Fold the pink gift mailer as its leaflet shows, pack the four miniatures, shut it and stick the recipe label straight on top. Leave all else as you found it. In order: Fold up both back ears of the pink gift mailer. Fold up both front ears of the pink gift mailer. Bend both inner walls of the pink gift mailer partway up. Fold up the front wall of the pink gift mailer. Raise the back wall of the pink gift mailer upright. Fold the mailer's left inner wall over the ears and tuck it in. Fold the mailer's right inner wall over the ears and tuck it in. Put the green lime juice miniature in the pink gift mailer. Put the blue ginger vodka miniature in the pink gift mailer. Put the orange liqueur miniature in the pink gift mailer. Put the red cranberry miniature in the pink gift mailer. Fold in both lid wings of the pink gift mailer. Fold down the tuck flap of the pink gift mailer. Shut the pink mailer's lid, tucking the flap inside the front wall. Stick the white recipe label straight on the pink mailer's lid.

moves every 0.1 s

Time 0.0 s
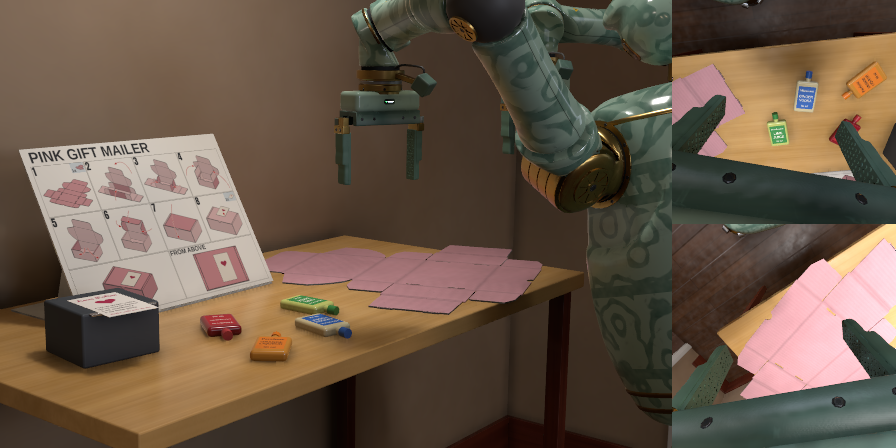C510 R588542687499600500414499448110e654494715 L517547619500600500415500448110e545485552

hold
R501497499 L501497499
R501492499e502492497 L501492499e504489500
R501485498e503484494 L501485499e506479501
R501479498501500501500e504478491 L501479498501500501500e505473501
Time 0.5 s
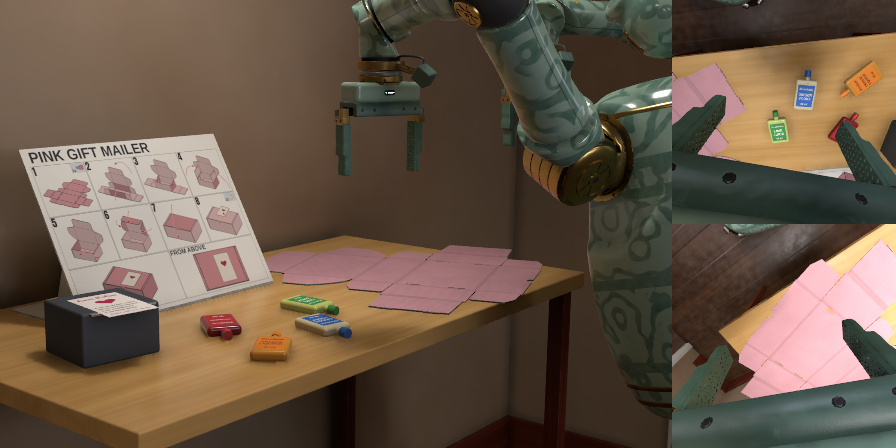C510 R588538686499600500414499448110e655490714 L517543618500600500415500448110e547481552

R501475498e504476490 L501475498e505472500
R501471499e504474489 L501471499e502474499
R501474499e503476490 L501474500e501474500
R500477500e503477491 L500478500e501474501
R500479500e502478492 L500478500e501474502
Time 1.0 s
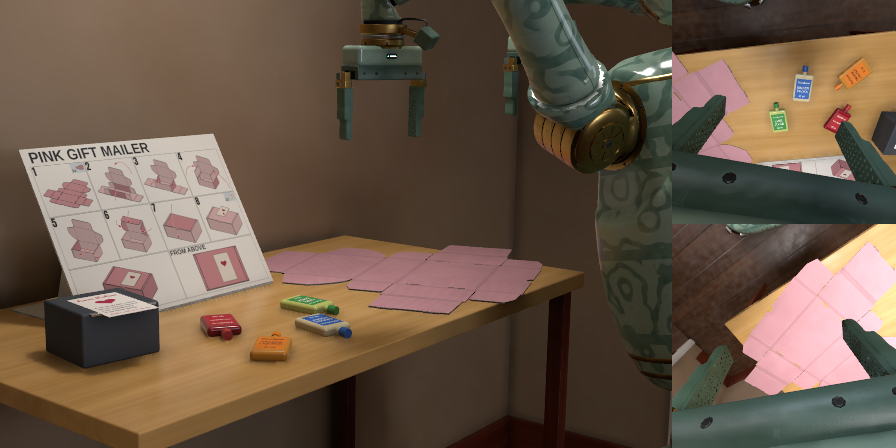C510 R588525686499600500414499448110e657478709 L518530618500600500415500448110e548467552

R500478500e502478492 L500478500e500475501
R500478500e502478492 L501478500e500476500
R500478500e502478493 L500478500e499477500
R500479500e502479493 L500479500e499477500
R500478500e502478493 L500478500e499477500
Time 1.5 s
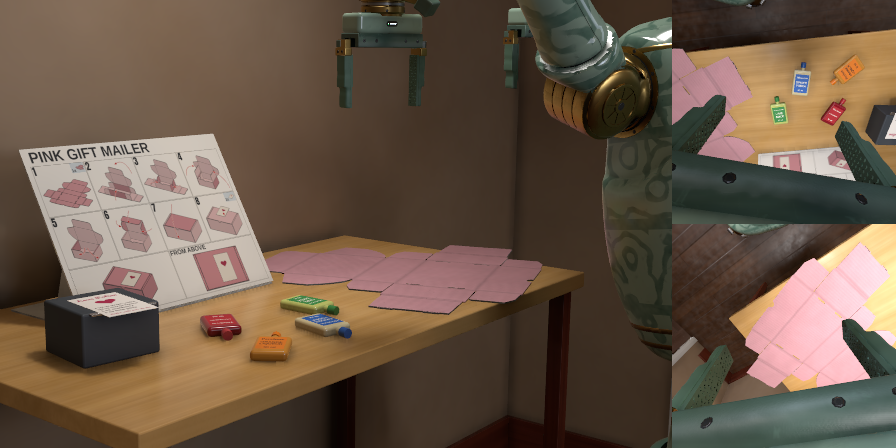C510 R588514686499600500414499448110e658466705 L517520618500600500415500448110e548454553

R501479500e501479493 L500478500e499477501
R501479500e501479494 L500479500e499478501
R500480500e501480494 L500480500e498478501
R499482501499500499500e500480494 L500481501500500500500e497478501
R500487501e500483496 L500486501e496481502
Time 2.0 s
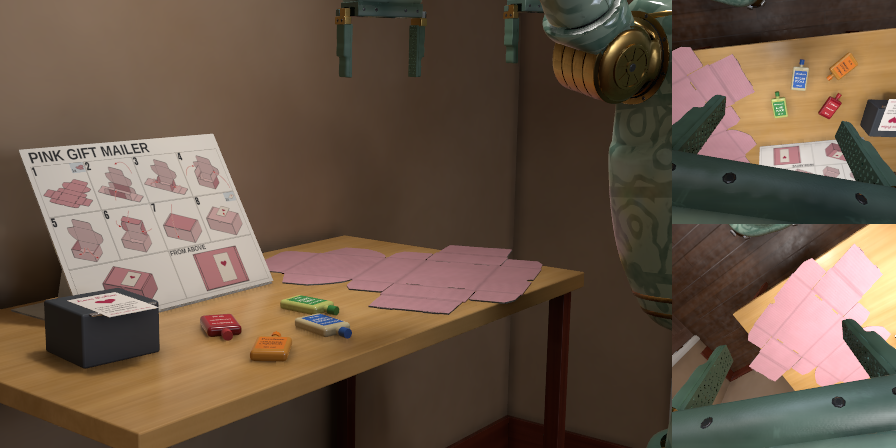C510 R588503686499600500414499448110e658455702 L517508618500600500415500448110e548443553

R500493501 L500493501e496489502
hold
L500499500500500500500
hold
hold
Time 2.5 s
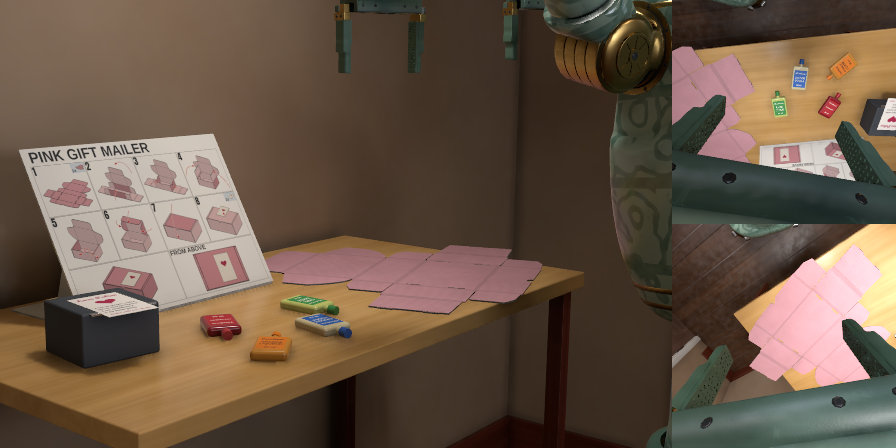C510 R588503687500600500414499448110e658453701 L517508619500600500415500448110e547440553

R501499499 L501499499
B501498502
B504495509
B509489518
B513483527
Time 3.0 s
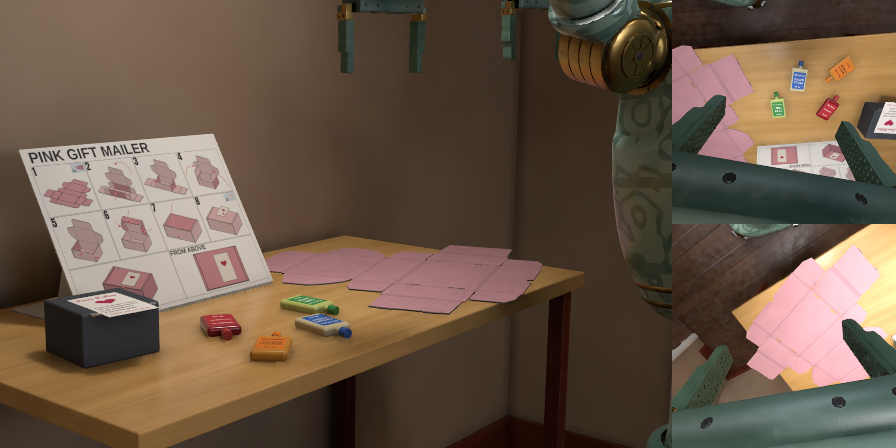C510 R586502688500600500416500445110e657453704 L518508617500600500417500445110e549440553

B518478535
B522474542
B525470549
B527467554
B530465559
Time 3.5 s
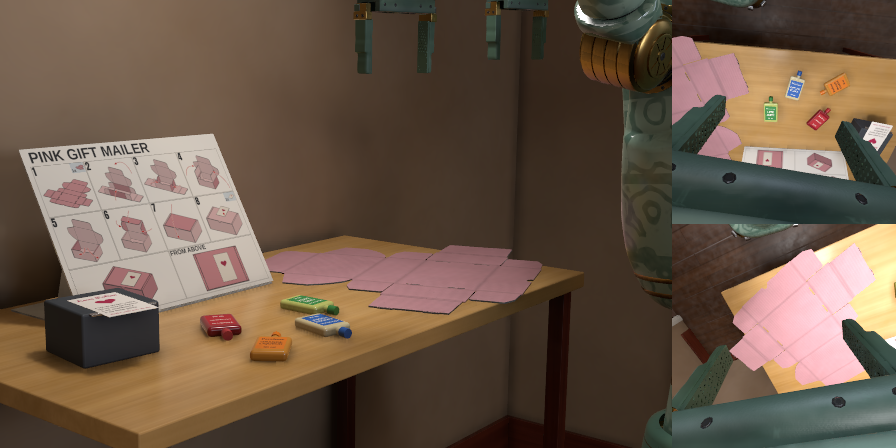C510 R579503694500600500425499434110e646453721 L522508614500600500426500433110e563440555

B531463561
B532462562
B532462562
B531464560
B530464559
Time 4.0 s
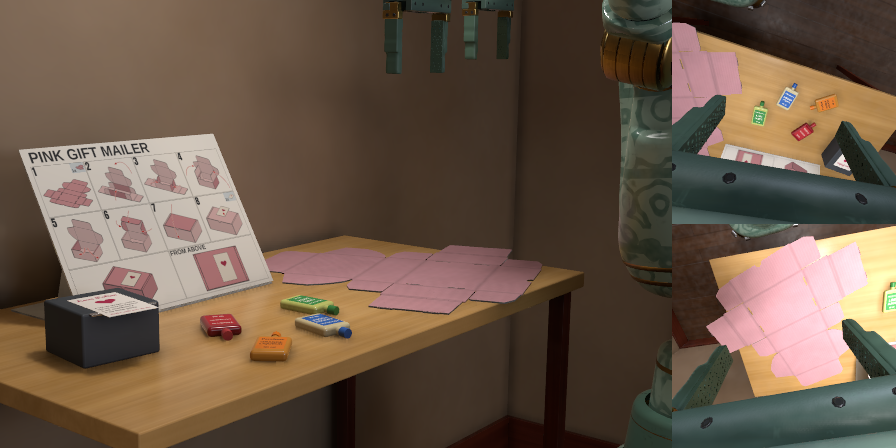C510 R566503701500600499443499418110e627453742 L530508610500600500444500417110e582440562

B528467554
B525470549
B522474542
B517479534
B513484527
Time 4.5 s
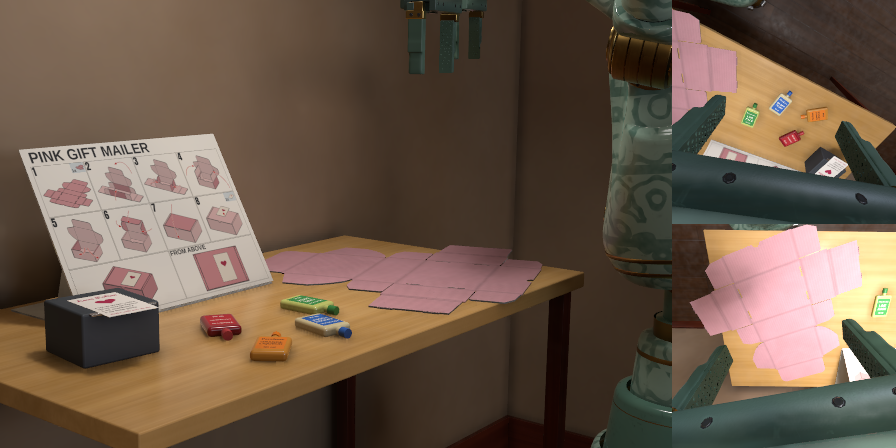C510 R557503705500600499457499410110e609453755 L535508609500600500458500409110e595440570

B508489517
B504494508
hold
hold
hold
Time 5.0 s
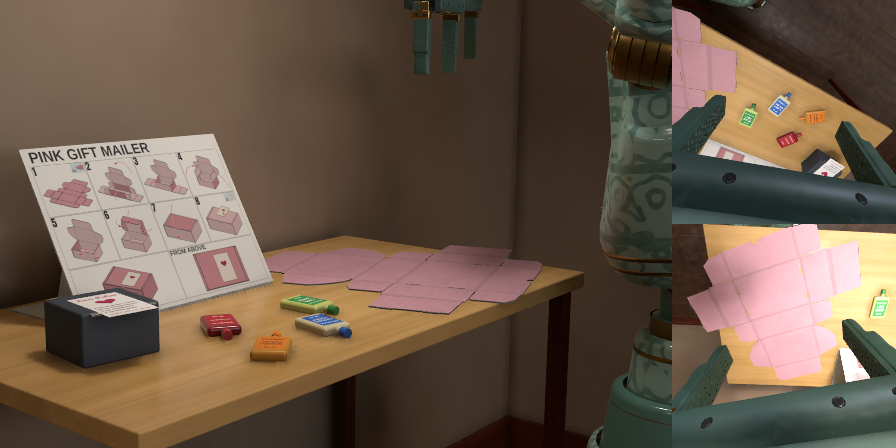C510 R556502705500600499459499409110e606453757 L536508609500600500460500409110e598440572

hold
hold
R500511516484510490460 L507517502508502499460e498526473
R499521530467520480500 L514534504516504498500e499548455
R496528538458526476500 L516542511521505498500
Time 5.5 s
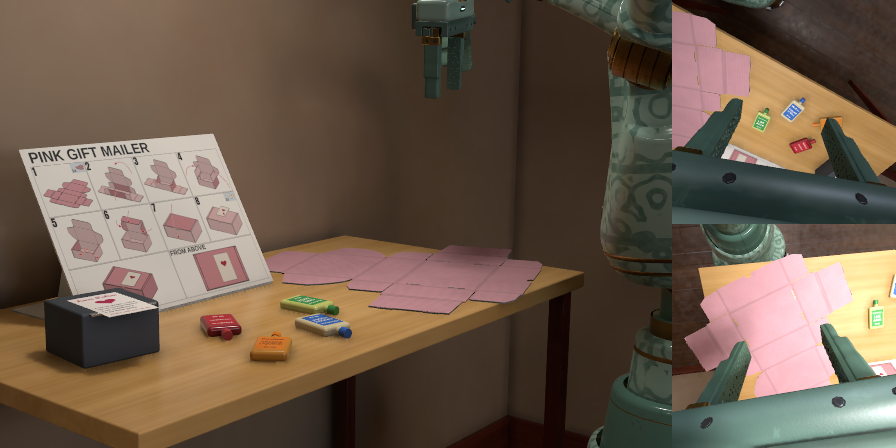C510 R556507710511597477446486417070e605462768 L539515609501599511457510410080e597450562

R494527535459528478500 L515537517521504499500
R494528532460531479500 L516533521522503500500
R492530529462533480500 L515529523523502501500
R489534527465536479500 L511525526523501501500
R487536525468537478500 L507521527521500501500
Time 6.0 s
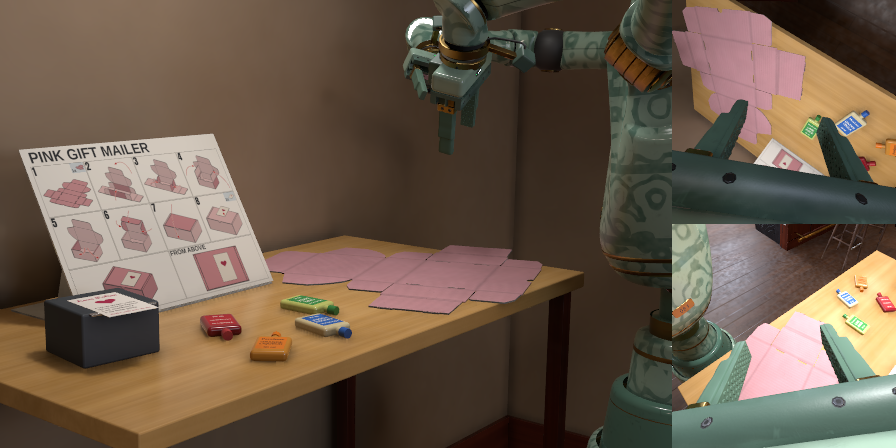C510 R551525728503547412404478485070e616499794 L546533622502585552453547425070e601471549

R488538520472537476500e539552520 L502517526520499500500
R489538514475536474500e538542514 L498514523519498499500
R490537506478534473500 L495511521517497498500
R491535501481530472500 L492510519514497497500
R493530495482527472500 L489509517512497496500
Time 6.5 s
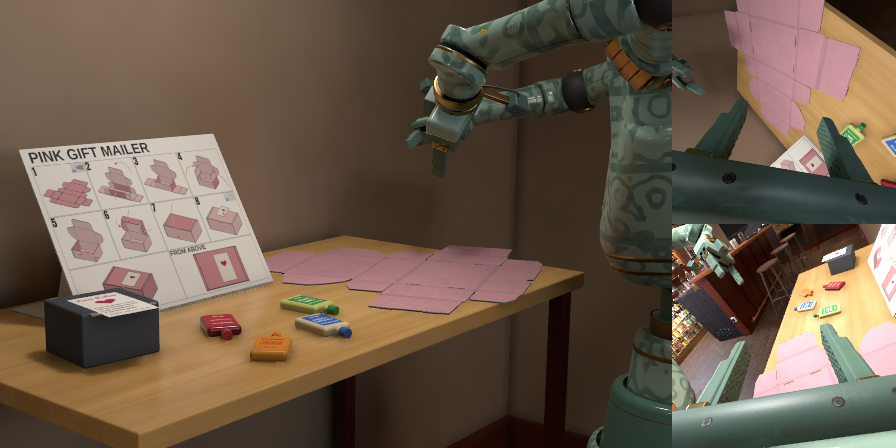C510 R545544734461517410415530543070e634520800 L544539634502566575457568441070e597481547

R493526490483524472500 L487509516511496495500
R494521486483522472500 L487508514509497494500
R494517484484520472500 L487509513508498494500
R494513484484520472500 L486510513507498493500
R493510485483519473500 L485511514505498492500
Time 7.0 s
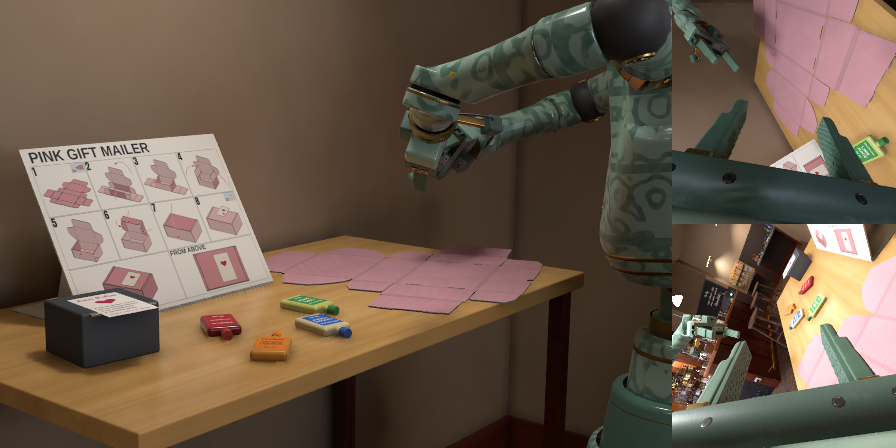C510 R542554727437518425462577551070e639526800 L537545641505553584468581451070e587491549

R492508485481520472500 L485513515503499491500
R491507485480520471500 L485515516502500491500
R490507488479522470500 L486518517501501490500
R489507490478524468500e482494494 L487520520500502489500
R489508495477525468500e484498493 L489522522497502489500
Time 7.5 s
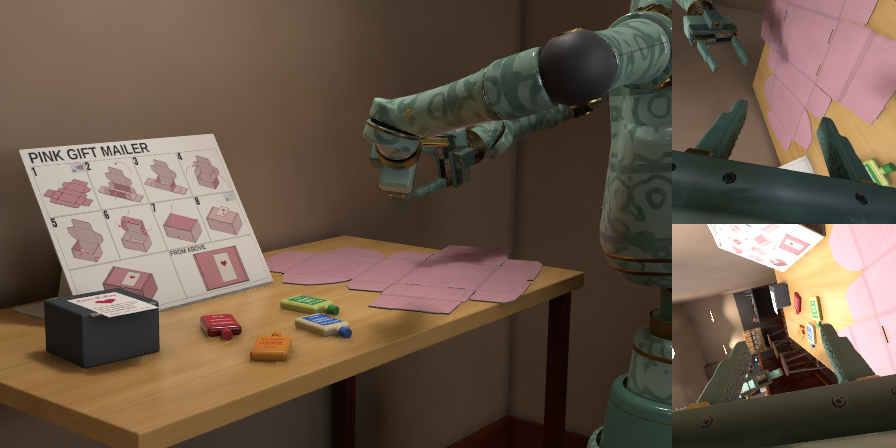C510 R537558720423531444524595519070e632523798 L530554650516549585483587453070e573504555

R490511500477526467500e484500492 L491524524495503490500
R490515506478528467500e485501492 L493527525492504490500
R491519510479529467500e485501491 L495528526490505491500
R493522515480531467500e485500491 L497530528487505493500
R496525520481532468500e486499491 L499530528484506495500
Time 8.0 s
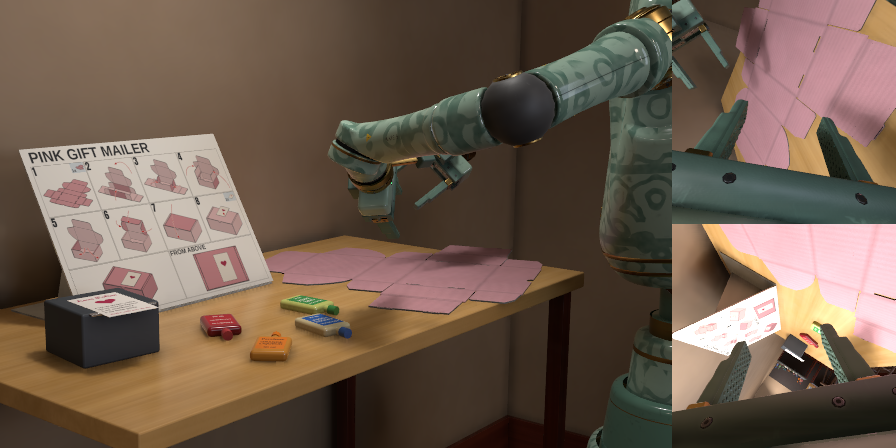C510 R532568725426559468567562460070e624523794 L527569664532560574492579439070e559517570

R499528525483534467500 L500530528482506497500
R501529529485535467500 L499529528480506500500
R505529533487537467500 L498528527479505504500
R509527536488539468500 L496525526478505507500
R513523539489540469500 L493522525478505510500
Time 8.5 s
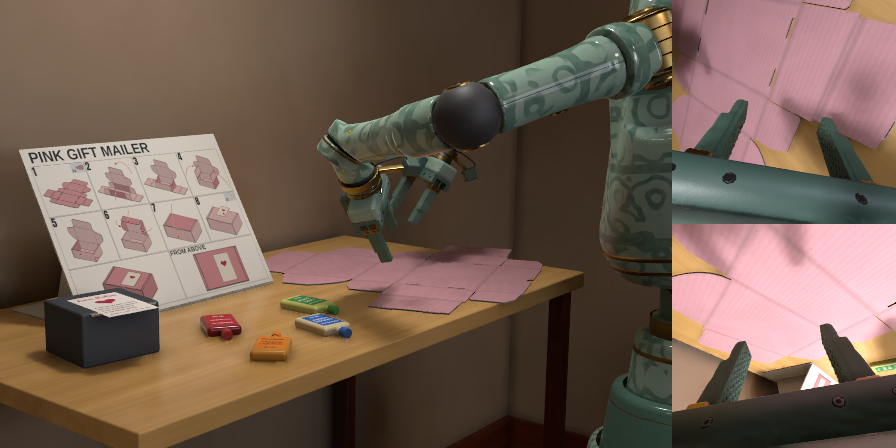C510 R535582742455589490542511410070e617521790 L525583678535583544482552416070e546521593

R515518541490540470500 L490517524478504514500
R515512540491539473500 L487512522480503517500
R514505537492537476500 L484506520482503518500
R513501534493534479500 L483502518485503518500
R510498529494529482500 L485499516488502517500
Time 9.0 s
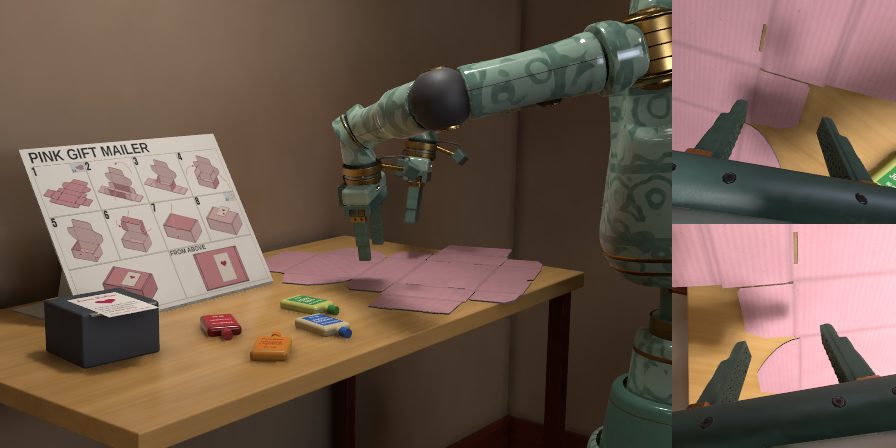C510 R542586761492599493477491403070e613517788 L517588689510599513467515407070e539516615

R507498517497518489500 L491499510493501511500
R503498506499507496500
hold
L500499499
R501504500 L501502500
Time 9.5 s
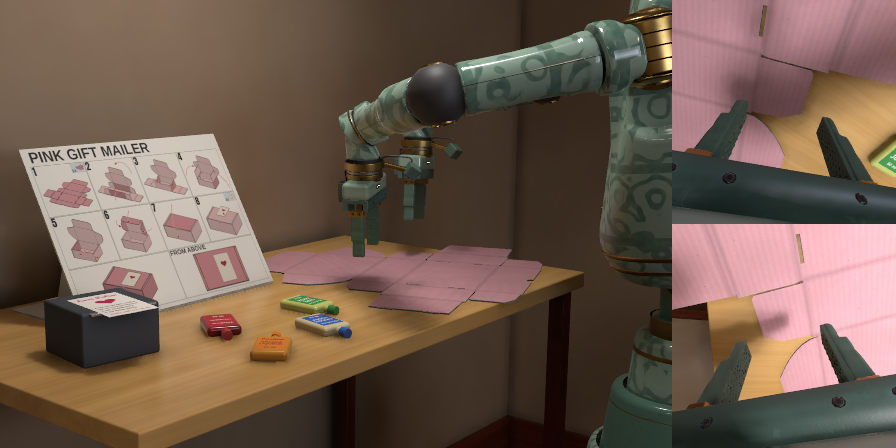C510 R543586764497600492466491407070e612515788 L516588691503600508466509406070e539515620

R502521502 L502518498500501500500
R504539504e501518494 L504534496
R503543503e500520492 L503537497
R502536502500500501500e499518492 L501530499
R501525501 L501521500
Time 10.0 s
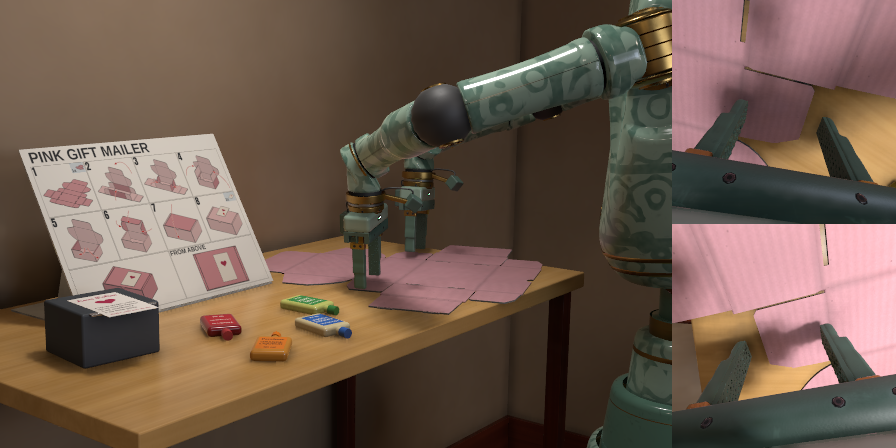C510 R544603766497600491466491407070e612523784 L517603690504600508465509407070e541523622

R500515500 L500513499
R500509499 L500507499
hold
L500505500
hold
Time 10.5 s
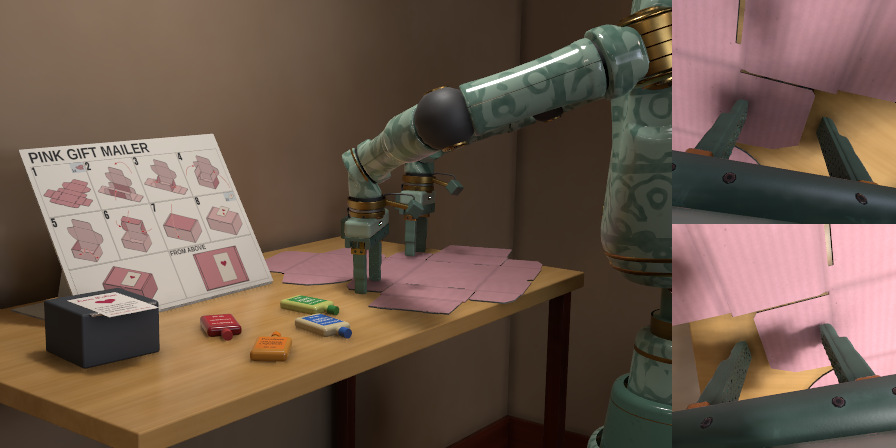C510 R544604766497600494465493406070e612524783 L517604690503600508465508407070e542524623

hold
R498504495 L501503505
R496501490 L503501510
R495501487 L504501513
R495501488 L504501511
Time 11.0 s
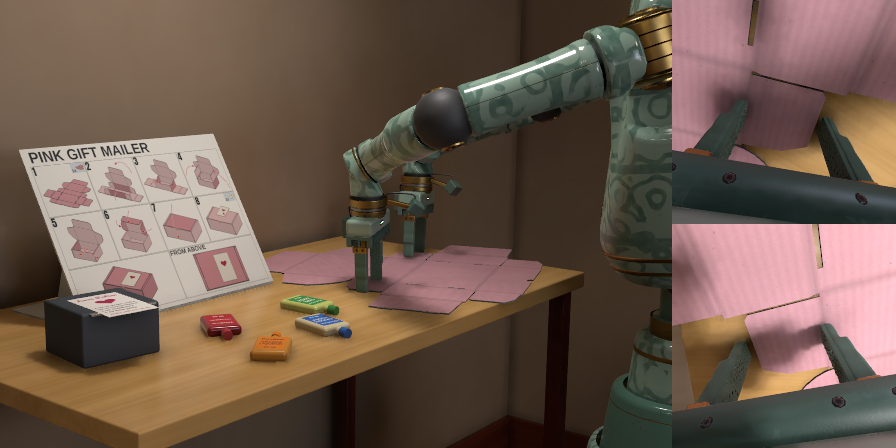C510 R543604763498600494465493406071e611524782 L518604692503600507465507406071e542524625

hold
R498500495 L502499504
R498495496 L501495503
R498490495 L501489504
R498483493 L503482506
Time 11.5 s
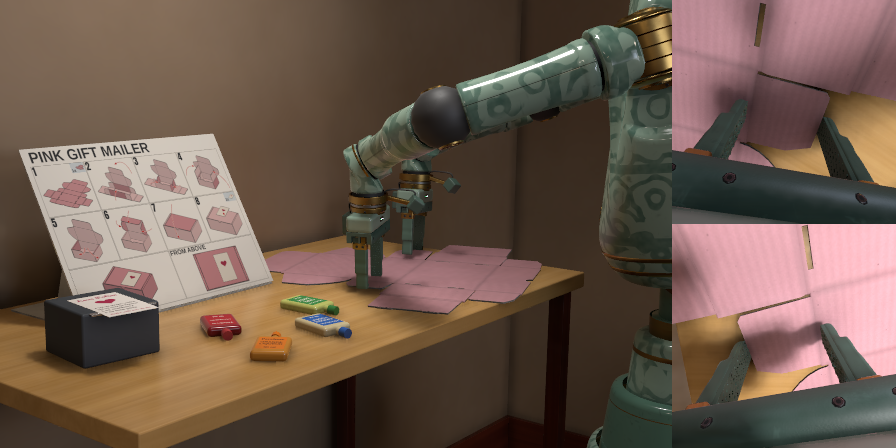C510 R543602762497600493465492406071e610524782 L518602693503600507465508407071e541523625

R498478490 L505478508
R496476486496500502500 L507477513504500499500
R494476481493500503500 L508477518507500498500
R492478475490499504500 L510478524510500496500
R490482471487499504487 L512482528513501495487
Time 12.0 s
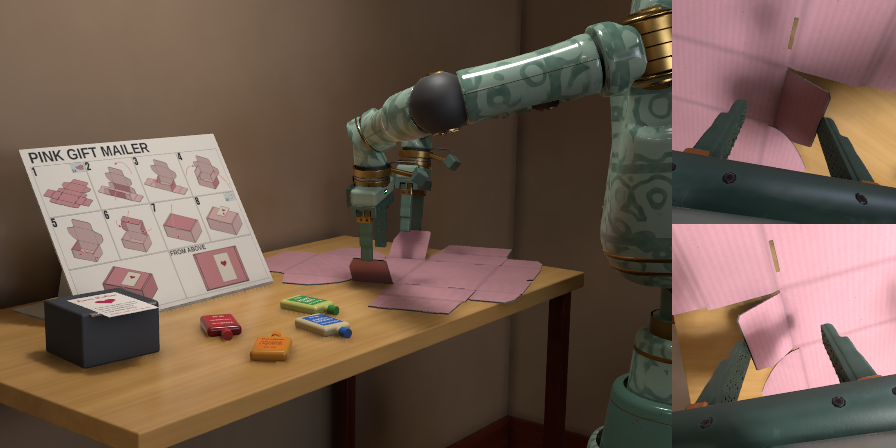C510 R541590757494599488466486407071e610519784 L520591698504599513466513407071e540518625

R489491469484499505500 L513491531516501494500
R489501469482500506467 L513503531518501493478
R490515471482500506500 L511516527517500492500
R491528473483500506460 L509525523515500493488
R494542480485500505460 L505530518513500494500
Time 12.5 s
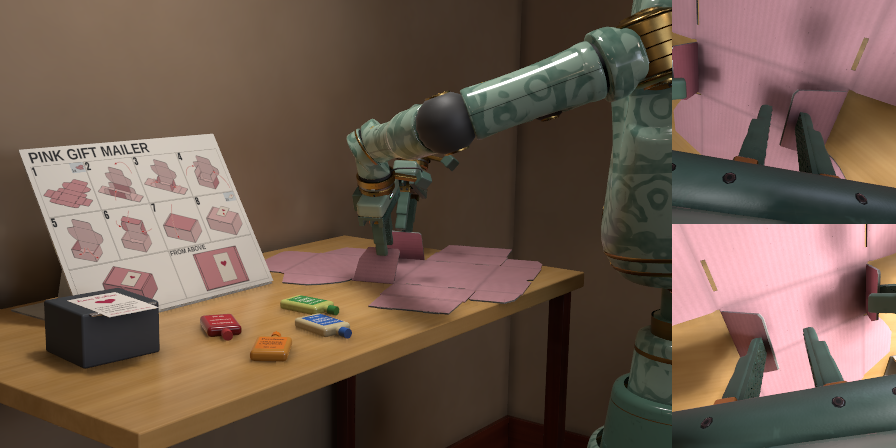C510 R536592742486591462468459414028e611524783 L526593713515591540468542415025e542526625

R494536485487500505487 L503527515511500496500
R498524491492500504500 L505523509507499498500
R499518494 L504519504
R499511497 L501512502
R500504498501500499500 L501505500499500500500
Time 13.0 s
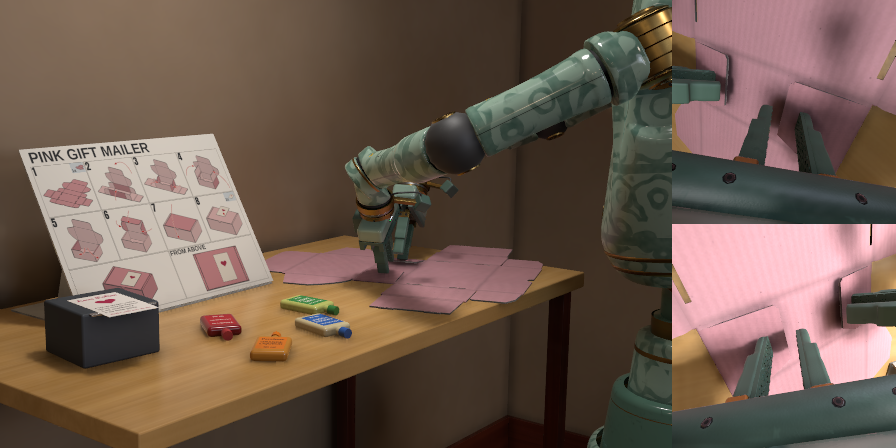C510 R534600739482587454471450418025e612533778 L527600716516587547470550419025e546533627

R503485502505500497500e499485510 L501486495494500501500
R509464507509500496540e500470519 L502465488490500503540e486469493
R517452511512500496540e503462524 L505452481488500505540
R526457511513500495533 L513456476487500505530
R539473509513500495500 L523473468487500504500
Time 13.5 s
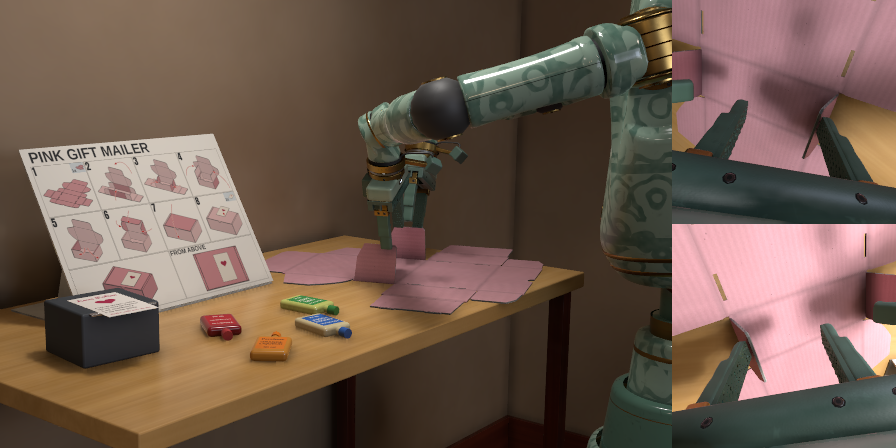C510 R542584743488595470467468411070e613520786 L530583708510595531467533411070e540520622

R550487508512500495500 L532487462488500504500
R557496507511500495500 L539496457488501504500
R559498506511500495500 L541499457488501504500
R558505505508499496500 L540506458490500503500
R557513505506499497500 L539514459493500501500
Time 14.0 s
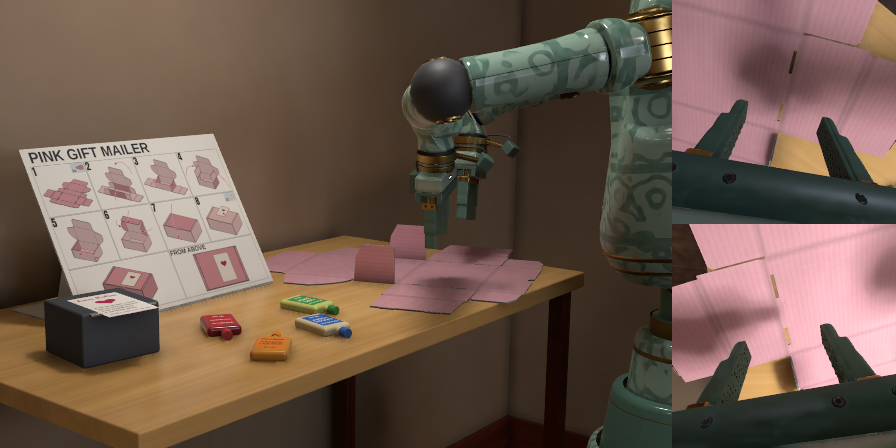C510 R567583746494599486466485407070e625513798 L547583690504599515465515407070e539513611

R556519504504500498500 L539519460495500501500
R553522503503500498500 L538522463496500501500
R545525502502500498500 L533525469
R534527502502500498500 L524527477498500500500
R519529501 L513530486498500500500
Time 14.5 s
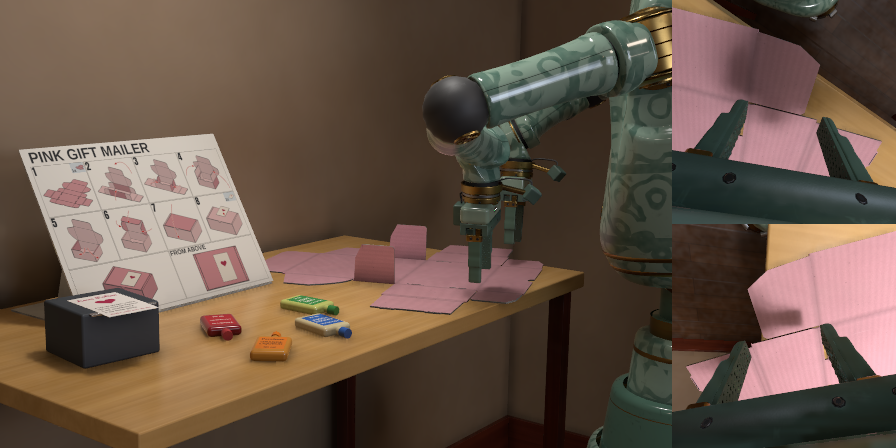C510 R592596748497600492466491406070e639518803 L565596672503600509465509407070e543519601

R508530500 L505531494
R501521500 L501524499
R500511500 L500515500
L500507499
hold
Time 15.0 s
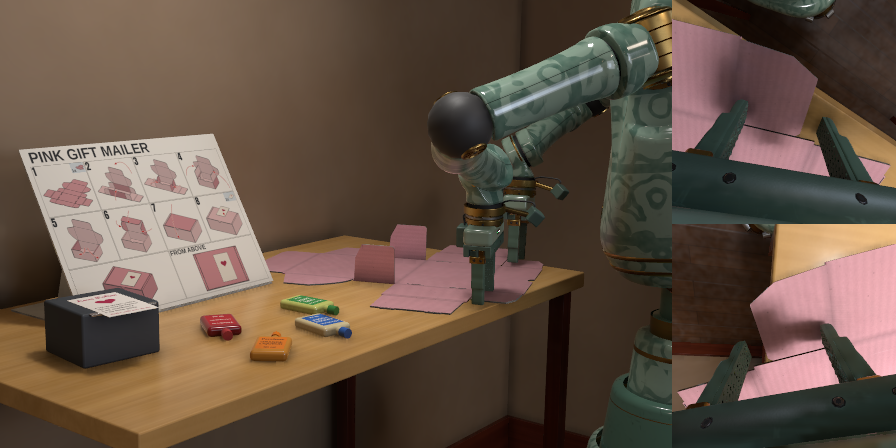C510 R593604748497600492466491406070e640523802 L566604671502600507465508407070e544525602

hold
hold
hold
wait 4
R496500495 L502503506
R493501490 L504502511
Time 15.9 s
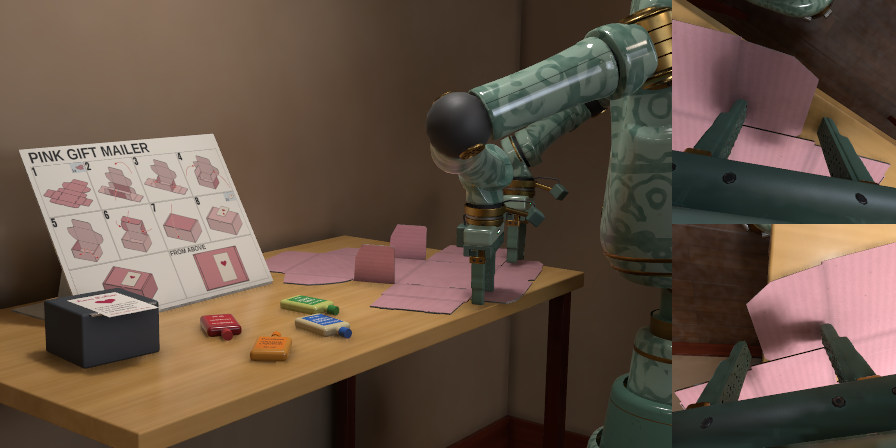C510 R592604746497600492466491406070e639523802 L566604672502600506465506406071e544525603

R493501489 L505501514
R496501493 L504502512
L503501508
R499499499 L502500506
R500495498 L502495505
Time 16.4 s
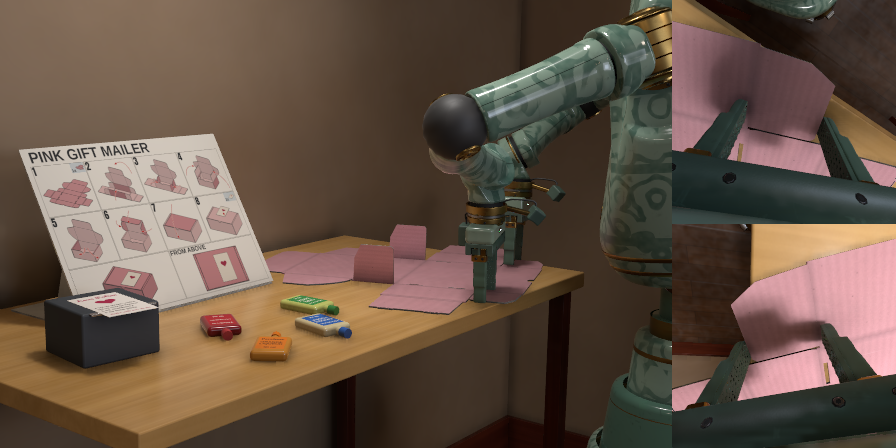C510 R591604744497600493466492406071e636524800 L567604675502600506465506406071e544526606

R500489497 L502490506
R499483494 L502483507
R498480491498500501500 L504479508
R496478487496500502500 L505477513505500498500
R494477482493500503500 L507477518508500497500
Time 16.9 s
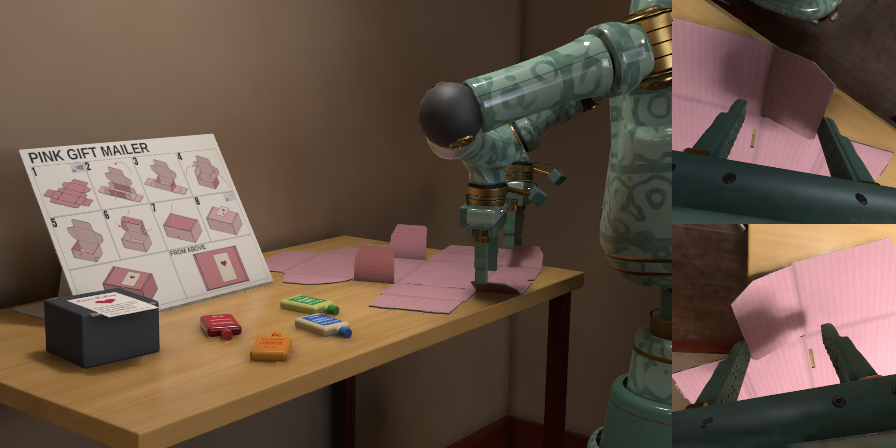C510 R590594742496600492465491407072e635520801 L568595678503600509465509407072e542522607

R492479476489500504500 L509478524511500496500
R491483472486499504486 L511482529513500495486
R490492470484499505500 L512491531516500494500
R490502469482500506475 L512501532519500493471
R490515472481500506500 L511516529519500492500
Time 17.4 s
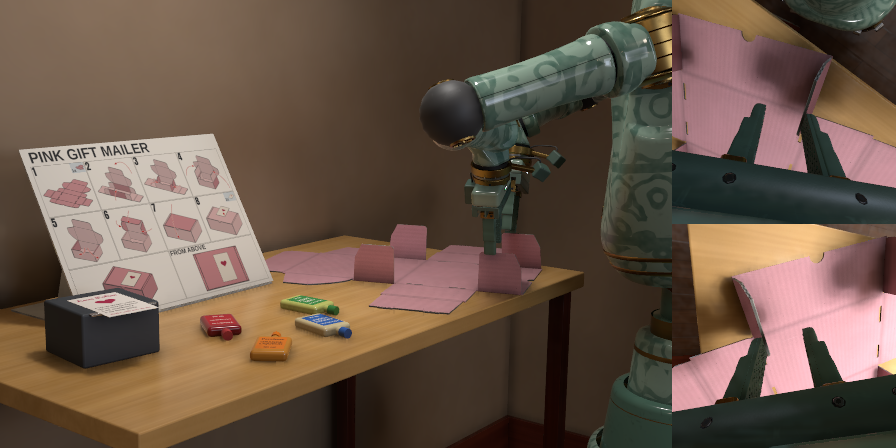C510 R585586729489595470468468411037e635519801 L573586691511595530467532411036e542521607

R492523476483500506488 L509526524517500493488
R493528481486500505500 L507533518514500495500
R495526486489500505500 L505527514512500497500
R498525491493500503500 L504525509507500498500
R499521495 L502520505
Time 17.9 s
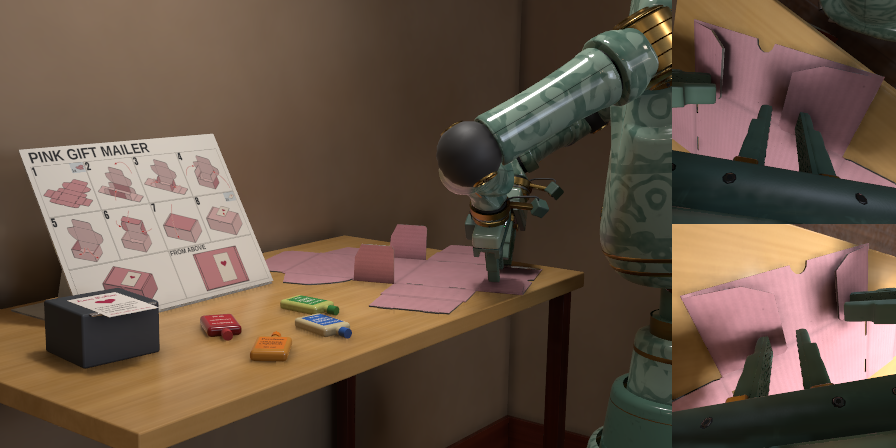C510 R583600721483587453471450418025e639531798 L576600698517587546470549419025e548535604

R499512497 L500511502
R499504499 L500506500
R501484504505500498500 L498486496495500502500
R503462511510500496540e487470509 L495463490490500503540e483470509
R505451519513500495540 L491451483487500505540
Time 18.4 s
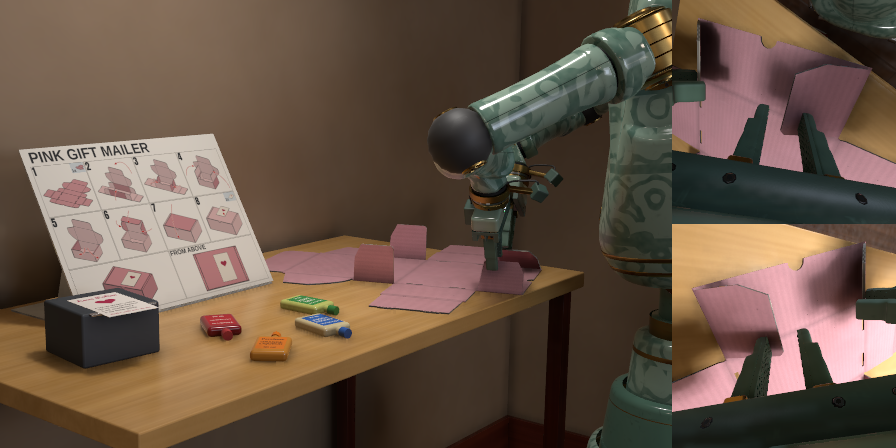C510 R583591724486591462469459414043e637527799 L574591696514591539468541415046e546530606

R508456528514500495540 L488456474486500505540
R509472541514500495521 L481471463486500505519
R510487552514500495540 L475485454486500505539
R511498557513500495530 L472497449487500505500
R511505558511500495500 L471505449488500504500
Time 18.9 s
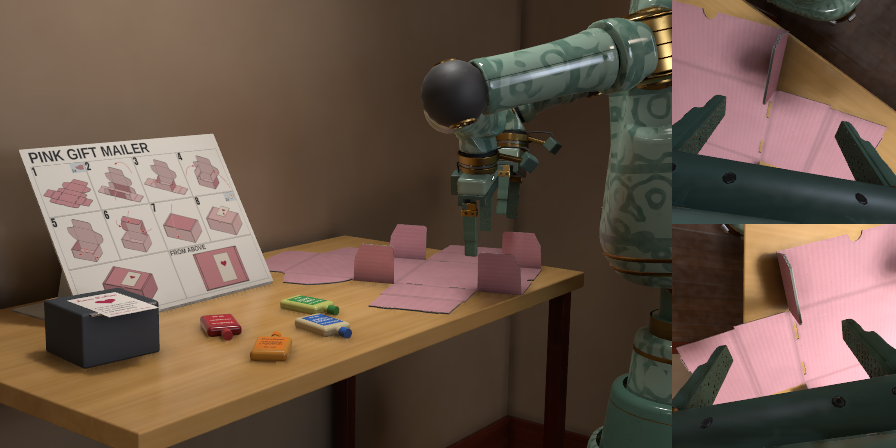C510 R588581748493598483467482407110e641512805 L563582675505598517466518408110e542514598

R510516556508500496500 L471516451491500503500
R508526551506500498500 L473524455494500502500
R507531544504500499500 L477530461496500501500
R506532535503500499500 L482532469497500501500
R503533520 L489533482
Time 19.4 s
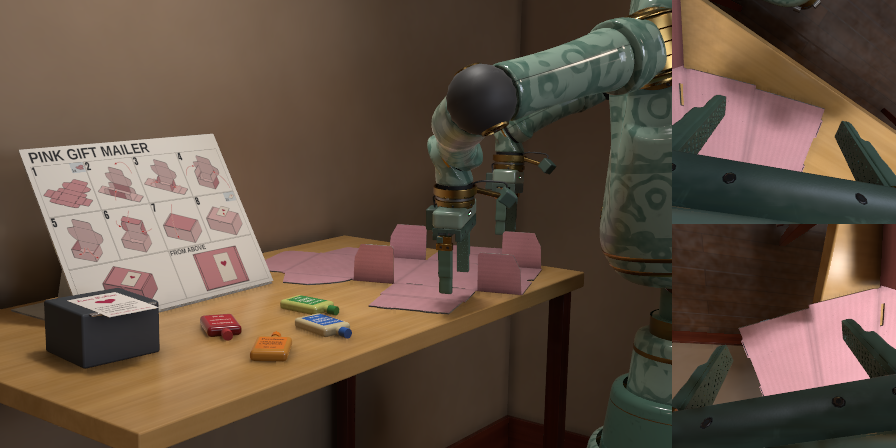C510 R592595770497600491466490406110e652514807 L551595655503600508465509407110e549515583

R501532508 L496532493
R500522501 L499525499
R500510500 L500515500
R500503500 L500507499
hold
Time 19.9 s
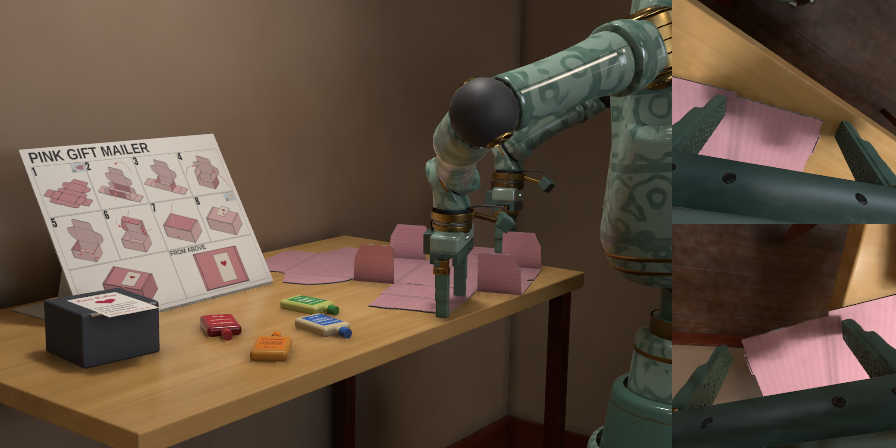C510 R592603771497600491466491406110e651518806 L550604655502600507465507406109e550519584

hold
hold
R500501493 L503503507
R500502488 L505502513
R499502488 L506501516
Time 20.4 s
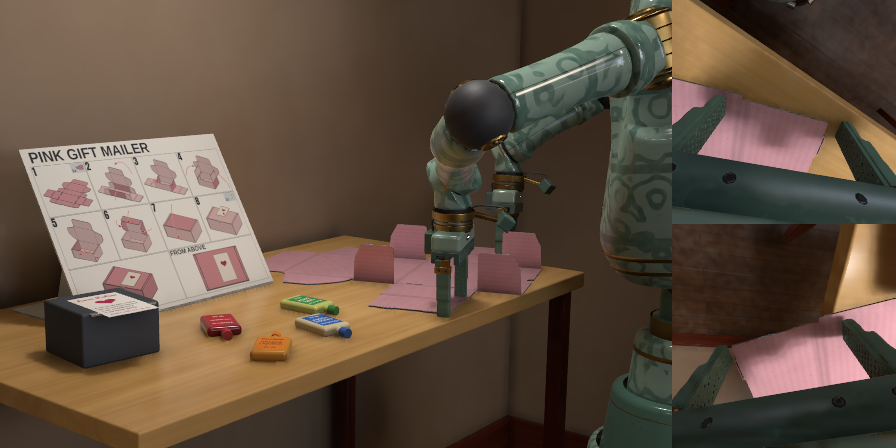C510 R591604768497600492466491406110e650519806 L551604656502600505466506406110e549520586

R498501492 L504501514
L503501509
R499499497 L502500507
R499494497 L503495507
R499488496 L503490507
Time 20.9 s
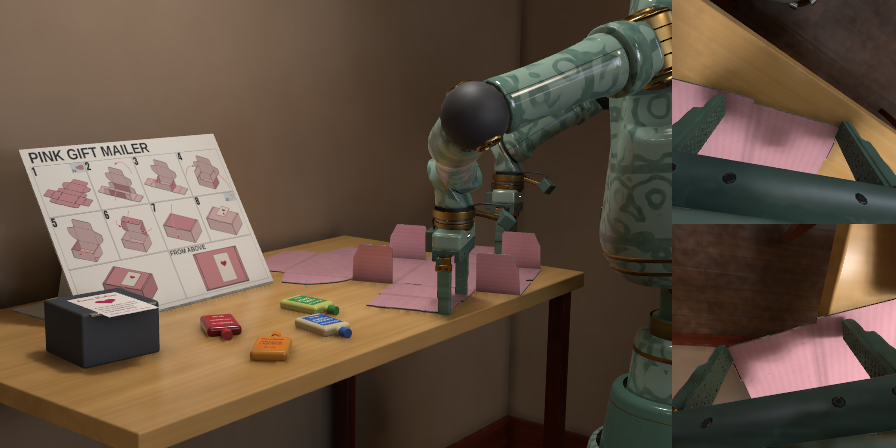C510 R591603768497600493466493406110e649519806 L551603659502600506466506406110e548521588

R499480493499500501500 L504481508
R497474488 L505474511
R494470480 L508469518
R493473478 L509472522
R498493491 L504492509
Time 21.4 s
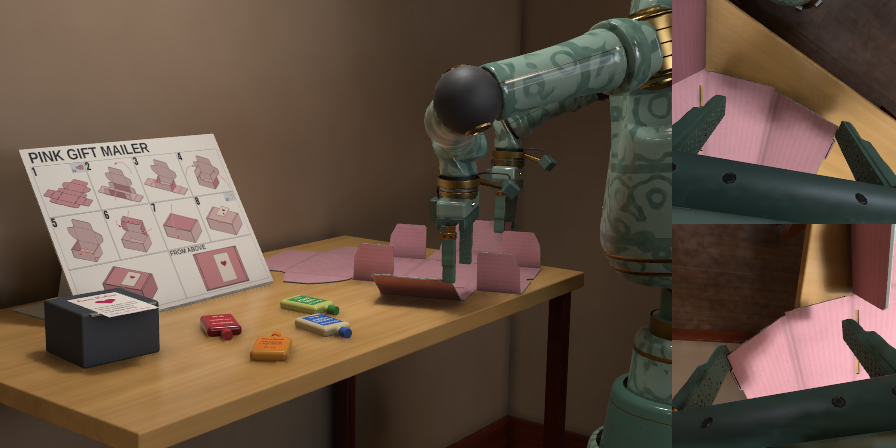C510 R590591763497600494465493406110e647514806 L553591663502600506466506406110e545515591

R504516513 L496516489
R507531521 L493530479
R506533516 L494532483
R501522503 L499522496
R497506490e491502498 L503506509e496503510
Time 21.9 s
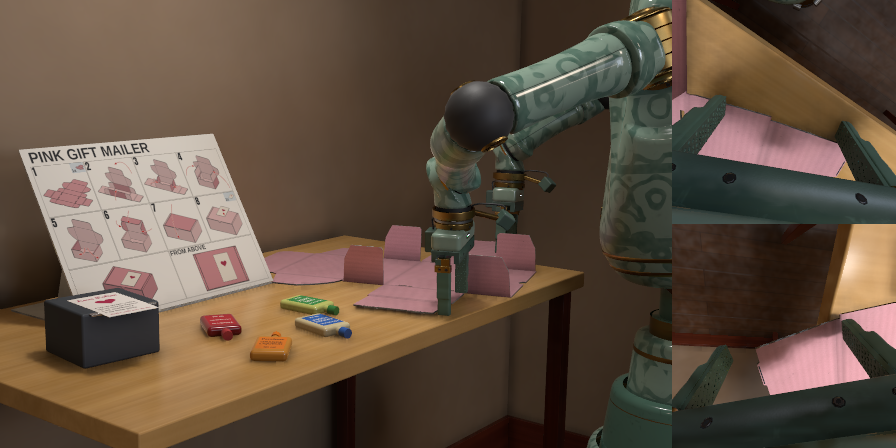C510 R592603768497600492466491406110e650519806 L551603658503600508465509407110e549521586

R496491486 L505491514
R497481489 L505481512
R496470488 L506470512
R495463486 L506463514
R494459480 L508460519
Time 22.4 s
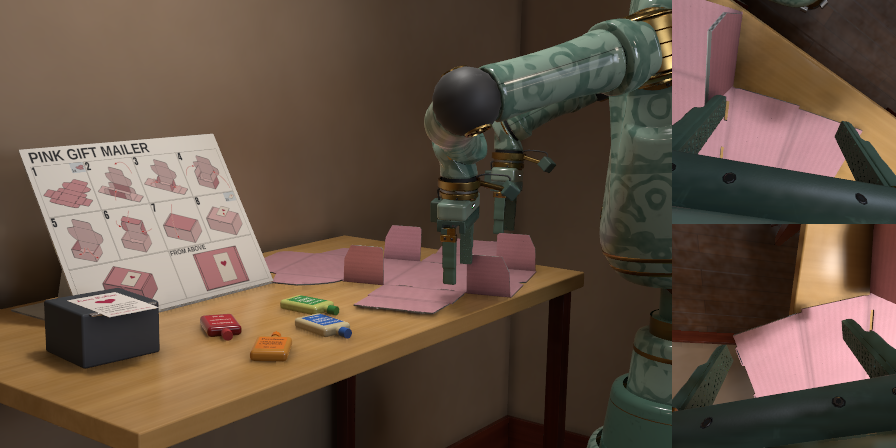C510 R589589761496600492466491407110e646514806 L554590666503600508465509407110e545516591

R492460475 L510460525
R490463470 L512462531
R488466466 L513466535
R487472462 L515472538
R487478461499500499460 L515478538501500499460
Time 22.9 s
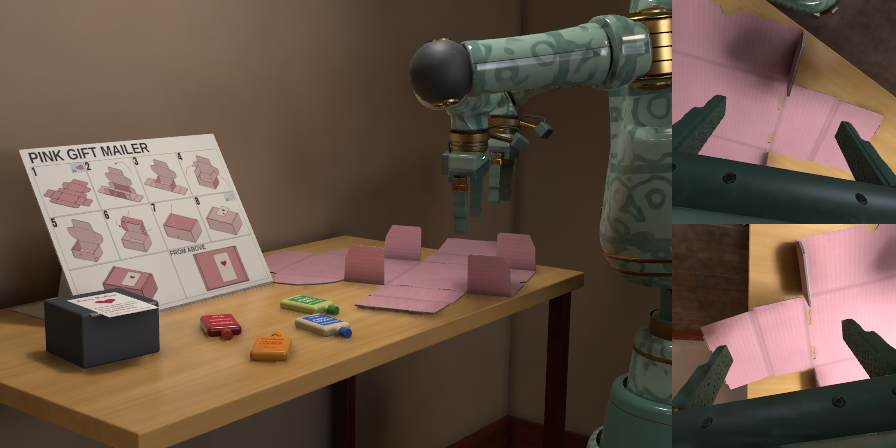C510 R583572743496600492466491407107e633506803 L561573683503600508465508407109e539507607

R490485469495500501460 L512484530505500498460
R492491477491500503460 L508491522509500497460
R492497477488500504480 L509497522511500496480
R492501477489499504500 L509501523510500496500
R500501500497500501500 L500501501503500499500
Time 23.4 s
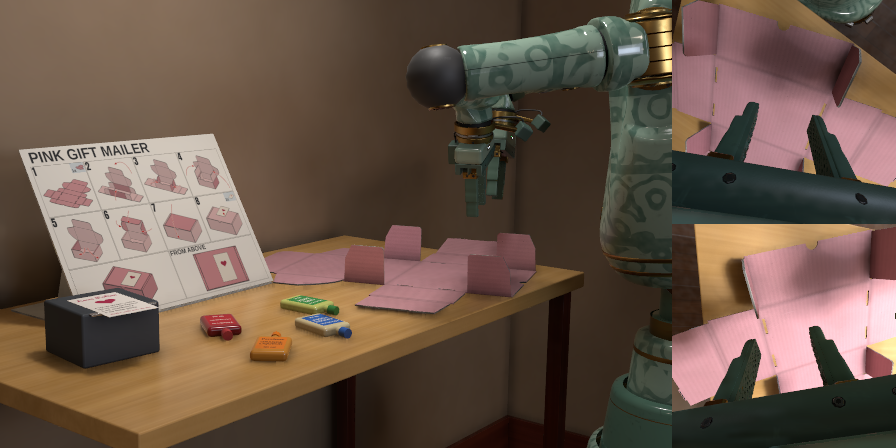C510 R578570731492597477467476409050e627508800 L565570695508597522466523409050e538508614

R510498528505500499500 L490498472496500502500
R516493542509500498500 L485493456492500503500
R518490544508500497500 L485490455492500503500
R516487544507500497500 L484486456493500502500
R515485541506500497500 L485485459494500502500
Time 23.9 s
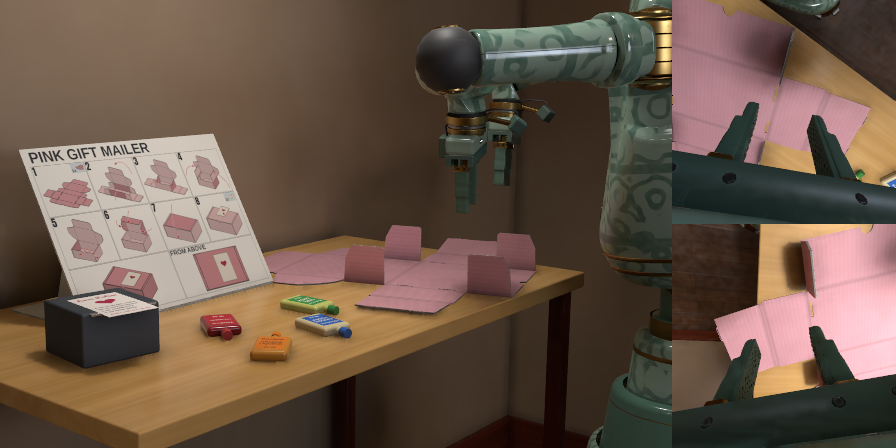C510 R586565752496599490466489407050e639503806 L557565674504599511466511407050e540502600

R510489526 L491490473
R505496510 L497496489
R501500502
hold
R498502499500500500540 L497502498500500500540
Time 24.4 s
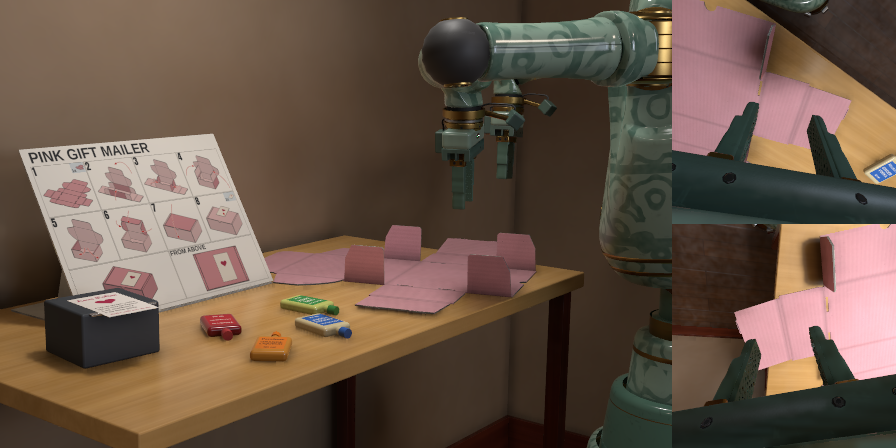C510 R587563757497600491466491406050e644500807 L555564670503600508466509407050e542500594

R488515494500500500540 L482514491500501500540
R477529489500501500540 L465528484500501500540
R469537486500502500522 L456536480500501500524
R468538486 L455537480500502500500
R469537486500501501500 L461537482
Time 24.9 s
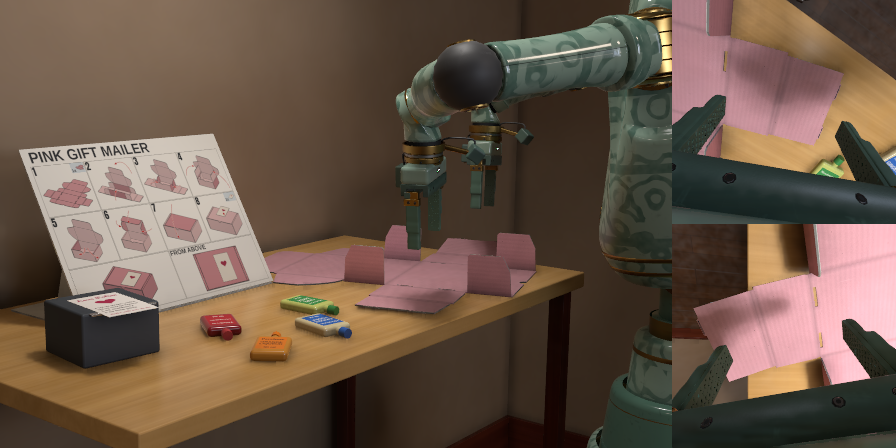C510 R574579751498600492464491407110e632508802 L537579661504600508463509407110e545507587

R471537487500501501500 L467538484
R476536489 L478537490500501501500
R483536492501501501500 L489537495
R491534496 L497536499
R497531499 L500535500
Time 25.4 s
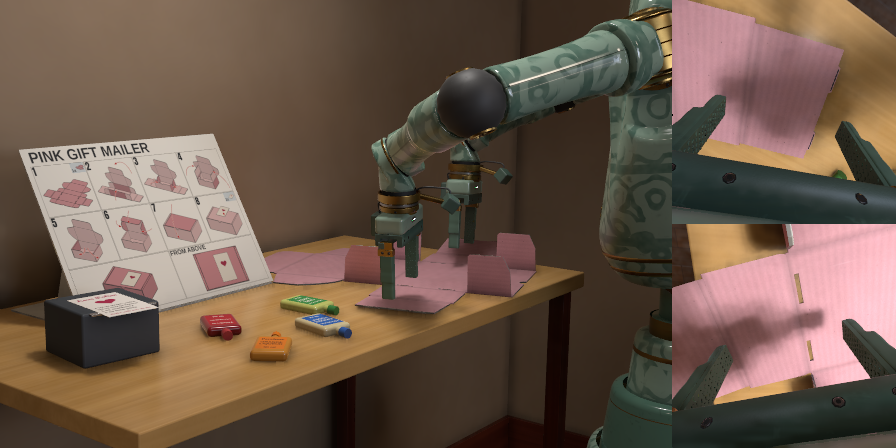C510 R565597747497600493463492407110e621520793 L529598658504600508462509408110e547516588

R500526501 L500527500
R500519500 L500517499
R500510499 L501507500
L501505500500500500500
hold
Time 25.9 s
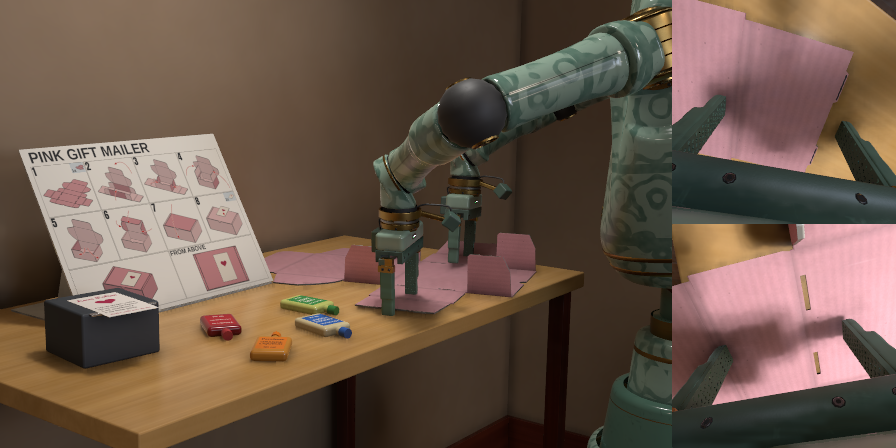C510 R565603747497600494463494407110e621524791 L529604658502600507462507408110e547520590

hold
R500506499 L504502505
R500507499 L506501511
L507501514
R500507499496500501500 L506501513
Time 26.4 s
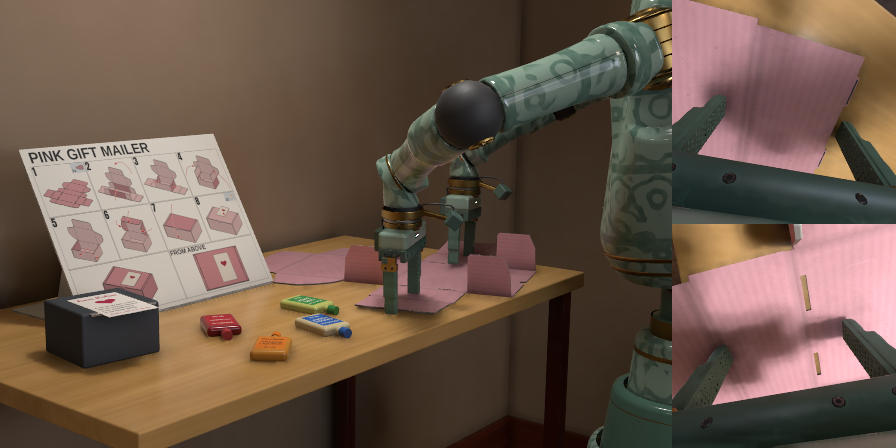C510 R565603747498600496463495407110e620524791 L531604660502600506462506408110e546520592

L504500508
L502499505
L501495504
L501490505
L503483507
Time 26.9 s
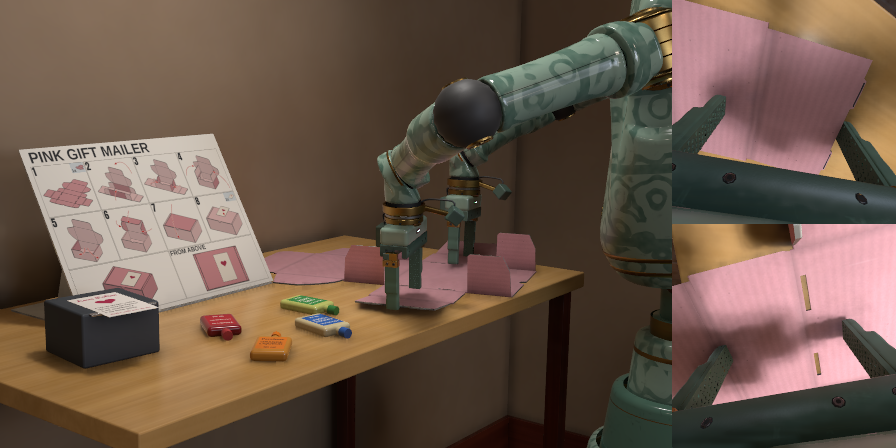C510 R565603747498600496463495407110e620524791 L531601662503600507462507408110e546520593

L504479510
L505478513
L506480515
L507482517
R500505499 L507488515
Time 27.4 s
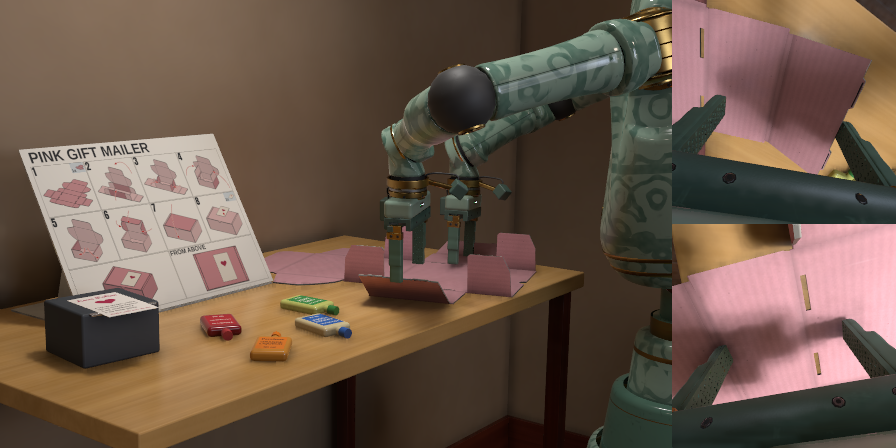C510 R565603747498600496462495407110e620524791 L533591666502600506462506408110e544515594

R500494499 L503502507
R502483502 L498515495
R508474520 L495520487
R516474539 L494518483
R520483551 L495515485
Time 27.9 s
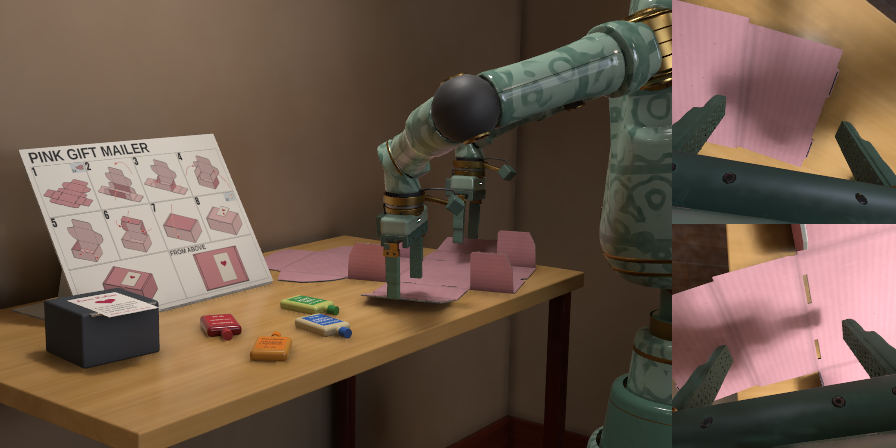C510 R570594758497600493463492408110e628519798 L531599662503600508462508408110e545518592

R520495552 L495513488
R516507540 L496509492
R511516527 L498507494
R506521513 L499504497
R502521505 L500503499
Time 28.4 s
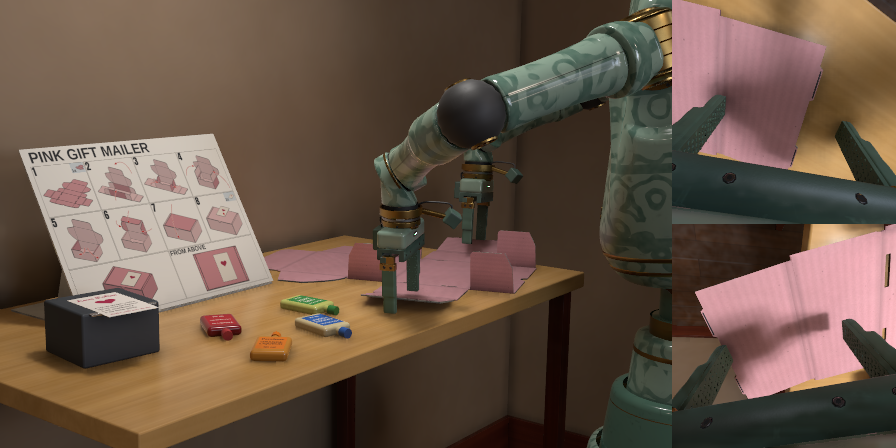C510 R576600773497600492463491408110e640519803 L530603659503600508462508408110e547520590

R500514500
hold
hold
hold
R498491502 L501499503500499500500
R496484505500499500500 L503499507500498500500
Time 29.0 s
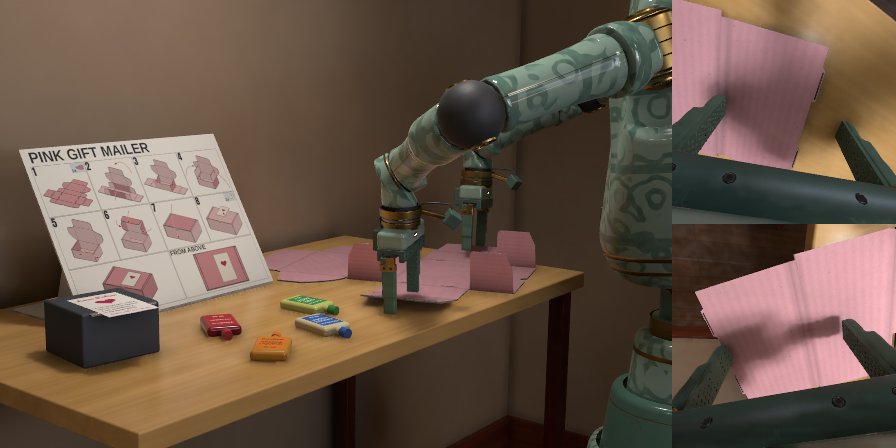C510 R576602773497600492463492408110e639520803 L530603659503600508462508408110e547520590

R500488513 L504500509
R505498518500499500500 L504501509
R505510513 L504501509
R502515504 L503500508
R500512499 L502500504
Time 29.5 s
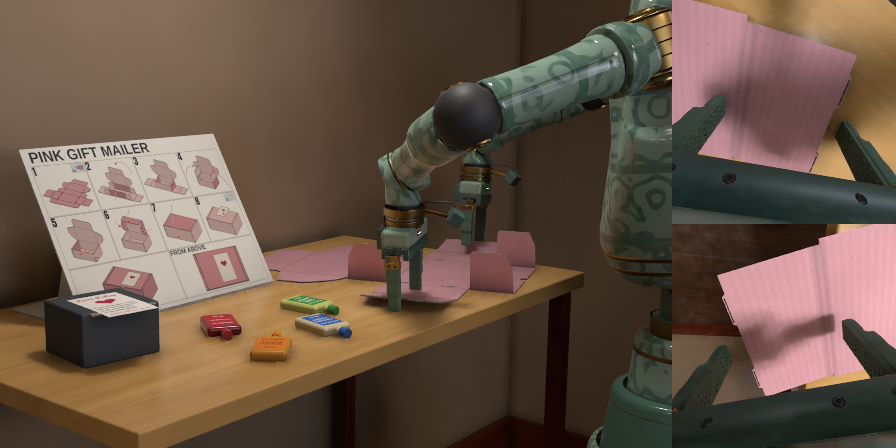C510 R576602779497600492464491407110e641520803 L532603664503600508464508407110e546521594

L501500501
hold
hold
hold
R498502494 L502500504
R497503489 L503501508
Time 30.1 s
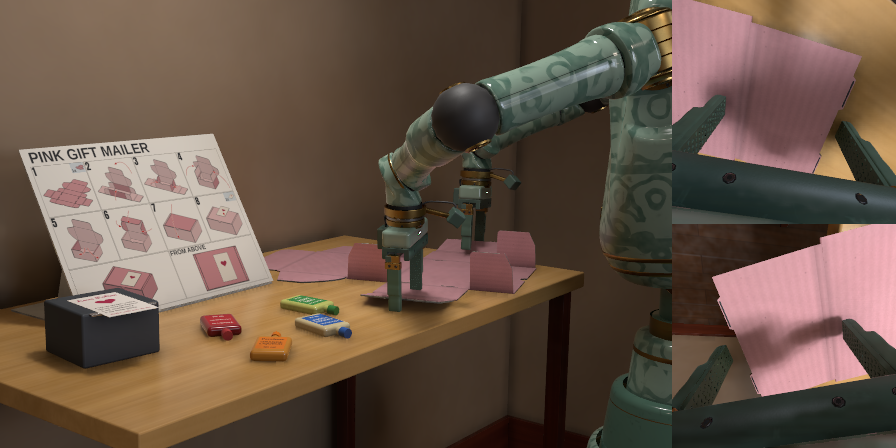C510 R576603779497600492464491407110e641521803 L532603664503600508464508407110e545521595

R496502488 L504500509
R497498491 L504498510
R497490491 L504490510
R497480490e495488502 L505481510
R495470484 L507471515
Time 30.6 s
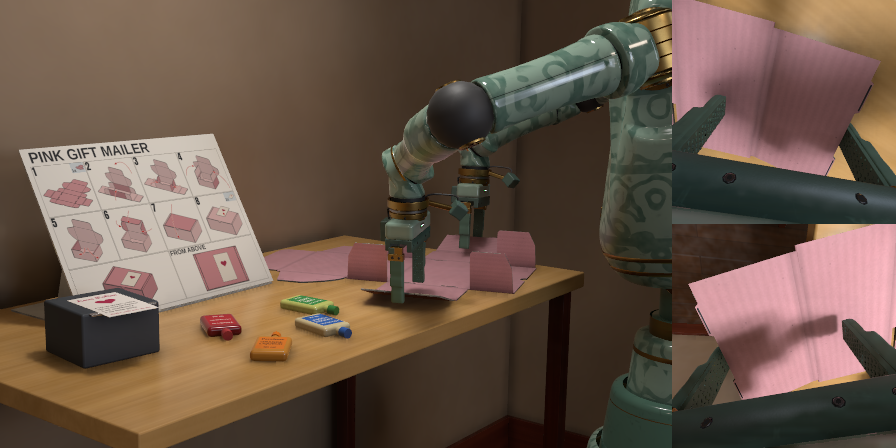C510 R574601774497600493464493407110e638519802 L533601668503600507464507407110e544520597

R493464479 L509465520e492481510
R491460474 L510461525
R490457472 L512459527
R489459467 L514460531
R487464464 L515465535
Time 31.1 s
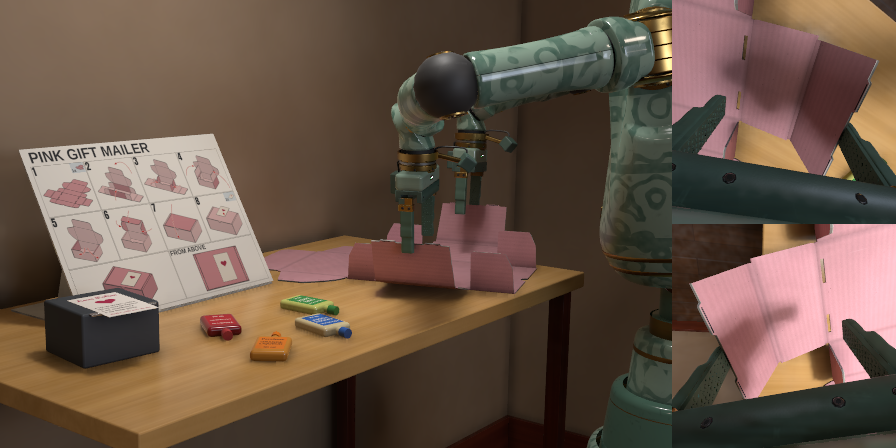C510 R570580762497600493464492407110e632510802 L538580681503600507464508407110e540510606

R485470460 L516470539
R486477461499500500460 L516476539501500499460
R489484468495500502460 L513483532505500498460
R492491477491500504460 L509491522509500497460
R492497477488499505480 L509498522512500496479
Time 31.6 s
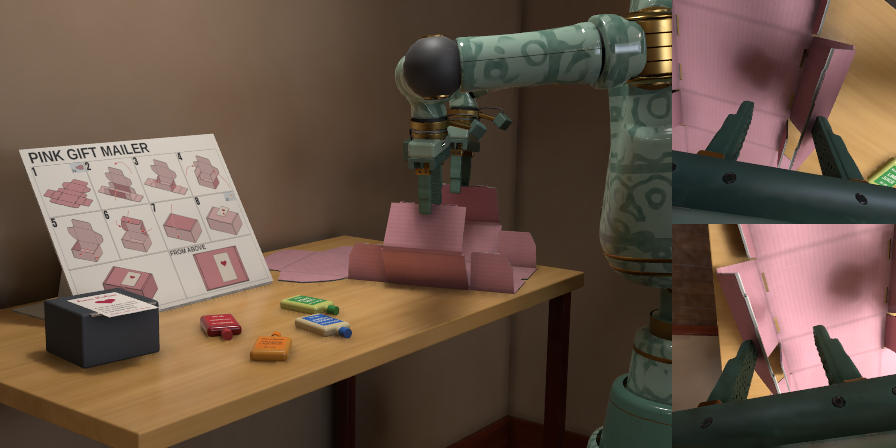C510 R563569745494599487464486408055e622505797 L545569698505599513464514408058e537505619

R492501477489499504500 L509502522511501496500
R500501499497500501500 L500502501503500498500
R510498527505500498500 L489498474496500502500
R516493542508500497500 L484493458492500503500
R518490545508500497500 L484490454492500503500
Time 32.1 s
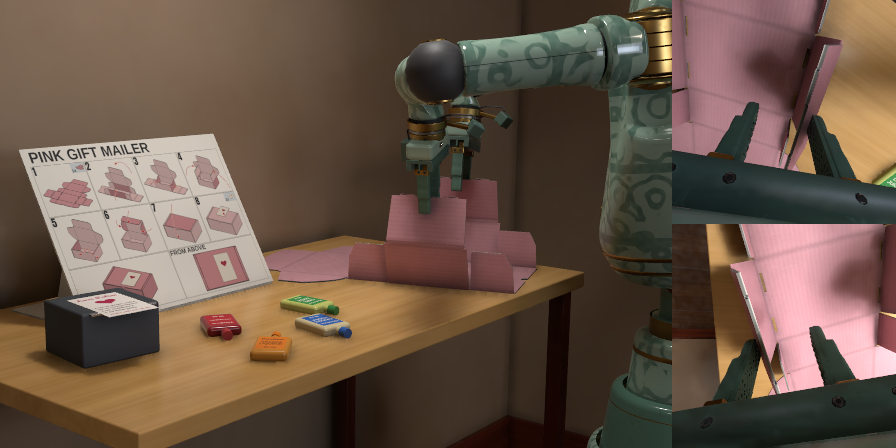C510 R565568749494599485465483408050e626505799 L543569694506599516464517408050e538506613

R517486544507500498500 L483486455493500503500
R516485541506500498500 L484484459495500502500
R511489526 L491489474497500501500
L497496489
hold
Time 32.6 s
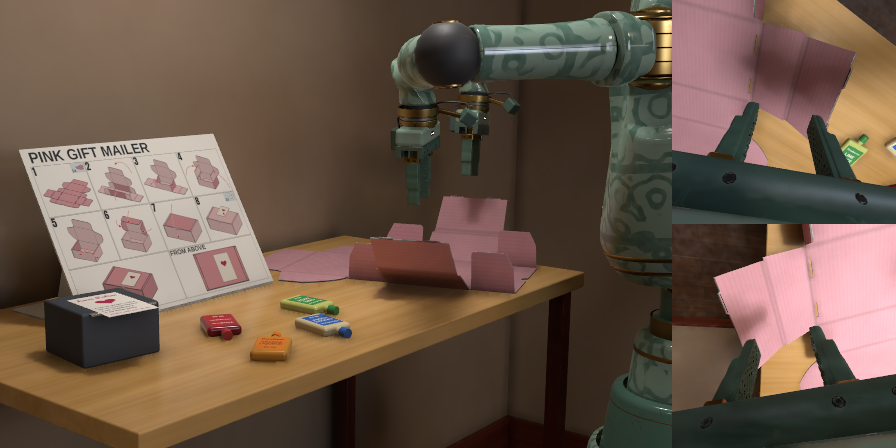C510 R571563764496600492464491407050e635501804 L538563678503600509464509407050e540501601

L499500499499500500500
L500499499
L501499500
hold
hold
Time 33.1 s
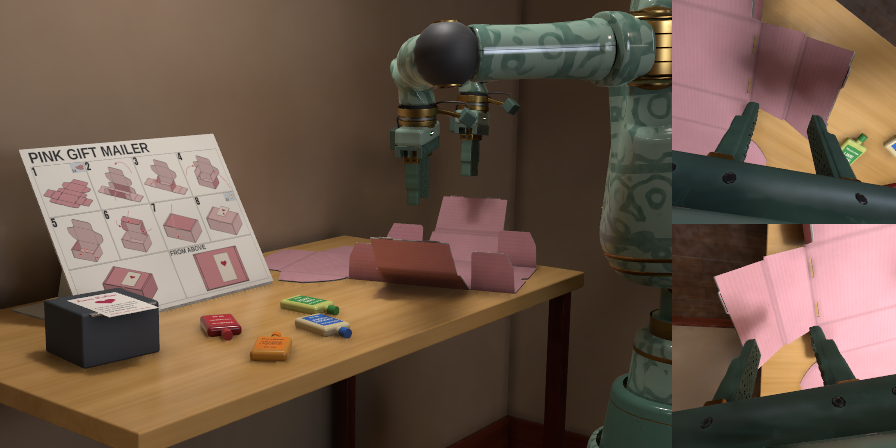C510 R571563764497600492464491407050e635501804 L537563678503600508464508407050e540500601

R487503492501485500540 L516507508499515501520
R474507483502471500540 L532514517497529502500
R466514476502463499540 L541521521496537502500
R464518474502463500520 L542524521497537503500
R465523473502462501500 L542525520498537503500
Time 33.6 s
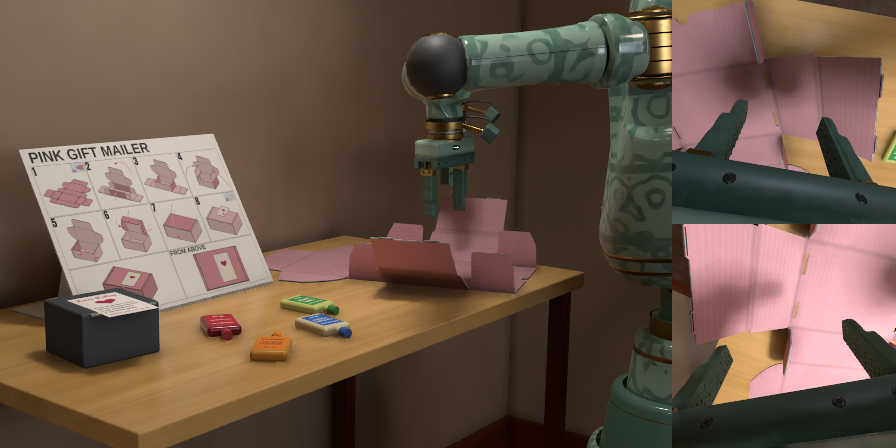C510 R558568756501600494510494401110e619506795 L552571686502600502426503433070e538506614

R466525474502463502500 L541525519498537503500
R466528476502462502500 L540526519498537504500e505526537
R467530480503462502500 L540526519499537504500
R468531483502463503500 L539525519500537504500
R469533486502463503500 L538526519500537504500
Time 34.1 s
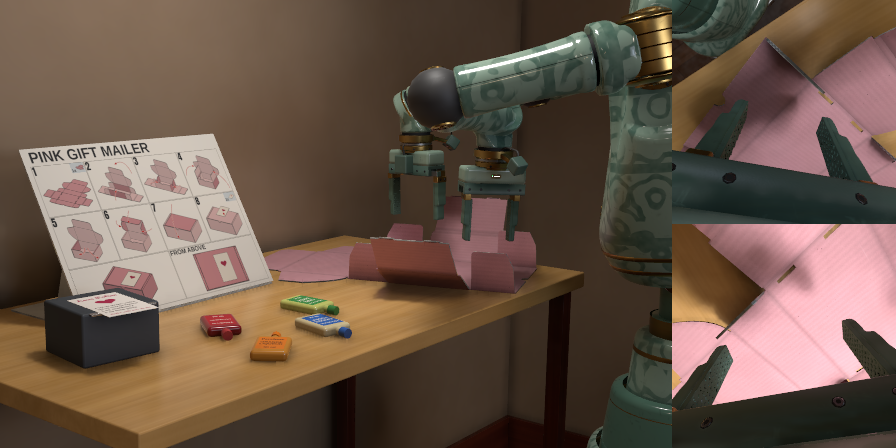C510 R541583745503600498569497428110e604518777 L573585696496600500400496493070e541518633

R473536491501464503500 L533529518500535504500
R478538496501468503500 L527532515501531503500
R487536499501480503500 L516533508501519502500
R495531500 L506531503
R499523500 L500525500
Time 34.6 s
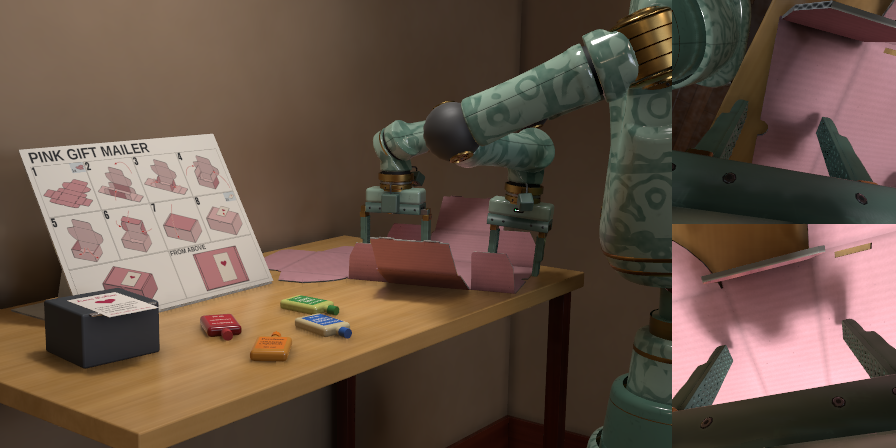C510 R532601742501600500594499465110e599528762 L584601702491600503407491536070e548531642

R500517500 L499517499
R500509500 L499509499
L500507499500500500500
hold
L499507499
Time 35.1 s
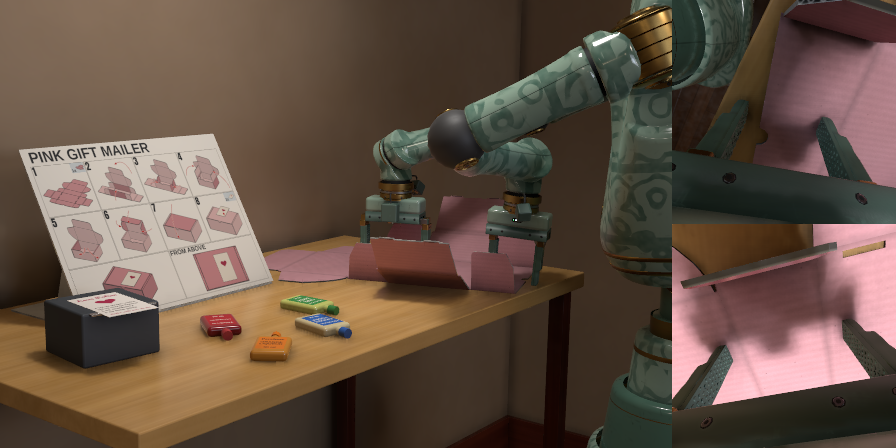C510 R532604742501600500593499464110e599529760 L584604702493600503407493536069e548533641

hold
R500506500
R500507500 L494504502
R500508500 L490502504
L486501506
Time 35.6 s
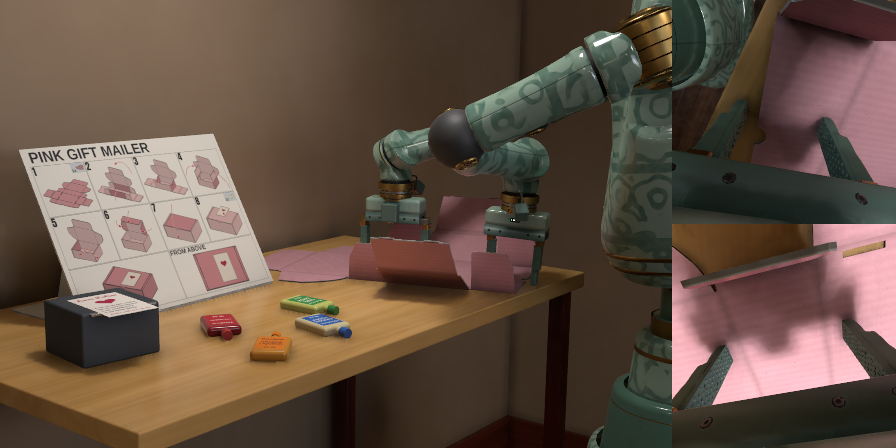C510 R532604742501600500593499464110e598529759 L583604703494600502407493536070e548533641

L484501506
L488501504
L492500502
L493495502
L493490502
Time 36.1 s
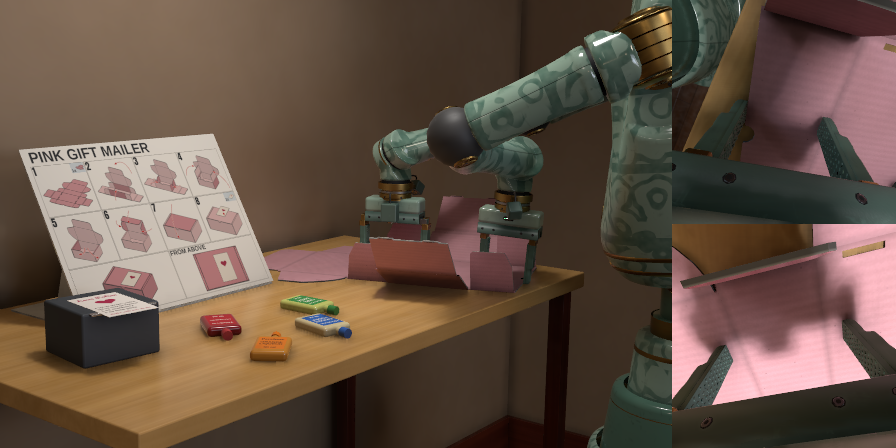C510 R532604743501600500593499464110e598529759 L580603704493600502407493537071e548532641

L493483503
L491479504501499502500
L487476505502499503500
L486478506502499504500e495488500
L496493503501499503500
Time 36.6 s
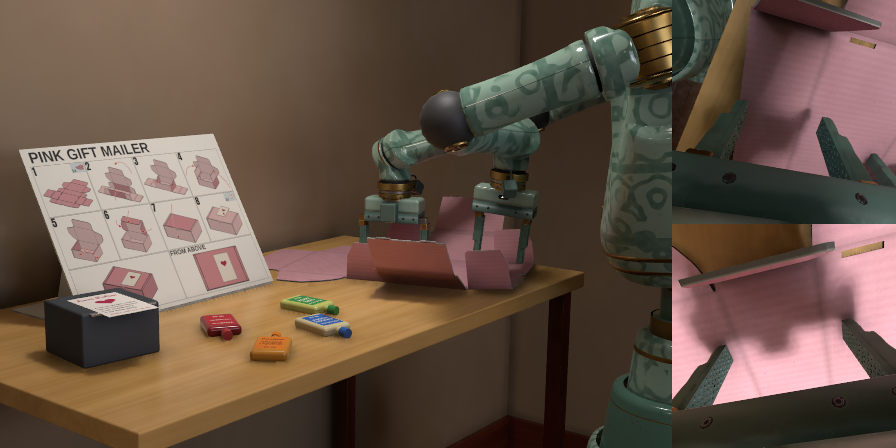C510 R532604743501600500593500464109e598529759 L577593705490599504407489536070e545526642

L511512497500499499500
L516524493
L512526494500500499500
L502518499
L492506503
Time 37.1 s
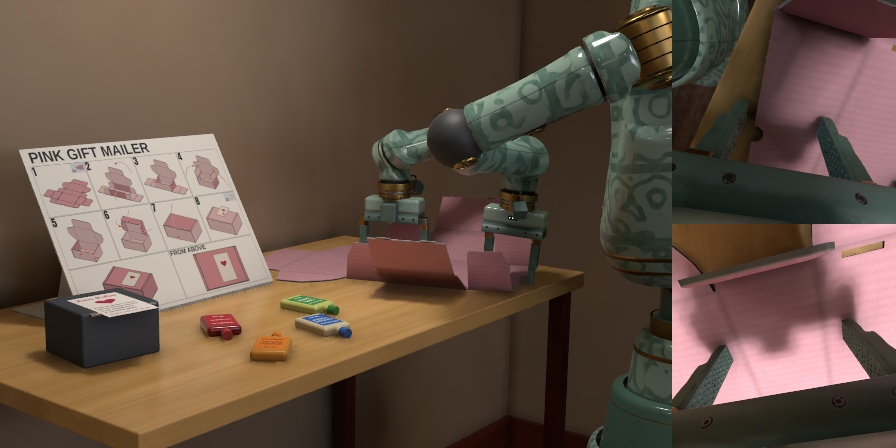C510 R532604743501600500593500464109e598529759 L581603703492600503407491536070e548533641

L489494504
L492486503
L491478504501500502500
L486473505502500505500
L480470508503499508500
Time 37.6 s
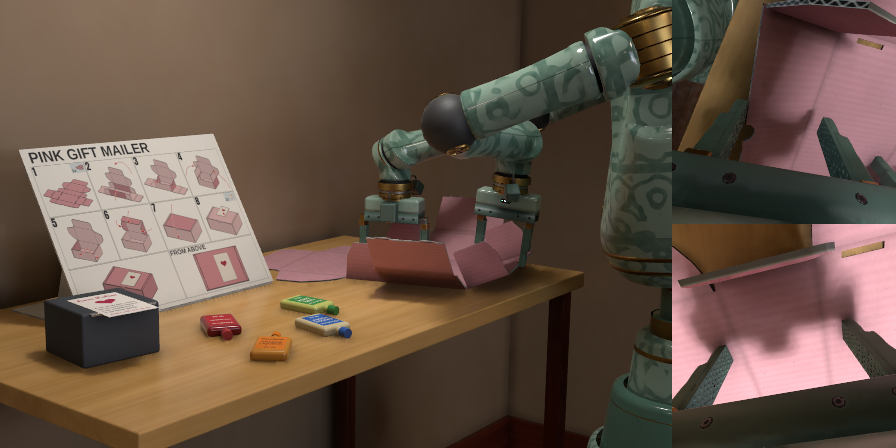C510 R531604743501600500593500464109e598529759 L577594705489599504408488536071e546527642

L475472510504499510500
L470478512
L470487512500500500500
L475496510498500493500
L481502507497500490480
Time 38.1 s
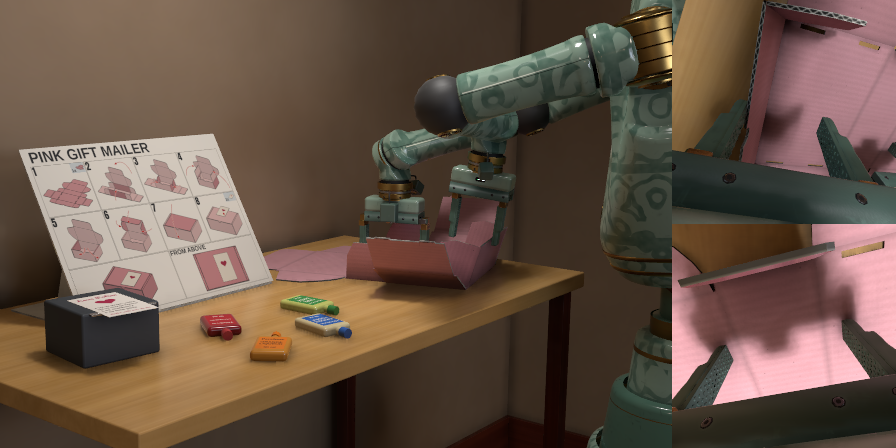C510 R531604743501600500593500464109e598529759 L566586709488599505408487536070e543520641

L493509502496499490500
L503513499496499491466
L510515496498500495500
L510514496
L507509497500500500500
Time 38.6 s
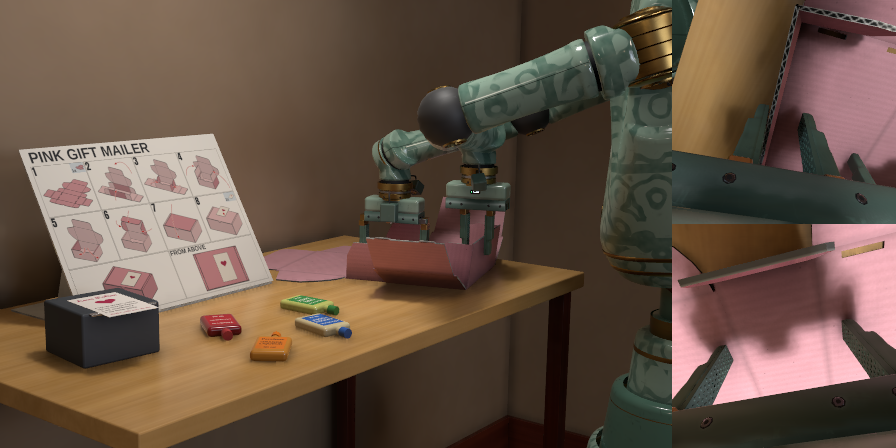C510 R531604743501600500593500464109e598529759 L568593708500600500407500536031e544524641

hold
hold
L499501500500500500483
hold
hold
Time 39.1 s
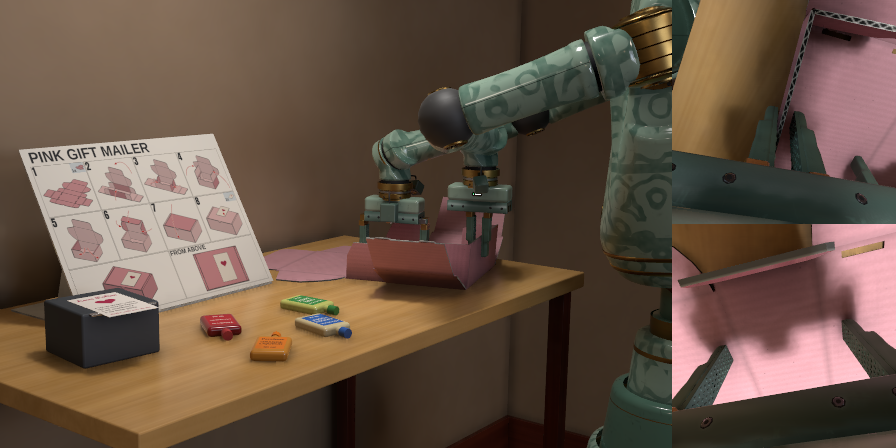C510 R531604743501600500593500464109e598529759 L568593708500600500407500536014e545525641

L499500501
hold
L501500500
L503500499500500500486
L504500499
L502500499
L503500499
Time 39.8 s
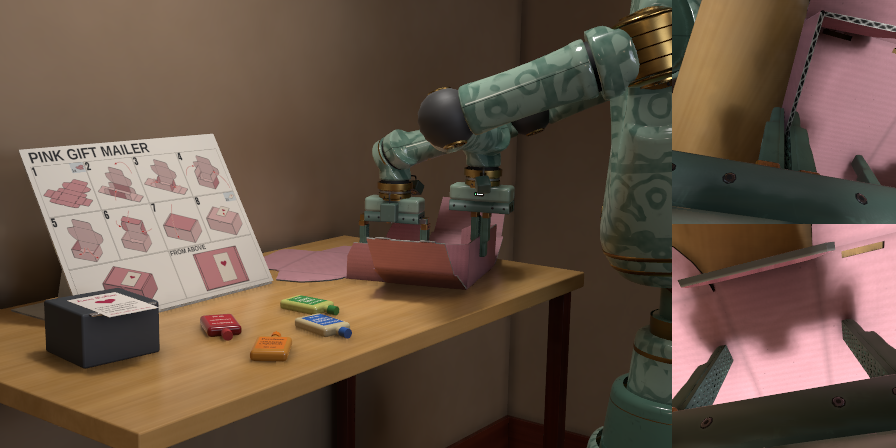C510 R532604743501600500593499464109e598529759 L569593708499600500407498536003e545525641

R503506502
R507493511 L503503499
R512479524 L502506499
R516477539 L502508499
R519488546 L502509499
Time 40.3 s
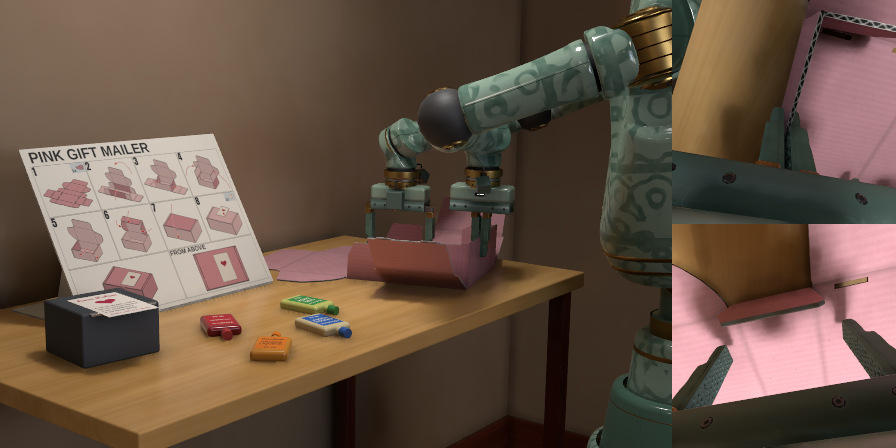C510 R535599749500600500593500464110e603527770 L569593708499600501407498537002e545525641

R514497533 L502510499
R506499514
hold
hold
hold
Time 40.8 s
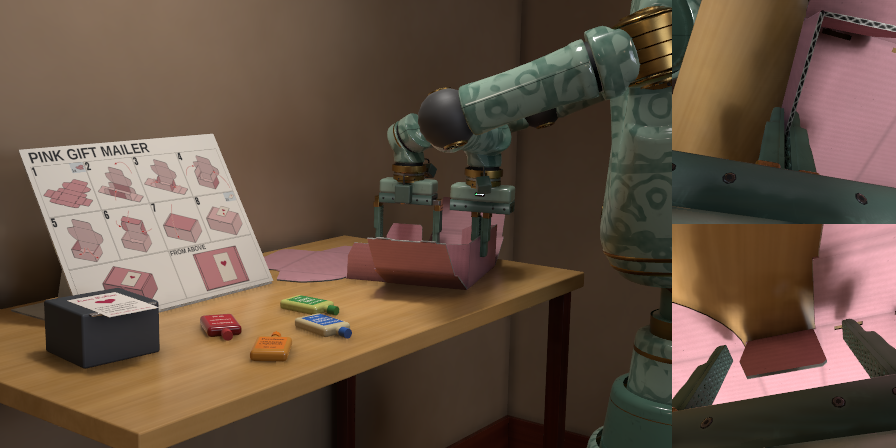C510 R539597759500600500593500464110e608527777 L569593708498600501407498537002e545525641

hold
R499501501
hold
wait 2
R505499496
R510498492e505496509
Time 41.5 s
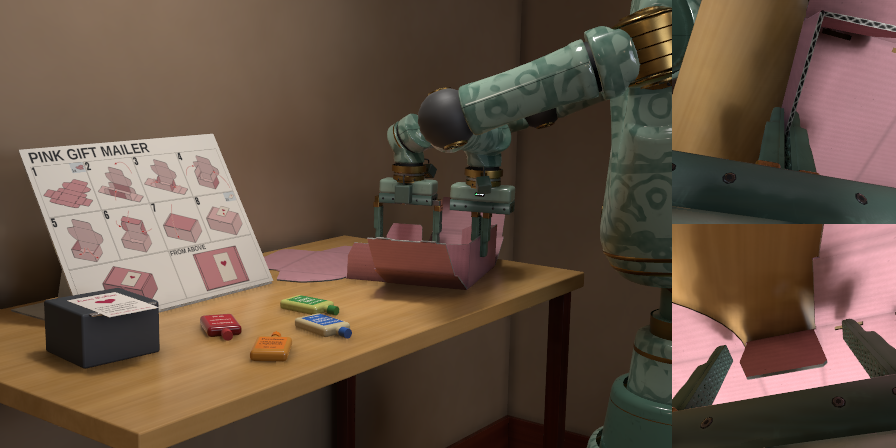C510 R540597759500600500593500464110e608527777 L569593708498600501407498537002e545525641

R511492492
R509485495
R512481496499500497500
R516479494498500494500
R520479493497500491500
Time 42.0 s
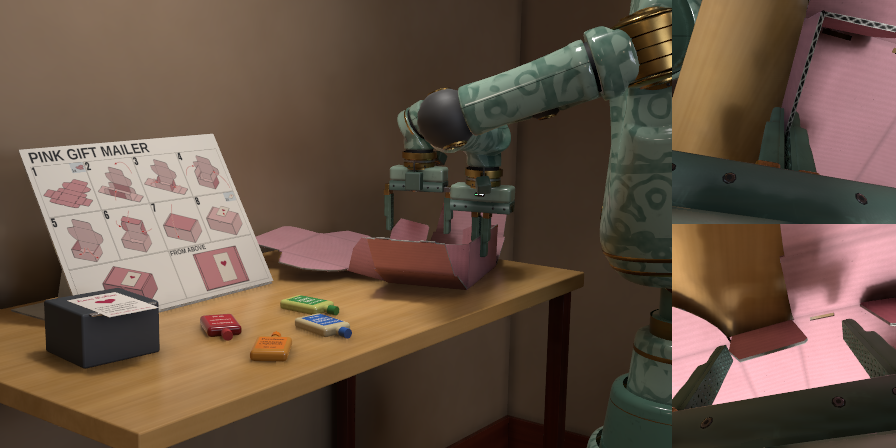C510 R545589756502600500593498464110e610522783 L569593708499600501407499537003e545525641

R523481491496500490500
R527486489496500490500
R528491489497500492500
R527497490
R525503491499500498490
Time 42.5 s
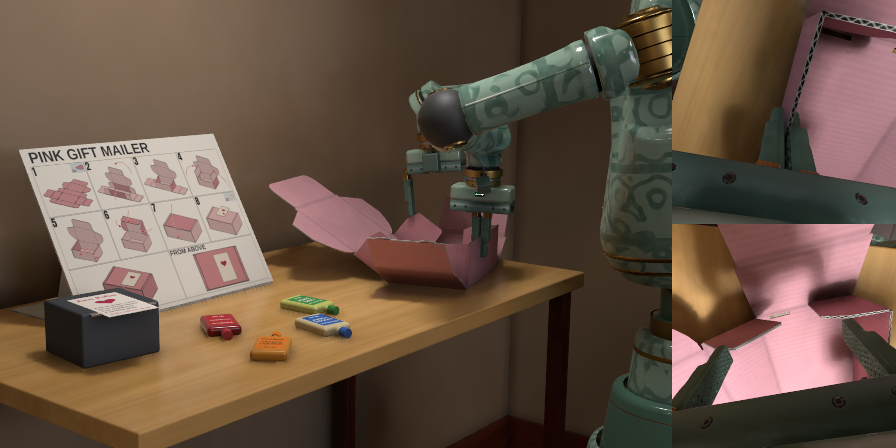C510 R556580751511599496592488464110e613517788 L570593708499600501407499537002e545525641

R521509492500500501500
R519513493500500502475
R514516495501499502500
R509516498501500503487
R505517499500500502500
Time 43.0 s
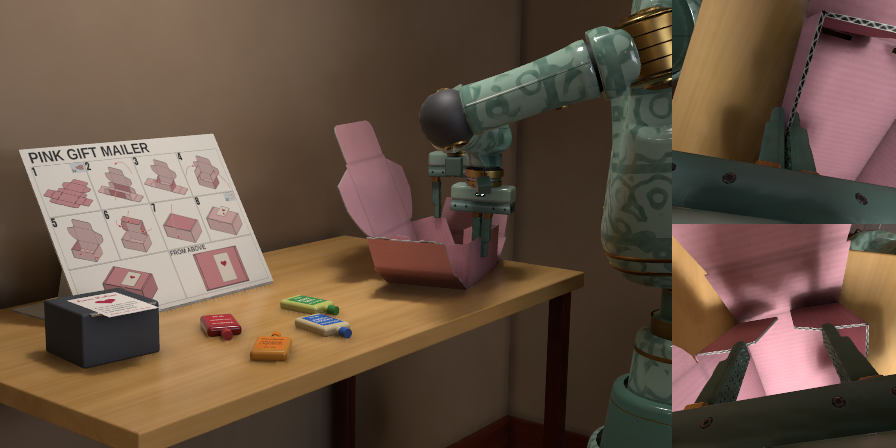C510 R564583749502600500593499464072e619519792 L570593708498600501407498537002e545525641

R502515500500500501500
R501515501
R500514501499500497493
hold
R500513501498500496493
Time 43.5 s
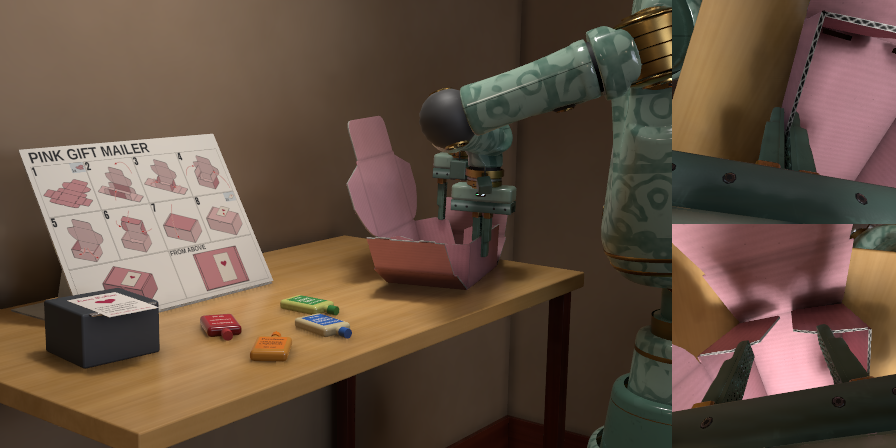C510 R564584748497600502593503463064e621520793 L570593708498600501407498537002e545525641

hold
R500511501499499497500
hold
hold
R500511501498500496500
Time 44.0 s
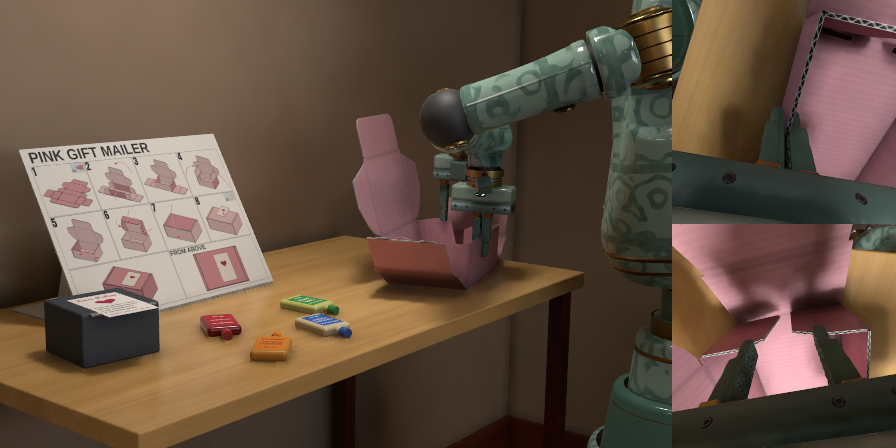C510 R565584748497600502593503464056e621520793 L570593708498600501407498537002e545525641

R501512500498500495490
R501513500498501494500
R501512499497501494491
R502512499
R501511500498500496490
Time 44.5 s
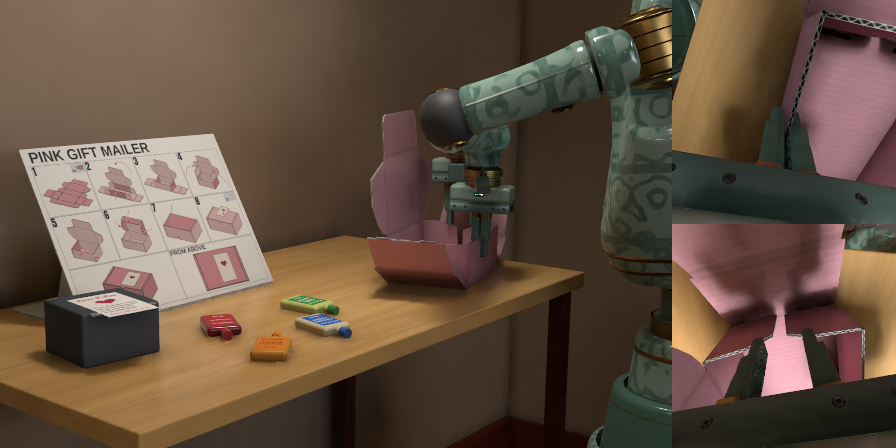C510 R565585748503600499593496463036e620520792 L569593708499600501407499537002e545525641

R501511500
hold
hold
L501506499499498499518
L501504499
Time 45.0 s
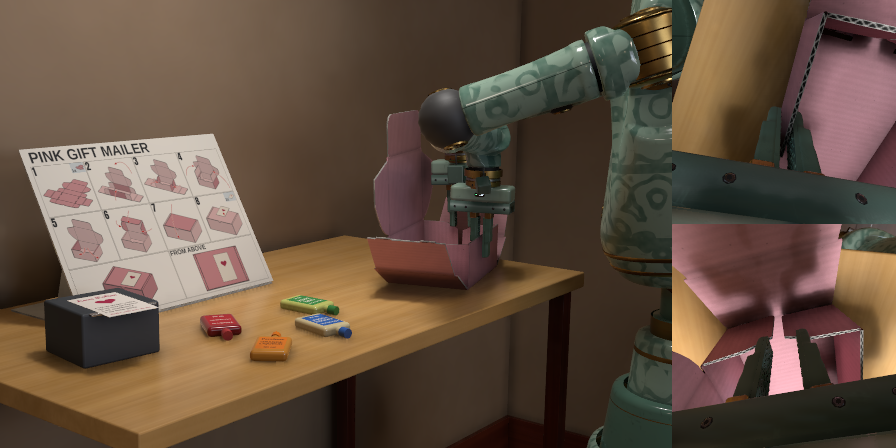C510 R566586747506600497593494463025e619521792 L570594708500600500407500536020e545525641

L501502499
L500495500500500500500
L499476500
L498456498500498500500
L494454489500490500500e488469488
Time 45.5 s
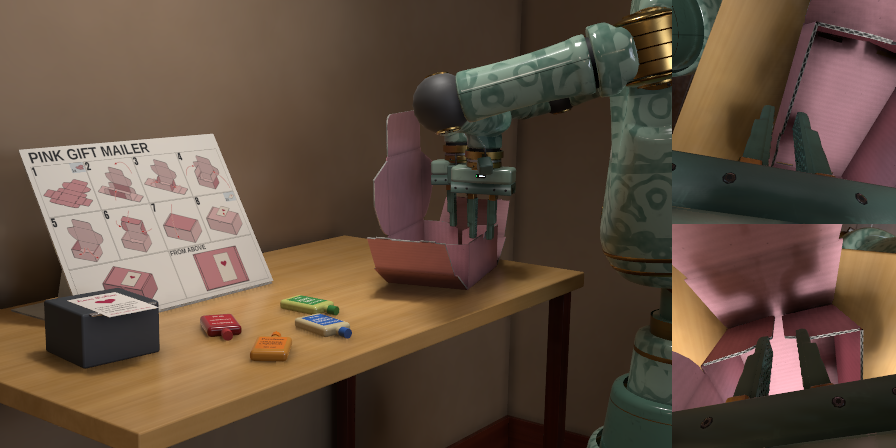C510 R566586747506600497593494463025e619521792 L569582707500600500406499534020e542519641

L488466478500481500500
L482478468500473499500
L480484463499468499500
L479488462499466499500
L478488461499465500500
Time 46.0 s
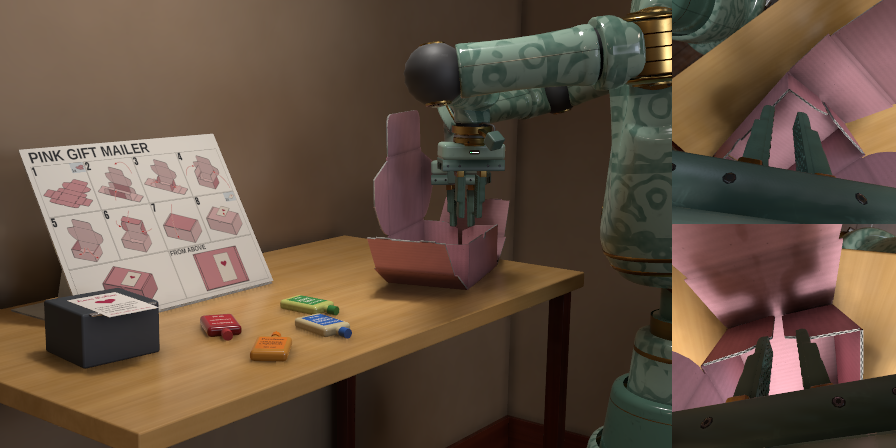C510 R566586747506600497593494463025e619521792 L560572690500600500402500483020e538508623

L478489461499465500500
L477491462500466500500
L472497464505467503500
L467503465509469507500
L464508465512470509500
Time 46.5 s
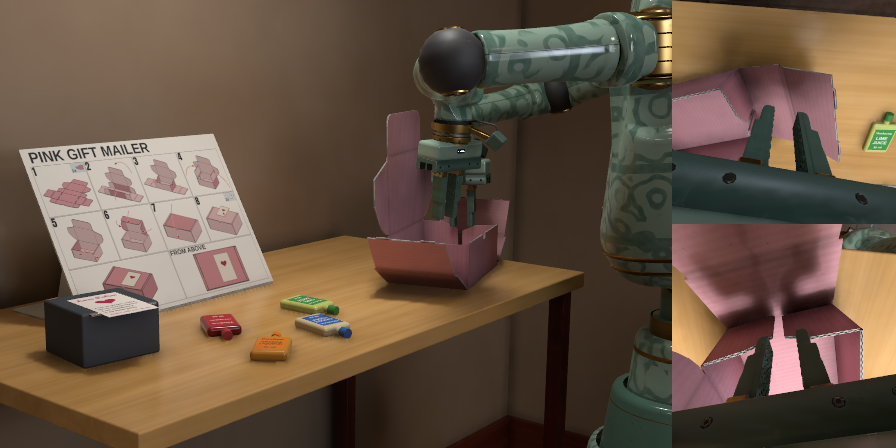C510 R566586747506600498593494463025e619521792 L546570670492599508428500431020e541503598

L462509467513470511500
L461510467513470511500
L464509470512473510500
L476506480508482507500
L490502492
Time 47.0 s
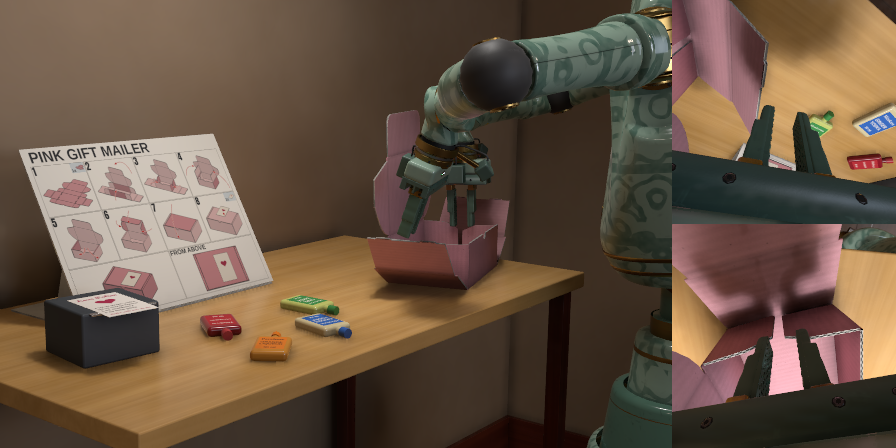C510 R566586747506600498592494462025e619521792 L531574656472594519462507408020e552507576

L498501500
hold
L500502501500500500480
L500510502
L500519502
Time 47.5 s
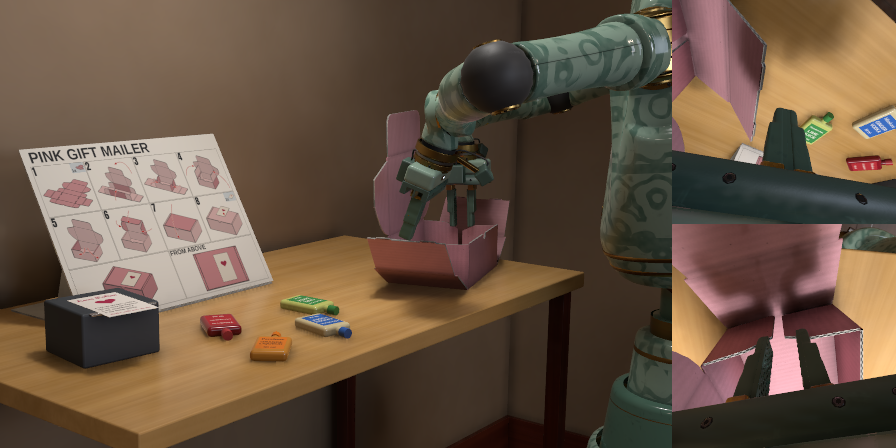C510 R566586747506600498592494462025e619521792 L531576657471594519463507407000e552507576

L499524503
L499525503
L499525503
L501521504
L505507515501501500500
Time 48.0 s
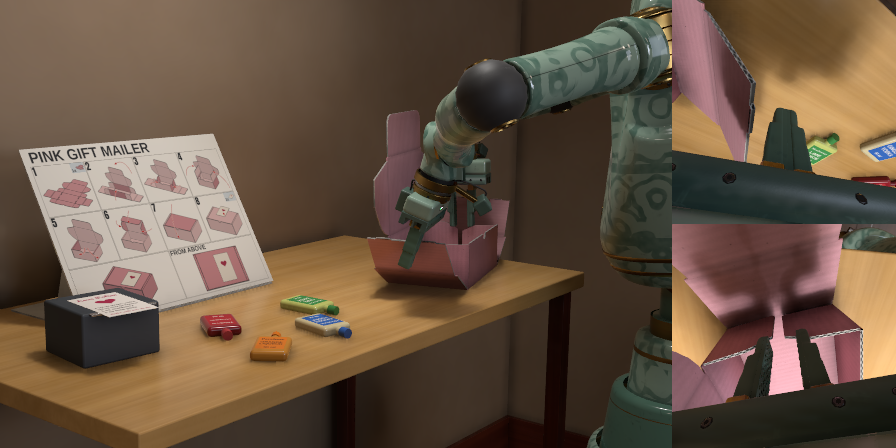C510 R566586747506600498592494463025e619521792 L531588658471594519463507407000e552513579

L511491529503501499510
L515480539506500498506
L516477541508500497506
L513480533506500497500
L509484524503500498529
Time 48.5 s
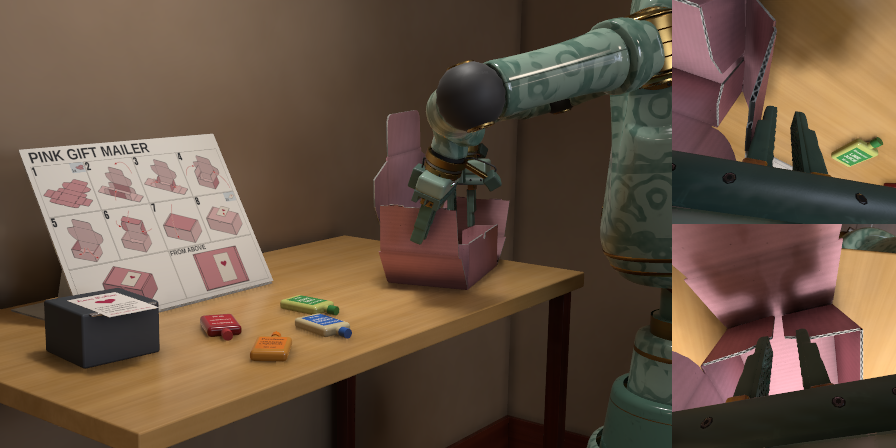C510 R566586747506600498593494463025e619521792 L538579676474592528463517409029e546514588

L508487521500500500500
L508490521498500501514
L508493522496500501500
L508497522495500502514
L509500523495500502500
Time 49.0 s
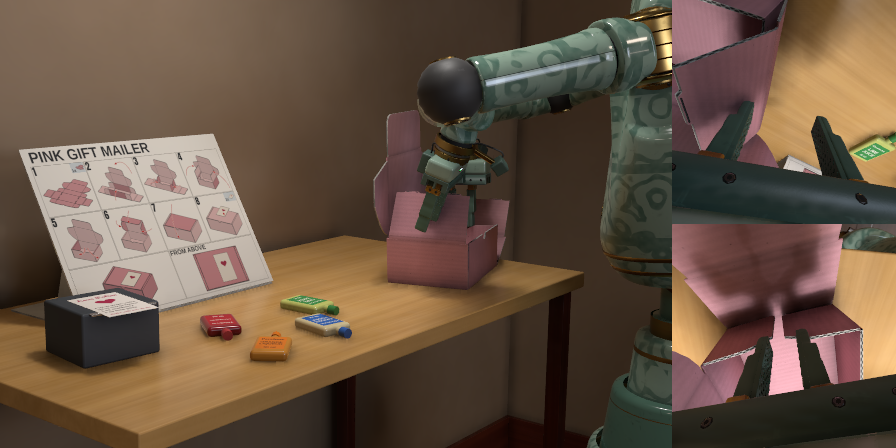C510 R566586747506600498593494463025e619521792 L542575687472593523463511408059e541513602

L509504523495500502500
L507510520493500503500
L505516516491500503500
L502520513494500502500
L499522512498500501490
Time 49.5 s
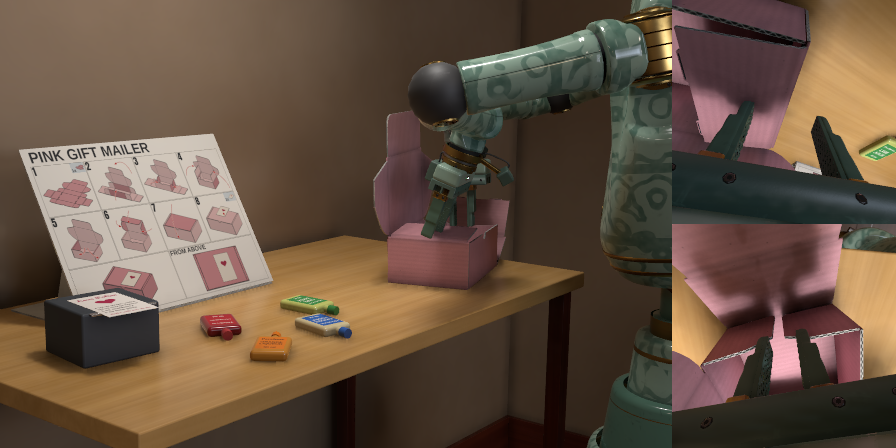C510 R566586747506600498593494463025e619521791 L545581695468594512463500407053e539515620

L495525510
L492527507500500500496
L490528505e504513504
L491527504
L490526503501501504500
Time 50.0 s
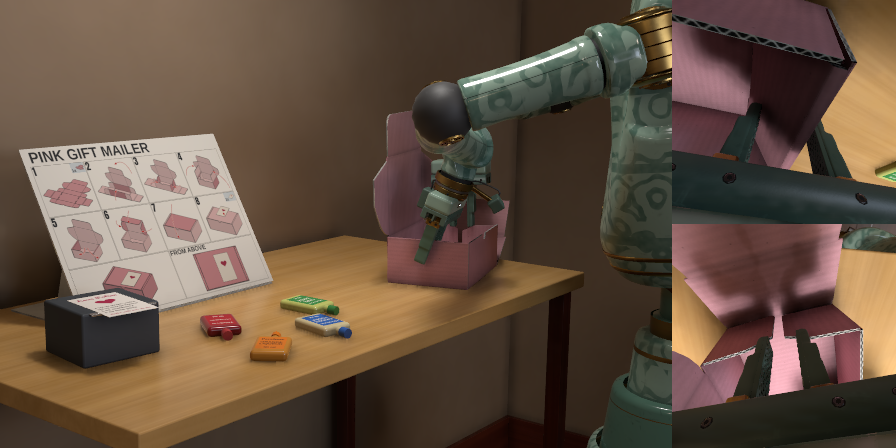C510 R566586747506600497593494463025e619521791 L542594699468594513463500407045e541522624

L490523501503500507500
L493514500502500505500
L496504498501500502484
L497498497
L497497496500500500473
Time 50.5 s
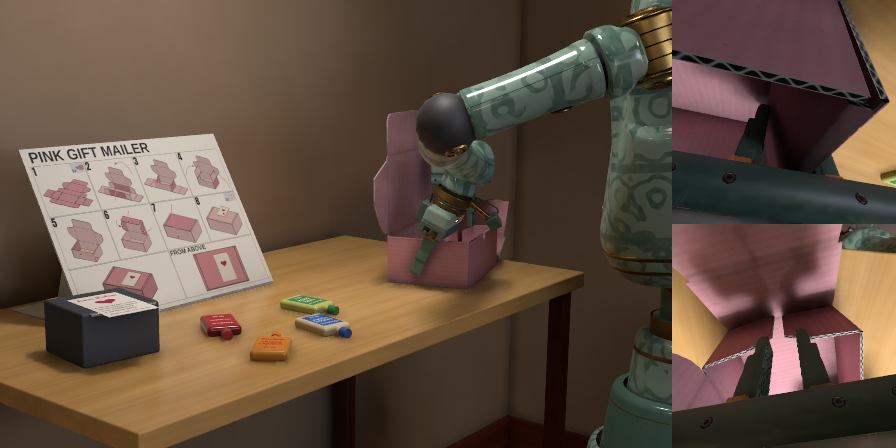C510 R566586747506600497592494462025e619520791 L540599699462591516462500407029e542526623

L497498495
L498501497
L498505499
L498508498
L498509498498500501497
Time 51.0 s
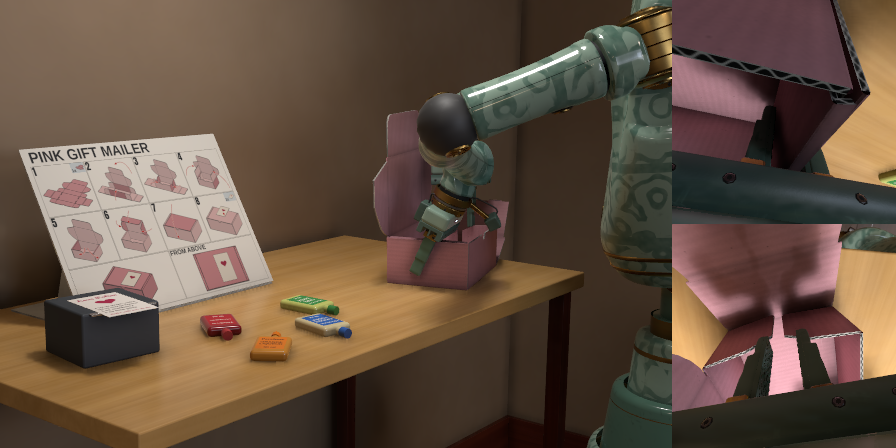C510 R566586747505600498593494462025e619521791 L539598697462591517462501408018e542526621

L498510498497500501500
L498510498
L498510498497500500491
L498509497497500500491
L500507500498500500495
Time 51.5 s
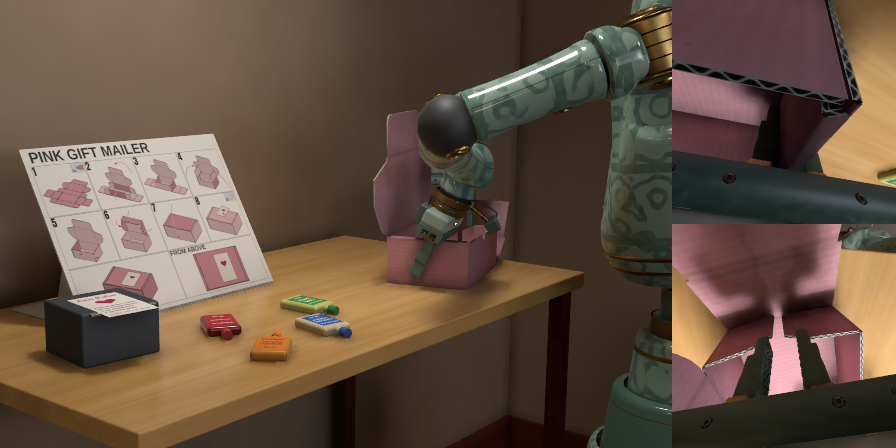C510 R566586747506600498593494463025e619521791 L539600697462591515462499408009e543527622

L500506500498499500495
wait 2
L500508500
L500510500497500501508
L500512499
L500514499
L499513499496499501508
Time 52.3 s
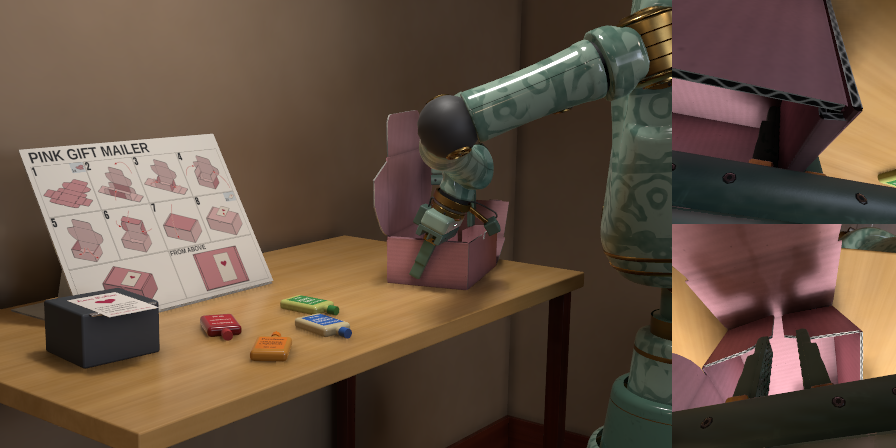C510 R566586747505600498593494463025e619521791 L539600697462591515462499408010e543527622

hold
L499511499496499502500
hold
L499511499496499502500
L498511498495499503510
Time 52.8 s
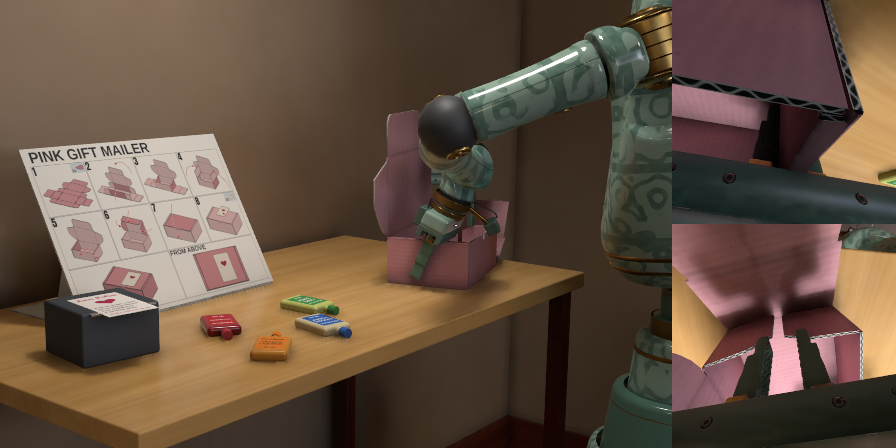C510 R566586747505600498593494463025e619521791 L539601697462591514461497408010e543527623

L498511498494498503500
L498511498494498504514
L498510498494499504500
L498510499494499505500
L498510500
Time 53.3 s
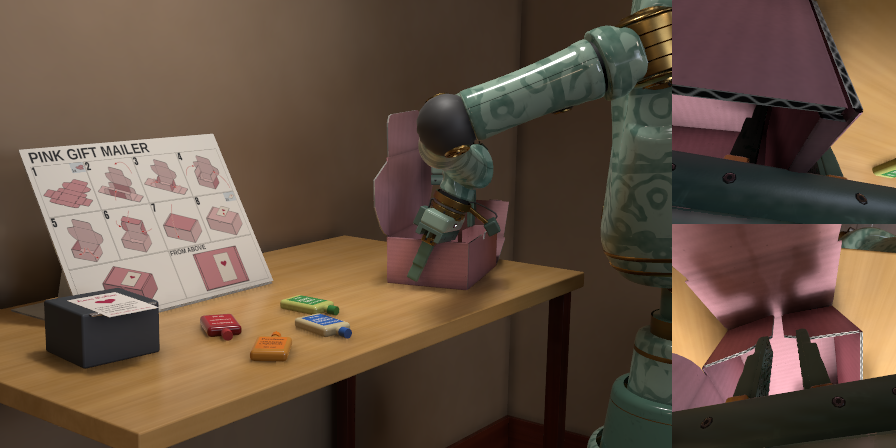C510 R566586747506600498593494463025e619521791 L539601695460592505461489409034e543526626

hold
L499507501
L499505501
hold
L499505501
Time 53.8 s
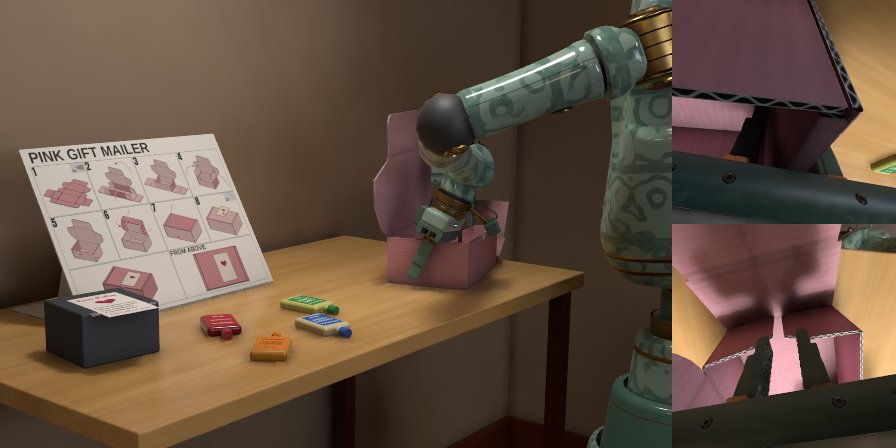C510 R566586747506600498592494463025e619521791 L538601695459591505461487409034e543526626

hold
L499505501499499502500
hold
hold
R503488504501504501523
R505469507501509502500
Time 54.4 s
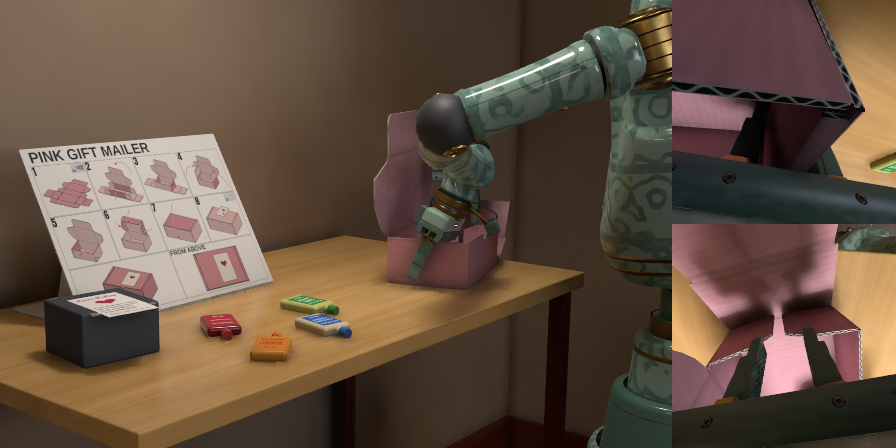C510 R566582748505600498591495459048e620519792 L538601695459591504462487409034e543526627

R508465511501519505500
R511474514501529508500
R513482517501534509500
R513484519501534509500
R513486521501535509500
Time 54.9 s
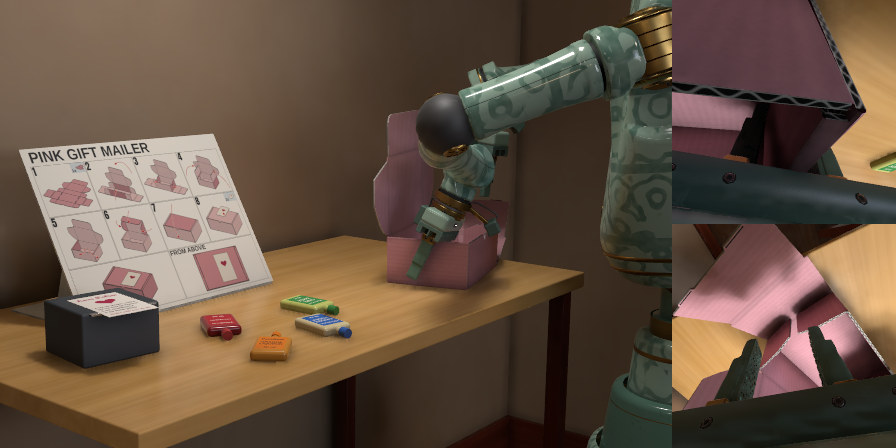C510 R572570756489599502558508419048e631510801 L538601695459591504462487409034e543526627

R513490523500535509500
R511497527497535509500
R509503532493534509500
R508507535491534510500
R508509536491534510500
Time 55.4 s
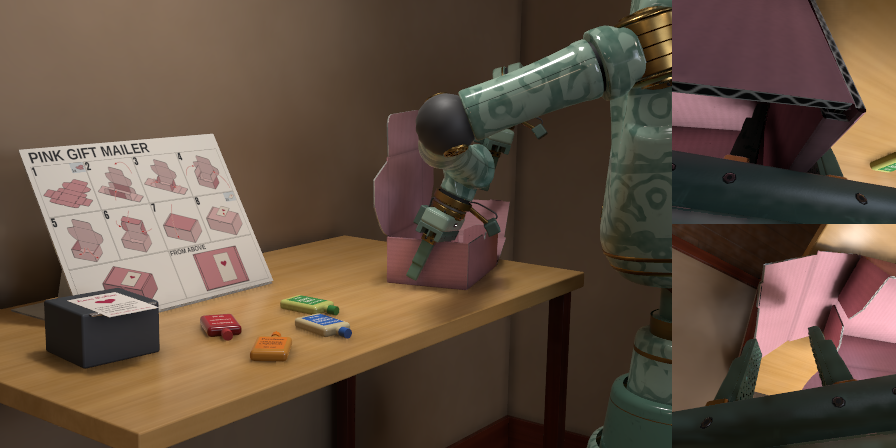C510 R578570772474597505498505400048e649509808 L538601695459591504462486409034e543526627

R508509536491534510500
R508508534492531509500
R505505522495519506500
R501503509498508503500
R499501501
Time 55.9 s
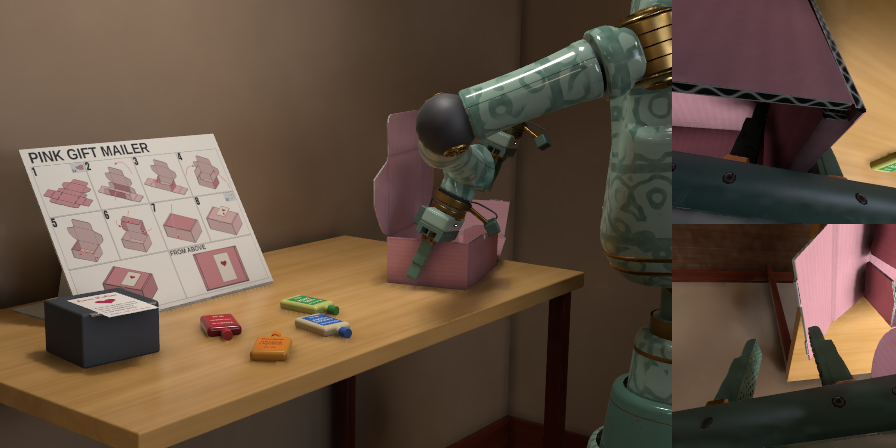C510 R581573783466594507462493408048e664509809 L538601695459591504462487409034e543526627

hold
hold
hold
R500510500500500499460
R501520499500500499460
R501525499500500500461
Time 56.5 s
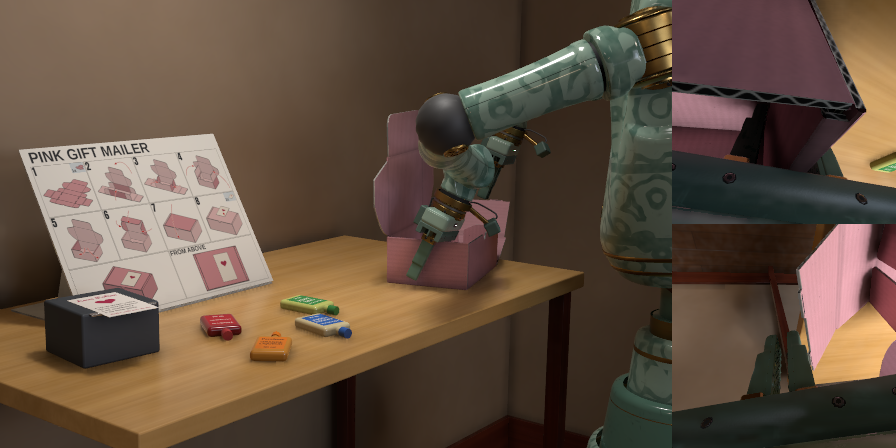C510 R581578783467594507462493408000e663510809 L538601695459591504462486409034e543526627

R501524499
R501524499
R500522497499500500500
R495508485498500500500
R489491471496500501510
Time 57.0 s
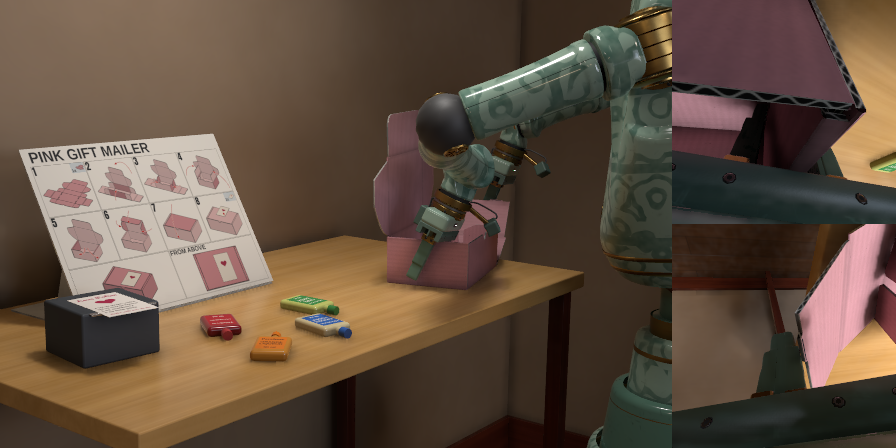C510 R580586778466594506462492408000e661515808 L538601695459591504462487409034e543526627

R484481463494500503507
R484479462492500503515
R487481469494500502500
R490485477497500501516
R492488480500500500500e481497498
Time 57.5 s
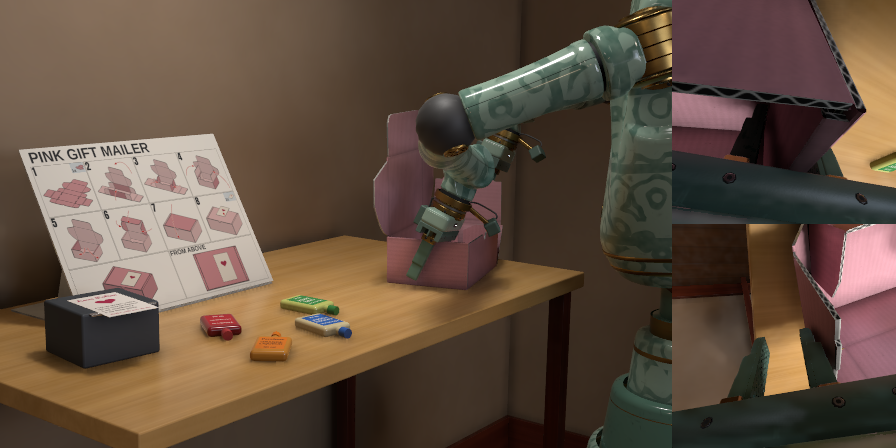C510 R573577763462593498462482409032e652516807 L538601695459591504462486409034e543526627

R492491480502500499514
R491494480504500498500
R491497479504500498513
R491500480505500498500
R491504480505500498500
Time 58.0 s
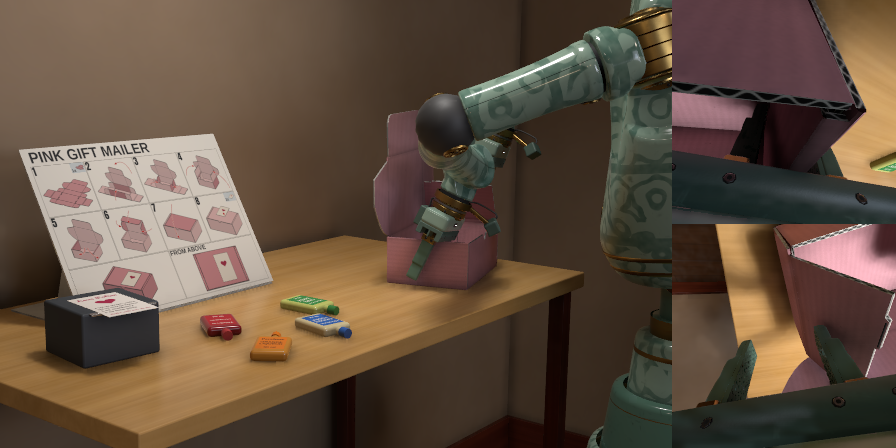C510 R569575752465594505462491408058e638516803 L538601695459591504462486409034e543526627

R492511481507500497500
R493517484508500497500
R493521488506499497500
R492522492502499499490
R491524496
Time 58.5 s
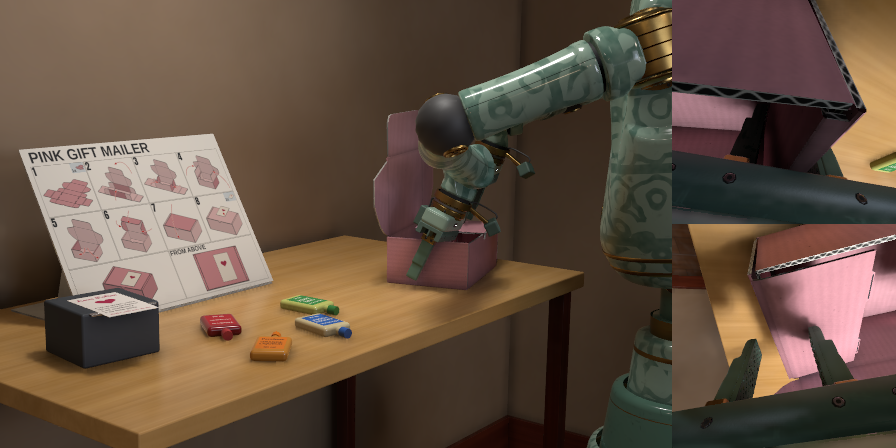C510 R565584745468594513462500407048e625521796 L538601695459591504462486409034e543526627

R490527500500500500496
R491528503
R492527504
R492526505501500503500
R492523505502500507500
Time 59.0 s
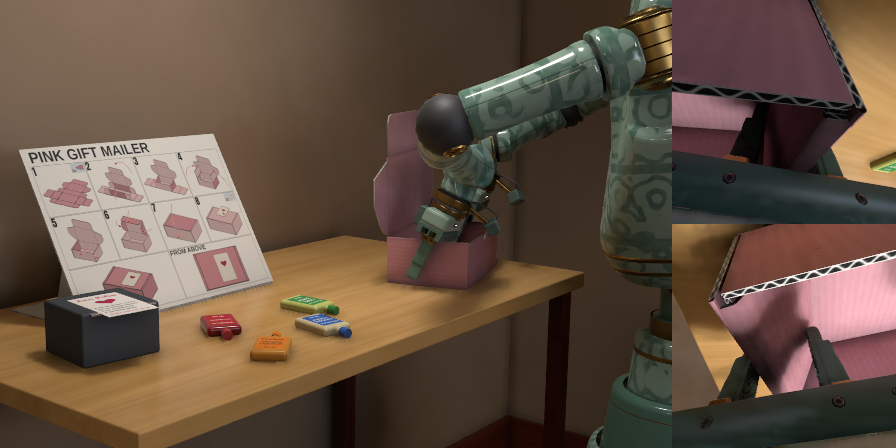C510 R561597746466593514462500407045e625528792 L538601695459591504462486409034e543527627

R495513505502500506500
R499503505501501502484
R501498505
R501497505501500500476
R501498506
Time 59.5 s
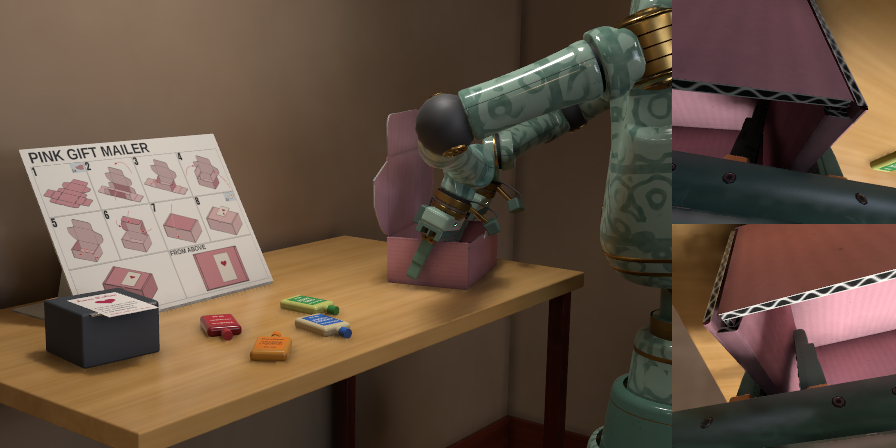C510 R560598748463592515462500408019e627530792 L538600696459591503462486408034e543526627

R500501503 L500506499
R500505502
R500508502
R500510502
R501511502502500499500
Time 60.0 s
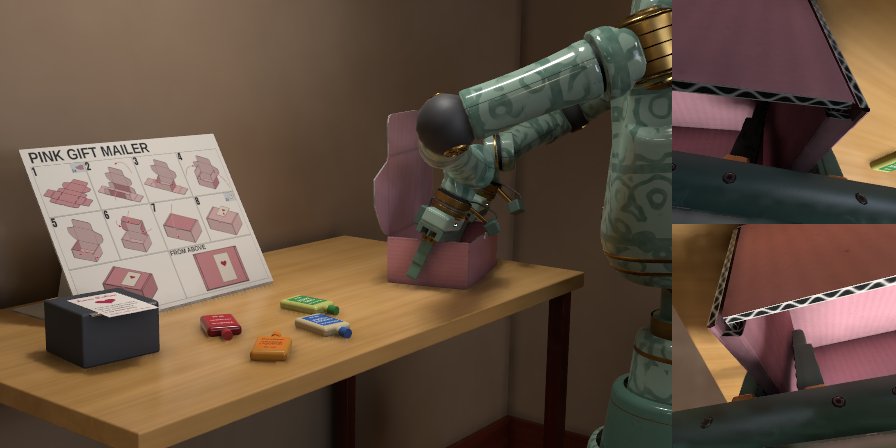C510 R560599749462591516462500408018e627530792 L538601696459591503462486408034e543527628

R501511502
R501510502501500498490
hold
hold
R500506499500500499495
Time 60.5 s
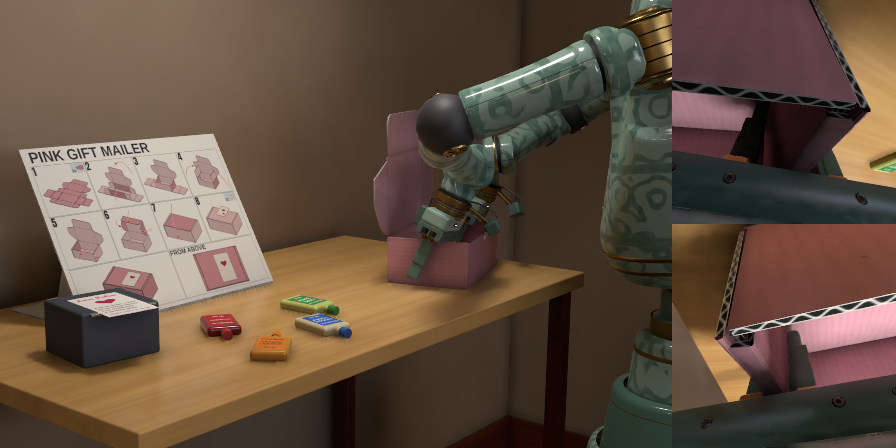C510 R561600749463591517462502408009e627531792 L538601695459591503462486408034e543527628

R500505500500500500495
R500505500500500500495
hold
hold
R500507500501500499508
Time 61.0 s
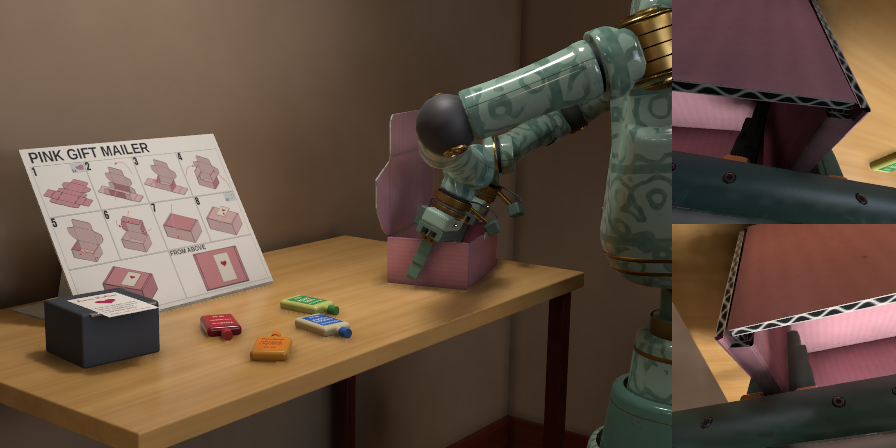C510 R561600749463591517462502408009e627531792 L538601695459591503462486408034e543527628

R500509500
R500511500501500499500
R500512500501500499508
R500512501502500500500
R500511502503500500500
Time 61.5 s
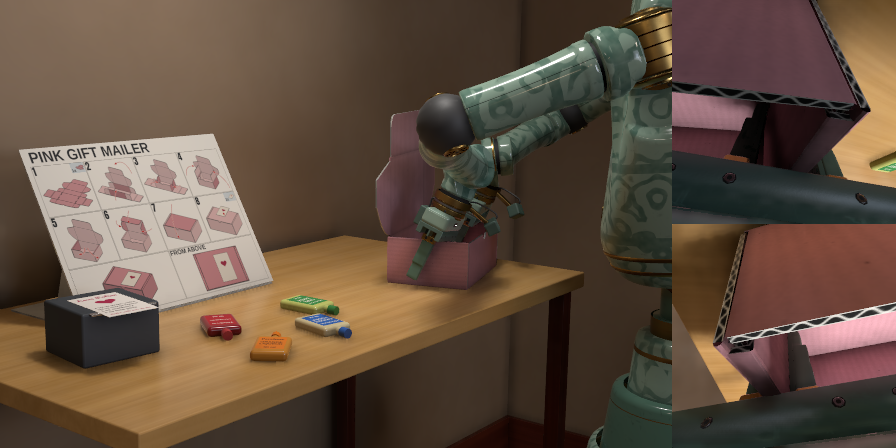C510 R561601749465592517462503408010e626531791 L538601695459591503462486408034e543527628

hold
hold
R500511502504500500500e496502496
R500511502505500499510
R500511503506501499500
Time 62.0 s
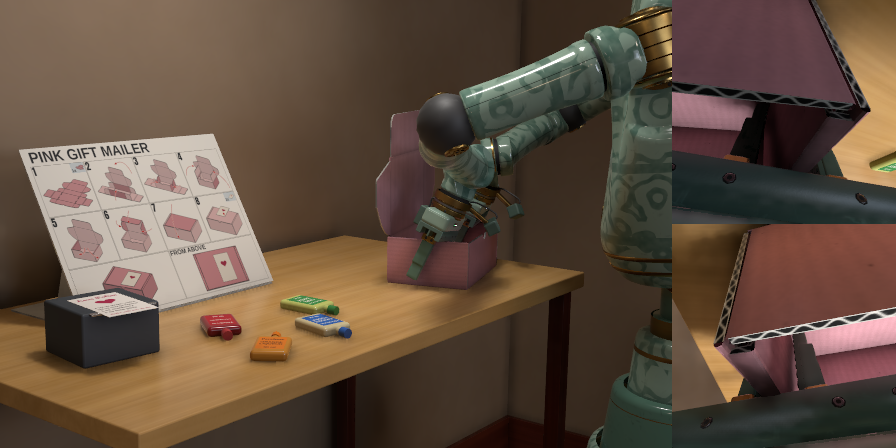C510 R561601750466592520463506407020e625530791 L538601695459591503462486408034e543526628

R500511503507501499515
R500511503507501499500
R500510503506501500500
R499510502505501501500
hold
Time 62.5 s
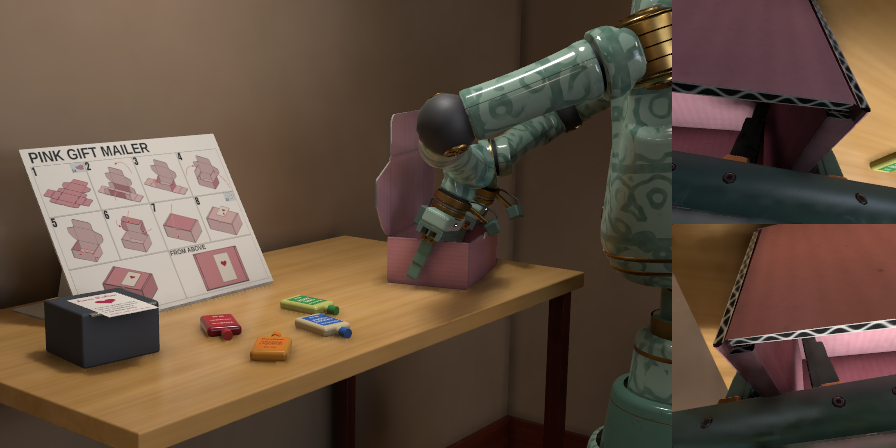C510 R562601751468591525463513408034e623530790 L538601695459591503462486408034e543526628

R499508501
R499505501
hold
hold
hold
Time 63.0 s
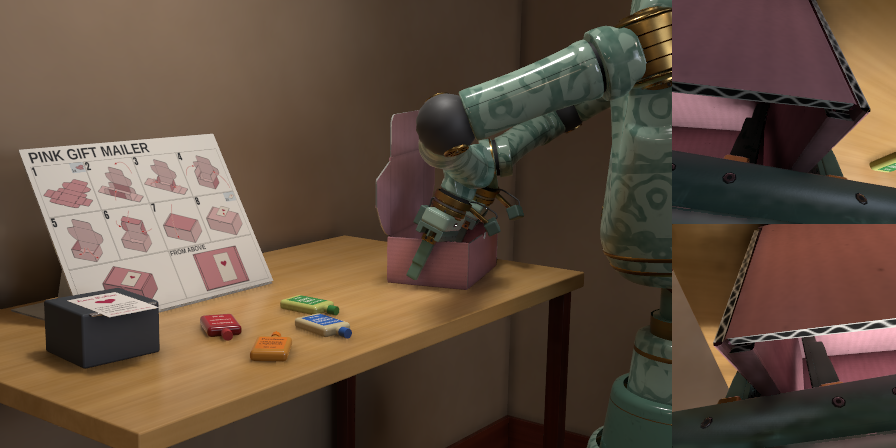C510 R561601751468591526463513408034e623530790 L538601695459591503462486408034e543526627

R504485498 L504485497
R509464496 L509464496e492478497
R512448495 L512449495
R516447495501500500516 L515448493500500501516
R521453500498500498500 L516453487500500498500
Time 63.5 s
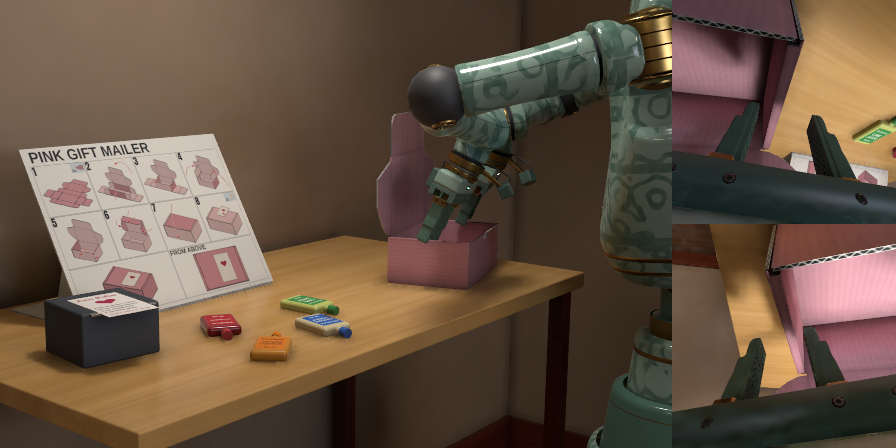C510 R567581749468591527463514408050e623522794 L544581693458591504462486408050e539516626

R527461505495501496500 L516460480500499494500
R536470513492501493500 L518469469501499490500
R543476518490501491500 L520476460502499486500
R547480521488501490500 L521480454502499484500
R546483522489501490500 L519482457501500485500
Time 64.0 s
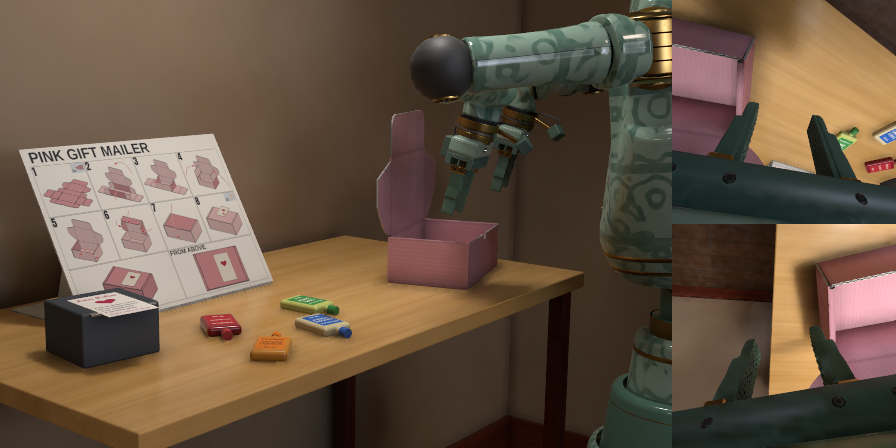C510 R587567757480597511462503407050e641511805 L553567675477597506462497408050e539505607

R539494530493501493500 L513489472500500490500
R532507538497501497500
R528512544499502499500
R524510542 L500500501500500499500
R515505527
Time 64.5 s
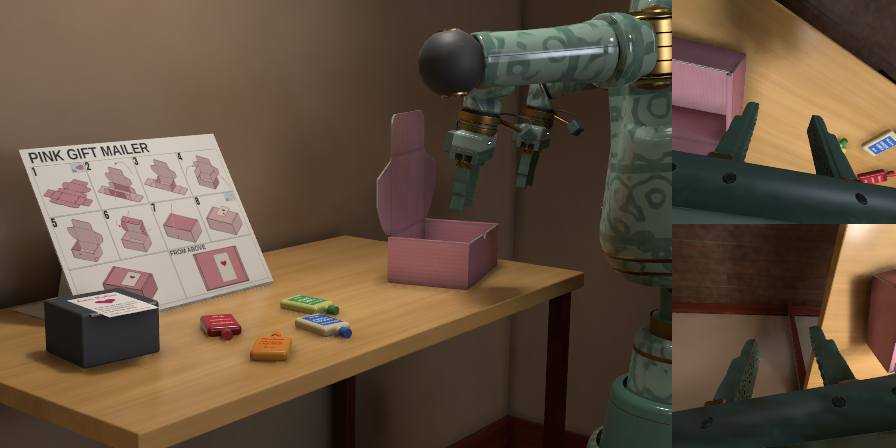C510 R602570776484599507460500408050e670506809 L555565670484598507462500408050e541503598

R507502510
L500500499
R500500500
hold
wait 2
R500500499
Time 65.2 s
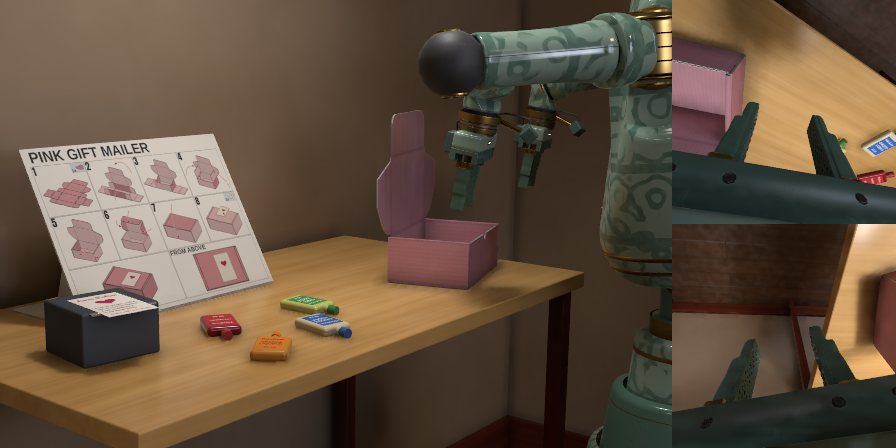C510 R603570777485599507460500408050e673506809 L555565670484598507461500408050e541503598

hold
R501499499
hold
hold
L479505493500501500522
L457511486500502500500
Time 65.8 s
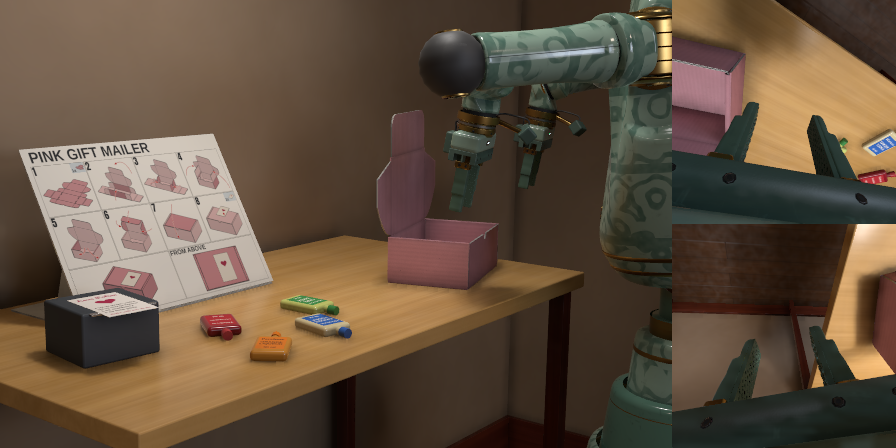C510 R603570777485599507460500408050e673506809 L554565670484598507461500408050e542504596

L446515481500504500500
L446516480500506500500
L447516481500508501500
L447515482500509501500
L445514483500509501500
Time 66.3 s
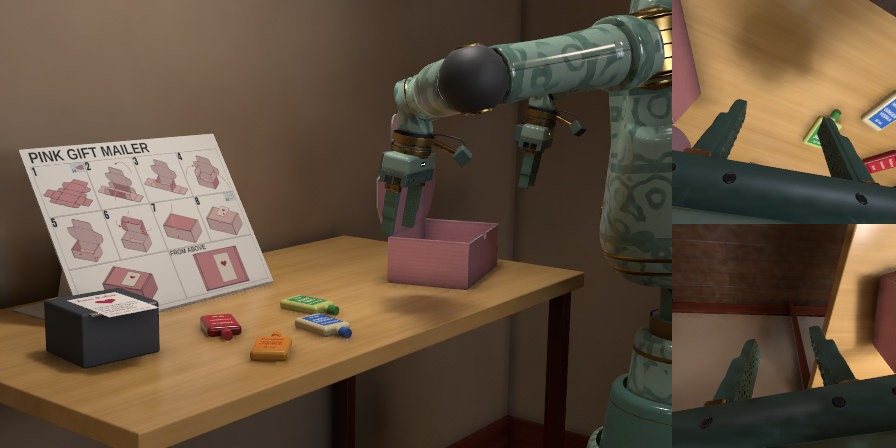C510 R603570777485599507460500408050e673506809 L525574660485599508451500413072e547509585

L443512483501508501500
L444512485501507501500
L446513486500507501500
L455516490500505501500
L467519493500503501500
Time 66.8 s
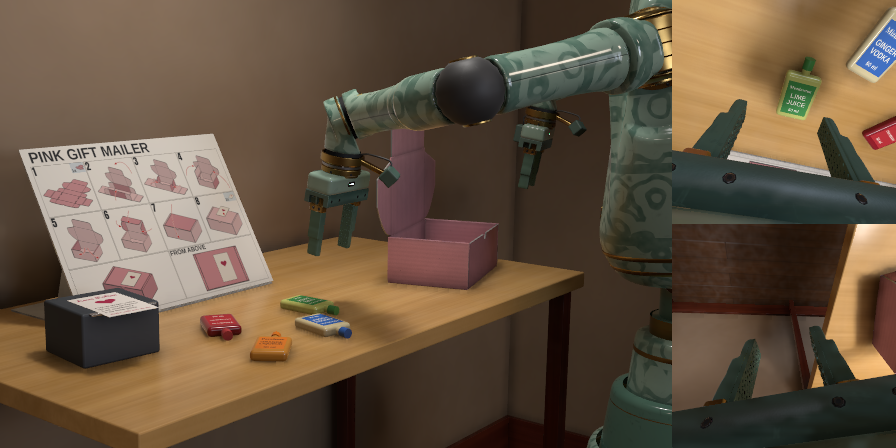C510 R603570777485599507460500408050e673506809 L497581652487599510440500420072e546513588

L482513496
L493505499
hold
L501500500
L501502500
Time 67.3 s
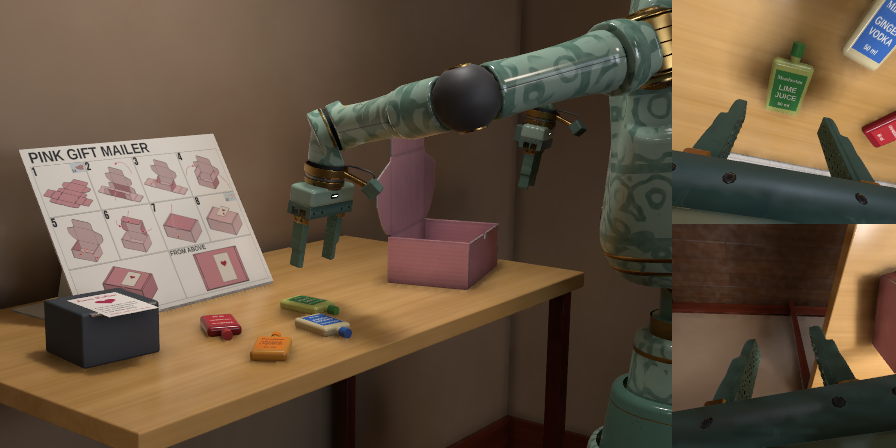C510 R603570777485599507460500408050e673506809 L493585651486598510439500420072e545515591

L499515500
L497528501500501500500
L495534501500502500500
L496531502
L497526502
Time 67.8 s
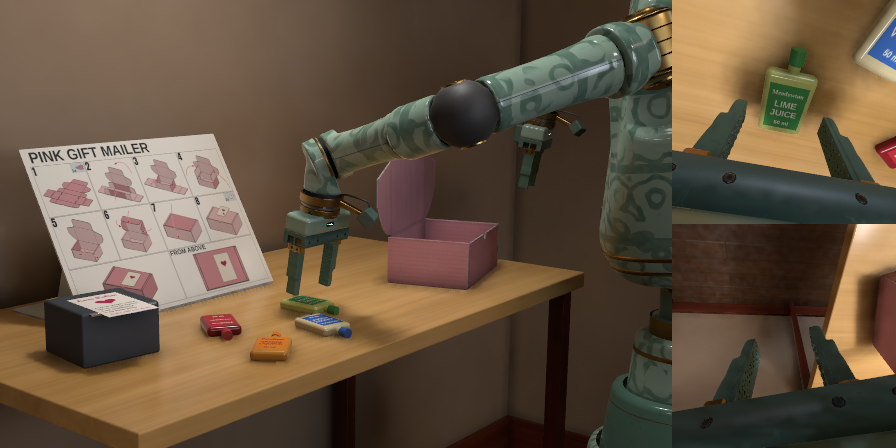C510 R603570777485599507460500408050e673506809 L491598652487599510438500422072e545521595

L498520501
L498512501
L499504500500500500497
hold
hold
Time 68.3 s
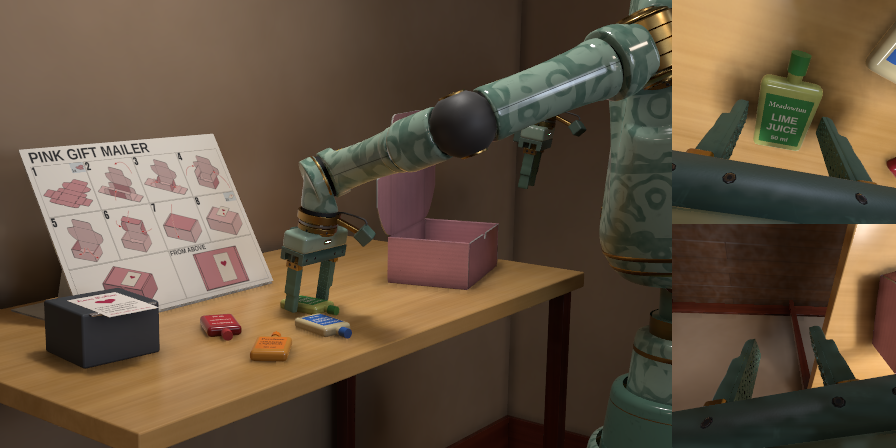C510 R603570777485599507460500408050e673506809 L490603652487599510438500422069e545524598

L501499500500500501497
hold
L500500500500500500497
L500500500
L500500500500500500497
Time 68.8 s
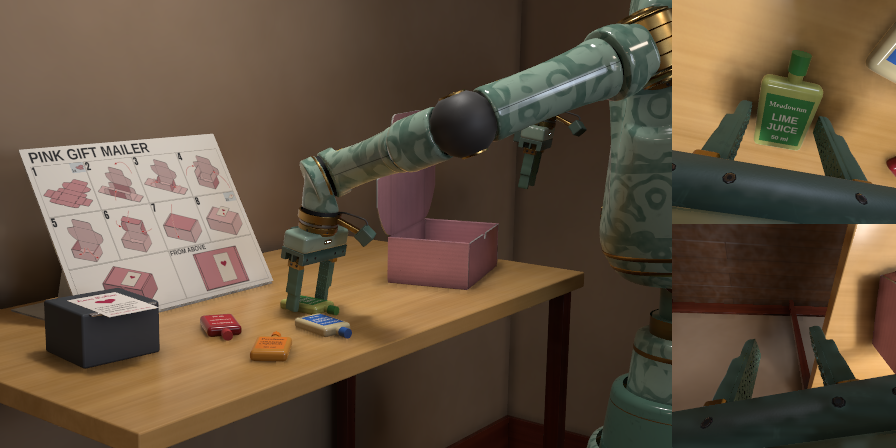C510 R603570777485599507460500408050e673506809 L490603652486598510438500422063e545524597

hold
L501499500500500500497
hold
L500499500500500500497
hold
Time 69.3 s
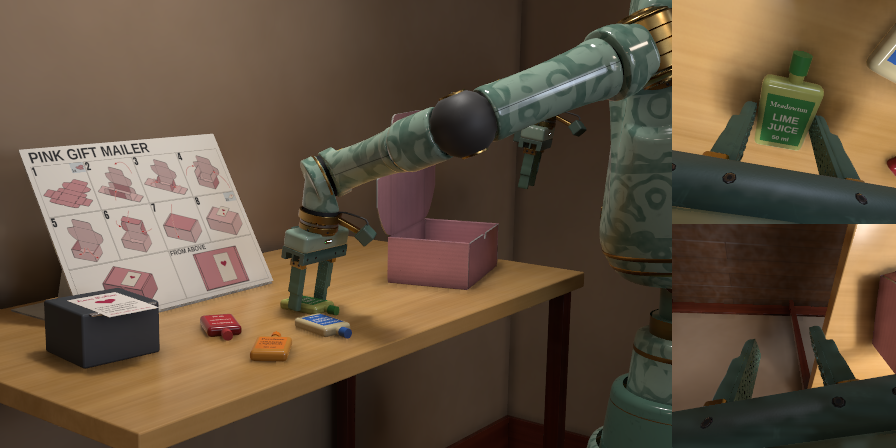C510 R603570777485599507460500408050e673506809 L490603652486598510438499422054e545524597

L500500500500500500497
hold
L501500500500500500497
hold
hold
L502497500
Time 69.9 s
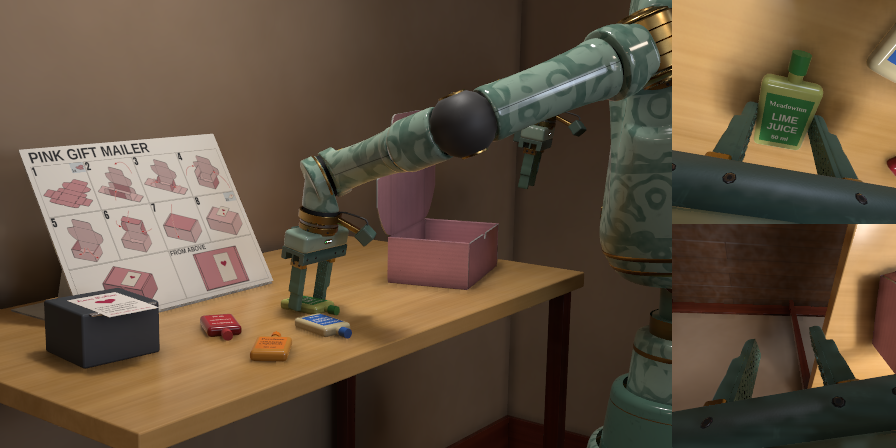C510 R603570777485599507460500408050e673506809 L490603652486598510438499422052e545524597

L512483506
L524469513500499500500
L539467520500497500500e499482487
L549475524500496500500
L554483526500496499500
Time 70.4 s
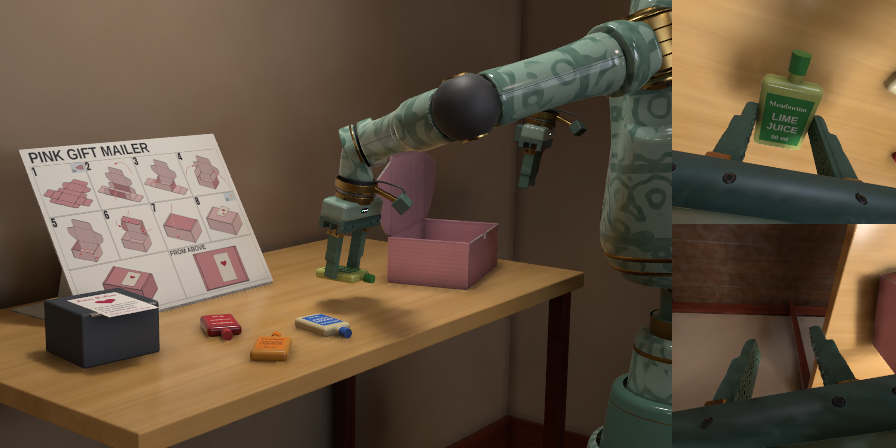C510 R603570777485599507460500408050e673506809 L507591661485598510441499419052e545518592

L556486526500496499500
L555485527500495499500
L554483530500494499500
L548480535500493500500
R500500500 L541478541500493500500
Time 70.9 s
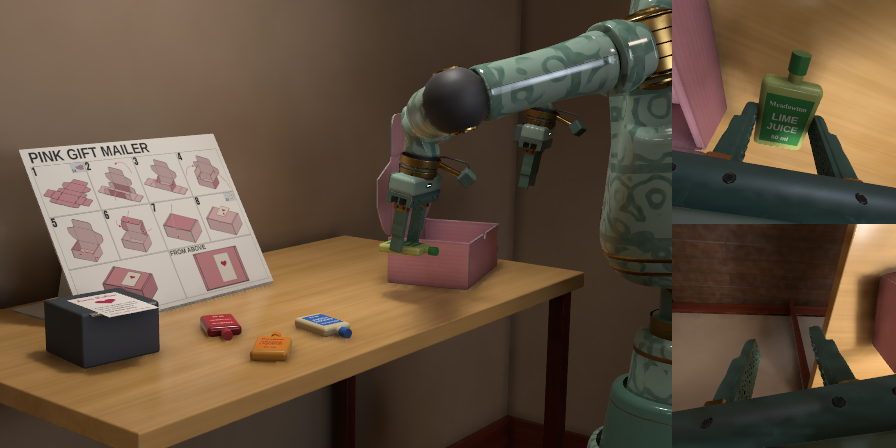C510 R603570777485599507460500408050e673506809 L531583675484598509449499414052e543516599

L532478547500493499500
L526480553500494499500
L522484557500494500500
L519490556500495500500
L516498550500496500500
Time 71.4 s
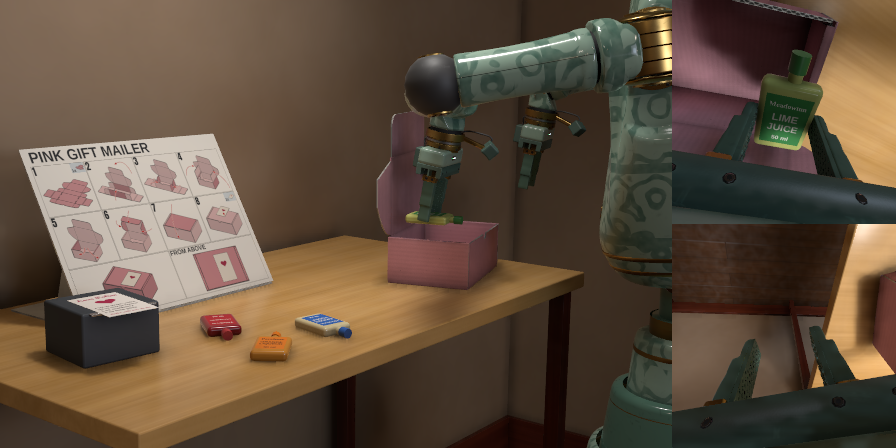C510 R603570777485599507460500408050e673506809 L545575705484598506459499409052e538512628

L512505540501497500500
L506505523501498500500
L502502508
hold
hold
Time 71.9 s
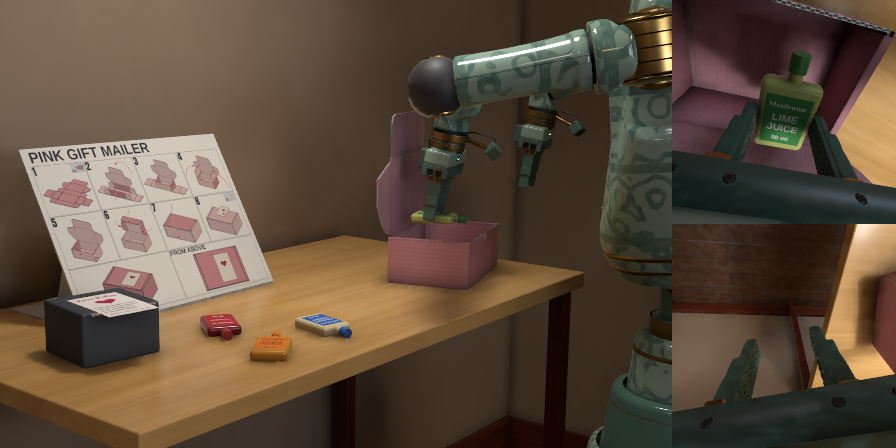C510 R603570777485599507460500408050e673506809 L548576713484598506462499408052e540513639

hold
L500521499500500500490
L500542498500500500490
L500552497500501500490
L500547497
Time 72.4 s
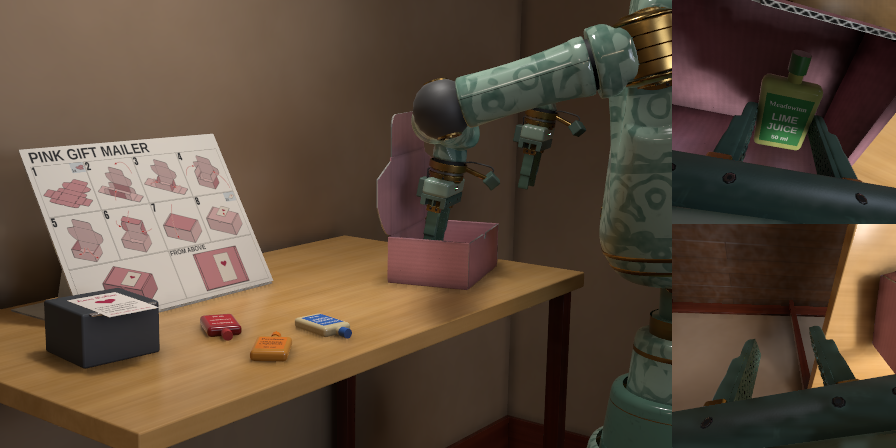C510 R603570777485599507460500408050e673506809 L547592712484599506461499408051e543521639

L501538498
L501528499
L501515500
L500506499500500500512
L500500499
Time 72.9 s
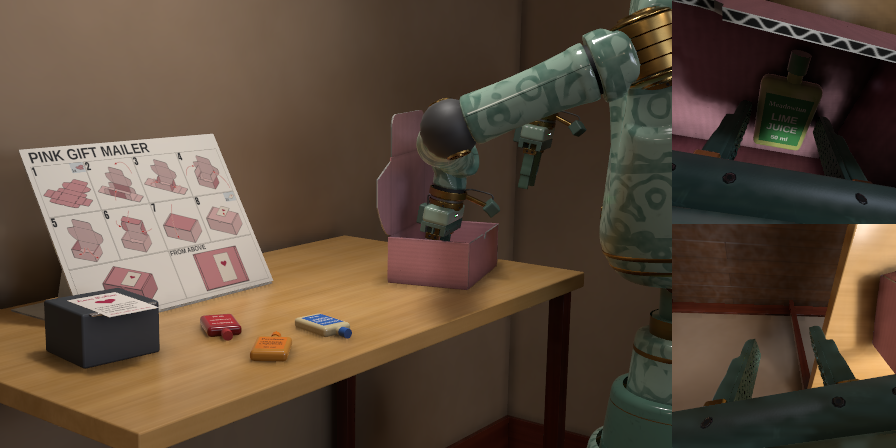C510 R603570777485599507460500408050e673506809 L548602712484598506461499408063e546529639

hold
hold
L500497500
L500487500
L500475500
L501463500
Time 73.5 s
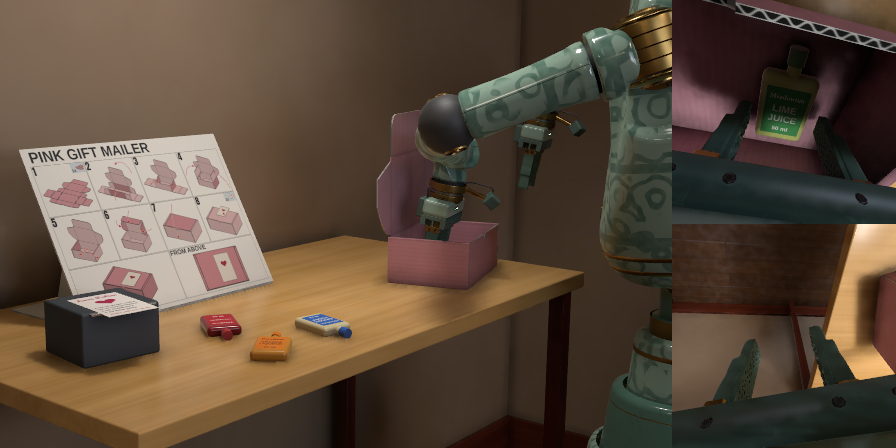C510 R603570777485599507460500408050e673506809 L548597712484598506461500408063e544526639

L501455500
L501452500
L499454496
L490471475500502500500
L480489453500504500509
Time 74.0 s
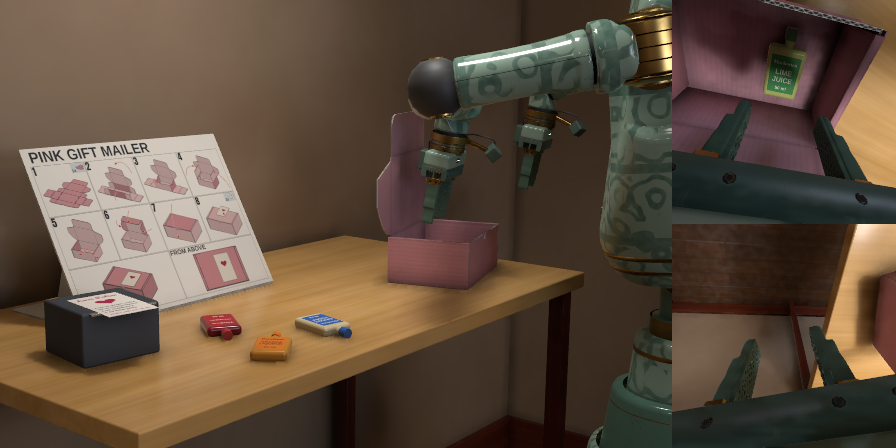C510 R603570777485599507460500408050e673506809 L546576709483598507460500408063e539513634

L474500440500508499500
L472503438500511499500
L472505438499514500500
L472506440499515500500
L471507441499515500500
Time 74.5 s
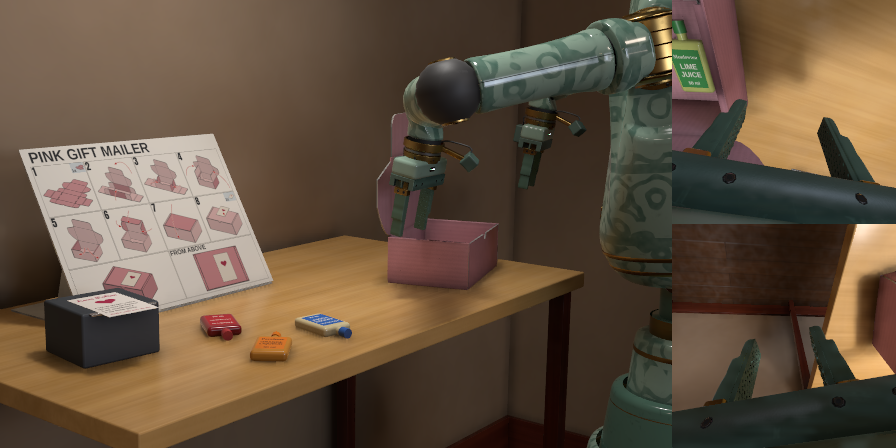C510 R603570777485599507460500408050e673506809 L532578677486598510442500418072e542513600

L468506441500515500500
L467505442500514500500
L467504443500513500500
L466503443500509501500
L466502443499505501500
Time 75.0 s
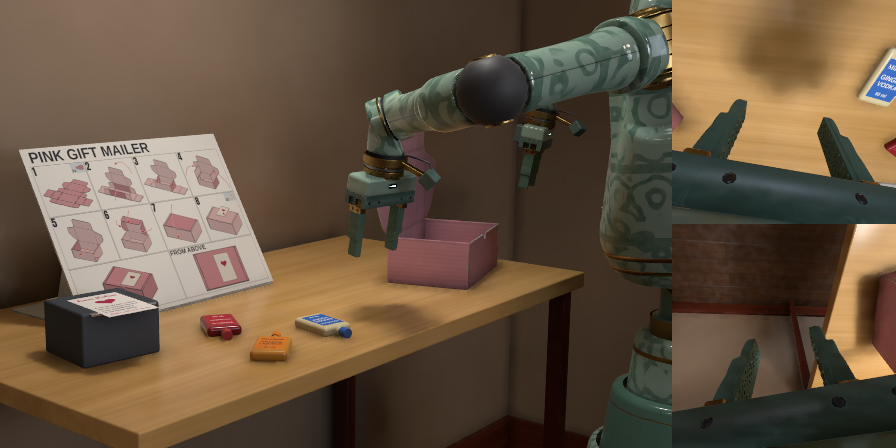C510 R603570777485599507460500408050e673506809 L515580647489598513425500434072e553511576

L467501443
L468503443500501500500
L471508450
L477513460
L488509479
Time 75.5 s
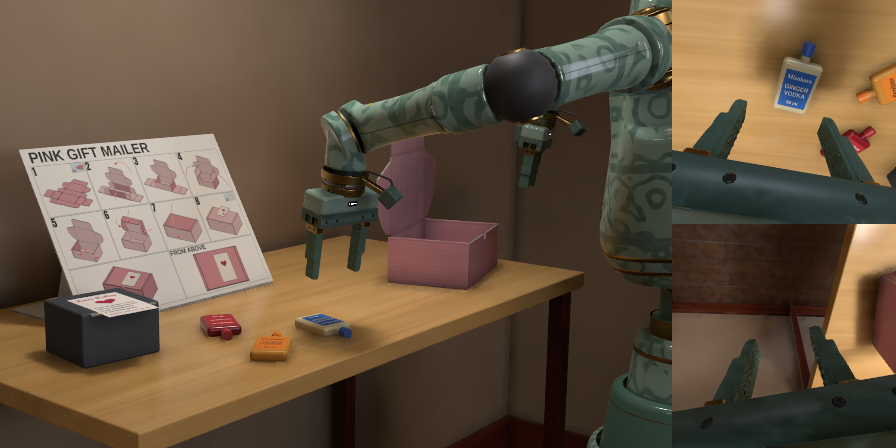C510 R603570777485599507460500408050e673506809 L501583622489598514424501435072e559510568

L496504493
hold
hold
hold
hold
hold
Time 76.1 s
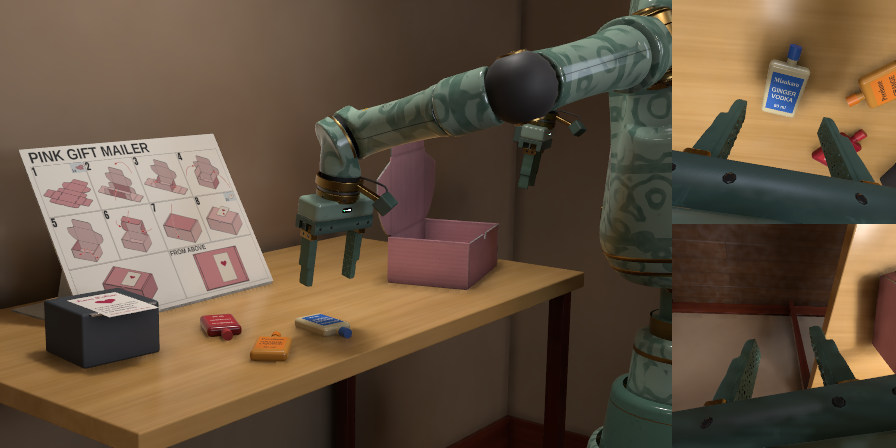C510 R603570777485599507460500408050e673506809 L499585619489598513424500435072e559510568

L501498501
hold
hold
hold
L499515502500501500500
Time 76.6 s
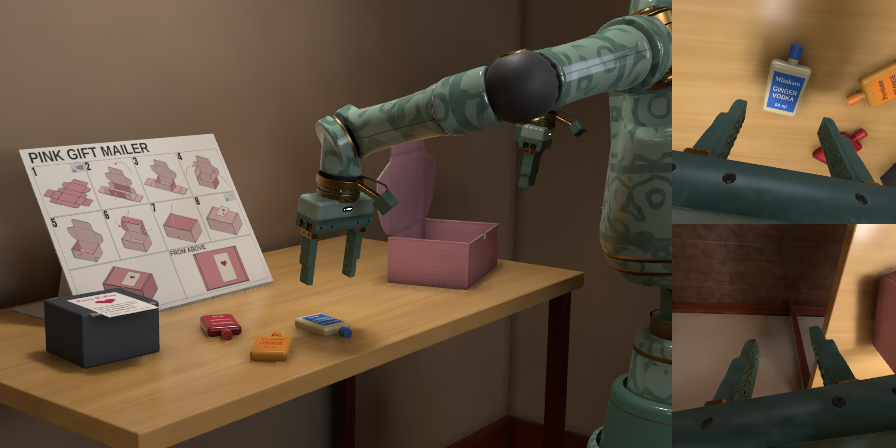C510 R603570777485599507460500408050e673506809 L499585619489598513424500435072e559510568

L497530504
L497536505500502500500
L497531504
L498526503
L498521503
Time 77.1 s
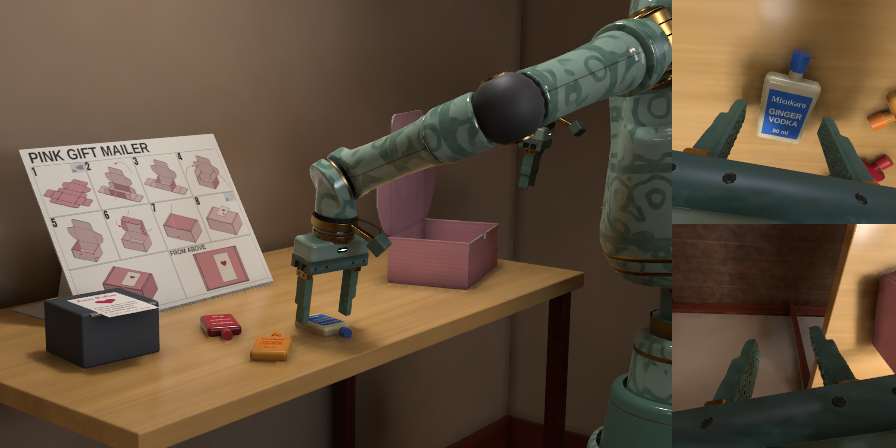C510 R603570777485599507460500408050e673506809 L497601621489599514422500437072e556517573

L498512502e496502506
L500504501500500501497e498498502
hold
L501499499500500500497
hold
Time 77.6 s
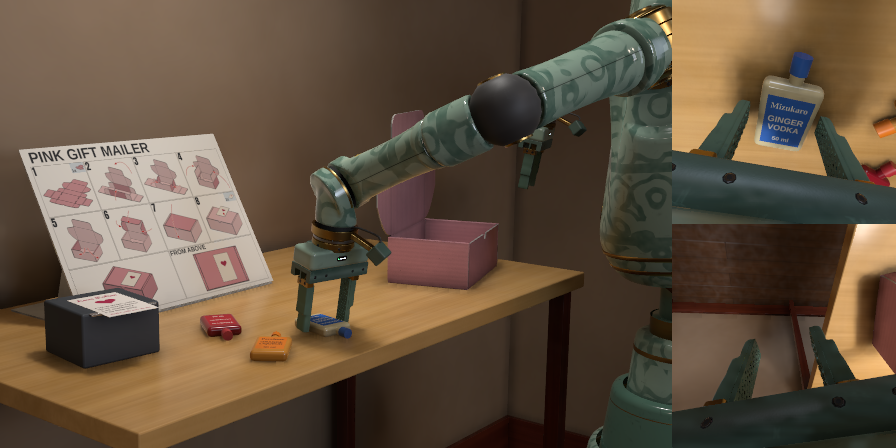C510 R603570777485599507460500408050e673506809 L497603622489598513422500437066e556518575

L500499500500500500497
hold
L500499500500500500497
hold
L500499500500500500497
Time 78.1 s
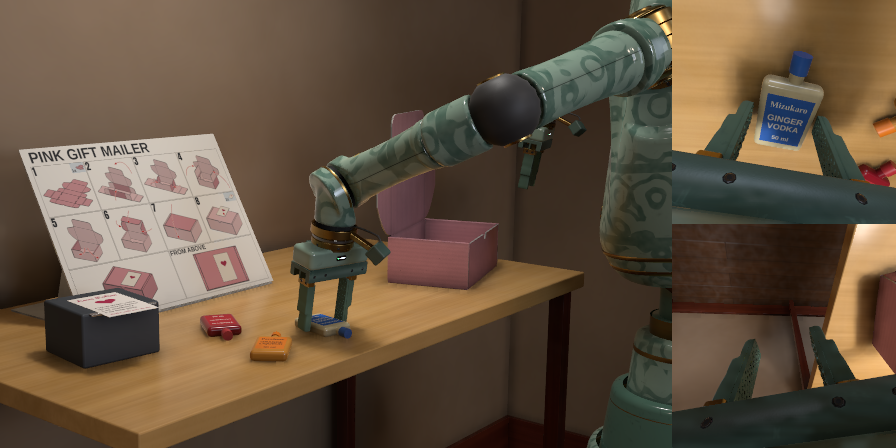C510 R603570777485599507460500408050e673506809 L497603622489598513422500437057e556518575

hold
L501500500500500500497
L501500500
L500500500500500500497
hold
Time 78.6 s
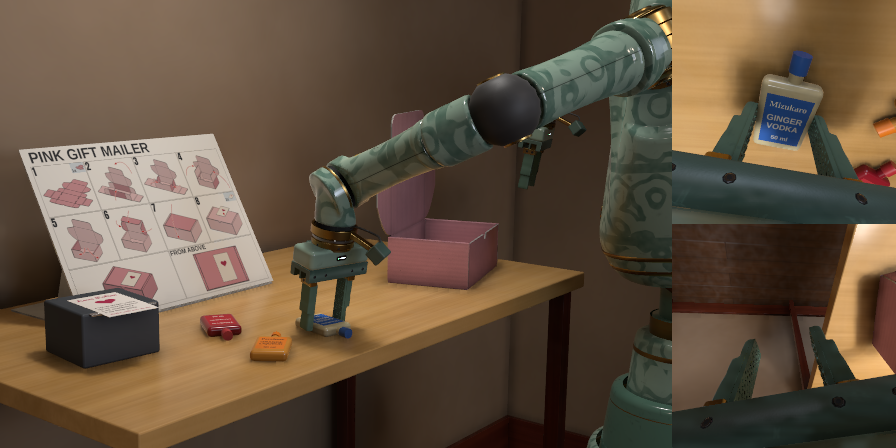C510 R603570777485599507460500408050e673506809 L497603622489598513422500437052e556518575

L500499500500500500497
hold
L502496502
L509480511
L518464522
L527460535500496500500
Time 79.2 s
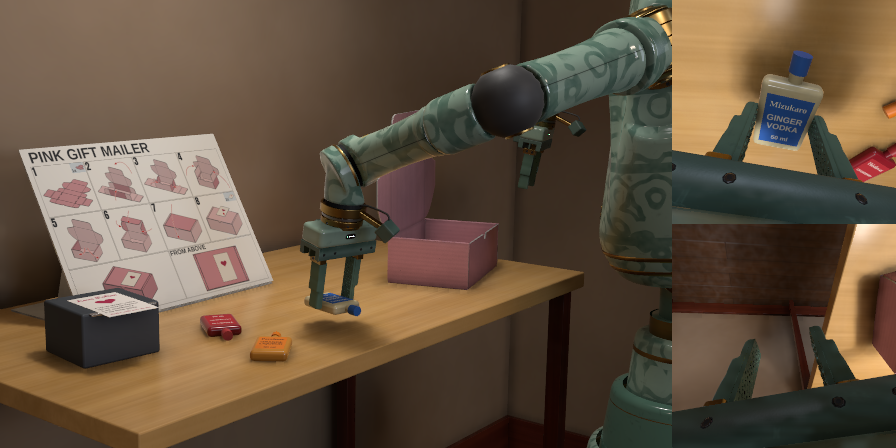C510 R603570777485599507460500408050e673506809 L502594628489598513423500437051e556515573

L534467545500491500500
L538475551500488499500
L539479553500486499500
L539483553500485500500
L538485555500484500500
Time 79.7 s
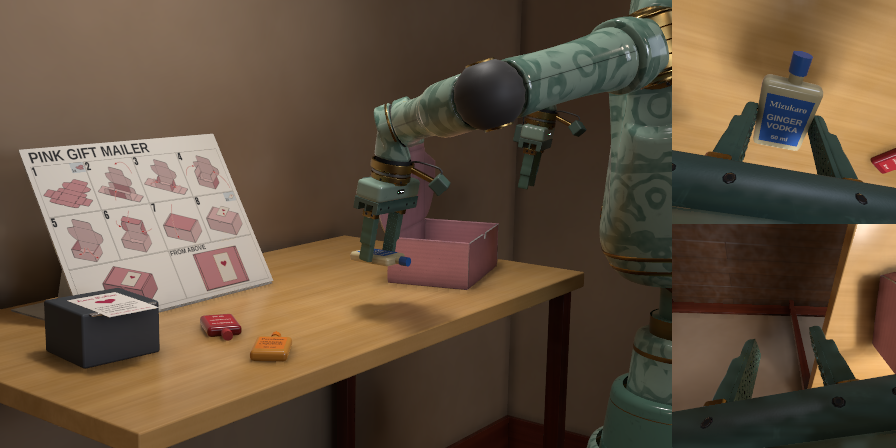C510 R603570777485599507460500408050e673506809 L521582654485598510440499420051e551513579

L536487556500485499500e476500544
L535488558500485499500
L533490558500487500500
L532490559501489500500
L530491560501493499500
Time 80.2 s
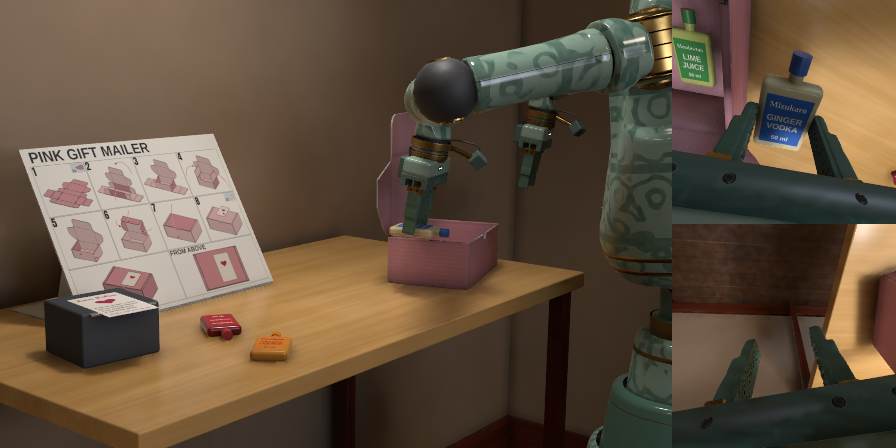C510 R603570777485599507460500408050e673506809 L536577681484598507458499409051e540513606

L528492560500497499500
L527493562500499500500
L525494562
L525496563
L523498562
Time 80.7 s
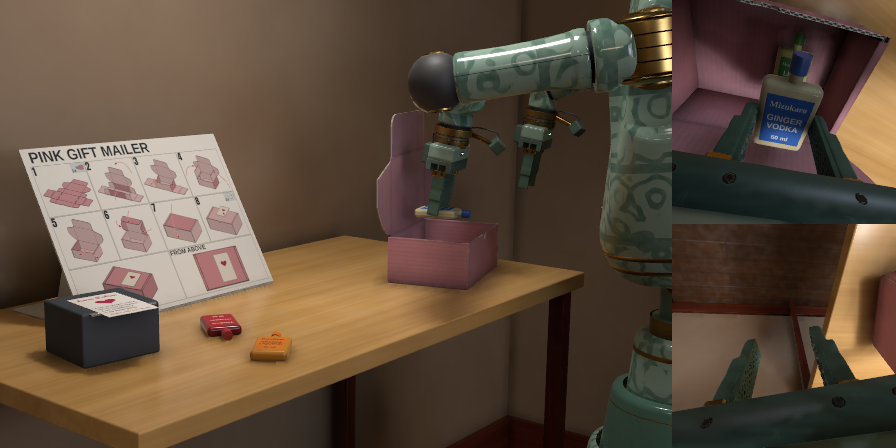C510 R603570777485599507460500408050e673506809 L551574717484599506461499408051e540511640

L520504555
L516508544
L509507525
L503502509
hold
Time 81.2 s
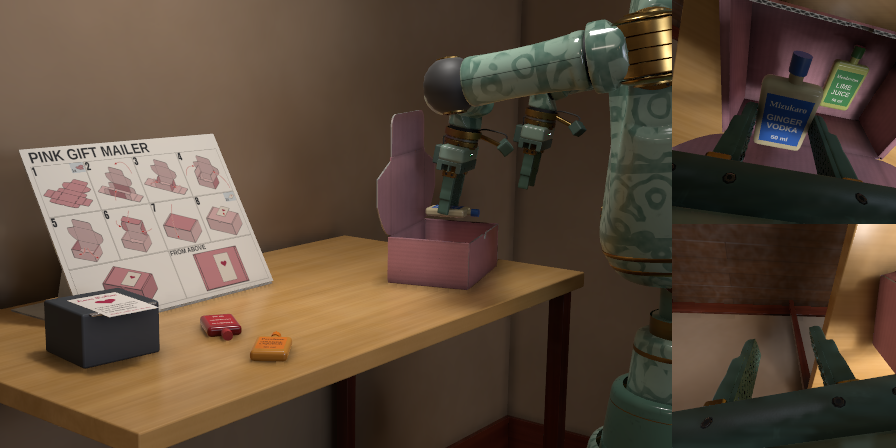C510 R603570777485599507460500408050e673506809 L556576732484598506461499408051e548513659

hold
hold
hold
hold
L499500499
hold
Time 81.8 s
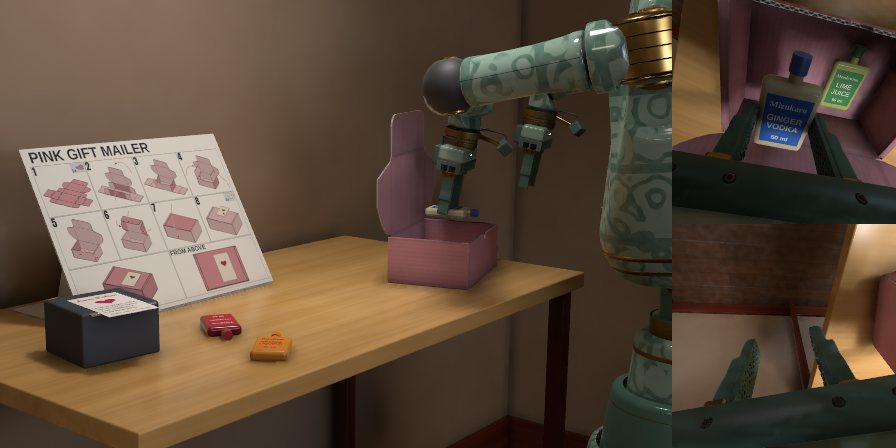C510 R603570777485599507460500408050e673506809 L556577732484598507461500408051e548513658

hold
hold
L501521499500500500490
L501542499500500500490
L502552499500500500490
L501546499
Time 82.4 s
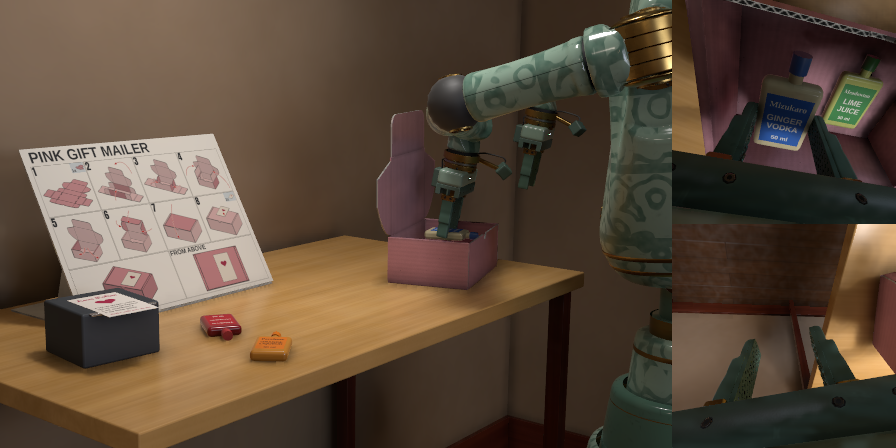C510 R603570777485599507460500408050e673506809 L556590732484599506461500408051e550522658

L501538499
L501527499
L501515500
L500505500500500500512
hold
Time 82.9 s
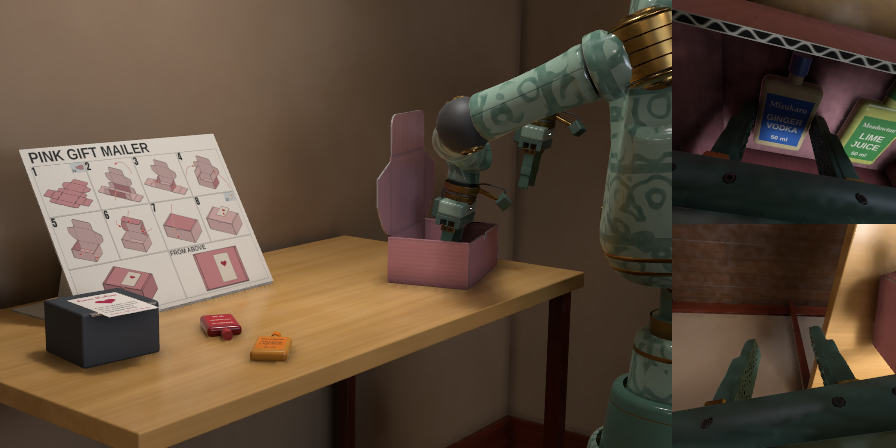C510 R603570777485599507460500408050e673506809 L557602732484598507461500408054e554529659

hold
hold
L501497499
L501487499
L500475500
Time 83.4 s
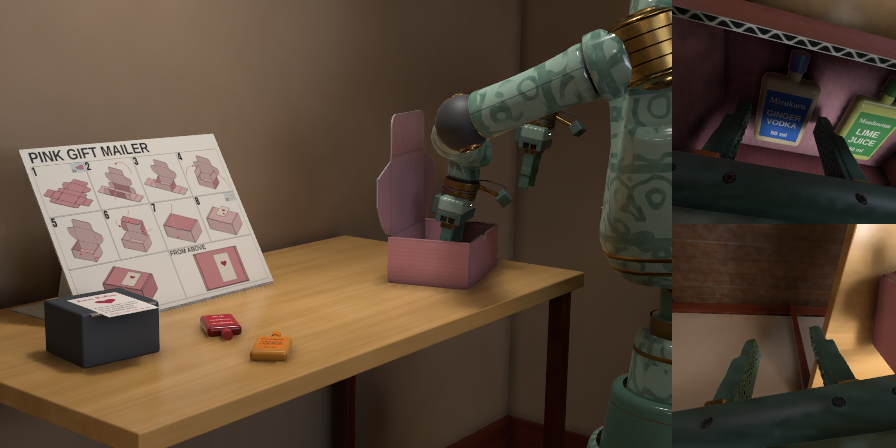C510 R603570777485599507460500408050e673506809 L557599731484598507461500408063e553528658

L500463500
L500456500
L501452500
L500454496
L492470475
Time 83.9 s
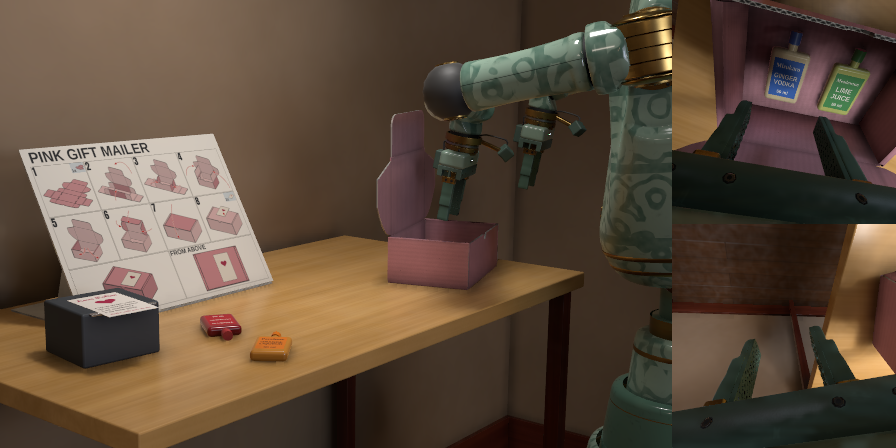C510 R603570777485599507460500408050e673506809 L556577730484598507461500408063e548515657

L483488452500499500509
L477498438500494500500e479498442
L475499436500489500500e483498440
L475500438499484500500
L474500438499480499500
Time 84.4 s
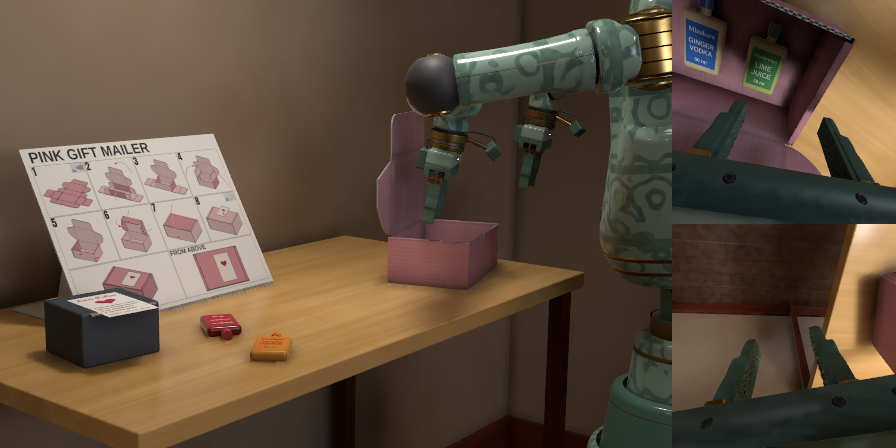C510 R603570777485599507460500408050e673506809 L544575700482598505477500403072e539512630

L471500438499476499500
L470501438499474500500
L468501440499473500500
L467500441500471500500
L466500442500470500500
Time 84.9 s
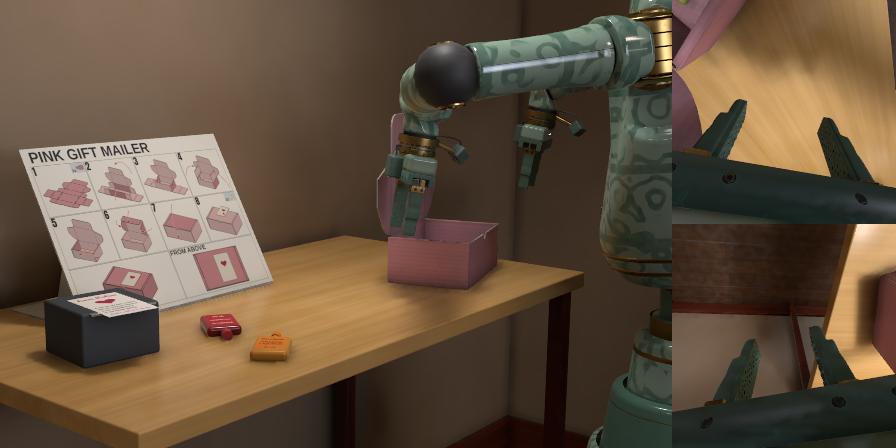C510 R603570777485599507460500408050e673506809 L528575669483598497524501403072e540508602

L465501442499469500500
L464501443499469500500
L464501445500469500500
L464501445500469500500
L464501445500470500500
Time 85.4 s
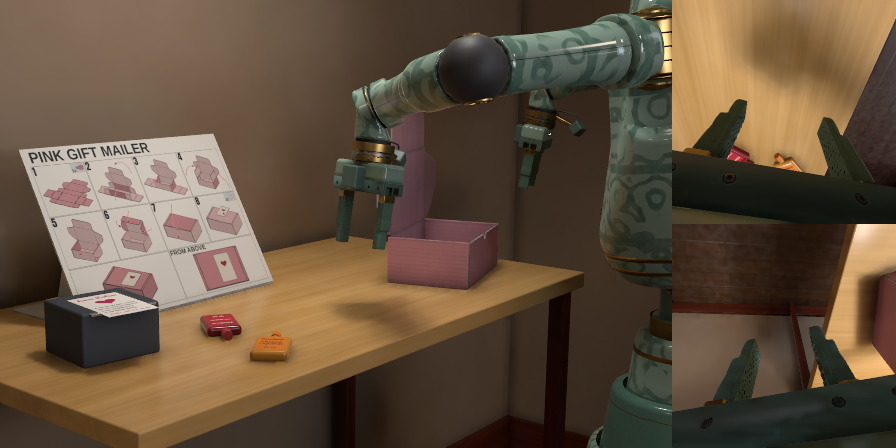C510 R603570777485599507460500408050e673506809 L510576640488599488572500431072e547505584

L464502445499471500500
L464503446499471500500
L463504446500472501500
L464504445500472501500
L465506445500473501500
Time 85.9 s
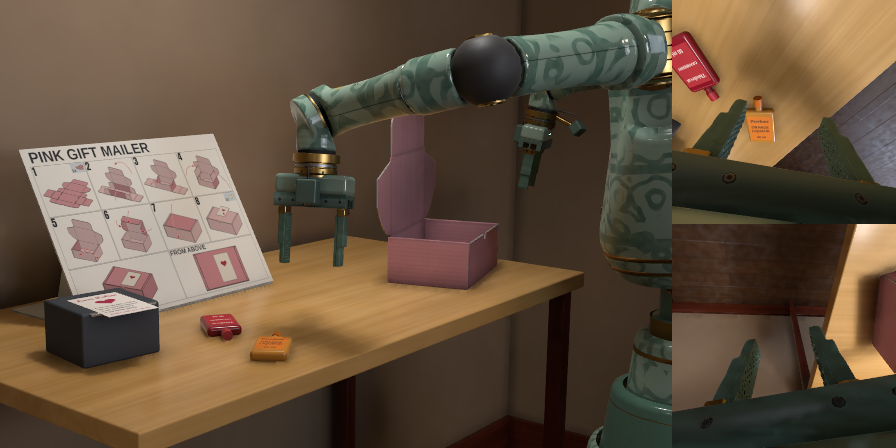C510 R603570777485599507460500408050e673506809 L491578611496599484597500476072e550505579

L466509446500475501500
L472515454499479501500
L478518464499484500500
L487512480
L496504494500498501500
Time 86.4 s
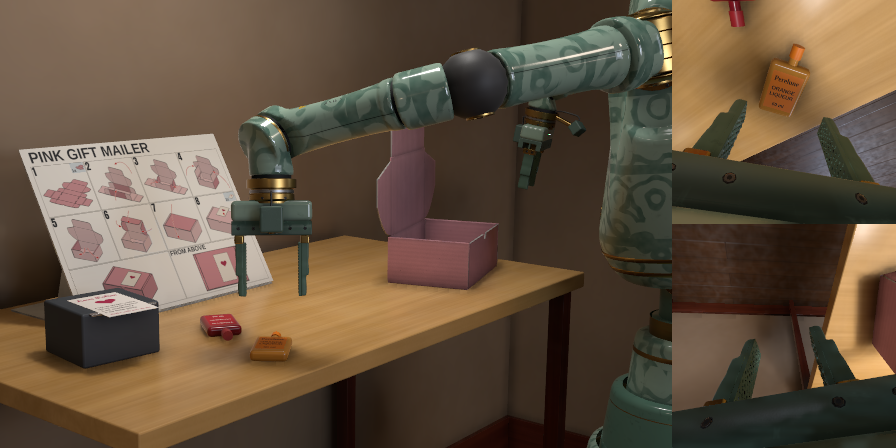C510 R603570777485599507460500408050e673506809 L480585593501598483600499504072e547510585

hold
hold
hold
hold
L500500501
L500500501
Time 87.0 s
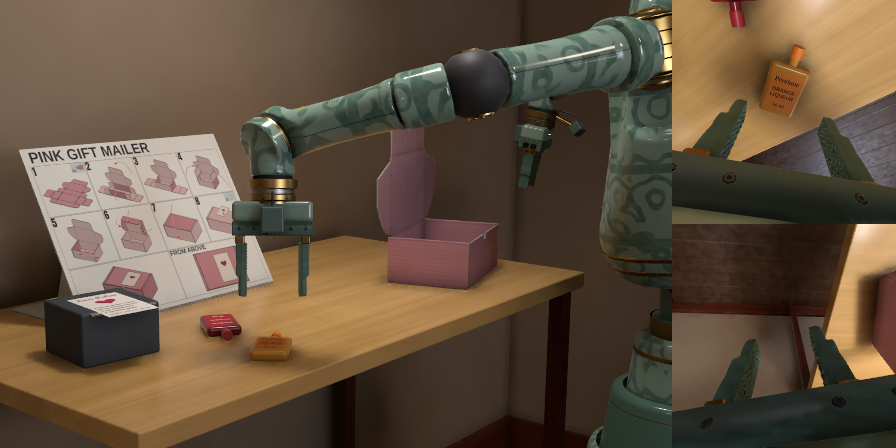C510 R603570777485599507460500408050e673506809 L480585593501598483600500504072e547510585

hold
hold
L499515499500504500500
L499529497500507500500
L499535496500507500500
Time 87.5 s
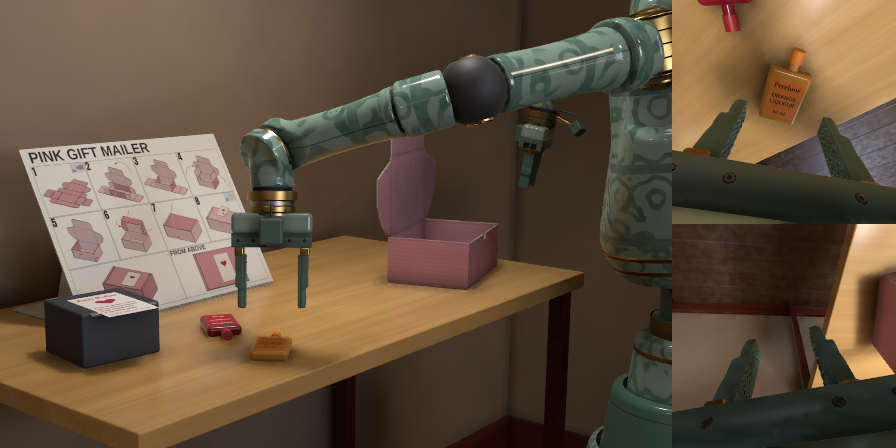C510 R603570777485599507460500408050e673506809 L480591593500598483600500499072e546513587

L499531496500505501500
L499526497500503501500
L499520497
L500512498
L500505499500500500497
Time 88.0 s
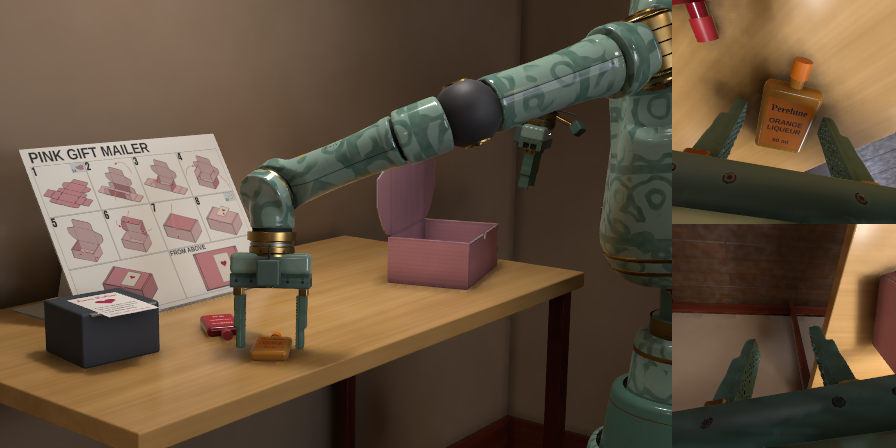C510 R603570777485599507460500408050e673506809 L479603591499598483600500494072e546520592

L500499499
L500498500500500500497
hold
L500500500500500500497
hold
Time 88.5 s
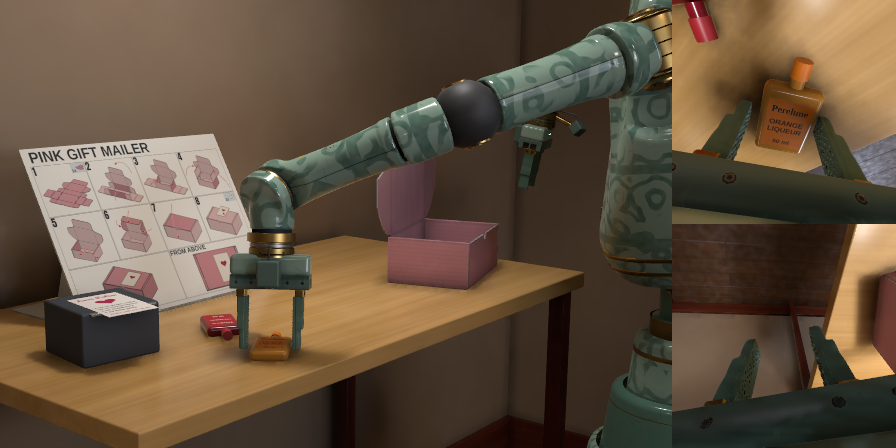C510 R603570777485599507460500408050e673506809 L479603591499598483600500494063e546520593

L501499500500500500497
L501499500
L500499500500500500497
L500500500
L500500500500500500497
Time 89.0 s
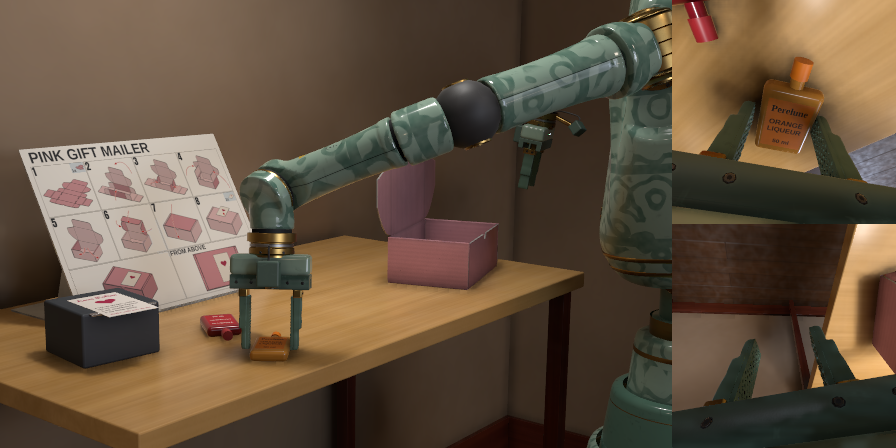C510 R603570777485599507460500408050e673506809 L479603591499598483600500494057e546520593

hold
L501499500500500500497
hold
L500499500500500501497
hold
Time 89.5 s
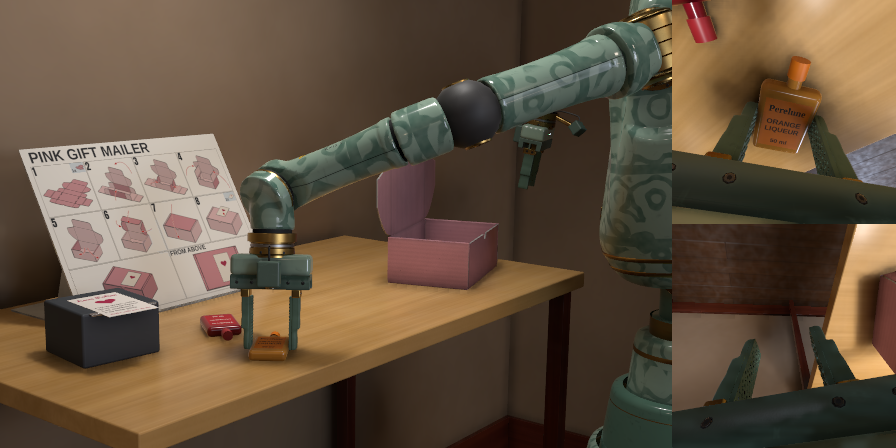C510 R603570777485599507460500408050e673506809 L479603591499598483600500494052e546520592

L502497501500501500500
L509483512500504499500
L518469524500508500500e507474470
L528467537500517500500
L536475546500525500500
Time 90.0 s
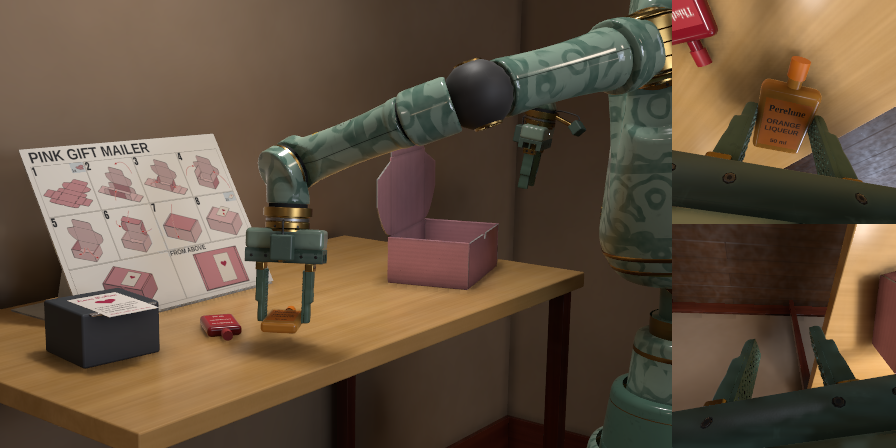C510 R603570777485599507460500408050e673506809 L485594600496598483598501482051e549512582

L539483552499531499500
L540487554499533499500
L540490554500535499500
L541491555500537499500
L540491555500538499500
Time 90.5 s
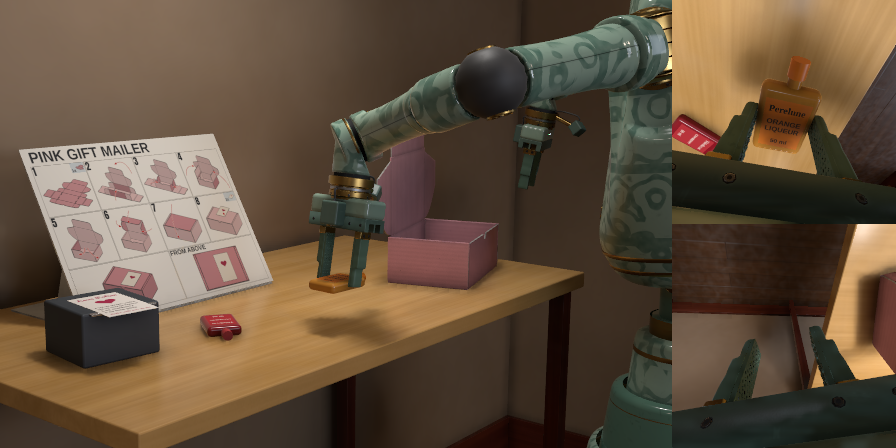C510 R603570777485599507460500408050e673506809 L505587627487598487571500430051e551509578

L539491556500539499500e491499514
L537490555500538499500
L536489556500537500500
L535489557500536499500
L534488558500535499500
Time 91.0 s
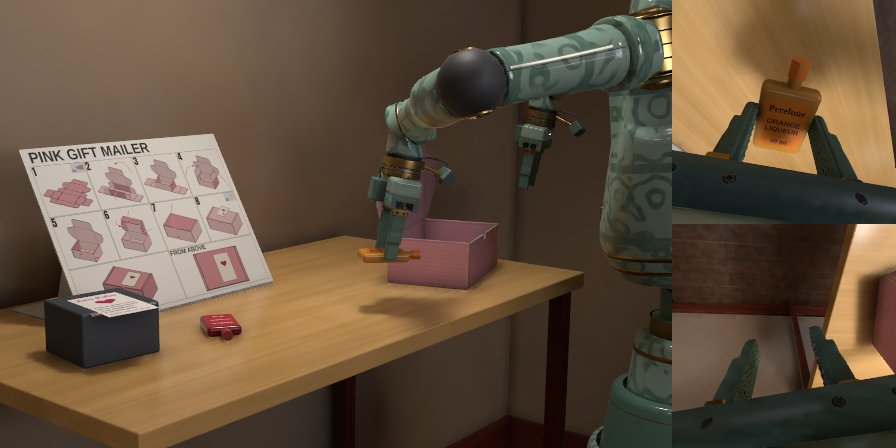C510 R603570777485599507460500408050e673506809 L524582656482598497512499401051e545510588

L532486558501531499500
L530485558501528500500
L528485559500524500500
L527485560500520500500
L525486561500511500500
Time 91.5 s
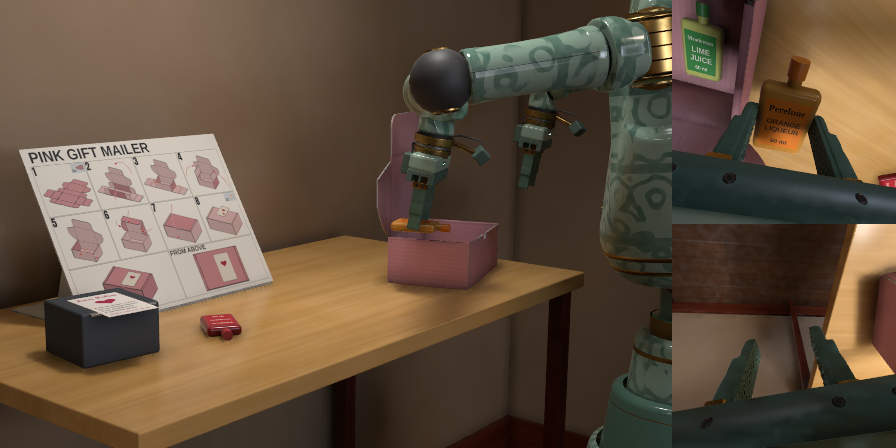C510 R603570777485599507460500408050e673506809 L539575687483598505465499406051e538509612

L524488560
L521493554
L517499546501500500500
L510502527
L503501509
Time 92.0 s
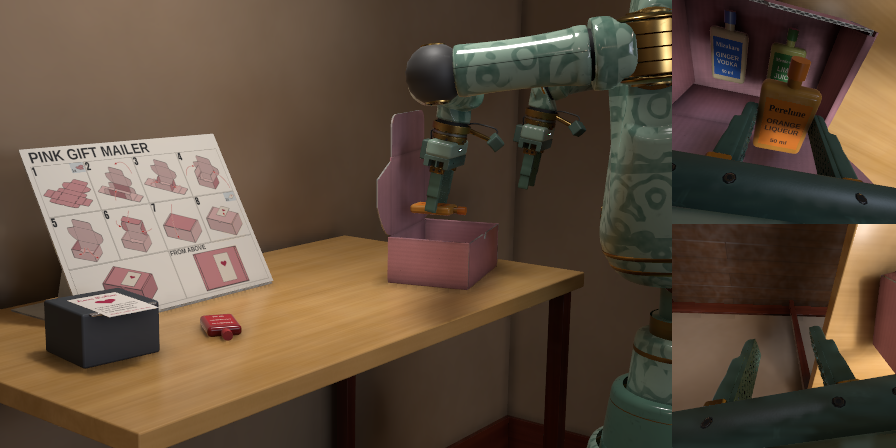C510 R603570777485599507460500408050e673506809 L549572712484598506461499408051e540508639

hold
hold
hold
hold
hold
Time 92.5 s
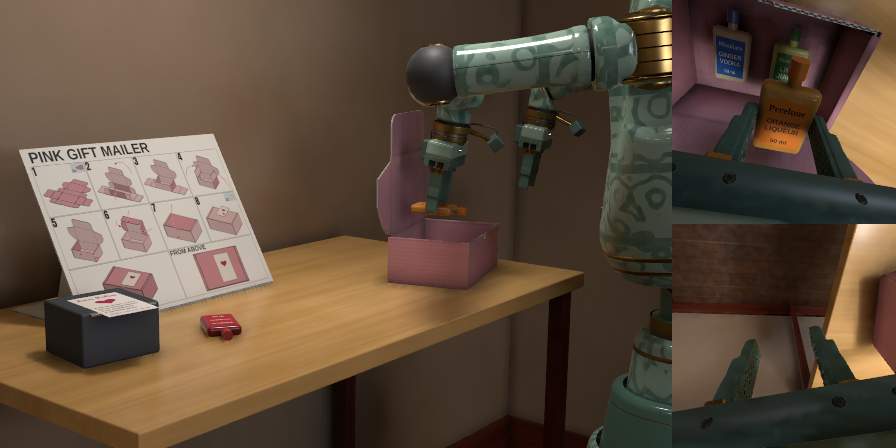C510 R603570777485599507460500408050e673506809 L548572712484598506461500408051e540508638

L500499499
hold
hold
L500521499
L500542499
L501552498
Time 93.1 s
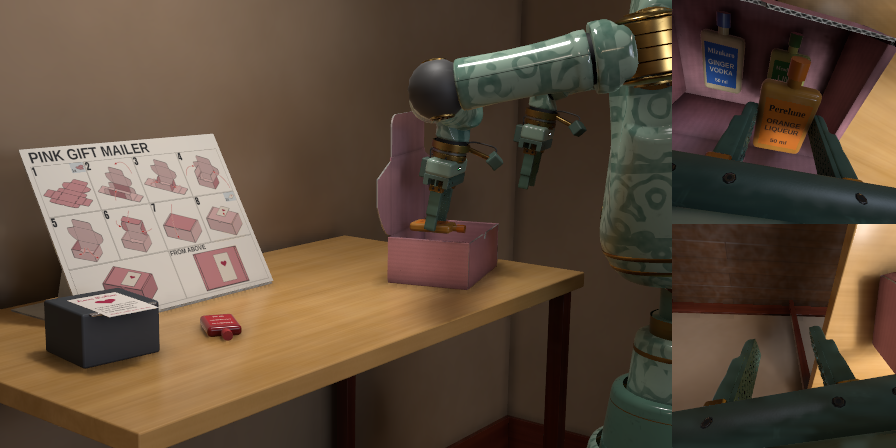C510 R603570777485599507460500408050e673506809 L548581712484598506461500408051e541514638

L500547498
L500538499
L500528499
L500515499
L501506500500500500512
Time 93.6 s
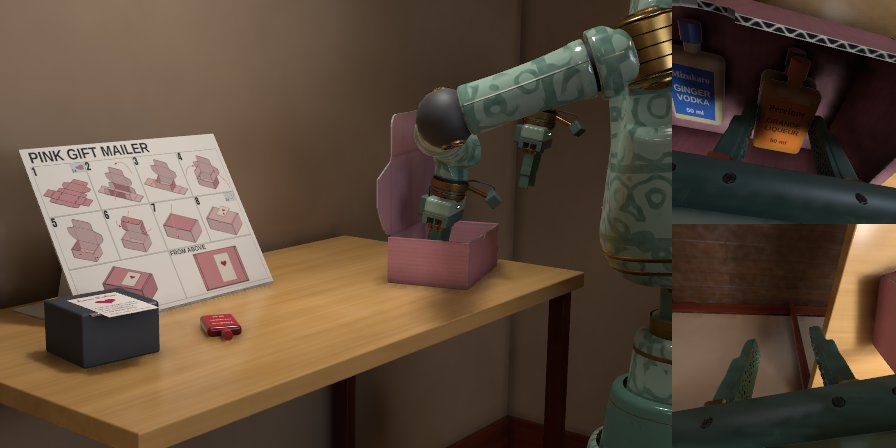C510 R603570777485599507460500408050e673506809 L548598711484598506461500408051e544525639

hold
hold
hold
L500497499
L500487499
L500475500
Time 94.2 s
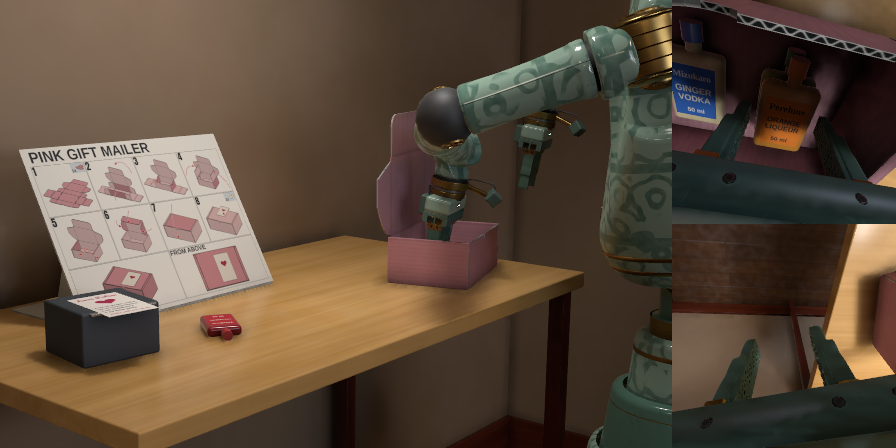C510 R603570777485599507460500408050e673506809 L548596711484598506461499408063e543524639

L501463500
L501455500
L500452500
L500455500
L501471500
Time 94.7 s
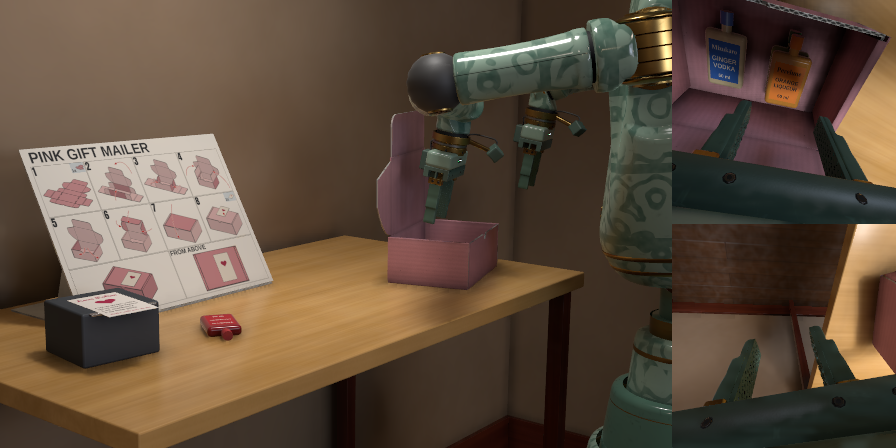C510 R603570777485599507460500408050e673506809 L548575711483598507461500408063e540510638

L501488500
hold
hold
B500501499
B500508490
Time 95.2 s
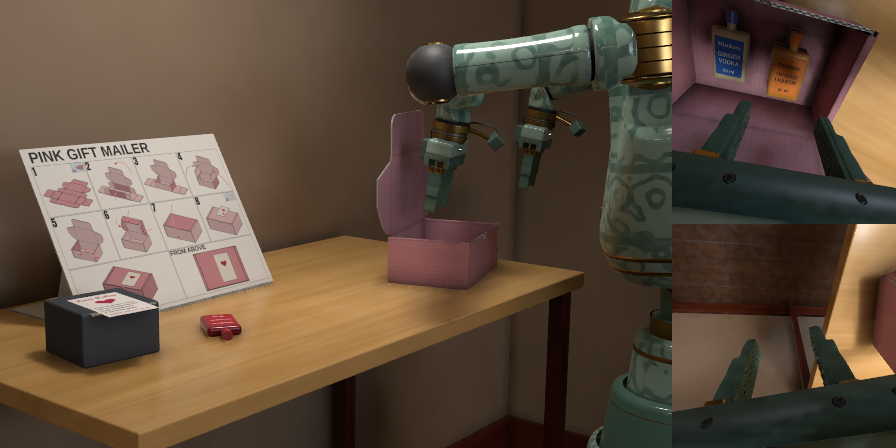C510 R603570777485599507460500408050e673506809 L548572711484598506461499408063e539508638

B500520474
L500500498 B500533455
B500543442
B501548436
B501548436
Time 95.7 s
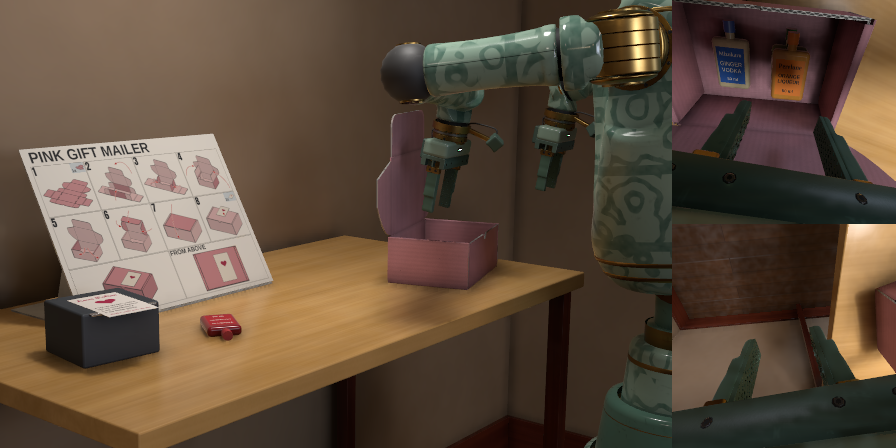C510 R613570768486599509446500416050e687506789 L549572712485598509447499415063e528508641

B501541445
B500531459
B500517477
hold
hold
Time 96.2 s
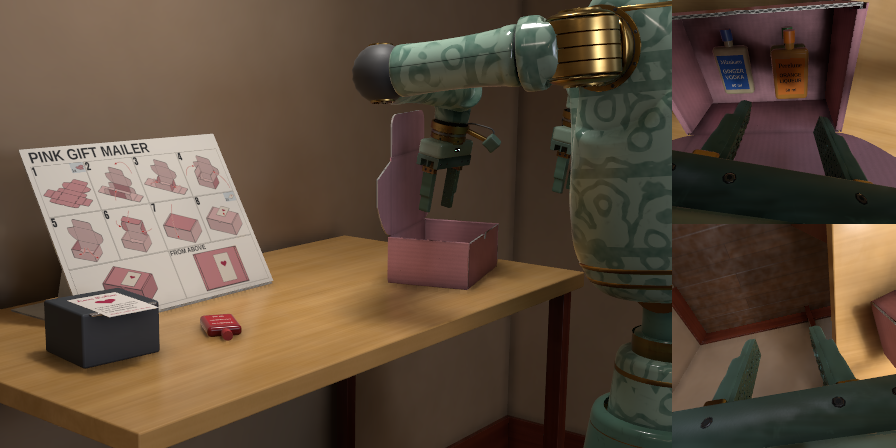C510 R619570760487599511436500423050e696506772 L549572713486598511437500422063e520508645

hold
hold
hold
hold
hold
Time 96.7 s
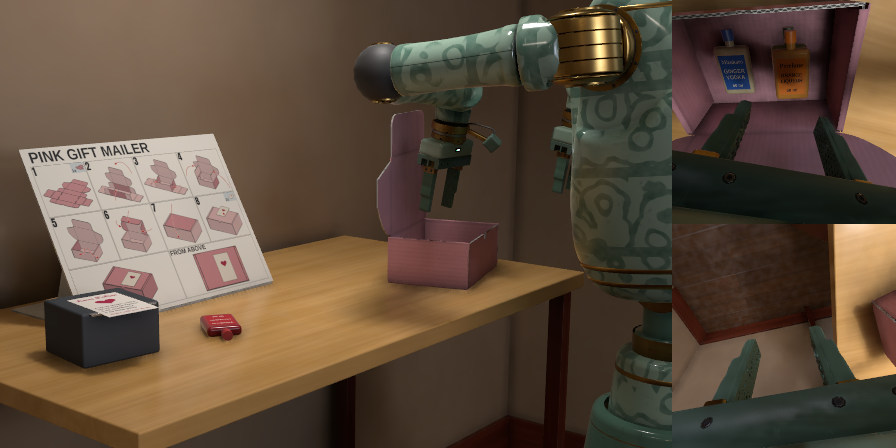C510 R619570761487599511436500423050e696506772 L549572713486598511437499422063e520508645

L489497476500506500509
L478496451500511500500
L470496438500513500500
L468498438500512500500
L465501441500512500500
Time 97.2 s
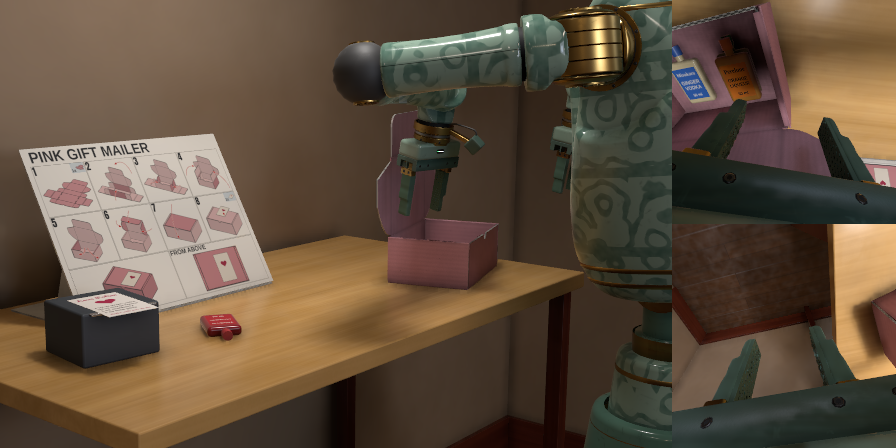C510 R619570761487599511436500423050e696506772 L538571691488598513425500434072e511507620

L463503444499512500500
L460505446499512500500
L456506448499512500500
L454508451500512500500
L451508453500512500500
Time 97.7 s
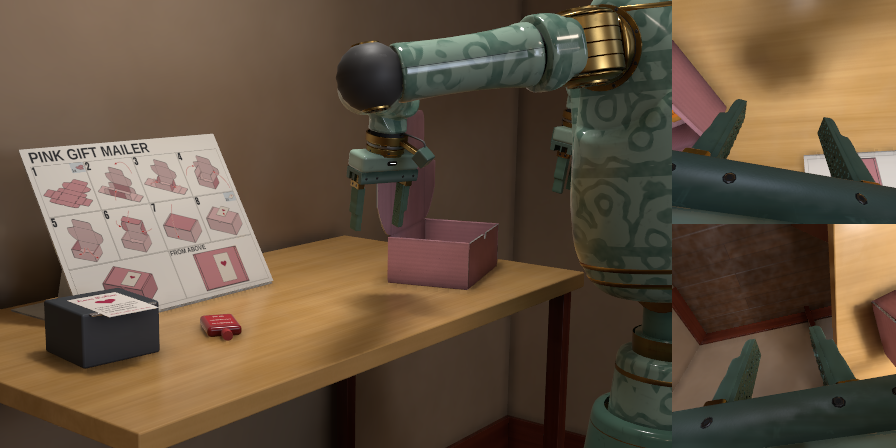C510 R619570761487599511436500423050e696506772 L517573664491598515413500451072e514508584

L450508456500512500500
L448508458500511500500
L447508459500510501500
L447508459499509501500
L448506459499508501500
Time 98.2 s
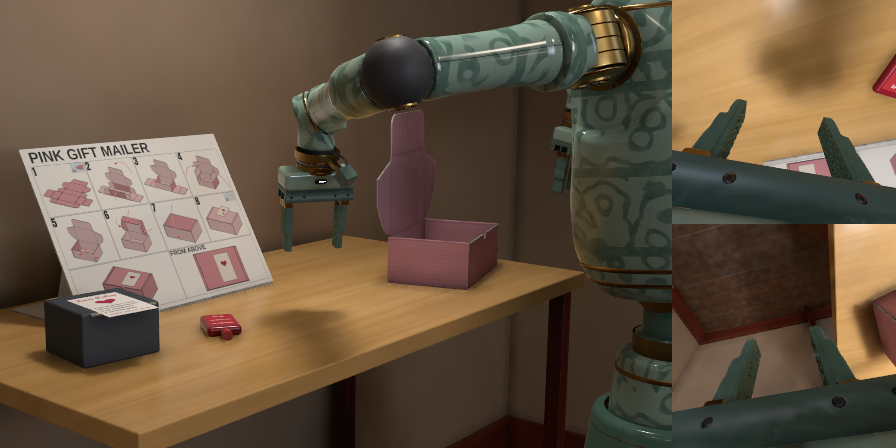C510 R619570761487599511436500423050e696506772 L490578642495598517405500468072e521506568

L448505458500507500500
L448505458
L450507458
L458511462
L468514469
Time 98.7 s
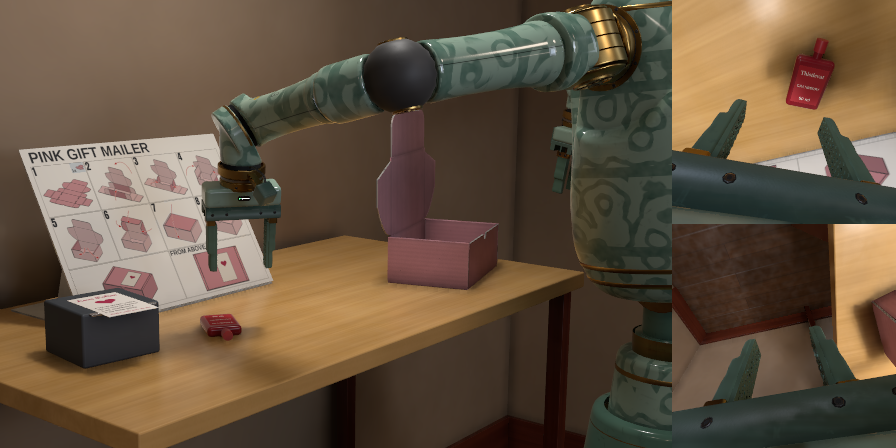C510 R619570761487599511436500423050e696506772 L464582620497598517403501474072e521507568

L482510483
hold
L500500501
L501500501500500501500
hold
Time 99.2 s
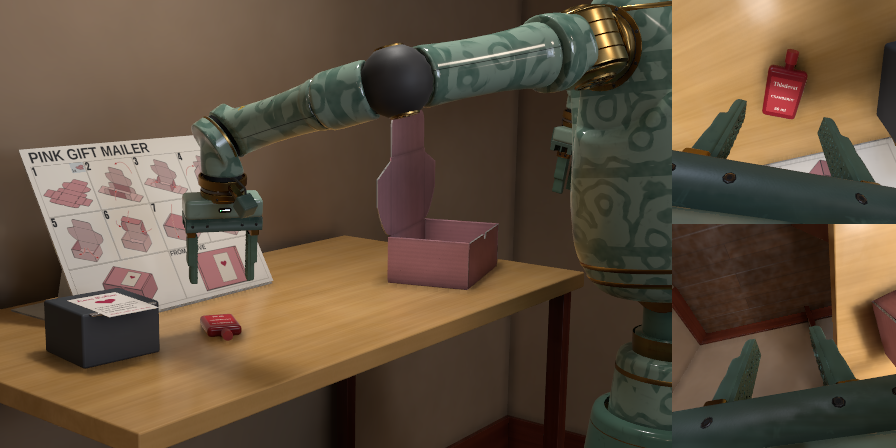C510 R619570761487599511436500423050e696506772 L460585616496598517403500474072e520509569

hold
hold
L501499500
L500507502
L499522505500499500500
L498532508e493511516
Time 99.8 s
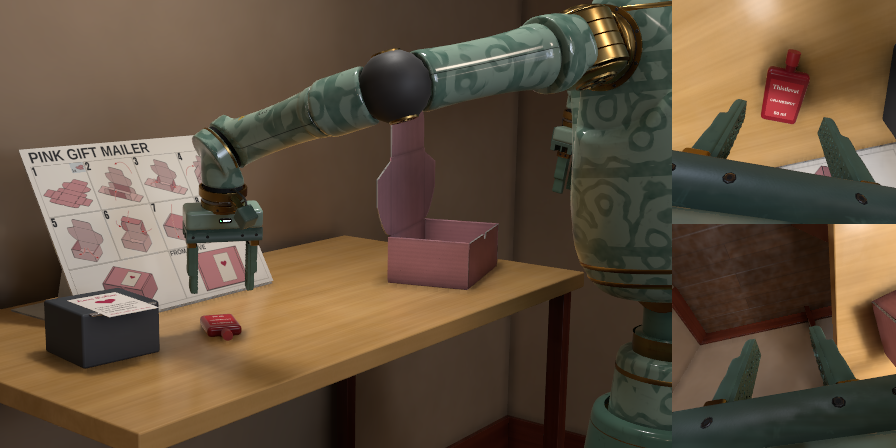C510 R619570761487599511436500423050e696506772 L459591617496598517404500473072e520510571

L498533508500498500500
L498528506
L500525504
L500517503
hold
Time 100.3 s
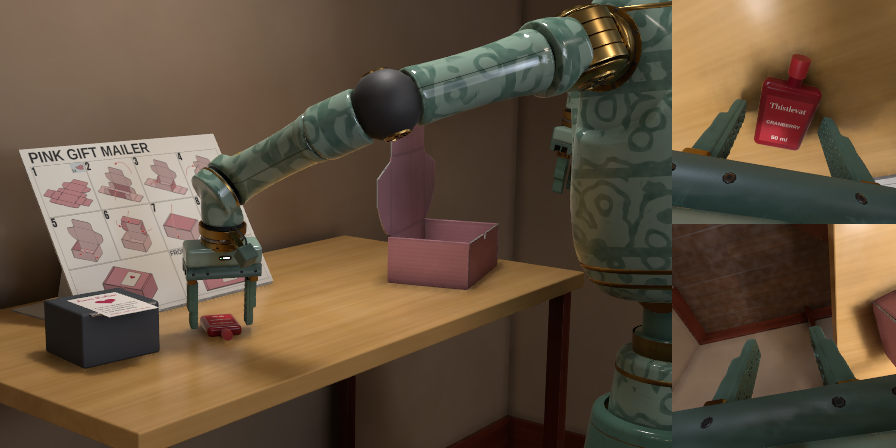C510 R619570761487599511436500423050e696506772 L459603620496598517404500472072e518516578

L500501500499500501497
hold
L500499499500500500497
hold
L501500500500500500497
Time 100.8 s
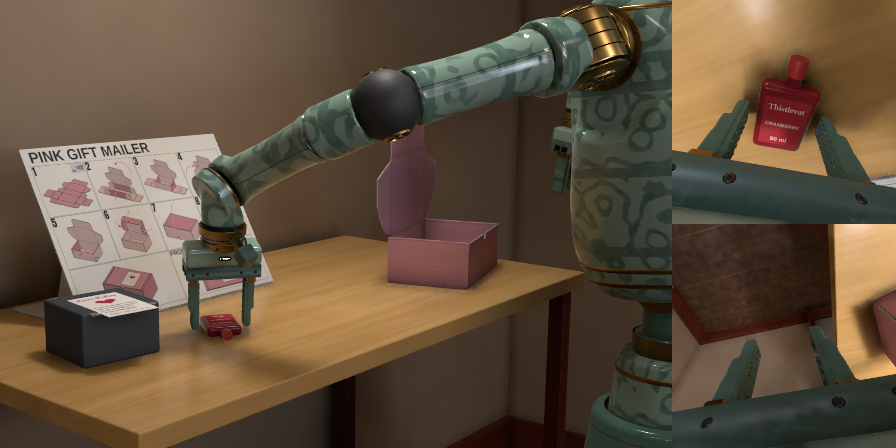C510 R619570761487599511436500423050e696506772 L459603620495599516404500472064e518517578

L501500500
L501499500500500500497
hold
L500500500500500500497
hold
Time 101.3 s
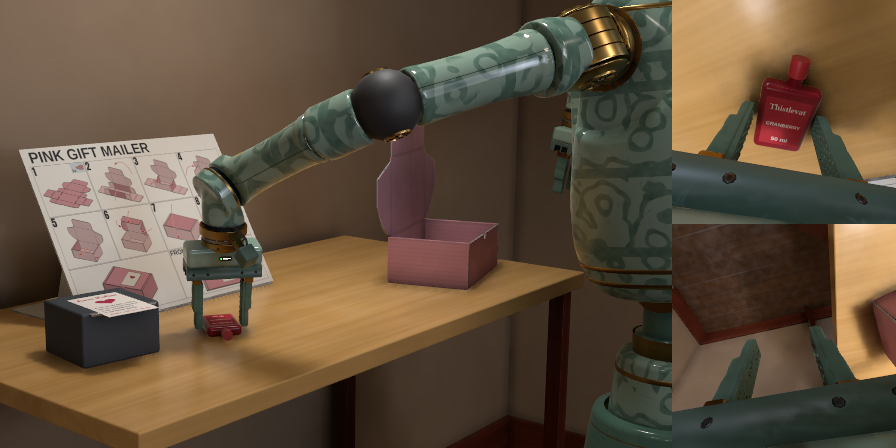C510 R619570761487599511436500423050e696506772 L459603620495599516404500472058e518516578

L500500500500500500497
hold
L500499500500500500497
hold
L500499500500500500497
hold
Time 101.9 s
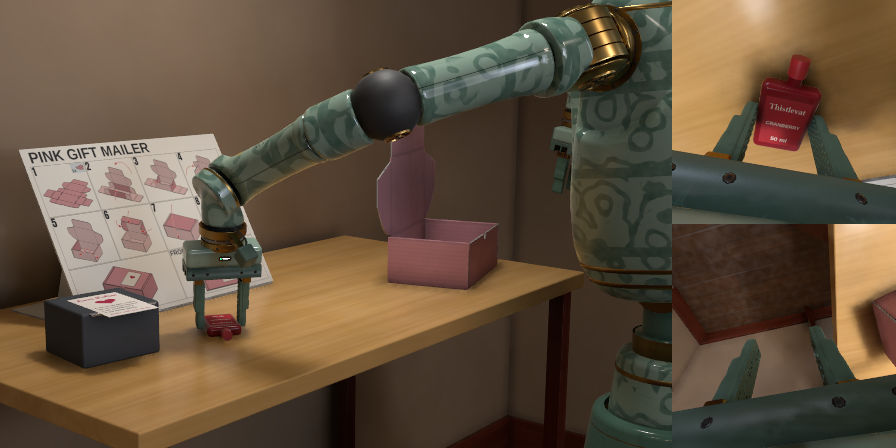C510 R619570761487599511436500423050e696506772 L459603620495599516404500472052e518517578

L508490504
L521474513500499500497
L536466521500496500500
L547471528500493500500
L553479533500491499500
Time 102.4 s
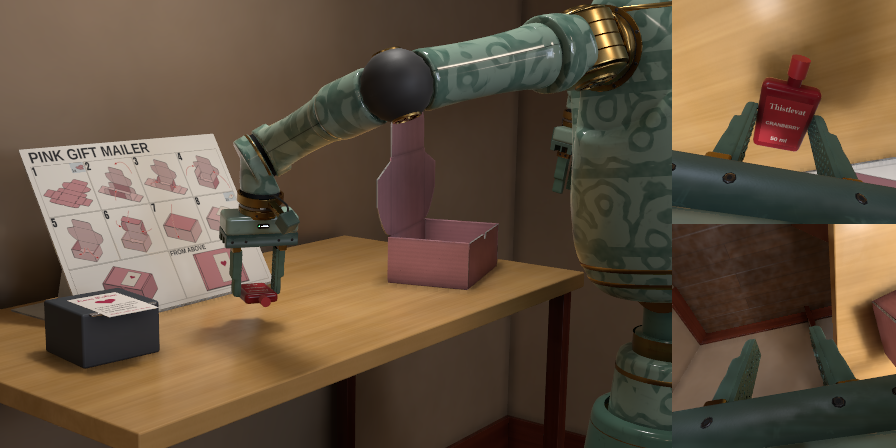C510 R619570761487599511436500423050e696506772 L474591630493599516406499466051e520510570

L556484536500490499500
L557487536500489499500
L556488536501488500500
L556489538501488500500e492500515
L556490539500487499500
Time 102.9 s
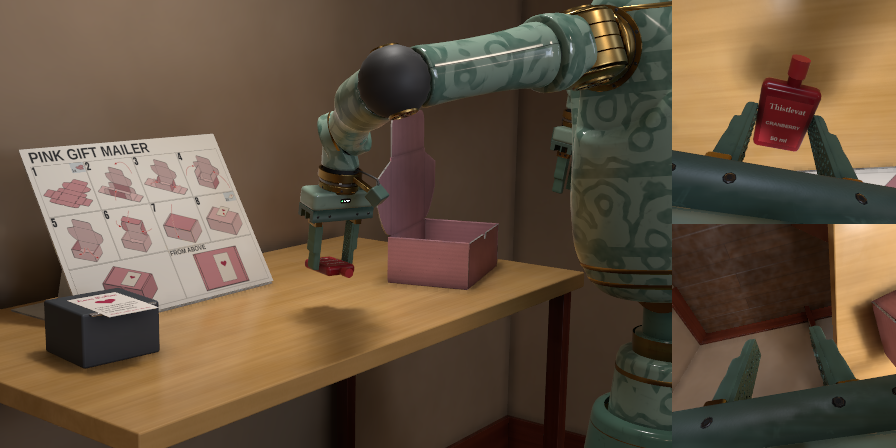C510 R619570761487599511436500423050e696506772 L503585649490598515415499447051e520509571

L554490539500487499500
L552490540500486499500
L550489543500486499500
L548489545500485499500
L545488547500485500500
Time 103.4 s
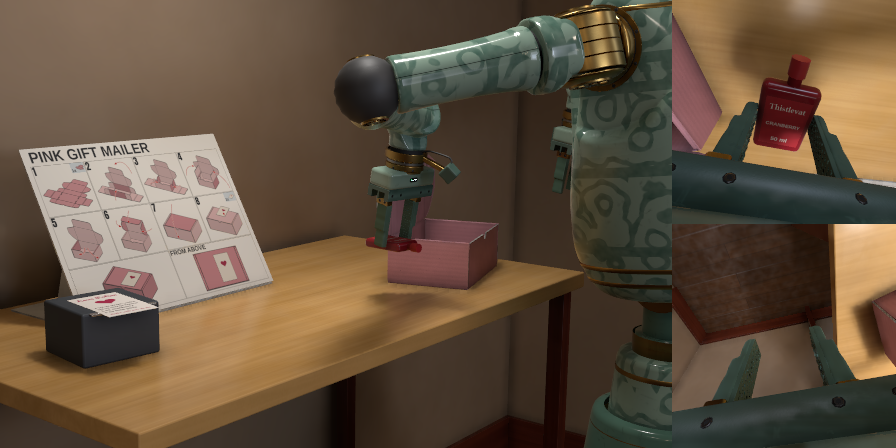C510 R619570761487599511436500423050e696506772 L529580671487599511431499428051e512512593

L543488550500485500500
L539487552501485499500
L536487555501485499500
L532487558500486500500
L528488559500488500500
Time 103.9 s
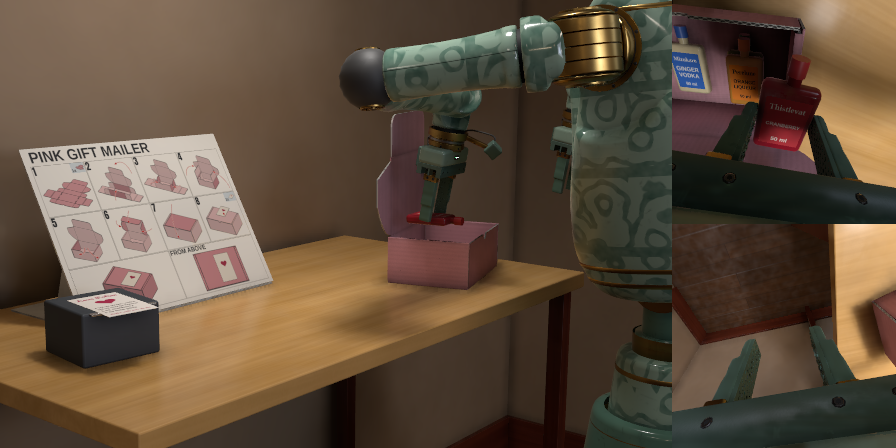C510 R619570761487599511436500423050e696506772 L547573699484598507452499412051e514510632

L524489561501490500500
L521490562501492499500
L517495558501495499500
L514502552
L509505537501499500500
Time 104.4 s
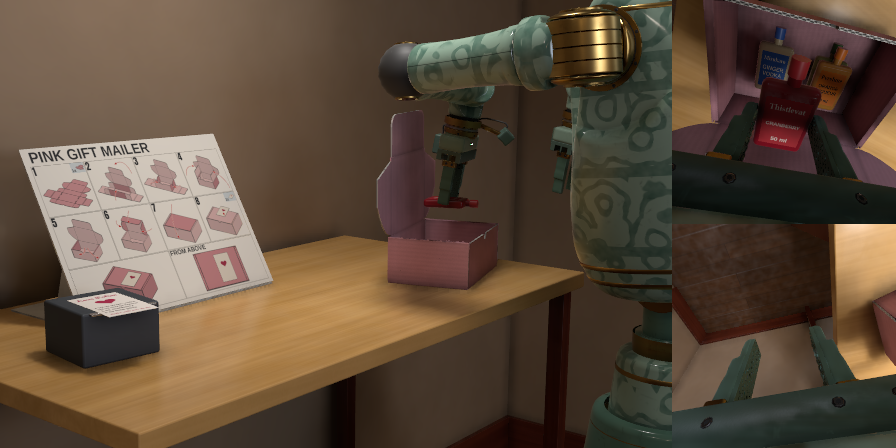C510 R619570761487599511436500423050e696506772 L556571728484599505461499408051e530507660

L503503517
L499501504
hold
hold
L500521500501500500500
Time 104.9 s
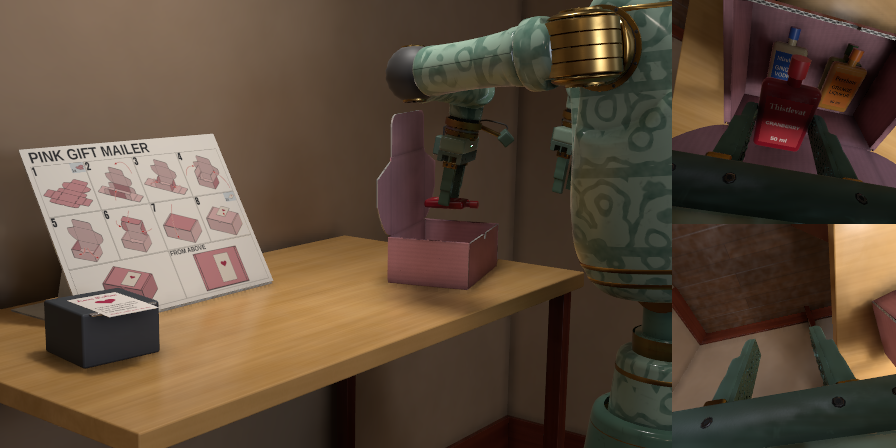C510 R619570761487599511436500423050e696506772 L556572731484599506462500408051e533508663

L500542501
L500553500
L499548501
L500538500
L500528499
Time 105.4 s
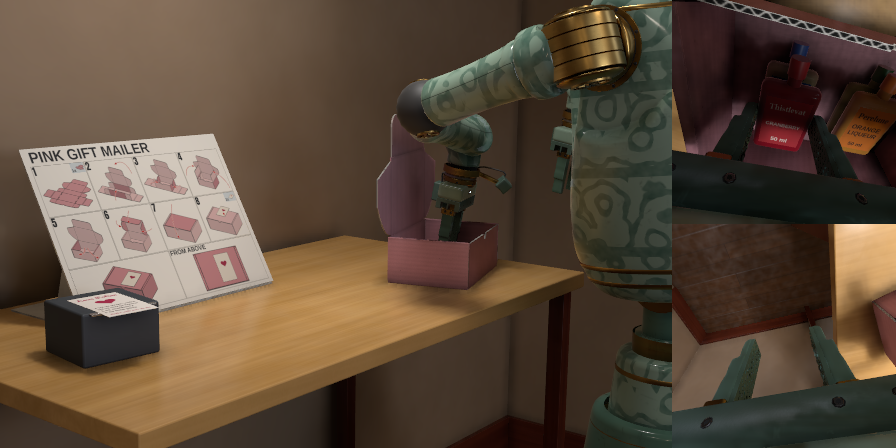C510 R619570761487599511436500423050e696506772 L557596731484599506462500408051e538522663

L500515499
L500506500500500500512
hold
hold
hold
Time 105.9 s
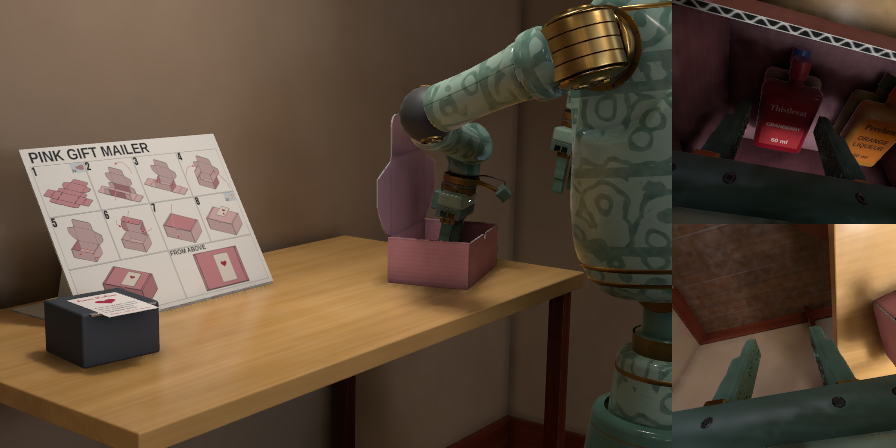C510 R619570761487599511436500423050e696506772 L556598732484599506462500408063e539525663

L500497499
L500487499
L500475500
L500462500
L501454500
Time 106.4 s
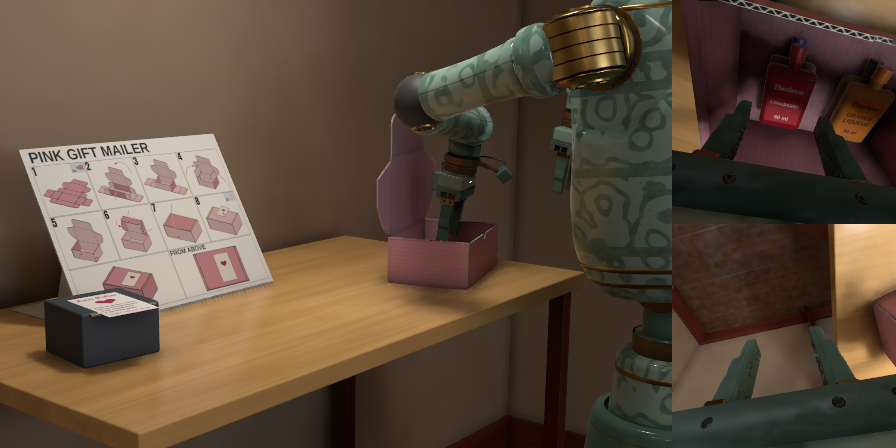C510 R619570761487599511436500423050e696506772 L556587732484598507462500408063e536520663

L501452499
L500454499
L500471499
L500489500
hold
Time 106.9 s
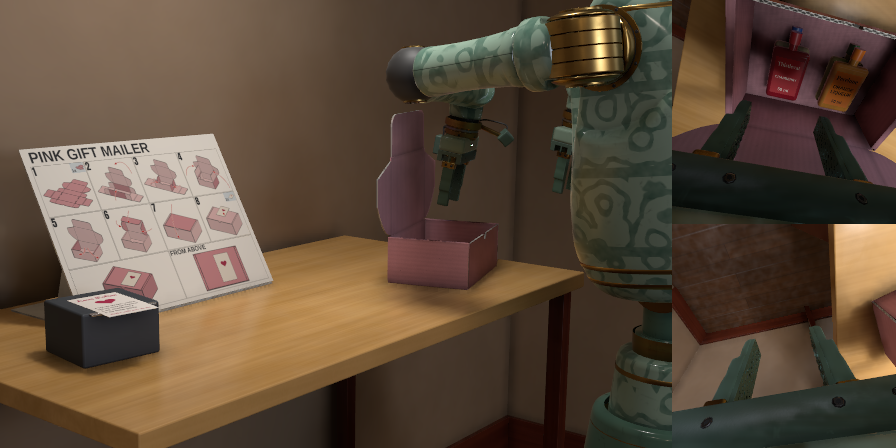C510 R619570761487599511436500423050e696506772 L556572731484598507462500408063e533509663

hold
L501499499
R500494499e501498499 L501494499e501491500
R500485499e502493497 L500485500e503479499
R501477499e503488496 L500476500e505469499
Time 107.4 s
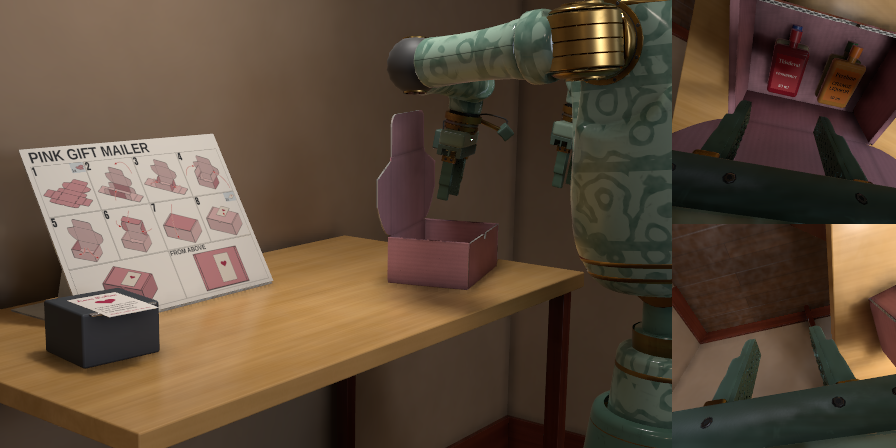C510 R619567761487599511436500423050e696505772 L556569732484599506462500408063e534505663

R501474499e503485496 L501473499e505467498
R500474500e502484496 L501474499e505469498
R499477500e501484496 L500478500e505472498
R500485500e501487497 L500486500e505480499
Re501495498 Le503490499
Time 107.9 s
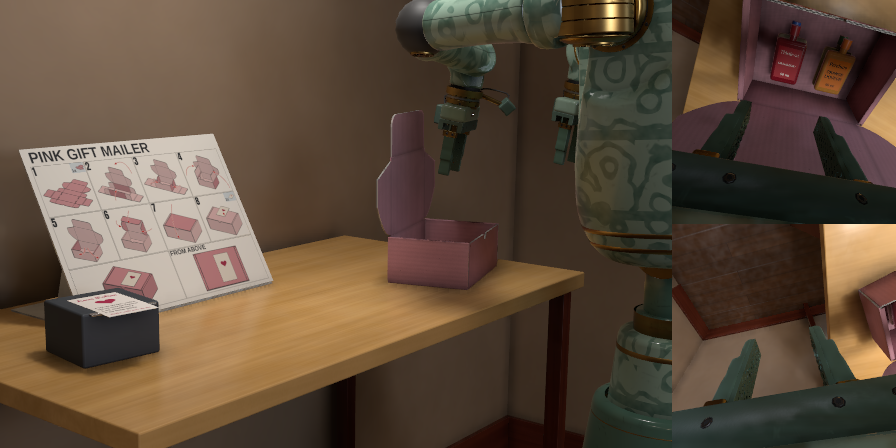C510 R620555761487599511436500423050e697497770 L557557731484598506462500408063e537490662

R500499500
hold
hold
hold
hold
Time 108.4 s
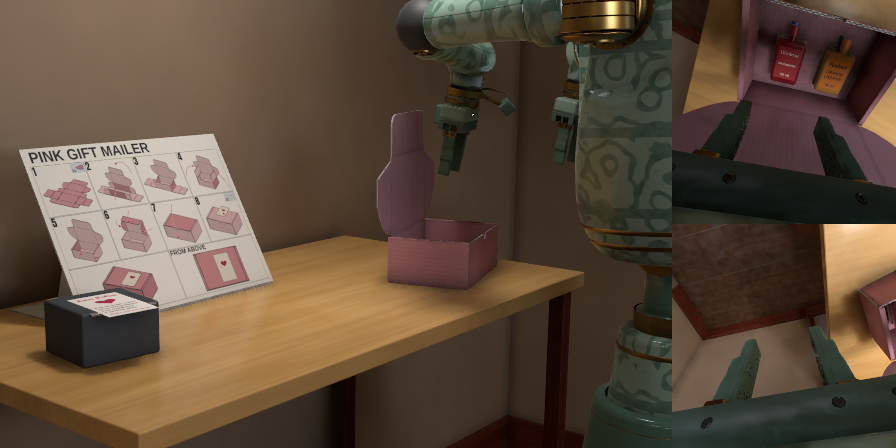C510 R619555761487599511436500423050e697497769 L557557731484599506462500408063e537489662

B499496503
B498490507
B497483511
B496477515
B494470519
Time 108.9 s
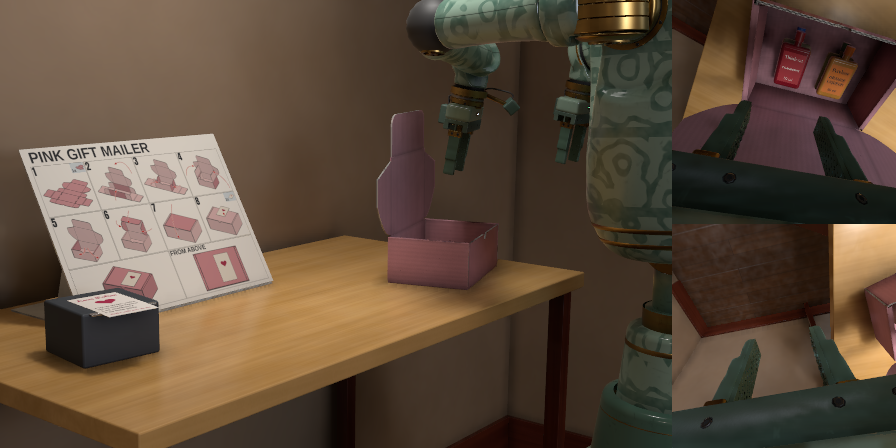C510 R621555765487599511439500421050e698497775 L559557733484599506465500406063e541489663

B493465523
B493460526
B493456528
L500500501 B492455529
B492453531
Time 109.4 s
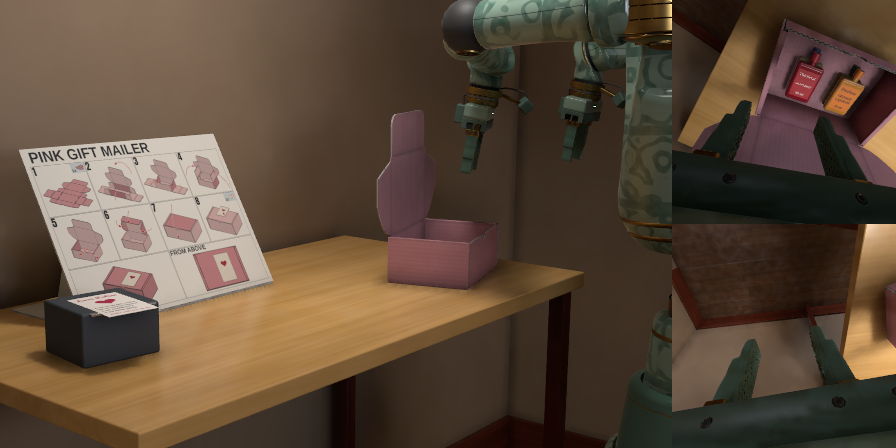C510 R626555776486599509446500416050e702497794 L567557739483599504473500404063e556489668

B492452531
B492453531
B492455530
B492457528
B493461525
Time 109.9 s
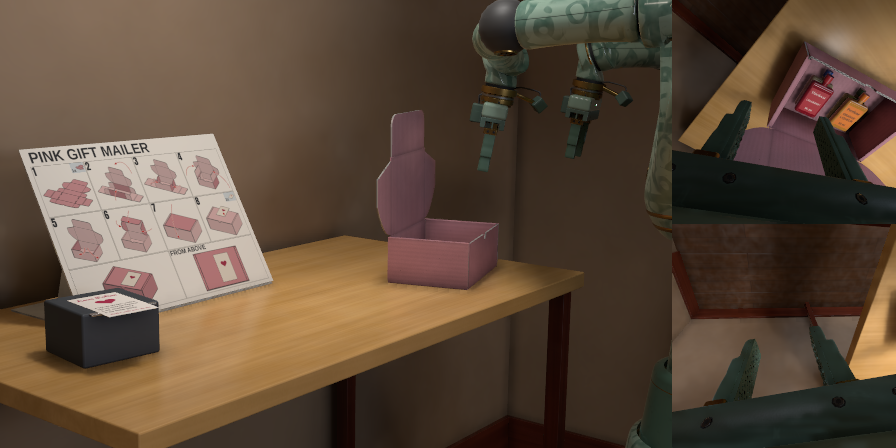C510 R630555791485599508456500410050e703497816 L576557748483599502485500401063e572489675

B493465523
B494470520
B496476515
B497483511
B498490507
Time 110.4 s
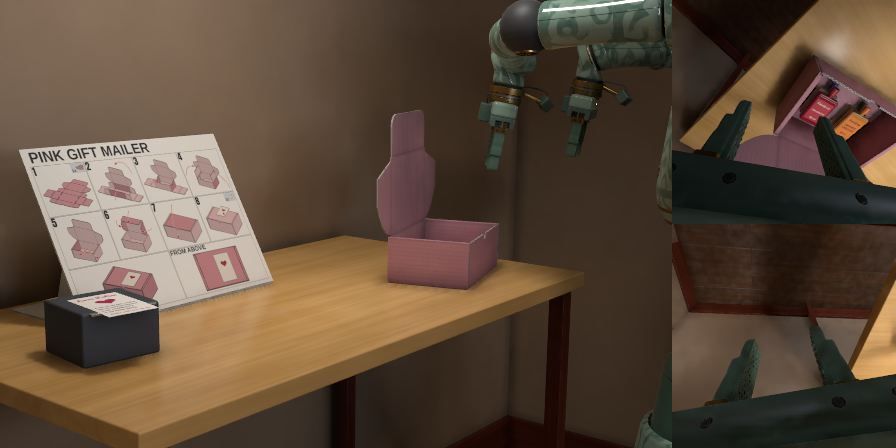C510 R632555799485599507461500408050e703497829 L580557752483598501490500400063e581489680

hold
R500499498
hold
hold
hold
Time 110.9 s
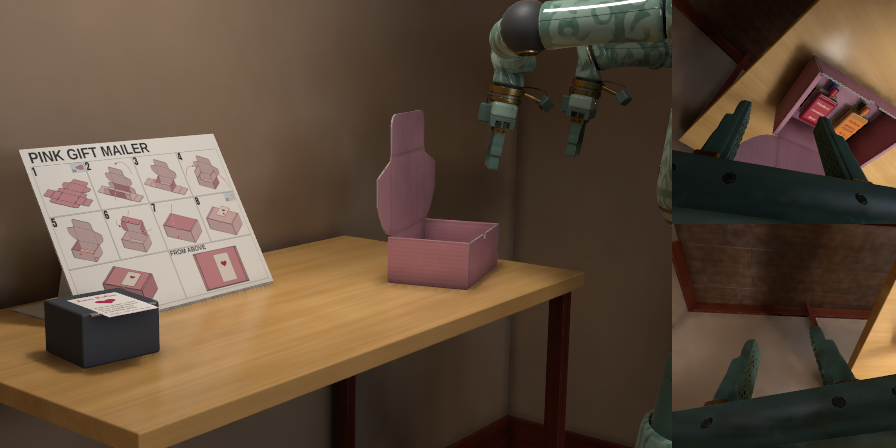C510 R631555799485599507462500408050e703497830 L580557752483599501491500400063e582489680

R481498493501490503490 L486492482500513501477
R461496486501479505500 L471485463501526501500
R449495482501473507500 L461483450502532501500
R447495481500471508500 L460484447502534501500
R448495483500469509500 L461485448501536502500
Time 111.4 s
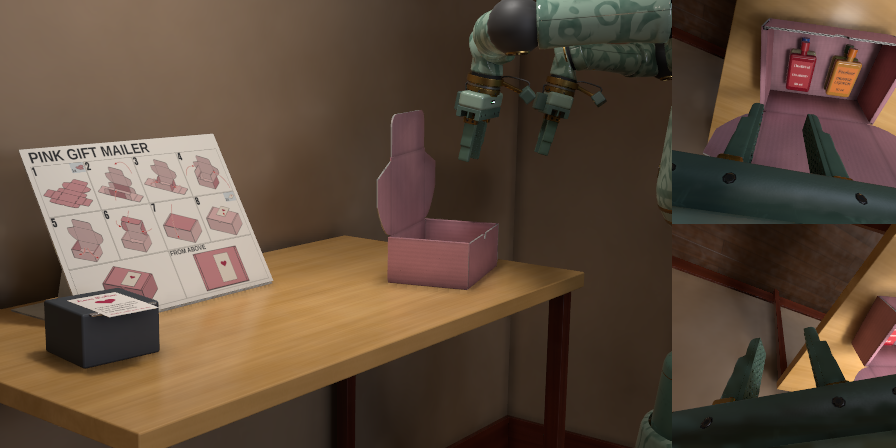C510 R610554791474597498502499400040e689503828 L564550732484598512446502416040e573489656

R447495484499467509500 L462485448501537502500
R447496484498467509500 L461486448502538501500
R445496484497467508500 L459487448502539501500
R446497484496467508500 L457488451502539501500
R446497486495467508500 L455488453502539501500
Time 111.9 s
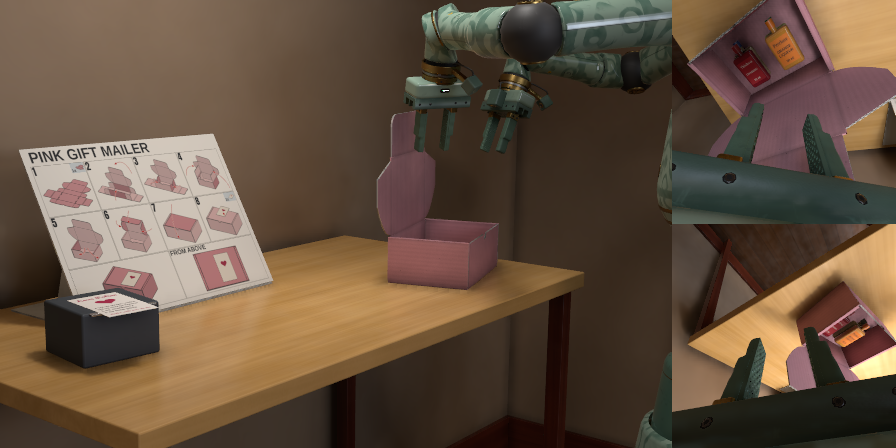C510 R582552783469592475558497418040e670511821 L543544706495597524405503469040e574492627

R445498488494467507500 L452489455502540500500
R446499489494468506500 L452493458502539500500
R452499490495472505500 L458501468502535500500
R461500492496477504500 L466509477501530500500
R469500494496481503500 L474512484501525501500
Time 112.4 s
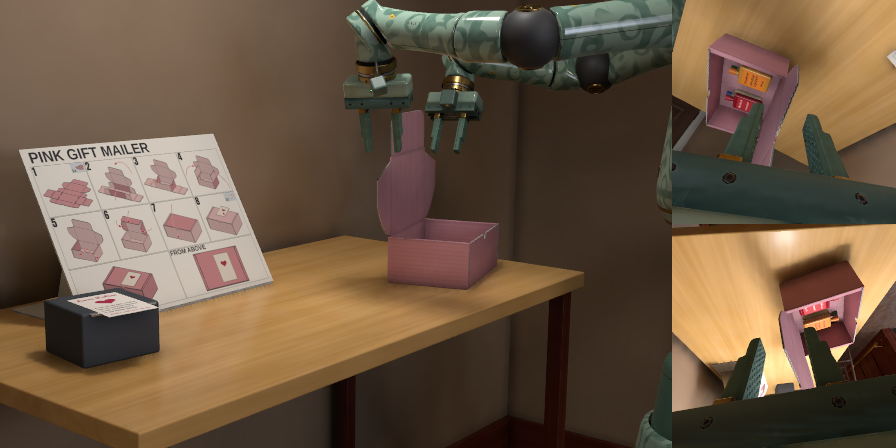C510 R558552778481586452590496457040e643510803 L522544688512596525405504529040e574494629

R482500497497488502500 L485507491500515501500
hold
L500499500499501501500
R502499501
hold
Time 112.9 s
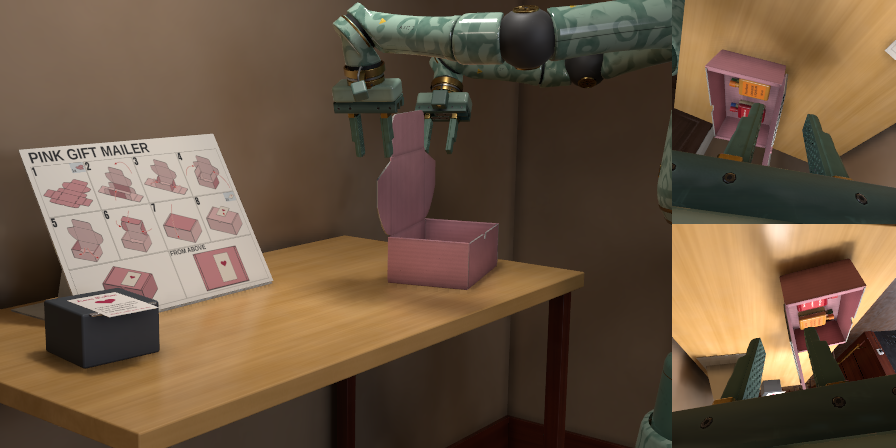C510 R555552777484584449593496464040e636506796 L519545686514596524408504538040e573494634

hold
R497513488 L503516503500501501500
R495524477501501501500 L505531505
R494528476 L505535506
R495523483 L503527506
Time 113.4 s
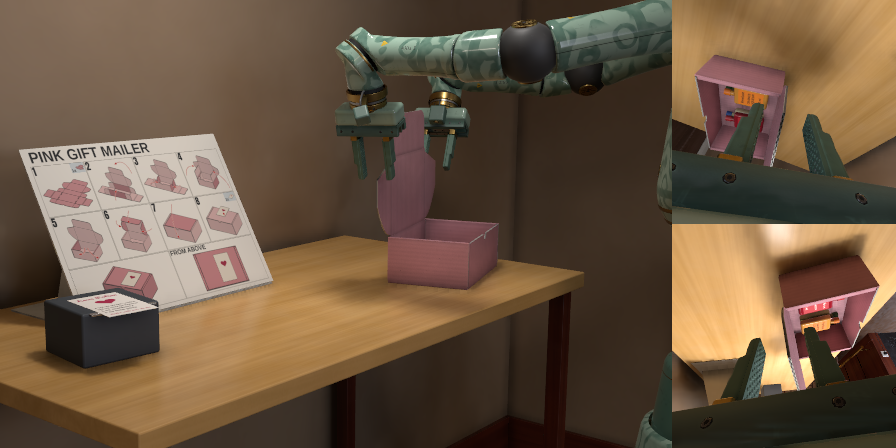C510 R553561770483585450593497463040e635510792 L520557688513596524408503539040e574499635

R498514492 L503515504
hold
R500499500
R500499499 L500499500
R500499499500500500460 L500499500500500500460
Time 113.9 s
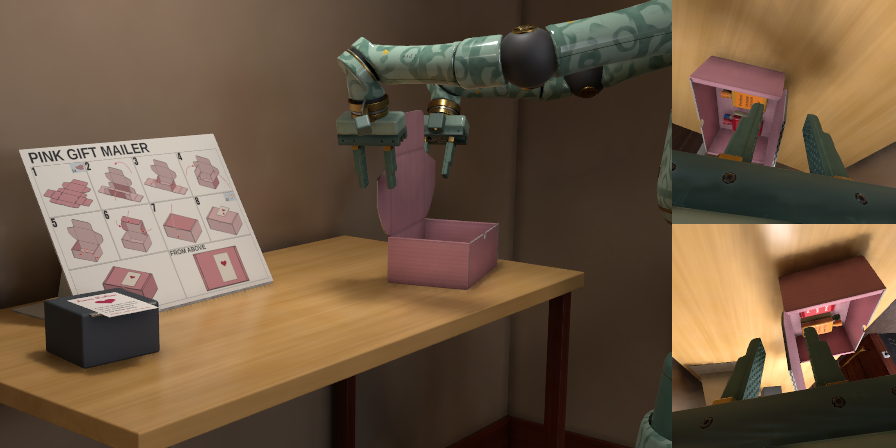C510 R553564768483585450593497463039e634512789 L521559689513596524408503539040e574501636

hold
hold
hold
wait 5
R501498501
hold
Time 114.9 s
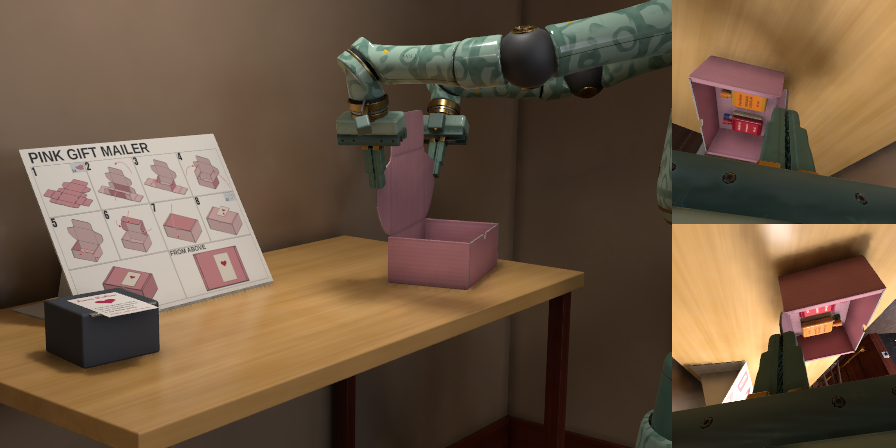C510 R553564768483585450593497463002e634512790 L521559689513596524408503539002e574501636

hold
R501499500 L501499499
R501499500500501500500 L502499499500499500500
R506499498501508501500 L507499497500492502500
R511499495501518503500 L513499496501483503500
R518499490501530502500 L520499496501471502500
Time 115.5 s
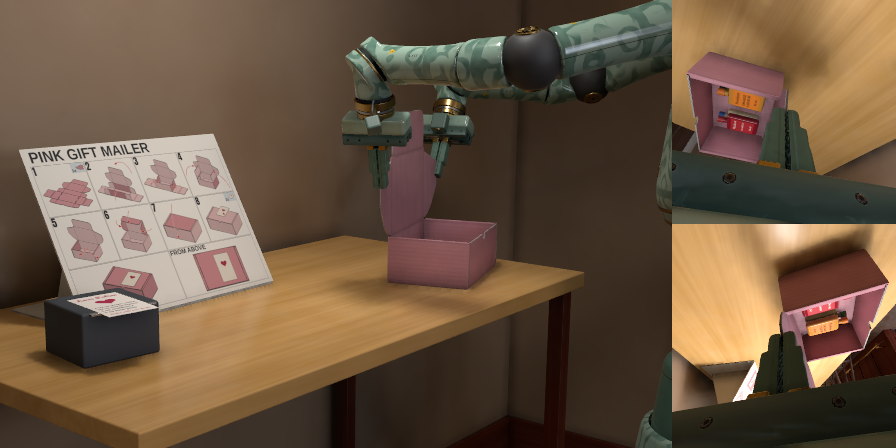C510 R554564767475585454588500452002e640516796 L523559688508596526404500528002e575502628

R520498486500539501500 L524499497501461500500
R519499480499544499500 L527500500500455499500
R516500477498546499500 L527500504500453499500e506492477
R513501474498546501500 L527501508501453500500
R511502473499545504500 L526502511503454502500
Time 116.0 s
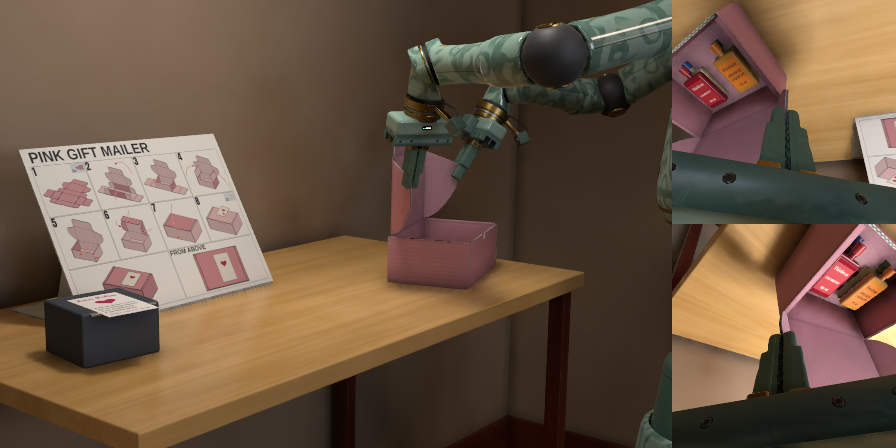C510 R563564758449585486529502404002e652523803 L536559689485596524412498452002e579500613

R507503474499543507500 L524504512505457504500
R504505476499540509500 L522506513507461506500
R504507480500531512500 L520509511509467509500
R506510485502523516500 L519512508510473512500
R509513490504513519500 L517516502511483516500
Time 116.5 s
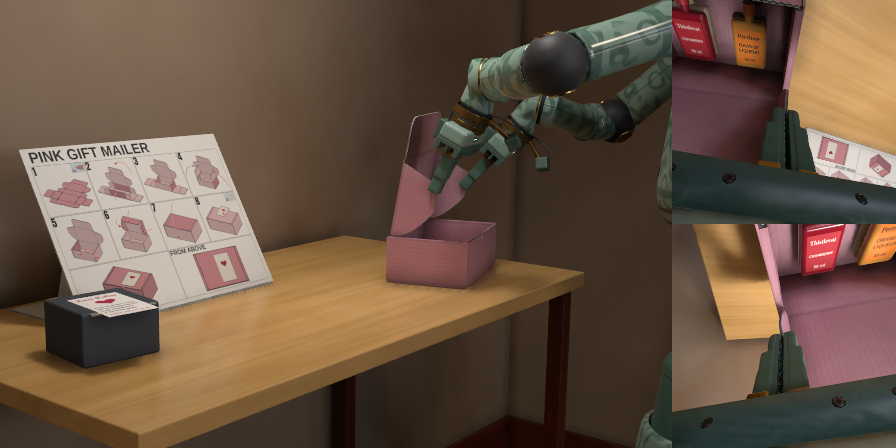C510 R566567746435572524467502405002e650537785 L547562695457588518459499409002e580504614

R510516494507505522500 L516520498511491519500
R510519497509502524500e519514500 L514524494511495523500
R510521497510501525500e516513497 L513526493511498524500
R507519498509501522500e512511493 L510524494510499521500
R505516499506501518500e508510491 L507520495507499516500
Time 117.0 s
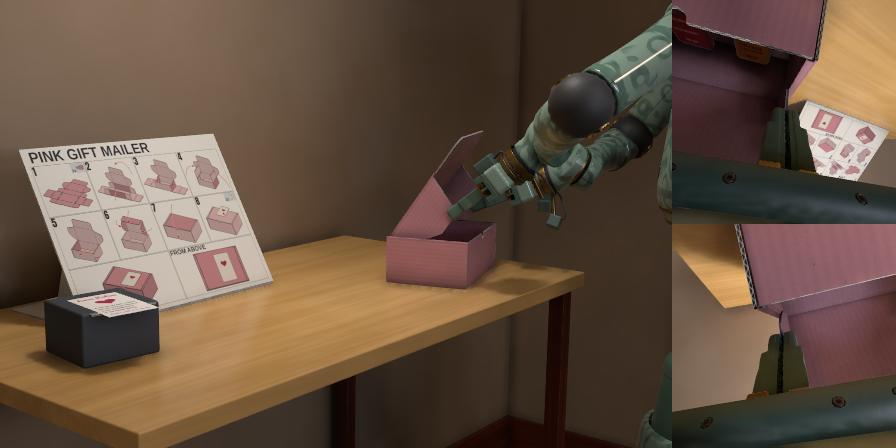C510 R570577744414537535463502407002e658544783 L554573694426560530465503406002e589519608

R503509500503500510500 L503512497504499509500
R501504501501500504500 L500506497501499503512
L499502498
hold
hold
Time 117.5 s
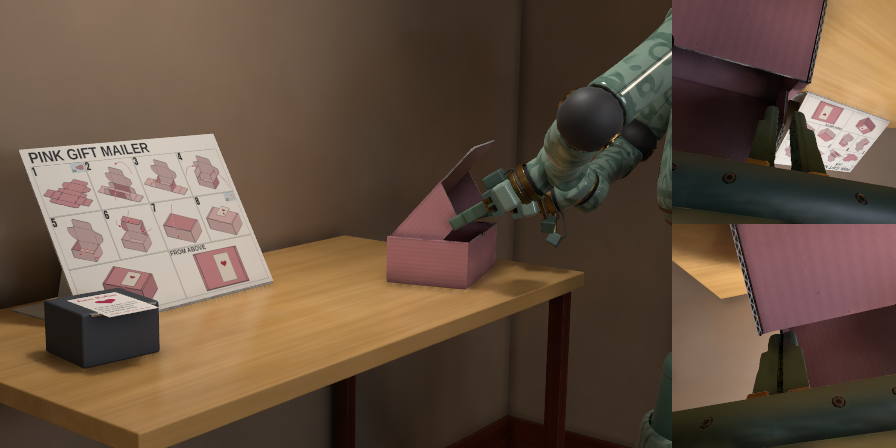C510 R571579744411528536463502407002e659546781 L555576693421553531465503406014e592523608

L502499499
L512492495
L519484490
L510477482498503497500e501479479
L495474479495507494500
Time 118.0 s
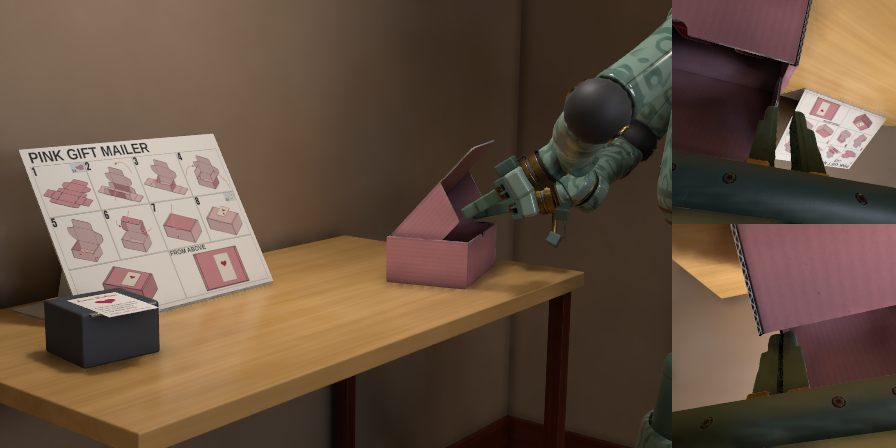C510 R571579744411528536463502407002e659545781 L559569688423556532463502407014e593520603

L489477483490514488500
L494482491485520483500
R501499500 L498484497483523480500
L499484499483523479500
L499483499483523479500
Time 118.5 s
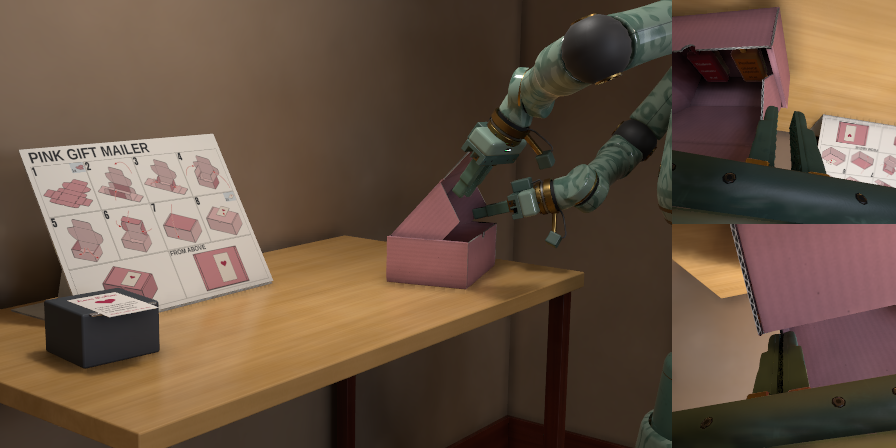C510 R571579744411528536463502407002e659545781 L556560684458584535432496427014e589498595

L499482498483523479500
L499483499483524479500
L499483501483522480500
L499481502485515482500
L498477502488504487500
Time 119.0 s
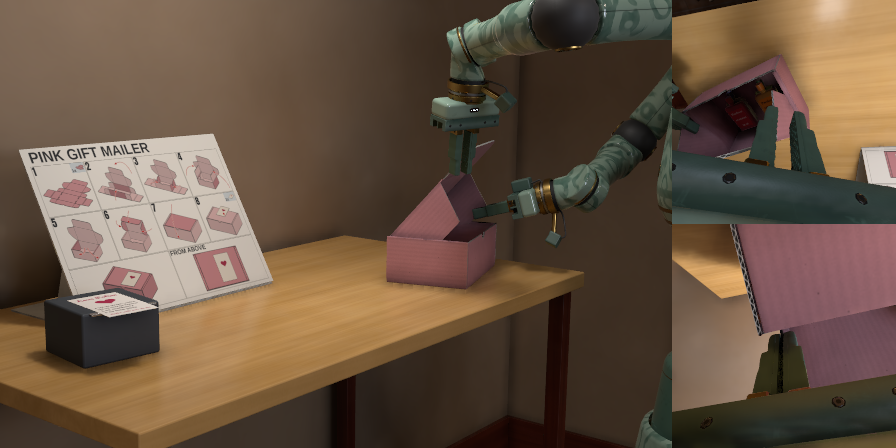C510 R571579744411528536463502407002e659545781 L556552684496598518412505453014e581487605

L497473503491487494500
L497470505493473500500e493474516
L498471509495466504500e494472517
L500475513496467505500
L508485525498474504500
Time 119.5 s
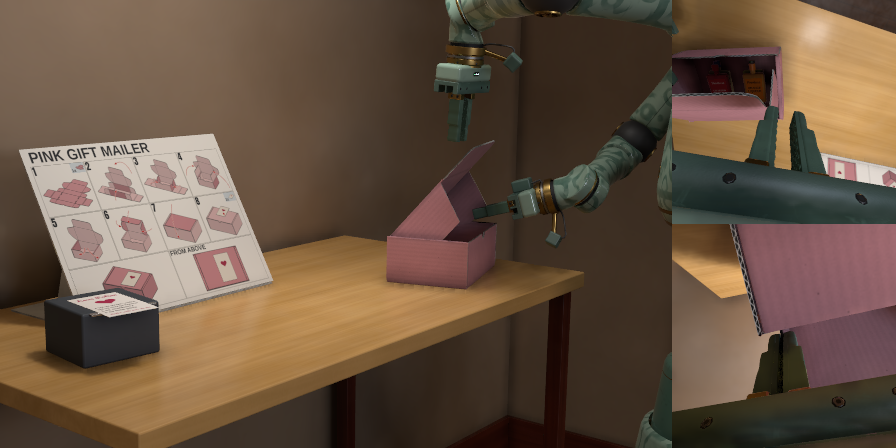C510 R571580744411528536463502407002e659546781 L554538687493600505439500421014e577475615

L517495538500481503500
L524504548502485503500
L525507548503488503500
L518506531502493501500
L508503512501497500500
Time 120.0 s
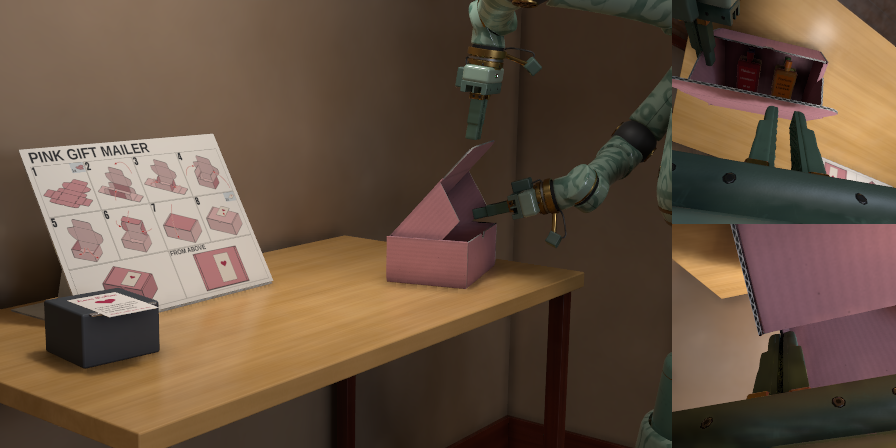C510 R571580744411528536463502407002e659546781 L564539708487599504462499408014e573471634

hold
hold
L500499500
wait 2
L500500500
hold
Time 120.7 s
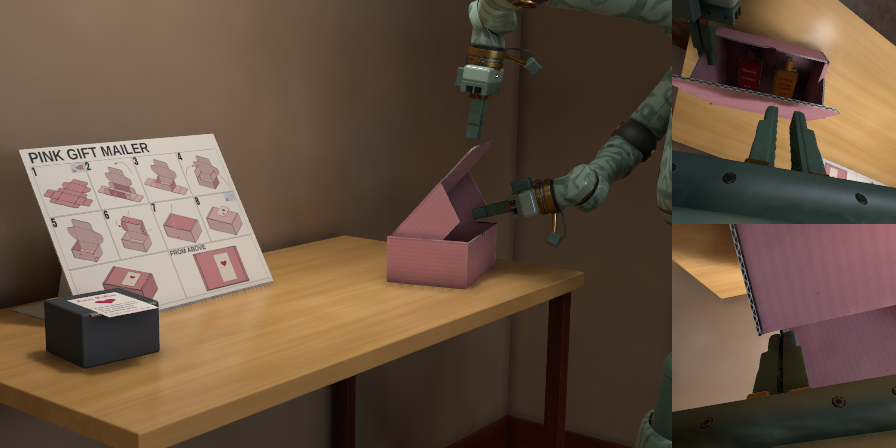C510 R571580744411528536463502407002e659546781 L564539708487599505462500408014e573471634

hold
hold
L498509504
L496519507500499501500
L502522503502499506500
L511520497504499511500
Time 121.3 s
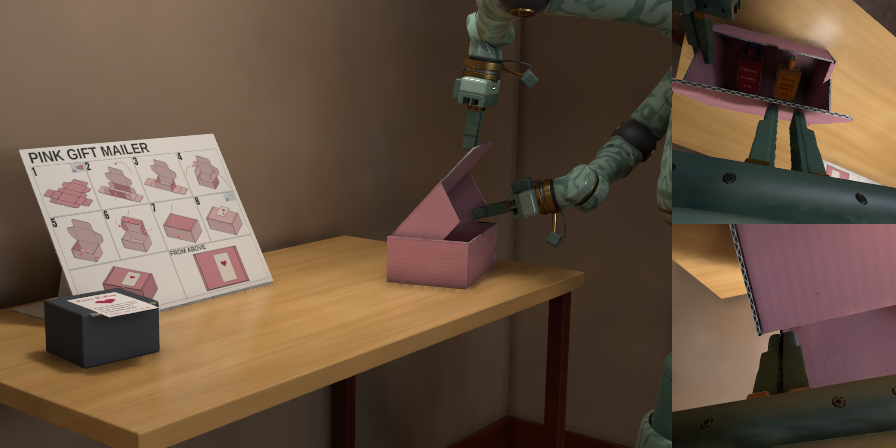C510 R571580744411528536463502407002e659546781 L563546710484599506463499407014e572475636

L515524493506500515500
L514530494507500517500
L508531496508500519500
L502529499508500521500
L496528501509500523500
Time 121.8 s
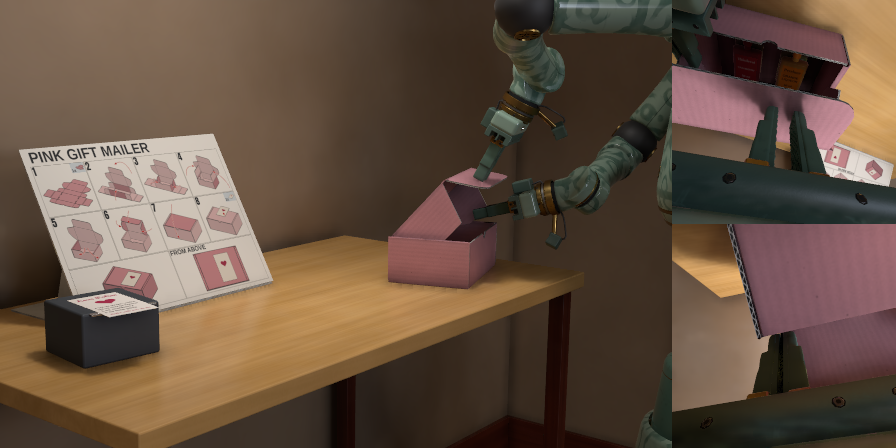C510 R571580744411527536463502407002e659546781 L568557708457589517463500407014e572485634

L492527503509500524500
L487524504509500523500
L485520506509501521500e508540501
L482515507507501517500e509535498
L480511507505500513500
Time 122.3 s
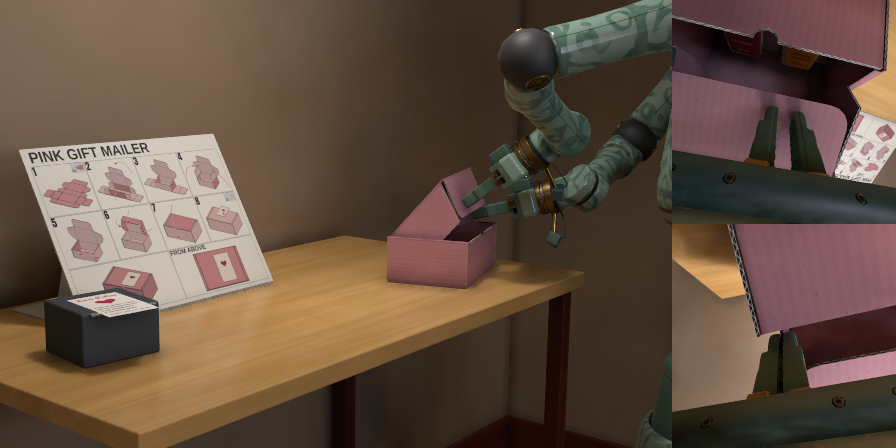C510 R571579744411529536463502407002e659545781 L562569711426560530462500407014e575504635

L477506508504500510500
L478502508503500508500
L483499506501500505500
L491497504
L508497499499500497500e499496501
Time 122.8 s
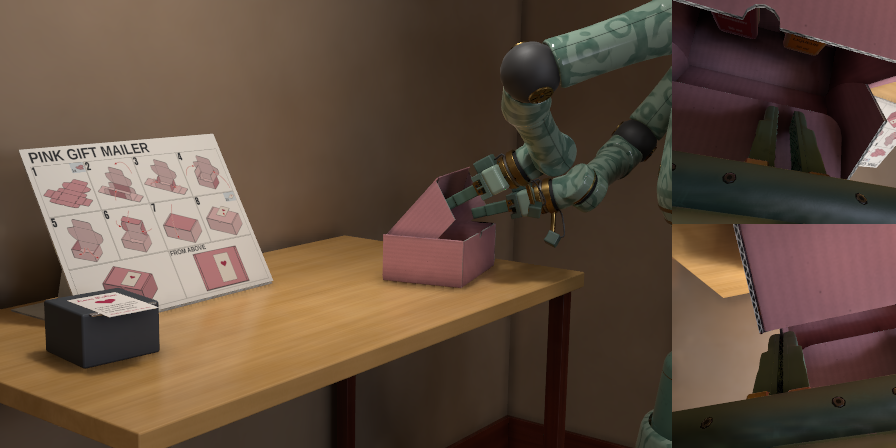C510 R571579744412528537462502408002e659546781 L553571714420550532462499407014e576507637

L524498495497500492500e499496498
L533491490494499485500e497488493
L533482488491499479500e494476491
L524472491490500474500
L512466496489500472500
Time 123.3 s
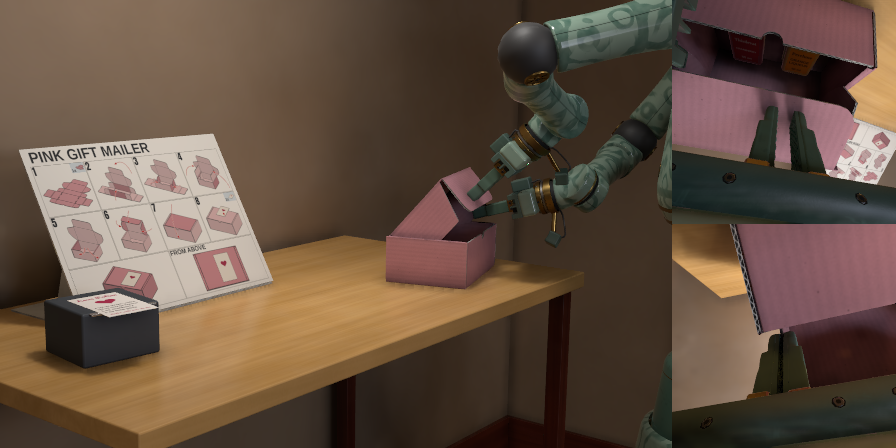C510 R571579744411528536463502407002e659545781 L566564710437574525463500407014e574498634

L496464503487500470500
L483467509487500469500
L473479518489500470500
L468493523491500473500
L472511522493500478500
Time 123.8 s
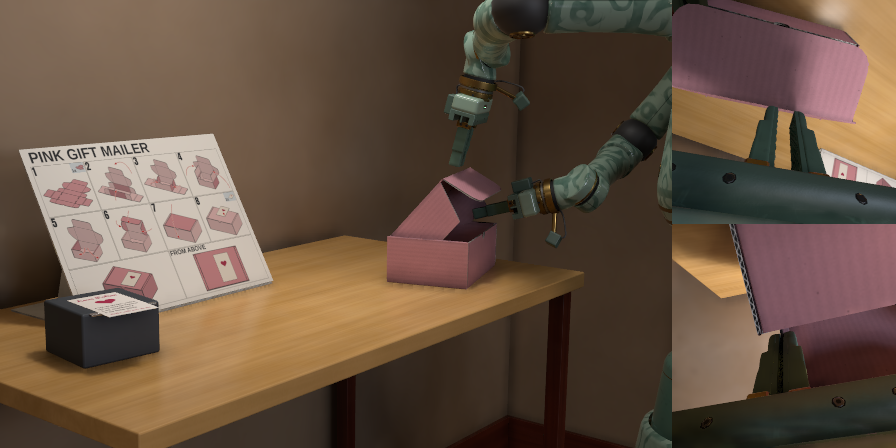C510 R571579744411528536463502407002e659545781 L556552716482598507463499407014e572483641

L478523518494500484500
L486529512496500490500
L493528506498500495500
L497518502
L499507500
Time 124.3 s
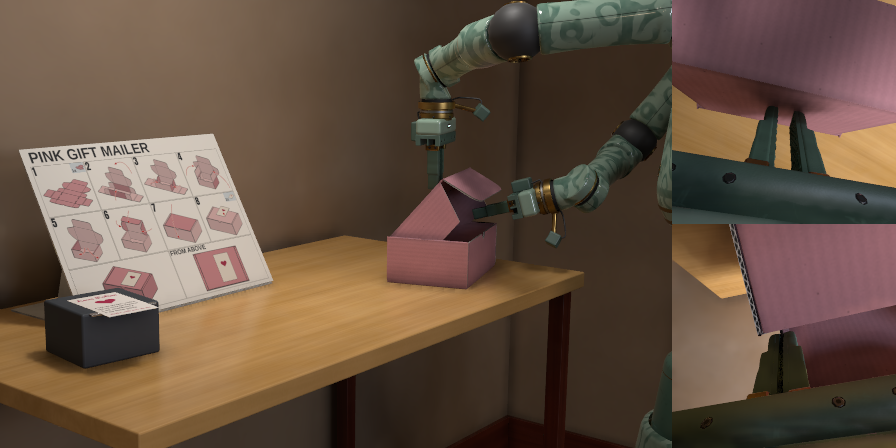C510 R571580744411528536463502407002e659545781 L549564722500600500463500407014e573492655

hold
hold
hold
hold
L501500499
hold
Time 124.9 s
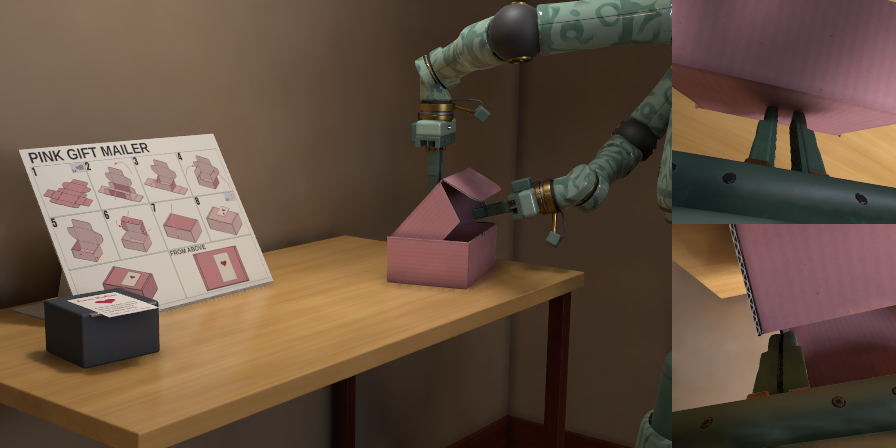C510 R571580744411528536463502407002e659545781 L549565722500600500463500407014e573492655

hold
hold
R500499500500500501512
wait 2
L500500500
R506500498
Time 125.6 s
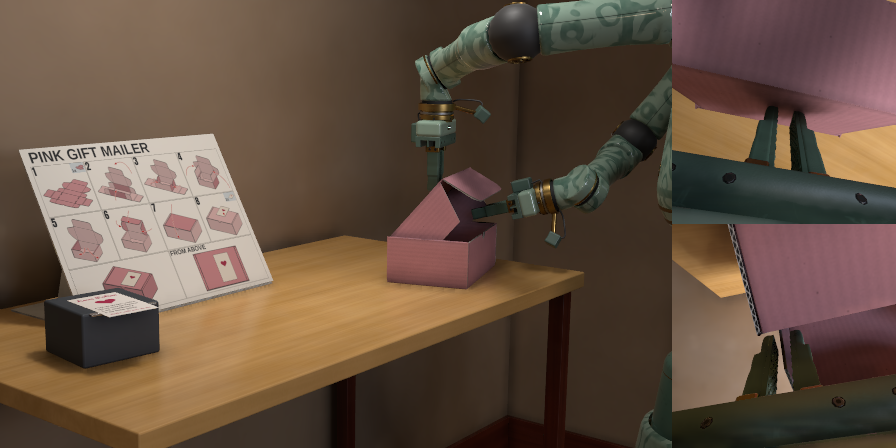C510 R571579744411527536463501407014e659545781 L549565722500600500463500407014e573492655

R516500494
R529498486499500497500
R541493475496500492500e521514494
R540485467494500487500e517514485
R525475463493501483500e506513472
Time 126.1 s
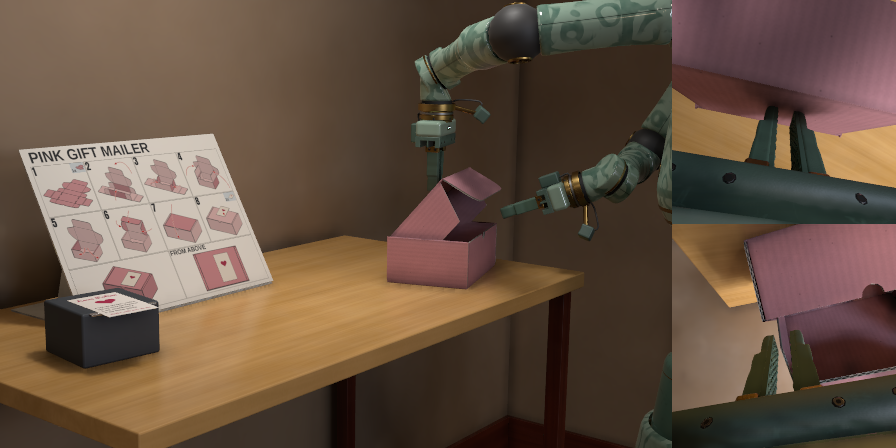C510 R586577735414538534463501407014e667551779 L549565722500600500463500407014e573492655

R504464462493501482500e492509458
R486457463493501484500e480503449
R474463471494500488500
R468479482496500491500
R468503494 L503501500
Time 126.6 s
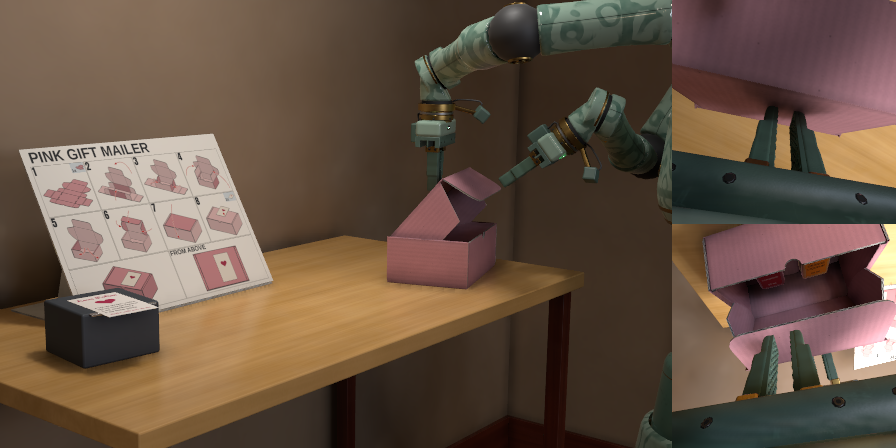C510 R580561719427561530462500407014e658551757 L549565721499600500463500407014e573492655

R473526502500500500500 L506503499
R481535506501499504500e491493516 L507506497
R488530506502499507500e495495515 L507506497
R492523504502500506500e497497510 L506507497
R495519503 L507508497
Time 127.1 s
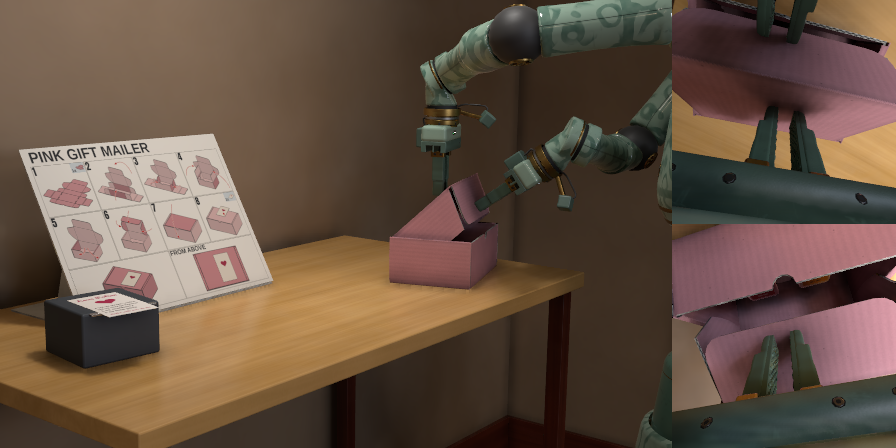C510 R569573720425558531462500407014e653547761 L552567721499600500463500407014e573493653

R496516502 L507509497
R499513501 L507510497
R503510499 L507512497
R506507498 L507515497
R510502496 L505513497
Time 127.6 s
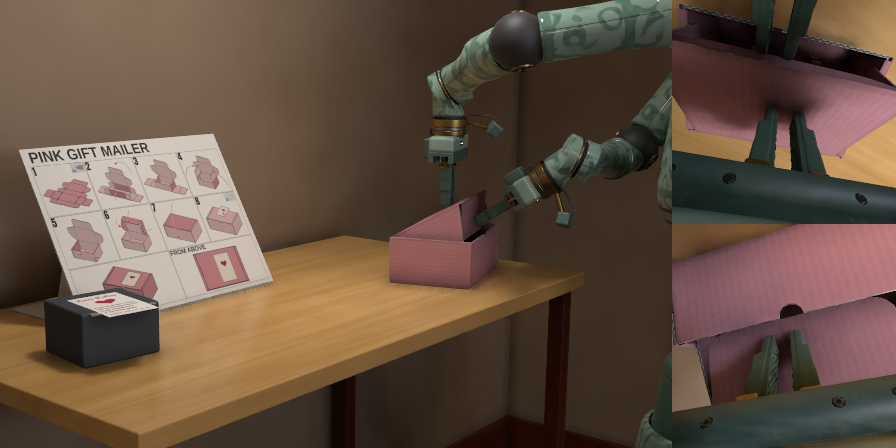C510 R570580720424557531462500407014e654548761 L555572719500600501463500407014e573496652

R514494495
R518487493 L501504499499500500500
R521484492e510506497 L501505499
R525484502499500496516 L502509499
R529484523496500489500 L503513498
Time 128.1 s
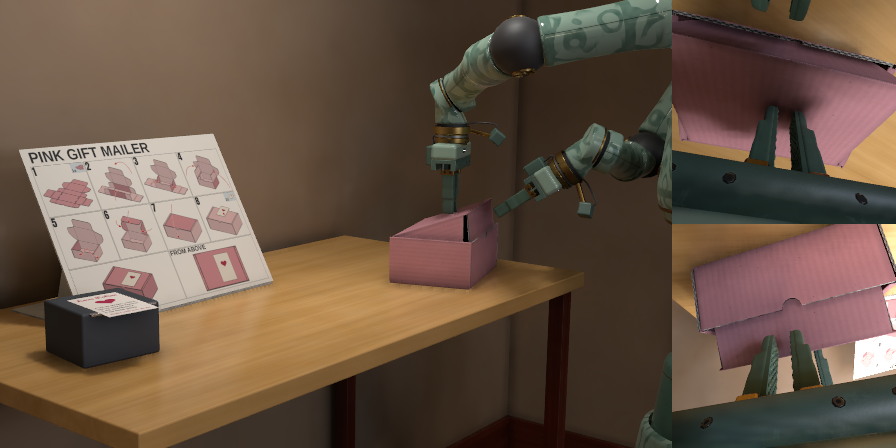C510 R579574718425559530463500407023e660551761 L556576719500600500463500407014e574498652

R532485539493500484500e527510520 L503516498500500500500
R534485546493500482500e528510517 L502516499
R534485545493500481500e527510507 L501513499
R534486545493501481500e527510495 L501510499
R527489536495501485500e520508489 L500508499
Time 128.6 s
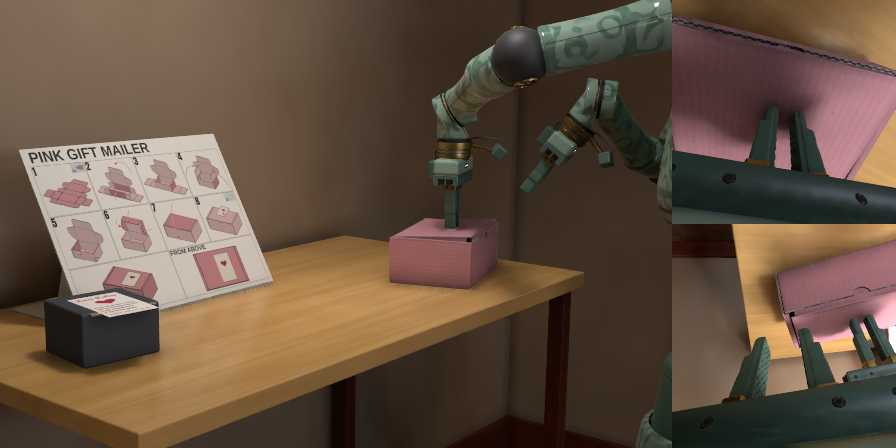C510 R595567737445581522463500407030e674557767 L557582718500600500463500407014e575501652

R514495519498500492500 L500507500
L500505500
L500503500
L500491498500500500516
L500473495
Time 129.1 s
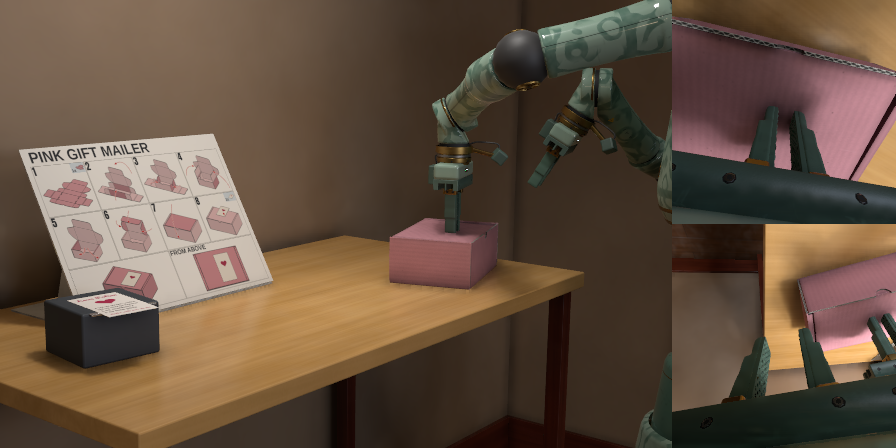C510 R600565744453586519463500407030e676558765 L557583718500600500463500407023e575502652

L498463485501500502500
L497468469502500504500
L495476457502500505500
L495481452502500505500
L494482451502500505500
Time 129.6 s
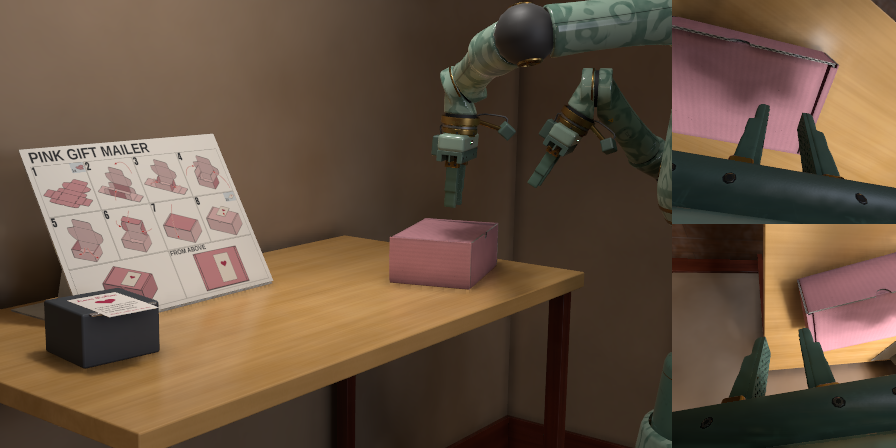C510 R600565743453586519463500407030e676558765 L555569702493600503463500407030e573492632

L494482450502500505500
L494482450501500505500
L495483450501500505500
L496486461501500504500
L498493480
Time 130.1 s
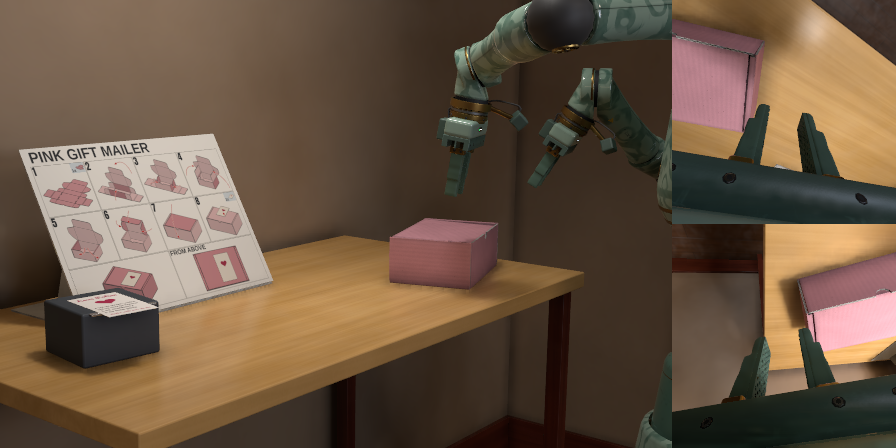C510 R600565743453586519463500407030e676558765 L553560678484599506462500407030e580488606

hold
hold
L500500501500500500500
hold
hold
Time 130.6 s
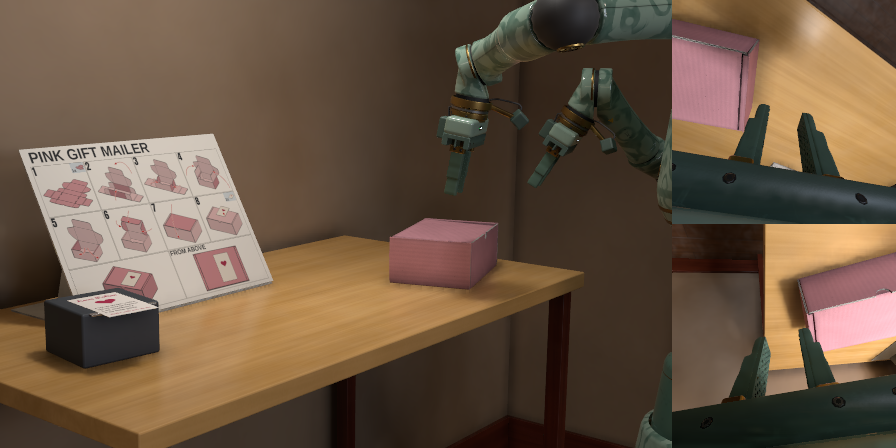C510 R600565744453586519463500407030e676558765 L552560677484598506462500407030e581487605

L509499478
L517499456
L520499442500501500500
L518500446500502500500
L511501466
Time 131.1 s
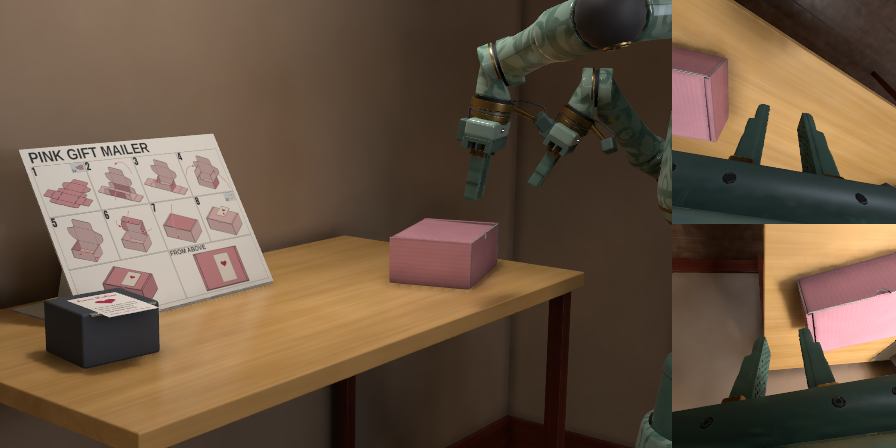C510 R600565743453586519463500407030e676558765 L559559656483598507461500408030e594487587

L505501488
L501500499
hold
hold
B500504502
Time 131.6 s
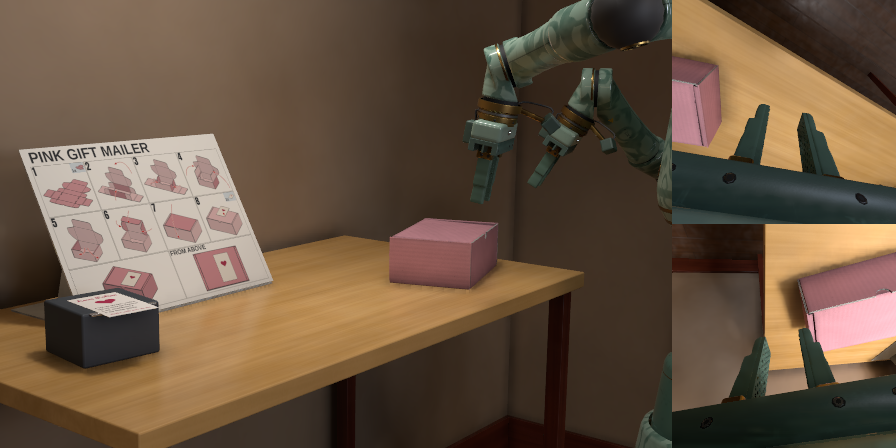C510 R600565744453586519463500407030e676558765 L560560653484598507461500408030e596487585

B501510506
B502517510
B503524514
B504531517
B504536520
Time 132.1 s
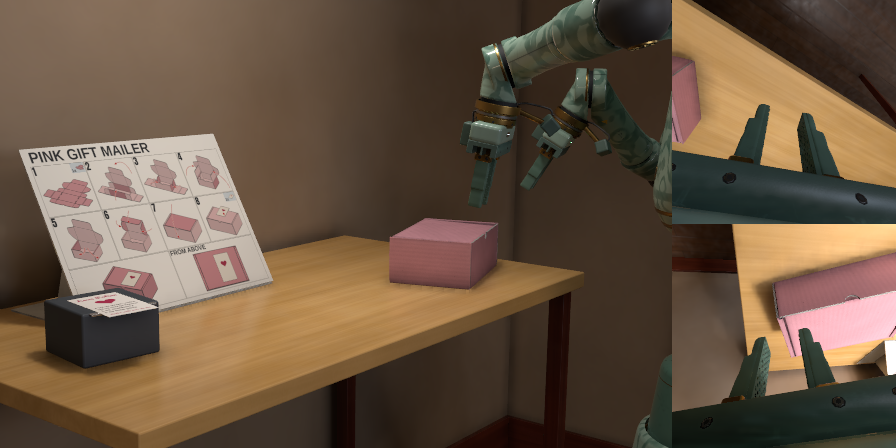C510 R594565734453586517466500406030e669558756 L558560643484598506464500407030e596487573

B504542524
B504547527
B505551529
B506554530
B506557532
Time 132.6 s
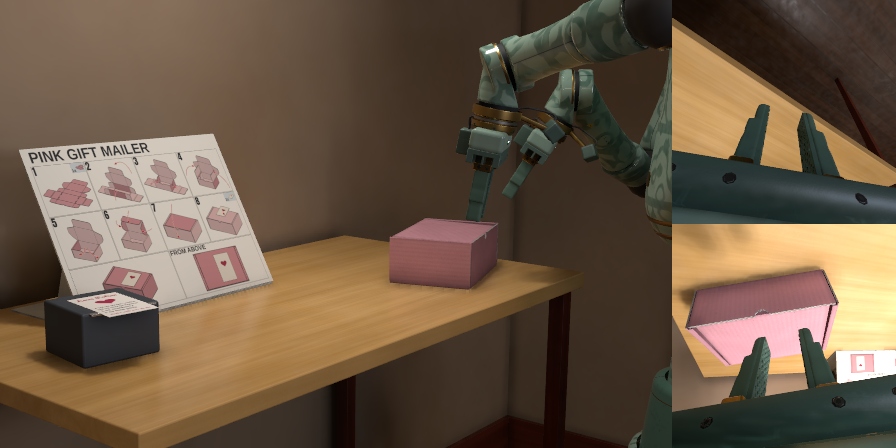C510 R579565701451586512476500403030e651558732 L551559606483598504474500404030e596487543

B505557533
B505558533
B506557533
B506557532
B505554531
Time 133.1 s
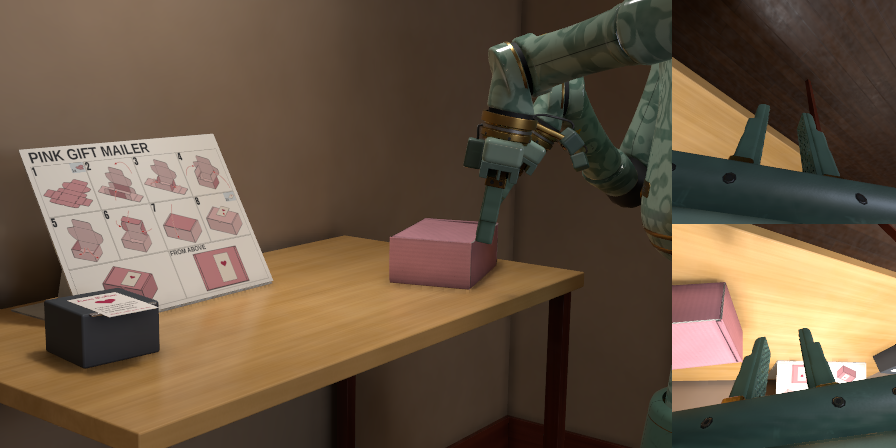C510 R565565661450586507487500401030e633558701 L549560564483598502485500401030e601487507

B505551528
B505546526
B504542524
B503537521
B503530517
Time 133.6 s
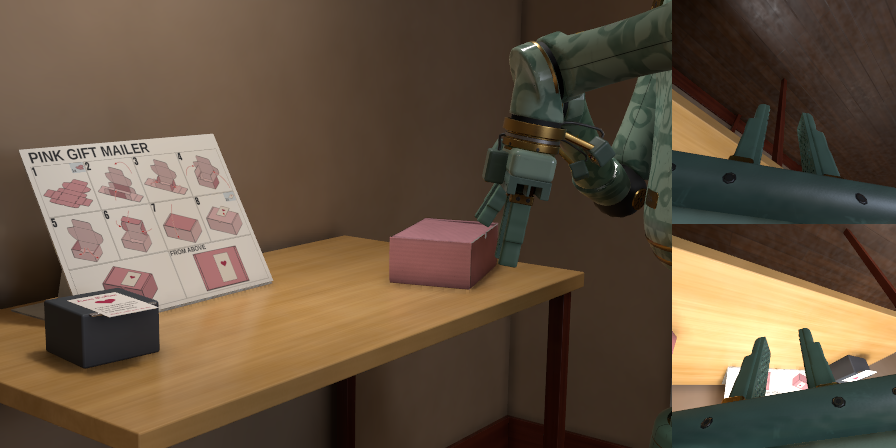C510 R557565630450586502497501400030e622558675 L551560531483598501494500400030e608487479

B503523513
B502516510
B501509506
B501504502
B503504502
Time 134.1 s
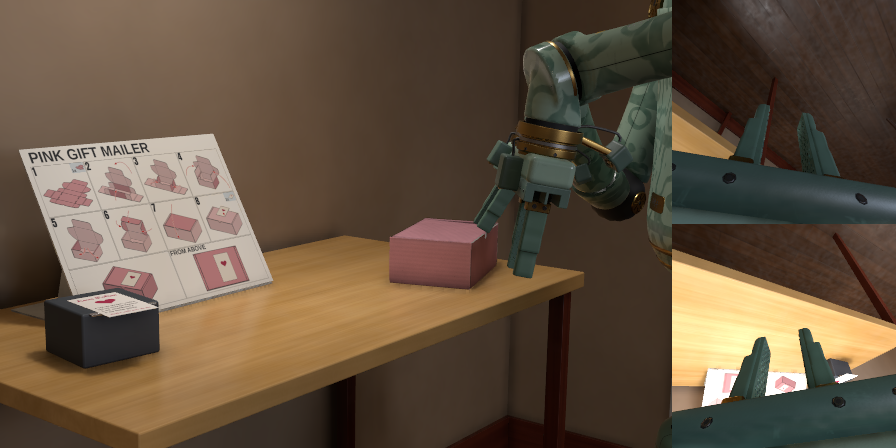C510 R556565619450586501500501400030e619558667 L552560521483598500498500400030e611487470

B507506505
B511510510
B514515513
B517519516
B521522518
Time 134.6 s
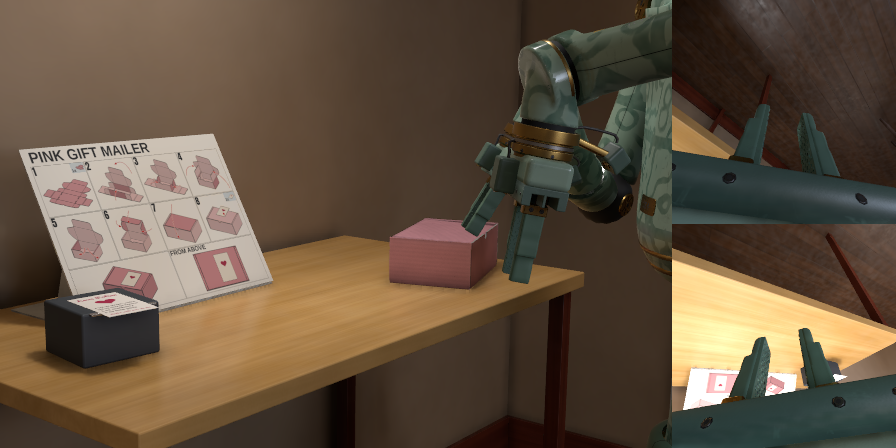C510 R549565610450586499503500400030e611558660 L549559511483598499501500400030e610487463

B524524521
B527527524
B528529526
B530532527
B531533528
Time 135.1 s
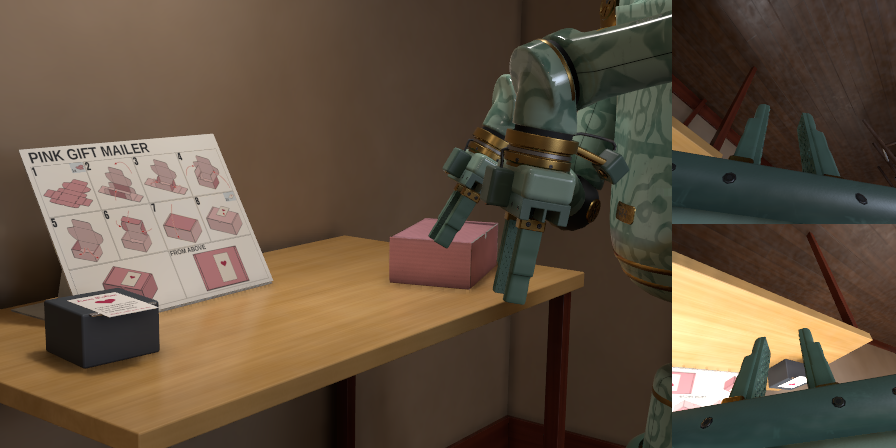C510 R535565587450586494512500401030e592558642 L543560488483598498510500400030e608487446

B533534529
B534535530
B534536531
B533536531
B533535530
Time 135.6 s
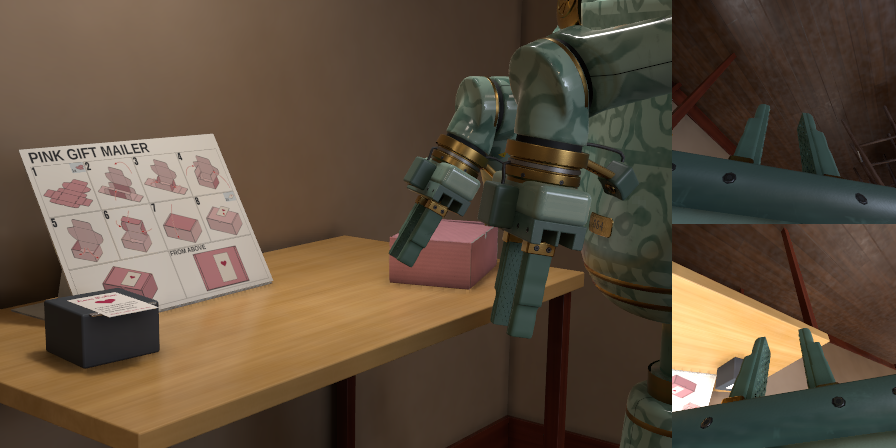C510 R520565556451586489523500403030e571558617 L539560459483598496521500402030e608487424

B532533529
B530531527
B528529525
B526527523
B523524521
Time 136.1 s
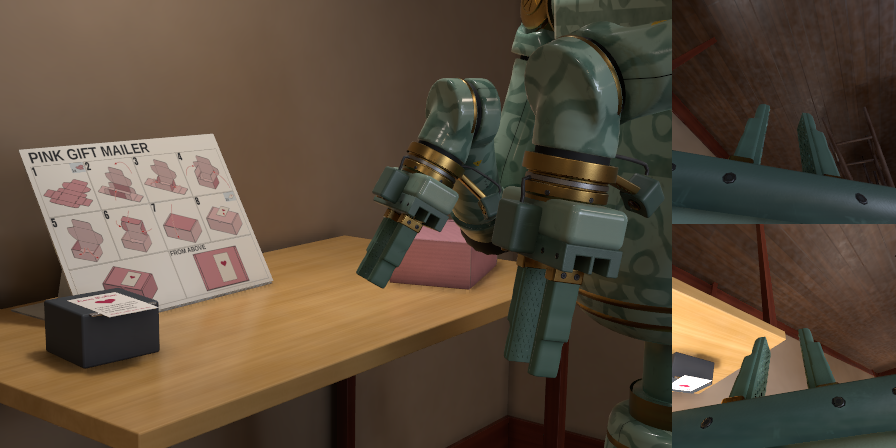C510 R510565527452586484532500405030e555558593 L538560433483598495530500405030e610487404

B520520518
B517517515
B513514512
B509510508
B506506505
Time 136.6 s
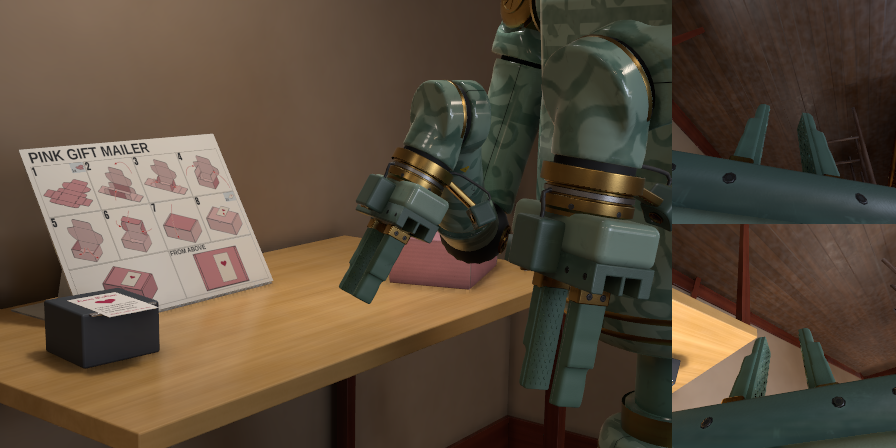C510 R506565513453586482536500407030e547558580 L539560420484598494534500406030e612487394

hold
hold
hold
hold
hold
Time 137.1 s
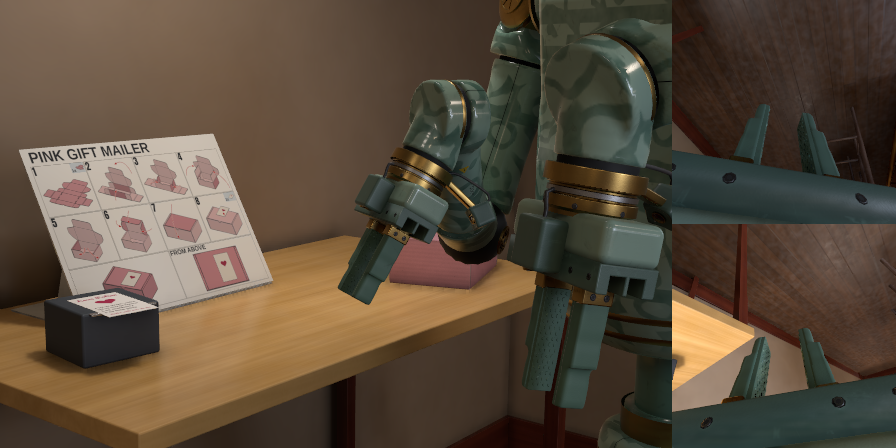C510 R506565511453586482537500407030e547558579 L539560418484598494535500406030e612487393

hold
hold
R483505516500500500504
R466510532501500500500
R454513542508499500500e472488538
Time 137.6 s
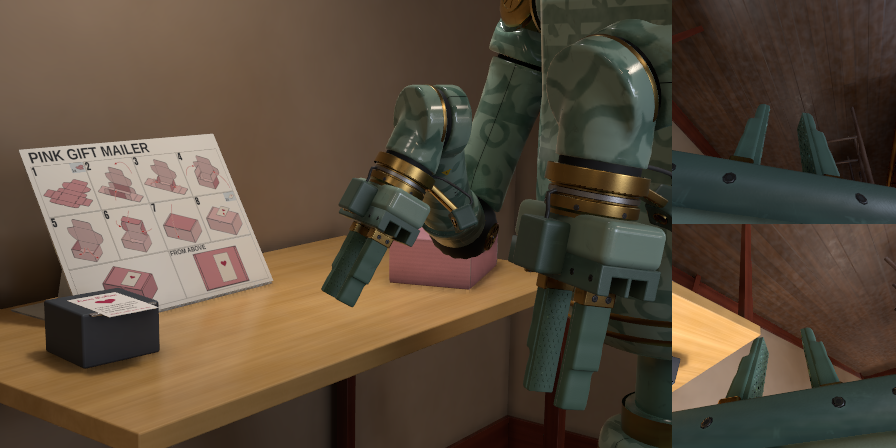C510 R502566515453587482537501407034e543556586 L539560418484598494535500406030e612487393

R453513543515499500500e472487524
R453513542522499500500e474487511
R452512541526499501500e475487504
R452511541529498502500e475485500
R452510543531498503500e474483500
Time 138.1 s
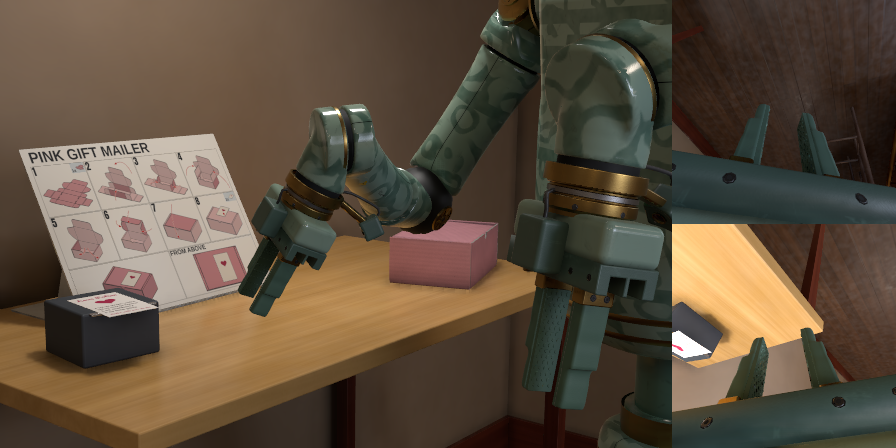C510 R474574539452587515539536415034e529549593 L539560418484598494535500406030e612487393

R452509543532498505500e473481501
R452508543533498506500e473479501
R453508543532498507500e474478501
R454508542529498507500e477479500
R458507539526498507500e481482498
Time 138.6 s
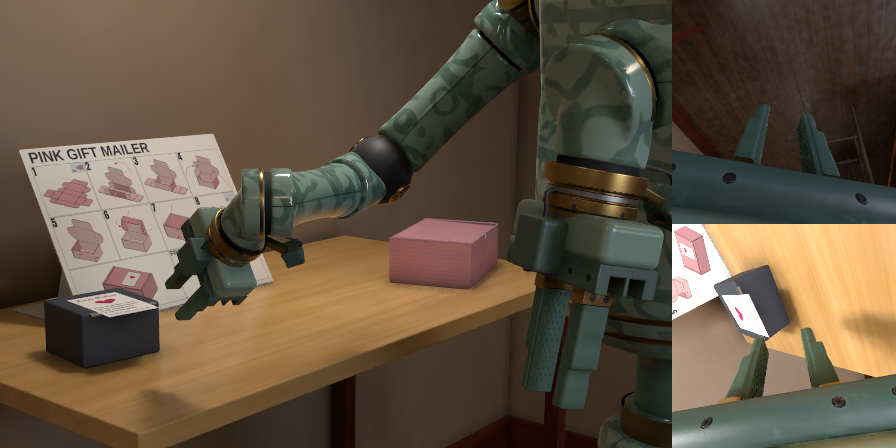C510 R452578559445564554536576446034e515538593 L539560418484598494535500406030e612487393

R467505532520498507500e486486496
R480503520512499505500
R493501507505499502500
hold
hold
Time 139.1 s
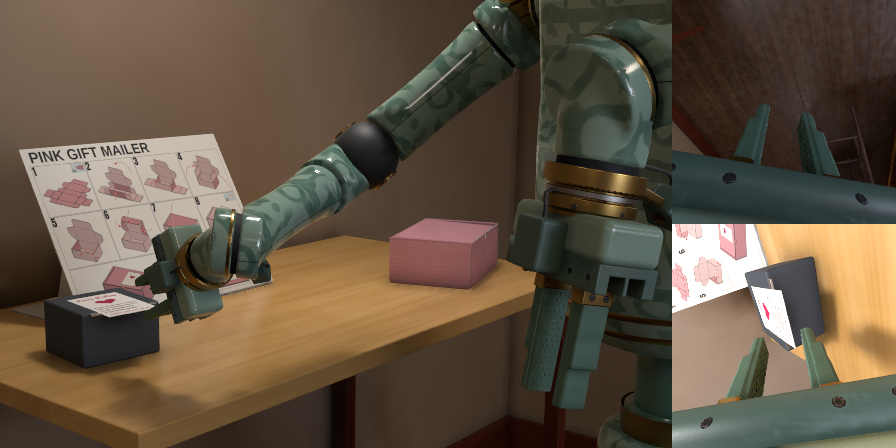C510 R440579571440545566530589467034e512535592 L539560418484598494535500406030e612487393

hold
hold
hold
R501501499
hold
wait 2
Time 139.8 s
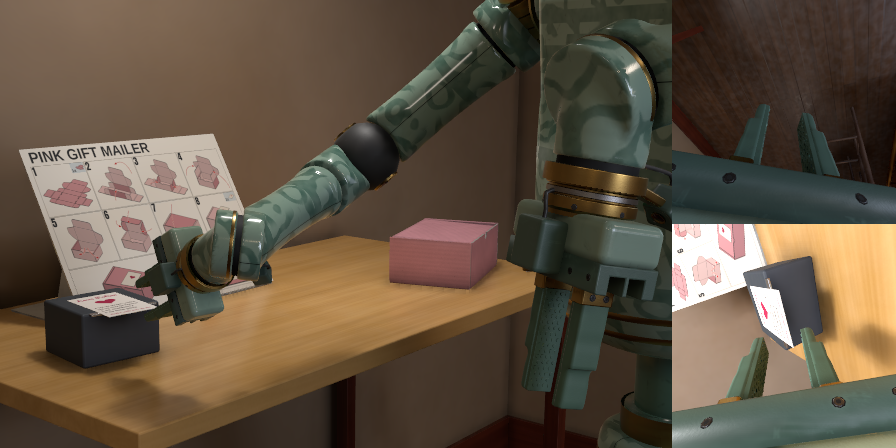C510 R440580570440545566530589467034e512535591 L539560418484598494535500406030e612487393

R491506512
R483512523
R482512525
R486509518
R493505509
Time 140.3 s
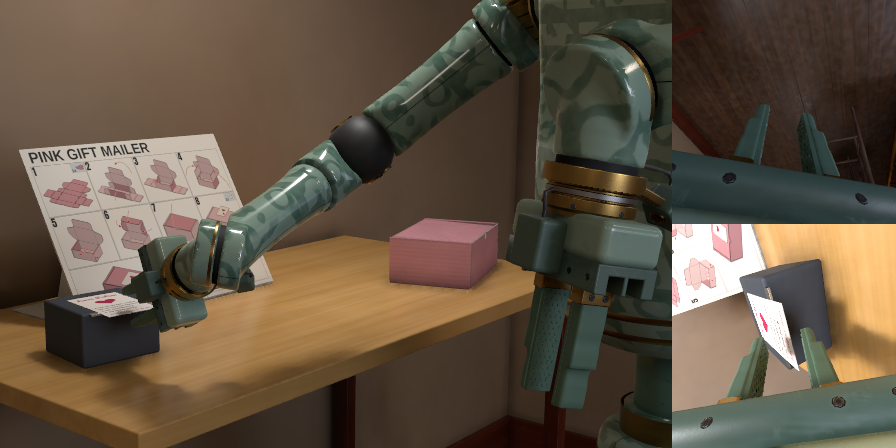C510 R433584579440545566530589466034e510532593 L539560418484598494535500406030e612487393

R498501503
hold
R500500500500500500466
R500500500
hold
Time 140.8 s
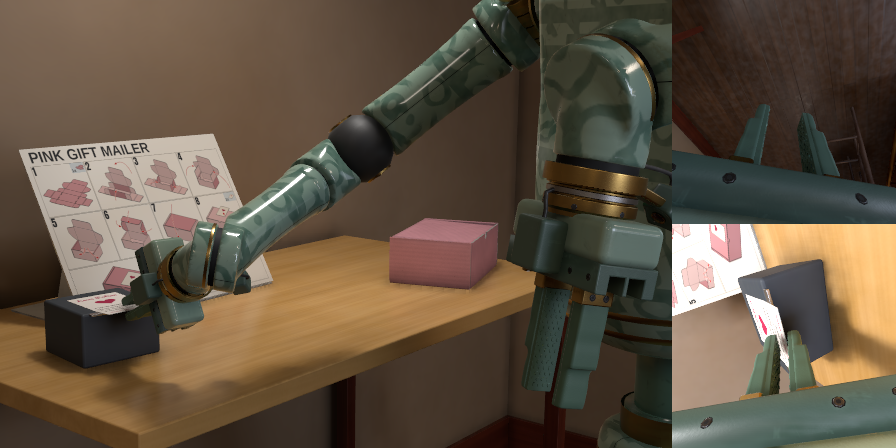C510 R433585580440545566530589467010e510532593 L539560418484598494535500406030e612487393

hold
R501506499
R501500500
R500492501
R499482502
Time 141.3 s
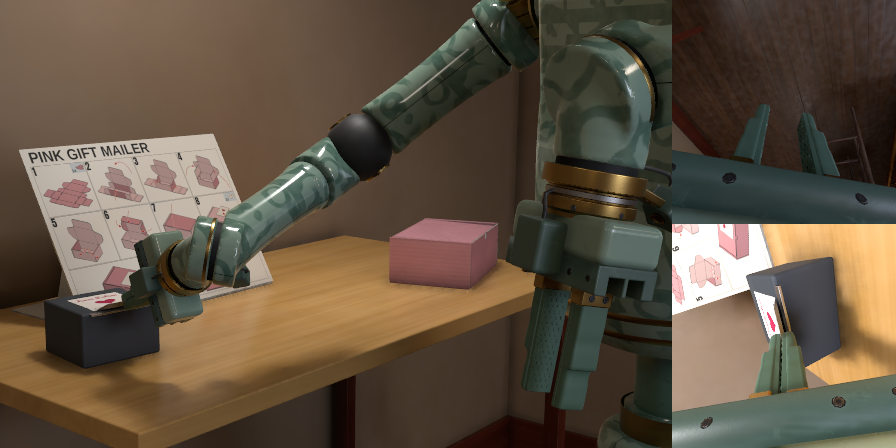C510 R432583580440544567530590468000e509532594 L539560418484598494535500406030e612487393

R498471504e495490514
R497464504
R496458505
R497455504
R499456502
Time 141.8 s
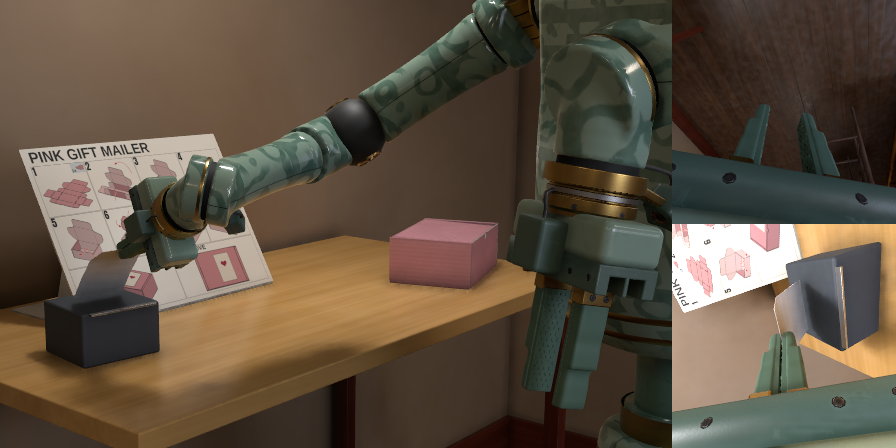C510 R431564582440546566531589466000e507527602 L539560418484598494535500406030e612487393

R500470501
hold
hold
hold
R518498482500494500500e505506504
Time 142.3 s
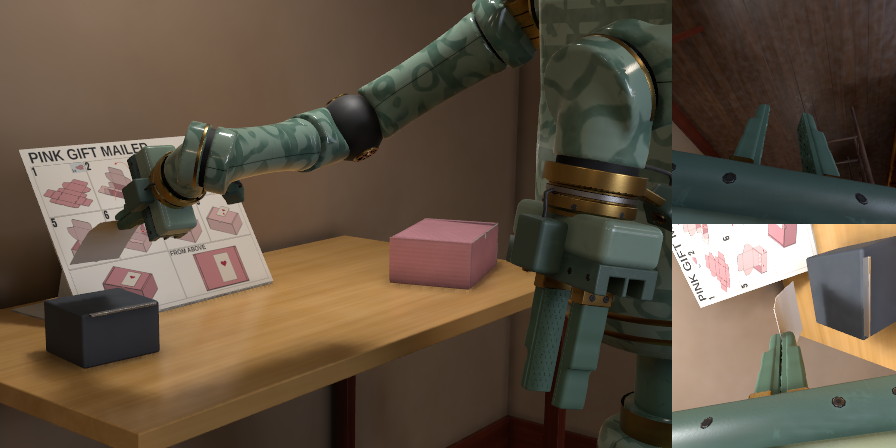C510 R431556582440545566531589466000e507526603 L539560418484598494535500406030e612487393

R536497464500486500500e511513507
R546498454500477501500e514513514
R548499452500471501500e512506520
R549502452500465500500e508497524
R549503452500462500500e503490524
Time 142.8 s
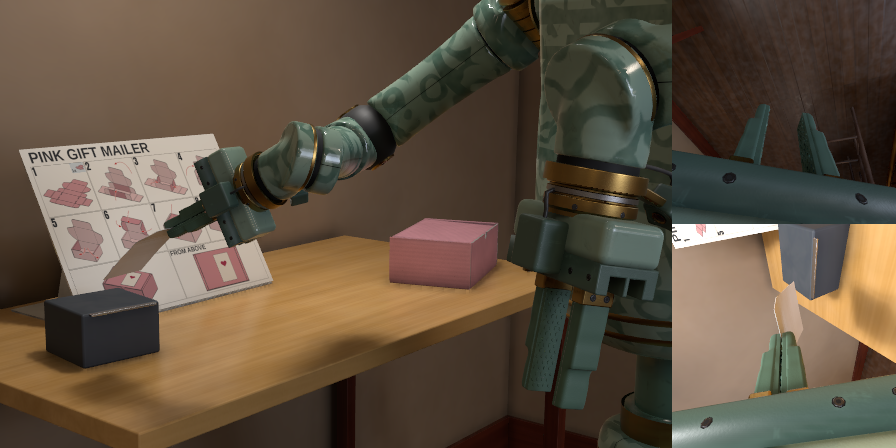C510 R449555562421545541540589479000e512529611 L539560418484598494535500406030e612487393

R550504452500461500500e500485522
R550504451500460500500e497484518
R550505451500460500500e496484513
R549505451500462500500e494486507
R550504451500464500500e493489500
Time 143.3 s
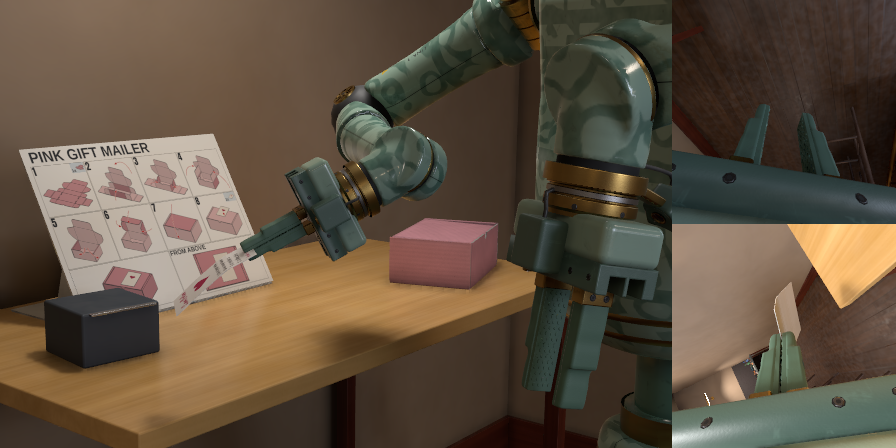C510 R477558535414545477544589512000e511522618 L539559418484598494535500406030e612487393

R550503451500467500500e492494493
R547503453500473500500e493503483
R542503457500481500500e495510476
R527502472499489500500e497509481
R511500489
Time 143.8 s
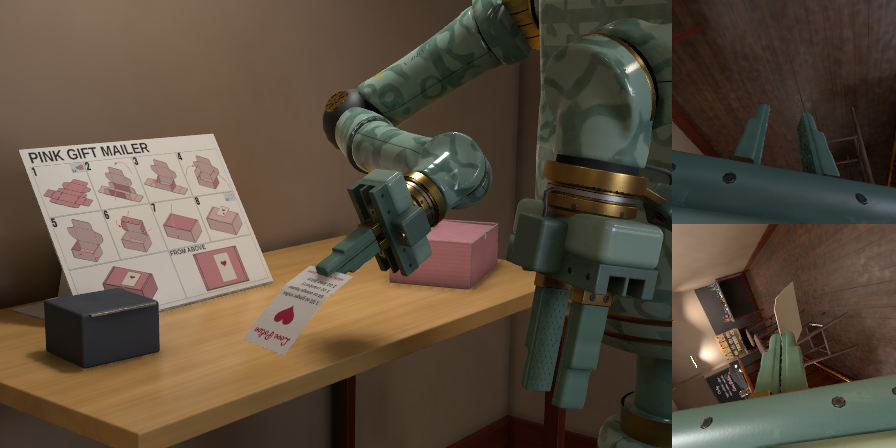C510 R497560514430546445536589528000e508524610 L539560418484598494535500406030e612487393

hold
R500499501
hold
hold
B500499499
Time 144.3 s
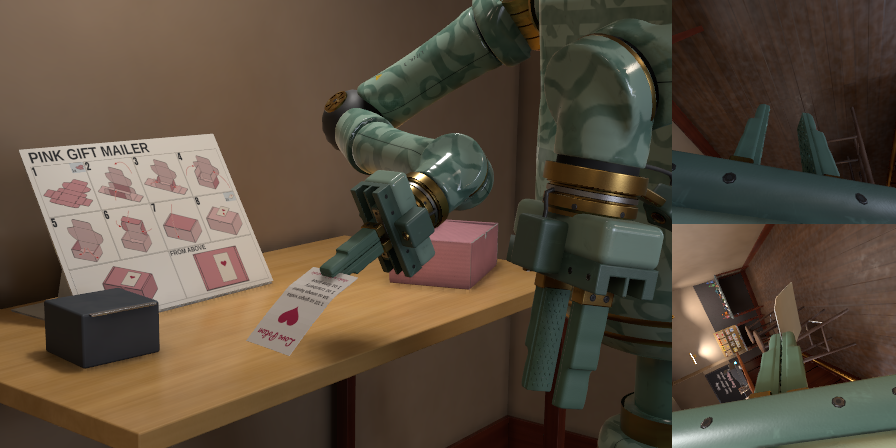C510 R498560513431545444535589528000e508524610 L539560418484598494535500406030e612487393

B499495494
B499489488
B498483481
B498477475
B496472468
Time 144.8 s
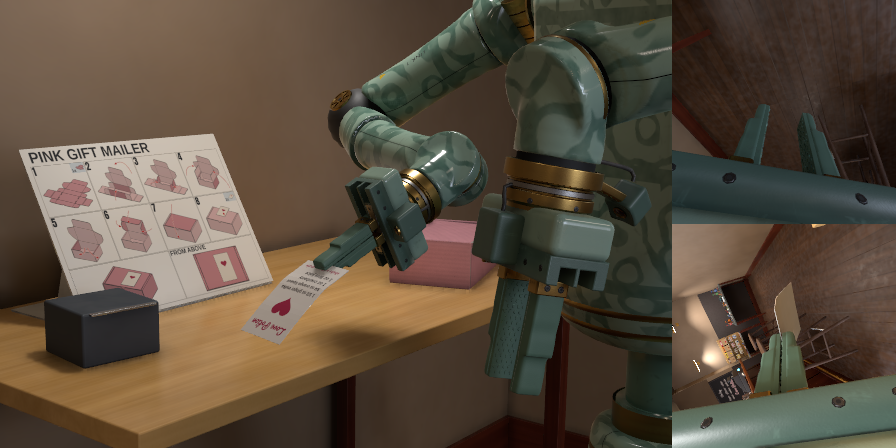C510 R496560525428545448537589526000e511524621 L532560428483598495530500405030e604487399

B496467462
B495462457
B494457452
B493453447
B492450443
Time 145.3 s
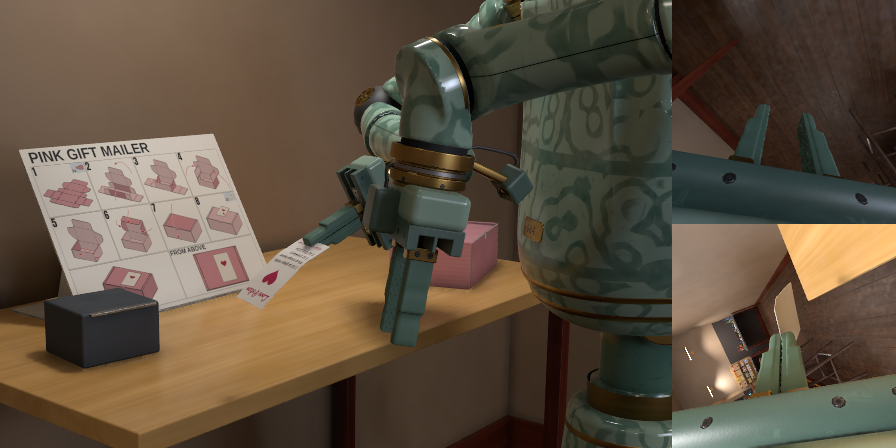C510 R492560562421545460541589520000e522524654 L512560460483598497515500401030e579487421

B492446439
B491443436
B491442434
B490440431
B490439430
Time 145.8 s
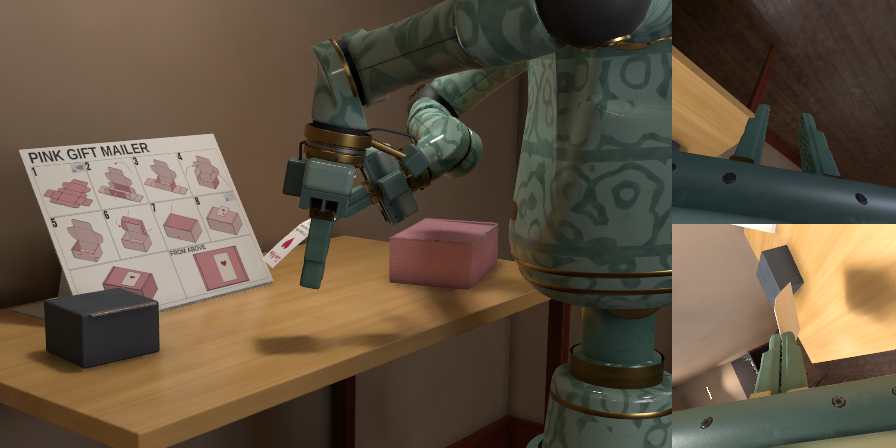C510 R496560610414545477544589511000e548524699 L495560507483598501494500400030e549487458

B490438430
B491439431
B491440432
B490440431
B490442434
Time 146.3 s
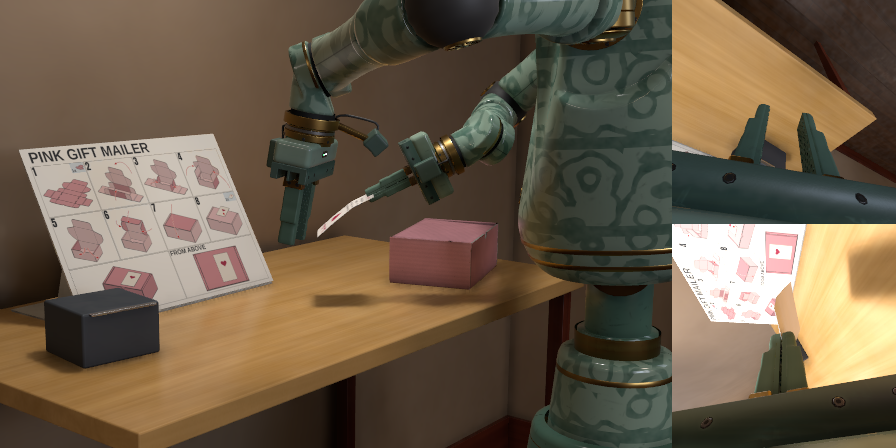C510 R517560671411545501545589499000e587524739 L488560572484599505467500406030e528487506

B491445437
B492447440
B493451445
B494455449
B495459453
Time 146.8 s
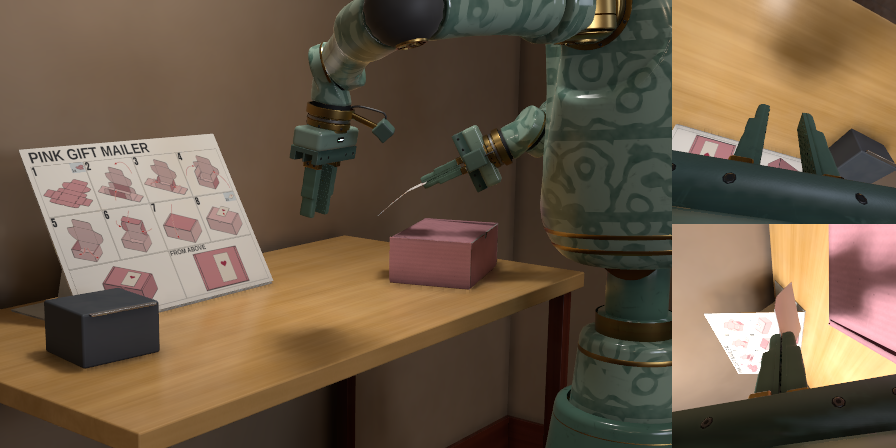C510 R545560712413545520544589489000e626524764 L495560622485598509448500415030e520487548

B495463458
B496468464
B497474471
B498479477
B498485483
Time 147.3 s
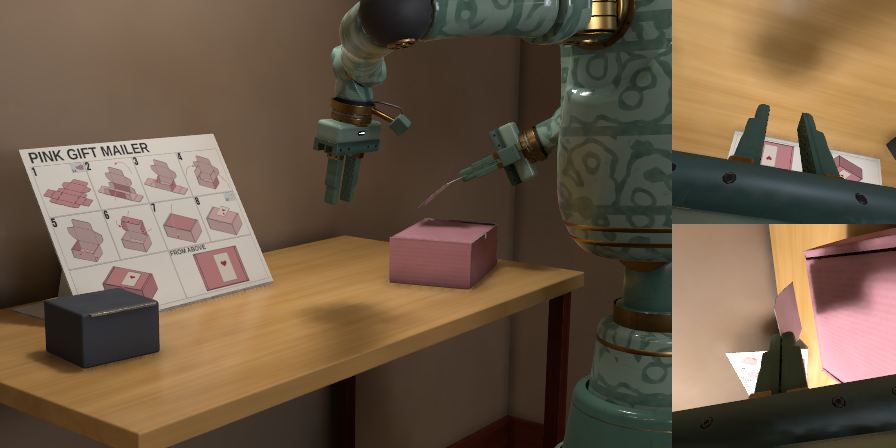C510 R564560734416545530542589484000e652524775 L503560650486598510438500422030e520487574

B499491489
hold
hold
R499500498 L501501502500502500470
R498500495 L513502518499513499500
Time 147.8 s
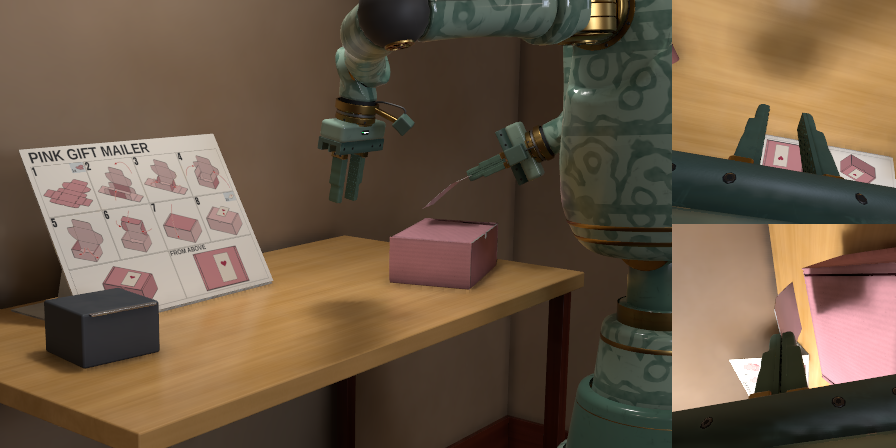C510 R567560736417545532542589483000e655524776 L505560654486598511436500424021e520487578

R498500491 L526503536497526498500
R496500489 L532505545496534497500
R496500488 L533506547496536497500
R496500488 L533506547496537498500
R496500488 L533505548495537499500
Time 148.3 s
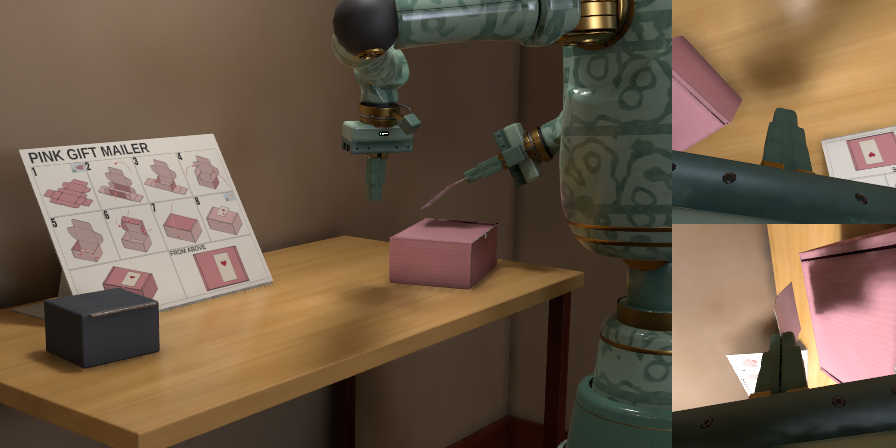C510 R565560731417545532542589483000e651529772 L520563675497600509404500470000e511490601

R496500489 L531505549495537499500
R496501490 L529505549495536499500
R496501490 L525505544496534500500
R496500491 L520505537497529501500
R498499494 L512503522498518501500
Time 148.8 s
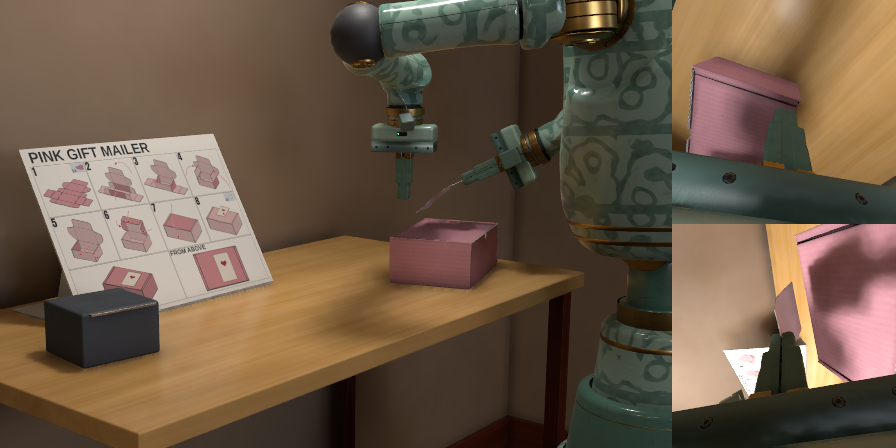C510 R563561725417545532542589483000e647532768 L534565699501600501405500531000e511494631

L504501508
hold
hold
hold
hold
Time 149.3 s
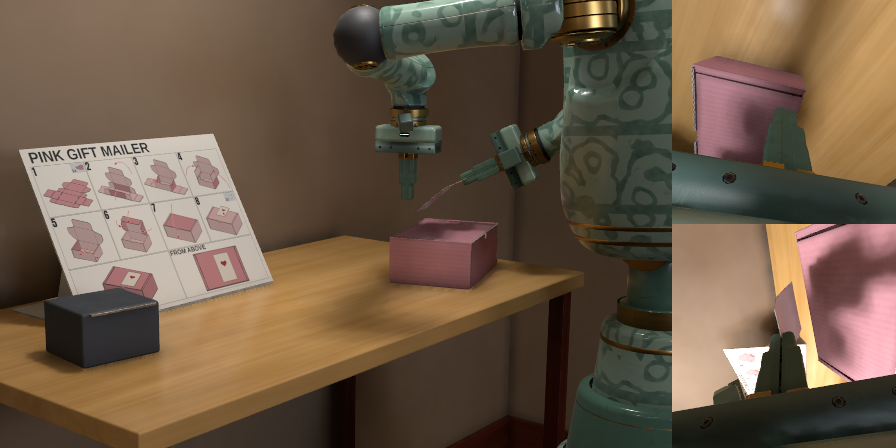C510 R562560725417545532542589483000e647533768 L535566701500600500407500536000e512494634

R501500501 L501499501
hold
hold
hold
R502514499e500500500
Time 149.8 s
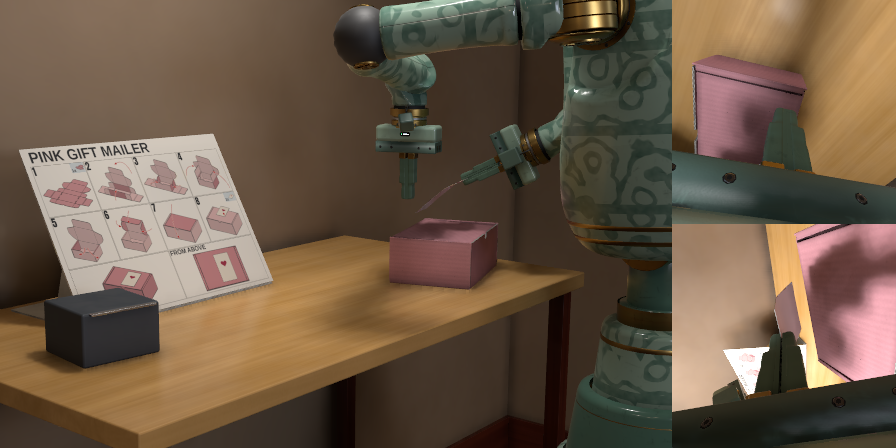C510 R563561725417545532542589483000e647533768 L535566701500600500407500536000e512494634

R504528499e502503498
R506533498e504506497
R507528497
R507525497
R506521497
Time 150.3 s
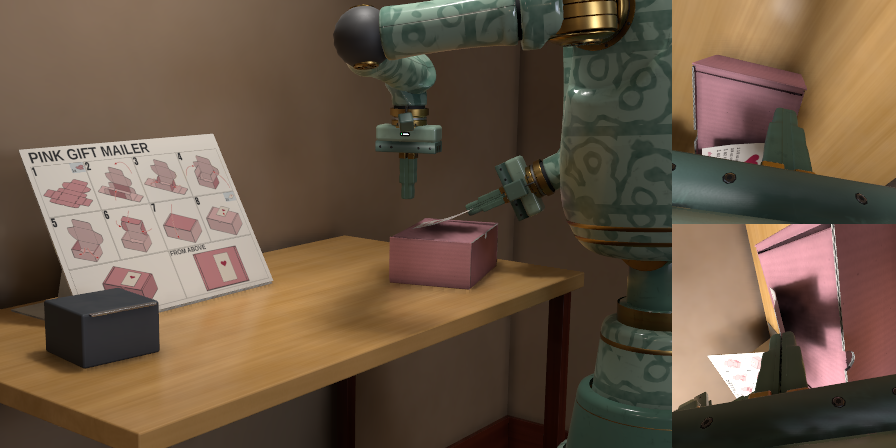C510 R566576724417545532542589484000e649535766 L535566701500600500407500536000e512494634

R504513498
hold
hold
hold
R502500500 L510507518
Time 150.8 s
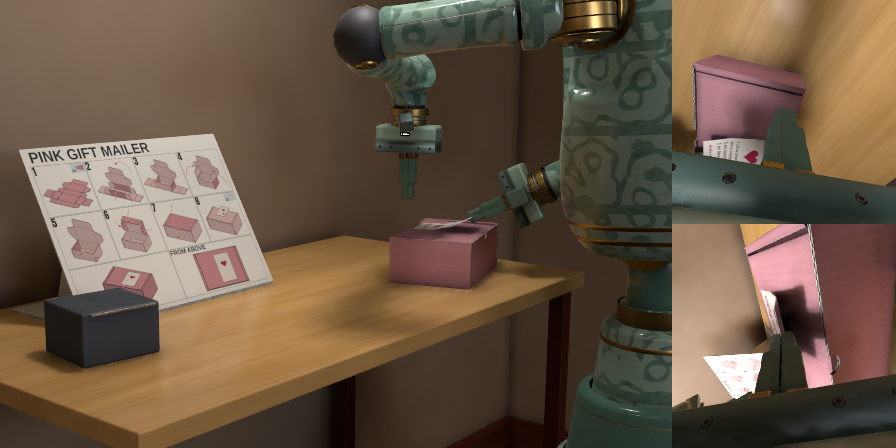C510 R566578724417545532542589484000e650537765 L535566702500600500407500536000e512494634

R503500499 L520514536
R503500500 L526518547
L525519546500499500500
L522524543
L518528538
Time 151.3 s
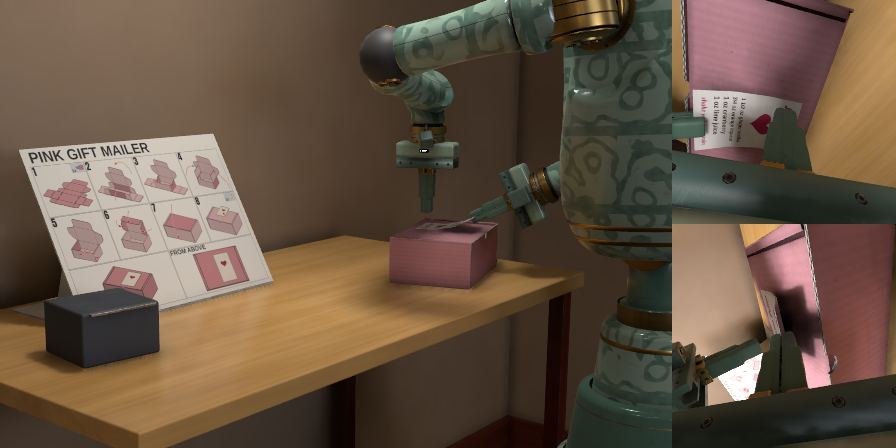C510 R567578724417545532542589484000e650537765 L546577724500600499407501536000e522501656

L511525524
L504519510
L500513501
L500510499
L500508499
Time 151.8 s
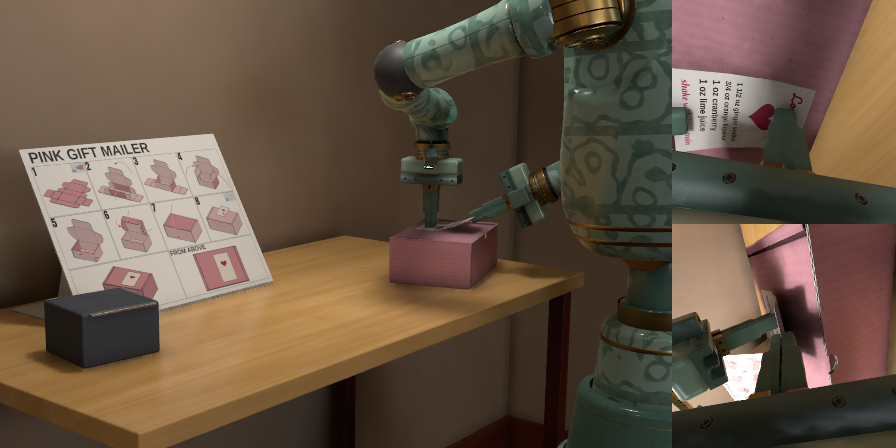C510 R567578724417545532542589484000e650537765 L548583728500600500407500536000e528507662

hold
hold
R500500499499499500524 L500506499
R500499500 L500504499
R500495500
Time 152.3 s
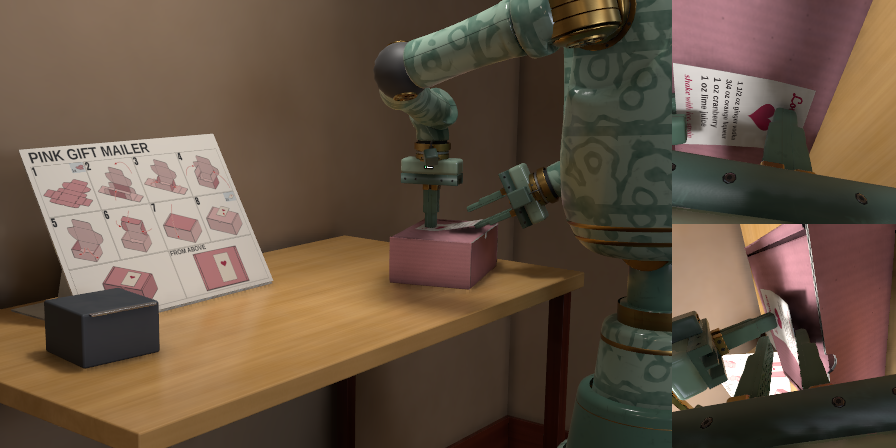C510 R567578724417545532542589484024e650537765 L548583728500600500407500535000e528507662

R502492500
R511492496
R520494496
R523496511500497500500e519486516
R519498530500494500500e523466531 L500503499
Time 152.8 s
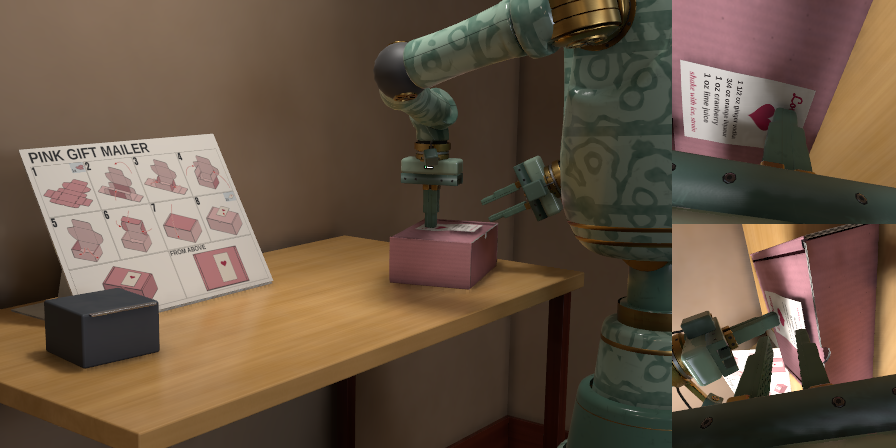C510 R575575726416545529543589485024e656535768 L548583728500600500407500536000e528507662

R508500545500489500500e524450538 L500498499
R499503546500486500500e521449532 L502494499
R497513531501490500500e511471517 L511494495
R499522512 L520498492
R500517500500499500500 L516505493
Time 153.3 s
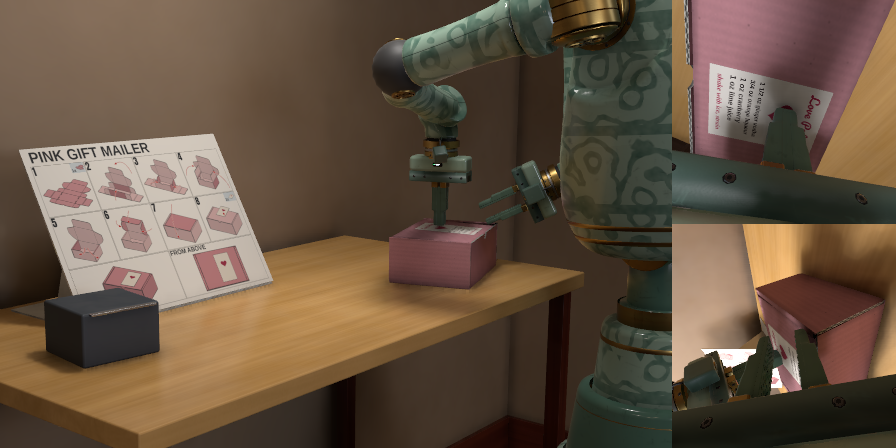C510 R575579741412544517543590493022e663519780 L554582726500600500407500536000e527506661

R501510499 L507510497
L500509500
hold
hold
R501507499 L499503501
R501506500 L501502500
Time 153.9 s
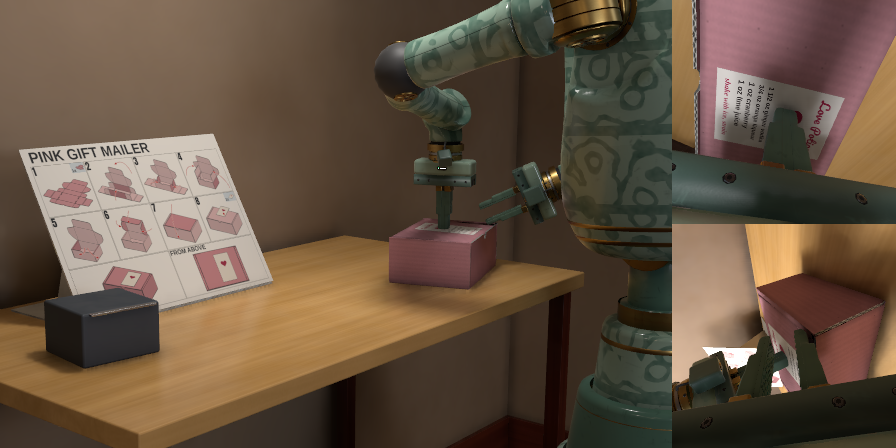C510 R575579741411543517542590493022e663519779 L554584726500600500407500535000e528507662

L511502496e500497501
L523503492
L532503489
L532503491
L525503504
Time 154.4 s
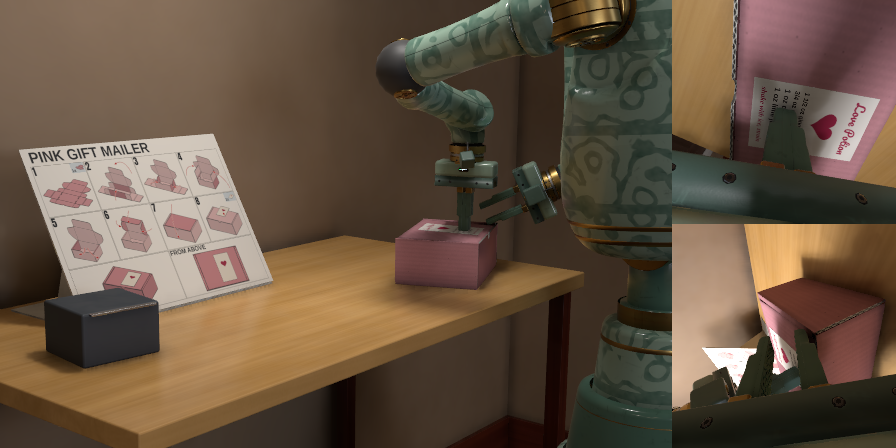C510 R575579741412544517543590493022e664519780 L565584722499600500407499536000e529507663

L517502516
L500502521
L483501518
L472501515
L467501514
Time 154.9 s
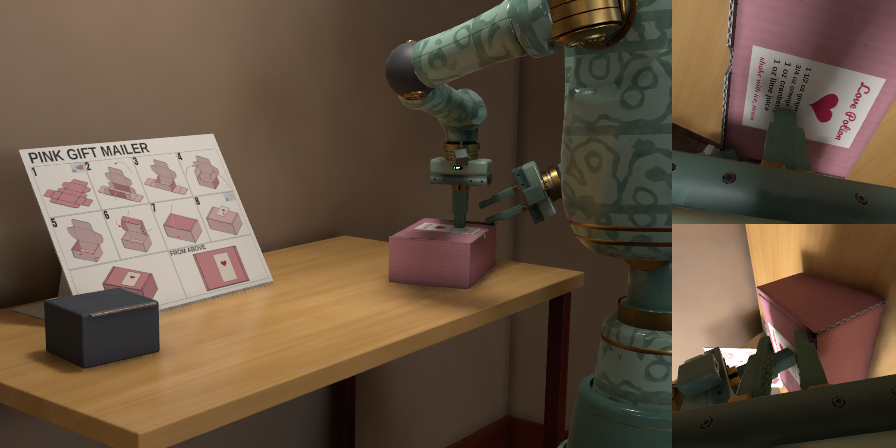C510 R575579741411543517543590493022e664519780 L561584730501600500407501536000e533507667

R501507498 L466501513
L466501512
L468501505
L471502496
L478502484
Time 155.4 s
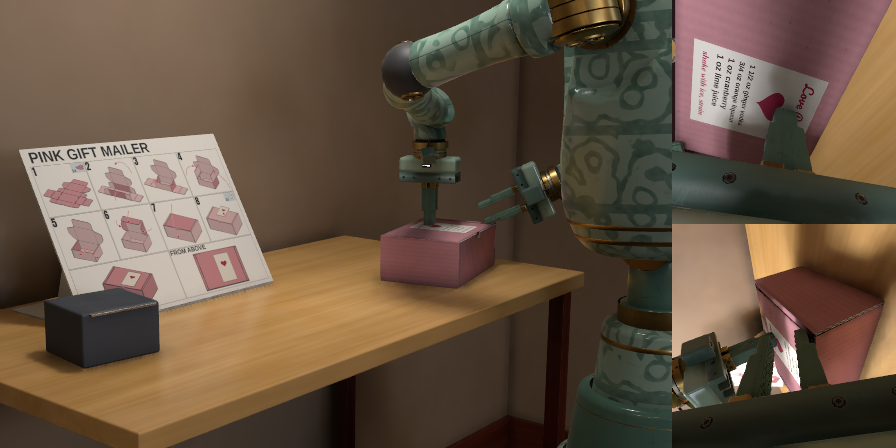C510 R575579741411543517542590493022e663519779 L547583733501600500407501536000e531507665

L484502474
L494502472
L505502476
L517503482
L526503485
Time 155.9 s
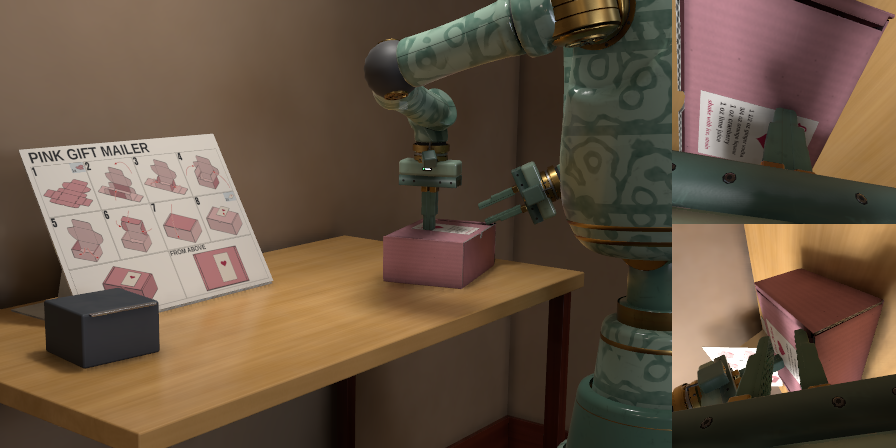C510 R575579741411543517543590493022e663519779 L548584721500600501407499536000e524507656

L532503487
L534503488
L535503488
L531503489
L521503493
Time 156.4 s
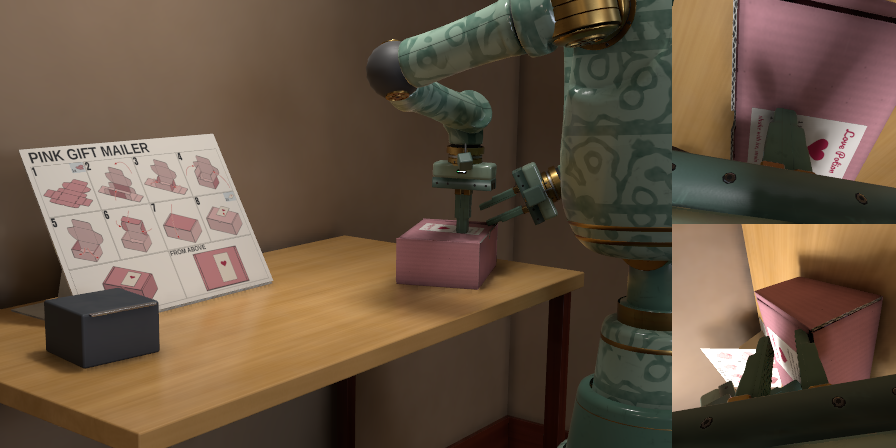C510 R575580741412544517544590492023e663519779 L563584715499600500407499536000e525507657

L510503497
hold
hold
R499505499 L501498500
L501494499500499499500
R499506499 L507494499500493500500
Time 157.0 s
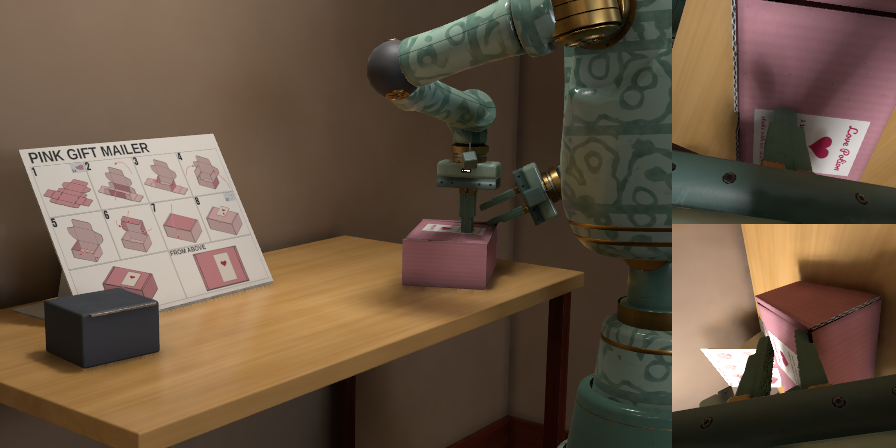C510 R575580741412544517544590492023e664519779 L564583715500600500406500535000e525506657

L515499498500488500500
L513505499500490500500
L506508502
L503506513
L505502524
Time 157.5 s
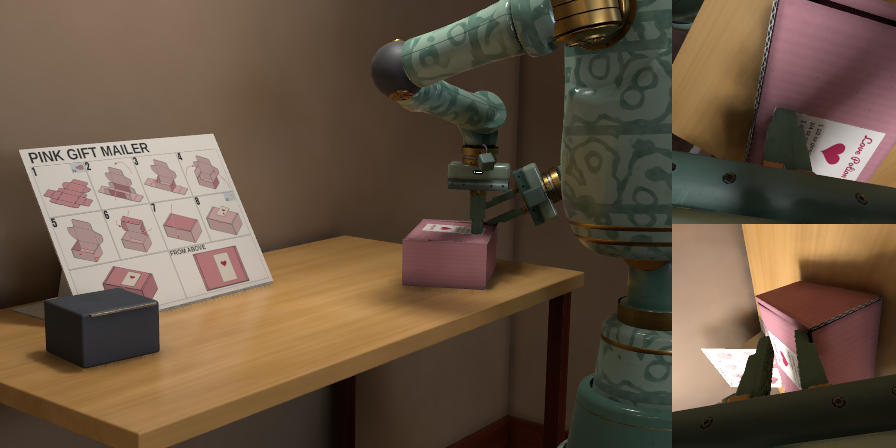C510 R575580741412544517543590493023e664519779 L569584716499600500403499523000e527507661

L507503533
L508503532
L505502521
R500505497
L500502503
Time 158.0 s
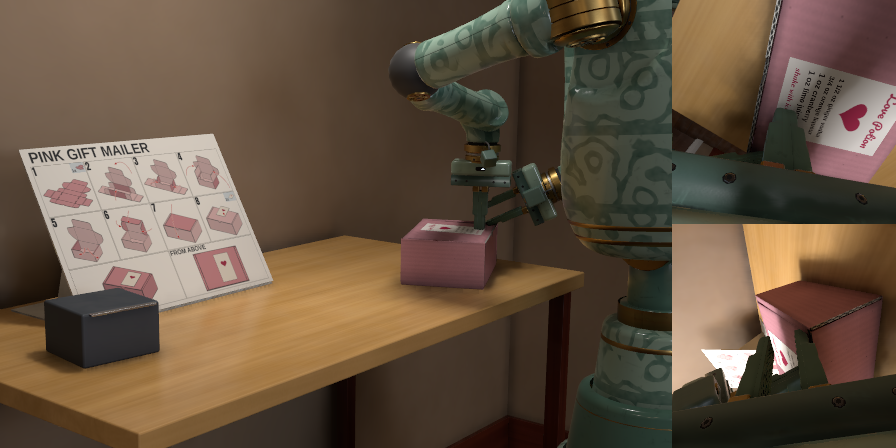C510 R575580742412544518543590493023e663519779 L572584727499600499403499523000e534508669

hold
hold
R500496497 L500495502
R501486498498500498537 L499486500501500499540
R503471505499500499500 L497473491501500499540
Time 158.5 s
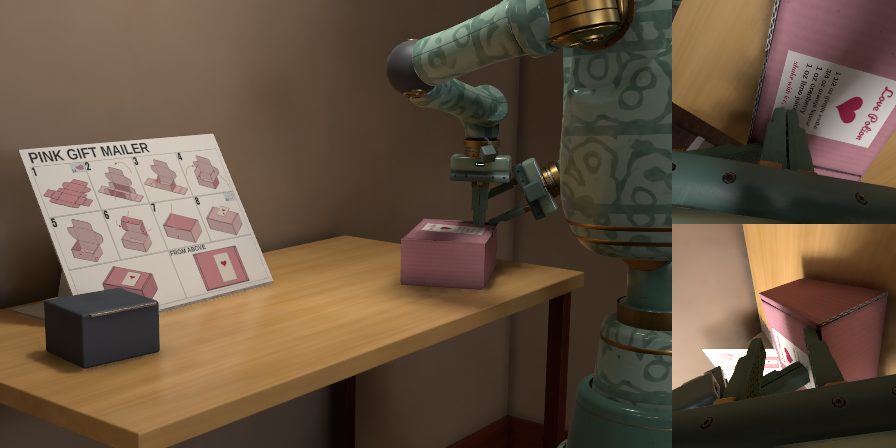C510 R575576742412545517544589491054e664518780 L571580727500600500403500523016e534506669

R507462513e516472512 L496465478500500500540
R513465526e528465512 L492470462500501500529
R519473538e540462508 L489481449
R522478544 L487487441499500500500
R521480541 L487488440
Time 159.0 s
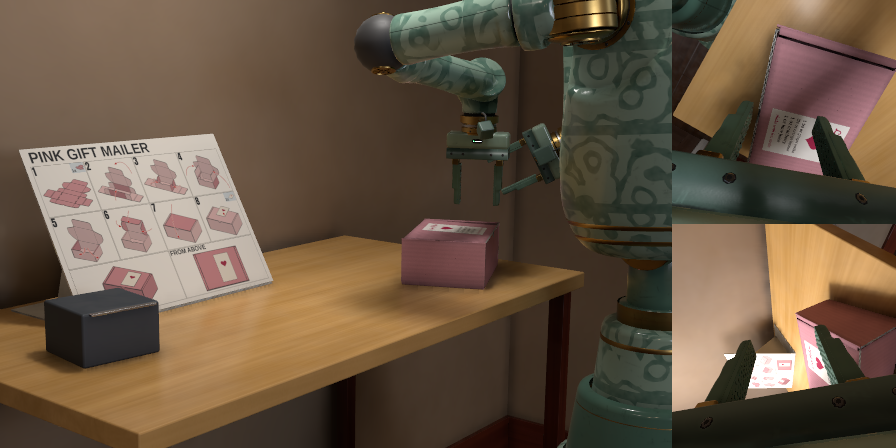C510 R584561758413546517545589491060e681501784 L566568705500600501403500524060e520497654

R514487526 L487488439
R505495510 L487488440
R500499501501500500500 L486488439
L487489444
L493493464
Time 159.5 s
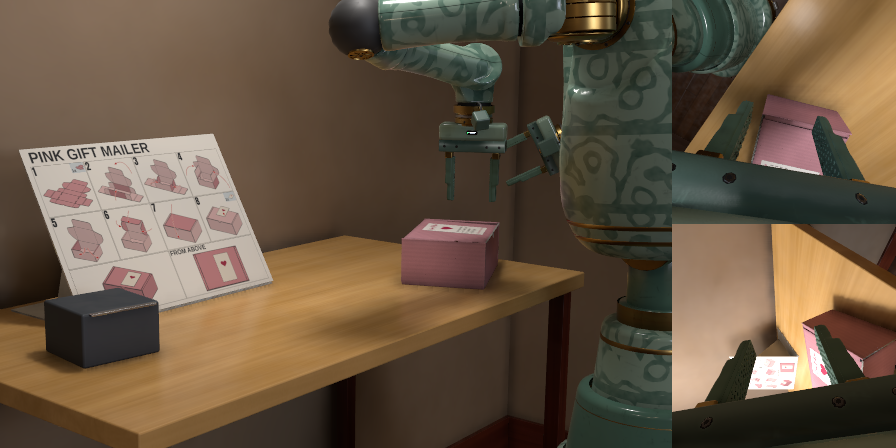C510 R586559763413545517545589492060e688496783 L560562676500600501403500523060e510490628

hold
R500501501 L500500497
hold
hold
hold
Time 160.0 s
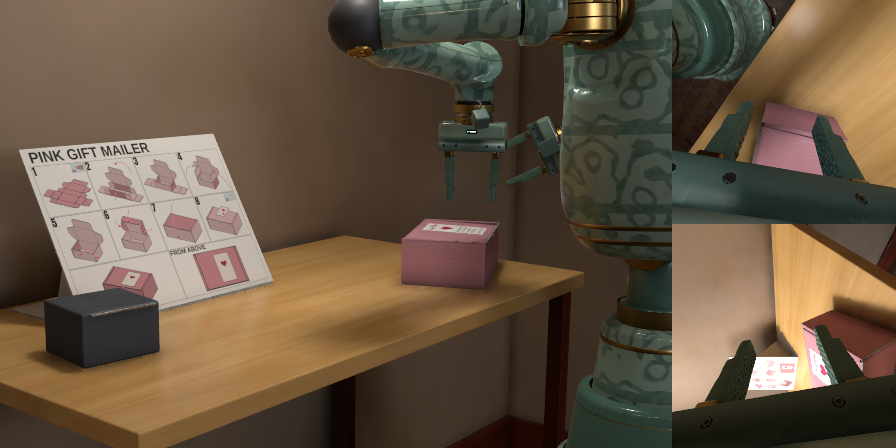C510 R586559763413545517545589492060e688496783 L560562674500600500403500524060e510490624

hold
hold
hold
hold
hold
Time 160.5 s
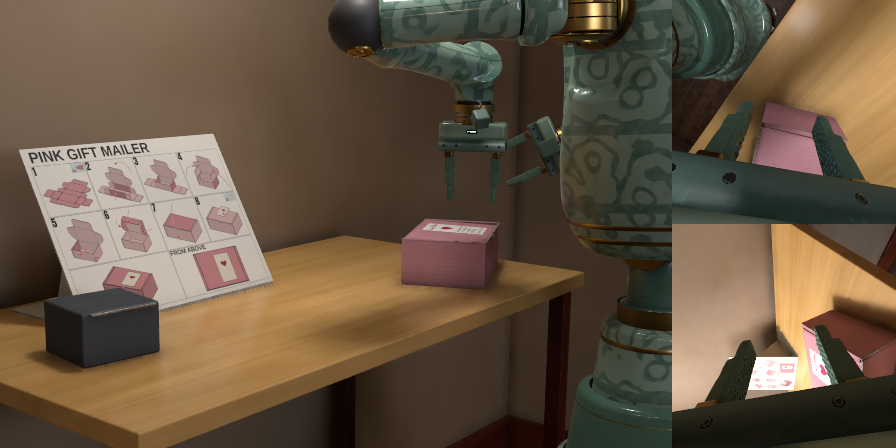C510 R586559763413545517545589492060e688496783 L560562674500600500403500524060e510490624

L500500500
hold
hold
hold
hold
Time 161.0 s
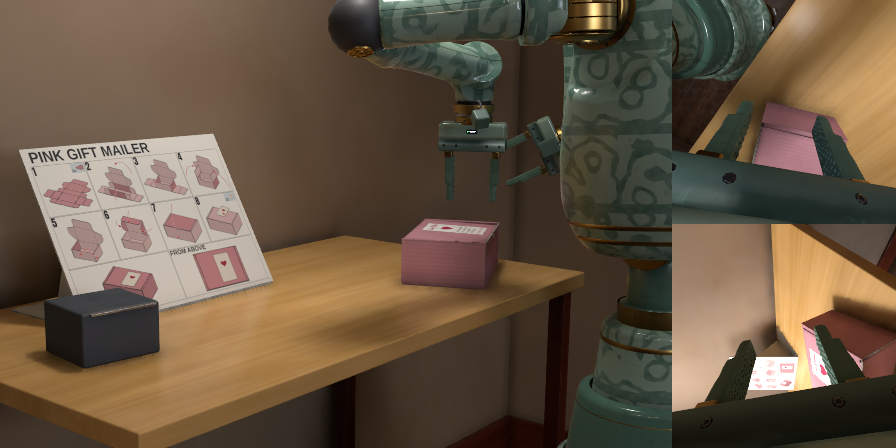C510 R586559763413545517545589492060e688496783 L560562674500600500403500524060e510490624

done
